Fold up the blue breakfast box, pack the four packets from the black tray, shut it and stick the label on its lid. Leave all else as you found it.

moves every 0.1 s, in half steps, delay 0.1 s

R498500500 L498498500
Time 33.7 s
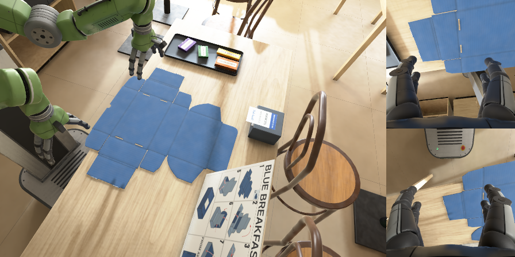C559 R412666334500600500550500587126t518426647i518574647m482574647r482426647e338618321 L468660419500600500450500413126t518574647i518426647m482426647r482574647e395618408

hold
hold
R498498500
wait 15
Re502508500
hold
hold
hold
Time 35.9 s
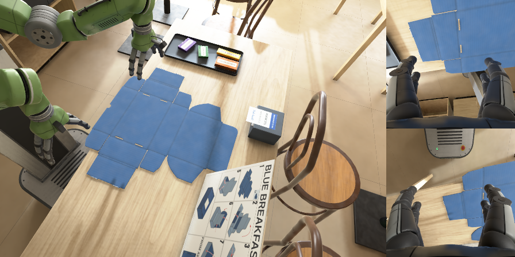C559 R412665334500600500550500587126t518426647i518574647m482574647r482426647e338619321 L468660419500600500450500413126t518574647i518426647m482426647r482574647e395619408

R489506460504500499500t500502500i500499500m500499500r500501500 L506500501500516500500t500498500i500502500m500502500r500498500
R480512419507500495500t500507500i500493500m500493500r500507500 L514500502500532500500t500493500i500507500m500507500r500493500
R476514402509500493500t500512500i500488500m500488500r500512500 L511500493500544498500t500488500i500512500m500512500r500488500
R476514402509500495500t500511500i500489500m500489500r500511500 L502502484500550498500t500489500i500511500m500511500r500489500e498504498
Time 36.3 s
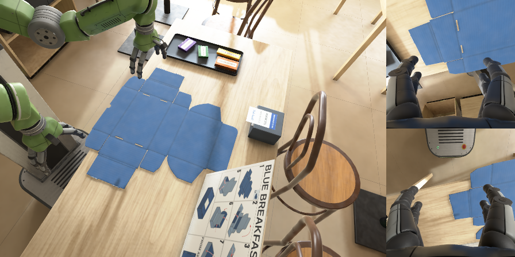C559 R409668318503600506550493586113t518436647i518564647m482564647r482436647e332621321 L470661419500600500430500428113t518565647i518435647m482435647r482565647e397620408

R476514402509500495500t500509499i500490499m500490499r500510499 L493504473502554496500t500491500i500511500m500511500r500489500e487506494
R476514402507500495500t500506500i500489500m500489500r500511500 L486508466502560496500t500494500i500511500m500511500r500489500
R476516402507500495500t500505500i500489500m500489500r500511500 L483510463501562496500t500495500i500511500m500511500r500489500
R476514402507500495500t500505500i500488500m500488500r500512500 L483508463501562496500t500495500i500511500m500511500r500489500
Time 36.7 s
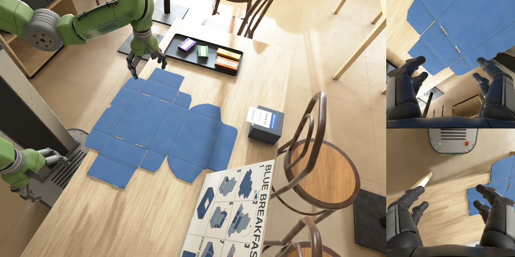C559 R404671298507599513549485586092t518444647i518552647m482552647r482448647e331621323 L468662412503600501406503466092t518556647i518448647m482448647r482552647e393622407

R478514402507500495500t500506500i500489497m500489497r500511497 L483510461501562496500t500494499i500511497m500511497r500489497
R498500500500500500500t500508500i500489493m500489493r500511493 L498500500500500500500t500492500i500511493m500511493r500489493
R507494541t500508500i500488487m500488487r500512487 L506494517t500492500i500512488m500512488r500488488
Rt500509498i500488487m500488487r500512487 Lt500491497i500512486m500512486r500488486
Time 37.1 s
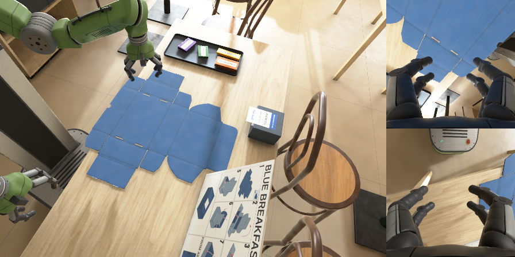C559 R403672295507599514549484586070t518452647i518538640m482538640r482462640e332621323 L467663410504600501404504471071t518548647i518461640m482461640r482539640e391623407

Rt500509493i500489490m500489490r500511490 Lt500491494i500511490m500511490r500489490
Rt500509490i500489495m500489495r500511495 Lt500491491i500511495m500511495r500489495
Rt500510487i500490498m500490498r500510498 Lt500490488i500510499m500510499r500490499
Rt500511490i500493500m500493500r500507500 Lt500489490i500510500m500510500r500490500
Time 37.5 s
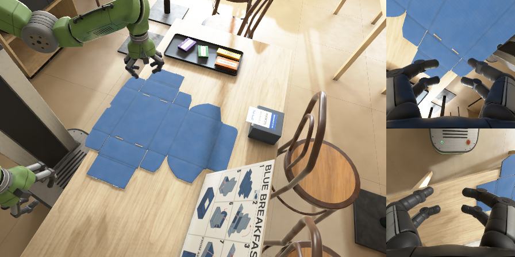C559 R403672295507599514549484586042t518466635i518524630m482524630r482476630e332621323 L467663411504600501404504471042t518534635i518476631m482476631r482524631e392623407

Rt500509494i500495500m500495500r500505500 Lt500491493i500505500m500505500r500495500
Rt500508497i500495500m500495500r500505500 Lt500493497i500504500m500504500r500496500
Rt500507499 Lt500493499
Rt500506500i500498500m500498500 Lt500494500
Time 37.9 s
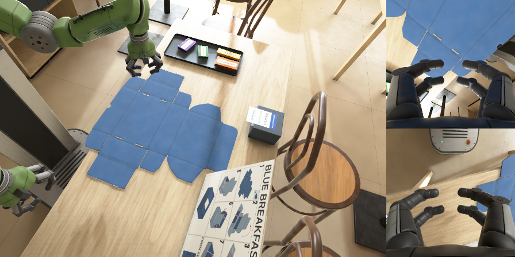C559 R403672295507599514549484586028t518475630i518519630m482519630r482481630e332621323 L467663411504600501404504471028t518525631i518481631m482481631r482519631e392623407

Rt500505500r500501500 Lt500495500
Rt500504500 Lt500495500
Rt500501499i500498499m500498499r500502499 Lt500498499i500504498m500504498r500496498
Rt500501500i500500501m500500501r500500501e502512498 Lt500498500i500501500m500501500r500499500e500498500
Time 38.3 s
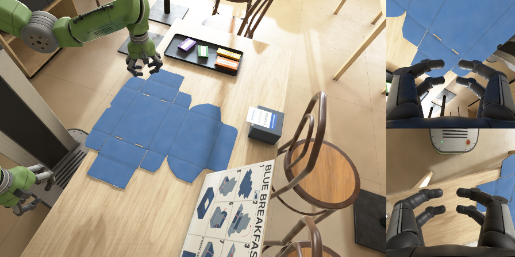C559 R403672295507599514549484586021t518480630i518518630m482518630r482483630e332621323 L467663411504600501404504471020t518519630i518483630m482483630r482517630e392623407

Rt500501499i500498499m500498499r500502499 Lt500499500
Rt500502501i500501501m500501501r500499501
Rr500499500 Li500499500m500499500r500501500
hold
hold
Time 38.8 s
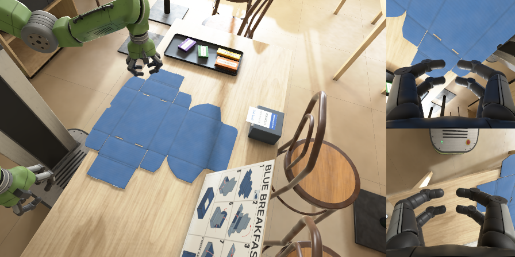C559 R403672295507599514549484586020t518482631i518518631m482518631r482482631e332623323 L467663411504600501404504471020t518518631i518482630m482482630r482518630e391622407

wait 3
R498500500
R497504496
R496510485
R493518477502500500500
R492522471502500498500
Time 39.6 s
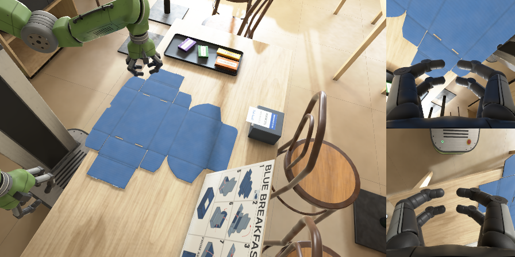C559 R403674293507599515549484585020t518482631i518518631m482518631r482482631e333624322 L467663411504600501404504471020t518518631i518482630m482482630r482518630e391622407

R492522465502500498500
R492520465502500498500
R494514467
R495510477500500498500
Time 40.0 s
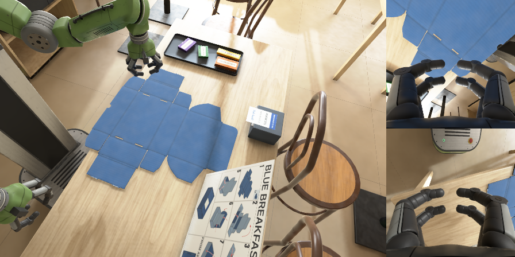C559 R402678285508598516549482585020t518482631i518518631m482518631r482482631e335625321 L467663411504600501404504471020t518518631i518482630m482482630r482518630e391622407

R498504486
R497502496500500498500
hold
R498498500500500500500
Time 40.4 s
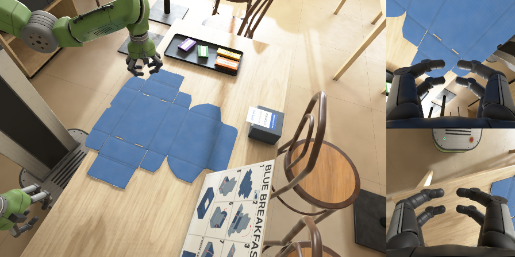C559 R402679284510598517548481586020t518482631i518518631m482518631r482482631e336625321 L467663411504600501404504471020t518518631i518482630m482482630r482518630e391622407

hold
R498500500
hold
R498498500
R498498500
R513498490 L510498501500510500500
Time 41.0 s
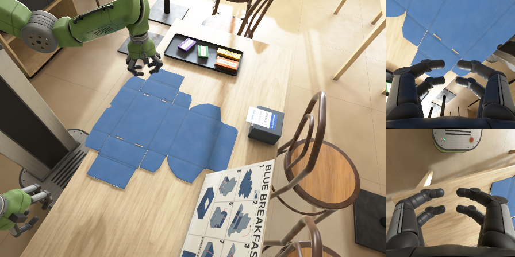C559 R402679284509598517548481585020t518482631i518518631m482518631r482482631e336625321 L468663411504600501404504471020t518518631i518482630m482482630r482518630e391623407

R540498473 L526498501500524500500
R542494487 L531502496500538500500
R520488529498502500500 L526504487500546498500
R500490544 L507508479499552496500
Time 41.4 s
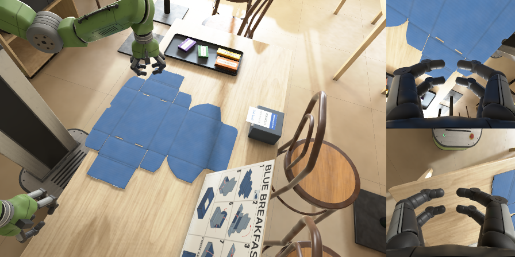C559 R409678283509598517549481585020t518482631i518518631m482518631r482482631e340626317 L473663409504600500400504496020t518518631i518482630m482482630r482518630e397624407

R494492528 L489508472499556496500
L480512465499560496500
L481514461499562496500
Re502498498 L481514459499562496500e482526498
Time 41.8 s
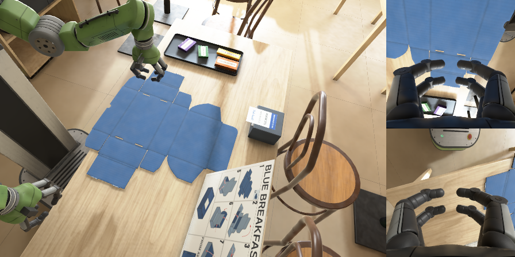C559 R408677287509598516549482585020t518482631i518518631m482518631r482482631e339626319 L471666402506600497408507538020t518518631i518482630m482482630r482518630e394627406

L483514461497562496500
L483514463496560498500
R498498500500500498500 L481512463496560498500
L481514463496562498500
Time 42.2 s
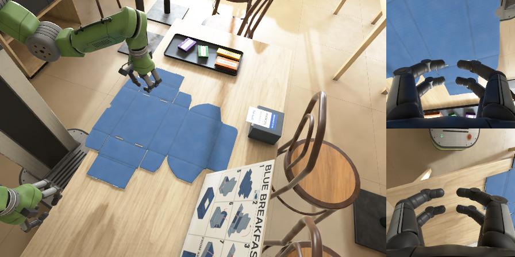C559 R408677287509598516549481585020t518482631i518518631m482518631r482482631e339625319 L468669395506600493430510571020t518518631i518482630m482482630r482518630e391632406

L481514461494562497500
L483514461494562499500
L483514463496560499500
L483514463496560499500
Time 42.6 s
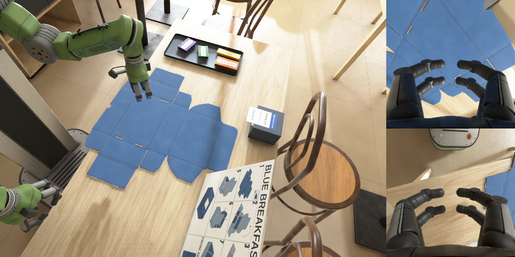C559 R408677286510598516549481585020t518482631i518518631m482518631r482482631e339626319 L464672386503599487469513594020t518518631i518482630m482482630r482518630e389634406

L483512461494562499500
L481512463494562499500
L481512461494562499500
L483514461496560501500
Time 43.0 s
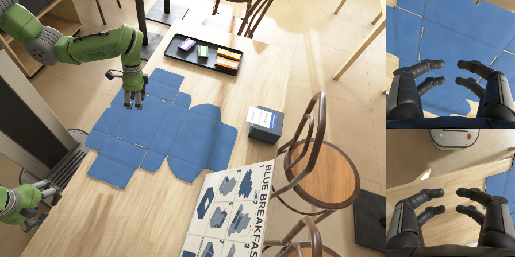C559 R408677286510598516549481585020t518482631i518518631m482518631r482482631e339626319 L460675377496599483520517596020t518518631i518482630m482482630r482518630e390635405

L483514461496560501500
L487510472496546499500
L491504489
R498498502 L496498498498504500500
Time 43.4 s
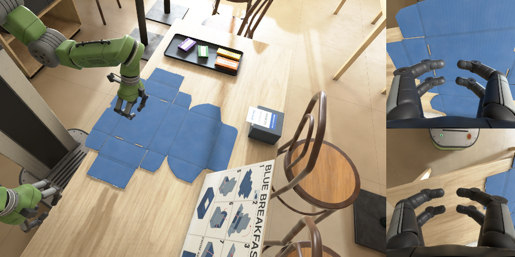C559 R408677286510598516549481585020t518482631i518518631m482518631r482482631e339626319 L457677371491598484549519585020t518518631i518482630m482482630r482518630e392636404

hold
hold
hold
B499501501
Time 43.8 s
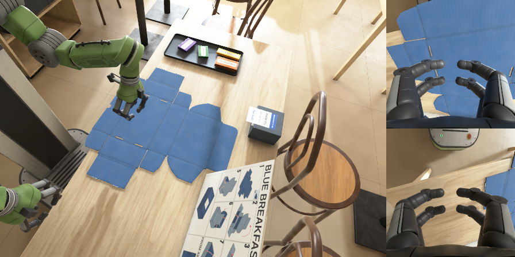C559 R408677287510598516549481585020t518482631i518518631m482518631r482482631e339626319 L457677371490598483549519585020t518518631i518482630m482482630r482518630e392636404

B496508505
B490520512
B482534521
B476544528
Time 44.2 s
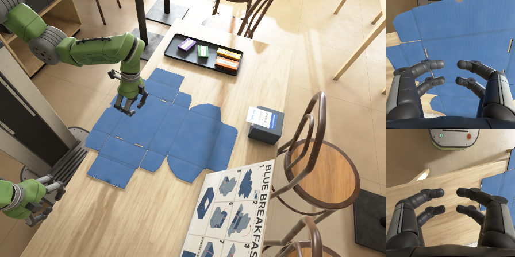C559 R411678296510598518546480586020t518482631i518518631m482518631r482482631e341625328 L457677382491598484546518587020t518518631i518482630m482482630r482518630e391636414

B473550531
B472552532
B473550531
B477542527
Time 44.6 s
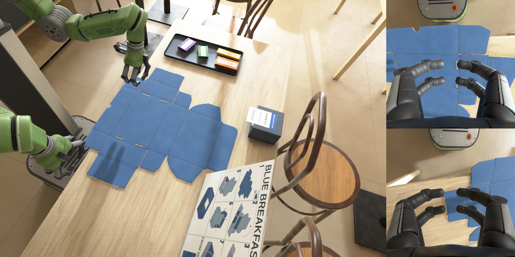C559 R419677333508598517537481591020t518482631i518518631m482518631r482482631e345625352 L456677424493598482537520591020t518518631i518482630m482482630r482518630e387636443

B483533521
L498498491 B489520513
hold
hold
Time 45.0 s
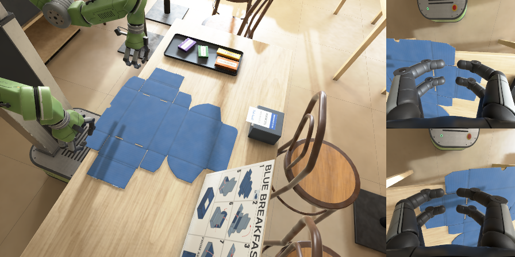C559 R420677344507598517534481592020t518482631i518518631m482518631r482482631e346626363 L454677435493598481534520592020t518518631i518482630m482482630r482518630e385636456

hold
hold
hold
hold
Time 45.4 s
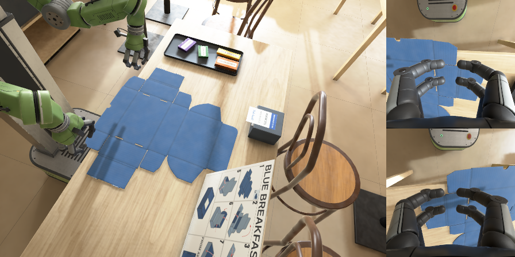C559 R421677342507598518534481592020t518482631i518518631m482518631r482482631e346626362 L455677433493598482534519592020t518518631i518482630m482482630r482518630e385636455

hold
hold
hold
hold
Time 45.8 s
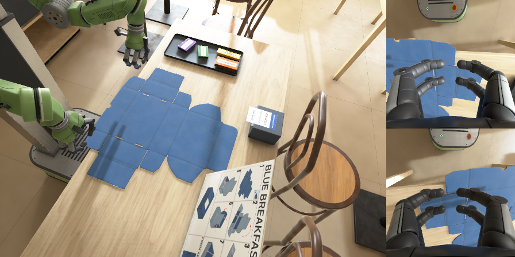C559 R421677342507598518534481592020t518482631i518518631m482518631r482482631e346626363 L454677434493598482534519592020t518518631i518482630m482482630r482518630e385636456

E488499
E461497
E428495
E401493
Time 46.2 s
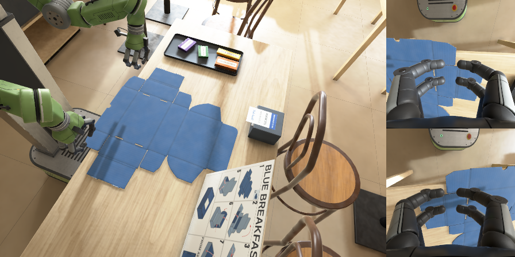C559 R421677342507598518534481592020t518482631i518518631m482518631r482482631e346626363 L454677434493598482534519592020t518518631i518482630m482482630r482518630e385636456

E391492
E402493
E432495
hold
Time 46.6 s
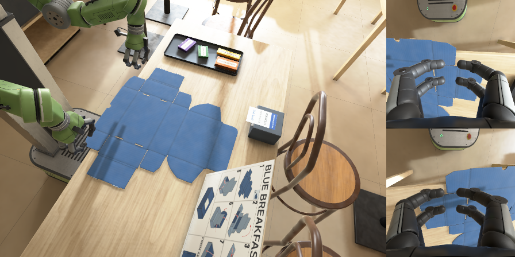C559 R421677342507598518534481592020t518482631i518518631m482518631r482482631e347626363 L454677434493598482534519592020t518518631i518482630m482482630r482518630e385636456

hold
hold
hold
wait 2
R502538506496500501500 L497536499504500499500
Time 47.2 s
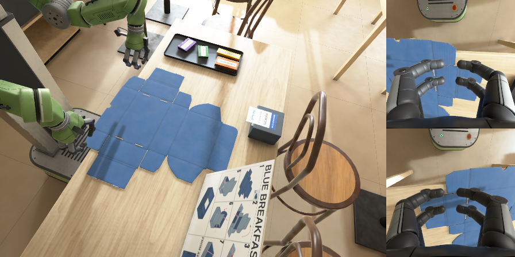C559 R421677342507598518534481592020t518482631i518518631m482518631r482482631e347626363 L454677434493598482534519592020t518518631i518482630m482482630r482518630e385636456

R503574510492500502500 L496574495508500498500
R503582510492500502500 L496582493507500496500
R502568508494500502500 L498568494507500496500
R500554506496500501500 L497554497
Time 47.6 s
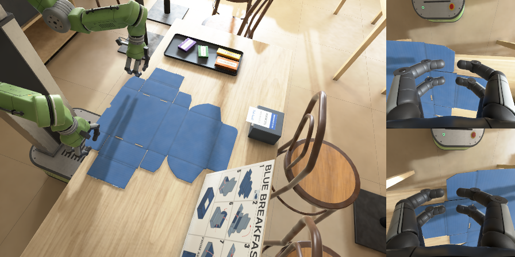C559 R422691344505599514534486593020t518482631i518518631m482518631r482482631e347631363 L454691433495599486534515593020t518518631i518482630m482482630r482518630e383642456

R499542504496500499500 L495540497503500497500
R499522503 L496522499
R498506501
Lr500501501
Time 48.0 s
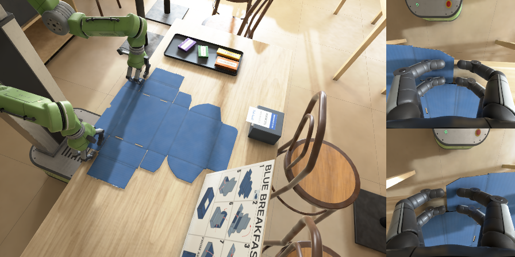C559 R422698344505599511534488593020t518482631i518518631m482518631r482482630e346633363 L454698433496599488534512593020t518518631i518482630m482482630r482517630e382643456

hold
R499502503 L497502499
R499504511 L495504491r500501502
R502506518502500499500r500500501 L493506483498500501500
R503502518511500496500 L493504483489502505500i500499501m500499501r500501502
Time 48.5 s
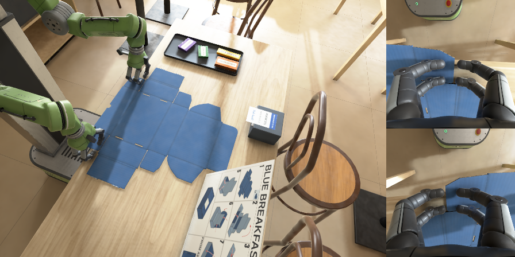C559 R422698346505599511534488593019t518482631i518517630m482518630r482482630e346633363 L454698432497599488534512593020t518518631i518483630m482482630r482518630e381643456

R502500514521500493500m500501500r500500502 L494502487478502509500t500499500
R502500512527500492500t500502499 L494500487472500511500
R502500512529500491500 L496500487473500513500t500496499
R502494512529500493500t500505498r500505501 L495496489473502513500t500495498i500501499m500501499r500498500
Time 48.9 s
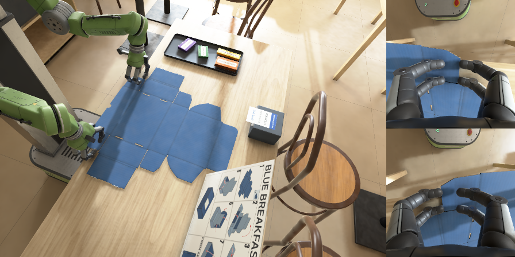C559 R423697347511596524533474591024t518478632i518518631m482518631r482477631e346633363 L453697430492596475533526590025t518523632i518482631m482482631r482523631e383643456

R502488512527500494500i500497499m500497499r500505499 L494488487474502510500t500493497i500505498m500505498r500494498
R502480514t500509496i500494497m500494498r500509496 L495482485483500507500t500491496i500506497m500506497r500491496
R502474518 L493476483
R503468522r500510496 L490468482
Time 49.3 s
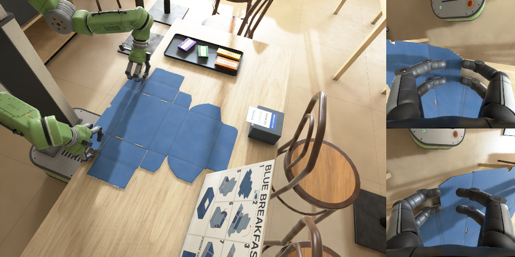C559 R423692348514592536532461586022t518476632i518514629m482514629r482475631e346633362 L453692429487592463532539586021t518524632i518487628m482487628r482525630e385641456

R502466527 L487466477i500501500r500491498
R506464534499498503500t500507498 L484466469504500499500
R509468541489500505500 L482470462511500496500t500495499
R511472549483500507500r500503501 L479472454518500497500
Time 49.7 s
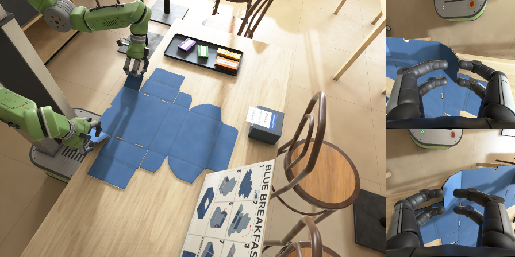C559 R424685351514593533532464588014t518483629i518512628m482513629r482482627e346631363 L452685426489593466533536587014t518517629i518488628m482487628r482518627e383639456

R515478554484500509500r500501502 L478478450518502497500
R515494556490500507500t500502500i500498500m500499499r500501502e509492501 L478496448511502496500t500498501i500501500m500502500r500499503
R517510555495500504500m500499500r500500503 L478512448506500498500
R515522554t500500501i500502501m500502500 L478522448t500500501i500498501m500498501r500503505
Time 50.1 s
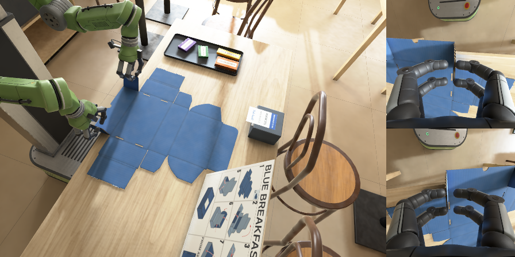C559 R428681361509597523534475591011t518485629i518512628m482512628r482488624e348629363 L448681416492597476534525591011t518515629i518488628m482488628r482511624e382638455

R513528550499500503500t500497501i500507502m500506502r500491508 L478528450503500501500t500504501i500494502m500493502r500510508
R516526545498500501500r500492505 L482526455t500504501r500508505
R514528540t500497501i500505502m500504502r500493504 L484528461502500499500t500503501m500495502r500504503
R509532531498500501500 L487532471502500499500i500498501m500498501r500501500
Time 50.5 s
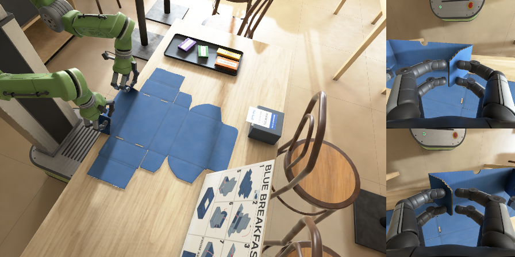C559 R431687371508597521534478591018t518483630i518517630m482517630r482481631e350632364 L444687406492597478534523591018t518518630i518483630m482483630r482519631e382640454

R505534522e506504500 L489534478502500499500r500499499e499516498
R502532514e503508501 L494532487r500498499e500510500
R501526510499500498500r500500501 L496526493501500497500
R502514506r500501500 L497514497
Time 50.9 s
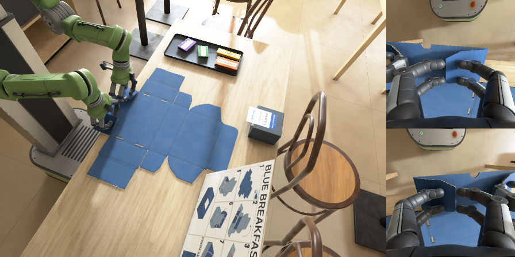C559 R433694375507598520534479592020t518482631i518518631m482518631r482479632e351634364 L443694401492598480534521592020t518518631i518482631m482482630r482518631e382642454

R498498501 L497498499
R499460498r500502500 L500458500
R505422494r500502499 L506420500
R515406481 L523406507498500501500e531478484
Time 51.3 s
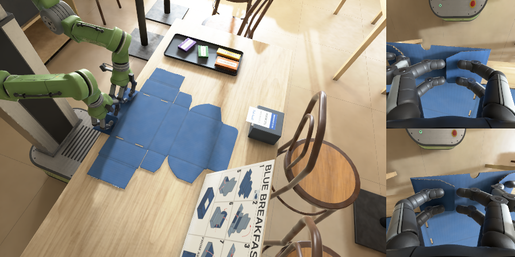C559 R434687375508598520534479592020t518482631i518518631m482518631r482481632e352632364 L443687401493598480534521592020t518518631i518482631m482482630r482518631e383640453

R522414464503500501500 L540414515
R533438446r500501499 L563438520
R544464432 L577464524
R549486422498500501500 L590486527
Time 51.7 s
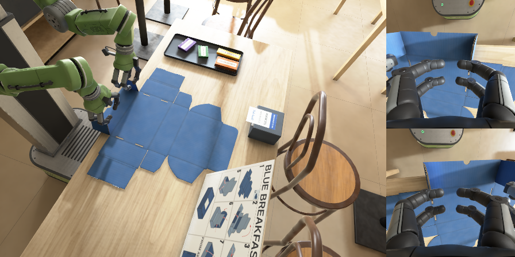C559 R440673364508597521534478591020t518482631i518518631m482518631r482482631e361626362 L455673405493598479534522591020t518518631i518482631m482482630r482518631e393635449

R553498414496500501500 L596500531502500499500
R552504413 L596504533504500499500
R553506414496500499500 L596506531
R554512418496500499500 L594512527503500497500
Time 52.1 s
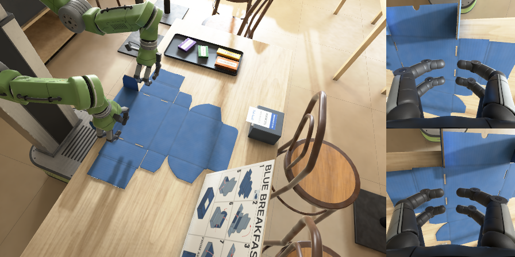C559 R452674346507598520534479592020t518482631i518518631m482518631r482482631e374623355 L476674411492598480534521592020t518518631i518482631m482482630r482518631e410631446

R556520424494500500500 L593520522505500494500
R558532432494500500500 L590532512506500494500
R561544441494500500500 L585542505
R564552449492500500500 L581552498506498494500
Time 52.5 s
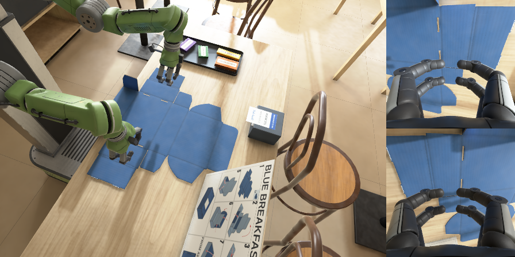C559 R465681331505598517534483592020t518482631i518518631m482518631r482482631e389619347 L496681414492598484535518592020t518518631i518482631m482482630r482518631e426627444

R562554456491502499500 L574554496506498494500
R538534474 L547534496505500494500
R512512492 L515510500
hold
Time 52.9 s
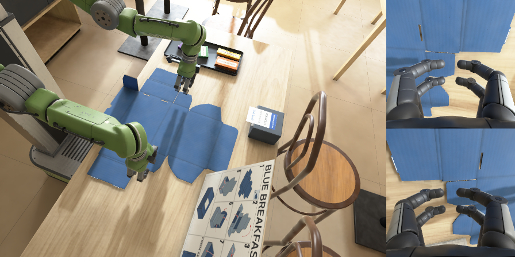C559 R474689324504599514535486593020t518482631i518518631m482518631r482482631e399616343 L507689414494599487535515593020t518518631i518482631m482482630r482518631e435622442

hold
hold
hold
R502530499499500503500 L503532495502500499500
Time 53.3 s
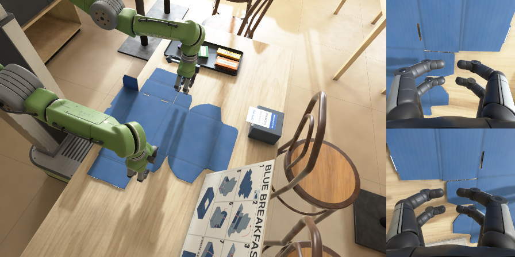C559 R473689325505599513535486593020t518482631i518518631m482518631r482482631e398616343 L506689414495599487535514593020t518518631i518482631m482482630r482518631e435623442

R500556500497498503500 L503558495504500499500
R501552502496498501500 L501554497
R499530504 L499530498501500497500
R498512507 L494512495
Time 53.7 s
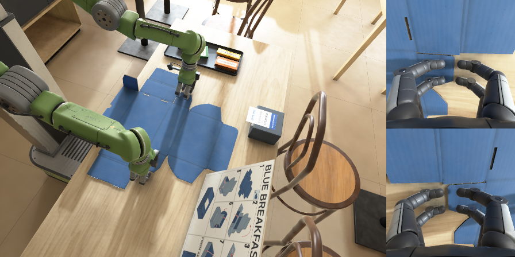C559 R475698325504599511534488593020t518482630i518518631m482518631r482482630e401617343 L508698413496599489535512593019t518517630i518482630m482482630r482517630e437622440

R497508509 L489510493r500501501
R500508513t500500501 L490510488r500502501
R501506516r500499501 L490508486499500503500
R501504516511500496500 L490506486489500505500
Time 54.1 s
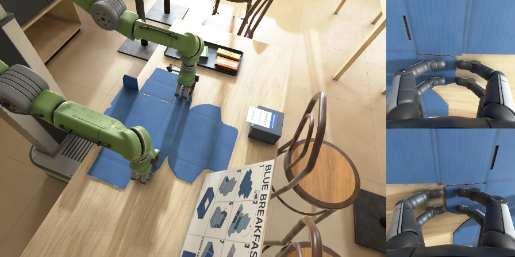C559 R475698326504599511534488593019t518482630i518517630m482517630r482482630e401617344 L507698411497599489535512593019t518518630i518483630m482482630r482518630e436622439

R500502515523500493500 L490504486480500508500
R502504512523500493500t500502501e497512484 L490506488478500509500t500498501e507496508
R500504515517500495500r500503500 L490506488481500508500t500496501r500497500e507502510
R500498515511500496500t500505500r500504500e493522498 L490502486t500495500r500495500e503502503
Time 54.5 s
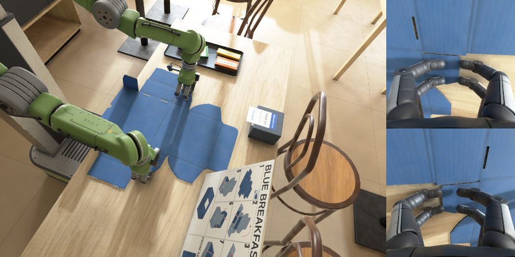C559 R475697327509597522534476591024t518478632i518518631m482518631r482478632e400619341 L507697410492597477534524591024t518523632i518482631m482482630r482523632e438622442

R501492516t500507499r500506499e494516502 L490496486t500493500r500494499e496504499
R501484516r500508498 L489486485t500491499r500492498
R502474518t500510497r500509497 L488476483t500489497r500490497
R501464523t500512496r500511496 L488466481t500487495r500488496
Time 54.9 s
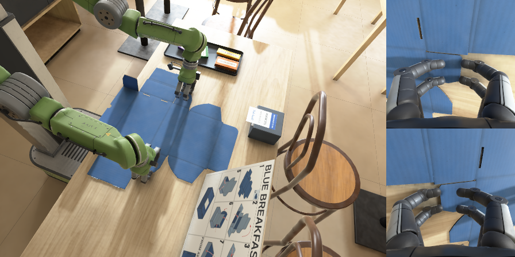C559 R476694328509597524534474591026t518475634i518518631m482518631r482476634e399621342 L506694409491597476534525591027t518525634i518482631m482482630r482525634e437622442

R503460529t500513495r500512495 L486462475t500486494r500486495
R505462536t500514494r500513494 L484462467t500485493r500485494
R509466543503500501500t500514494r500513494 L481466458t500485494r500486494
R512474553 L476476451499500503500t500488496r500489496
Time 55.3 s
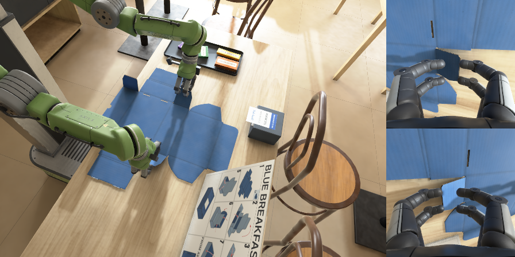C559 R477684332510597524533474591016t518486627i518518631m482518631r482486628e399619344 L505683405492597476534526591015t518514627i518482631m482482630r482514627e435621441

R515482554501500502500t500505499 L476484449t500494498
R515496554499500503500t500500502r500499502 L475498447503500501500t500500501r500501502
R515512554t500497504r500496504 L475512447t500504503r500504504
R515522554498500501500t500494505r500494505 L475522447502500499500t500507506r500507506
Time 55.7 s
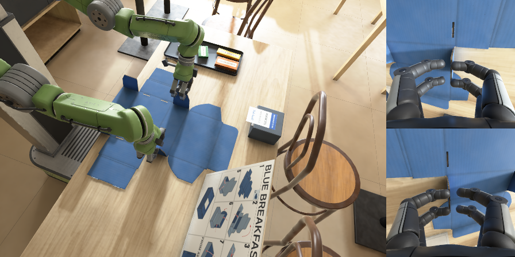C559 R481681343509597523533475591009t518492625i518518631m482518631r482492625e401619349 L501681394492597477534524591009t518507624i518482631m482482630r482507624e433621436

R514530552499500503500t500491507r500492507 L476532451503500501500t500509507r500510507
R516524545498500501500t500493504r500494503 L484526455502500499500t500507503r500508504
R511528541t500495503r500496501 L482528464502500499500r500507503
R506532532497500499500t500498500r500497500 L483530472503500497500r500505502
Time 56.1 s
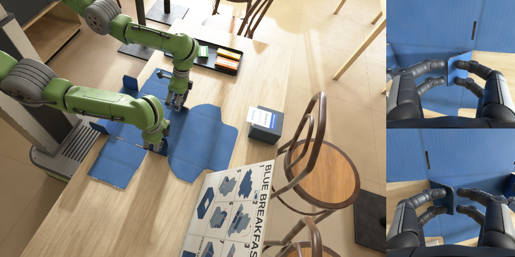C559 R485688353507597522534477591019t518483632i518518631m482518631r482483631e404619353 L497688385492597479534523591019t518517630i518482631m482482630r482517631e432622431

R505532522496500499500t500499499 L487532479
R503530516 L491532486
R500526508 L496526493502500499500r500501500
R499516504 L497514497
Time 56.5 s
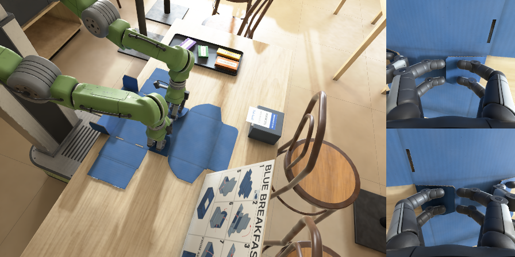C559 R486695356507598520534479592020t518482631i518518631m482518631r482482631e406619355 L496695382493598481534521592019t518518630i518482631m482482630r482519631e432622429

R498498501498502501500t500497500i500503500m500503500r500497500 L496498499t500497500i500503500m500502500r500497500
R501460497496502501500t500496500i500504500m500504500r500496500 L494462500501500497500t500495500i500505500m500505500r500495500
R505424490492500502500t500496500m500505500 L492426502506500494500i500505500e483504499
R512414471483498505500t500499500i500503500m500504500 L488418510515500487500t500497500i500505500m500505500r500494499e472510498
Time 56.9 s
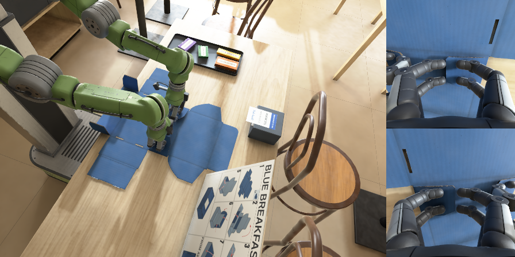C559 R487690355507598518535481592025t518479631i518520631m482520631r482479630e406617355 L495690382494598482534519592013t518514630i518486631m482485630r482516631e429623429

R516426451476500510500i500501500m500501500 L481434519521500481500t500497500i500505500m500505500r500495500e467514496
R517444447475500508500i500499500r500501500 L467462514522500483500i500505500m500505500r500495500e459520496
R514462450480500504500i500499500m500499500r500501500 L449488503517498488500t500497500i500505500m500505500r500495500
R508482458487500498500m500499500 L426516492t500496500i500505500m500505500r500495500
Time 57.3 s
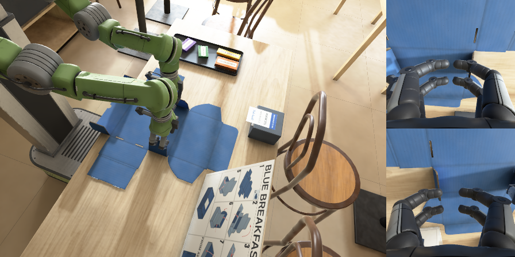C559 R490677346502600503535497594027t518479631i518522631m482522631r482479630e412607354 L490679384506600495535503594004t518511630i518491631m482491630r482511631e420628429

R505492463491500492500 L411532484504500501500t500496500i500504500m500505500r500495500
R502500466495500491500 L404542480503500503500t500496500r500496500
R503500468498500492500 L410540480501500504500t500498500i500501500m500501500r500499500
R498500482498500494500 L444526488501500504500t500498498i500505497m500504497r500496497
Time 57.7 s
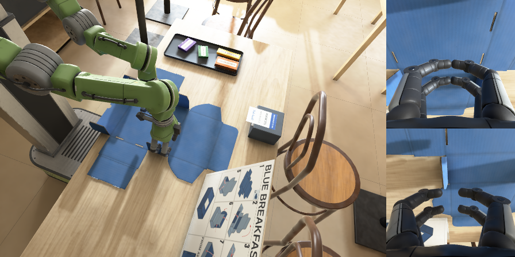C559 R492675337506600497535500594026t518479631i518521631m482521631r482479630e411608352 L472686381507600498535499594000t518507631i518494631m482494631r482507632e407635431

L480508496t500498498m500505497r500495497
R500500500
hold
Lm500504498
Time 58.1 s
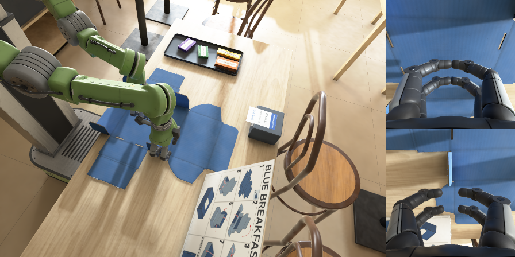C559 R492676336508600497535500594026t518479631i518521631m482521631r482479630e411609352 L468688380505600499535499594000t518507630i518495631m482494631r482507631e406635431

hold
L496498501t500499499i500504498r500496498
R494496502 Lm500503498
R492496502 Lr500497498
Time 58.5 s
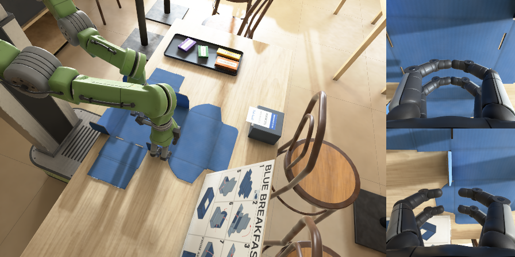C559 R492676336508600497535500594026t518479631i518521631m482521631r482479630e411609352 L467688380505600499535499594000t518508630i518495631m482494631r482507631e406635431

Li500503498
hold
hold
R500532500t500504500i500495500m500496500r500504500 L498504501
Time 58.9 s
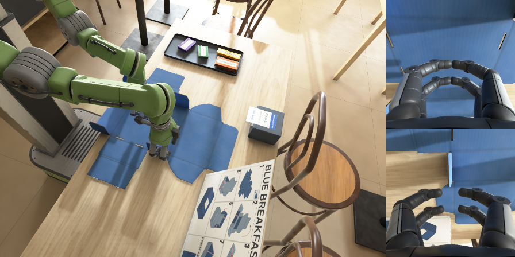C559 R491675336508600497535500594026t518479631i518521631m482521631r482479630e410610352 L467688380505600499535499594000t518508630i518495631m482494630r482507631e406635431

R504562499t500505500m500495500r500505500 L496512501
R502558499 L495528504
R501532502t500500499i500497499m500497499r500503499 L493542504m500502498r500498498
R499520503t500504498i500491496m500492496r500508496 L491548505498500501500t500499499
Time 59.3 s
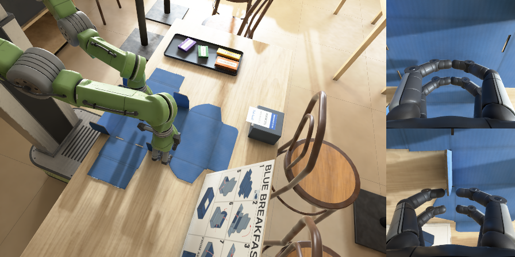C559 R492686336508600497535500594017t518483630i518516631m482517630r482484630e412609351 L467694380505600499535499594000t518508630i518495631m482494630r482507630e405636432

R497516503t500499500i500499500m500499500r500501500 L491546505
R497510503t500503499i500495498m500494498r500505498 L493528504
Rt500499501i500504502m500503502r500496502 Lt500494498i500509496m500510494r500490494
Rt500500501 Lt500488494i500517489m500518487r500482487
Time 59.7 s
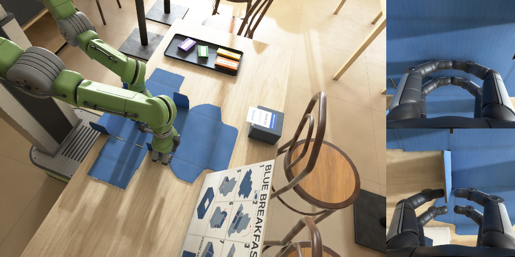C559 R492689336508600497535500594012t518485630i518513629m482513629r482487629e413609351 L466698380505600498535500594000t518507628i518496628m482495629r482506629e405637432

Rt500501501i500499502m500499502r500500502 Lt500486492i500520486m500521484r500478484
Rt500505501i500496501m500496501r500504501 Li500520487
Rt500506500 Lt500487493r500479485
R498498501t500505500i500495500m500495500r500505500 Lm500521485
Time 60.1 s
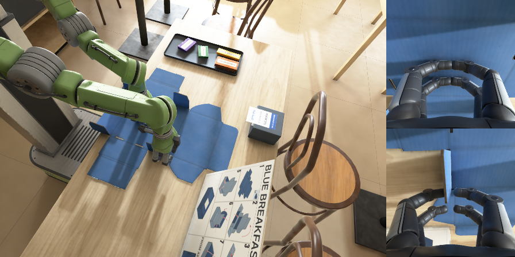C559 R492689336508600497535500594007t518488631i518511631m482511631r482488631e413609351 L466698380505600498535501594000t518506627i518496627m482495629r482505629e405637432

Rt500504500i500495500m500495500r500505500 Li500521487
Rt500504500i500495500m500495500r500505500
Rt500504500i500495500m500495500r500505500
Rt500502498i500495496m500496497r500504497
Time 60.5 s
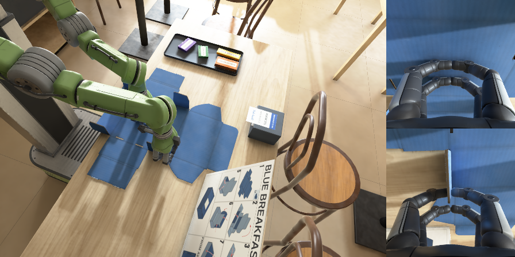C559 R492688336508600497535500594000t518492631i518508632m482507631r482493631e413609351 L466698380504600498535501594000t518507627i518496628m482496629r482506629e405637432

Rt500507494i500486490m500488491r500512491 Lt500486493
Rt500512489i500479483m500481484r500519485
R498496501t500513489i500479483m500480484r500519485
R487482506497500490500t500514490i500478483m500480485r500520486e459552511 Lr500478485
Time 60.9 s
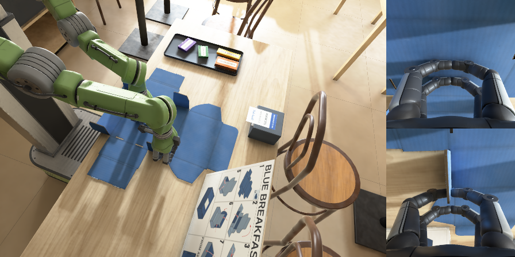C559 R492689336508600497535500594000t519493630i518507630m482505629r482495629e413610351 L466698380504600498535501594000t518506628i518496628m482496629r482506629e405637432

R474468510492500480500e422590520
R462462514490500476500e411588523
R457466516490500476500
R455472518490500476500
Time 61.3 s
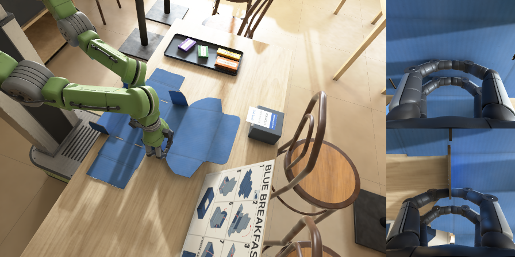C559 R486682338525596491535500594000t518493630i518506631m482505629r482495629e395628356 L466698380504600498535501594000t518506628i518496628m482495629r482505630e405637433

R454478521491500478500
R452486521491500478500
R450494520492500475500
R448502520492500475500
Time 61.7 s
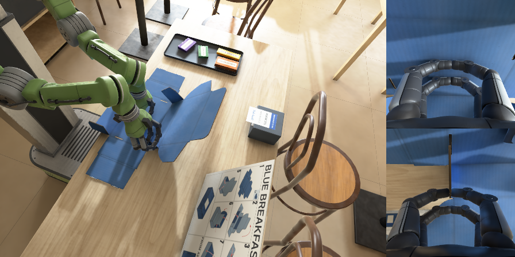C559 R476678342545588483535500594000t518493630i518506631m482505629r482495629e375638360 L466698380504600498535501594000t518506628i518496628m482495629r482505630e405637433

R450510520491500478500
R452518519491500478500
R457524517492500480500
R473528513496500487500
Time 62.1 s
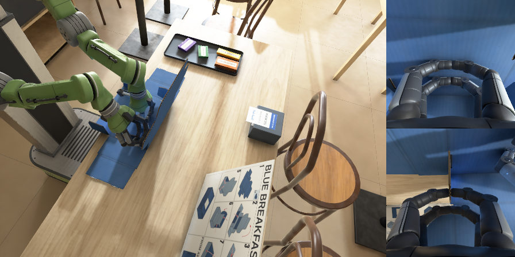C559 R468680345557579478535500594000t518493630i518506631m482505629r482495629e356644363 L466698380505600498535501594000t518506628i518496628m482495629r482505630e405637432

R489530505499500496500 L497512505499500498500t500487493m500521485r500479485
R499526503 L499480509497500490500t500493496i500513492m500513490r500487490
R501522502 L498442513495500483500t500505500i500496499m500497498r500503498
L499412517493500479500t500514503i500484502m500485501r500514501
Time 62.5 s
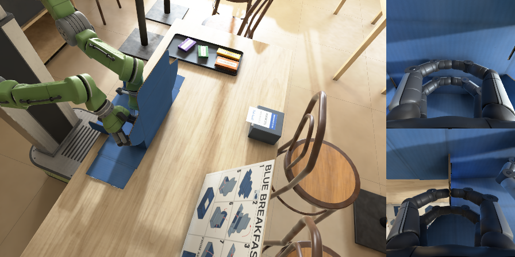C559 R466681346559577478535500594000t518492629i518506630m482505629r482495629e354645363 L466692382511599495535500594000t518507629i518496629m482495629r482506629e402638435

L494412527493500479500t500514503i500483502m500484502r500515501
L484426543491500478500t500510502
L474438558490500476500
L468450571492500473500e425522567
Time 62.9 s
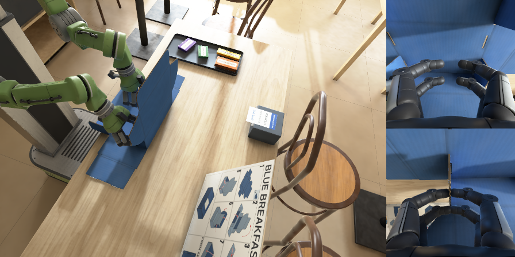C559 R466681346559577478535500594000t518492629i518506630m482505629r482495629e354645363 L463676390527596489535501594025t518521631i518480631m482480631r482520630e391640445

Re500506500 L464460578492498473500e416522574
L460474581492498473500
L457486583491500471500
L453502584489500470500
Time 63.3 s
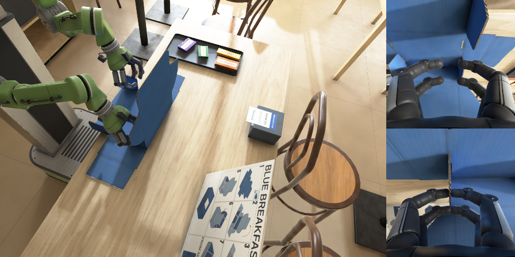C559 R466681346559577478535500594000t518492629i518506630m482505629r482495629e354646363 L454670409548586481535501594026t518521631i518479631m482479631r482521630e371644462

L453508579489500470500
L472506551493500479500
L491502519
L501502502
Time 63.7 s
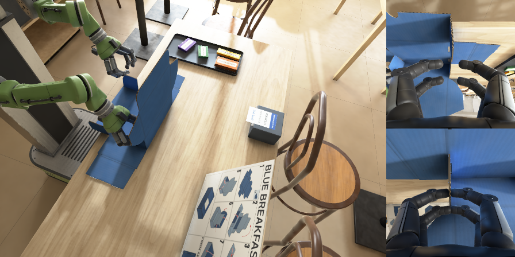C559 R466681346559577478535500594000t518492629i518506630m482505629r482495629e354646363 L449670417558578478535501594026t518521631i518479631m482479631r482521630e353640475

hold
hold
hold
L502520499t500495500i500505500m500505500r500495501
L501538497t500495498i500506497m500506497r500494498
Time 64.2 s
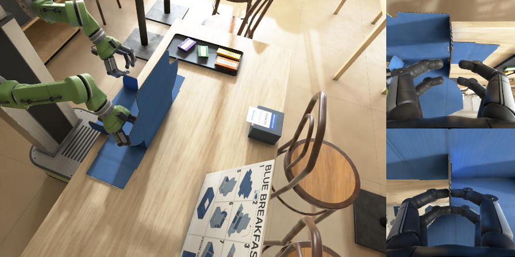C559 R466681346559577478535500594000t518492629i518506630m482505629r482495629e354646363 L449671417558578478535500594026t518521631i518479631m482479631r482521630e352640475

L501546497502500499500t500497500i500502500m500502500r500498500
L501544497t500499499i500503499m500503499r500497499
L501528497t500495497i500509496m500509496r500491496
Lt500501500i500501500m500501500r500499500
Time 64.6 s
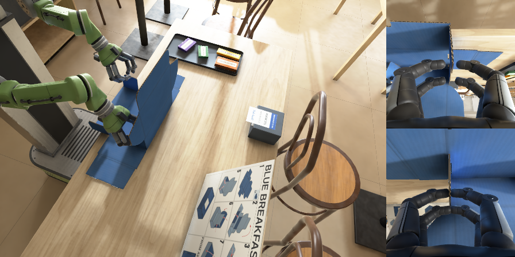C559 R466681346559577478535500594000t518492629i518506630m482505629r482495629e354646363 L449680417558579479535500594017t518516630i518484630m482484630r482516630e352641476

Lt500496499i500506498m500506498r500494498
Lt500500502i500499503m500499503r500501503
Lt500496501i500502502m500502502r500497502
Lt500497501i500502502m500502502r500498502
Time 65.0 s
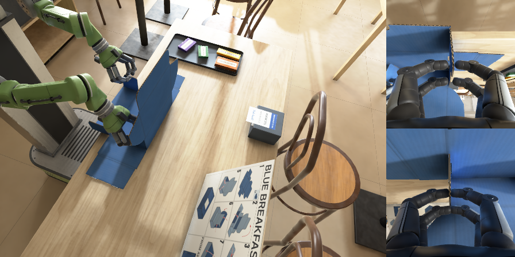C559 R466681346559577478535500594000t518492629i518506630m482505629r482495629e354646363 L449680417558579478535500594009t518513630i518488629m482488629r482511629e352641476

Lt500495501i500504501m500504501r500496501
Lt500496500i500505500m500505500r500495500
Lt500496500i500505500m500505500r500495500
L504500499501500504500t500501500i500502500m500502500r500498500
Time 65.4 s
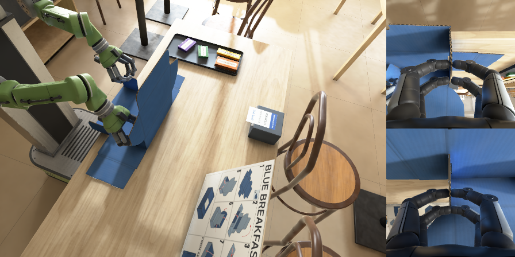C559 R466681346559577478535500594000t518492629i518506630m482505629r482495629e354646363 L449680417558579478535500594001t518509631i518492631m482493631r482507631e352641476

L511498496505500515500t500495497i500508495m500507495r500492495
L522494491511500528500t500490492i500516488m500515488r500485488
L527494487513500536500t500485489i500520484m500521484r500479483
L530492489514500538500t500487490m500520485r500481485
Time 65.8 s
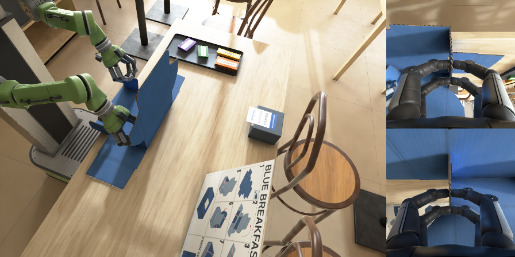C559 R466681346559577478535500593000t518492629i518506630m482505629r482495629e354646363 L451680416547587482535500594000t518508630i518494630m482494629r482505629e362644467

L530494489514500538500t500486491i500521485r500480486
L529496487514500538500
L529496487513500536500t500486490
L531498486515500535500m500520486
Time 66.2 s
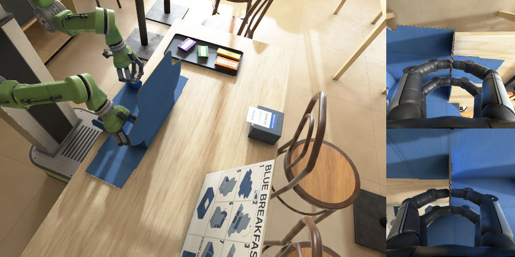C559 R467681346559577478536500593000t518492629i518507630m482505629r482495629e354646363 L456680414523597491536500593000t518508631i518494630m482494629r482505629e381642455

L531502486514500538500
L529506487514500538500
L530510489513498534500
L528514489510498526500
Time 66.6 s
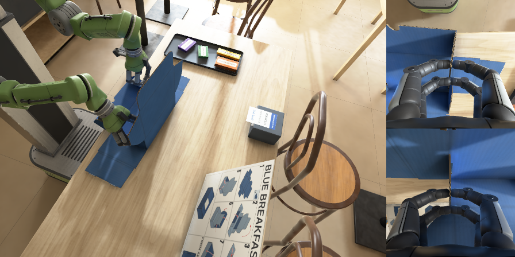C559 R467681346559577478536500593000t518492629i518506630m482505629r482495629e354645363 L461679412497600502537499593000t518508630i518494630m482495629r482505629e400635445

L528516489501498504500
L528514489492498480500
L520514492486498469500
L515514495485498465500
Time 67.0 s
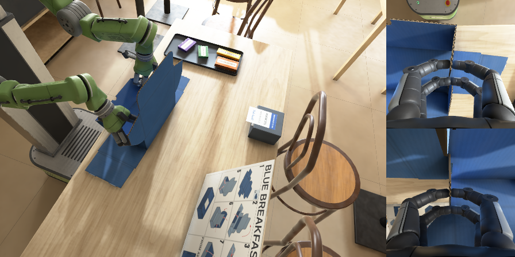C559 R467681346559577478536500593000t518492629i518506630m482505629r482495629e354645363 L468680410499600501536500593000t518508629i518493630m482495629r482505629e401637444

L513514496486498462500
L511516495486498462500
L511516495486498462500
L511518495486498462500
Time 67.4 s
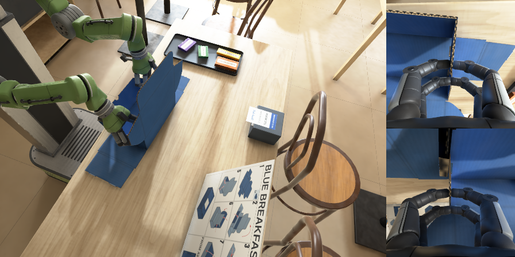C559 R467681346559577478536500593000t518492629i518506630m482505629r482495629e354646363 L471680409525596491536500593000t518508629i518493630m482495629r482505629e390643450

L511518496486498462500
L513520496487500466500t500487492i500522483r500480485
L517526493491500478500
L519534492496498489500
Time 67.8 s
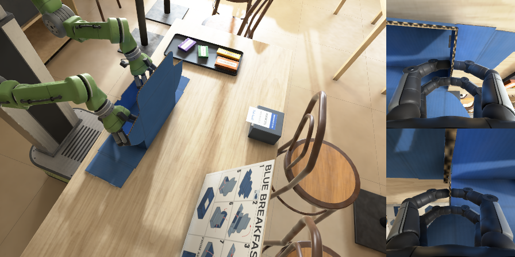C559 R467681346559577478536500593000t518492629i518506630m482505629r482495629e354646363 L476682408547586481536500593000t518507629i518493630m482495629r482505629e381646455

L513540494
L504542499501500502500
L496534501
hold
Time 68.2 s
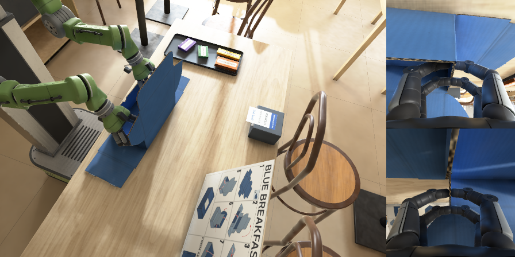C559 R467681346559577478536500593000t518492629i518506630m482505629r482495629e354645363 L478685407549585481536500593000t518507629i518493630m482495628r482505629e381646455

hold
R498510501501500502500t500513492i500480486m500481487r500518488
R498500501t500506497i500490495m500491495r500509495
R501498502500500500500t500499500i500499500m500499500r500501500
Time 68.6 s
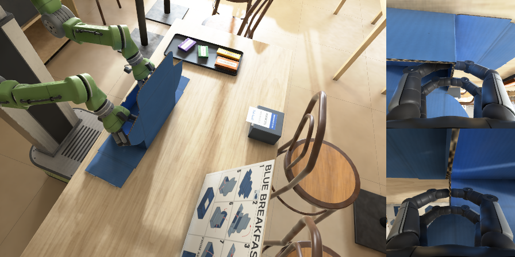C559 R466681346559577478536499593000t518493630i518506630m482505629r482495629e354646363 L478685407550585481536500593000t518507629i518493630m482495628r482505628e381647455

R499492503501500502500t500500499
R490462503504500511500t500499499i500500499m500500499r500500499
R480434502509500522500t500499499i500501499m500501499r500499499
R472438490515498529500t500497499i500502498m500502499r500498499
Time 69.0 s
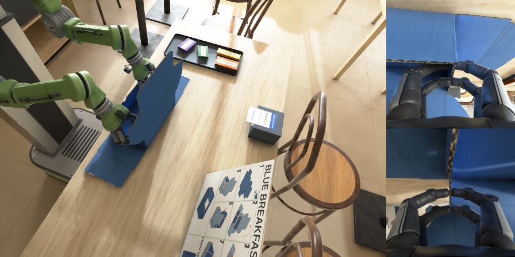C559 R463673346553582480536499593000t518491629i518507630m482507630r482493629e357644363 L478685407550585481536500593000t518507629i518493630m482495628r482505628e381646455

R465462475520496531500t500491501i500510500m500510500r500490500
R462482464524496530500i500510500m500510501r500490501
R460496458525496528500i500508501
R460504454523494526500
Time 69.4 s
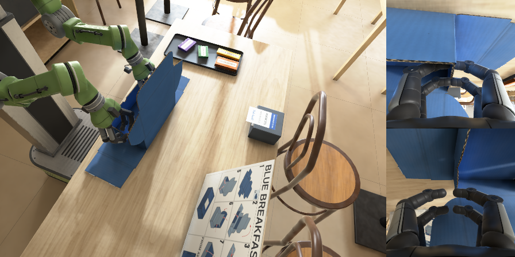C559 R455668341538592493534492594016t518483630i518515630m482515630r482485630e363639359 L478685407550585481536500593000t518507629i518493630m482495628r482505628e381646455

R462512451523494526500m500502500
R464524446518496526500
R468538439513498523500
R471552434508500520500
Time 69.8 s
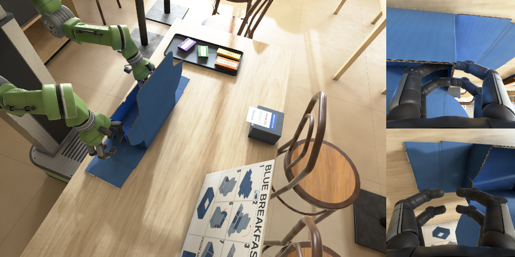C559 R447672331522597509533484593019t518482630i518517631m482518630r482483630e367636353 L478685407550585481536500593000t518507629i518493630m482495628r482505628e381646455

R474564431504500520500
R476568430502500518500
R477564434501502516500
R486542460499502511500
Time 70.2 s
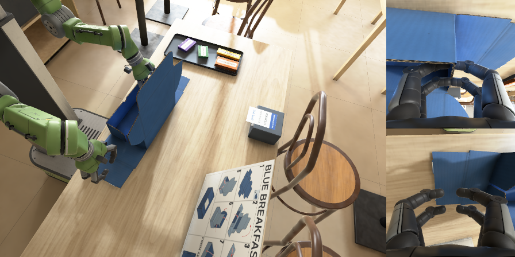C559 R440685317508599513535485593019t518482630i518518631m482518630r482483630e371635347 L478685407550585481536500593000t518507629i518493630m482495628r482505628e381646455

R496516487499500504500
hold
hold
hold
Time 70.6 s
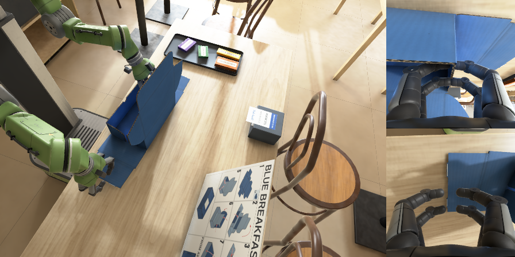C559 R439689313505599513536486592019t518482630i518518631m482518630r482483630e372635346 L478685407550585481536500593000t518507629i518493630m482495628r482505628e381646455

hold
R504502499
R506502500
R506502500
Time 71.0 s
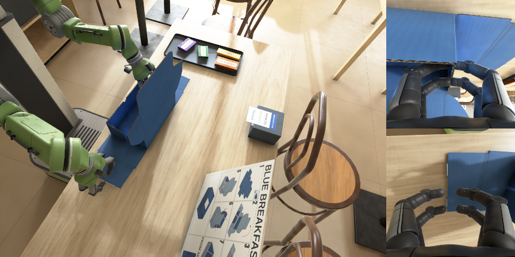C559 R439689313505599513536486592019t518482630i518518631m482518630r482483630e372635346 L478685407550585481536500593000t518507629i518493630m482495628r482505628e381646455

hold
R502502499
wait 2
R495522506498504501500
R487550512496512501500
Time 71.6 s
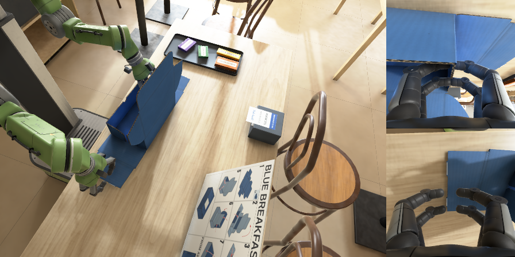C559 R439689313505599513536486592019t518482630i518518631m482518630r482483630e372636346 L478685407550585481536500593000t518507629i518493630m482495628r482505628e381646455

R490554514496510501500
R496538508498504501500
R502522506
R504510507t500500501
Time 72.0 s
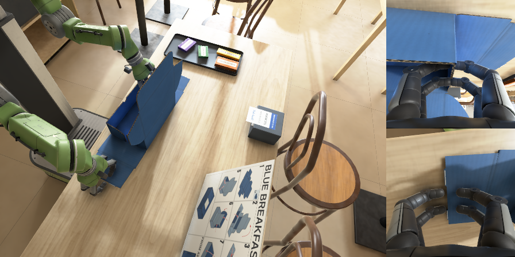C559 R438698315505599511541488590019t518482629i518517630m482518630r482483630e369639348 L478685407550585481536500593000t518507629i518493630m482495628r482505628e381646455

R506508513r500499501
R507508517
R507506515508500498500t500499502i500502501r500499502
R505504515519500492500r500499502
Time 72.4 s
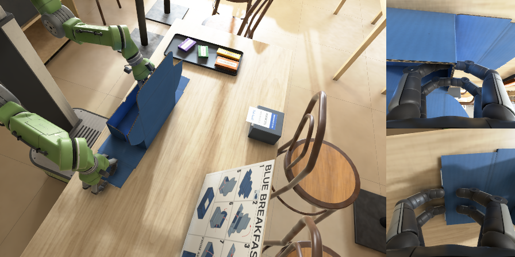C559 R438698316505599510541488590020t518481630i518517630m482518630r482481630e369639348 L478685407550585481536500593000t518507629i518493630m482495628r482505628e381646455

R504504513526500490500i500501500
R504504513530500489500t500502501
R504500513532500488500r500501500
R504492513534500487500t500505499i500497499m500497499r500505498
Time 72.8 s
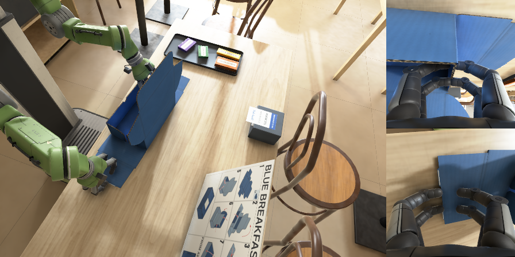C559 R439696317513595527540470587024t518478632i518518631m482518630r482478632e369638345 L478685406550585481536500593000t518507629i518493630m482495628r482506628e381646455

R504486513529500487500t500508496i500493497m500494498r500510495
R505480517526500488500
R509472522520500492500i500497499m500497499r500509496
R510468526517500493500t500505498
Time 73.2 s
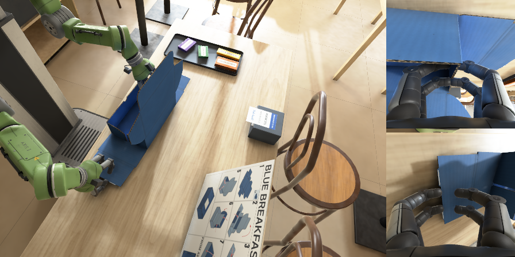C559 R439691319521587545536451579016t518480630i518512628m482513628r482482629e369637342 L478685406550585481536500593000t518508629i518493631m482495628r482506628e381647455

R511470530515500495500
R512472532513500496500
R513478536510500497500
R516482539
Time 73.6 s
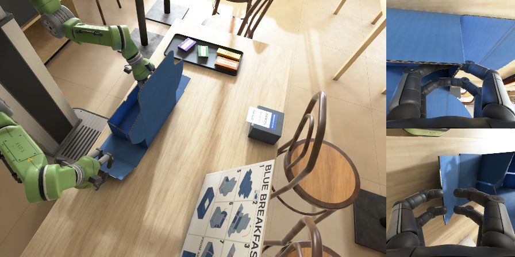C559 R441684322523583550534445576015t518482627i518513629m482513628r482486627e369637342 L478685406550585481536500593000t518508629i518493631m482495628r482505628e381646455

R517488541t500502503i500502501m500502501r500498503
R516494539t500500504m500503501r500496504
R513506536497500503500i500503501
R511520530488500508500m500502501
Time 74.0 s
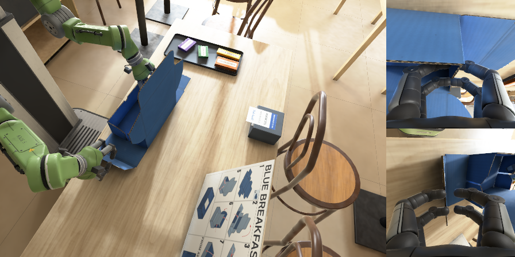C559 R444680328523584549534445576012t518487625i518514629m482515629r482490625e369637344 L478685406550585481536500593000t518508629i518493631m482495628r482505628e381646455

R510530524479500513500t500496505i500502501m500502501r500493505
R507534521473500515500t500496506i500499500m500499500r500492506
R504534513475500514500t500497506i500495498m500495498r500495506
R499532504481500512500r500494507
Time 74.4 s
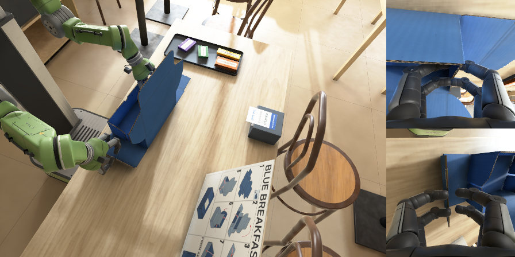C559 R445681330517592535538461584009t518490622i518515630m482515630r482493621e370636348 L478685406550585481536500593000t518508629i518493631m482495628r482505628e381646455

R497530499484500509500
R497524497486500509500t500497505i500497499m500497499r500497505
R506484505480500508500t500502500i500496499m500496499r500503500
R512458524473500513500t500504499i500495499m500495499r500505499
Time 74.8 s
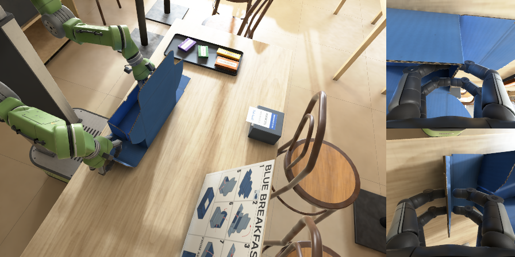C559 R444685329510597523540474588007t518487629i518510628m482510628r482488628e371637350 L478685407550585481536500593000t518508629i518493631m482495628r482505628e381647455

R518446538469500514500t500504499i500495499m500495499r500506498
R523448547471500513500t500504499i500495499m500495499r500506498
R524454551473500513500t500504499i500495498m500495498r500507497
R525460555474500512500t500505499i500494498m500494498r500508497
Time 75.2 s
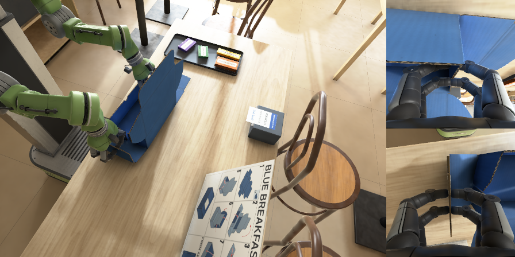C559 R448674338500600499541500591000t518491629i518507628m482507628r482490629e376631356 L478685407550585481536500593000t518508629i518493630m482495628r482505628e381646455

R529468558476500512500t500505498i500493497m500493497r500509496
R530474562476500512500t500506497i500492496m500492495r500510495
R531484566476500512500i500491494m500490494r500510494
R531494566478500511500i500491494m500491494
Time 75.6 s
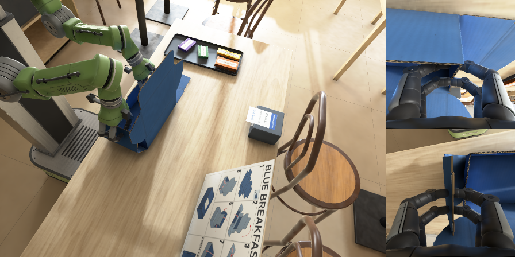C559 R453668349492598481541521589000t518491629i518507629m482507629r482490629e384625363 L478685407550585481536500593000t518508629i518493630m482495628r482505628e381646455

R517496535495500504500t500503499i500495498m500495498r500505498e519482515
R496492489517500493500t500500501i500499500m500499500r500500501e482492483 Le496498501
R481496453529500487500t500499500i500501500m500501500r500499500
R476504443533500486500t500498499i500502499m500502499r500498499
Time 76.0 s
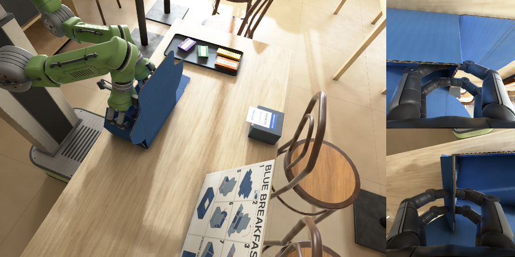C559 R453666350494599487541515590002t518490630i518508630m482508630r482490630e383623362 L478685407550585481536500593000t518508629i518493630m482495628r482505628e381646455

R476510443533500486500t500497499i500503499m500503499r500498499
R477512446533500486500t500496500i500504500m500504500r500496500
R478508448531500486500t500491501i500511501m500511501r500490501
R478498448531500486500t500486501i500516501m500516501r500485501
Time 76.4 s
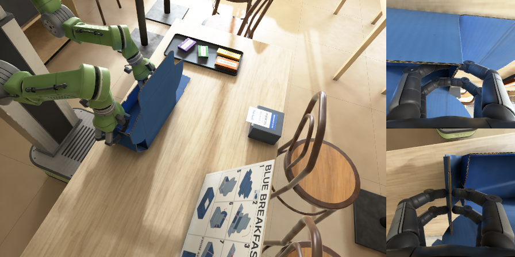C559 R449668341504600508541491591009t518486629i518511629m482511629r482487629e375628354 L478685407550585481536500593000t518508629i518493630m482495628r482505628e381646455

R475488445531500486500t500483502i500519501m500519501r500482502
R471480440531500486500i500514501
R464484438531500486500r500493500
R458500438530500489500t500498501m500504500
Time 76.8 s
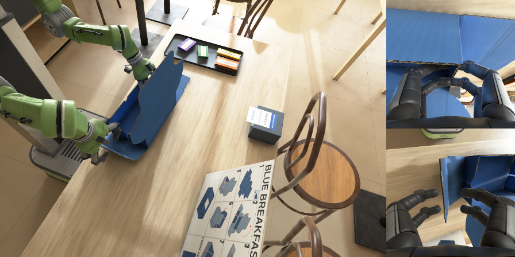C559 R443665329515594531539466586045t518469631i518529630m482529630r482469631e371628346 L478685407550585481536500593000t518508629i518493630m482495628r482505628e381646455

R469506453520500492500i500502500
R487504479509500495500t500500499
hold
hold
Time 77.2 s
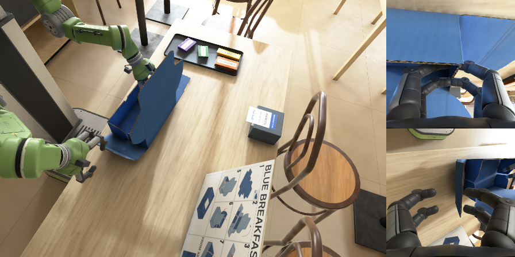C559 R438665322520588543536453580048t518468631i518532631m482532630r482468631e368628343 L478685407550585481536500593000t518508629i518493630m482495628r482505628e381646455

hold
R503500501
R497512499503500501500
R484544490512500498500
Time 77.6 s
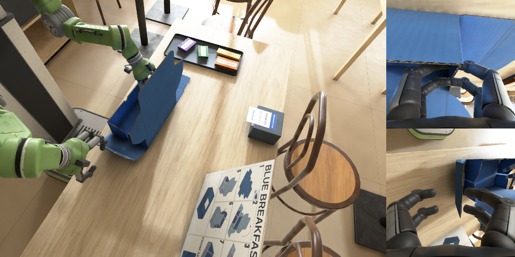C559 R437666322520588543536453580048t518468631i518532631m482532630r482468630e368629343 L478685407550585481536500593000t518508629i518493630m482495628r482505628e381646455

R475570487517500495500
R484572497515500493500
R503554518510500497500
R521524546
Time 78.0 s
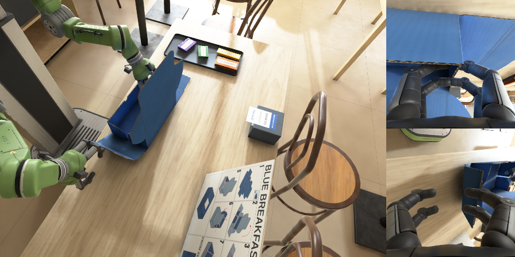C559 R434678321522583552534444575048t518468631i518532631m482532630r482468630e366634342 L478685407550585481536500593000t518508629i518493630m482495628r482505628e381646455

R531498568499500503500
R535486579
R535486579499500504500
R533490573502500506500
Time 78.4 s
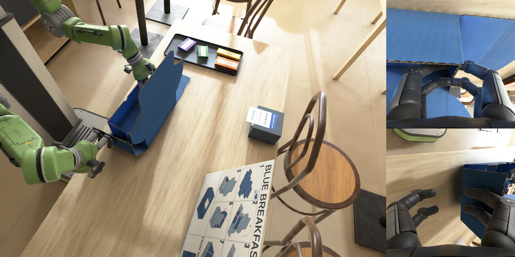C559 R440678335521583552535444575048t518468631i518532631m482532630r482468630e366636348 L478685407550585481536500593000t518508629i518493630m482495628r482505628e381646455

R531496566502500506500
R526502557500500506500
R524506549500500506500m500500501
R521512546500500508500
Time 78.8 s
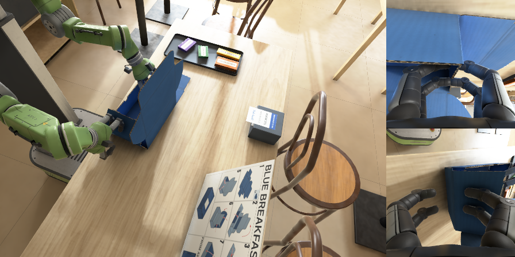C559 R446677348517584552538446575048t518468631i518532631m482531629r482468630e369636351 L478685407550585481536500593000t518508629i518493630m482495628r482505628e381646455

R519516542500500508500m500501502
R517520541m500501502
R516524537497500503500t500500501i500499500m500501502r500501500
R513530529488500502500t500503500i500495499m500497501r500505499e500516515 Le496500501
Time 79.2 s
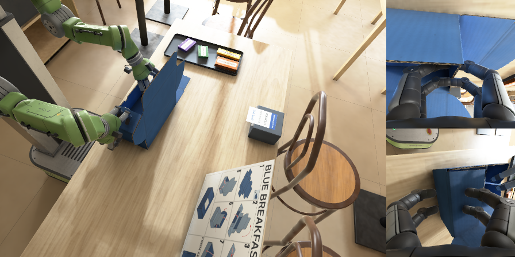C559 R450680357514584552540447575048t518468631i518532631m482531629r482468630e371637353 L478685406550585481536500593000t518508629i518493630m482495628r482505628e381646455

R512530519477498499500t500504499i500494498m500494499r500506498
R507530510468498499500t500503499
R504528505466500498500m500496500
R503528501463500497500i500499500m500499501r500504500
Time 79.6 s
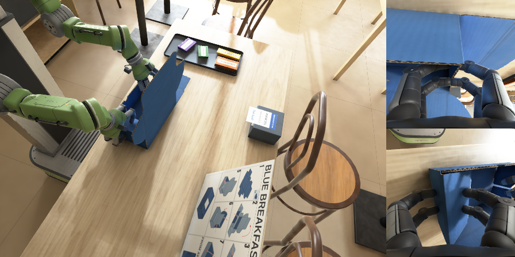C559 R451685359514592536539461584041t518470630i518527629m482527628r482471629e369639357 L478685406550585481536500593000t518508629i518493630m482495628r482505628e381646455

R501524497463502495500
R498520492464502490500m500499500r500502501
R496518487466502485500r500502500
R493514483469504480500t500504499i500495500m500495499r500504500
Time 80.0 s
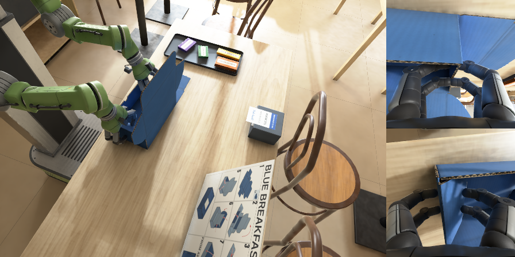C559 R451689358521597508539484591040t518471630i518527629m482526629r482473629e363642362 L478685407550585481536500593000t518508629i518493630m482495628r482505628e381646455

R492510481471504482500r500504499
R496506487478504490500r500504500
R500504492483504499500t500503500i500494500m500497500r500504500
R501504496486504502500i500493499m500497500r500503500
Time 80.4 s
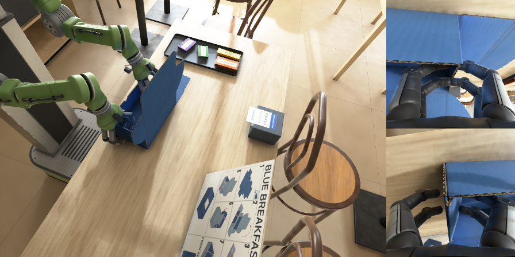C559 R451690356530595493540495591036t518475629i518527629m482522629r482477629e357643364 L478685407550585481536500593000t518508629i518493630m482495628r482505628e381646455

R501506496487504504500t500503500i500492498m500496499r500503499
R500512494t500502499i500492498m500496499r500503499
R500514492r500503499
R500512492
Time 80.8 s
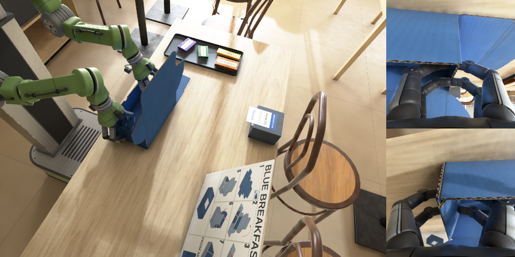C559 R451690356528595486542501591029t518478629i518523628m482520628r482481628e358643364 L478685407550585481536500593000t518508629i518493630m482495628r482505628e381646455

Rt500501500i500494499m500497499r500502499
Ri500493499m500496499r500502499
Rt500502499m500496498r500503498
Rt500502499i500492498m500495498
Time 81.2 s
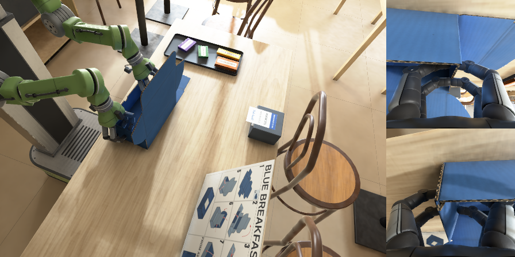C559 R451691356528595486542501591027t518479629i518522628m482519628r482482628e358643364 L478685407550585481536500593000t518508629i518493630m482495628r482505628e381646455

Rt500502499i500491498m500495498r500504498
R500506492t500502499m500494497r500504498
R497500490i500490497m500493497r500505498
R497496490t500502500i500490497m500493497r500506498
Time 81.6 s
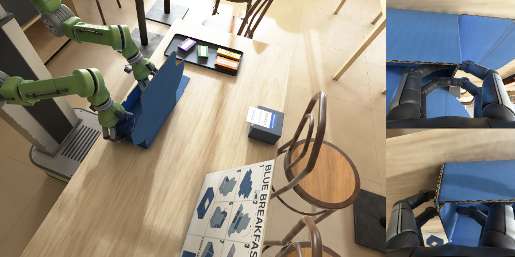C559 R451691356527595486543501591024t518481627i518521628m482518627r482483627e358643364 L478685407550585481536500593000t518508629i518493630m482495628r482505628e381646455

R500494492t500502499i500489495r500506497
Rt500508498i500484494m500487495r500513495
R500502494497500499500t500508498i500483494m500486495
R498508494497500497500t500508498i500484493m500486494r500514494
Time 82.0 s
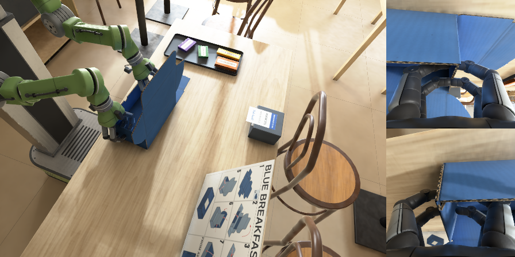C559 R451690355527595485543502590018t518484627i518518628m482515628r482485627e358643364 L478685407550585481536500593000t518508629i518493630m482495628r482505628e381646455

R501510496499500496500i500484491m500486492r500514493
R501510497t500508497i500484491m500485491r500514492
Ri500484491r500514492
Rt500508497i500483490m500484490r500515492
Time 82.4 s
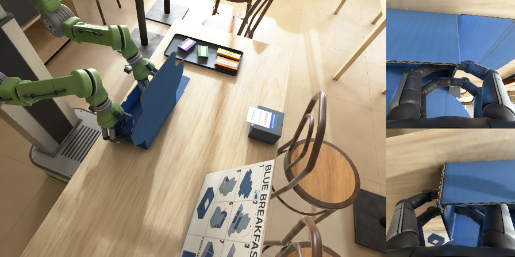C559 R450691355530594485543501590014t518485627i518516629m482514628r482486627e356643364 L478685407550585481536500593000t518508629i518493630m482495628r482505628e381646455

hold
Rt500508496i500483489m500483489r500516491
L495530504t500488492i500519486m500517490r500483489
L496520501501498504500t500495497i500509495m500508496r500492496
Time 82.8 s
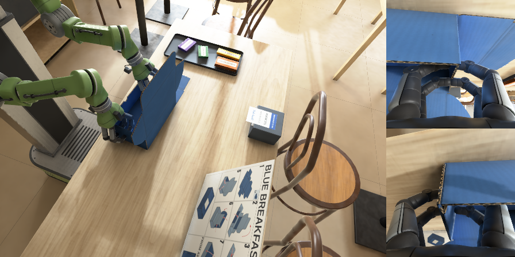C559 R450691355530594485543502590014t518486627i518515629m482514628r482486627e356643364 L478685407550585481536500593000t518508629i518493630m482495628r482505628e381646455

L500506500501500502500t500501500i500500501m500501500r500499500
L500502500500500500500i500499500m500499500r500501500
L500500500t500502500i500498500m500498500r500501500
L498478501t500502500i500497500m500498500r500502500
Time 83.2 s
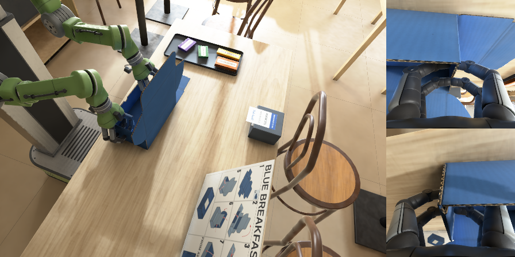C559 R451691355529594485543502590011t518486626i518513628m482512628r482487626e356644364 L478685407550585481536500593001t518510630i518492631m482493628r482507628e381646455

L494448502t500505500i500495499m500496500r500504500
L490428503t500511501i500488499m500489501r500511501
Rt500507499i500486491m500484489r500515493 L490428501t500502501i500496500m500496502r500504502e512494492
L492452480502502512500i500499501m500498502e537492478
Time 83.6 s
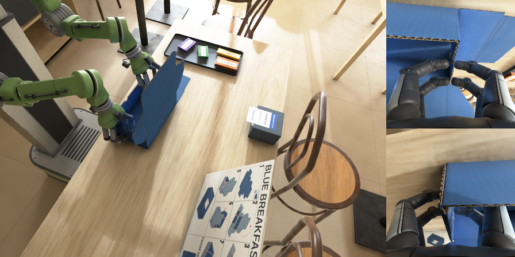C559 R451691355529594484543502590010t518487626i518513628m482512628r482487626e356644364 L477672407550584481536500593018t518518631i518484630m482486629r482514629e382644454

L495482449504504526500t500495500i500503500e567486458
L496498432506506534500i500502500
L495502428507508537500
L493500431506506538500
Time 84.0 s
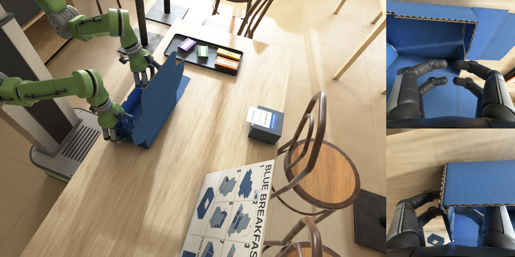C559 R451691355529594484543502590010t518487627i518513628m482512628r482488626e356643364 L476670396533593482538504592011t518513631i518486631m482487630r482513630e397640444

L493500431503506537500r500501500
L491500431502506533500
Rm500484487r500514493 L490502428501506531500t500499500i500502500m500501500r500499500
L485504423499506525500t500495500i500505500m500505500r500495500
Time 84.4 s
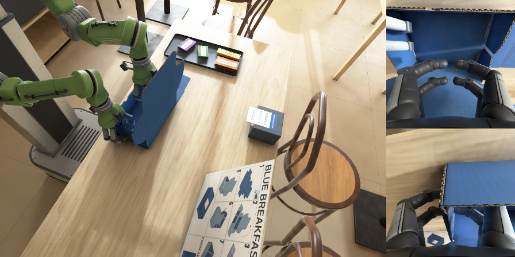C559 R451691355529594484543502590010t518487627i518513628m482512628r482488626e356643364 L473671381508598485541511591010t518513631i518487631m482487630r482513630e410631433

L478506417495504518500i500505500
L475510412489502512500t500496500i500505500m500505500r500495500
L472510408486500509500t500496500i500505500m500505500r500495500
L471512413487500506500t500496500i500505500m500504500r500496500
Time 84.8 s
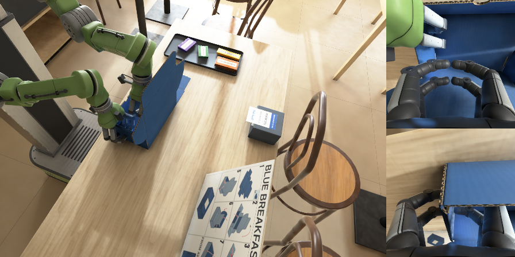C559 R451691355529594484543502590009t518487627i518513628m482512628r482488626e356643364 L468673363494598481541520589000t518508631i518492631m482492630r482508630e415626423

L473514420489500504500t500500499i500503498m500502499r500498499
L482518449490500501500t500497497i500507496m500507496r500493496
L492522481t500498498i500505497m500504498r500496498
L497526499
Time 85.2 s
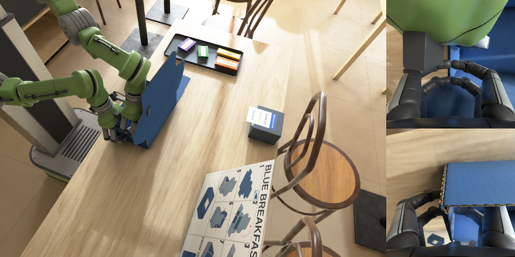C559 R451691355529594485543502591009t518488627i518513628m482512628r482488626e356643364 L464677349491596475540527588000t518507630i518495630m482494630r482506630e415625419

L501528504
R498504501 L499532504t500497499i500505498m500506497r500494497
R498504501500500500500t500505498r500513494 L499532504
Ri500490493m500486489 L499534504
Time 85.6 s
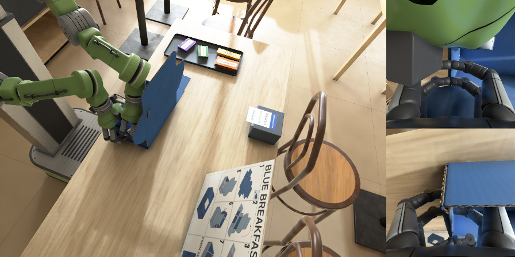C559 R451691354530594484542502591005t518488626i518510627m482510626r482489626e357643364 L464678349492596473541528587000t518506628i518494628m482493630r482506629e415625419

L499536504i500506500
L500544506
L500550508
L500558508r500495499
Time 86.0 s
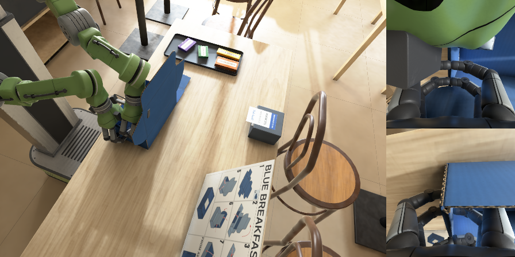C559 R451691354530594484542502591005t518488627i518510627m482510626r482488627e357643364 L464678349492596472541528587000t518505628i518494627m482493629r482505629e415626420

Rt500504499i500491494m500488491r500511495 L500564508
Rt500502499i500496498m500495497r500505498 L501566510
R505504496t500500499i500501500m500501500r500500499 L505504496501500502500
Rt500499500r500499500 L505504496
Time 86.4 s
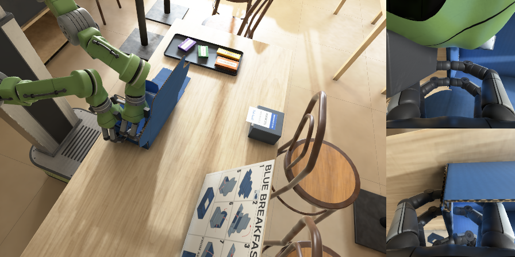C559 R451691355530594484542502591006t518488627i518510627m482510627r482488627e357643364 L464679349493596472541529587000t518505627i518493626m482492628r482505628e415626420

R505504496500500500500t500498500i500502500m500502500r500498500
Rt500497500i500503500m500503500r500498500
Rt500497500i500503500m500503500r500497500 L497512503
Ri500503500
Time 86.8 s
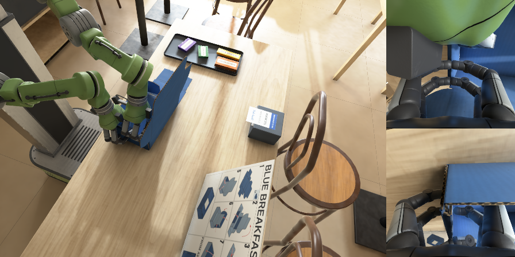C559 R452692354530594484542502591011t518486627i518512627m482512626r482486627e357644364 L465678348492596472541529587000t518506629i518495629m482494630r482505630e416625419

hold
Rt500498502i500503502m500503502r500498502
Rt500498503i500504503m500504503r500498503 L497510505i500505499
Rt500498503m500504503r500497503 L495504506501500497500t500501500i500500501m500501499r500500499
Rt500498502i500503502 L495496506t500508501i500492501m500493500r500507500
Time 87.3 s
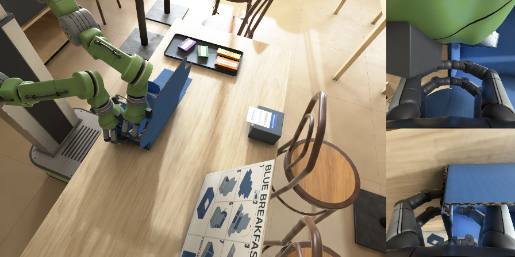C559 R452692354530594484542502591019t518482629i518517630m482517629r482483630e357644364 L465678348492596472541529587000t518507630i518495629m482494630r482506630e415625419

Rm500502502 L495488506504500499500t500511501i500488501m500489500r500512500
Rm500501501 L500482513504500499500t500502501i500495502m500496501r500504501
L507480536505502496500t500504500i500494501m500494501r500506501
L515484562507500496500t500506500i500493500m500493500r500507500
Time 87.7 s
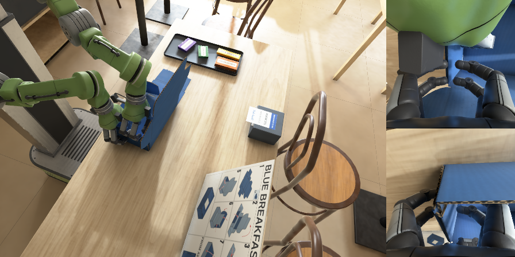C559 R452692354530594484542502591022t518481630i518519630m482519630r482481630e356644364 L465675350493596474541526587011t518514631i518486631m482486631r482514631e415625421

L521486581511500496500
L524488591513500496500i500495500
L526490597513500494500
L526492599513500494500
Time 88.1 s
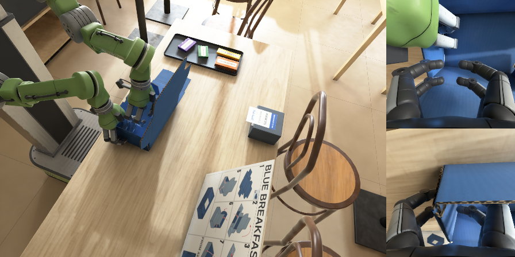C559 R452692354530594484542502591023t518481630i518519631m482519630r482481630e356644364 L470672367496598481542518589025t518521631i518480630m482480630r482520630e414627428

L526496597513500494500
Ri500499500 L526502597513498494500
L526504597513498494500
L526506597513500494500
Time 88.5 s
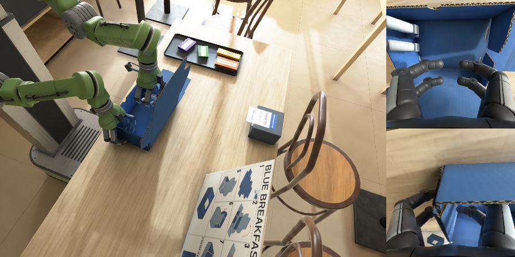C559 R452692354530594484542502591023t518481630i518519631m482519630r482481630e357644364 L477672391501600490542508590025t518521631i518480630m482479630r482521630e412629436

L526508597513500494500
L521508588511500495500
L512504553507500496500
L503500518
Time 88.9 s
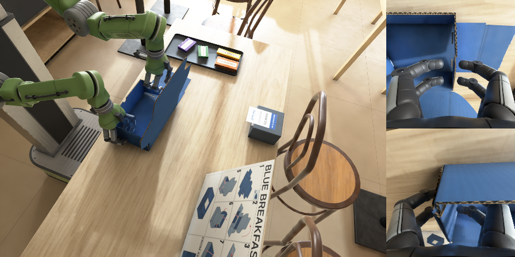C559 R452692354530594484542502591023t518481630i518519631m482519630r482481630e357644364 L481674407505600497542501591025t518521631i518480630m482479630r482521630e411631441

Rt500501500
hold
Ri500499500
hold
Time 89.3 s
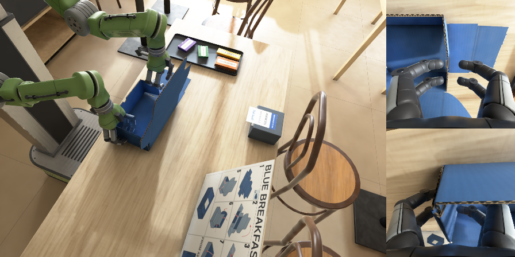C559 R452692354530594484542502591022t518481630i518519631m482519630r482481630e357644364 L482674408505600498542500591025t518521631i518480630m482479630r482521630e411631441

R496498501 L496498501
R494498500
hold
hold
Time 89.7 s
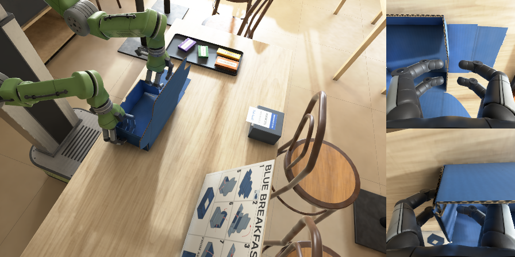C559 R451692354530594484542502591022t518481631i518519631m482519630r482481630e356644364 L482673408505600498542500591025t518521631i518480630m482479630r482521630e411631441

hold
Rm500495500r500505500 L488496460497500503500t500494500i500505500m500505500r500495500e506498486
R499498496 L479492419493498504500e510492472
R498498494r500499500 L475490401489498505500i500505500m500505500e512486465
R498498494499498498500m500499500r500501500 L474490401490500507500t500497500i500504500m500505500r500495500e512484465
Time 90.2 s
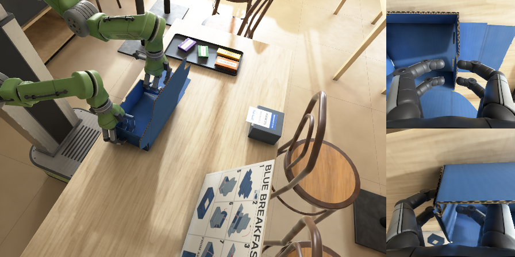C559 R451691353530594484542502591022t518481630i518519631m482516631r482483631e356644364 L478672394503600493541505591016t518515631i518484630m482484630r482517630e412629436

Rt500506497i500490495m500491495r500510495 L472492404488500508500t500498500i500503500e512486463
R497498497t500512494i500482490m500483489r500519489 L472494404487500506500t500500499i500503499m500503499r500497499e510486464
Rt500515491i500478486m500478485r500523485e502498499 L472498404487500506500t500495497i500511495m500510495r500490495e510490464
Rt500510495i500485491m500483489r500517490 L470502404487500506500t500497500i500504500m500504500r500496500
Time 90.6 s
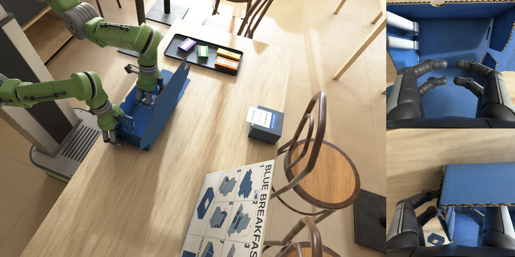C559 R451691353530594484542502591006t518488627i518510626m482510628r482489627e355644364 L473671376498599487541513590011t518514630i518487630m482487630r482513630e414626428

Ri500488494 L470506404487500506500t500497501i500503501m500503501r500497501
R500498500 L469510407485500505500t500498502i500502503m500502503r500498503
Rt500507496i500487493 L471512415485500505500t500497500i500504501m500503501r500497501
L475512426489500504500t500496500m500504500r500496500
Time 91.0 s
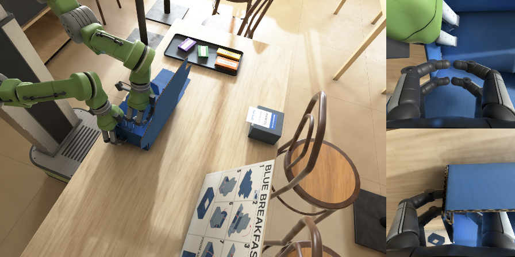C559 R451691352530594484541502591005t518489627i518510627m482510628r482489628e355644364 L467673355493597478540523589001t518510631i518492631m482492631r482508630e415624420

L484516457492500500500t500495500m500503500
Rm500484489 L494522487t500499499i500503498m500503498r500497498
L499526504t500497498i500506497m500506497r500494497
L500526506t500497498i500509495m500508495r500492495
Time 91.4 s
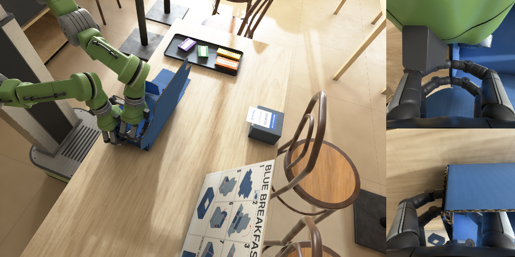C559 R451692352530594484542502591005t518489628i518510627m482510628r482489628e356644364 L464677346492596474540527587000t518506628i518494630m482494631r482506630e415624418

Rt500507495 L500528506t500498500i500507498m500506497r500494497
Rm500484488 L500530506
L500532508
L500534508
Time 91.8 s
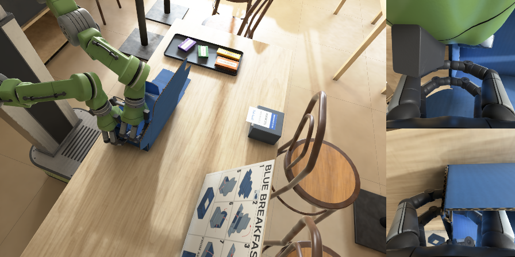C559 R451692352530594484542502591005t519489628i518510628m482510629r482489628e356644364 L464677346492596473540528587000t518505627i518493629m482494630r482506629e415624418

R501500502 L500540508
R501506502 L501544510
R500510500 L503548510
R500514500 L503554510
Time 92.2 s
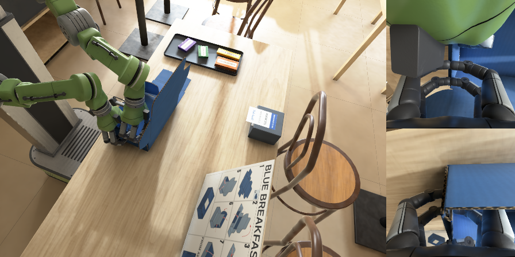C559 R451692352531594484542502591005t519489628i518510628m482510629r482489628e356644364 L464678346493596472540528587000t518505627i518493628m482494629r482505628e416625418

R500516500 L503554510
R506504498501500502500 L506504498501500502500
hold
hold
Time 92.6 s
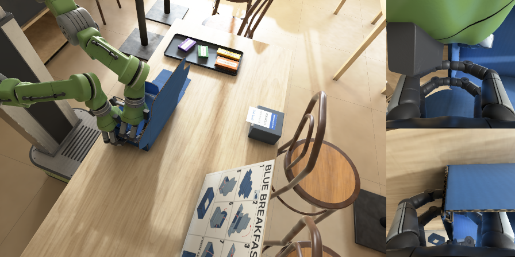C559 R452693352531594484542502591005t519489627i518510628m482510628r482489628e356644364 L465677346492596472540529587000t518506628i518494630m482494630r482506630e416624418

Li500507498
hold
Rt500504498i500493496m500490494r500509495 L497514505
Rt500501500i500499500m500499500r500501500 L497528505
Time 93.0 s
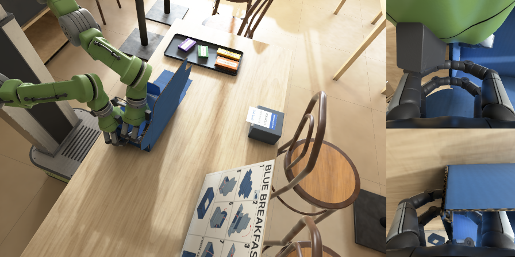C559 R452693352531594484542502591005t519489627i518510628m482510628r482489628e356644364 L465677346492596472540529587000t518506628i518494630m482494631r482506630e416624418

Rt500499500i500501500m500501500r500499500 L496536508
R496504499t500498500m500502500 L496542508
L494544508
hold
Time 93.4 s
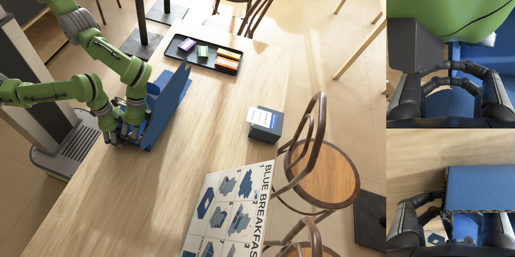C559 R451693352531594484542502591008t519487628i518511628m482512629r482487628e356644364 L465678346493595471540530587000t518505627i518493628m482494630r482505629e416624418

R499502498
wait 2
R501502497i500500499m500499499
hold
L492548509
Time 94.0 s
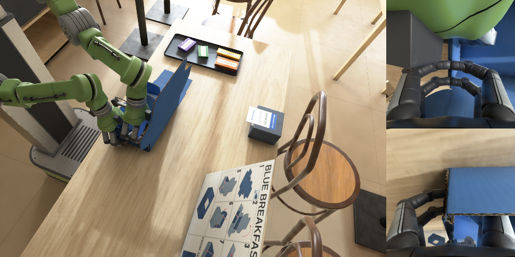C559 R451693352531594484542502591009t519487628i518512628m482512629r482488628e356644364 L465678346493595471540530587000t518505627i518493628m482493630r482505629e416624418

L490558509
Ri500499500 L487568512
L486574515
Rm500499500 L503502497501500502500t500499503i500510500m500508498r500495499
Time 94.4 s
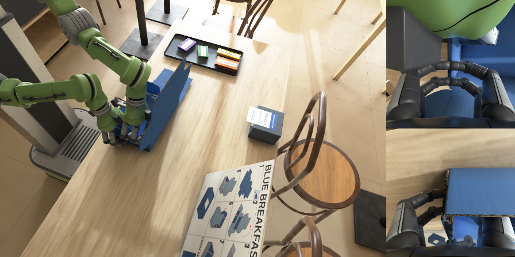C559 R451693352531594484542502591009t519487628i518512628m482512628r482487628e356644364 L465679346494595469540531586000t518505625i518492626m482492629r482505628e416625418

Ri500498500 L505504496500500500500m500510498r500494499
R503502497m500498500r500501500 Lt500497501i500510498m500509496r500493497
Rt500501500 Lt500496499i500510496m500510495r500491495
Li500511496m500510494r500490495
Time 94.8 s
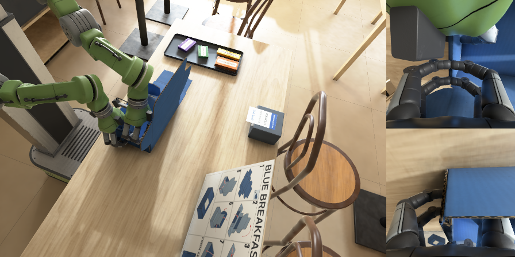C559 R451693352531594484542502591008t519487628i518511628m482511629r482487628e356644364 L466678344493595469540531586000t518506628i518494629m482494630r482506630e416624418

Rm500499499 L495510506502500499500i500510496r500491495
Rt500501499i500500499 L495502506t500501500i500504498m500503497r500497497
Rr500502499 L496494508504500501500t500508502i500493500m500493499r500507500
L497484509506502500500t500512502i500488501m500488500r500512501
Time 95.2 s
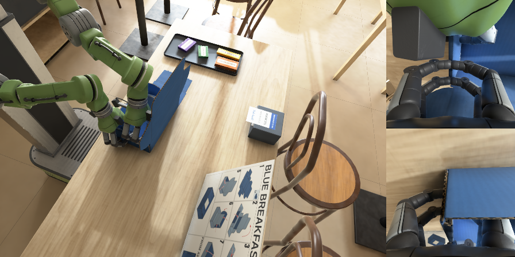C559 R451693352531594484542502591008t519487627i518511628m482511628r482488628e356644364 L466677345492596472540529587002t518510629i518493629m482492629r482508629e416624418

L501478516506502498500t500503502i500494501m500495501r500505501
L506480540508500498500t500505501i500493501m500493501r500507501
L514484565510500497500t500506500i500492500m500493500r500507500
L522486583511500495500t500507500m500493500
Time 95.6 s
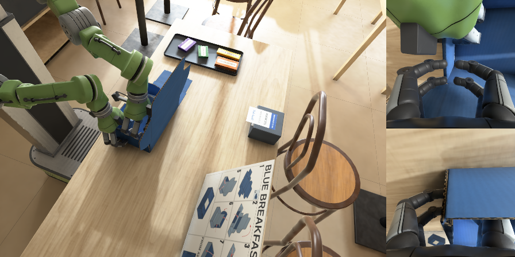C559 R451693352531594484542502591008t519487627i518512628m482511628r482488628e355644364 L468673353494597477541524588016t518517631i518484630m482484630r482516631e416624420

L525490595513500494500i500495500m500495500
L526492599513500496500
Rr500502500 L526494599513500496500
L524498597513500494500
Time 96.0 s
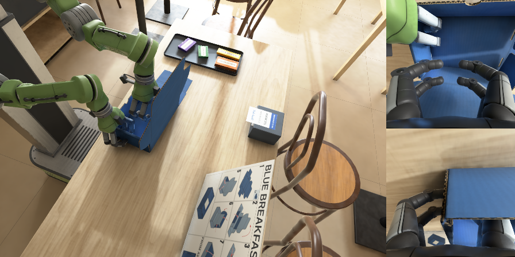C559 R451693352531594484542502591008t519487627i518512628m482511628r482488628e355644364 L474671376498599486541514590026t518521631i518479630m482479631r482521630e415626428

L524502597513500494500
Ri500499500r500502499 L524506597513498494500
L525508599513498494500
L525508599513500494500
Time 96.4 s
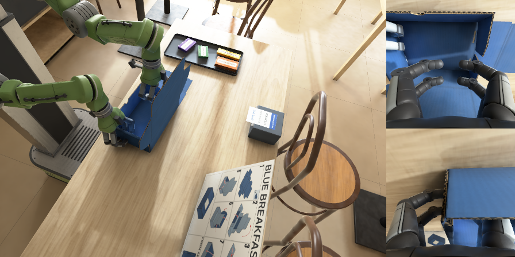C559 R451693352531594484542502591008t519487627i518512628m482511628r482488628e355644364 L479673394502600493541505591026t518521631i518479630m482479631r482521630e413628436

L522506585511500495500
L511502549507500496500
hold
hold
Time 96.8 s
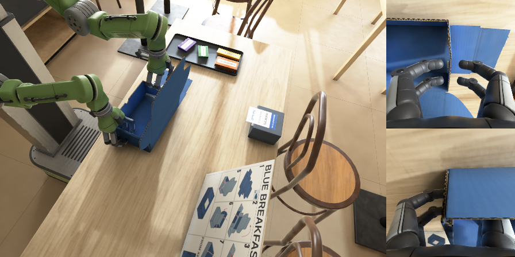C559 R451693352531594484542502591008t519487627i518511628m482511628r482488628e355644364 L482674406505600498541500591026t518521631i518479630m482479631r482521630e412630440

Rt500499500
hold
Rr500502499 L498506501t500501500i500499500m500499500r500501500
Rt500501500 L500526500
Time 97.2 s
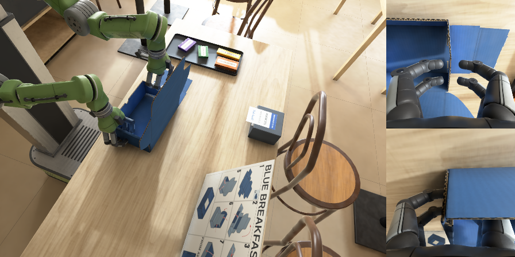C559 R451693352531594484542502591009t519487627i518511628m482511628r482488628e356644364 L482674405505600498541500591026t518521631i518479630m482479631r482521630e412630440

Rt500501500 L500542500
Rm500499500e502498499 L498550501r500501500e498524501
L498550501
L500550500
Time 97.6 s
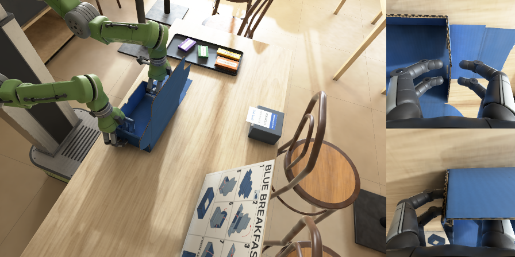C559 R451693352531594484542502591008t519487627i518511628m482511629r482488628e355644364 L483685405505600498541500591027t518522631i518479630m482478631r482522631e411634440

L499544498
Rr500501498 L497524499
hold
L498498501
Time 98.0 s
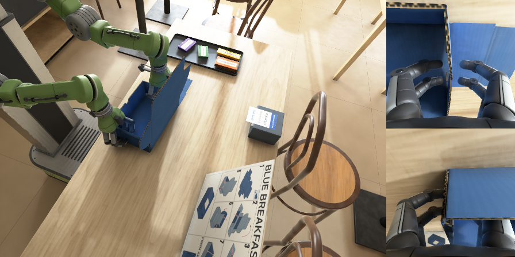C559 R451693352531594484542502591008t519487627i518511628m482511629r482488627e355644364 L483690405505600498541500591027t518522631i518479630m482478631r482522631e410636440

Lt500496500i500504500m500504500r500496500
Ri500499499m500499499r500502499 Lt500494500i500505500m500505500r500495500
Lm500505500r500495500
Rr500502500 Lt500497500i500505500m500505500r500495500
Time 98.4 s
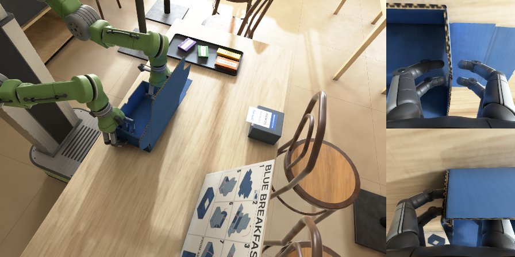C559 R451693352531594484542502591008t519487627i518511628m482511628r482488627e355644364 L483690405505600498541500591018t518517631i518483630m482482631r482518631e410636440

Lt500498500i500504500m500505500r500495500
Lt500498500
Lt500501500i500501500m500501500r500499500
Ri500499500 Lt500499498i500504498m500504498r500496498
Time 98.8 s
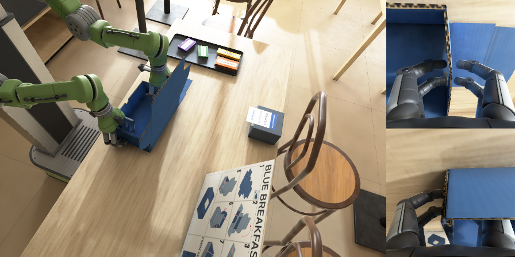C559 R451693352531594484542502591008t519487627i518511628m482511628r482488628e355644364 L483690405505600498541500591012t518515630i518487630m482488630r482513630e410636440

Lt500498500i500501500m500501500r500499500
Lt500498499i500502499m500503499r500497499
Rm500499500 Lt500500501i500499501m500499501r500501501
Lt500495501i500504501m500504501r500496501
Lt500495501m500504501r500496501
Lt500495500m500505500r500495500
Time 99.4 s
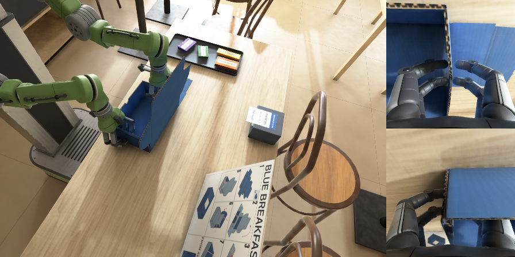C559 R451693352531594484542502591008t519487627i518511628m482511628r482488628e355644364 L483690405505600498541500591004t518510631i518490631m482491631r482510631e410636440

Lt500495500i500505500m500505500r500495500
Lt500496500i500505500m500501500r500499500
Lt500500499i500502499m500502498r500498498
Rr500501500 Lt500499497i500505496m500506496r500494496
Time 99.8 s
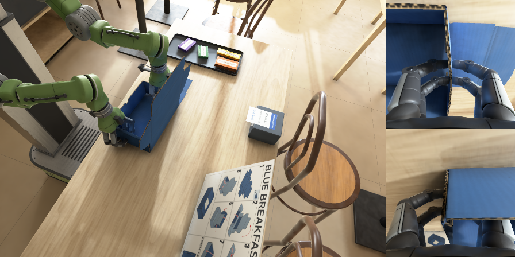C559 R451693352531594484542502591008t519487627i518511628m482511628r482488628e355644364 L483690405505600498541500591000t518508632i518492632m482492632r482508632e410636440

L498500501t500496496i500508494m500509494r500491494
Lt500495496i500507495
L498500501
L497508499t500496497
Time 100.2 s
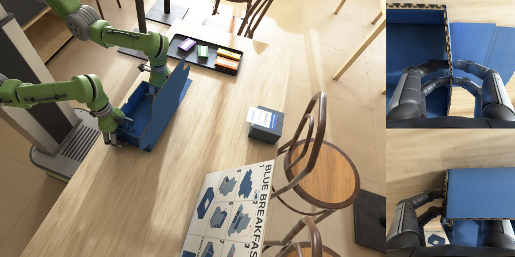C559 R451693352531594484542502591008t519487627i518511628m482511628r482488628e355644364 L483690405505600498541500591000t518508630i518493630m482493630r482508630e410636440

L497514497
L495520497m500508496r500492496
L495526497
L495530497
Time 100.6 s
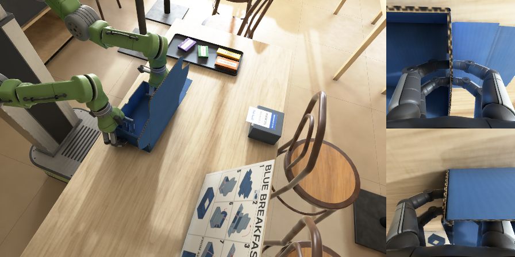C559 R451693352531594484542502591008t519487627i518511628m482512629r482488628e356644364 L483692404506600498541500591000t518508629i518493629m482493630r482508630e410636440

L496528499t500497499i500504499m500505498r500495498
L496518501t500500501i500501500m500501500r500499500
L494512502t500502501i500499501m500499501r500501501
Li500498500m500498500r500502500
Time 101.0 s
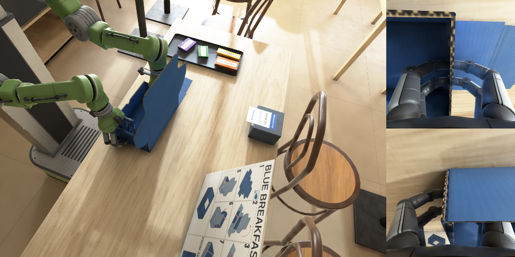C559 R451693352530594484542502591008t519487627i518511628m482511628r482488628e356644364 L482694404506600498541500591001t518509629i518492629m482492630r482508630e410636440

L494508502501500502500t500503500i500498500m500497500r500503500
L496502501t500503500i500497500m500497500r500503500
Lt500507500i500492500m500492500r500508500
Rm500499499 Lt500509501i500489501m500489501r500510501
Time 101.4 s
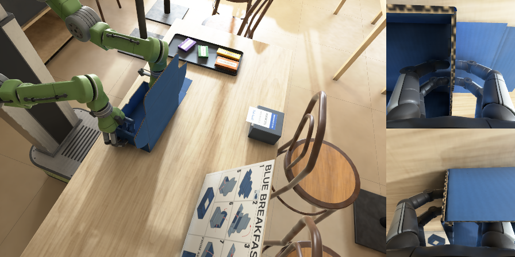C559 R451693352531594484542502591008t519487627i518511628m482511628r482488628e356644364 L482695404505600498541500591008t518513629i518489629m482488630r482512630e410637440

Rr500502499 Lt500508501
hold
Ri500500499 Li500497501
Lr500501500
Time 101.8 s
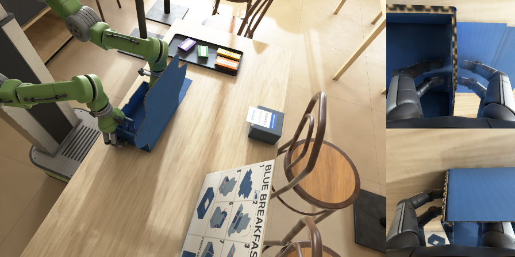C559 R451693352531594484542502591008t519487627i518512628m482511628r482488628e356644364 L482695404505600498541500591026t518521630i518479630m482479631r482520631e410637440

Lr500501500
hold
Ri500499500r500501499 L498486501
L499446503
Rm500499500 L499408503
L501392502
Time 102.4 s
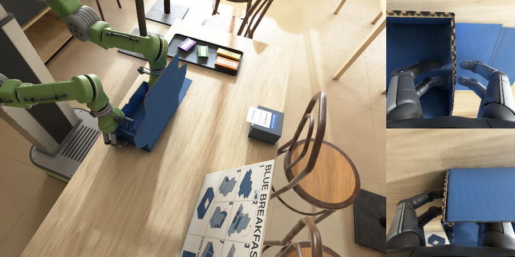C559 R451693352531594484542502591008t519487627i518512628m482511628r482488628e355644364 L482685404505600498541500591026t518521630i518479630m482479631r482521631e410634440

L501404502
L501444502
hold
hold
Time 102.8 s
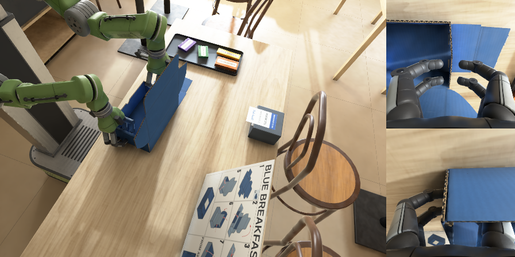C559 R451693352531594484542502591008t519487627i518512628m482511628r482488628e356644364 L482672404505600498541500591026t518521630i518479630m482479631r482521631e412630439

Ri500499500
Rt500502503i500503503m500502502r500497503 L502496514496500499500t500499500m500501500r500499500
Rt500503503 L518488551482502497500t500496499i500505498m500506498r500494498
Rt500501503m500502502 L532488584472502496500t500497500i500503500m500503500r500497500
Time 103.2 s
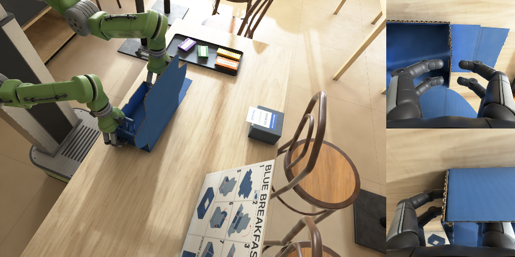C559 R451693352531594484542502591009t519488629i518513629m482512629r482487629e355644364 L483672406505600495541502591025t518520630i518479630m482479631r482521631e412630442

Rt500502498i500494497m500494497r500505497 L540502596475502499500t500496499i500506498m500506498r500494498
R499502503t500507494i500485492m500485491r500514492 L539526593487502504500t500501501i500499501m500499501r500501501
R500504500t500512491i500479486m500479486r500521486 L536550583499500509500t500501501i500499501
R499504498t500512492i500482488m500482488r500518488 L532566576508500512500t500501501m500498501r500502501
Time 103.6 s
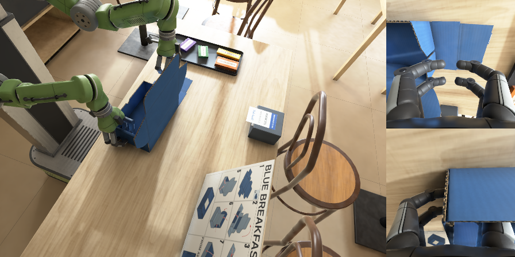C559 R451693352531594484542502591005t519490629i518510629m482510628r482489628e355644364 L493676428502598481542516589020t518518631i518482630m482483630r482517630e416631451

R497504499i500483489r500518489 L531570572510500514500
R497506499 L528562564510500512500
L516536537508498506500
hold
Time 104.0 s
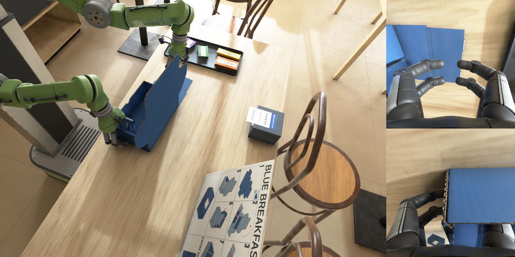C559 R451694352531594484541502591005t519490629i518510628m482510628r482489628e355644364 L498689441494599486541515590020t518518631i518482631m482482630r482518631e425630454

hold
hold
hold
hold
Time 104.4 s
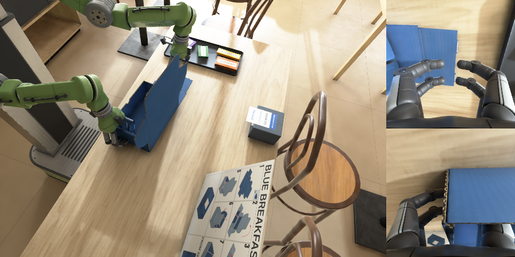C559 R451694352531594484541502591005t519490629i518511628m482510628r482489628e356644364 L498689440494599487540514590020t518518631i518482631m482482630r482518631e425630453

L499500498
hold
hold
L502528499502502499500
L504554501504502499500
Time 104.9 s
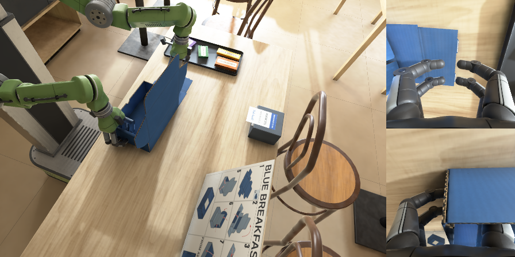C559 R451694352531594484541502591005t519490629i518511628m482510628r482489628e356644364 L499693440494599488541513590020t518518631i518482631m482482630r482518631e425630453

L502550499
L499530498
L494516495
L493508492
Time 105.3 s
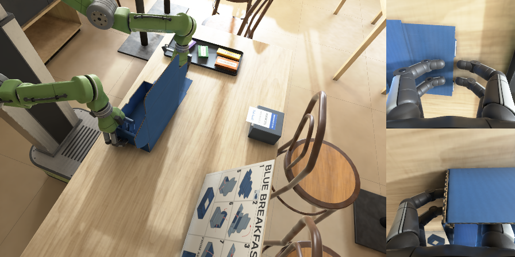C559 R451694352531594484541502591005t519490629i518511628m482510628r482489628e356644364 L499698440495599489541512590019t518517630i518482630m482482630r482517630e426631453

L490508486
L489506485498502501500r500501501
L490504486489502505500
L490502488478500511500r500500501
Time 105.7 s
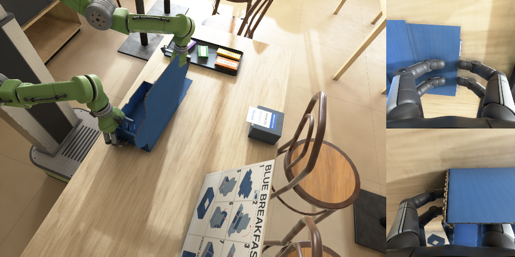C559 R451694352531594484541502591005t519490629i518510628m482510628r482489628e356644364 L498698438494599487542514590021t518519631i518482631m482482630r482520630e425631453

Rt500511493m500482489r500518488 L490502488473500513500
L490502488471500513500
L491496490471500515500t500496500r500496500
L491488490469500516500t500496499i500503499m500502499r500496498
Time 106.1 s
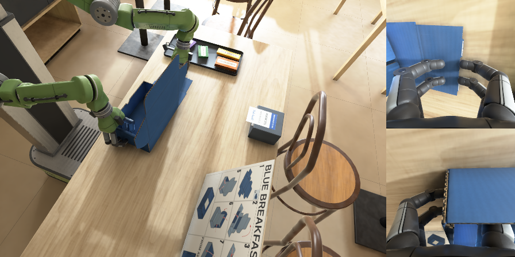C559 R451694352531594484541502591005t519490629i518510628m482510629r482489628e356644364 L498696437486594469539534585025t518523632i518482631m482482630r482523632e430628457

L490482488473500513500t500492497i500506498m500506498r500491496
L491476486476500510500t500492496m500505498
L490470480480500508500r500491496
Re503498501 L486470475483500507500r500493497e503498503
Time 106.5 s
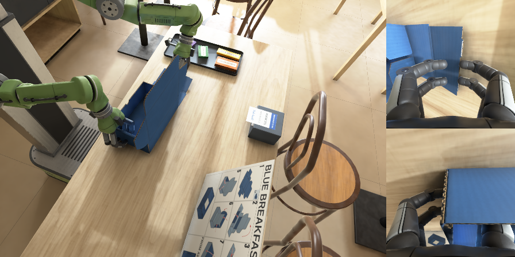C559 R451694351531594484542502591005t519489629i518509628m482509629r482488628e355644364 L497690436479586454536550578017t518520630i518487629m482487629r482520630e434624460

Ri500484491r500520487 L482472470488500508500t500495499r500495499
L481476466490500507500r500496500
L479482465t500497501r500496500
L479486465r500498502
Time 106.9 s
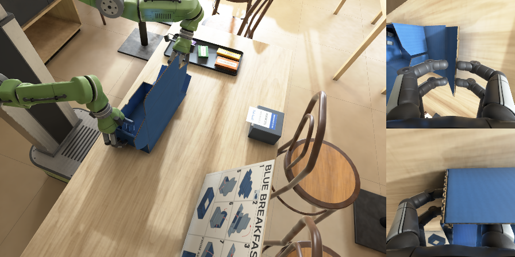C559 R451693351531594484542502591004t519489629i518509629m482509629r482488628e355644364 L495682431477583449535556575010t518514626i518488629m482487628r482514626e433624459

L478492463497502503500t500501503i500499500m500499500r500500503
L479496465498502501500t500503504i500498501m500498501r500502504
L482508470506500498500i500497501m500497501
L485520478515500495500t500505505i500497501r500504504
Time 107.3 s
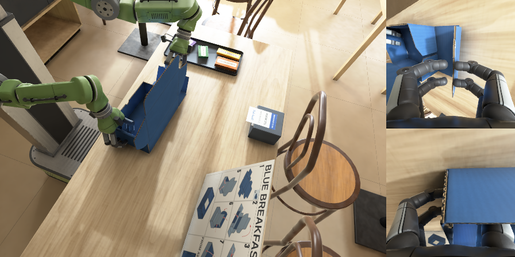C559 R451693351531594484542502591004t519489629i518509629m482509629r482488628e355644364 L493680426478584451536554576009t518512625i518486629m482486629r482511625e430625457

L486528481524500490500m500498501r500505505
L490532486530500489500t500503505i500503500m500503500r500504505
L499516496526500488500t500494498i500510496m500511496r500495499
L500502506520500492500t500491496i500514494m500514494r500488495
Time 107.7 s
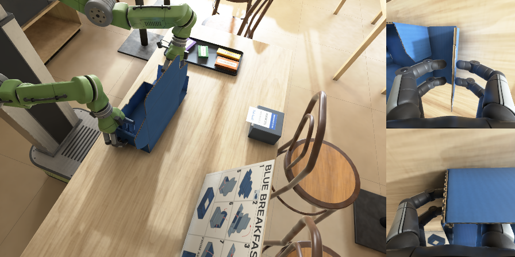C559 R452693352531594484542502591004t519489629i518510629m482510629r482488628e355644364 L492685424485593467539536585011t518514630i518488629m482488629r482514629e424629452

L501498510517500493500t500491496i500513494m500513494r500488494
L502494508517500493500t500493497i500509496m500509496r500490496
L495476491522502489500t500493497i500508496m500509496r500489495
L487454473529502487500i500509495
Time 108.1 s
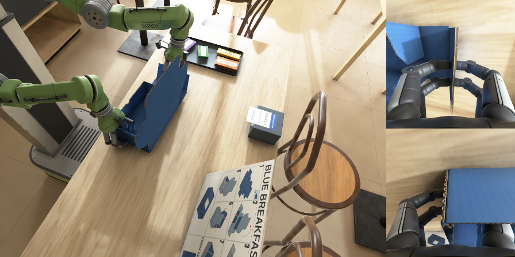C559 R452693352531594484542502591004t519489629i518510629m482510629r482488628e356644364 L492682425492598483541519589000t518509628i518494627m482494627r482509628e422629450

Ri500484490r500520486 L479446460531500486500t500493496i500511494m500510494r500488493
L477448453529500487500t500493495i500512493m500511493r500487492
L475456447526500488500t500492495i500512492m500512492
Re500498500 L474462443524500490500i500513492m500513492r500486491e488494460
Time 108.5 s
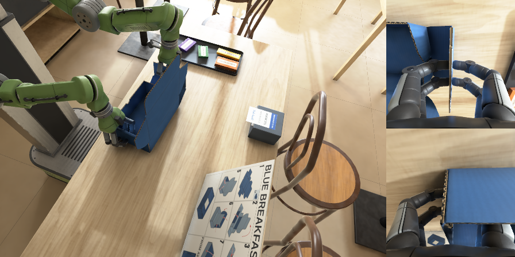C559 R452693352531594484542501591004t519489629i518510629m482510629r482489628e356644364 L488673417501600501542498591000t518509628i518494627m482494628r482509628e417627442

L471470440524500490500t500491494i500513491m500513491r500485490
L470478436524500490500i500514490m500514490r500484490
L469488434524500490500
L471494442519500492500t500492495i500512492m500512492r500487492
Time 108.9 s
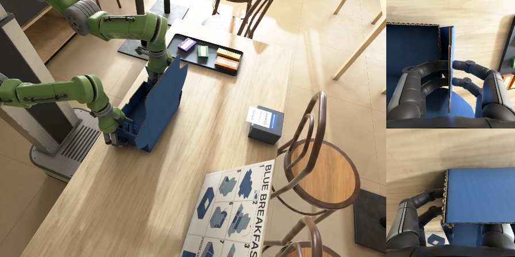C559 R452693352531594484542502591004t519489629i518510629m482510629r482489628e356643364 L482667405509598520540478589000t518509628i518494628m482494628r482509628e414626433

L490494480500502500500t500497499i500504498m500504498r500495498
L510492524480500510500t500501500i500499500m500499500r500501500
L522494550469500514500t500502500
L524502557467500514500t500502500i500498500m500498500r500502500
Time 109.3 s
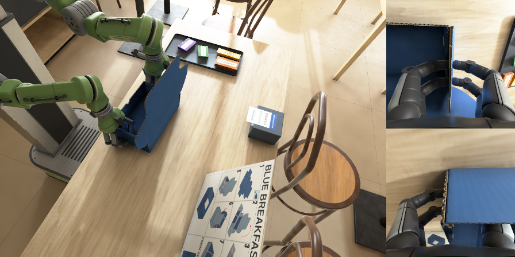C559 R452693352531594484542501591004t519489629i518510629m482510629r482489628e356643364 L483666406505599511541488590001t518510629i518493628m482493628r482510629e415625435

L524508556467500514500t500502500i500498500m500498500r500503500
L523510554467500514500t500506500i500493500m500493500r500506500
L522504552469500514500t500511501i500487501m500486501r500512501
L523494554469500514500t500516501i500482502m500481502r500517502
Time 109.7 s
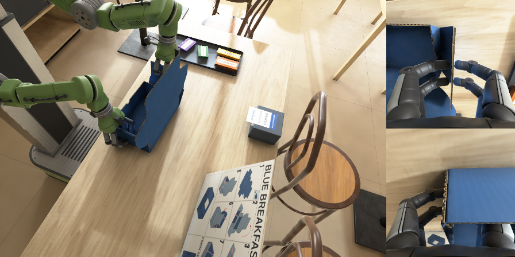C559 R452693352531594484542501591004t519489629i518510629m482510629r482489628e355643364 L488668417494599487541514590014t518516629i518487628m482487628r482516629e420624445

Rm500483489r500520485 L522482558469500514500t500515502i500482502m500482502r500517504
L520476563469500514500t500511502i500487501m500487501r500511502
L518486572469500514500m500493501r500505500
Re500498500 L514500573471500513500e534486550
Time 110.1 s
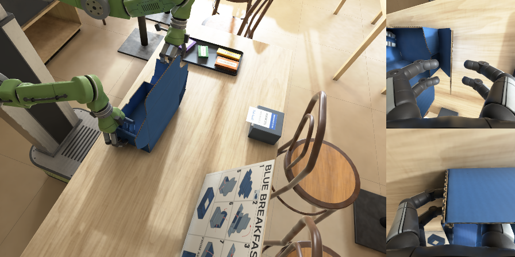C559 R452693352531594484542501591004t519489629i518510629m482510629r482489628e355643364 L493665430483592465539539584046t518532632i518470630m482469630r482532632e427619455

L508504548481500508500
Lt500499499
hold
hold
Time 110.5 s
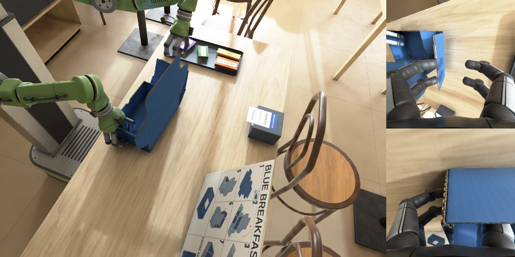C559 R452693352531594484542502591004t519489629i518510629m482510629r482489628e355643364 L494665435480588457537547580047t518532631i518469630m482468631r482532631e430618459

L497498499
L497504503500500500500
L493532517491500505500
L487560527484500509500
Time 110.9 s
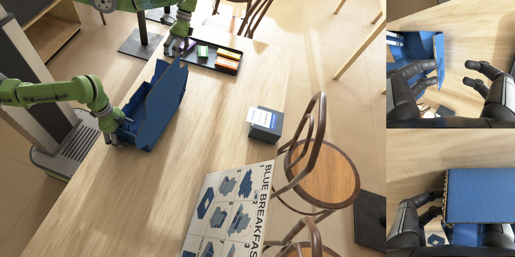C559 R452693352531594484542501591004t519489629i518510629m482510629r482489628e355643364 L493670438478586453536552578047t518532631i518469630m482468631r482532631e430619460

Re500510500 L487564512485498507500e505512515
L485550486490498503500
L476524455
L466502431
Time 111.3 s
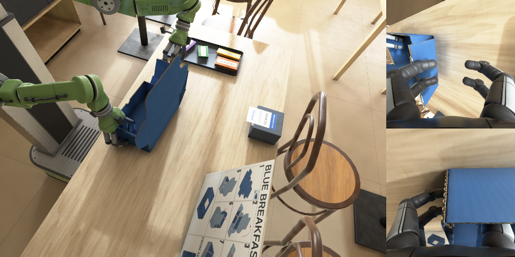C559 R452693352531594484542502591004t519489629i518510629m482510629r482489628e356644364 L490678435476582448534557575047t518532631i518469630m482468631r482532631e428623461

L463490421
L463490421
Rt499511493r501520484 L467494428
L470500438
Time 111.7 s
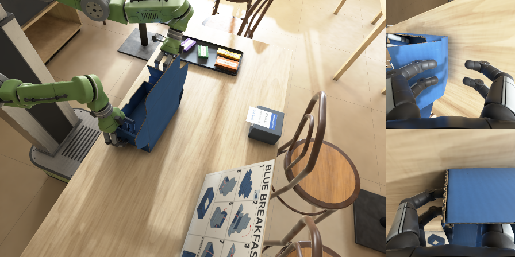C559 R452694352531594484542501591004t518489629i518510629m482510629r482489628e356644364 L482677417476582449534557575047t518532631i518469630m482468631r482532631e420625455

L475504447
L477508453
L478512457m500499500
L479514460
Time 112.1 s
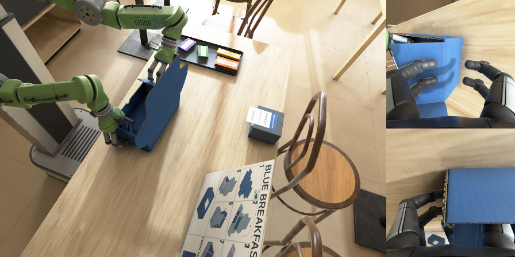C559 R452694352531594484542501591005t518489629i518510629m482510629r482489628e356644364 L478678408476582448534557575047t518532631i518469630m482469630r482532631e416628451

L482518462i500499501m500498501
L483522465502500499500t500499500i500500502m500500502r500499500
L485524473512500492500t500498500i500503500m500503500r500496499
L491524484522500485500t500497499i500506499m500506498r500494498
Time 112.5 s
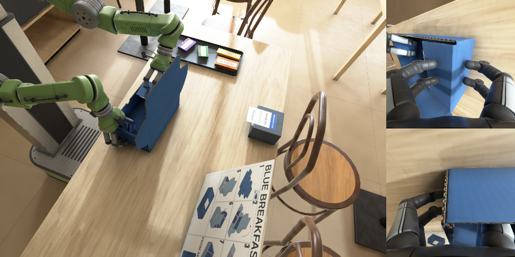C559 R452694352531594484542501591005t518489629i518510629m482510629r482489628e356644364 L475682402478584451535554577047t518531631i518469630m482469631r482531631e414630449

L493520492525500480500m500506498
L494522494526498477500t500497500i500503500
L497522497525498473500r500497500
L498522501523498472500
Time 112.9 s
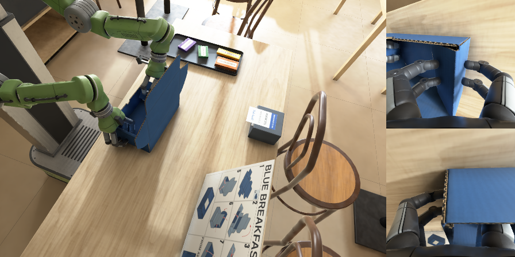C559 R452694352531594484542501591005t518489629i518510629m482510629r482489628e356644364 L475686401493595468542532585041t518530630i518472629m482474629r482528629e407633446

L500520506518496469500
L504518511515496466500t500496499i500505500m500503500r500495500
L505512517508496464500i500506499m500504500r500494500
L506506519504496465500t500496499i500507499m500504500
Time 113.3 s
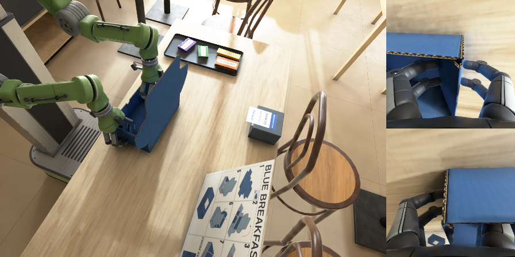C559 R452694352531594484542501591005t518489629i518510629m482510629r482489628e356644364 L477690404519596478544511589036t518525630i518474630m482477629r482523629e396638448

L502502514507494475500t500497499i500507498m500504499r500496499
L500502508510494486500t500497499i500508498m500504499r500496499
L501502504512496490500t500496500i500510498m500505499r500495499
L501502504512496492500t500497500i500510498m500505499r500496499
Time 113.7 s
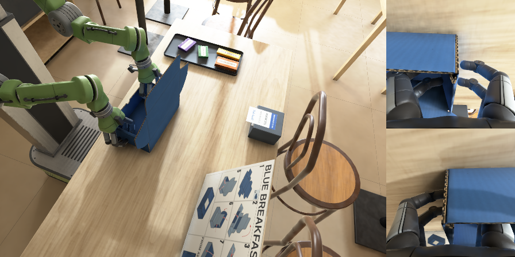C559 R452694352531594484542501591005t518489629i518510629m482510629r482489628e356644364 L477690405530594484542502591031t518522629i518475629m482480628r482519628e391640450

L501506504t500497499i500510497m500505498r500496498
L502510506t500495498i500512496m500508497r500494498
Lt500495498i500512496m500508497r500494498
Lt500495499i500512497m500508498r500494499
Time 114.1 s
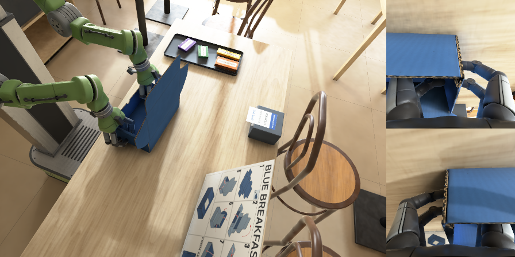C559 R452694352531594484542501591005t518489629i518510629m482510629r482489628e356644364 L477691405532594487541499591019t518516627i518481628m482484627r482515626e391640450

Lm500508498r500494499
Lt500497500i500511496
Lt500498499i500511495m500508497r500493498
Lt500497499i500511494m500509496r500493497
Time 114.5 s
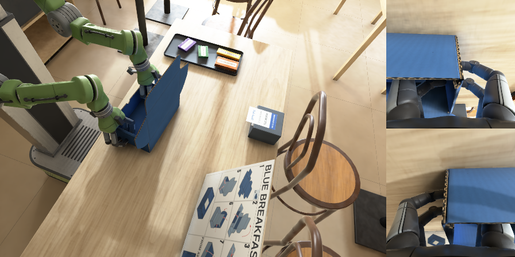C559 R452694352531594484542501591005t518489629i518510629m482510629r482489628e356644364 L478691405532594487541499591015t518515627i518483629m482485628r482514627e390640450

Rt501511494i500484491m500483490r500521483 Li500512493m500510495r500492496
Lt500497498i500512493r500491496
Lt500497498i500513493m500511494
Lt500496498i500513492r500490495
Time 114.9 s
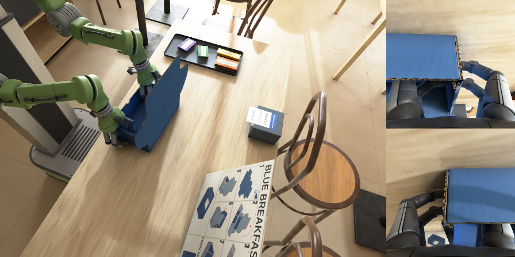C559 R452693352531594484542501591004t518490629i518510629m482510629r482489628e356644364 L478691405532594487541498591013t518514627i518484629m482486628r482513626e390641450

Li500513492m500512493
Li500514491r500489495
Lt500496498m500513492
Lt500495498i500515491r500488495
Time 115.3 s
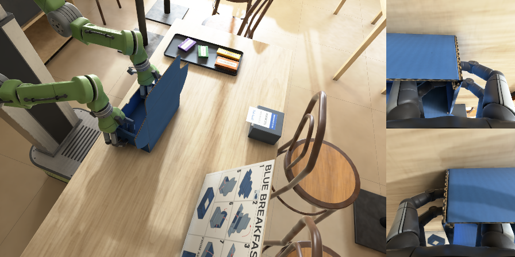C559 R452693352531594484542501591004t518490629i518510629m482510629r482489628e356644364 L478691405532594487541498591012t518513627i518485629m482487627r482513626e390641450

Li500515490m500514491r500487494
Li500516490m500515491
Li500516489m500515490
hold
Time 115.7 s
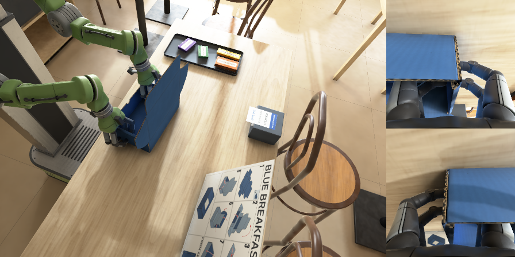C559 R452693352531594484542501591004t518490629i518510629m482510629r482489628e356644364 L478691405532594488541498591010t518513626i518486628m482487628r482513626e390641450

Rt500509495i500486492m500485492r500518486 Lt500495498r500487494
R497504499t500504498i500494497m500493497r500509495
R498500501500500500500t500499500i500499500m500499500r500500501
Ri500501500m500501500r500499500
R498496501t500498500i500502500m500502500r500498500 L498500501
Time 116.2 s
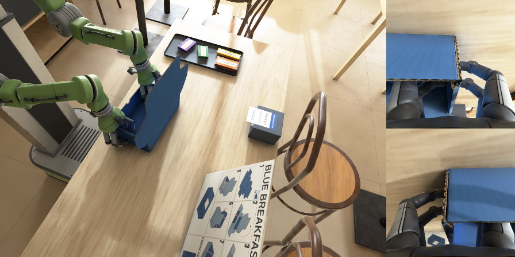C559 R452693352531594485542501591007t518488629i518511629m482511629r482488629e356644364 L478691405532594488541498591010t518512627i518486628m482487627r482512626e390641450

R496464501t500498500i500502500m500502500r500498500
R496424501t500495500i500505500m500505500r500495500
R494398502t500491501i500510500m500510500r500491501
R497394505t500501501i500501501m500500501r500500502
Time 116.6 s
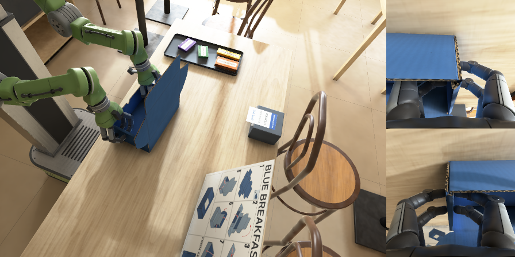C559 R451677352531594484542501591020t518481630i518518630m482517629r482482629e357642364 L478691406532594488541498591010t518512627i518487628m482487627r482512626e390641450

R522428525509500508500t500504500i500497500m500497500r500502501
R555468548517498516500t500504500i500500501m500500501r500500501
R576492562523498520500t500502500i500497500m500498500r500503500
R580496567523498520500t500503499i500495498m500495498r500506498
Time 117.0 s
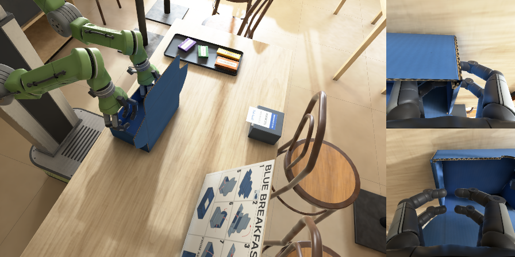C559 R463671362521598496541494591013t518486630i518515630m482515630r482484630e373635364 L478691406532594488541498591009t518512627i518487628m482488627r482512626e390641450

R576496569522498518500t500499500i500499500m500499500r500501500 Lr500488495
R572496570523498514500t500500499i500498499m500498499r500502499 Li500514490
R565500574521498508500t500504498i500493497m500493497r500507497 Lm500514489
R559504576520498502500t500503501i500497501m500497501r500503501
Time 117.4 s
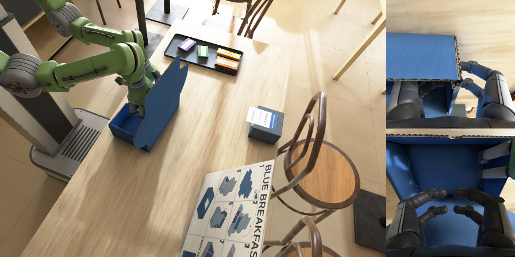C559 R476671376511599510541487590008t518487629i518512629m482512629r482488629e394626366 L478692405532594488541498591009t518512627i518488628m482488627r482512626e390641450

R553506582516498499500t500503502i500497502m500497502r500503502
R549508583515498495500t500503502i500498503m500498503r500502503
R546510580514500491500t500504501i500496501m500496501r500504501
R539512572512500492500t500504500i500495500m500495500r500505500
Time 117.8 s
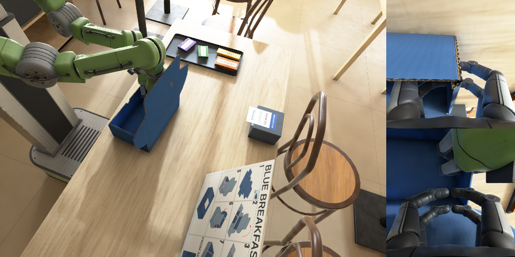C559 R487674393512597520540477589000t519492631i518508631m482507631r482492631e403621371 L478692406532594488541498591009t518512626i518488628m482488627r482512626e390641450

R525516547508500493500t500502499i500496498m500496498r500504498
R507522517t500508495i500487492m500487492r500513492
R498524501t500507495i500489493m500489493r500511493
R497524497t500502499i500496498m500496498r500504498
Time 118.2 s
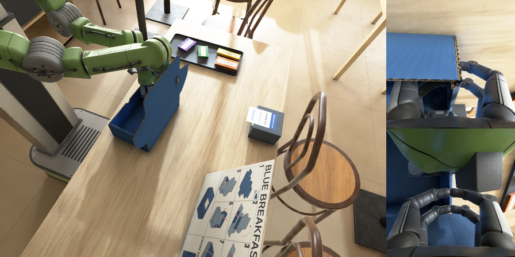C559 R491677400514596523539473588000t519494630i518505630m482505630r482494630e405620373 L478692406532594488541498591008t518512626i518488628m482488627r482512626e390640450

R497524497t500503499i500495498m500495497r500506497 Lm500514489
R495528497 Li500511492m500513491
R495530497 Li500509494m500511492r500488494
R493532498
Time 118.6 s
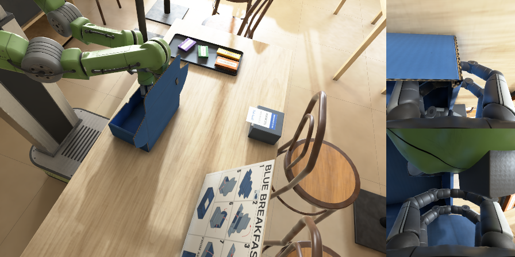C559 R491678399516596524539472588000t519495629i518506628m482506629r482494630e405620373 L478691406532594488541498591005t518512627i518491626m482490626r482512626e391640450

R493534498
Lt500496499i500507495m500509494r500489495
R491536499 Lt500498499i500503498m500504497r500495498
R491540499t500502500 Lt500501500i500499500m500499500r500499500
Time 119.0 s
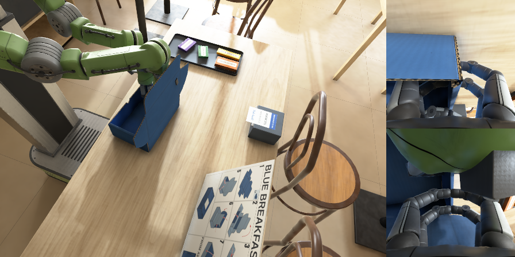C559 R491678399516596524539471588000t519495628i518506628m482506629r482494629e405620373 L478691406532594488541498591006t518512627i518491627m482490626r482512626e391640450

R489542499i500494500 L500500500i500500499m500500499r500499500
Li500501500m500501500r500499500
Lt500499500i500501500m500501500r500499500
Rm500494499 L500500500
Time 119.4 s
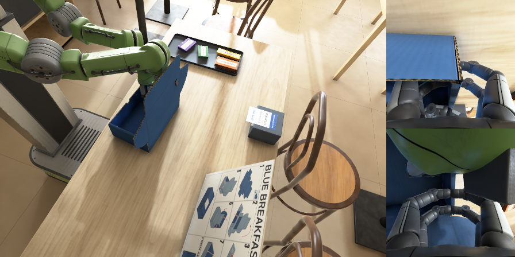C559 R491679399516596524539471587000t519494628i518506627m482506629r482494630e405620373 L478691406532594488541498591007t518513627i518490627m482489626r482513627e391640450

Rt500503500i500493500m500493498r500507497 Li500501499
Ri500492499m500492498 Lm500501499
Rt500504499m500491497r500508496 Lt500500499i500500499m500500499r500501499
R492520500t500505499i500491498r500509496 Lt500506501i500493500m500494500r500506500
R494502500i500490498m500490496r500510495 Lt500508503i500490502m500490502r500509502
R496484501499502503500t500506498i500489497m500489495r500511494 Lt500508503i500490503m500490504r500509504
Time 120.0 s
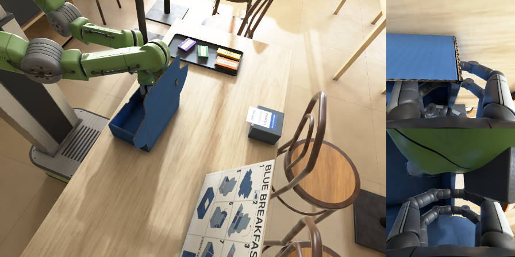C559 R491679399515596524539472588000t519495629i518506629m482505630r482494630e405620373 L478692406531594488541498591017t518518628i518485627m482485626r482517627e391641450

R496468499498502501500t500506497i500488495m500488494 Lt500503502i500494503m500494503r500504503
R486462481492502502500t500507495i500488493m500488493r500512492 Lm500498502r500501502
R468470458485502507500t500508495i500487492m500487493r500513492
R455480436478500509500t500509494i500487491m500487491r500514491 Lm500500501
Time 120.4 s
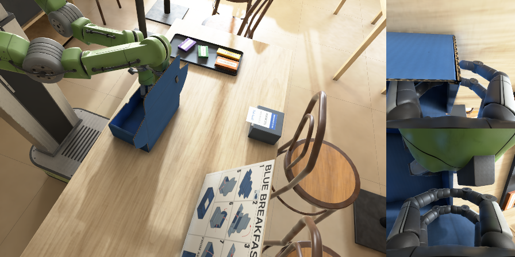C559 R489673396513597520541476588000t519494630i518505630m482505630r482494630e404620373 L478692406531594488541498591026t518521630i518479630m482479630r482521630e390641450

R447488424474500512500t500508495i500487492m500487492
R445492419473502513500t500503497i500494496m500494496r500507496 L500498500
R445496417473502515500t500500499i500499499m500499499r500502499 L500494500
R447500416477500513500t500499499 L498486501
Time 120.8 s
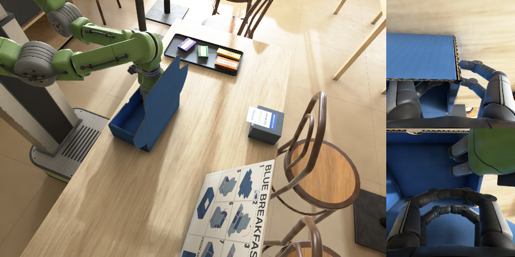C559 R478671380506600503543495590000t519494630i518505630m482505630r482494630e398622370 L478691406531594488541498591026t518521630i518479630m482479630r482521630e390640450

R447502416479500513500i500499499m500499499r500501498 L497480499
R446506414481500514500i500499499 L497474499
R448508414483500514500 L497470499502502499500
R451512417485502511500e475498479 L498466501e505498496
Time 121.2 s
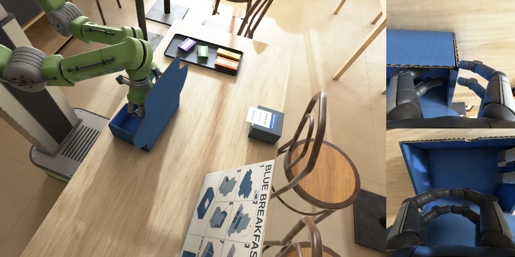C559 R466672360496599488542513590000t519492630i518506630m482506630r482493630e392624365 L478686406532594488541498591026t518521630i518479630m482479630r482521630e391639450

R455516424486502510500 L499462498501502502500
R469526449490500507500 L499456498502500508500
R485534478t500502499i500498499 L500450500505500511500
R494534495 L508454498507500517500
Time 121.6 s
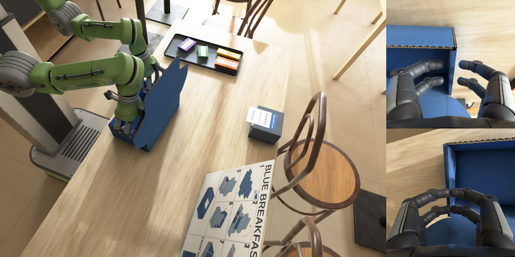C559 R459676349492598482542520589000t519492630i518506630m482506630r482493630e388625363 L478678406529595489542498591026t518521630i518479630m482479630r482521630e395637448

R498530501 L513466494508500520500
R498530501t500503499i500497499m500496498r500505498 L519470492507500523500
R497540499501500502500t500504500i500496500m500495498 L520474490507500523500
R496542499r500506499 L516484491505500517500
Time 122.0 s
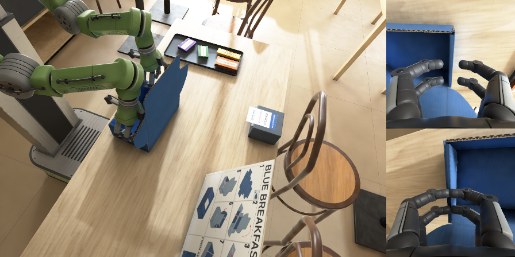C559 R459679349493598481542520588000t519492627i518504627m482506629r482493628e388626363 L480670405513599495542499591026t518521630i518479630m482479630r482521630e407629441

R496536499t500504500 L509496495
R495514497506500500500t500501502i500500501m500499499r500502501
R495486497514500498500t500494503i500509503m500507501r500494502
R495458497517500495500t500488503i500515503m500514501r500487502
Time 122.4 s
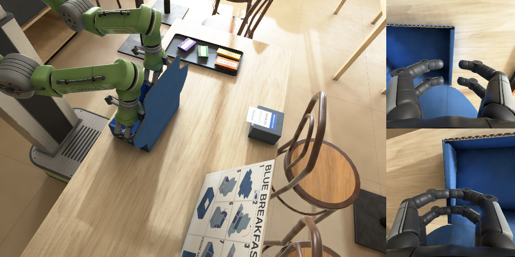C559 R459679349493598484542518589000t519492628i518505628m482506629r482493628e387627362 L481670404509599496542500591026t518521630i518479630m482479630r482521630e409627440

R496436499516500491500t500487502i500515502m500514501r500486502
R492450502511500495500t500492501
hold
R498494501
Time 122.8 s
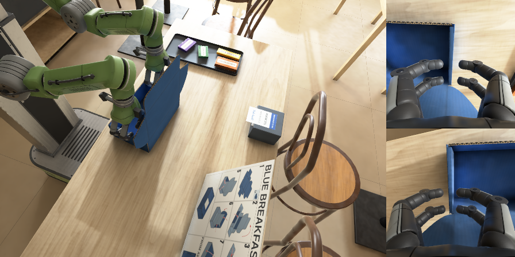C559 R459669349497600494543507590024t519479631i518520631m482520630r482480630e386624360 L481669404509599496542500591026t518521630i518479630m482479630r482521630e409627441

R502500499500500500500
R502500499
hold
Lt500504505i500496505m500496505r500504505
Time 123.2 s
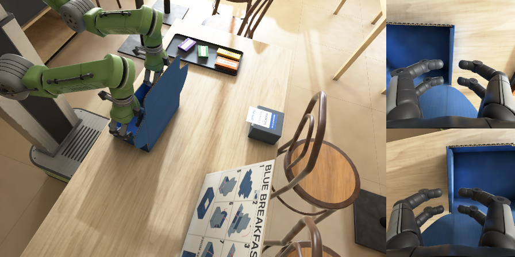C559 R460670349497600494543507590026t519479631i518521631m482521630r482479631e386624360 L482670404509600496542500591026t518521630i518479630m482479630r482521630e409627441

Lt500518514i500481514m500481514r500518514
Lt500534517i500462517m500462517r500538517
Lt500544511i500458512m500458512r500542512
Lt500534503i500465503m500465503r500535503
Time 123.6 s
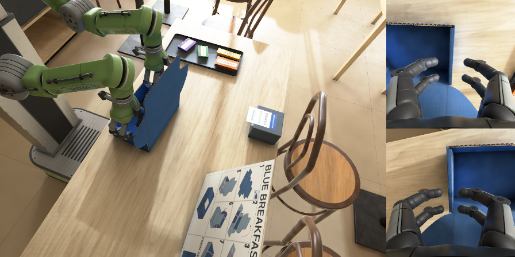C559 R459669349497600494543507590026t519479631i518521631m482521630r482479631e386624360 L481669404509599496542500591076t518545647i518454646m482453647r482547647e409627441

Lt500521498i500480498m500480498r500520498
Li500491498
Lr500503499
Lt500501500i500499500
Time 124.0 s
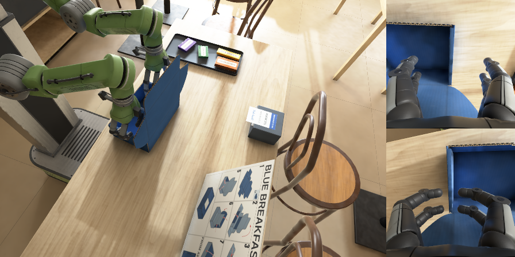C559 R459669349497600494543507590026t519479631i518521631m482521630r482479631e386624360 L481670404509599496542500591126t518574646i518427646m482426647r482574647e409627441

Lt500499500i500501500m500501500r500499500
R488494474499500496500 L497494518503498503500t500489500i500507500m500506500r500494500
R473488433497498490500 L498486547504494507500t500487500i500513500m500512500r500488500
R463486407496496487500 L495480566505490511500t500489500i500512500m500512500r500488500
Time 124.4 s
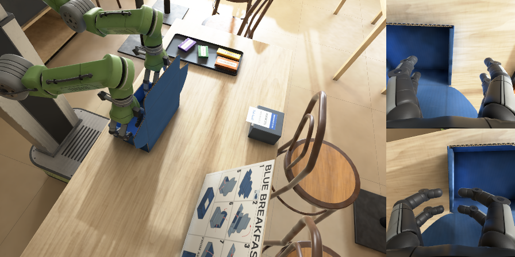C559 R458669345499600493543507590026t519479631i518521631m482521630r482479631e383625358 L481669407507600497542499591121t518568647i518431647m482430647r482570647e409626442

R461484401496496487500 L495480571506488513500t500492500i500512500m500511500r500489500
R463484401496498487500 L495484552503490510500t500494500i500512500m500511500r500489500
R463484401496498487500 L497494524t500495500i500512500m500511500r500489500
R462484399494498487500 Lt500495500i500512500m500511500r500489500
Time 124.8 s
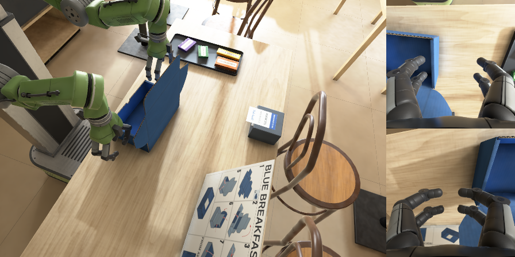C559 R451665324510599491541505591026t519479631i518521631m482521630r482479631e374628352 L481665419501600500535500594094t518557647i518446647m482445647r482555647e410623445

R463484401494498487500 L500500500t500494500i500505500m500510500r500490500
R463486401496498487500 Lt500493500i500505500m500505500r500496500
R463484401496498487500 L498498501t500492500m500504500r500496500
R462484403494498487500 Lt500500501i500506500m500505500r500495500
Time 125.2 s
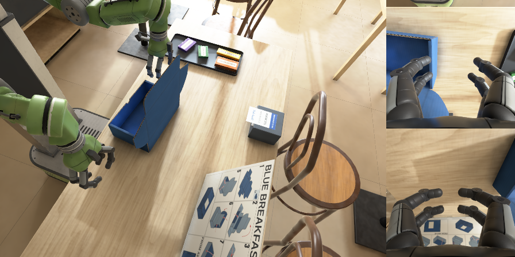C559 R443662302520597489540503592026t519479631i518521631m482521630r482479631e369630347 L481666419500600500535500594079t518549647i518455647m482455647r482545647e410623445

R460486404494496487500 Lt500491500i500520498m500520498r500480498
R454490407494496487500 Lt500498500i500501500m500501500r500499500
R448496414496498487500e474500477 Lt500496499i500496500m500496500r500504500e502502499
R437500419496498487500
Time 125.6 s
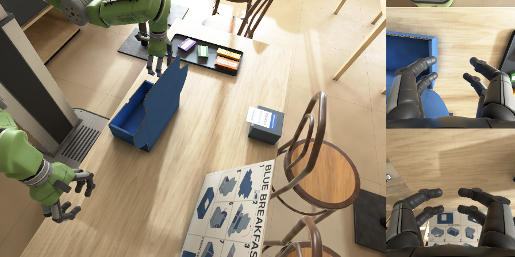C559 R435660282529595486537502593026t519479631i518521631m482521630r482479631e365630341 L481666419500600500535500594063t518543647i518465646m482464646r482536646e410623445

R429506426496498487500
R422512432495498485500
R418518438495498485500
R420518445494498487500
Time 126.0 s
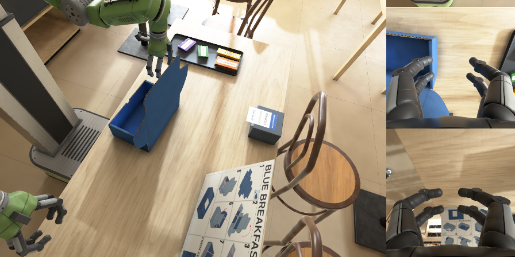C559 R420662266540591485536500593026t519479631i518521631m482521630r482479631e357632338 L481666419500600500535500594070t518543646i518457646m482457647r482543647e410623445

R426518452495498489500
R436514457497498490500e479516488
R459510475e490518486 Le502492499
R485502492e498512494
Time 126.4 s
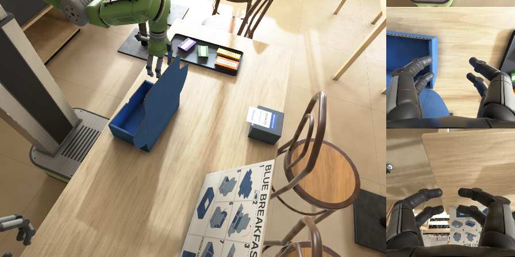C559 R405666255547587484534499594026t519479631i518521631m482521630r482479631e353636336 L481666419500600500535500594070t518543646i518457646m482457647r482543647e410623445

Re503502501
hold
hold
hold
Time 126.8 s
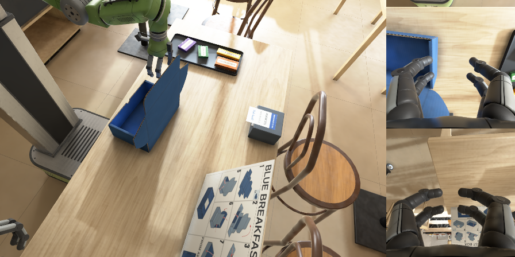C559 R405666255547587483534500594026t519479631i518521631m482521630r482479631e353636335 L481666419500600500535500594070t518543646i518457646m482457647r482543647e410622445

L497500503
R499496503 L497500505
hold
hold
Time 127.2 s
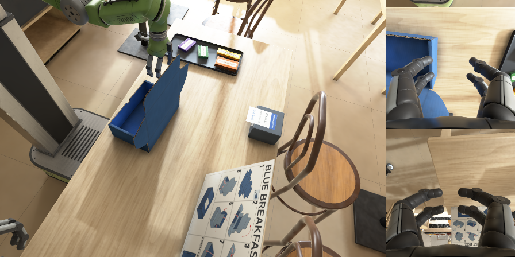C559 R405666255547587483534500594026t519479631i518521631m482521630r482479631e353636335 L481666419500600500535500594070t518543646i518457646m482457647r482543647e410622445

L499498503
hold
B502502501
B508508505
B517517511
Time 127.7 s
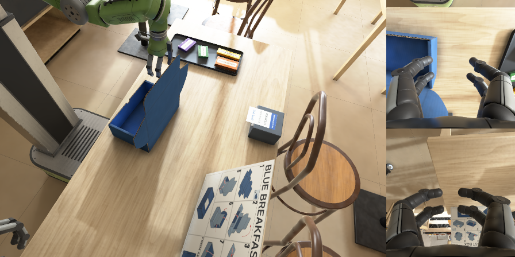C559 R406666256547587484534499594026t519479631i518521631m482521630r482479631e355636336 L481665421501600500534499594070t518543646i518457646m482457647r482543647e412622446

B526527517
B533536521
B538542525
B542546527
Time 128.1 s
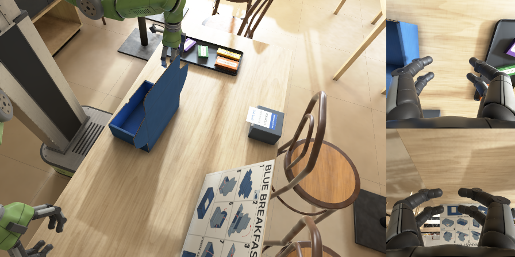C559 R434665270548587486528500596026t519479631i518521631m482521630r482479631e377636346 L499666438501600500528500596070t518543646i518457646m482457647r482543647e427622459

B543547528
B542546527
B539542526
B534536523
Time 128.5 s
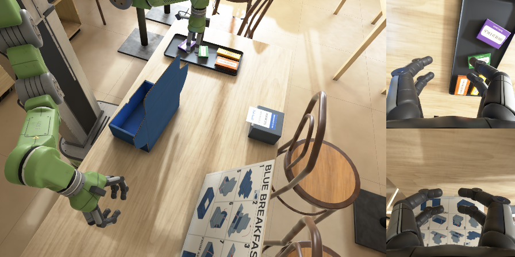C559 R469666290549587490520500598026t519479631i518521631m482521630r482479631e405636361 L520666463500600500521500598070t518543646i518457646m482457647r482543647e446622478

B527528518
B519520512
L492494497502500500500 B509510506
hold
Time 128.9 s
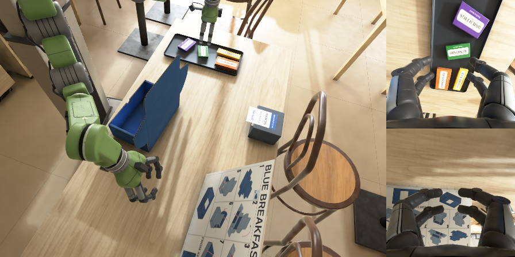C559 R486665301549587492516500599026t519479631i518521631m482521630r482479631e419636370 L530666477500600500517500599070t518543646i518457646m482457647r482543647e455622488

L493494493
hold
hold
hold
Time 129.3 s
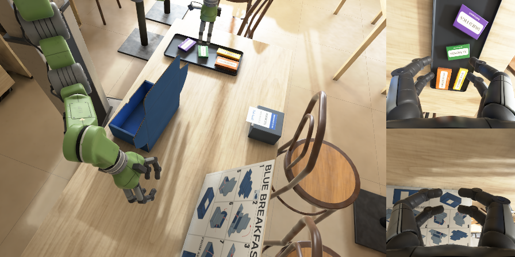C559 R484666300549587492516499599026t519479631i518521631m482521630r482479631e418636369 L528665475500600501517499599070t518543646i518457646m482457647r482543647e455622487

hold
hold
hold
L494498501
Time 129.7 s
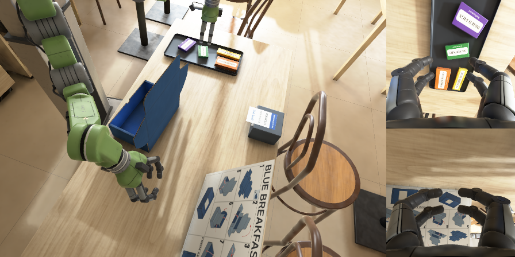C559 R485665300549587492516500599026t519479631i518521631m482521630r482479631e419636369 L529666476500600501517499599070t518543646i518457646m482457647r482543647e455622487

hold
R500500502 L500502502
R500510502e502512500 L500512502e504512500
R498528502e500530500 L500528502e502528500
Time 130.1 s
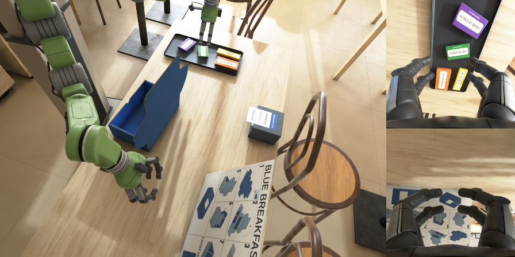C559 R485668300549587492516500599026t519479631i518521631m482521630r482479631e419636369 L529668475500600501517499599070t518543646i518457646m482457647r482543647e455623487

R498542502e500542500 L498542502e500542500
R498550502e500546502 L498550500e500548500
R498548500e500546500 L498550500e500548500
R498544502e500546500 L498546502e502546500
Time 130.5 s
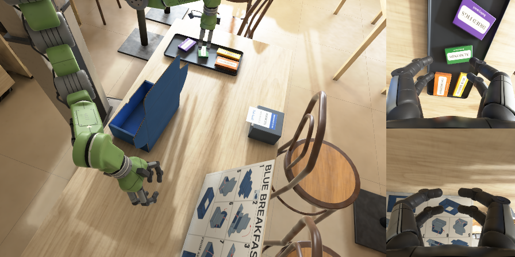C559 R484678300549587492516500599026t519479631i518521631m482521630r482479631e418646370 L529678475500600501517499599070t518543646i518457646m482457647r482543647e455633487

R498534502e502542498 L498534502e502540500
R498520502e502530498 L498520502e502528500
hold
hold
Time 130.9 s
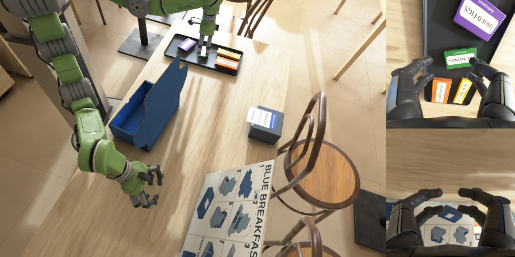C559 R485682300549587492516500599026t519479631i518521631m482521630r482479631e419652369 L529682475500600501517499599070t518543646i518457646m482457647r482543647e455639487

hold
hold
L506498499
L537496486500506500500
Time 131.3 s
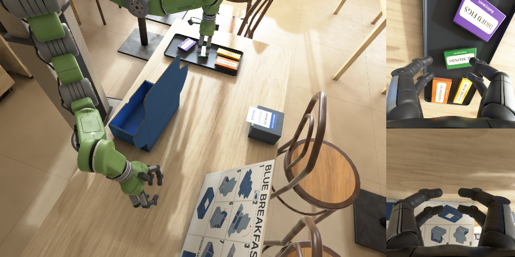C559 R484682300549587492516500599026t519479631i518521631m482521630r482479631e419652369 L529682475500600501517499599070t518543646i518457646m482457647r482543647e456639487

L569492470500512500500
L588490462500514500500
L592490461498514498500
L590488461498514498500
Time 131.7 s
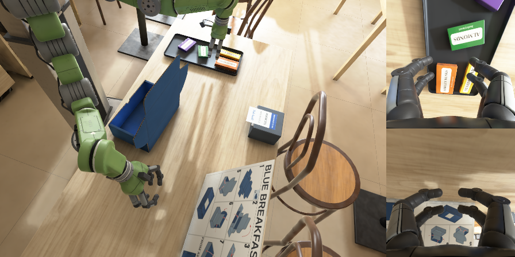C559 R485682300549587492516500599026t519479631i518521631m482521630r482479631e419652369 L546681468499600500526500597070t518543646i518457646m482457647r482543647e473632483

L582488464500512496500
L550490478500508496500
L517496492
L500498500
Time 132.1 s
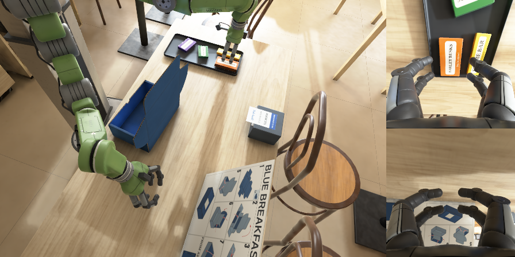C559 R485682300549587492516500599026t519479631i518521631m482521630r482479631e418652369 L558679462499600500532500595070t518543646i518457646m482457647r482543647e483625479

hold
L498506504t500499500i500501500m500501500r500499500
L500536504
L502566504498502498500
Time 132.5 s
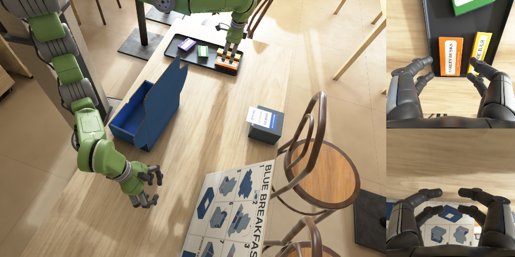C559 R484682300549587492516500599026t519479631i518521631m482521630r482479631e418652369 L558682463500600500532500595069t518543646i518457646m482457647r482543647e483627479

L500568504
L498550504
L496526504
hold
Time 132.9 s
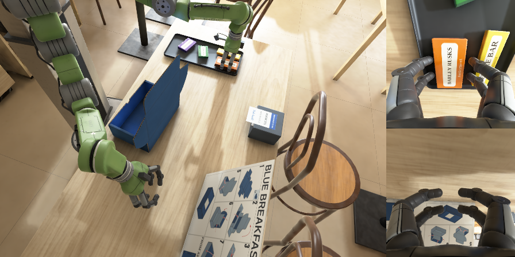C559 R484682300549587492516500599026t519479631i518521631m482521630r482479631e418652369 L559693463501600499533500595069t518542646i518458646m482458647r482542646e482631480

hold
Lt500497500i500503500m500503500r500497500
R500498502 Lt500491500i500508500m500508500r500491500
Lt500499500i500502500m500502500r500498500
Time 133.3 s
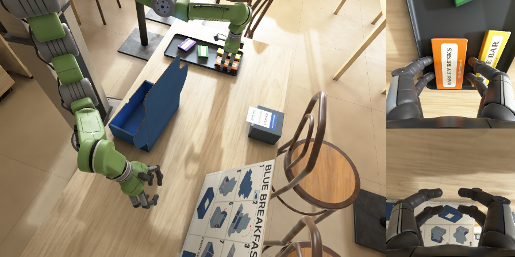C559 R484682300549587492516500599026t519479631i518521631m482521630r482479631e419652369 L559693463501600499533500595061t518537646i518461646m482461647r482539646e482631480

Lt500495499i500510499m500509499r500490499
Lt500488498i500519497m500518497r500482497
Lt500481496i500528494m500527494r500473494
Lt500483496m500524494r500475494
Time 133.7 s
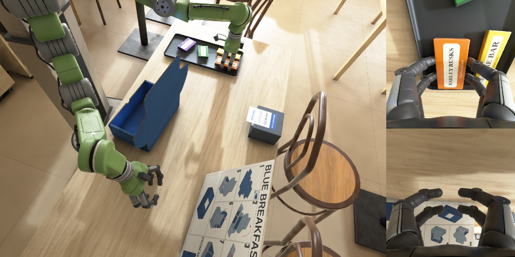C559 R484682300549587492516500599026t519479631i518521631m482521630r482479631e419652369 L559693463501600499533500595052t518534646i518467646m482467646r482534646e482631480

hold
L496498500
L492478499
L483454494t500484497
L458448483
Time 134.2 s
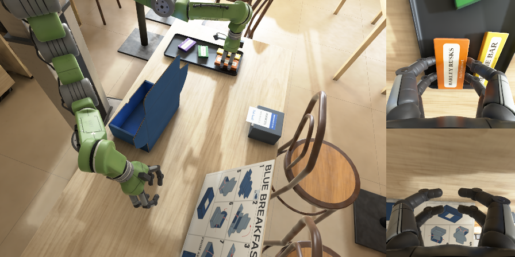C559 R485682300549587492516500599026t519479631i518521631m482521630r482479631e419652369 L556687462501600499532500595051t518534646i518467646m482467646r482534646e481631480

L429458474500502500500
L409466466e437526493
L405468465500502502500
L403470463
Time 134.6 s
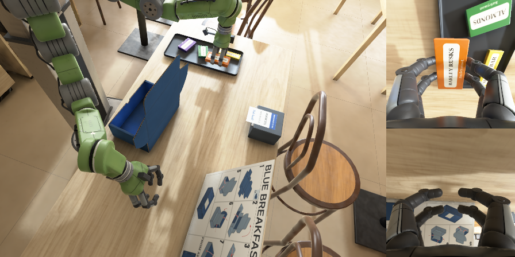C559 R484682300549587492516500599026t519479631i518521631m482521630r482479631e418652369 L540681455502600499534500594051t518534646i518467646m482467646r482534646e467636479

L403470463500504504500
L403470463
L403468463
Re500502500 L401468463500502502500e432474506
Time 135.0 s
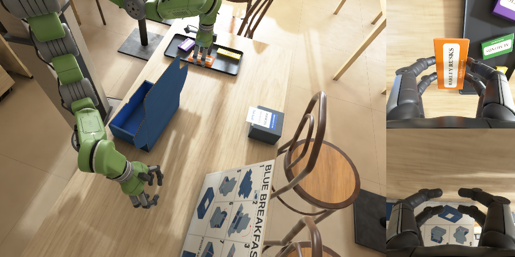C559 R485682300549587492516500599026t519479631i518521631m482521630r482479631e419652369 L520674447502600500535500594051t518534646i518467646m482467646r482534646e452635479

L401470461500504502500
L407472459
L412476452498502504500e462494500
L421480445498502504500e473500493
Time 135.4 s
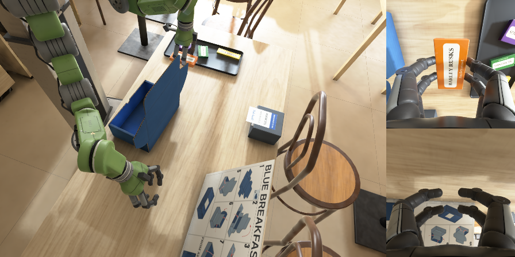C559 R484682300549587492516500599026t519479631i518521631m482521630r482479631e419653369 L498668437502600499537500593051t518534646i518467646m482467646r482534646e439631480

L428484436500504502500e482496486
L437488427e491492479
L442494418e501492470
L451496411498502502500
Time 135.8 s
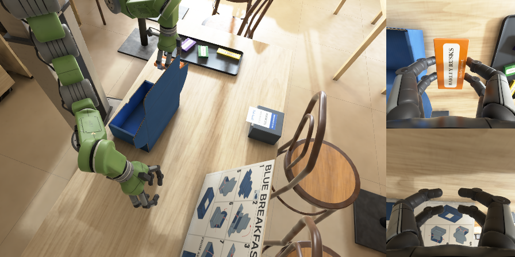C559 R485682300549587492516500599026t519479631i518521631m482521630r482479631e419653369 L487666423502600500538499592051t518534646i518467646m482467646r482534646e437631476

L457500406498504502500
L460502402
L462502400498502500500
L462500400498502500500
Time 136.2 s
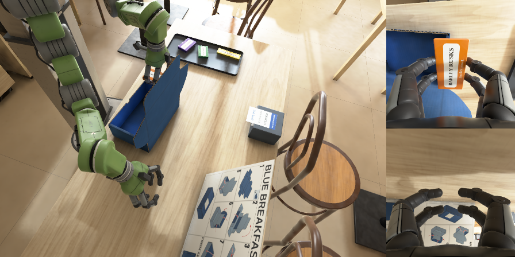C559 R485682300549587492516500599026t519479631i518521631m482521630r482479631e419653369 L478667402501600501540499592051t518534646i518467646m482467646r482534646e439628464

L460500400498504500500e506482433
L460500400e504480429
L462502402496502498500e502480431
Re502500498 L462502400496502498500e501482425
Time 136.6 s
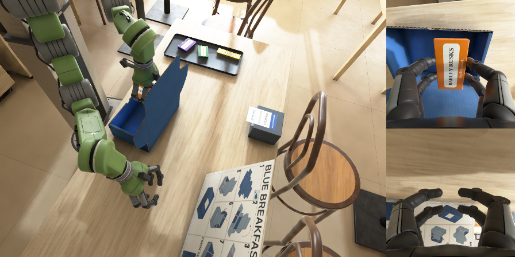C559 R484682300549587492516500599026t519479631i518521631m482521630r482479631e419653369 L470668381501600501542499591051t518534646i518467646m482467646r482534646e440624449

L465500407496504500500
L477498442
L491498479
hold
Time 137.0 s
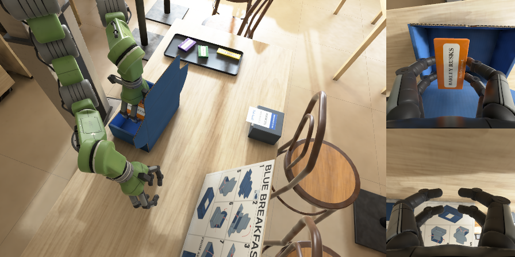C559 R484682300549587492516500599026t519479631i518521631m482521630r482479631e419653369 L465668367500600500543500590051t518534646i518467646m482467646r482534646e440620439

hold
hold
hold
hold
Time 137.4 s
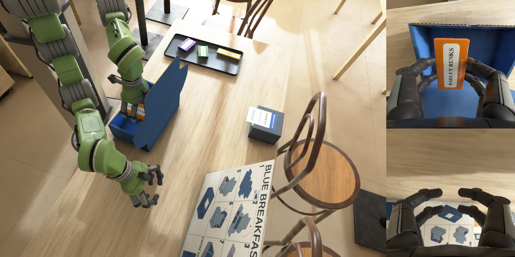C559 R485682300549587492516500599026t519479631i518521631m482521630r482479631e419653369 L465668367500600499543500590051t518534646i518467646m482467646r482534646e440621439

L500498502
hold
hold
hold
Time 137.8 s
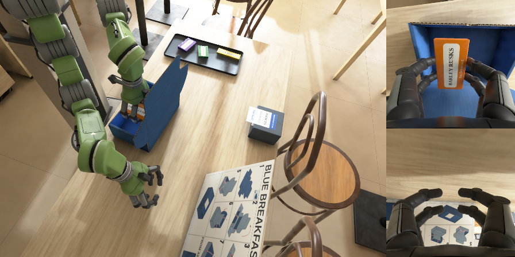C559 R485682300549587492516500599026t519479631i518521631m482521630r482479631e419653369 L466668367500600499543501590051t518534646i518467646m482467646r482534646e440621439

hold
L498540500
L496582500
L496600502
L498592502
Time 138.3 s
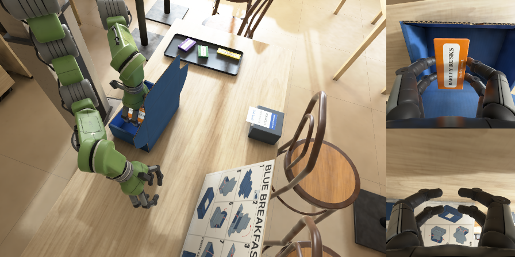C559 R484682300549587492516500599026t519479631i518521631m482521630r482479631e419653369 L465679367500600500543500590051t518534646i518467646m482467646r482534646e440628440

L498572502
L498548502t500488497i500518496m500517496r500482496
L498524502t500496499i500506499m500506499r500494499
Lt500501500i500499500m500499500r500501500
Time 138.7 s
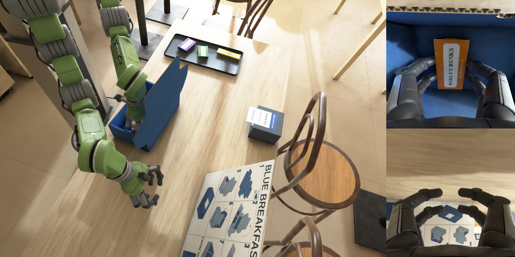C559 R485682300549587492516500599026t519479631i518521631m482521630r482479631e419653369 L465693367500600500543500590052t518534646i518466646m482467646r482534646e439632440

Lt500501500i500499500m500499500r500501500
Lt500501500i500499500m500499500r500501500
Lt500502500i500498500m500498500r500502500
Lt500502500i500498500m500498500r500502500
Lt500502500i500498500m500498500r500503500
L498492502t500501500
L498456502
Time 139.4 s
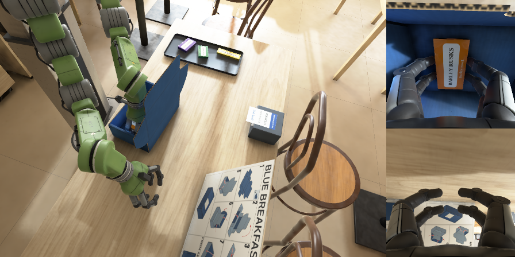C559 R485682300549587492516500599026t519479631i518521631m482521630r482479631e419653369 L465693367500600499543500590060t518538646i518462646m482463646r482538646e439632441

L498416502
L501400508500498498500r500500501
L504406518502496500500t500503501i500497501m500497501r500502501
L513426541502488500500t500504501i500496501m500496501r500503501
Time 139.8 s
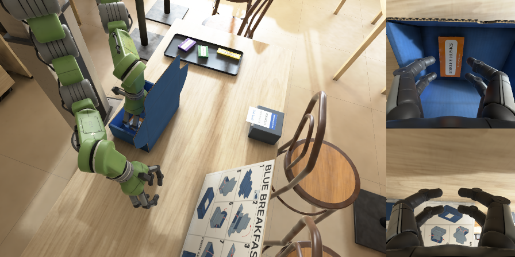C559 R484682300549587492516500599026t519479631i518521631m482521630r482479631e419653369 L466675368501600499542501591061t518539646i518462646m482462646r482540646e439625441

L520452564500480500500t500503500
L528472587500474502500m500498500e501504558
L532484599502470502500e499510563
L534490605502468500500
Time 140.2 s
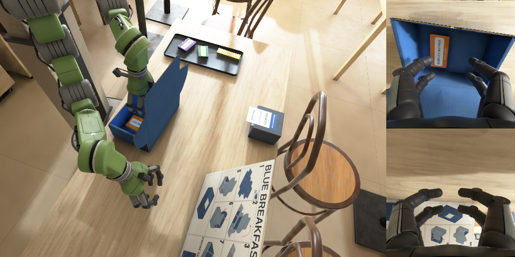C559 R485682300549587492516500599026t519479631i518521631m482521630r482479631e419652369 L471667385501600498526501597067t518542646i518459647m482458647r482542647e439625454

L534494603502468500500
L534498603504466502500e495512563
L534500603504466502500e495520557
Re500498500 L534504603502468500500e492524555
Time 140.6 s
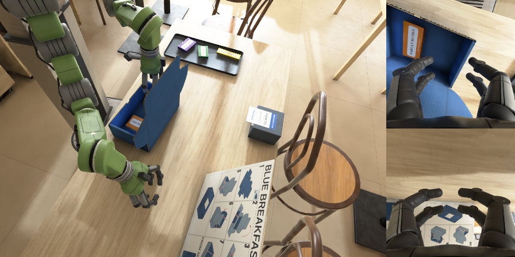C559 R484682300549587492516500599026t519479631i518521631m482521630r482479631e419653369 L479667406501600499502501600067t518542646i518458647m482458647r482542647e438628468

L534506603502468500500e486518554
Re500494500 L532512605502468500500e486518552
Re500498500 L532516605502468502500e487522546
Re500496500 L534514603502468502500e487520540
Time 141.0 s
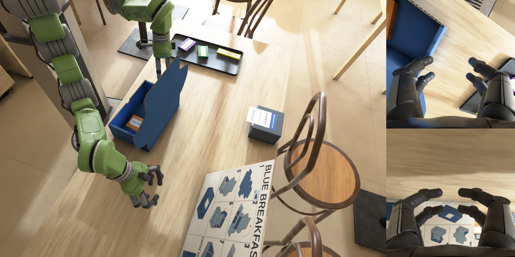C559 R484682300549587492516500599026t519479631i518521631m482521630r482479631e419652369 L486669427501600499479501598067t518542646i518458647m482458647r482542647e435633479

L534516603502468500500
L534516603502468500500
L532516603504466500500
L532516603504466500500
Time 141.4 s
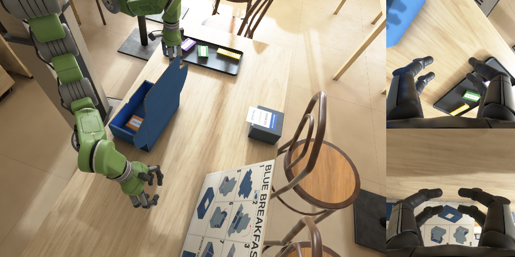C559 R484682300549587492516500599026t519479631i518521631m482521630r482479631e419652369 L493672446501600499460501591067t518542646i518458647m482458647r482542647e431636487

L532516605502468500500
L534514603502468500500
L532514603502468500500
L532516603502468498500
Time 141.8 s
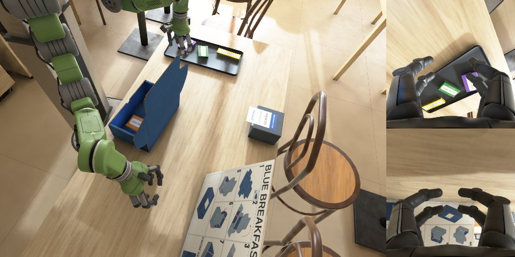C559 R484682300549587492516500599026t519479631i518521631m482521630r482479631e419652369 L500675467500600500439500579067t518542646i518458647m482458647r482542647e431637490

L532516605502468498500
L534514603502468500500
L531514597502470500500
L519508562502480498500
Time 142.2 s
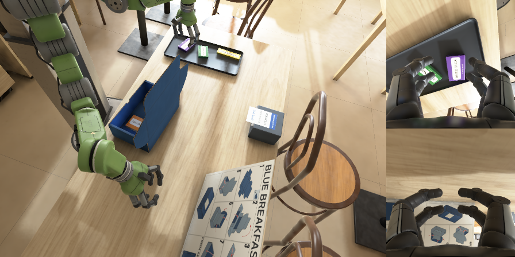C559 R484682300549587492516500599026t519479631i518521631m482521630r482479631e419652369 L507678488500600500423500563067t518542646i518458647m482458647r482542647e435639493

L505502526
hold
hold
Re500498500 L498538504e494512501
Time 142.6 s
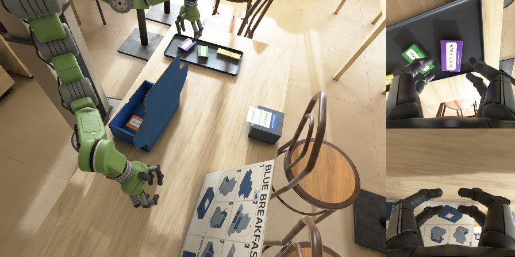C559 R484682300549587492516500599026t519479631i518521631m482521630r482479631e419652369 L509679494501600500419501558067t518542646i518458647m482458647r482542647e435639493

L497572508500498500500
L497572508
L498550504
L498526500
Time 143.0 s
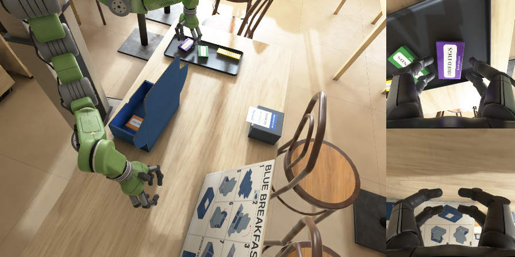C559 R485682300549587492516500599026t519479631i518521631m482521630r482479631e419652369 L509691495500600500418500558067t518542646i518458647m482458647r482542647e433645493

L498508500
hold
Lt500497500i500503500m500503500r500497500
Lt500492500i500509500m500508500r500492500
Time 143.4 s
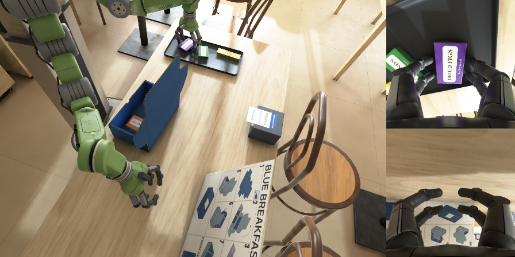C559 R484682300549587492516500599026t519479631i518521631m482521630r482479631e419652369 L509693495501600501418501558067t518542646i518458647m482458647r482542647e433645493

Lt500488500i500512500m500512500r500488500
Lr500488500
Lt500495500i500505500m500505500r500495500
Lt500499500i500502500r500499500
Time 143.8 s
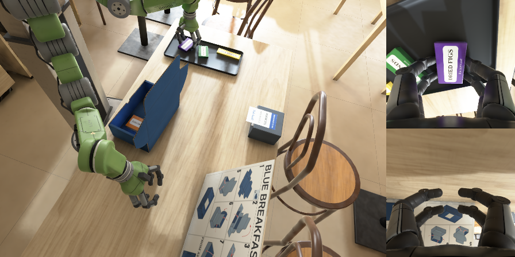C559 R484682300549587492516500599026t519479631i518521631m482521630r482479631e419652369 L509693495501600501418501558052t518533647i518465647m482466647r482534647e433645493

Lt500492498i500512498m500512497r500490498
Lt500485496i500522495m500522494r500480495
L496500500t500481495i500528493m500528492r500474493
L496478496500502502500
L492456487500506500500i500526493m500526492
L485452457500516500500
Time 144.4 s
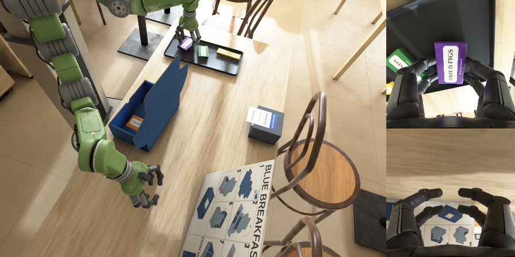C559 R485682300549587492516500599026t519479631i518521631m482521630r482479631e419652369 L508689493501600501419500559049t518532646i518467646m482468646r482533646e432643493

L476460428500528500500
L469466409500534500500
L466470401500536502500
L468472399498538502500
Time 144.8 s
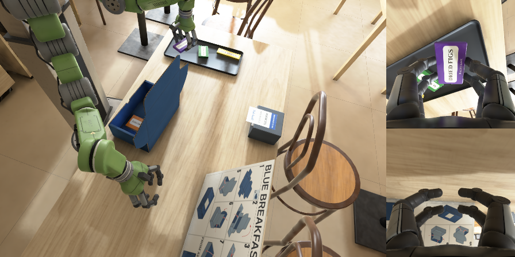C559 R484682300549587492516500599026t519479631i518521631m482521630r482479631e419652369 L503681475501600501435500576049t518532646i518467646m482468646r482533646e429639491

L468472401498538502500e503488488
L466472401498538500500e506488485
Re502504498 L466470399498538500500e514492480
L466470397498540502500e517488476
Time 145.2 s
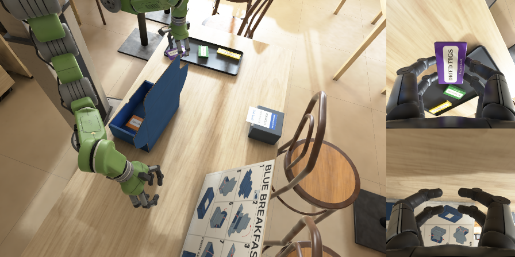C559 R485682300549587492516500599026t519479631i518521631m482521630r482479631e419652369 L496675454502600501459500591049t518532646i518467646m482468646r482533646e430636488

L468472399498538502500e519484470
L468470399498538500500e522482465
Re502504500 L466472399498538500500
L466476399498538500500
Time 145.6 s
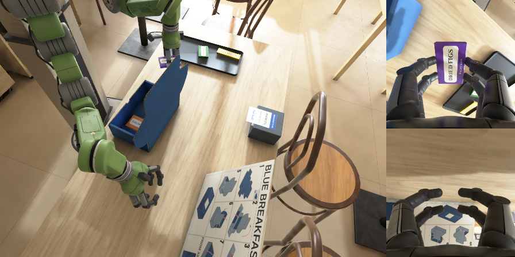C559 R485682300549587492516500599026t519479631i518521631m482521630r482479631e419652369 L489669432501600501486499599049t518532646i518467646m482468646r482533646e435633481

L466480399498538500500
L466486399498538502500
L466492399498538502500
L466496397496538500500
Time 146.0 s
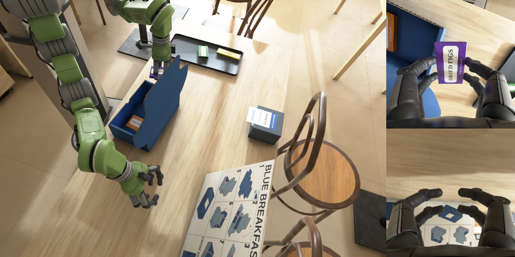C559 R485682300549587492516500599026t519479631i518521631m482521630r482479631e419652369 L481667407501600501517499599049t518532646i518467646m482468646r482533646e439629469

L466502397496538500500e510488434
L466504397498538500500e508476435
Re502502500 L469504405498536498500e507478437
L481502440496522498500
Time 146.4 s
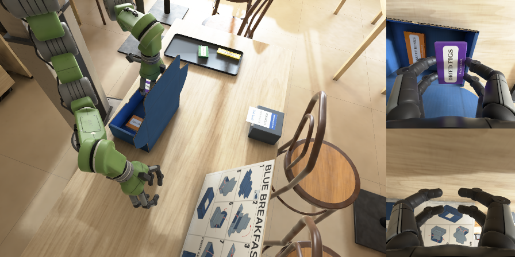C559 R484682300549587492516500599026t519479631i518521631m482521630r482479631e418651370 L475668388501600501540499592049t518532646i518467646m482468646r482533646e441625454

hold
L498498500496502500500
hold
hold
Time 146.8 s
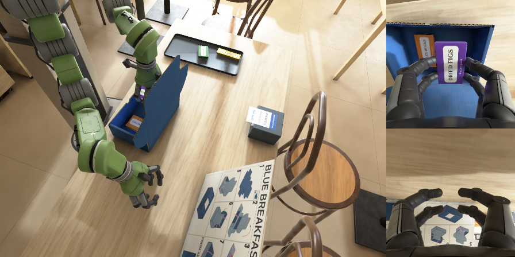C559 R485682300549587492516500599026t519479631i518521631m482521630r482479631e419652370 L474668386500600499544500590049t518532646i518467646m482468646r482533646e441625453

L500542500
L498584500
L498600502
L498590502
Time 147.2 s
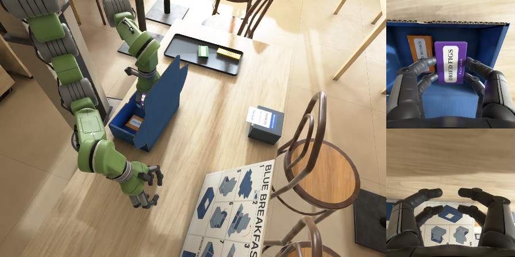C559 R484682300549587492516500599026t519479631i518521631m482521630r482479631e419652369 L474682385500600500544500590049t518532646i518467646m482468646r482533646e440633454

L498572504
L498550504t500486496i500519495m500519495r500481495
L498524502t500495499i500507499m500507499r500493499
L498508502t500501500i500499500m500499500r500501500
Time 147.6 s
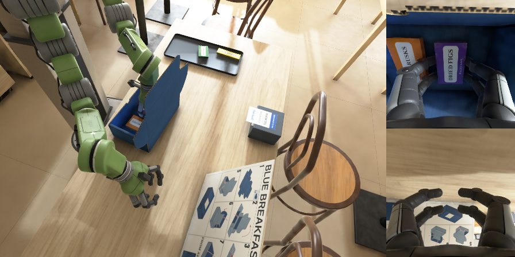C559 R484682300549587492516500599026t519479631i518521631m482521630r482479631e419652369 L474693385500600499544500590050t518532646i518467646m482468646r482533646e440638455

Lt500501500i500499500m500499500r500501500
Lt500502500i500498500m500498500r500502500
Lt500502500i500498500m500498500r500502500
Lt500502500i500497500m500498500r500503500
Li500497500m500498500
L498492502i500497500
L498454502i500497500m500498500r500502500
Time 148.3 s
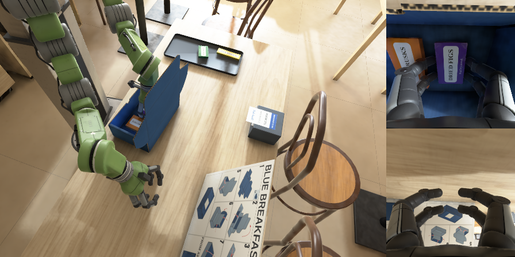C559 R484682300549587492516500599026t519479631i518521631m482521630r482479631e419652369 L474693385500600499544500590057t518536646i518464646m482464646r482537646e440638455

L500412502i500499500r500500501
L499396508t500501500r500499500
L500404520500504500500t500503500i500499500m500498500r500501500
L504428548502512500500m500498500
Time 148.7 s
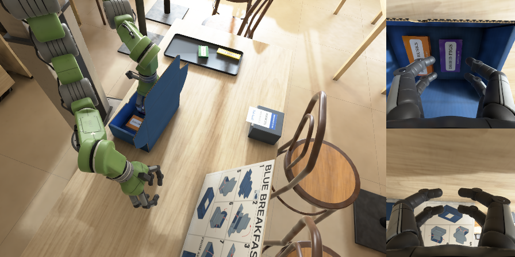C559 R484682300549587492516500599026t519479631i518521631m482521630r482479631e419652369 L474674387501600499545501589059t518537646i518462646m482463646r482537646e440629455

L507454576502520500500
L509474598502526500500e485504564
L513484609502530500500e482510571
L519490611502532502500e484510568
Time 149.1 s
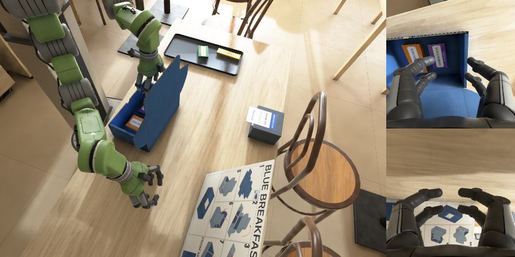C559 R485682300549587492516500599026t519479631i518521631m482521630r482479631e419652369 L476667403501600498557501582062t518539646i518461646m482461646r482539646e436629469

L524496606502532502500e483508558
Re500500498 L536502601502530500500e489512548
Re500496500 L546504597502530500500e494516537
L553510594504532500500
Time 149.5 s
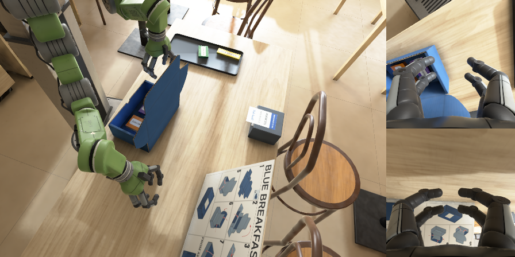C559 R484682300549587492516500599026t519479631i518521631m482521630r482479631e419652369 L482667424501600498574501567062t518539646i518461646m482461646r482539646e434633480

L561514592504532500500
L567516589502530500500
L570518586502530500500
L570518586502532500500
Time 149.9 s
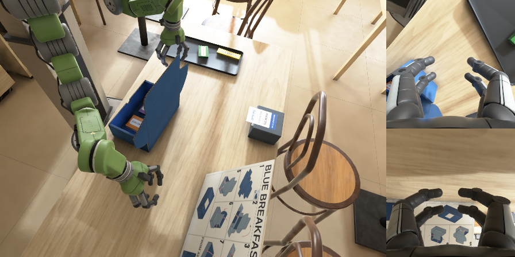C559 R484682300549587492516500599026t519479631i518521631m482521630r482479631e419652369 L496670443500600498588501548062t518539646i518461646m482461646r482539646e437636483

L570518586502532498500e527508511
L570518586500530498500e530502513
Re500498500 L570518586500530498500e538504512
L571516588502530498500e540502513
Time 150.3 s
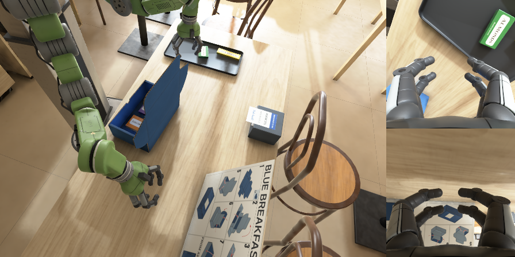C559 R484682300549587492516500599026t519479631i518521631m482521630r482479631e418651369 L513675462499600498597502524062t518539646i518461646m482461646r482539646e444637486

L571516588502530496500e544498515
Re500498500 L571516588502532496500e550500518
L566516581502530498500
L542508553502518498500
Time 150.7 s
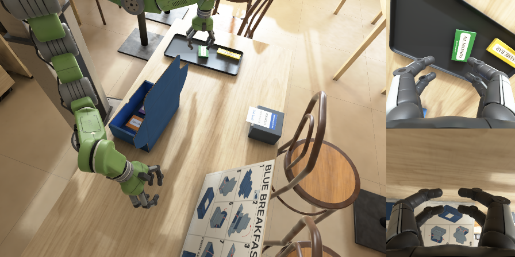C559 R485682300549587492516500599026t519479631i518521631m482521630r482479631e418651370 L526678478499600499600502505062t518539646i518461646m482461646r482539646e455637489

hold
hold
L496498500
L498506500500500498500t500501500i500499500m500499500r500501500
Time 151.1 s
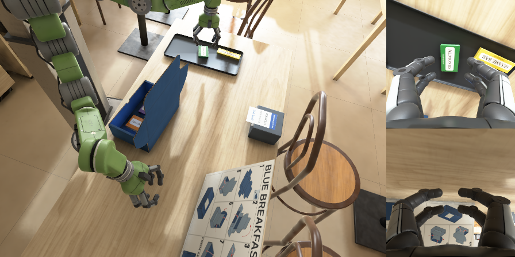C559 R484682300549587492516500599026t519479631i518521631m482521630r482479631e418651370 L530679482499600499600501500062t518539646i518461646m482461646r482539646e456637490

L500538500
L502568500500502500500
L500568500
L498548500
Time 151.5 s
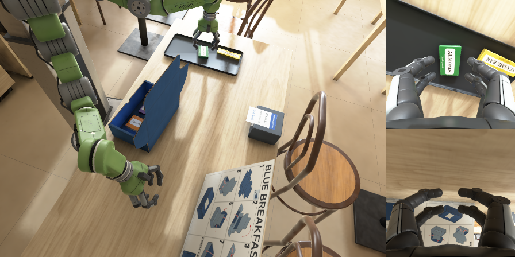C559 R485682300549587492516500599026t519479631i518521631m482521630r482479631e418651370 L530690482499600499600501499063t518540646i518461646m482461646r482539646e455643490

L496526500
hold
hold
Lt500497500i500503500m500503500r500497500
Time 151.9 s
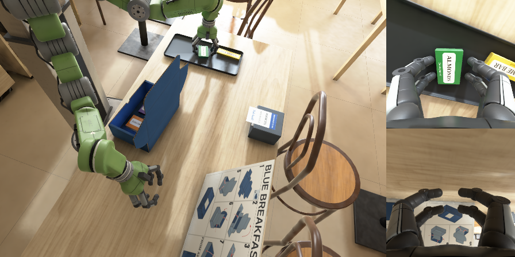C559 R484682300549587492516500599026t519479631i518521631m482521630r482479631e418651370 L530693482500600499600500499063t518540646i518461646m482461646r482540646e455645490

Lt500492500i500508500m500508500r500491500
Lt500488500i500512500m500512500r500488500
Lt500496500i500504500m500504500r500496500
Lt500493499i500511499m500511499r500490499
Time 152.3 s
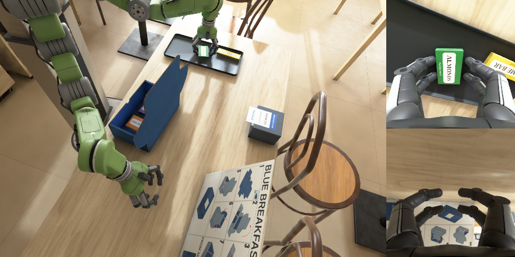C559 R484682300549587492516500599026t519479631i518521631m482521630r482479631e418651370 L530693482500600499600500499048t518532647i518467646m482468646r482532646e455645490

Lt500487496i500519495m500519495r500481495
L498500502t500482495i500526493m500526493r500475493
L496478498500498500500
L489454489500494500500
Re502508498 L468450464500486500500i500523493m500523493
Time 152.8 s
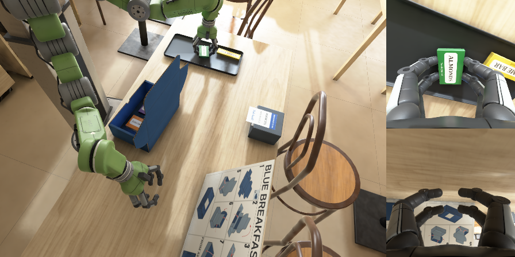C559 R485682300549587492516500599026t519479631i518521631m482521630r482479631e418651370 L529690481500600499600500500044t518530646i518470646m482471646r482530646e454643489

L445458440500478500500
L433466427500474500500
L430468422498470500500
L428472420498468502500
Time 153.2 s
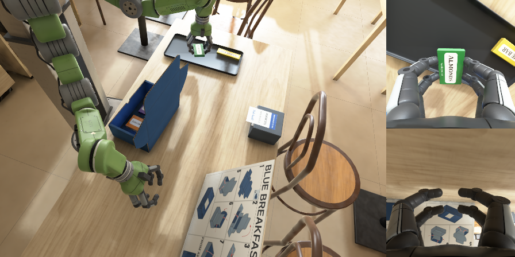C559 R484682300549587492516500599026t519479631i518521631m482521630r482479631e419652369 L516681466501600499598499519044t518530646i518470646m482471646r482530646e444639487

L428472420498470502500
L428470418498470502500e465478490
L428470418498468502500e473486489
L428470420498468502500e481490488
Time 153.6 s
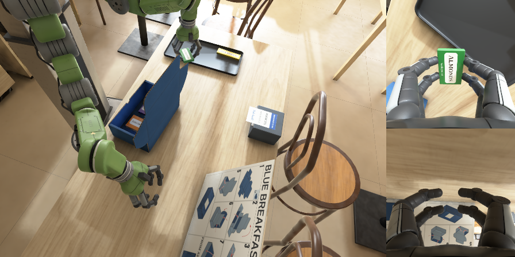C559 R485682300549587492516500599026t519479631i518521631m482521630r482479631e419652369 L503676451501600499592499538044t518530646i518470646m482471646r482530646e436635485

L428472420498470502500e486492485
L430472418498470502500e494492481
L434472417498470502500e499488476
Re502504500 L439476412498470502500e504482469
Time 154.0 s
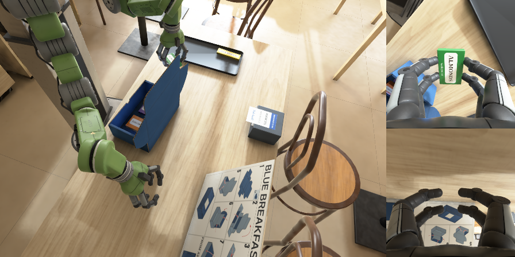C559 R484682300549587492516500599026t519479631i518521631m482521630r482479631e419651370 L488670434501600499582499558044t518530646i518470646m482471646r482530646e433633481

L447482410498468502500e508482461
L457488404498468502500
L466492399498470502500
L476500396498470500500
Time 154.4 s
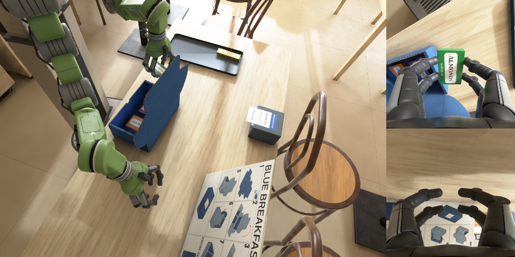C559 R484682300549587492516500599026t519479631i518521631m482521630r482479631e419652369 L478667414501600500566500575044t518530646i518470646m482471646r482530646e436629471

L482502393498470500500
L485504391498470500500
L488504397496470498500
L492500434496480498500
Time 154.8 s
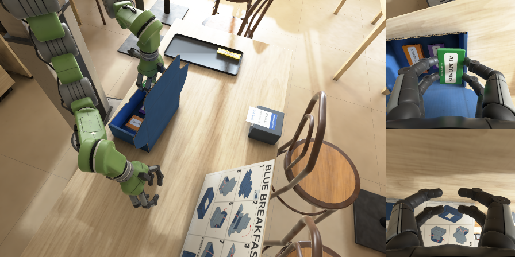C559 R485682300549587492516500599026t519479631i518521631m482521630r482479631e419652370 L475668391500600501548499588044t518530646i518470646m482471646r482530646e440624455

hold
L498498500
L498498504
hold
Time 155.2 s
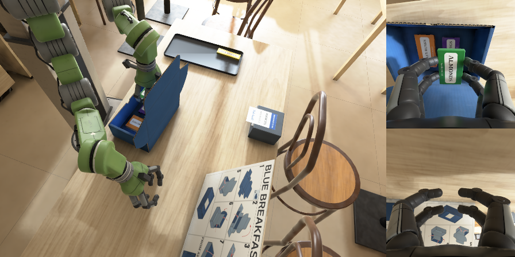C559 R484682300549587492516500599026t519479631i518521631m482521630r482479631e418652370 L474668385501600500543500590044t518530646i518470646m482471646r482530646e441624453

hold
L500538500
L498574502
L498588504
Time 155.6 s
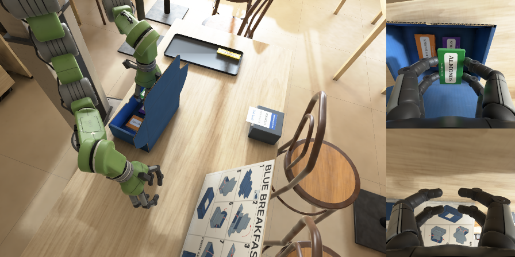C559 R484682300549587492516500599026t519479631i518521631m482521630r482479631e419652369 L474673385500600500543500590044t518530646i518470646m482471646r482530646e440628454

L498578502
L498560502
L498540502t500488497i500517495m500517495r500482495
L498520502t500496499i500506499m500506499r500494499
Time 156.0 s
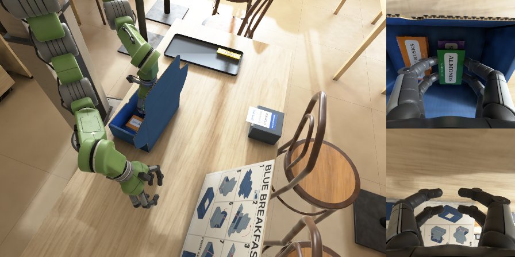C559 R485682300549587492516500599026t519479631i518521631m482521630r482479631e419652370 L474688385500600500543500590044t518530646i518470646m482471646r482530646e440635455

Lt500501500i500499500m500499500r500501500
Lt500501500i500499500m500499500r500501500
Lt500502500i500499500m500499500r500501500
Lt500502500i500498500m500498500r500502500
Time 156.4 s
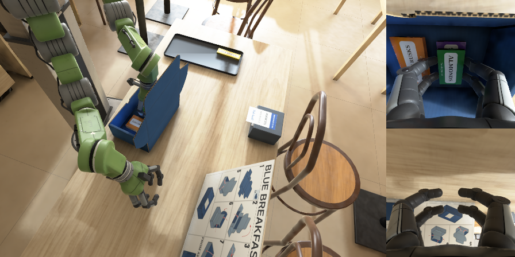C559 R485682300549587492516500599026t519479631i518521631m482521630r482479631e419652370 L474690385501600499543500590051t518534646i518467646m482467646r482534646e440635455

Lt500502500i500498500m500498500r500502500
Li500498500m500498500r500502500
L498492502m500498500
L498452502t500501500m500498500
L500412504t500498501i500501501m500501501r500498501
L506402515t500496500i500506500m500506500r500494500
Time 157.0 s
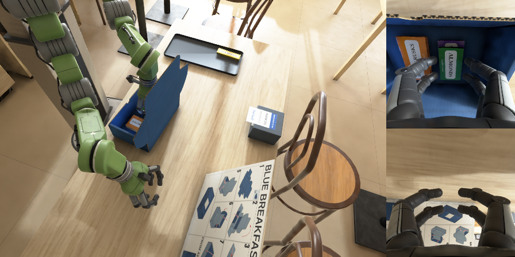C559 R485682300549587492516500599026t519479631i518521631m482521630r482479631e419652369 L474681385501600499543501590052t518534646i518466646m482466646r482534646e440631455

L512418535t500499500i500501500m500502500r500499500
L522446564r500499500
L530470587t500501500r500501500e500498552
L538484602e497508557
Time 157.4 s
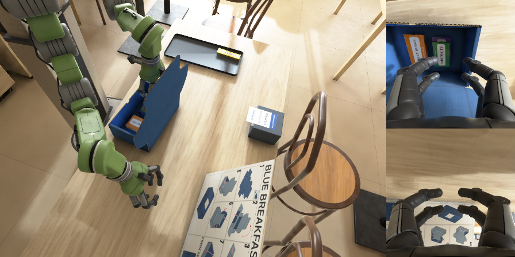C559 R485682300549587492516500599026t519479631i518521631m482521630r482479631e419652369 L480668400501600498543501590049t518533646i518467646m482468646r482532646e440627462

L543488606502498500500e499510557
L546492601e497512547
Re502502498 L552498597e505512540
L559502592502498502500e510508531
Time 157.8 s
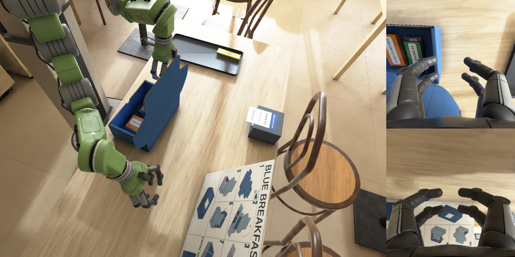C559 R484682300549587492516500599026t519479631i518521631m482521630r482479631e419652369 L489667418501600498542501591049t518533646i518467646m482468646r482532646e439630473

Re500498500 L565504589e517508524
L572508584
L578512578
L581514575502498498500
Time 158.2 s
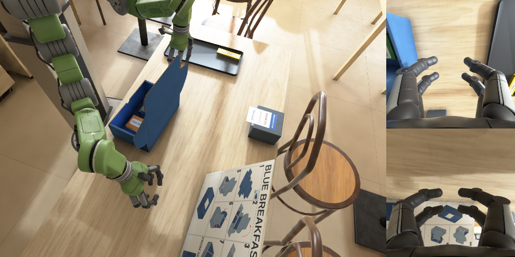C559 R484682300549587492516500599026t519479631i518521631m482521630r482479631e419652369 L506669437500600499541501591049t518533646i518467646m482468646r482532646e444632477

L585514573e541500509
L585514571502498498500e545488509
L587516570e550488510
L587518572e556498512
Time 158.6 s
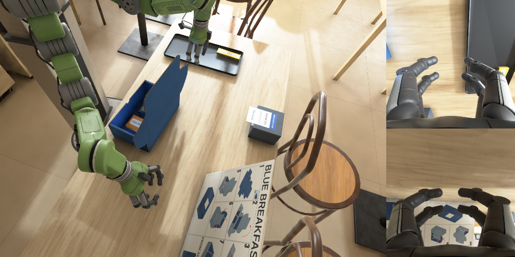C559 R484682300549587492516500599026t519479631i518521631m482521630r482479631e418651370 L525672452500600499540501592049t518533646i518467646m482468646r482532646e454630479

L585516573500498498500
L585514571
L587514570
L587514570
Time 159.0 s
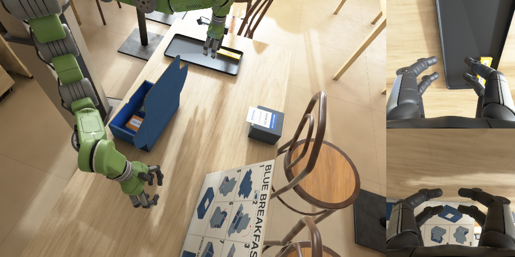C559 R485682300549587492516500599026t519479631i518521631m482521630r482479631e419652369 L541675465499600499539501592049t518533646i518467646m482468646r482532646e468629482

L587514570502498496500
L587514570
L580514565
L549508543
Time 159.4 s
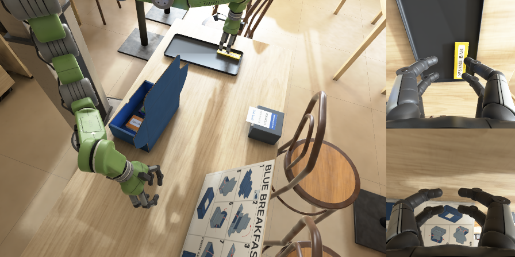C559 R485682300549587492516500599026t519479631i518521631m482521630r482479631e418652369 L560679479499600499539501592050t518533646i518467646m482468646r482532646e484625487

L516502516
hold
hold
L498498500
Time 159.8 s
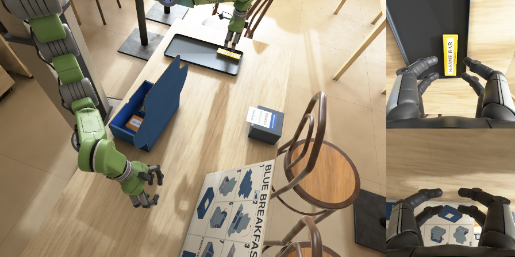C559 R484682300549587492516500599026t519479631i518521631m482521630r482479631e418652369 L562679481501600500539500592050t518533646i518467646m482468646r482532646e485624488

hold
L498520500500498500500t500499500i500501500m500502500r500498500
L494556501t500494499i500509499m500509499r500491499
L492572499498498500500t500499500i500502500m500502500r500498500
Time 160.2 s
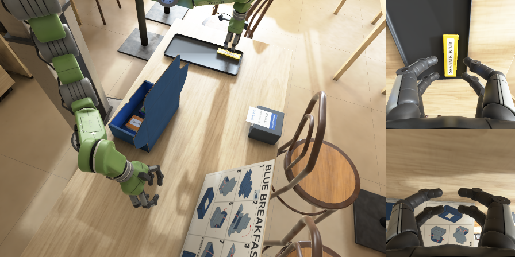C559 R485682300549587492516500599026t519479631i518521631m482521630r482479631e419652369 L562684481500600500538500593046t518531646i518469646m482470646r482530646e485627488

L494560501t500493499i500510498m500510498r500490498
L498536502t500502501i500497501m500497501r500504501
L498514502i500497501
Lm500494501r500507501
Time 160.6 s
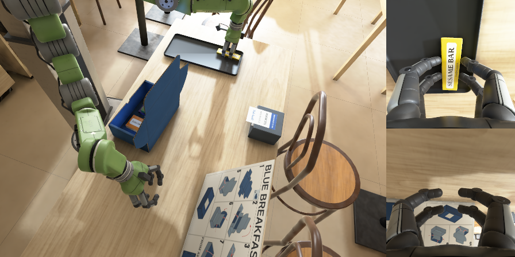C559 R484682300549587492516500599026t519479631i518521631m482521630r482479631e418652369 L561693481501600499537501593043t518529646i518471646m482472646r482528646e484630488

Lt500495500i500505500m500499500r500496500
Lt500490500i500511500r500495500
Lt500493500i500507500r500493500
Lt500494499i500509498m500513498r500491498
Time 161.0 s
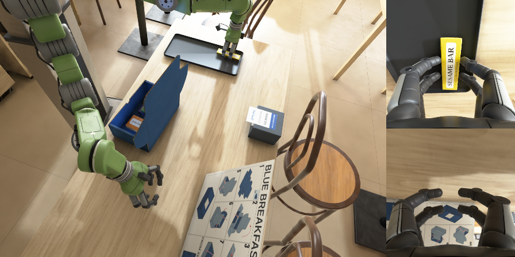C559 R484682300549587492516500599026t519479631i518521631m482521630r482479631e419652369 L561693481501600499537501593033t518524647i518475647m482471646r482525646e484630488

Lt500489496i500518494m500522495r500483495
Lt500484493i500525490m500526491r500478491
L494490501i500524491m500522492
L492466499
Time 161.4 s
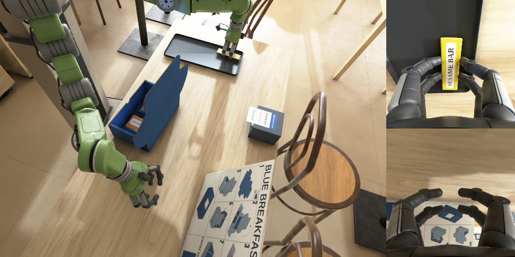C559 R485682300549587492516500599026t519479631i518521631m482521630r482479631e419652369 L561692481501600499537501593030t518523646i518476646m482476646r482523646e484630488

L477450489
L450450470r500479492
L428458456
L419460447500502502500e437514481
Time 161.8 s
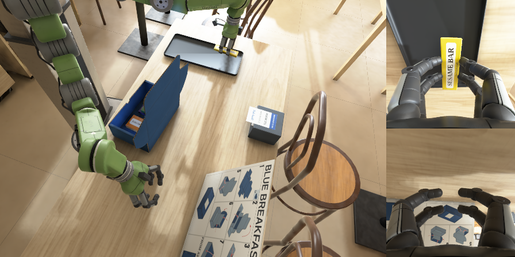C559 R485682300549587492516500599026t519479631i518521631m482521630r482479631e418652369 L552683475502600499537500593030t518523646i518476646m482476646r482522646e475631486

L415464445500502502500e441514481
Re502502498 L415468443500502502500e440506483
Re502508498 L415472443e442494485
L417472441
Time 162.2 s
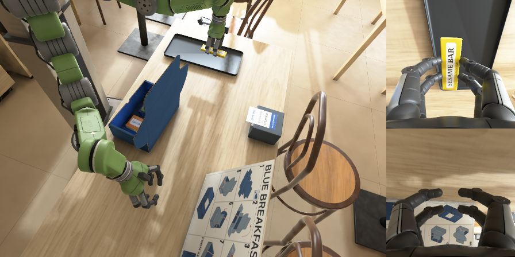C559 R484682300549587492516500599026t519479631i518521631m482521630r482479631e419652369 L535676463502600500538500592030t518523646i518476646m482476646r482522646e461633483

L416472439
L416478437500502504500
L418480435
L418482433498502502500
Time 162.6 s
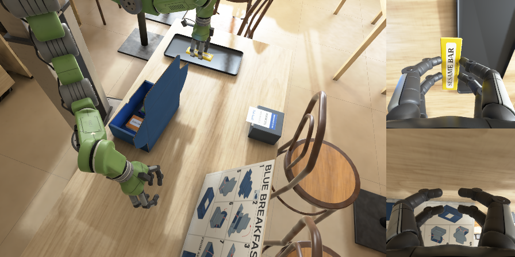C559 R484682300549587492516500599026t519479631i518521631m482521630r482479631e419652369 L517671450502600500539499592030t518523646i518476646m482476646r482522646e449631480

L418484433498502502500e461498490
L417486431e467504490
L419486431e472500487
L421486429500502502500e476496487
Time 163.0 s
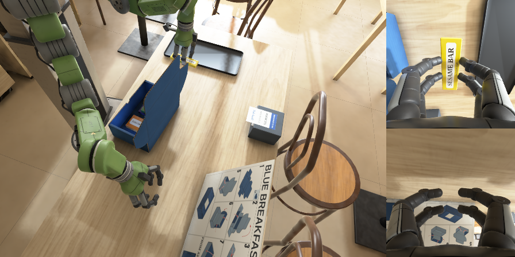C559 R485682300549587492516500599026t519479631i518521631m482521630r482479631e419653369 L498667433502600500540500592030t518523646i518476646m482476646r482522646e441631479

L425488426e484494482
L432490421498502502500
L438494419
L444496414498502502500
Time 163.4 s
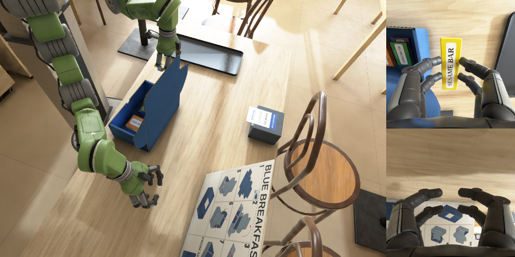C559 R484682300549587492516500599026t519479631i518521631m482521630r482479631e419653369 L486666419501600500541499591030t518523646i518476646m482476646r482522646e438629474

L449498409
L457500406
L461502404498502500500
L462504402
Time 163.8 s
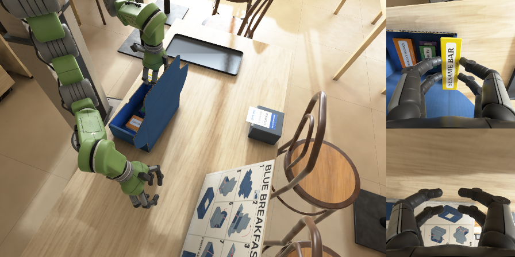C559 R485682300549587492516500599026t519479631i518521631m482521630r482479631e419653369 L476666398501600500542499591030t518523646i518476646m482476646r482522646e439626462

L462504402
L462502402
L462502402496502500500
Re500498498 L464502399e503486421
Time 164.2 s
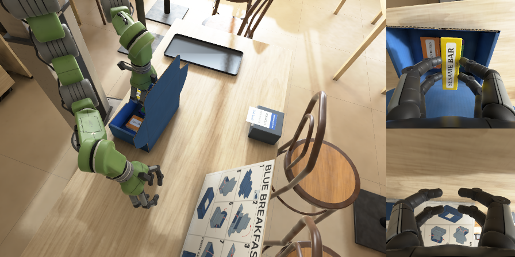C559 R485682300549587492516500599026t519479631i518521631m482521630r482479631e419653369 L469667377500600501542499591030t518523646i518476646m482476646r482522646e440622447

L473502423
L486500463
hold
L498496504
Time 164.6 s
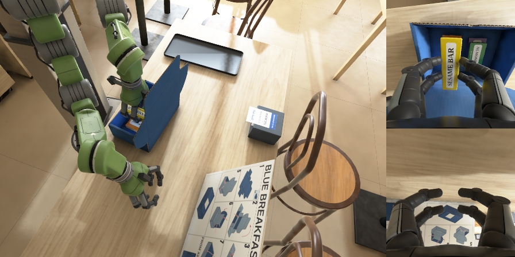C559 R485682300549587492516500599026t519479631i518521631m482521630r482479631e419653369 L465668367500600500543500590030t518523646i518476646m482476646r482522646e440621439

hold
L498520502
L500556500
L500580502
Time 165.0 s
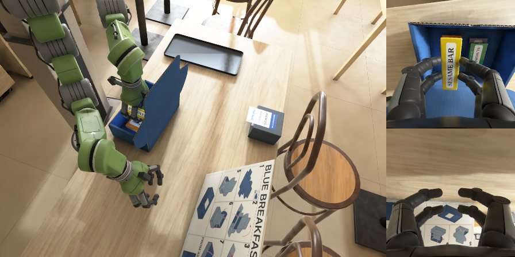C559 R484682300549587492516500599026t519479631i518521631m482521630r482479631e419653369 L465676367500600500543500590030t518523646i518476646m482476646r482522646e440624439

L500580504
L498566504
L498546502
L498528502t500493498i500512497m500511497r500489497
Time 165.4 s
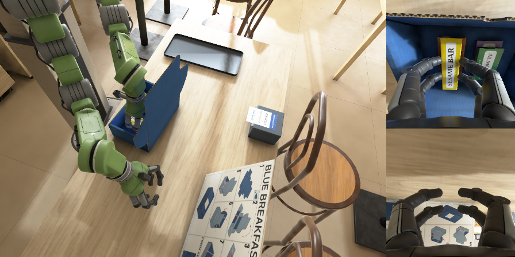C559 R485682300549587492516500599026t519479631i518521631m482521630r482479631e419653369 L465688367500600500543500590030t518523646i518476646m482476646r482522646e440631440

L498512502t500499500i500501500m500501500r500499500
Lt500501500i500499500m500499500r500501500
Lt500501500i500498500m500498500r500501500
Lt500502500i500498500m500498500r500502500
Lt500502500i500497500m500498500r500502500
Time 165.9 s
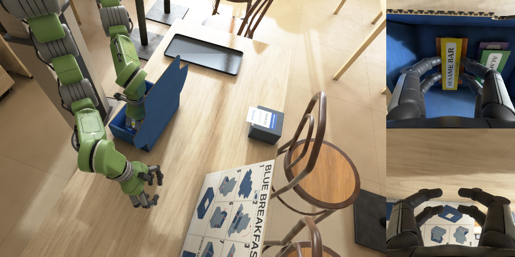C559 R485682300549587492516500599026t519479631i518521631m482521630r482479631e419653369 L465689367500600499543501590038t518527646i518473646m482472646r482526646e439631440

Lt500503500m500498500r500502500
Li500497500m500499500r500502500
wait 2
L498478502
L498442502t500499500
L498412500t500501500m500499500r500502500
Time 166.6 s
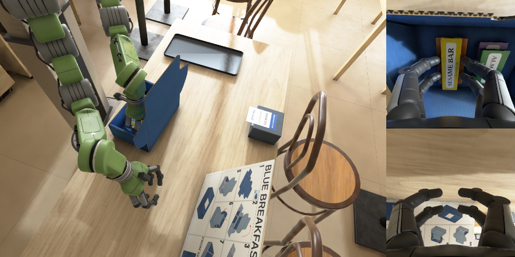C559 R485682300549587492516500599026t519479631i518521631m482521630r482479631e419653369 L465684367500600499543501590040t518528646i518471646m482472646r482527646e439629440

L498404502
L498422502
L500460502502500500500
Lr500501501
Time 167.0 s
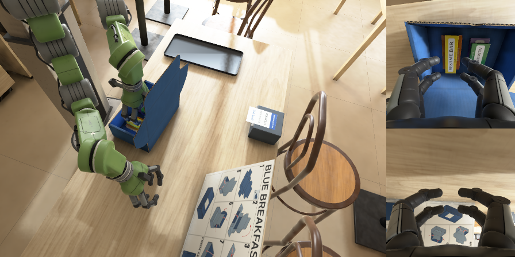C559 R484682300549587492516500599026t519479631i518521631m482521630r482479631e419653369 L465669367501600499543501590041t518529646i518471646m482471646r482529646e440621439

hold
hold
Lt500501501
L496498504
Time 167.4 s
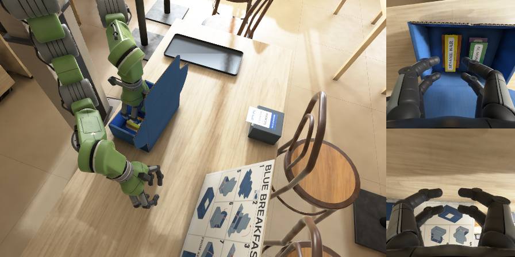C559 R485682300549587492516500599026t519479631i518521631m482521630r482479631e419653369 L465669367501600499543500590042t518529647i518471646m482471646r482530647e440621439

hold
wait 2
Rt500498502i500502502m500502502r500498502
Rt500488510i500513511m500513511r500487511 L498498504
Rt500471516i500532517m500532517r500468517
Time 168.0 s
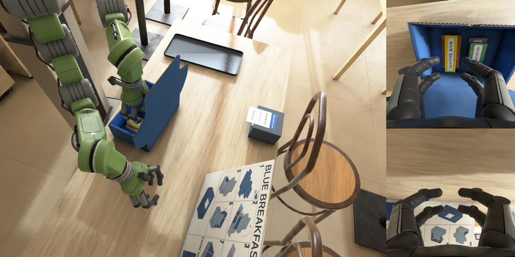C559 R485682300549587492516500599040t519472637i518528637m482528637r482472637e419653369 L465669367501600500543500590043t518530647i518471646m482471646r482530647e440621439

Rt500458514i500541514m500541514r500459514
Rt500462506i500536506m500536506r500464506
Rt500476500i500523500m500522500r500478500
Rt500488498i500513498m500513498r500487498
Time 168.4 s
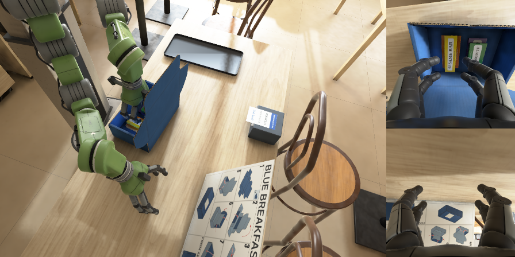C559 R485682300549587492516500599120t519431648i518567648m482567648r482433648e419653369 L465669367501600499543500590043t518530647i518471646m482471646r482530647e440621439

Rm500507499
hold
hold
R498494502 L498494502
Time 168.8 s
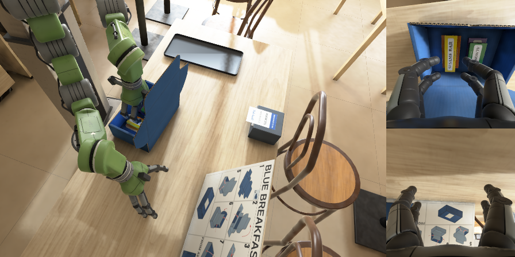C559 R485682300549587492516500599126t519426646i518573647m482574647r482426647e419653369 L465669367501600500543500590043t518530647i518471646m482471646r482530647e440621439

R498484502e500484498 L498484502e502492496
R498470502e500470500 L498472502e502478496
R498458502e502462498 L498460502e502464498
R498450502e502460496 L498450502e502456498
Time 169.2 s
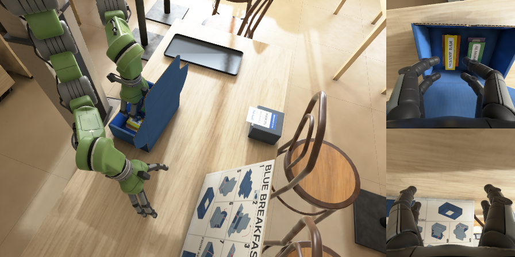C559 R484677300549587492516500599126t519426646i518573647m482574647r482426646e419647369 L465664367501600499543500590043t518530647i518471646m482471646r482530647e440617439

R498452502e502460496 L498452502e502456498
R498458502e502460498 L498458502e500460498
R498460502e502460498 L498462502e500462498
R498460502e502460498 L498462502e500460498
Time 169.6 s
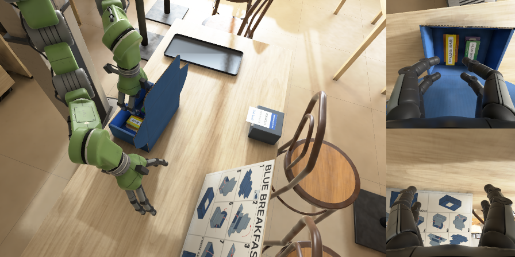C559 R484667300549587492516500599126t519426646i518573647m482574647r482426646e419639369 L465654367501600499543500590043t518530647i518471646m482471646r482530647e440608439

R498458502e502460498 L498460504e500460498
R498460502e502460498 L498460504e500460498
R498458502e502460498 L498458502e500460498
R498460502e502460498 L498462502e500462498
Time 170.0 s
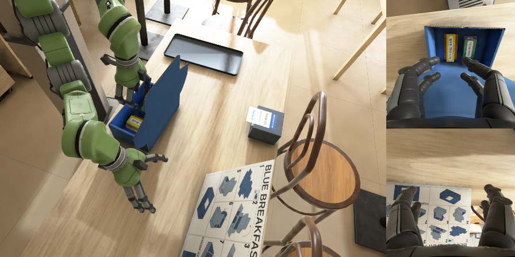C559 R484659300549587492516500599126t519426646i518573647m482574647r482426646e419630369 L465646367501600499543500590043t518530647i518471646m482471646r482530647e440600439

R498460502e502460498 L498460502e500460498
R498460502e502460498 L498460502e500460498
R498460502e502460498 L498460502e500460498
R498460502e502462498 L498460504e500462498
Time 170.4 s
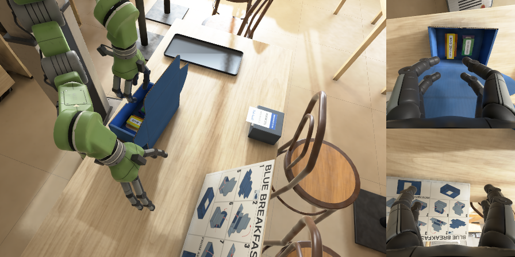C559 R484650300549587492516500599126t519426646i518573647m482574647r482426646e419622369 L465637367501600500543500590043t518530647i518471646m482471646r482530647e440591439

R498460502e502462498 L498462504e500462498
R498458502e502462498 L498460502e500462498
R498462502e500462498 L498464502e500464498
R498474502e500466500 L498472502e500468498
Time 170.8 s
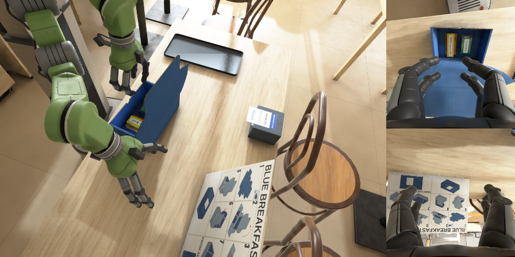C559 R484642300549587492516500599126t519426646i518573647m482574647r482426646e419614369 L465629367501600499543500590043t518530647i518471646m482471646r482530647e440583439

R498486502e500480500 Le500482500
hold
hold
hold
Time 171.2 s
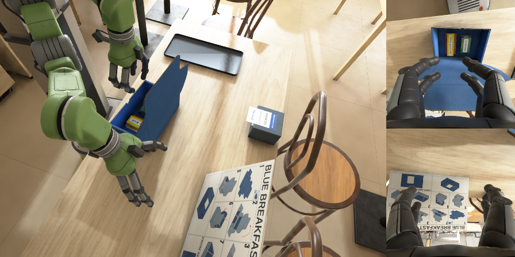C559 R485641300549587492516500599126t519426646i518573647m482574647r482426646e419612369 L465628367501600500543500590043t518530647i518471646m482471646r482530647e440581439

hold
L495506547500496500500t500497500i500501501m500501501r500498500
L494516589500492500500t500494500i500504501m500504501r500494500
L495522611500490500500
L495520611500488500500t500496500i500505500m500505500r500495500
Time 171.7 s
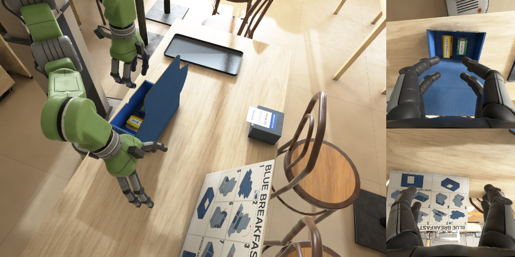C559 R485641300549587492516499599126t519426646i518573647m482574647r482426646e419612369 L465631378501600499540501592037t518526647i518473647m482473647r482527647e437587453

L495522609502488502500t500495498i500507498m500508498r500493498
Re502498498 L496522607502488502500t500499500i500502500m500502500r500499500e477528583
L496524605502490502500
L496524607504490500500
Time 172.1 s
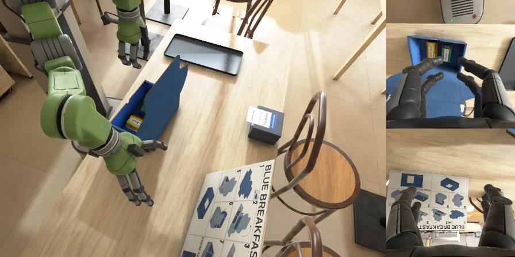C559 R484641300549587492516500599126t519426646i518573647m482574647r482426646e419611369 L464635401501600498532502595028t518522646i518478646m482479646r482522646e431594472

L496522607504488500500m500499500
L495522609502488502500
R498498504 L495522611502490502500
L497522609502490500500
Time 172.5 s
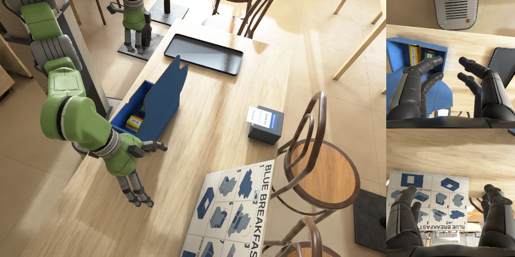C559 R484641300549587492516500599126t519426646i518573647m482574647r482426646e419611369 L464641426500600499523501597030t518523647i518477647m482477647r482523647e423597490

L496524607502488500500
L495522599504490500500
L495514565502494500500
hold
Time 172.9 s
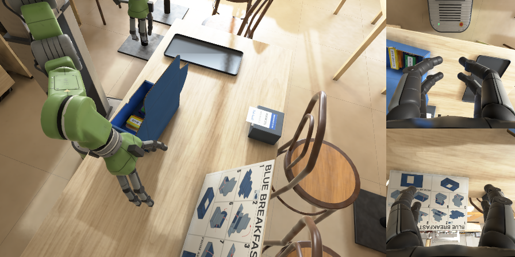C559 R485641300549587492516500599126t519426646i518573647m482574647r482426646e419611369 L463645444500600499517501598030t518523647i518477647m482477647r482523647e413598502

L499500506
hold
L498500502 B500499499
B495493490
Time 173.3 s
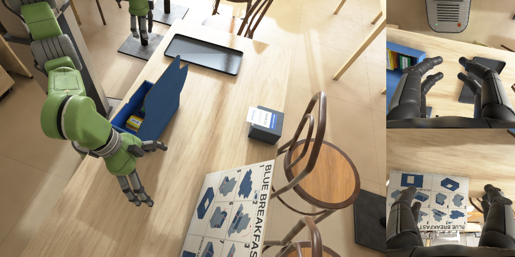C559 R484641300549587492516500599126t519426646i518573647m482574647r482426646e419611369 L463645445500600499517501599030t518523647i518477647m482477647r482523647e413598502

B486482475
L494498497502500500500 B476470458
B469461446
B465457440
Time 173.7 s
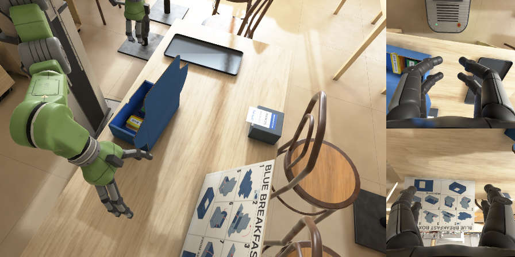C559 R458641283547587486527500596126t519426646i518573647m482574647r482426646e399611358 L452645429500600500528500596030t518523647i518477647m482477647r482523647e408598491

B466458441
B471464449
B479475463
B489488481
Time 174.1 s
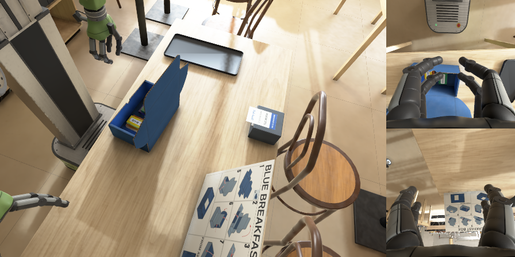C559 R417642261546586481540499591126t519426646i518573647m482574647r482426646e370611345 L432645407501600501541499591030t518523647i518477647m482477647r482523647e399598475

hold
hold
hold
hold
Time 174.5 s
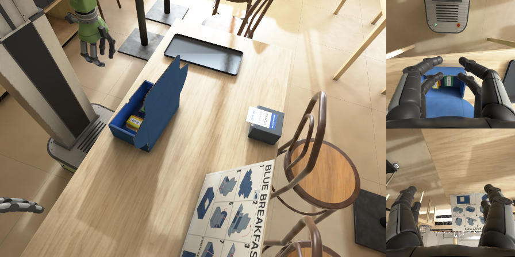C559 R415641262545587479542500591126t519426646i518573647m482574647r482426646e369611345 L433645408500600500542500591030t518523647i518477647m482477647r482523647e398598475

hold
hold
hold
hold
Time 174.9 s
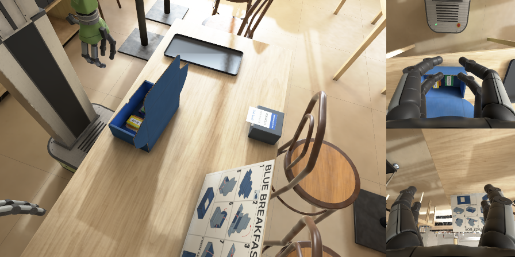C559 R413641260545587479542499591126t519426646i518573647m482574647r482426646e368611345 L431645406501600500542499591030t518523647i518477647m482477647r482523647e399598474

L505500507
hold
R508498510499494503500t500505500i500496500m500496500r500504500 L506498510500506500500
R531494539497474510500t500510500i500490500m500490500r500510500 L528490538500524500500e485514506
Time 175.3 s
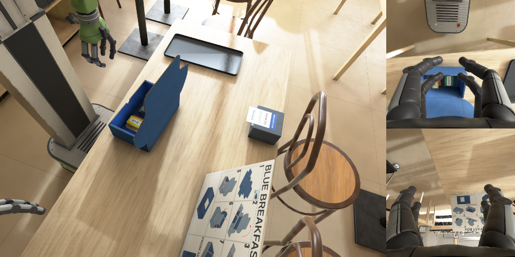C559 R415641261545587480541500591126t519427647i518573647m482573647r482427647e369611345 L432645407500600500544500590030t518523647i518477647m482477647r482523647e398598474

R555488571495456515500t500512500i500488500m500488500r500512500 L550482566500538500500e474518506
R568484587494450517500t500510500i500489500m500489500r500511500 L560480579498546501500e471512499
R570484588494448517500t500507500i500489500m500489500r500511500 L565480579500548500500e478508487
R570486588495448519500t500506500i500489500m500489500r500512500e514490507 L566482568500548500500e492504475
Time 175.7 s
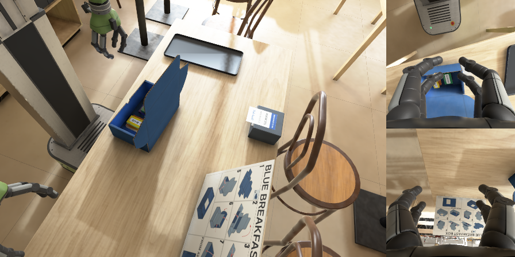C559 R427639278539592491507507599102t519440647i518558647m482559647r482441647e373609349 L444641422499600499569501572030t518523647i518477647m482477647r482523647e393601474

R569486584495448519500t500505500i500489500m500489500r500512500 L568482550502548499500
R568488582495448519500t500506500i500489500m500489500r500512500 L571484532502548499500
R568488582497448519500t500507500i500489500m500489500r500512500 L574484513502548499500
R569488584496448517500t500508500i500488500m500489500r500512500 L578484494502548499500
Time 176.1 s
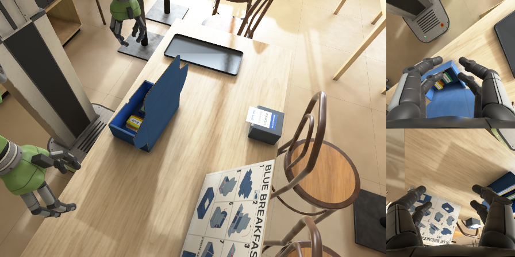C559 R442637296527596499468510594081t519448647i518545647m482546647r482456647e380606351 L459638428498600499590502543030t518523647i518477647m482477647r482523647e398601467

R570486586494448517500t500509500i500488500m500489500r500512500e522488506 L582484478499546498500e571488458
R570486586495448519500t500509500i500488500m500488500r500512500e526496505 L583486460499546498500e579484455
R570484586495448519500t500509500i500488500m500488500r500512500e533496502 L582488452499546498500e584484453
R570486586497448519500t500509500i500488500m500488500r500511500e533494506 L583486445499548498500e586484450
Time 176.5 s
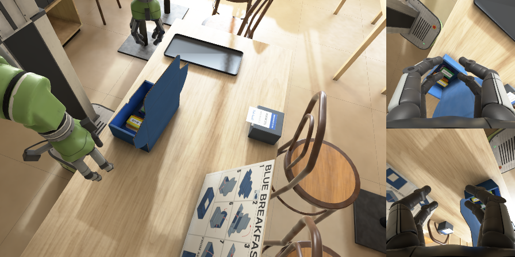C559 R455635311515599502438508578060t519457647i518533647m482534647r482468647e391603353 L475636422497600500599503515030t518523647i518477647m482477647r482523647e415598457

R569486584497450519500t500512500i500494500m500494500r500506500e536490505 L583486445499548498500e584478451
R569486584496450521500t500512500i500495500m500494500r500504500e538490508 L583486445499548498500e583472449
R561486575495454519500t500512500 L583486445499548498500
R535490544498472512500t500504499i500491498m500490498r500508498 L583484445497546497500
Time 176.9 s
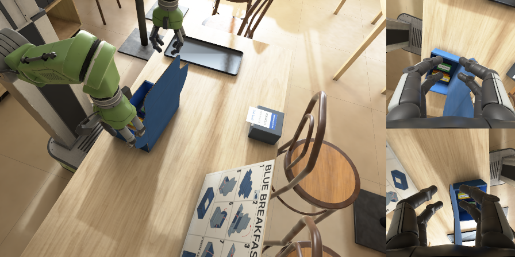C559 R469632329501600501413500549037t519471647i518524647m482525647r482476647e404596357 L493634411496600502598504480030t518523647i518477647m482477647r482523647e433592446

Rt500501500i500499500m500499500r500501500 L573486451497540497500
Rt500502500e487466505 L540490471498524496500e536470477
Re487466505 L508494488
Rm500502500
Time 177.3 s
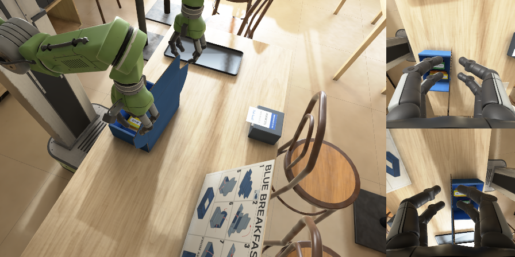C559 R473632332497600501409497542030t519475647i518522647m482522647r482478647e405595358 L506632403496600502590504457030t518523647i518477647m482477647r482523647e442587440

R494496502r500499500
hold
hold
R502500499 L501502497
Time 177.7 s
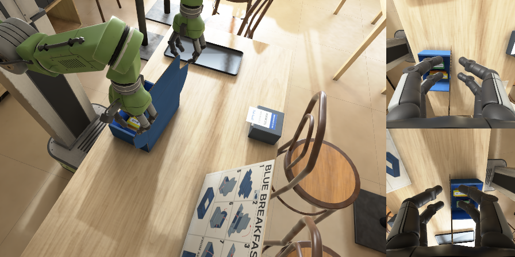C559 R472631333498600501410497542030t519477647i518522647m482523647r482477647e405595357 L505632403498600501590503457030t518523647i518477647m482477647r482523647e442587440

R499502498
hold
hold
hold
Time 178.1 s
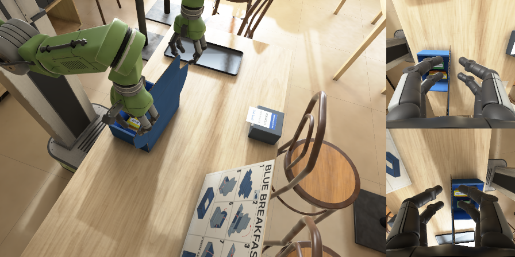C559 R472632332497600501410497543030t519477647i518522647m482523647r482477647e405595357 L505632402498600501590503457030t518523647i518477647m482477647r482523647e442587440

R496502502t500501500i500499500m500499500r500501500 L497506503t500499500i500501500m500501500r500499500
R495532504t500505500i500495500m500495500r500505500e494520502 L495534504500502500500t500494500i500506500m500505500r500495500e502502499
R491564506500502500500 L494564507
R491576506t500505500m500495500r500505500e483540507 L494574507t500498500i500502500m500502500r500498500
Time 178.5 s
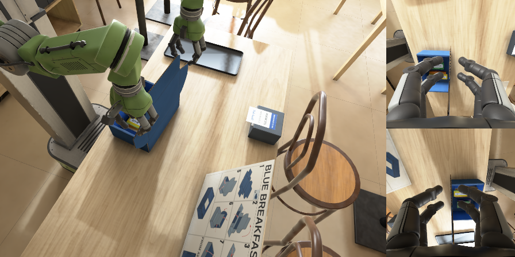C559 R472637333497600501410497543025t519480647i518520647m482521647r482479647e404600358 L505637403497600502590503457024t518520647i518479647m482479647r482521647e441589441

R495566504t500505499i500493498m500493498r500507498 L495566504t500494498i500508498m500508498r500492498
R497540503499500498500t500501500i500499500m500498500r500501500 L496540502t500499500i500501500m500502500r500498500
L496514502i500501500
Rr500498501
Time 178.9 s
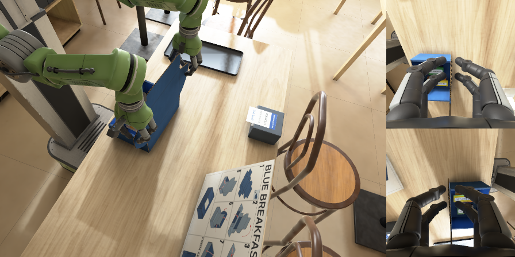C559 R471648333498600501410497543017t519483646i518516646m482516646r482484646e402604359 L505649403497600502590503457016t518516647i518484646m482484646r482516646e440595442

Rt500502500i500498500m500498500r500502500 Lt500498500i500502500m500502500r500498500
R498498501t500505500i500495500m500495500r500505500 Lt500495500i500505500m500505500r500495500
Lt500495500
Rt500505500i500495500m500495500r500505500 Lt500495500i500505500m500505500r500495500
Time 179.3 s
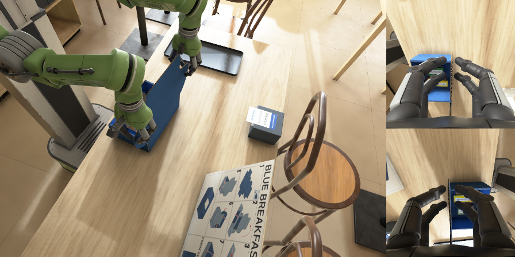C559 R471648333498600501410498543012t519486646i518514647m482514647r482486646e402604359 L504649403498600501590503457011t518513647i518486647m482486647r482514647e440595442

Rt500505500i500495500m500495500r500505500 Lt500495500i500505500m500505500r500495500
Rt500505500i500495500m500495500r500505500 Lt500495500i500505500m500505500r500495500
Rt500505500i500495500m500495500r500505500 Lt500495500i500505500m500505500r500495500
Rt500501500i500495500m500498500r500505500 Lt500499500i500502500m500505500r500495500
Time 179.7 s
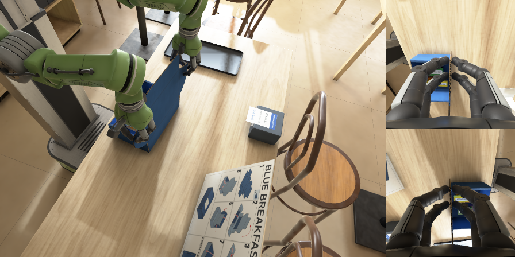C559 R471648333498600501410497543001t519491647i518509647m482509647r482491647e402604359 L504649403498600501590503457001t518508647i518491647m482491647r482509647e440595442

Rt500504498i500494497m500494497r500505497 Lt500494497i500509496m500509496r500491496
Rt500510494i500485492m500485492r500514492 Lt500487493i500518490m500518490r500482490
Rt500516491i500477486m500477487r500522487 Lt500482490i500525485m500524485r500476485
Rt500516491i500477487m500477487r500523487 Lt500484491i500524486m500523486r500477486
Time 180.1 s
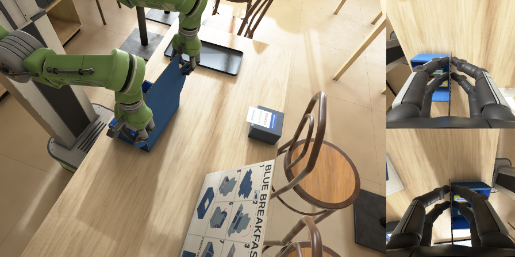C559 R471648333498600501410497543000t519493646i518507646m482507646r482493646e402604359 L504649403498600501590503457000t518506646i518493646m482493646r482507646e440595442

R496496502500502500500 L496498502500498500500i500523487
R493496505498516501500r500522488 L492496501500484500500r500478487
R488498507498532501500e501500502 L486498503500470500500e496514502
R485498510500538500500 L484498504500462500500
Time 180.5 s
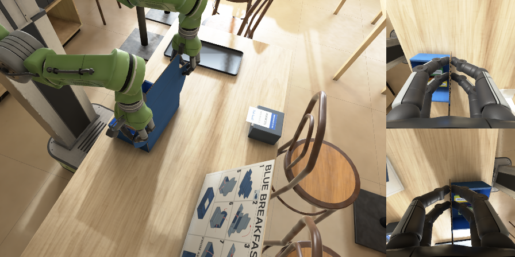C559 R470648334497600501415497553000t519493646i518506646m482507646r482494646e401604359 L503649404498600501594503467000t518506646i518493646m482493646r482506646e439596442

R486498512500538500500 L483498505500460500500
R487498512498540501500 L484498502500460500500
R488500513498540501500 L483500500500460500500
R490498513500540500500 L483498500502460499500
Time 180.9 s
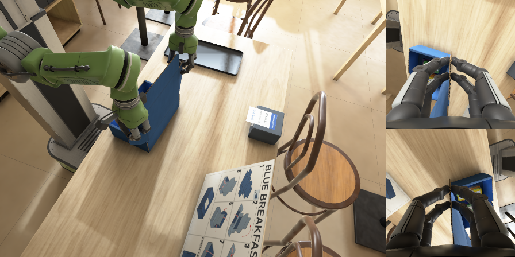C559 R468648335498600501431498573000t519493646i518506646m482507646r482494646e399606361 L501649404498600501600502492000t518506646i518493646m482493646r482506646e436596444

R491498515500540500500 L482498499502462499500
R491498515498540501500 L484498498500462500500
R489498515498540501500e496498506 L482498499500460500500
R492498516500540500500e491494506 L481498497500460500500e490500502
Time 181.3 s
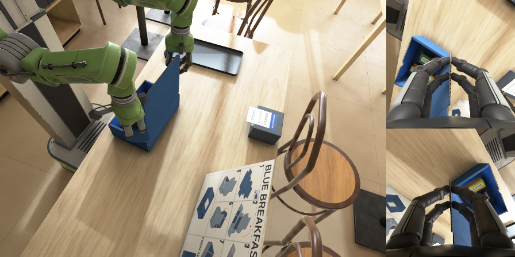C559 R466648338498600500455499589000t519493646i518506646m482507646r482494646e397608362 L498649404498600501598502520000t518506646i518493646m482493646r482506646e434595445

R492498516499538498500 L483498496499462498500e490504502
R492500518499538498500 L483500494499462498500e490500502
R494498517499540498500e492500507 L483498494499460498500e496498500
R492500518499540498500 L483500494498460496500e486500503
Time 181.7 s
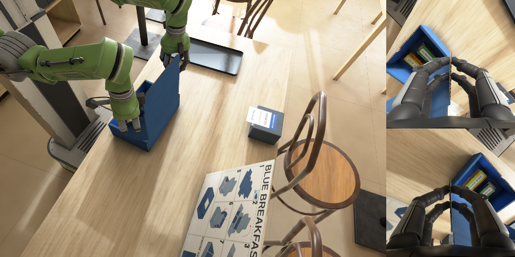C559 R465648341499600500482500598000t519493646i518506646m482507646r482494646e395608364 L494648403499600500588501548000t518506646i518493646m482494646r482507646e431595445

R492500518498538496500 L481500495498462494500e481500508
R492500518498538494500 L481500495496462495500e481500508
R492500518498538494500 L481500495496462495500
R490504519498536490500 L479502496494464491500
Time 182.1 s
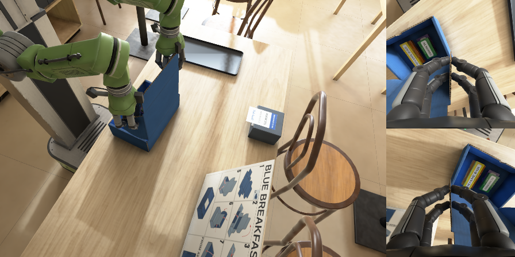C559 R464649345502600499511501599000t519493646i518506646m482507646r482494646e392611366 L491649402502600499571500571000t518506646i518493646m482493646r482506646e426595447

R487506521497536486500 L475506497491466489500
R483508522495534483500 L471508499488466486500
R479510524494532479500 L470510501486468482500
R477514522494526474500 L469514504485474478500
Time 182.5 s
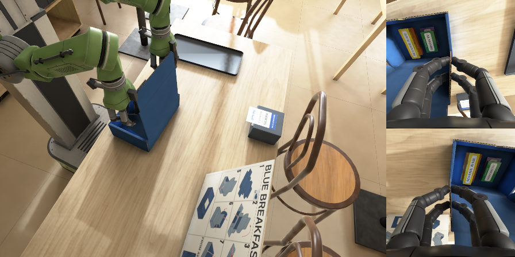C559 R462650349512599494536501593000t519493646i518506646m482507646r482494646e383618369 L486650401512599494550500586000t518506646i518493646m482493646r482507646e417599453

R472520522492520471500 L466520507483480474500
R472524520489516468500 L464524508482484471500
R469526519488512464500 L465526510480488467500
R468530517485506463500 L467528514481494464500
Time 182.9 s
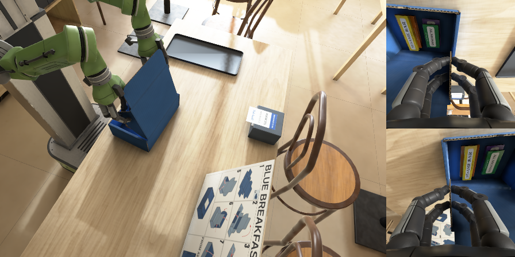C559 R457654353532593484549498587000t519493646i518506646m482507646r482494646e363624374 L480655402532593485537503593000t518506646i518493646m482493646r482507646e402604466

R469534515485502463500 L469532515483498464500
R473536513483500464500 L473536513483500464500
R474538511483500464500 L475538512483500464500
R478542509483500464500 L479540511483500464500
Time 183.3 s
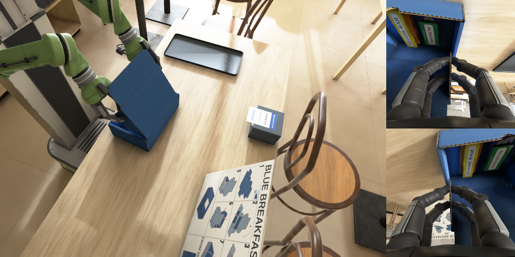C559 R451662356557577472549495587000t519493646i518506646m482507646r482494646e339624374 L474662405557578473536505593000t518506646i518493646m482493646r482506646e390607480

R480544508483500464500 L480542510482500462500
R481544508483500464500e459486484 L482544509482500462500e488538557
R483542507484500466500t500512494i500483491m500483491r500516492e461482468 L485542506484502466500t500488494i500517492m500518491r500484492
R489528505490498476500t500504499i500494498m500494498r500506498e480488478 L490526502489502479500t500496498i500506497m500506497r500494497
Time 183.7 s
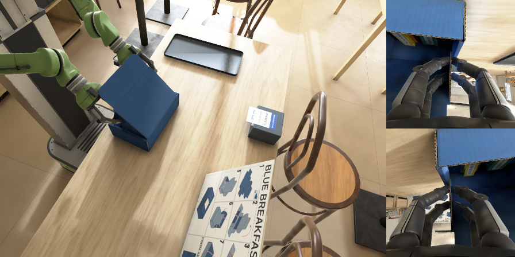C559 R448669357572560465549493587000t519493646i518506646m482507646r482494645e327620369 L472669406573559466538507592000t518506646i518493646m482493646r482506646e387612492

Rt500499500i500501500m500501500r500499500e493494492 Lt500501500i500499500m500499500r500501500
R500506500t500499500i500501500 L500504500i500499500
Rt500498499i500502499m500502499r500499499 Lt501502500i500499500m500498500r500501499
Rt500498500i500502500m500502500r500499500 Lt500503500i500498500m500498500r500501499
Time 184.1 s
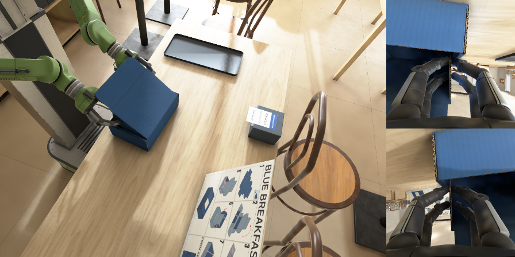C559 R447671358577553464547491588001t518491646i518508646m482509646r482491646e326619368 L471671406576553463539508592000t518507646i518491646m482492646r482509647e387613493

Rt500494500i500507500m500506500r500494500 Lt501507501i500495500m500494500r500505500
Rt501488501i500510501m500509501r500489500 Lt501513501i500490500m500491500r500510500
Rt501486501 Lt501515501i500492500m500492500
Rt501486502r500494500 Lt501516501m500494500r500506500
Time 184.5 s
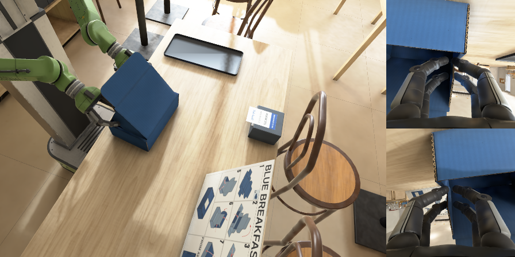C559 R448671358577553464547491588012t518487645i518515646m482515646r482484646e326619368 L471671406576553463539508592010t518511645i518485646m482485646r482516646e387613493

Rt501488502m500503500r500498500 Lt500515502r500502500
Rt500494502i500501500 Lt501513503
Rt500500501m500501500 Lt501508503
Rt500506500 Lt500500501
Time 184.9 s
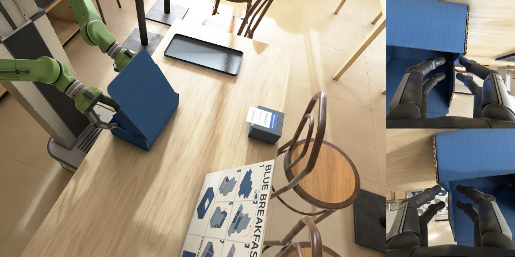C559 R447671357577553464547492588028t519474647i518518647m482519647r482481646e326619368 L471671406576553463539507592029t519527647i518482646m482481646r482519646e387613493

Lt500493500
Rt500506499 Lt499492499
hold
Rt499505499 Lt500493499
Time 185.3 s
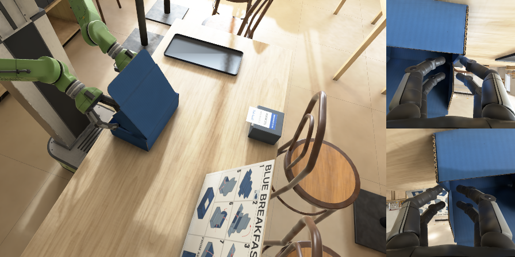C559 R447671357576553464547492588024t519478647i518519647m482519647r482481646e326619368 L471671406576553463539507592026t518524647i518482646m482481646r482519646e387613493

R494496502 L494496502t500493499
R469478515t500505499 L469480513t500493499
R443460525 L444460527
R436448517498496505500t500499500 L447448539504504500500t500499499
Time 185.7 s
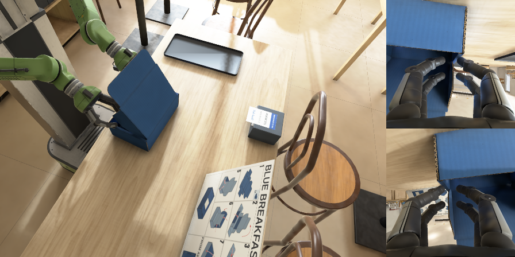C559 R443668359576553464547492588020t518483646i518519647m482519647r482481646e321616362 L467669408576554463539507592019t518517647i518482646m482481646r482519646e389610500

R442444500494494511500t500498500 L464444545512506502500t500502500
R453442476490490519500 L488442550521510504500
R464440459488486524500t500499500 L507440553526514507500
R467438451487484527500 L518440555528516506500t500501500
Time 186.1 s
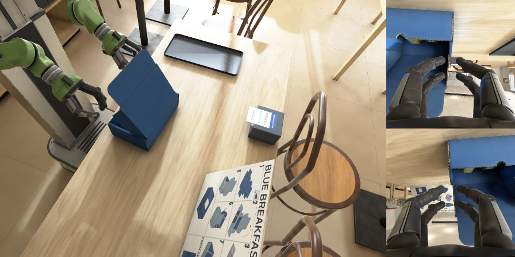C559 R431655356572561466541503591021t518481646i518519647m482519647r482481646e310609366 L461655420571561466546496589021t518518646i518482646m482481646r482519646e379601507

R471442456488484524500e485488616 L517442552526516507500
R484464472493488514500e499500576 L510462530517512504500
R497486488 L506486509
Re500498506 Le497522497
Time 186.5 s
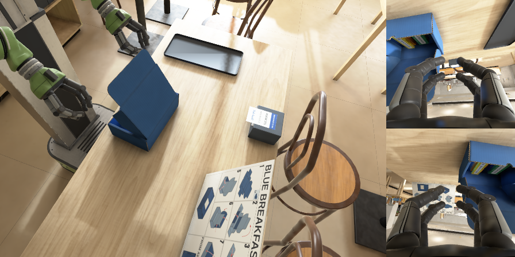C559 R426647351567567468532512594021t518481646i518519647m482519647r482481646e309607382 L462647427567567468553487584021t518519646i518482646m482481646r482519646e365600500

R504502498498500501500
hold
R500500500
hold
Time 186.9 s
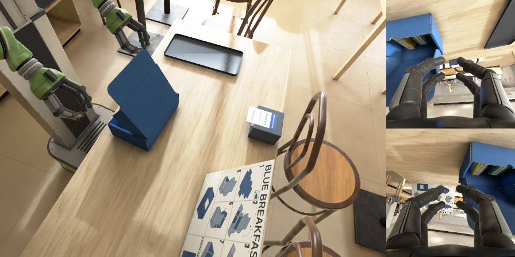C559 R427647350567567468532513594021t518481646i518519647m482519647r482481646e309607382 L463647427567567468553487584021t518519646i518482646m482481646r482519646e365603500

hold
hold
L502500499
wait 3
R520504481512506513500t500494500i500506500m500506500r500495500 L514468486503494518500t500499500i500501500m500501500r500499500
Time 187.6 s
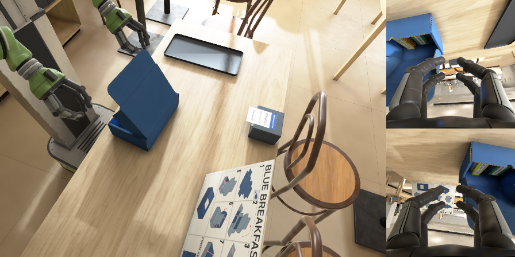C559 R427647350567567468532513594021t518481646i518519647m482519647r482481646e309607382 L463647427567567468553487584021t518519646i518482646m482481646r482519646e365603500

R542508466522512528500t500491500i500509500m500509500r500491500 L527436472509488537500t500495499i500507498m500507498r500493498
R558508457527514534500 L534420460511486547500t500499500i500502500m500502500r500498500
R566510456529514534500 L533420454511486549500t500495499i500508498m500507498r500492498
R571512456526512533500 L528426446514490544500t500502501i500497501m500497501r500502501
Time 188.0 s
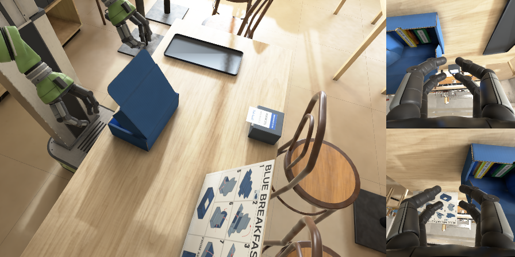C559 R434649344551582474538505592037t518473646i518526647m482527647r482473646e337619383 L467635421550583476548496588015t518516646i518485645m482485645r482516645e385609480

R573512462524510531500i500501500 L514436434513492538500m500497501
R576512469518506529500 L498450421510494530500
R579514477515504526500 L485464411510498524500
R581516482512502523500 L476482408508500519500e557464434
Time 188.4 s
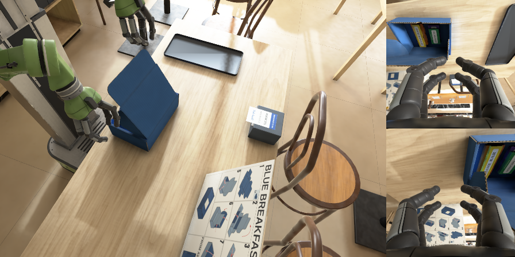C559 R453653336528595486544500590039t518472646i518528647m482528647r482472646e368621371 L468623404526596488544499590019t518517647i518483646m482482646r482517646e405599462

R581518487510500520500 L475498411506500515500e545482436
R575516498508500514500 L472522427504500509500e527500455
R565514510505500511500 L466554453
R550510523502500506500 L453568485497500499500
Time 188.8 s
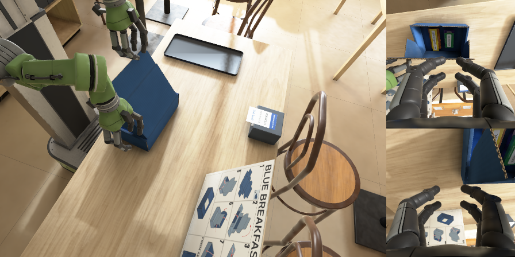C559 R467657334517598492544500590039t518472646i518528647m482528647r482472646e388616365 L463626389520598492543499590019t518518647i518483646m482482646r482517646e411598452

R537504528 L443562513494500496500
R527506534 L437556530493502494500
R525508540 L438560534494502491500
R524512544 L445564529496500491500
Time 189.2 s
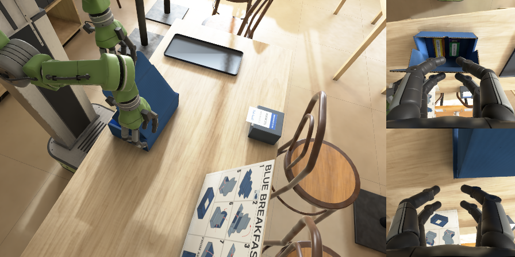C559 R475659340515599492544500590039t518472646i518528647m482528647r482472646e394615365 L452639391523597489544500590019t518518647i518483646m482482646r482517646e403606465

R524516549 L451570524496500491500
R525516550 L457574522497500493500
R525514550 L463578520495500493500
R523516551 L467580515494500491500
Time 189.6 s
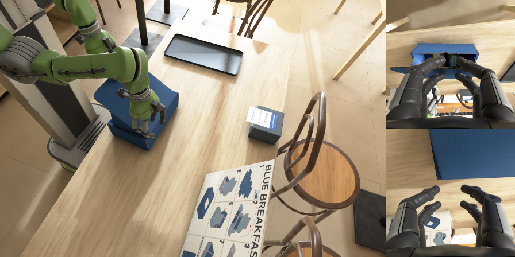C559 R481662350515599492544500590039t518472646i518528647m482528647r482472646e397615368 L442654396530595486543500590019t518518647i518483646m482482646r482517646e399610478

R520520550 L473584513496502491500m500500501
R516526545 L479578511497502493500
R515532537 L484566509495500493500
R511538526 L489546505
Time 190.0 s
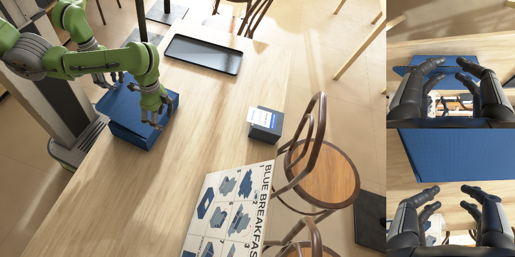C559 R486668361515599492544500590039t518472646i518528647m482528647r482472646e400615371 L437672399536592483544500590019t518518647i518483646m482482647r482517646e400613485

R506544515 L494522500
R501538508 L497514499
L497526499501500502500
R494520500 L500540500502500506500m500499500
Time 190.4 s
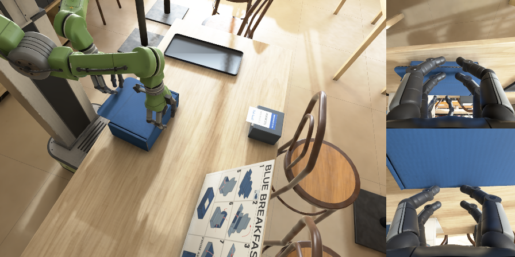C559 R488673363516598492544500590038t518471646i518526646m482528647r482472646e401615372 L436676399537591482544500590019t518518647i518483646m482483647r482517646e400614485

Rt500502500i500498500m500496499r500504499 L504544498503500507500
Rt500505499i500493499m500490498r500509498 L508546499505500507500
Rt500507499i500490498m500488497r500511498 L511546495505500507500m500497501r500501501
Rt500508499 L511548495503500507500r500502501
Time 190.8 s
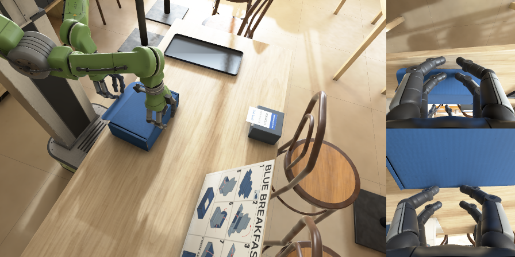C559 R488673364516598492544500590038t518471646i518525645m482522646r482477645e401615372 L437685399533593484544500590019t518518647i518483646m482484646r482517646e399616482

Rt500507499i500495499m500498499r500504499 L507548497m500496501
R496520502504500505500t500505500i500502501m500503501r500498501 L511538495
R498522501508500510500t501499502i500511503m500511503r500490503 L523514488r500503502
R498520501509500511500t501498502i500512503 L531492485500500500500r500502501
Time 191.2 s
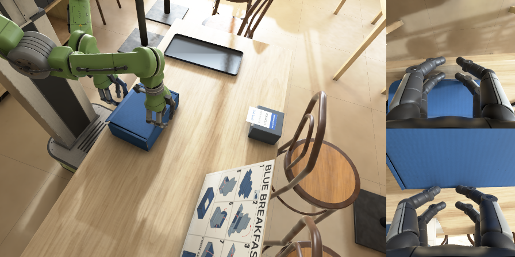C559 R487673363513599492544501590028t518473645i518518644m482519644r482481645e404614372 L439694398531594485544500590019t518518647i518483646m482481647r482518646e399617479

R494518502i500513503r500493501 L530478483
Rt501498502i500512503r500497500 L529466482
R491516504t501498502i500512503 L528454480t498502500
R489516505i500513503m500501500 L517460489m500500501r500499500
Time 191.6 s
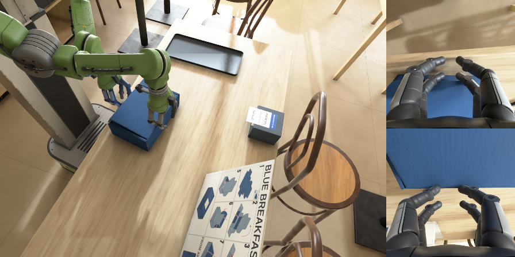C559 R488673363509599495543501590034t518473646i518523645m482527647r482473647e406612371 L443689396531594485543500590019t518517647i518483646m482481647r482519647e399617476

R487516505i500513503 L512460493r500499500
R486514503i500513503 L509458494
R484512504t501498501 L506458493m500500499
R485510506i500513502 L506458493r500499499
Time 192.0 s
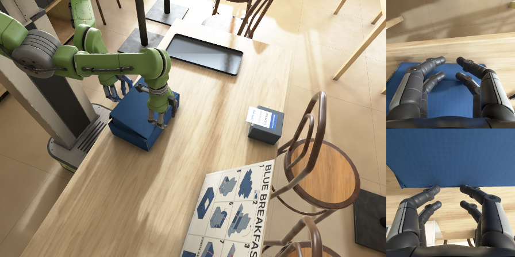C559 R488672363509599495543500590037t518473647i518526646m482528647r482472647e405613371 L446682395531594485544500590020t519518646i518483646m482481648r482519647e399616476

R485508506t501497501i500512502 L507458495
R485508506 L505466496
L503480497
Ri500505501
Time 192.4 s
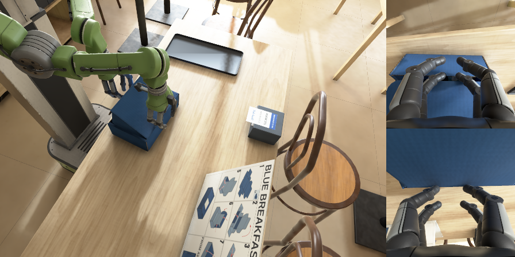C559 R487672364510599495544500590046t518471648i518533647m482528647r482472647e404613371 L447675394531594485544500590020t519518646i518483646m482482646r482519647e399615475

Rt501499500i500503501 Lr500499499
Ri500502501 Lr500498499
R485508506t501499499i500501501 L507496495r500498500
R478498509i500500501 L516494491
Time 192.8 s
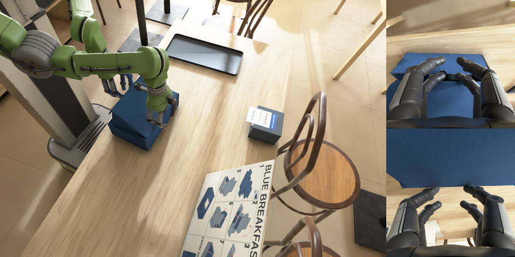C559 R487672364510599496544500590046t519471647i518533647m482528647r482472647e404613371 L447675394531594485544500590020t519518646i518483646m482482646r482518646e399615475

R472490511t501500499i500499501 L521496489
R473482513t500501500i500498500 L518500491m500500501
R473480513i500497500 L514504492m500501501
R474480511t499501500i500497499 L512506493
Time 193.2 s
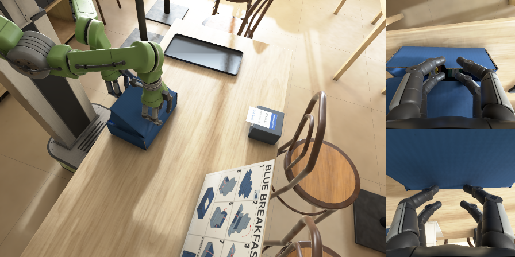C559 R482668367510599496544500590044t519471647i518531648m482528647r482472647e400615372 L451675392531594485544500590020t519518646i518483646m482481647r482517646e400615472

R478488509t499501500i500497499 L509506494501500502500
R485498506i500497499 L504502498503500507500
R489506505 L502498499505500511500
R491512504 L500496500507500512500r500501500
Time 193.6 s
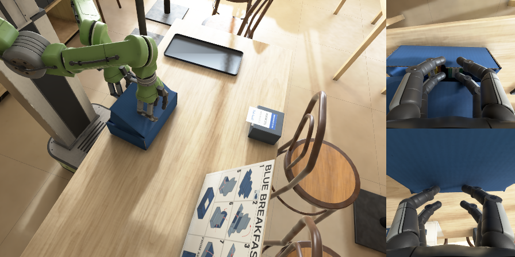C559 R480667368510599496544500590041t518472647i518529647m482528647r482472647e397615373 L452676392526596487544500590020t519518646i518483646m482482647r482517646e401616469

R489516505i500498500 L498496501507500512500m500501499
R484518504 L497494499505500511500
R484522504 L494494500503500507500
R486522503 L491494504
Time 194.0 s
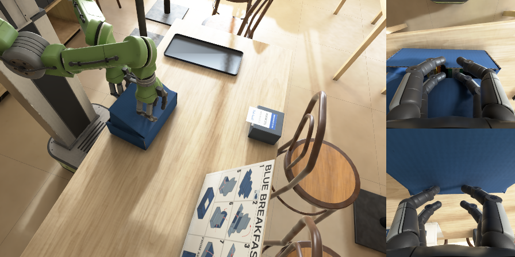C559 R478668368510599496544500590040t518472647i518528646m482528647r482472647e396616373 L451676392519598491544500590020t519518646i518483646m482483647r482518647e403615466

R488518503 L480492510
R488518503 L464488517
R490516502 L456482520
R492512501t501500500i500499501 L460476518
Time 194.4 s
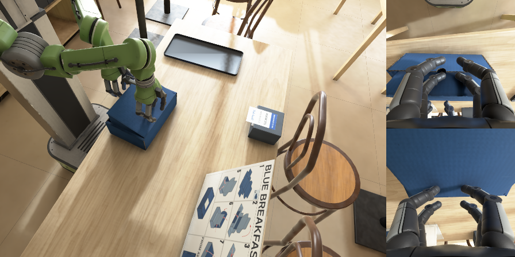C559 R478670369509599496544500590040t518472647i518528646m482528647r482472647e395617373 L445674395519598491544500590020t519518646i518483646m482483646r482518647e400614471

R494508500 L464472517
R494506500 L466470516m500499500
R493512499 L473478513
R491520499i500500501 L487490505
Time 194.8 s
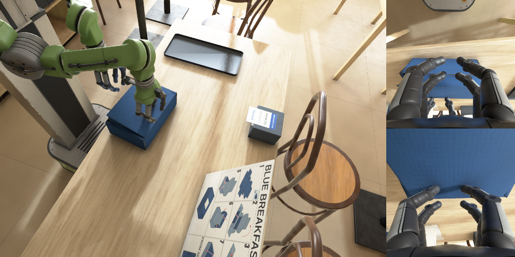C559 R477672369509599496544500590040t519472646i518528647m482528647r482472647e395617373 L438668399519598491544500590020t519518646i518483646m482482646r482518646e399611476

R492522501 L496498500
R492520501
R488500496i500501500
R480466489t499500500
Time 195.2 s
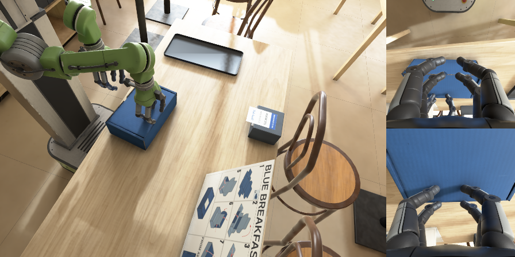C559 R475673369509600496544500590039t519472646i518527647m482528647r482472647e394618373 L438668398519598491544500590020t519518646i518483646m482482646r482518646e399611476

R480434482 L498498501
R480420482
R484438487
R493468494
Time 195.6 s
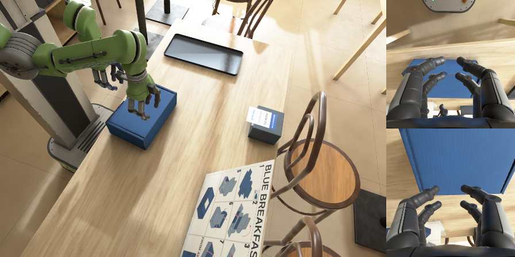C559 R472660366510599496544500590040t518472646i518528647m482528647r482472647e392616372 L438668398519598491544500590020t519518646i518483646m482482646r482518646e399611476

hold
hold
hold
hold
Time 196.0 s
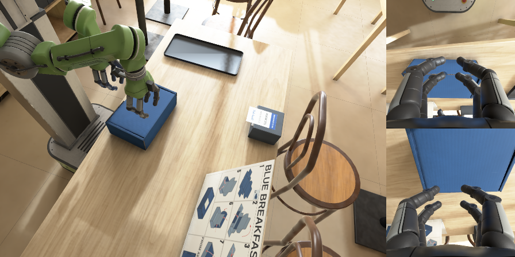C559 R473659365509599496544500590040t518472646i518528647m482528647r482472647e392615372 L438668398519598491544500590020t519518646i518483646m482482646r482518646e399611476

R496498500
R494498500 L494498500
R496498500
hold
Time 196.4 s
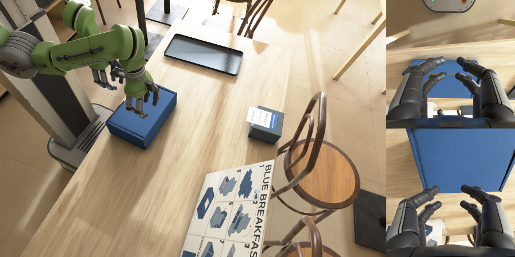C559 R472659365509599496544500590040t518472646i518528647m482528647r482472647e392616372 L438668398519598491544500590020t519518646i518483646m482482646r482518646e399611476

hold
L540492514486480502500t500501500i500498500m500499500r500501500
L581484525471460503500
L600480533465452505500
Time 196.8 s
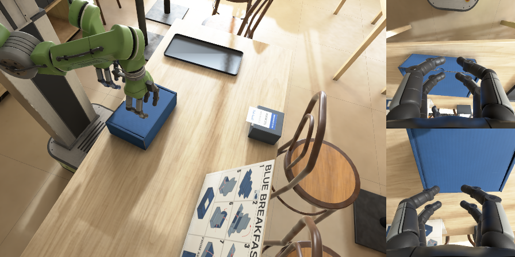C559 R472659365509599496544500590040t518472646i518528647m482528647r482472647e392616372 L449665401519596482526513596022t519519646i518481646m482481647r482519647e396611477

L600480533465452504500
L599480531464452502500
L601480530466452501500
L601482530466452501500
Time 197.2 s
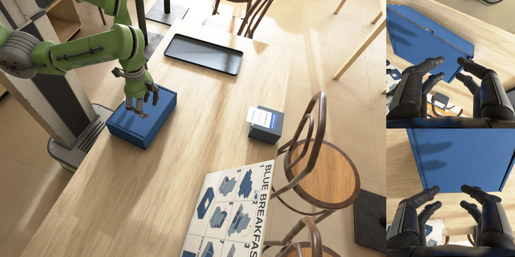C559 R472659365509599496544500590040t518472646i518528647m482528647r482472647e392616372 L468662407524591467496535594023t519519646i518481646m482481647r482519647e391612473

L599486531466452496500
L598492529467452492500
L598496529468452489500
L596502530469452487500
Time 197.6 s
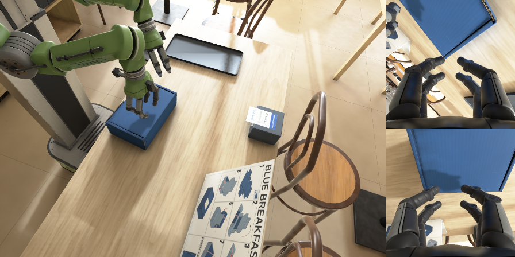C559 R472659365509599496544500590040t518472646i518528647m482528647r482472647e392616372 L492660413542579456465559573023t519519646i518481646m482481647r482519647e393614468

L596506530469450482500
L596510530470450480500
L597512527471452477500
L597514527473452476500
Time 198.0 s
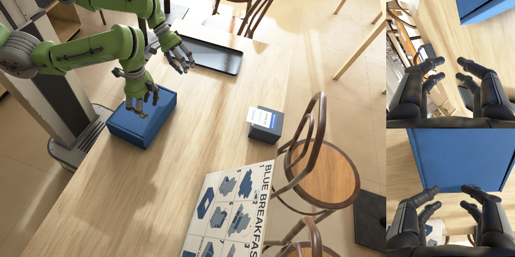C559 R472659365509599496544500590040t518472646i518528647m482528647r482472647e392616372 L511662418564564458455576547023t519519646i518481646m482481647r482519647e397618465

L597516527473450476500
L597516527472448475500
L590514524475452476500
L555506512485472484500
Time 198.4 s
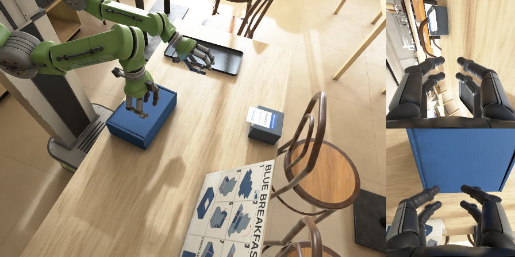C559 R472659365509599496544500590040t518472646i518528647m482528647r482472647e392616372 L535665425587544476458590513023t519519646i518481646m482481647r482519647e407621462

hold
L498498501499498498500
hold
B501499500
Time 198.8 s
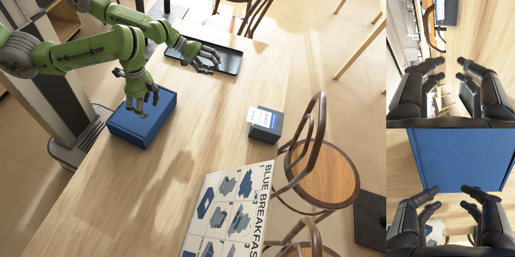C559 R472659365509599496544500590040t518472646i518528647m482528647r482472647e392616372 L535665425588543477459590511023t519519646i518481646m482481647r482519647e408622462

B507496498
B518490494
B530483489
B540478486
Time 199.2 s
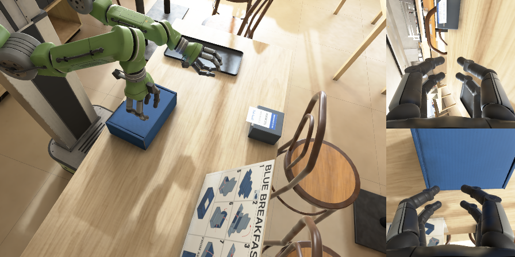C559 R475658359509599495545501589040t518472646i518528647m482528647r482472647e395616365 L539664417587542475459591511023t519519646i518481646m482481647r482519647e414622455

B545475485
B546474484
B541476486
B533481489
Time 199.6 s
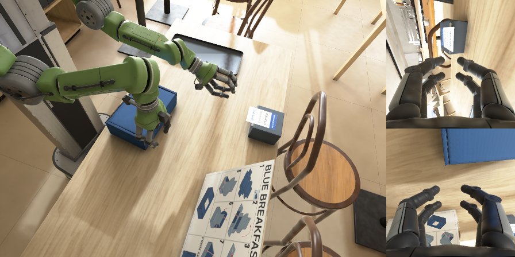C559 R486659331508600496550500587040t518472646i518528647m482528647r482472647e405616346 L554666386586543472459590514023t519519646i518481646m482481647r482519647e427622435

B522488492
L492494511 B509495496
hold
hold
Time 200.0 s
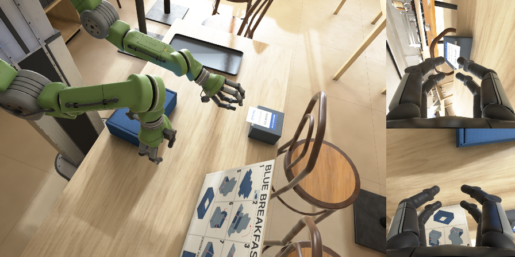C559 R487659327509600495550500586040t518472646i518528647m482528647r482472647e407616341 L555665382586543471460590514023t519519646i518481646m482481647r482519647e430622429

hold
hold
L503502492500500500500
hold
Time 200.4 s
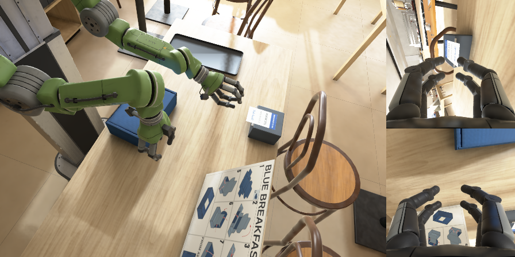C559 R487659328509600495550500586040t518472646i518528647m482528647r482472647e408616341 L555665382586542470460591514023t519519646i518481646m482481647r482519647e431622429

hold
hold
hold
L499498503
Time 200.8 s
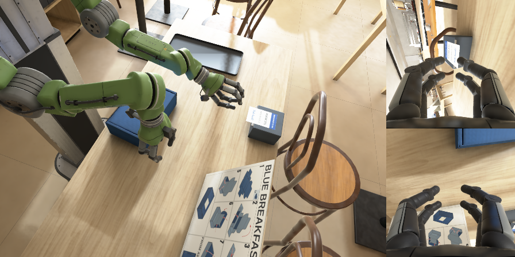C559 R487659328509599495550500586040t518472646i518528647m482528647r482472647e407616341 L554665382586542470460591514023t519519646i518481646m482481647r482519647e431622429

L512518496t500499499i500502499m500502499r500498499
L533552490t500495499i500507498m500508498r500492498
L547566488500498500500t500499500i500502500m500502500r500498500
L552552488t500495499i500507498m500508498r500492498
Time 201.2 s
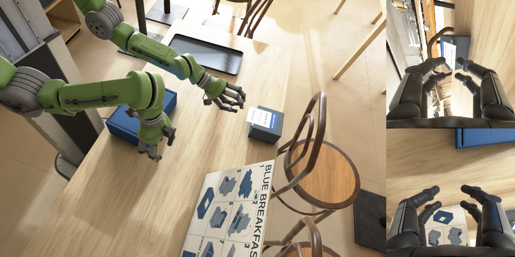C559 R487659327509599495550500586040t518472646i518528647m482528647r482472647e408616341 L561674380586542471460591513016t519516646i518485645m482485645r482514645e439622425

L547530488t500501501i500498501m500499501r500501501
L542512486i500498501m500498501r500503501
L529502490t500502501
Lm500497501r500503501
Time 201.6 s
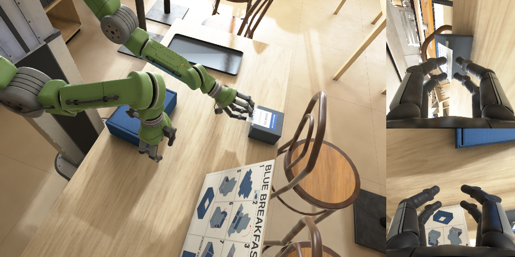C559 R487659328509599495550500586040t518472646i518528647m482528647r482472647e407616341 L570678378586542471460591513017t519517647i518483646m482484646r482516646e450621421

L500498500
hold
Lt500495500i500504500m500505500r500495500
hold
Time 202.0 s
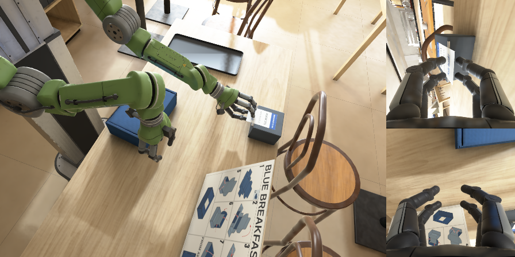C559 R487659328509599495550500586040t518472646i518528647m482528647r482472647e407616341 L571678378586542471460591513017t519516647i518483646m482484647r482516647e450621421

Lt500495500m500505500r500494500
Lt500495500i500504500m500505500r500494500
Lt500495500i500504500m500505500r500495500
Lt500495500i500504500m500505500r500494500
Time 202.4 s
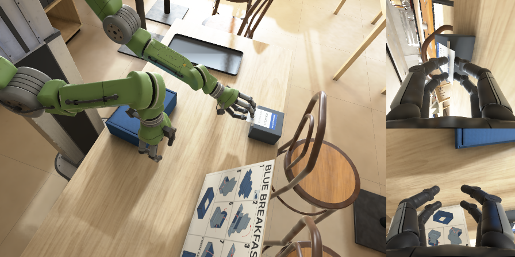C559 R487659328509599495550500586040t518472646i518528647m482528647r482472647e407616341 L571678378586542471460591513005t519509647i518488646m482490647r482509647e450621421

Lt500495500i500504500m500506500r500495500
Li500504500m500501499
Lt500499500i500501500m500502499r500498499
Lt500490495i500513494m500516492r500485492
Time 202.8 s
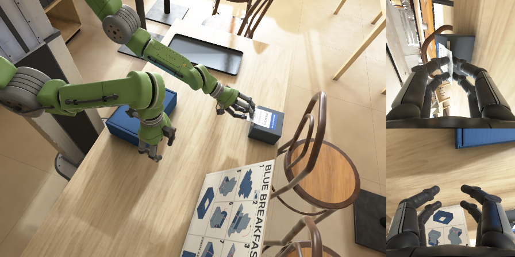C559 R487659328509599495550500586040t518472646i518528647m482528647r482472647e407616341 L570678378586542471460591513000t519506647i518491647m482491647r482506647e450621421

Lt500482489i500526485m500529483r500473483
Lt500475484i500534477m500537475r500466476
L499492498t500477485r500467477
L501480497t500478486i500532479r500468478
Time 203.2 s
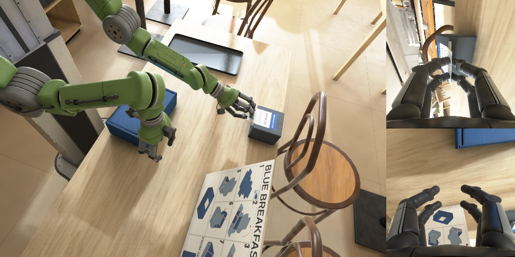C559 R487659328509599495550500586040t518472646i518528647m482528647r482472647e407616341 L571677377586542471460591513000t519504645i518493645m482493646r482504645e450621421

L505464497
L513450496m500535477
L519442493t500479487
L519442493
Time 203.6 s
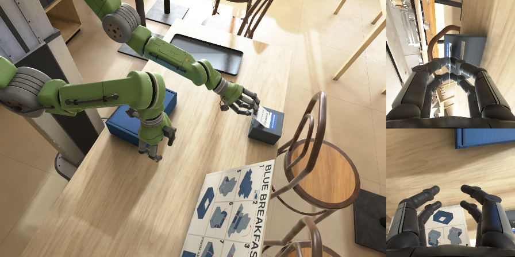C559 R487659328509599495550500586040t518472646i518528647m482528647r482472647e407616341 L574667376586542471460591513000t519503645i518493645m482494646r482504645e451619421

L517442494
L517440494
L512434496
L504428498
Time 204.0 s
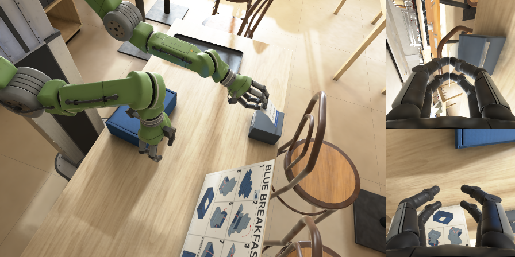C559 R487659328509599495550500586040t518472646i518528647m482528647r482472647e407616341 L578655375586542471460591513000t519503645i518493645m482494646r482504645e452617421

L500442500
L497470499
hold
hold
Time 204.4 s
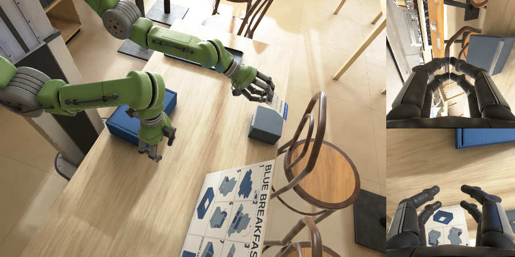C559 R487659328509599495550500586040t518472646i518528647m482528647r482472647e407616341 L578648375586542471460591513000t519503645i518493645m482494646r482504645e452616421

hold
hold
hold
L500496500
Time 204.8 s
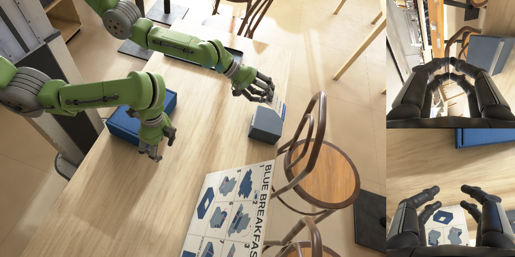C559 R487659328509599495550500586040t518472646i518528647m482528647r482472647e407616341 L578648375586542471460591513000t519503645i518493645m482494646r482504645e452616421

hold
hold
hold
hold
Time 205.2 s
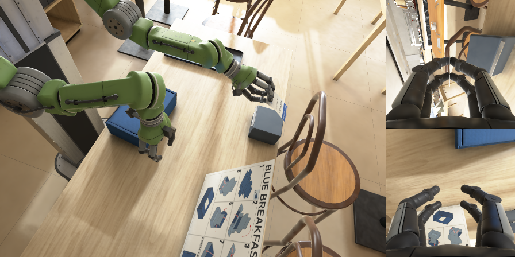C559 R487659328509599495550500586040t518472646i518528647m482528647r482472647e407616341 L578648375586542471460591513000t519503645i518493645m482494646r482504645e452616421

R499496498501476502500t500505500i500495500m500495500r500505500
R501494497499454503500
R502492495499444503500i500495500m500495500r500505500
R502492495499444503500t500505500i500495500m500495500r500505500
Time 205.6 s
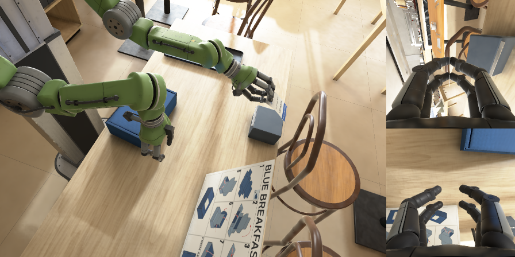C559 R488658327508600497525501597031t518476646i518524647m482524647r482477647e408614340 L578648375586542471460591513000t519503645i518493645m482494646r482504645e452616421

R502492495498444505500t500505500i500495500m500495500r500505500
R503492496498444505500i500495500m500495500r500505500
R503492496499442503500t500505500i500495500m500495500r500505500
R503492496499442503500t500505500i500495500m500495500r500505500
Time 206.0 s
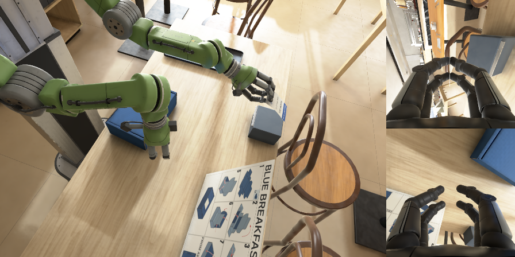C559 R489657326506600499484502599020t518482646i518518647m482518647r482482647e411612339 L578648375586542471460591513000t519503645i518493645m482494646r482504645e452616421

R502492495499444503500i500495500m500495500r500505500 Lt500480488i500532478m500535476r500469479
R502492495498444505500t500505500i500495500m500494500r500505500
R503492496498444505500t500504500i500495500m500494500r500505500
R503494496499444503500t500505500i500494500m500494500r500505500
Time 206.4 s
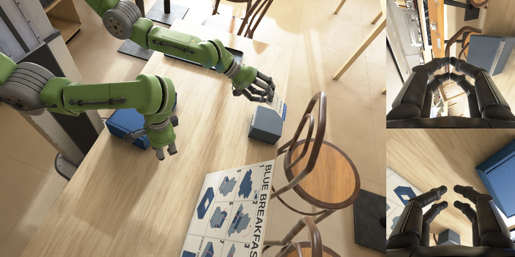C559 R490655325502600500441501580007t518489646i518512647m482511647r482488647e414608338 L578648375586542471460591513000t519503645i518493645m482494646r482504645e452616421

R501494497499444503500t500505500i500494500m500494500r500505500
R501494497499448503500t500505500i500494500m500494500r500505500
R499494498499466503500t500505500i500495500r500505500
Rt500502499i500496498m500496498r500504498
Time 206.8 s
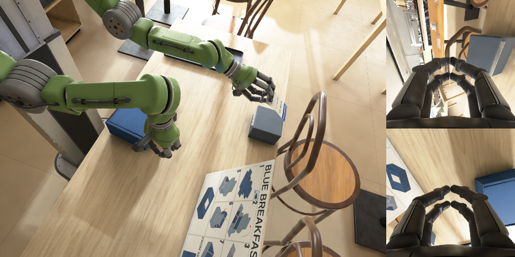C559 R490654325500600500419500559000t518493647i518507647m482506647r482492647e415606338 L578648375586542471460591513000t519503645i518493645m482494646r482504645e452616421

Rt500508496i500487494m500487494r500512494
Rt500504498i500492497m500492497r500507497
B499500501
Ri500494498 B491499508
B476497520
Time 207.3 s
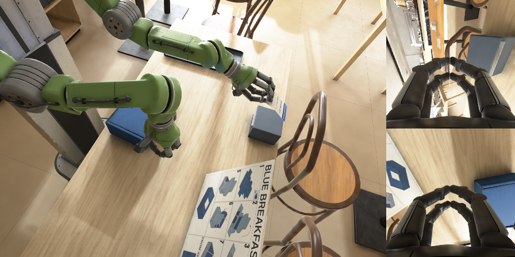C559 R490654325500600500419500558000t518493647i518505647m482505647r482493647e414606339 L578648376586542471460591513000t519503645i518493645m482494646r482504645e451616422

Rm500494497 B461495533
Rr500506497 B452494541
R485490506t500504498i500495497 B449494543
Rt500503498m500495497 B454495539
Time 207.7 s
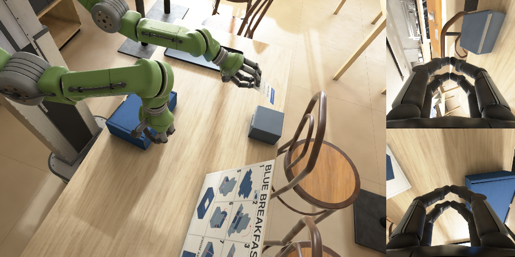C559 R478654345500600500413500549000t518493647i518505647m482505647r482493647e402606349 L560647406589542482459591508000t519503645i518493645m482494646r482504645e429616436

B466497529
Ri500495498r500505498 B482498515
hold
hold
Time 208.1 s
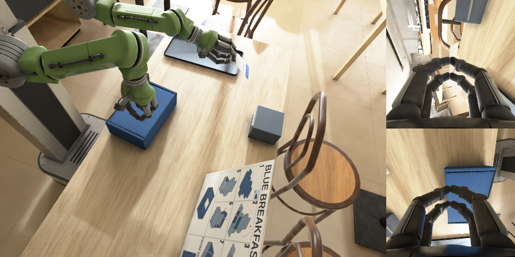C559 R472654354500600500410500544000t518493646i518506647m482506646r482493646e398606354 L550647419590542486458591506000t519503645i518493645m482494646r482504645e420616442

Rm500495498
hold
Rr500504498
hold
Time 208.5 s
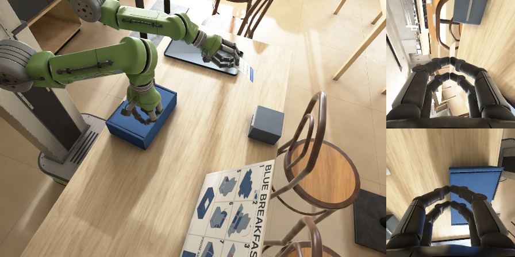C559 R475655353500600500410500544000t518493646i518506647m482506647r482493646e397606354 L552649418589543486458590506000t519503645i518493645m482494646r482504645e419616442

hold
Ri500496498
Rt500502499m500496498
hold
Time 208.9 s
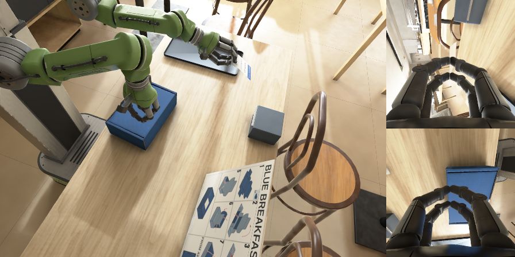C559 R473654354500600500410500544000t518493646i518506647m482506647r482493646e398606354 L551648419590542486458591506000t519503645i518493645m482494646r482504645e420616442

L484498496
L446496481500504500500
Rr500504498 L413498466500508500500
L401500456499510498500
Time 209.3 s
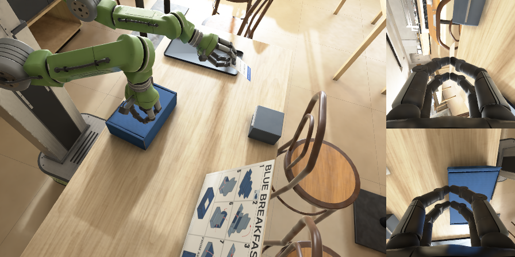C559 R474654354500600500410500544000t518493646i518506646m482506646r482493646e397606354 L545648416589543485458590507000t519503645i518493645m482494646r482504645e411617443

L403502456499510498500
L405504455500510500500
L405506455500510500500
L403504456500510500500i500533477m500536475r500469480
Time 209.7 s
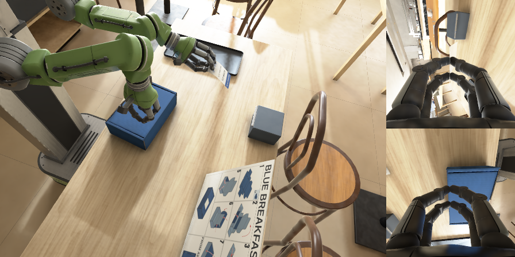C559 R473654353500600500410500544000t518493646i518506646m482506646r482493646e398606354 L524649406588543479458590510000t519503645i518493645m482494646r482504645e394619446

L402502458499510498500
Rr500503498 L401502456499510498500
L401504456500510500500
L401504456500510500500
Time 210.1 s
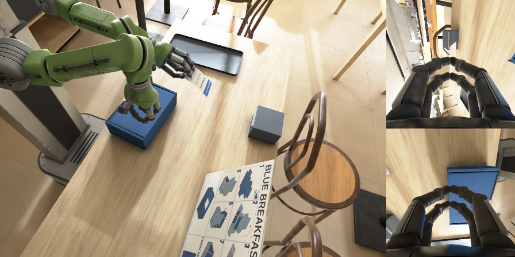C559 R473654353500600500410500544000t518493646i518506646m482506646r482493646e398606354 L504649397586542473460591513000t519503645i518493645m482494646r482504645e381618454

L403504456500510500500
Rm500497498r500504499 L403504456500510500500
L403502456499510498500
L401504456499510498500
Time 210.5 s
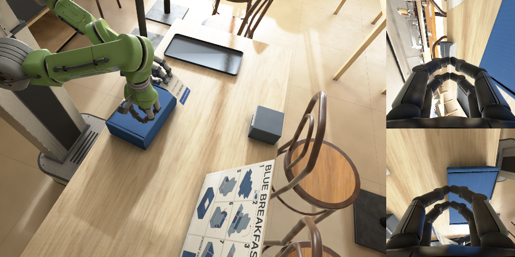C559 R473654353500600500410500544000t518493646i518506646m482505646r482492646e398606354 L483650388584543467460590516000t519503645i518493645m482494646r482504645e376616465

L401504456500510500500
L401504456500510500500
L415504461500510500500
L451502475
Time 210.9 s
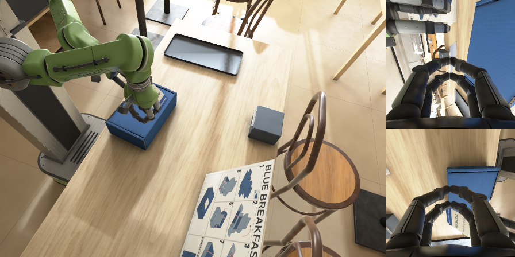C559 R473654354500600500410500544000t518493646i518506646m482506646r482493646e398606354 L461651378582542461462591519000t519503645i518493645m482494646r482504645e382616474

L483500491
hold
hold
hold
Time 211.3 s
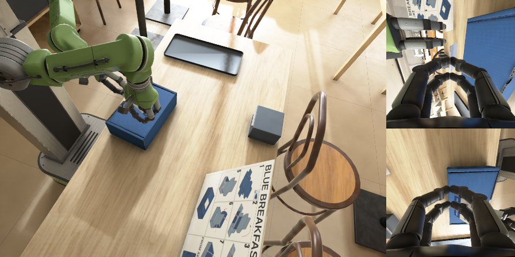C559 R473654353500600500410500544000t518493646i518506646m482506646r482493646e398606354 L459651377581542460462591519000t519503645i518493645m482494646r482504645e383616475

hold
L496500501
L496502499
hold
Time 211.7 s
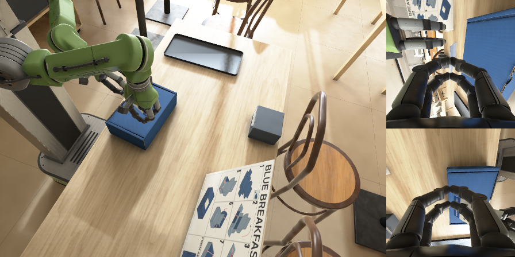C559 R473654353500600500410500544000t518493646i518506646m482506646r482493646e398606354 L459651377581542460462591519000t519503645i518493645m482494646r482504645e383616475

hold
R500508513t500502499 L496526501
R503518524i500497499 L494550502
R505522530 L492556502498498501500
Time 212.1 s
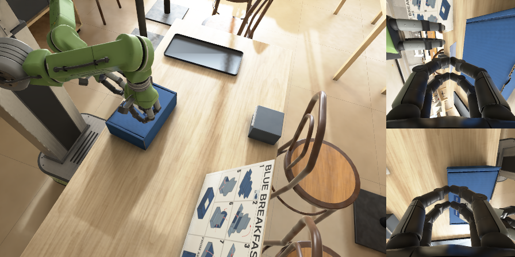C559 R474656355500600500410500544000t518493646i518506646m482506646r482493646e398607355 L458655377581543460462590519000t519503645i518493645m482494646r482504645e384617474

R505522530 L492548502
R503522532i500497498 L490536503
R503522530499498498500 L487524506
R501524531 L487520506
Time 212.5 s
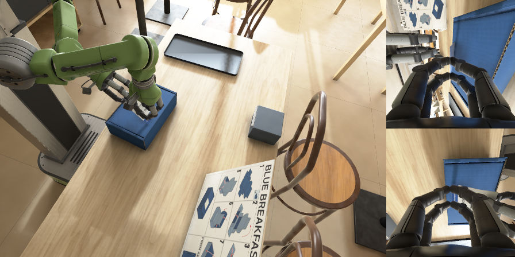C559 R475661362500600500410500544000t518493646i518506646m482506646r482493646e399608357 L457665378582542461462591518000t519503645i518493645m482494646r482504645e385618474

R500526529 L489520505503500503500
R500528527 L490520503504500507500t500481489i500533476
R497530524 L490520503504500507500
R496532514
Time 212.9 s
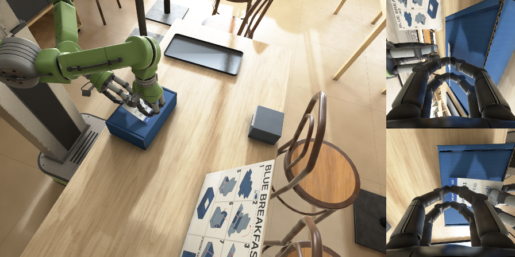C559 R476668368500600499410500543000t518493646i518506646m482506646r482493646e399610359 L455670379580546462458589520000t519503645i518493645m482494646r482504645e385618474

R497536505 L496504499501502502500
R498538499
R498536499i500496499 L498498501501500502500
R498522499 L500498500506498513500
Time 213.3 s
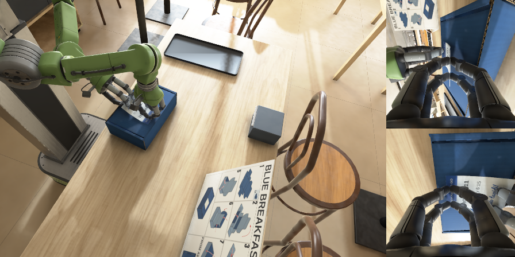C559 R476674369500600500410500543000t518493646i518506645m482506645r482493645e399611359 L455670379579547461458588520000t519504645i518494645m482494646r482504645e385618474

Rr500502499 L502498499511498524500t500485492i500526484m500528483r500476487
R496520499501500502500t500504498i500493497m500493497r500506497 L504496499515500529500t500495497i500510495m500511495r500491496
Rt500510495i500485492m500484492r500514492 L504496499515500531500t500501500i500499500m500499500r500501500
Rt500515492i500478488m500478487r500521488 L504496499514500531500t500501500i500499500
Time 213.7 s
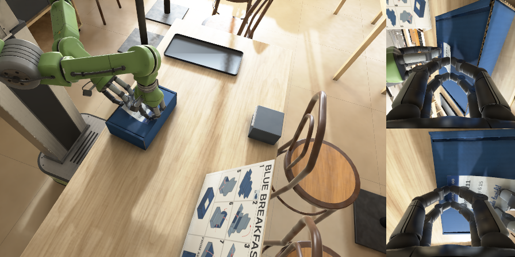C559 R476674369501600500410501543000t518494645i518505645m482506645r482494645e400611359 L455670379569565467442576528000t519505645i518493645m482493647r482505646e383617470

Rt500511494i500483491m500482490r500516491 L505496496514500531500t500502500i500498500m500499500r500502500
Rt500504498i500493497m500492497r500506497 L505494496515500531500t500502500i500498500m500498500r500502500
Rt500496502i500504503m500505503r500495503 L505494496514500527500t500506500i500494500m500494500r500507500
Rt500495502r500494503 L503496497508500519500t500514501i500488501m500489500r500515500
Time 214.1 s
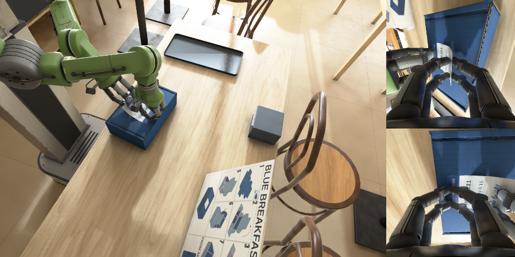C559 R476674369501600499410501543000t518494644i518505644m482505644r482494644e400611359 L455670379555579474428561534000t519507646i518491645m482491647r482507646e384617462

Ri500505503 L501500498502500508500t500521500i500485501m500486500r500521500
Rt500496501m500505502r500495502 L500500500t500520500i500489501r500521499
Rt500497501i500503502m500503501r500497501 Lt500515499r500517499
Rt500498501i500501502m500502501r500499501 Lt500509500r500511499
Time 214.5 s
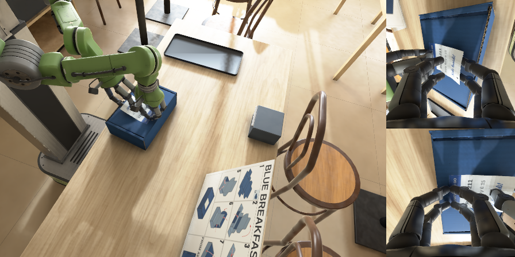C559 R476674369501600500410501543000t519491645i518506645m482507645r482491645e399611359 L456670378551583475425556536036t518528646i518476646m482477647r482527646e385617460

Rt500494501m500506502 Lt500498499i500506498m500507498r500497499
Rt500495501i500500502r500500501 Lt500485498i500519494m500520494r500481496
Rm500505501r500501501 Lt500474493i500530487m500531486r500468489
Rt500503499i500496498m500496498r500504498 Lt500474491i500531484m500531483r500466485
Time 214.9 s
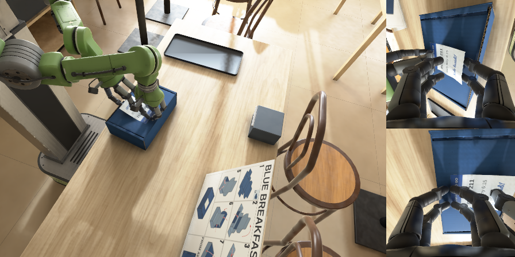C559 R476674369501600500410501544001t519488645i518506645m482509645r482492646e400611359 L455670379550583475425556536019t518522645i518487643m482488644r482519644e385616460

Rt500510496i500488493m500486493r500513493 Lt500507503i500484505m500483505r500512505
Rt500516493i500481488m500478489r500521488 Lt500515506i500475509m500474508r500519507
Ri500483490r500518490 Lt500518507i500470510m500470509r500522508
R487516500t500512495i500484491m500482491 Lt500512503i500488503m500487503r500517504
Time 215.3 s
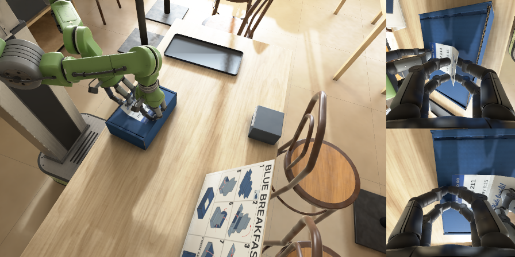C559 R477675369501600499410501543000t519492643i518502643m482505643r482495644e400611359 L456670379550583476425556536025t518522646i518481646m482480646r482521646e385616460

Li500499500m500499500
Rt500512495m500482491r500518491 Lm500505499
Ri500483491 Lt500499500r500503500
Lr500500499
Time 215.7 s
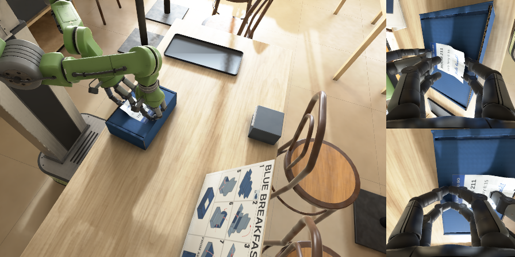C559 R477674369501600499410502543000t519492643i518502643m482505643r482495644e399611359 L456670379551583475425556536040t518531648i518475647m482474647r482531649e385616460

Lt500496500r500499499
L498500501t500496499r500498499
L490498503t500495499r500497499
L481496508t500495499r500497499
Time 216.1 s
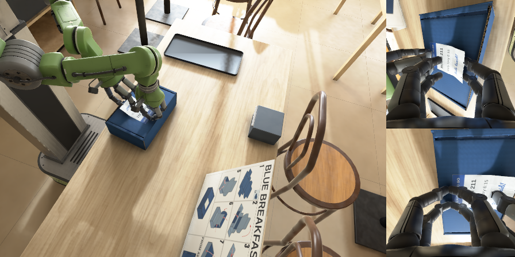C559 R477674369501600499410502543000t519492643i518502643m482505644r482495644e399611359 L455670379551583475425556536035t518526647i518475647m482476647r482527647e385616461

L478496511t500497499r500498499
L478496511t500498499
L485498506r500498500
Lr500498500
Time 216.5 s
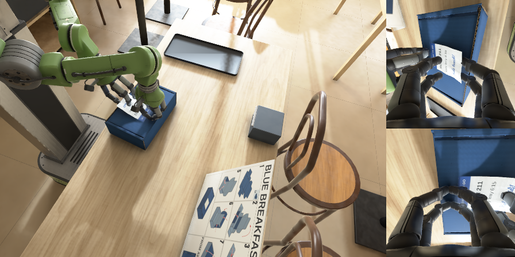C559 R477674369501600499410502543000t519492643i518502644m482505644r482495644e399611359 L451669381551583475425556536031t518523646i518475647m482476647r482525647e383615464

hold
Lt500501500
hold
hold
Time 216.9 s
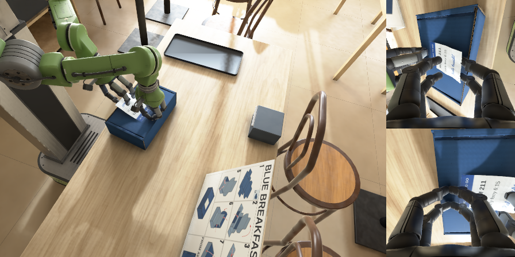C559 R477674369501600499410501543000t519492643i518502644m482505644r482495644e399611359 L451669381551583476425556536032t518523646i518475647m482476647r482524647e383615464

hold
hold
L496498501495500489500
L494496502489500478500
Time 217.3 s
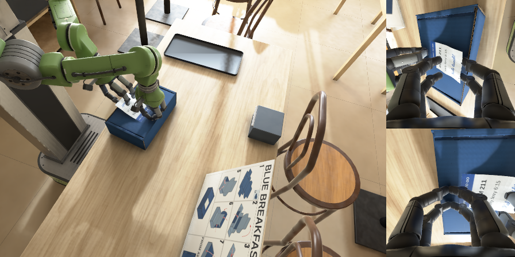C559 R477674369501600500410501543000t519492643i518502644m482505644r482495644e399611359 L451669381553581475427559535032t518524646i518475647m482476647r482524647e383615466

L492496502488500472500t500501501
L494498502487500470500
L494498502487502470500
L494498502485502471500
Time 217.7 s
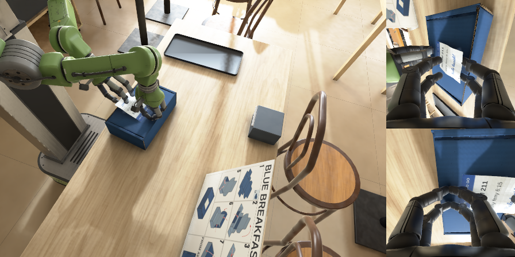C559 R477674369501600499410502543000t519492643i518502644m482505644r482495644e399611359 L450668381568566467441575529033t518525647i518476647m482476647r482524647e384615474

L494498502486500473500
L494500502488500474500
L496500499493500483500
hold
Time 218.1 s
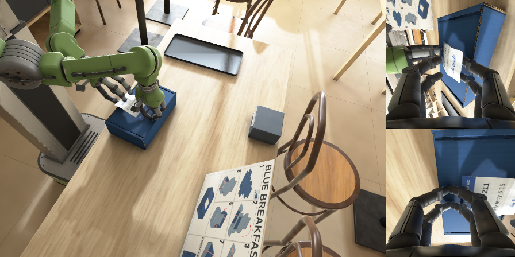C559 R477674369501600499410502543000t519492643i518502644m482505644r482495644e399611359 L450668382577551463454586522033t518525647i518476647m482476647r482524647e386616478

L500498500499500498500t500499499
Li500503500m500503500
Li500505500m500506500
L499500498i500505500
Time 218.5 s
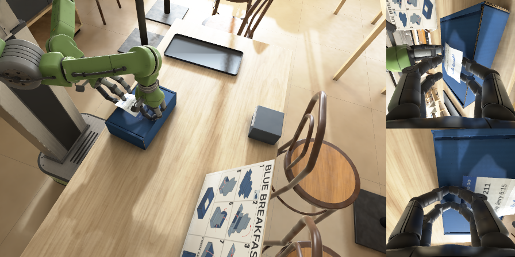C559 R477674369501600499410502543000t519492643i518502644m482505644r482495644e399611359 L450667382578550462455587522030t518524646i518478647m482478647r482524647e386616478

Li500505500m500506500
Lt500501500i500505500m500506500
Li500505500m500506500
Li500506500m500506500
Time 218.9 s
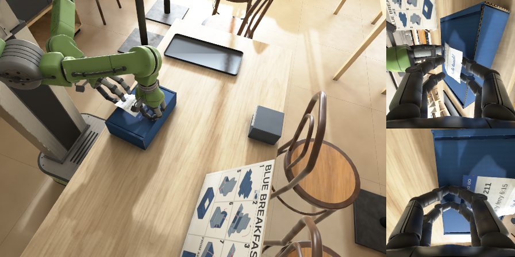C559 R477674369501600499410502543000t519492643i518502644m482505644r482495644e399611359 L450667382578550462455587522025t518524646i518483647m482485647r482524647e387616478

Li500506500m500506500
Li500506500m500506500
Li500506500m500506500
Li500506500m500506500
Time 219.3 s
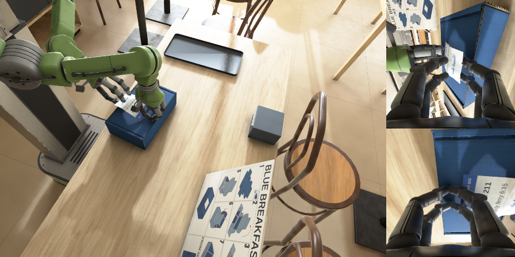C559 R477674369501600499410502543000t519492643i518502644m482505644r482495644e399611359 L450667382578550462455587522019t518524646i518489647m482491647r482524647e387616478

Li500506499
Lt500492498i500511494m500512494r500487496
Lt500486495i500518489m500519488r500478492
Lt500489497i500512493m500513492r500484495
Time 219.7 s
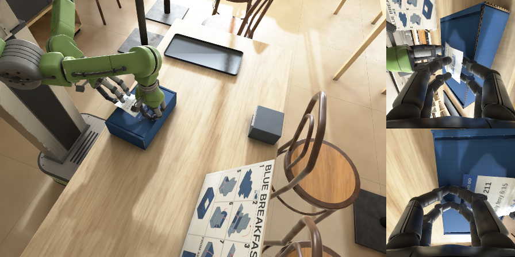C559 R477674369501600499410502543000t519492643i518502644m482505644r482495644e399611359 L450667382578550462455587522006t518521645i518499644m482500645r482518645e387616478

Lt500492497i500510495m500511494r500488496
Lt500492497i500510495m500514492r500486495
Lt500489496i500514492m500518489r500482493
hold
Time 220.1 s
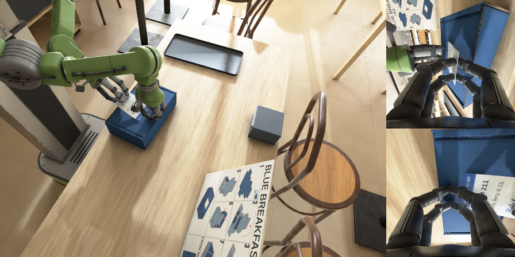C559 R477674369501600499410502543000t519492643i518502644m482505644r482495644e399611359 L450667382578550462455587522000t518516644i518504641m482503643r482514644e387616478

Lt500488496i500514491m500519489r500481492
Lt500488495i500515490m500519488r500480491
Li500516490
L500500500t500487494i500517489m500520486r500479490
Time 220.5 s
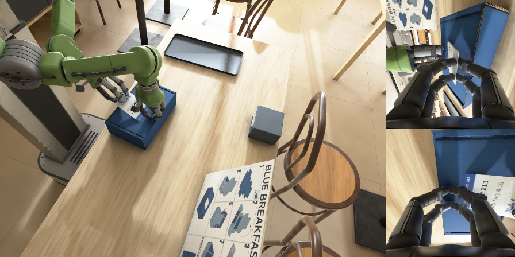C559 R477674369501600499410502543000t519492643i518502644m482505644r482495644e399611359 L450667382578550462455587522000t518515644i518504641m482503643r482514644e387616478

Li500517488r500478490
Lt500486494i500518488m500521486
L499500498i500519487m500521485r500477489
Lt500485493m500522484r500476488
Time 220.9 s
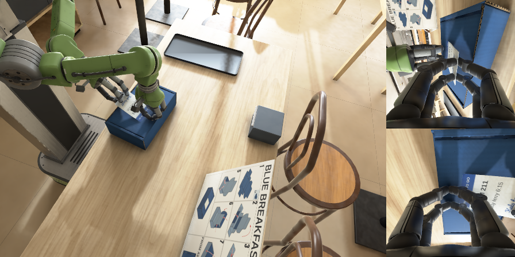C559 R477674369501600499410502543000t519492643i518502644m482505644r482495644e399611359 L450667382578550462455587522000t518515644i518505641m482503643r482514644e386616478

R497496497 L499496498i500520486m500523484
R508460491 L502492499499500498500t500484493i500521485r500475488
R520438490 L507482496496498495500t500484492i500521484m500524483r500474487
R519448492 L517468493495496491500t500483492i500522484
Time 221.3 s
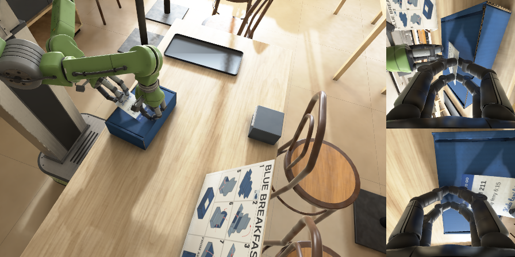C559 R479668368500600500410500543000t519492644i518502644m482505644r482494644e402609359 L451666381579548462456588521000t518515644i518505641m482504643r482514644e386616478

R507474496 L522466491497496490500i500522483m500524482r500473486
R499490498 L524478489498496492500m500525482
R490500503 L518500490498496494500
R483508505 L507524496500498500500
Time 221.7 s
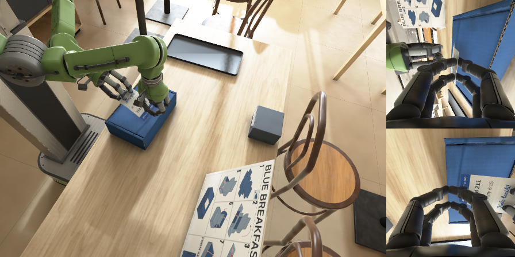C559 R479665368500600500410500543000t519492644i518502644m482505644r482494644e403608359 L456661379582543464460590517000t518515644i518505641m482504643r482514644e385617475

R476512509t500509496i500487493m500486493r500514493 L498534501501498504500
R472516512t500502499i500497498m500496498r500505498 L490536503502500508500i500523482
R476512511t500497501i500503501m500502501r500498501 L490526503505500509500
Ri500503501m500502501
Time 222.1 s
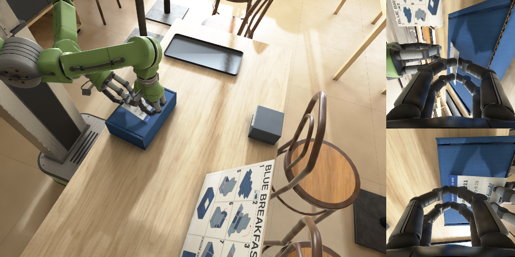C559 R475668370500600500410500543000t519491644i518503644m482506644r482494644e398610359 L456668380581547465457588518000t518515644i518505641m482504643r482514644e386618473

hold
Rt500502499i500497499m500497498r500504498
Rt500509496i500488494m500487493r500513493
Rt500514493i500481489m500481489r500520489
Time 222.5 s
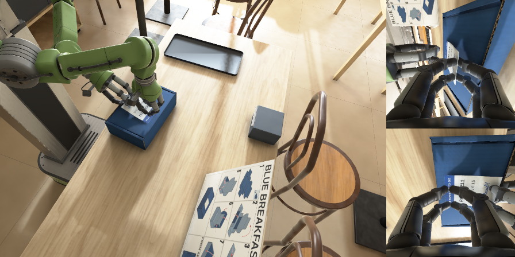C559 R474668370500600500410500543000t519490645i518504644m482507644r482493645e398610359 L455669380580549465455587519000t518515644i518505641m482504643r482514644e386618473

Rt500510496i500486493m500486493r500514493
Rt500502500i500497499m500496499r500504499
Rt500497501i500503501m500503501r500497501
Ri500503501 Li500524481m500524482r500473487
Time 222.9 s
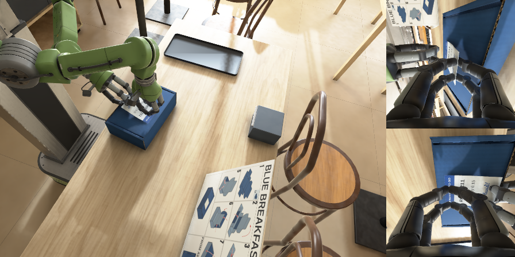C559 R474668370500600500410500543000t519491645i518504644m482506644r482493645e398610359 L455669380580549465455587519000t518515644i518505641m482504643r482514644e386618473

hold
Rt500502499i500497499m500497499r500503498
Rt500509496i500488494m500487494r500513494
Rt500514494i500481490m500480490r500520490
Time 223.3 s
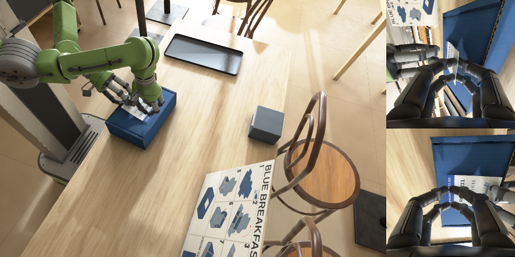C559 R474668370500600500410500543000t519491644i518503644m482506644r482494644e398610359 L455669380580549465455587519000t518515644i518505641m482504643r482514644e386618473

hold
Rt500505498i500493496m500492496r500507496
Rt500497501i500504501m500503501r500497501
Rt500497501
Ri500503501r500498501
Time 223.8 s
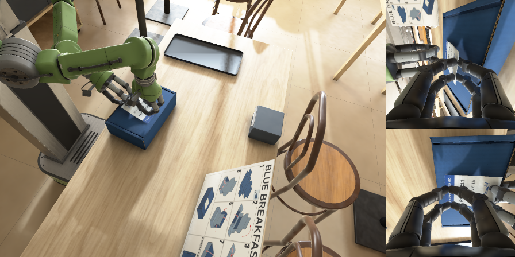C559 R474668370500600500410500543001t519489645i518506644m482508644r482492644e398610359 L455669380580549465455587519000t518515644i518505641m482504643r482514644e386618473

Rt500502499i500496499m500496499r500503499 Li500524480r500474487
Rt500509496i500487494m500487494r500513494
Rt500514494i500481490m500481490r500519490
Rt500510495i500486492m500485492r500515492
Rt500502499i500496498m500496498r500505498
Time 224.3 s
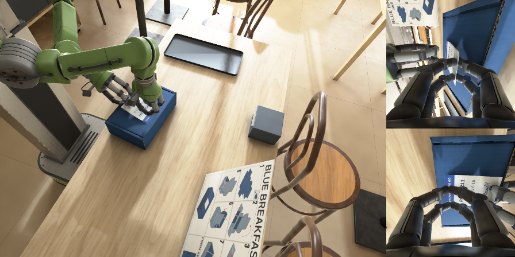C559 R474668370500600500410500543000t519491644i518503644m482506644r482494644e398610359 L455669380580549465455587519000t518515644i518505641m482504643r482514644e386618473

Rt500497501i500504501m500503501r500497501
Rt500497501m500503501r500497501
Ri500503501
Rt500504499i500495498m500494498r500506498 Li500525479m500524483
Rt500511495i500485493m500485493r500515493
Rt500514494i500481490m500481490r500519490
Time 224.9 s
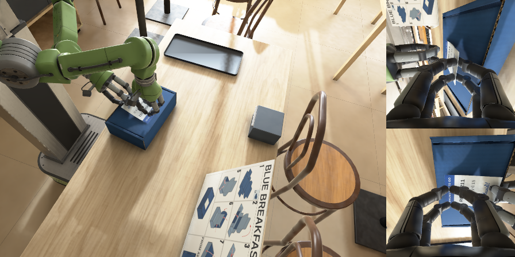C559 R474668370500600500410500543000t519491644i518503643m482506644r482494644e398610359 L455669380580549465455587519000t518515644i518505641m482504643r482514644e386618473

Rt500508496i500488494m500487494r500513494
R498500501t500501500i500498500m500498499r500502499 L496498499
R494512502t500497501i500504502m500503501r500497501
R492524502t500497501m500503501 L496500501
R492528502t500498500
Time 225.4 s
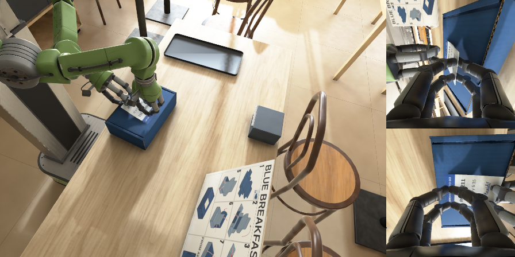C559 R474671370500600500410500543000t519489645i518505645m482508644r482492644e397611359 L455669380580549465455587519000t518515644i518505641m482504643r482514644e386618473

R495526504t500505498i500494497m500493497r500507497
R496526501t500512494i500484491m500484492r500516492
R498524501t500514494i500481489m500481490r500519490
R494520500 L500500500503500512500
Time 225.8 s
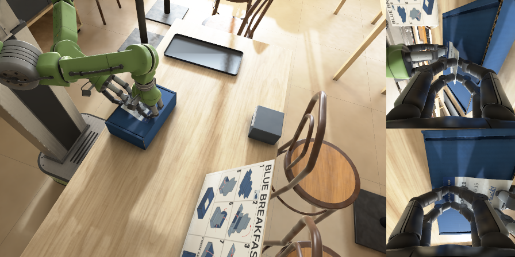C559 R474674371500600500410501543000t519492643i518503643m482506643r482495643e397612360 L455669380580549465455587519000t518515644i518505641m482504643r482514644e386618473

Ri500483491 L503500497509500522500t500486494i500521483m500520487r500479491
L505498496512500528500t500495498i500509494m500508495r500491497
L507500496513500530500t500501500i500499500m500499500r500500501
L507500496514500531500t500501500r500501500
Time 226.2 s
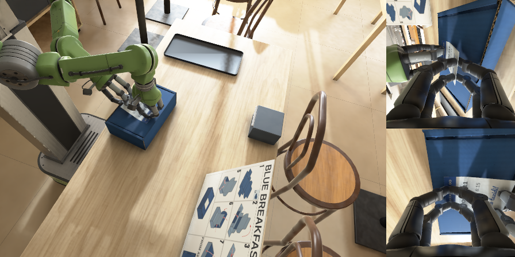C559 R474675371501600499410501543000t519493643i518503643m482506643r482495643e397612360 L455669380572562469443578525000t518516644i518505641m482503643r482515645e384617469

Ri500482491m500482492r500518492 L507500494513500530500t500502500i500498500m500498500r500502500
L507500494513500530500t500502500i500498500m500498500r500502500
Rm500482491 L507500496513500530500t500506500i500493501m500493500r500505500
Rr500518491 L505498496508500521500t500511501i500481504m500483502r500511501
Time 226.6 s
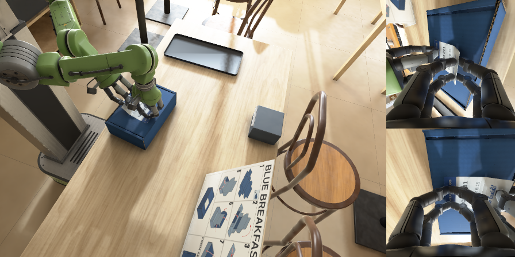C559 R474674371501600499410501543000t519493643i518503644m482505644r482495644e397612360 L456670380557579476428562531000t518518645i518503641m482501643r482517645e385617461

L501500498t500513501i500477504m500478503r500513501
L499500498t500512502i500481504m500481503r500512502
Lt500509501i500488502r500509501
Lt500500501i500502501m500503500r500498500
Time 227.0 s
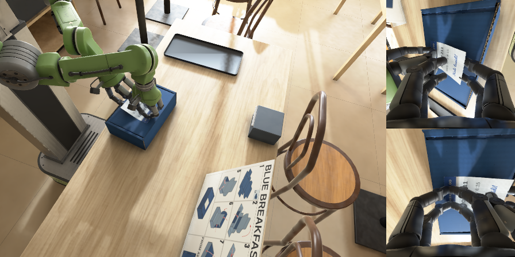C559 R474674371501600500410501543000t519493643i518503644m482505644r482495644e397612360 L457670379552583478424556532032t518531647i518484645m482483645r482528647e385617460

Lt500489498i500512497m500513496r500485496
Lt500478494i500524490m500524490r500473490
Lt500476491i500528485m500528485r500468486
Lt500502502i500482504m500482505r500508504
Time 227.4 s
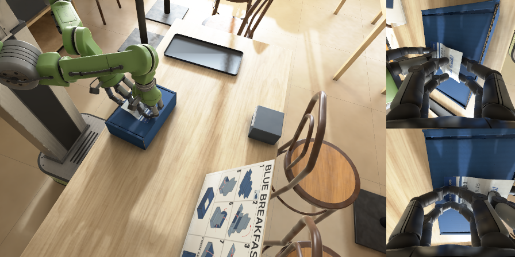C559 R474674371501600500410501543000t519493643i518503644m482505644r482495644e397612360 L456670379552583478424556532004t518517643i518497641m482496641r482515642e385616460

Lt500511505i500470509m500472508r500515507
Lt500514506i500465509m500467508r500519507
Lt500509503i500487503m500486503r500515504
Li500491501m500492501
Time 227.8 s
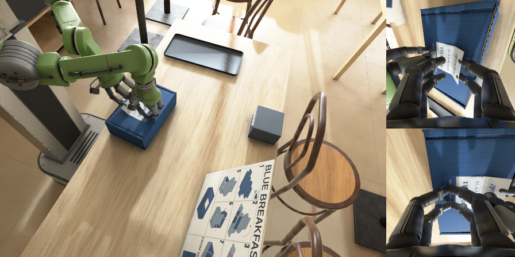C559 R474674371501600500410501543000t519493643i518504644m482505644r482495644e398612360 L456670380552583478424556533030t518525647i518479646m482479646r482524648e385617460

R492520500 Lm500494501
Lt500501499i500492501m500493501
Lt500499499r500503499
Lt500498499i500492501m500492501r500502499
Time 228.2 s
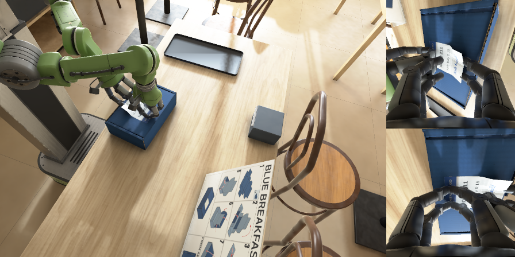C559 R474674371500600500410500543000t519494643i518504644m482505644r482495644e398612360 L456670379552582478424557532034t518528648i518478646m482478646r482528648e385617460

Li500491501r500501499
Lt500498499m500492501r500501499
L498496501t500498499i500491502m500492501r500500499
L490494503t500498499
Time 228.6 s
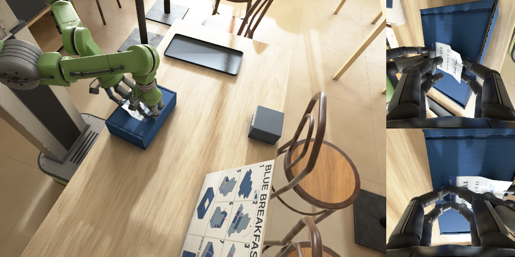C559 R474674371500600500410500543000t519494643i518504644m482505644r482495644e398612360 L456670380552582478424557532032t518525647i518476646m482476646r482527647e385616460

L485494506r500498499
L479494508m500496501r500497500
L476494511i500499500m500501500
L482500510i500505499m500505499
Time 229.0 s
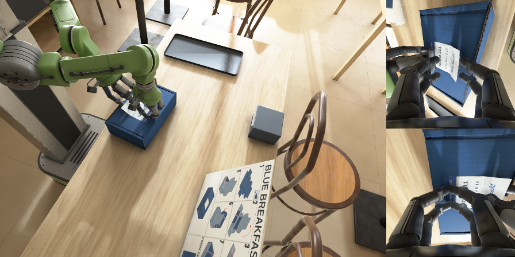C559 R474674371501600500410501543000t519493643i518504644m482505644r482495644e398612360 L453669381552583478424557532039t518524646i518469648m482470647r482526646e384616463

L491500505i500506499m500506499r500499500
hold
Li500503499
hold
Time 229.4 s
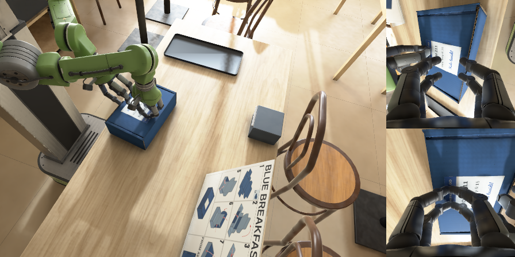C559 R474674371501600499410501543000t519493643i518503644m482505644r482495644e397612360 L451669382552583478424556532032t518524646i518476646m482476647r482525647e384615464

hold
hold
L502502499
hold
L502502501
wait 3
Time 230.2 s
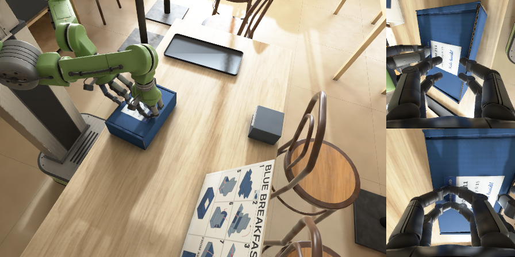C559 R474674371501600499410501543000t519493643i518503644m482505644r482495644e397612360 L451669382552583478424556532032t518524646i518476646m482476647r482525647e384615464

R490518501 L483482528500504500500
R486516502 L467464556501506502500
R477516507 L469456570501506502500e458472563
R466516512t500511495e485508500 L479456569501504504500e454484547
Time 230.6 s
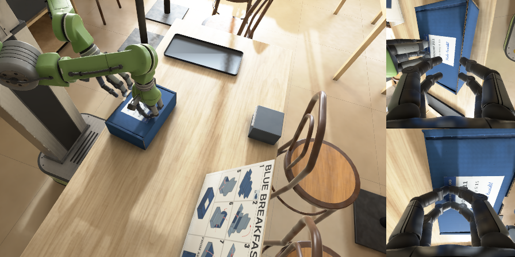C559 R473674371501600499410502543000t519493644i518503644m482505644r482495644e396613360 L446663391550583476424555535032t518524646i518476646m482476647r482525647e378611474

R455516518e466510500 L489456570504502505500e448492528
R449516519e460514499 L499458565504500507500
R449514517e475510499 L508466556505500509500e451504481
R449514517e481502499 L516476545507500510500e463516461
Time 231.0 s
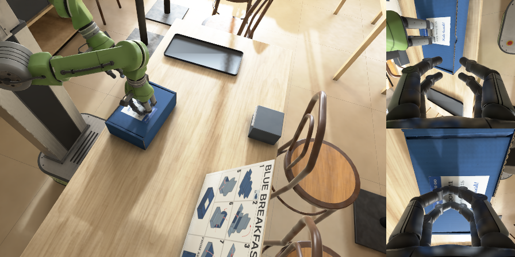C559 R465675375501600499410501543000t519493644i518503644m482505644r482495644e389615360 L446655405545586477422550537032t518524646i518476646m482476647r482524647e366610476

R451514519 L522484539508500512500e483516449
R451514519e460520497 L527488534508500512500e495504468
R449514519 L528490531506498513500e509508445
R451508519r500517491 L525490528506500513500e518512449
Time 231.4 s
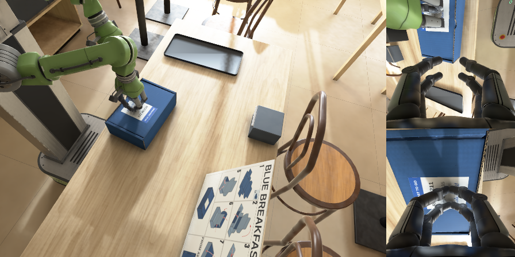C559 R456675379502600499410502543000t519493644i518503644m482505644r482495644e381617360 L451653413537591482418541539032t518524646i518476646m482476647r482524647e364612465

R463474503t500505498i500492495m500490495r500509495 L516492518505500509500
R480436483t500492502i500509501m500507501r500493501
R486420454t500483503i500521503m500519503r500481503
R479428429i500521503m500519503r500481503
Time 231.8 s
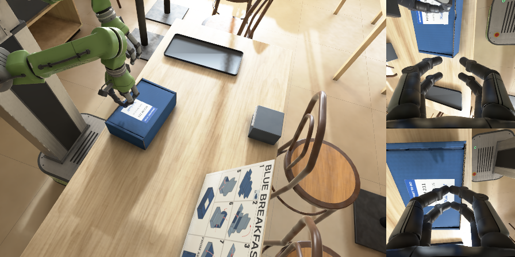C559 R451665376501600500410501543008t519486645i518510645m482511645r482489645e377615358 L453652416533593483416537540032t518524646i518476646m482476647r482524647e366613461

R475436416t500489501r500485502
R474436414
R474438414
R478442419
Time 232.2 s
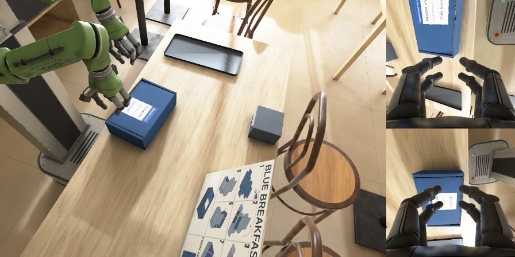C559 R445650356501600501410500543034t519475647i518525647m482525647r482475647e371609354 L453652416534593484416537540032t518524646i518476646m482476647r482524647e366613461

R485462448
hold
hold
R500500500
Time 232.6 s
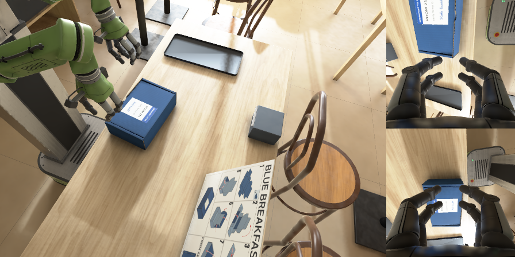C559 R444647351500600500410500543034t519475647i518525647m482525647r482475647e370606354 L453652416534593484416537540032t518524646i518476646m482476647r482524647e366613461

hold
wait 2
R500500500 L498500499
hold
hold
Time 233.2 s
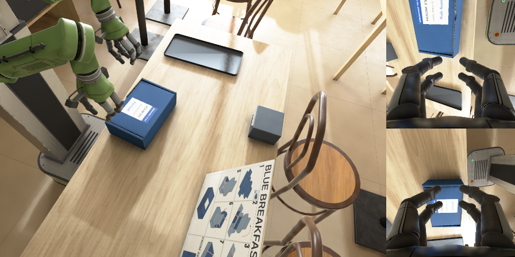C559 R444647351500600500410500543034t519475647i518525647m482525647r482475647e371606354 L453652415534593484416537540032t518524646i518476646m482476647r482524647e366613461

R498500501
hold
hold
hold
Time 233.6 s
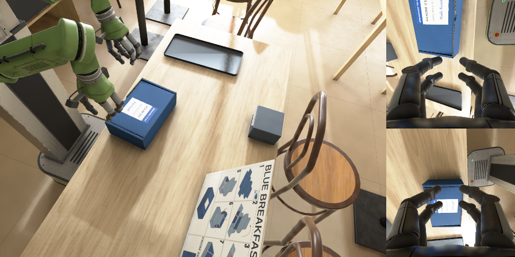C559 R444647351500600500410500543034t519475647i518525647m482525647r482475647e371606354 L453652415534593484416537540032t518524646i518476646m482476647r482524647e366613461

hold
hold
hold
hold
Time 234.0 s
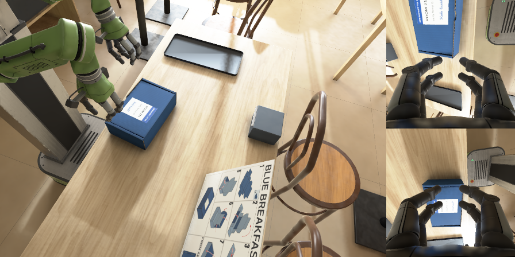C559 R444647351500600500410500543034t519475647i518525647m482525647r482475647e371606354 L453652415534593484416537540032t518524646i518476646m482476647r482524647e366613461

done
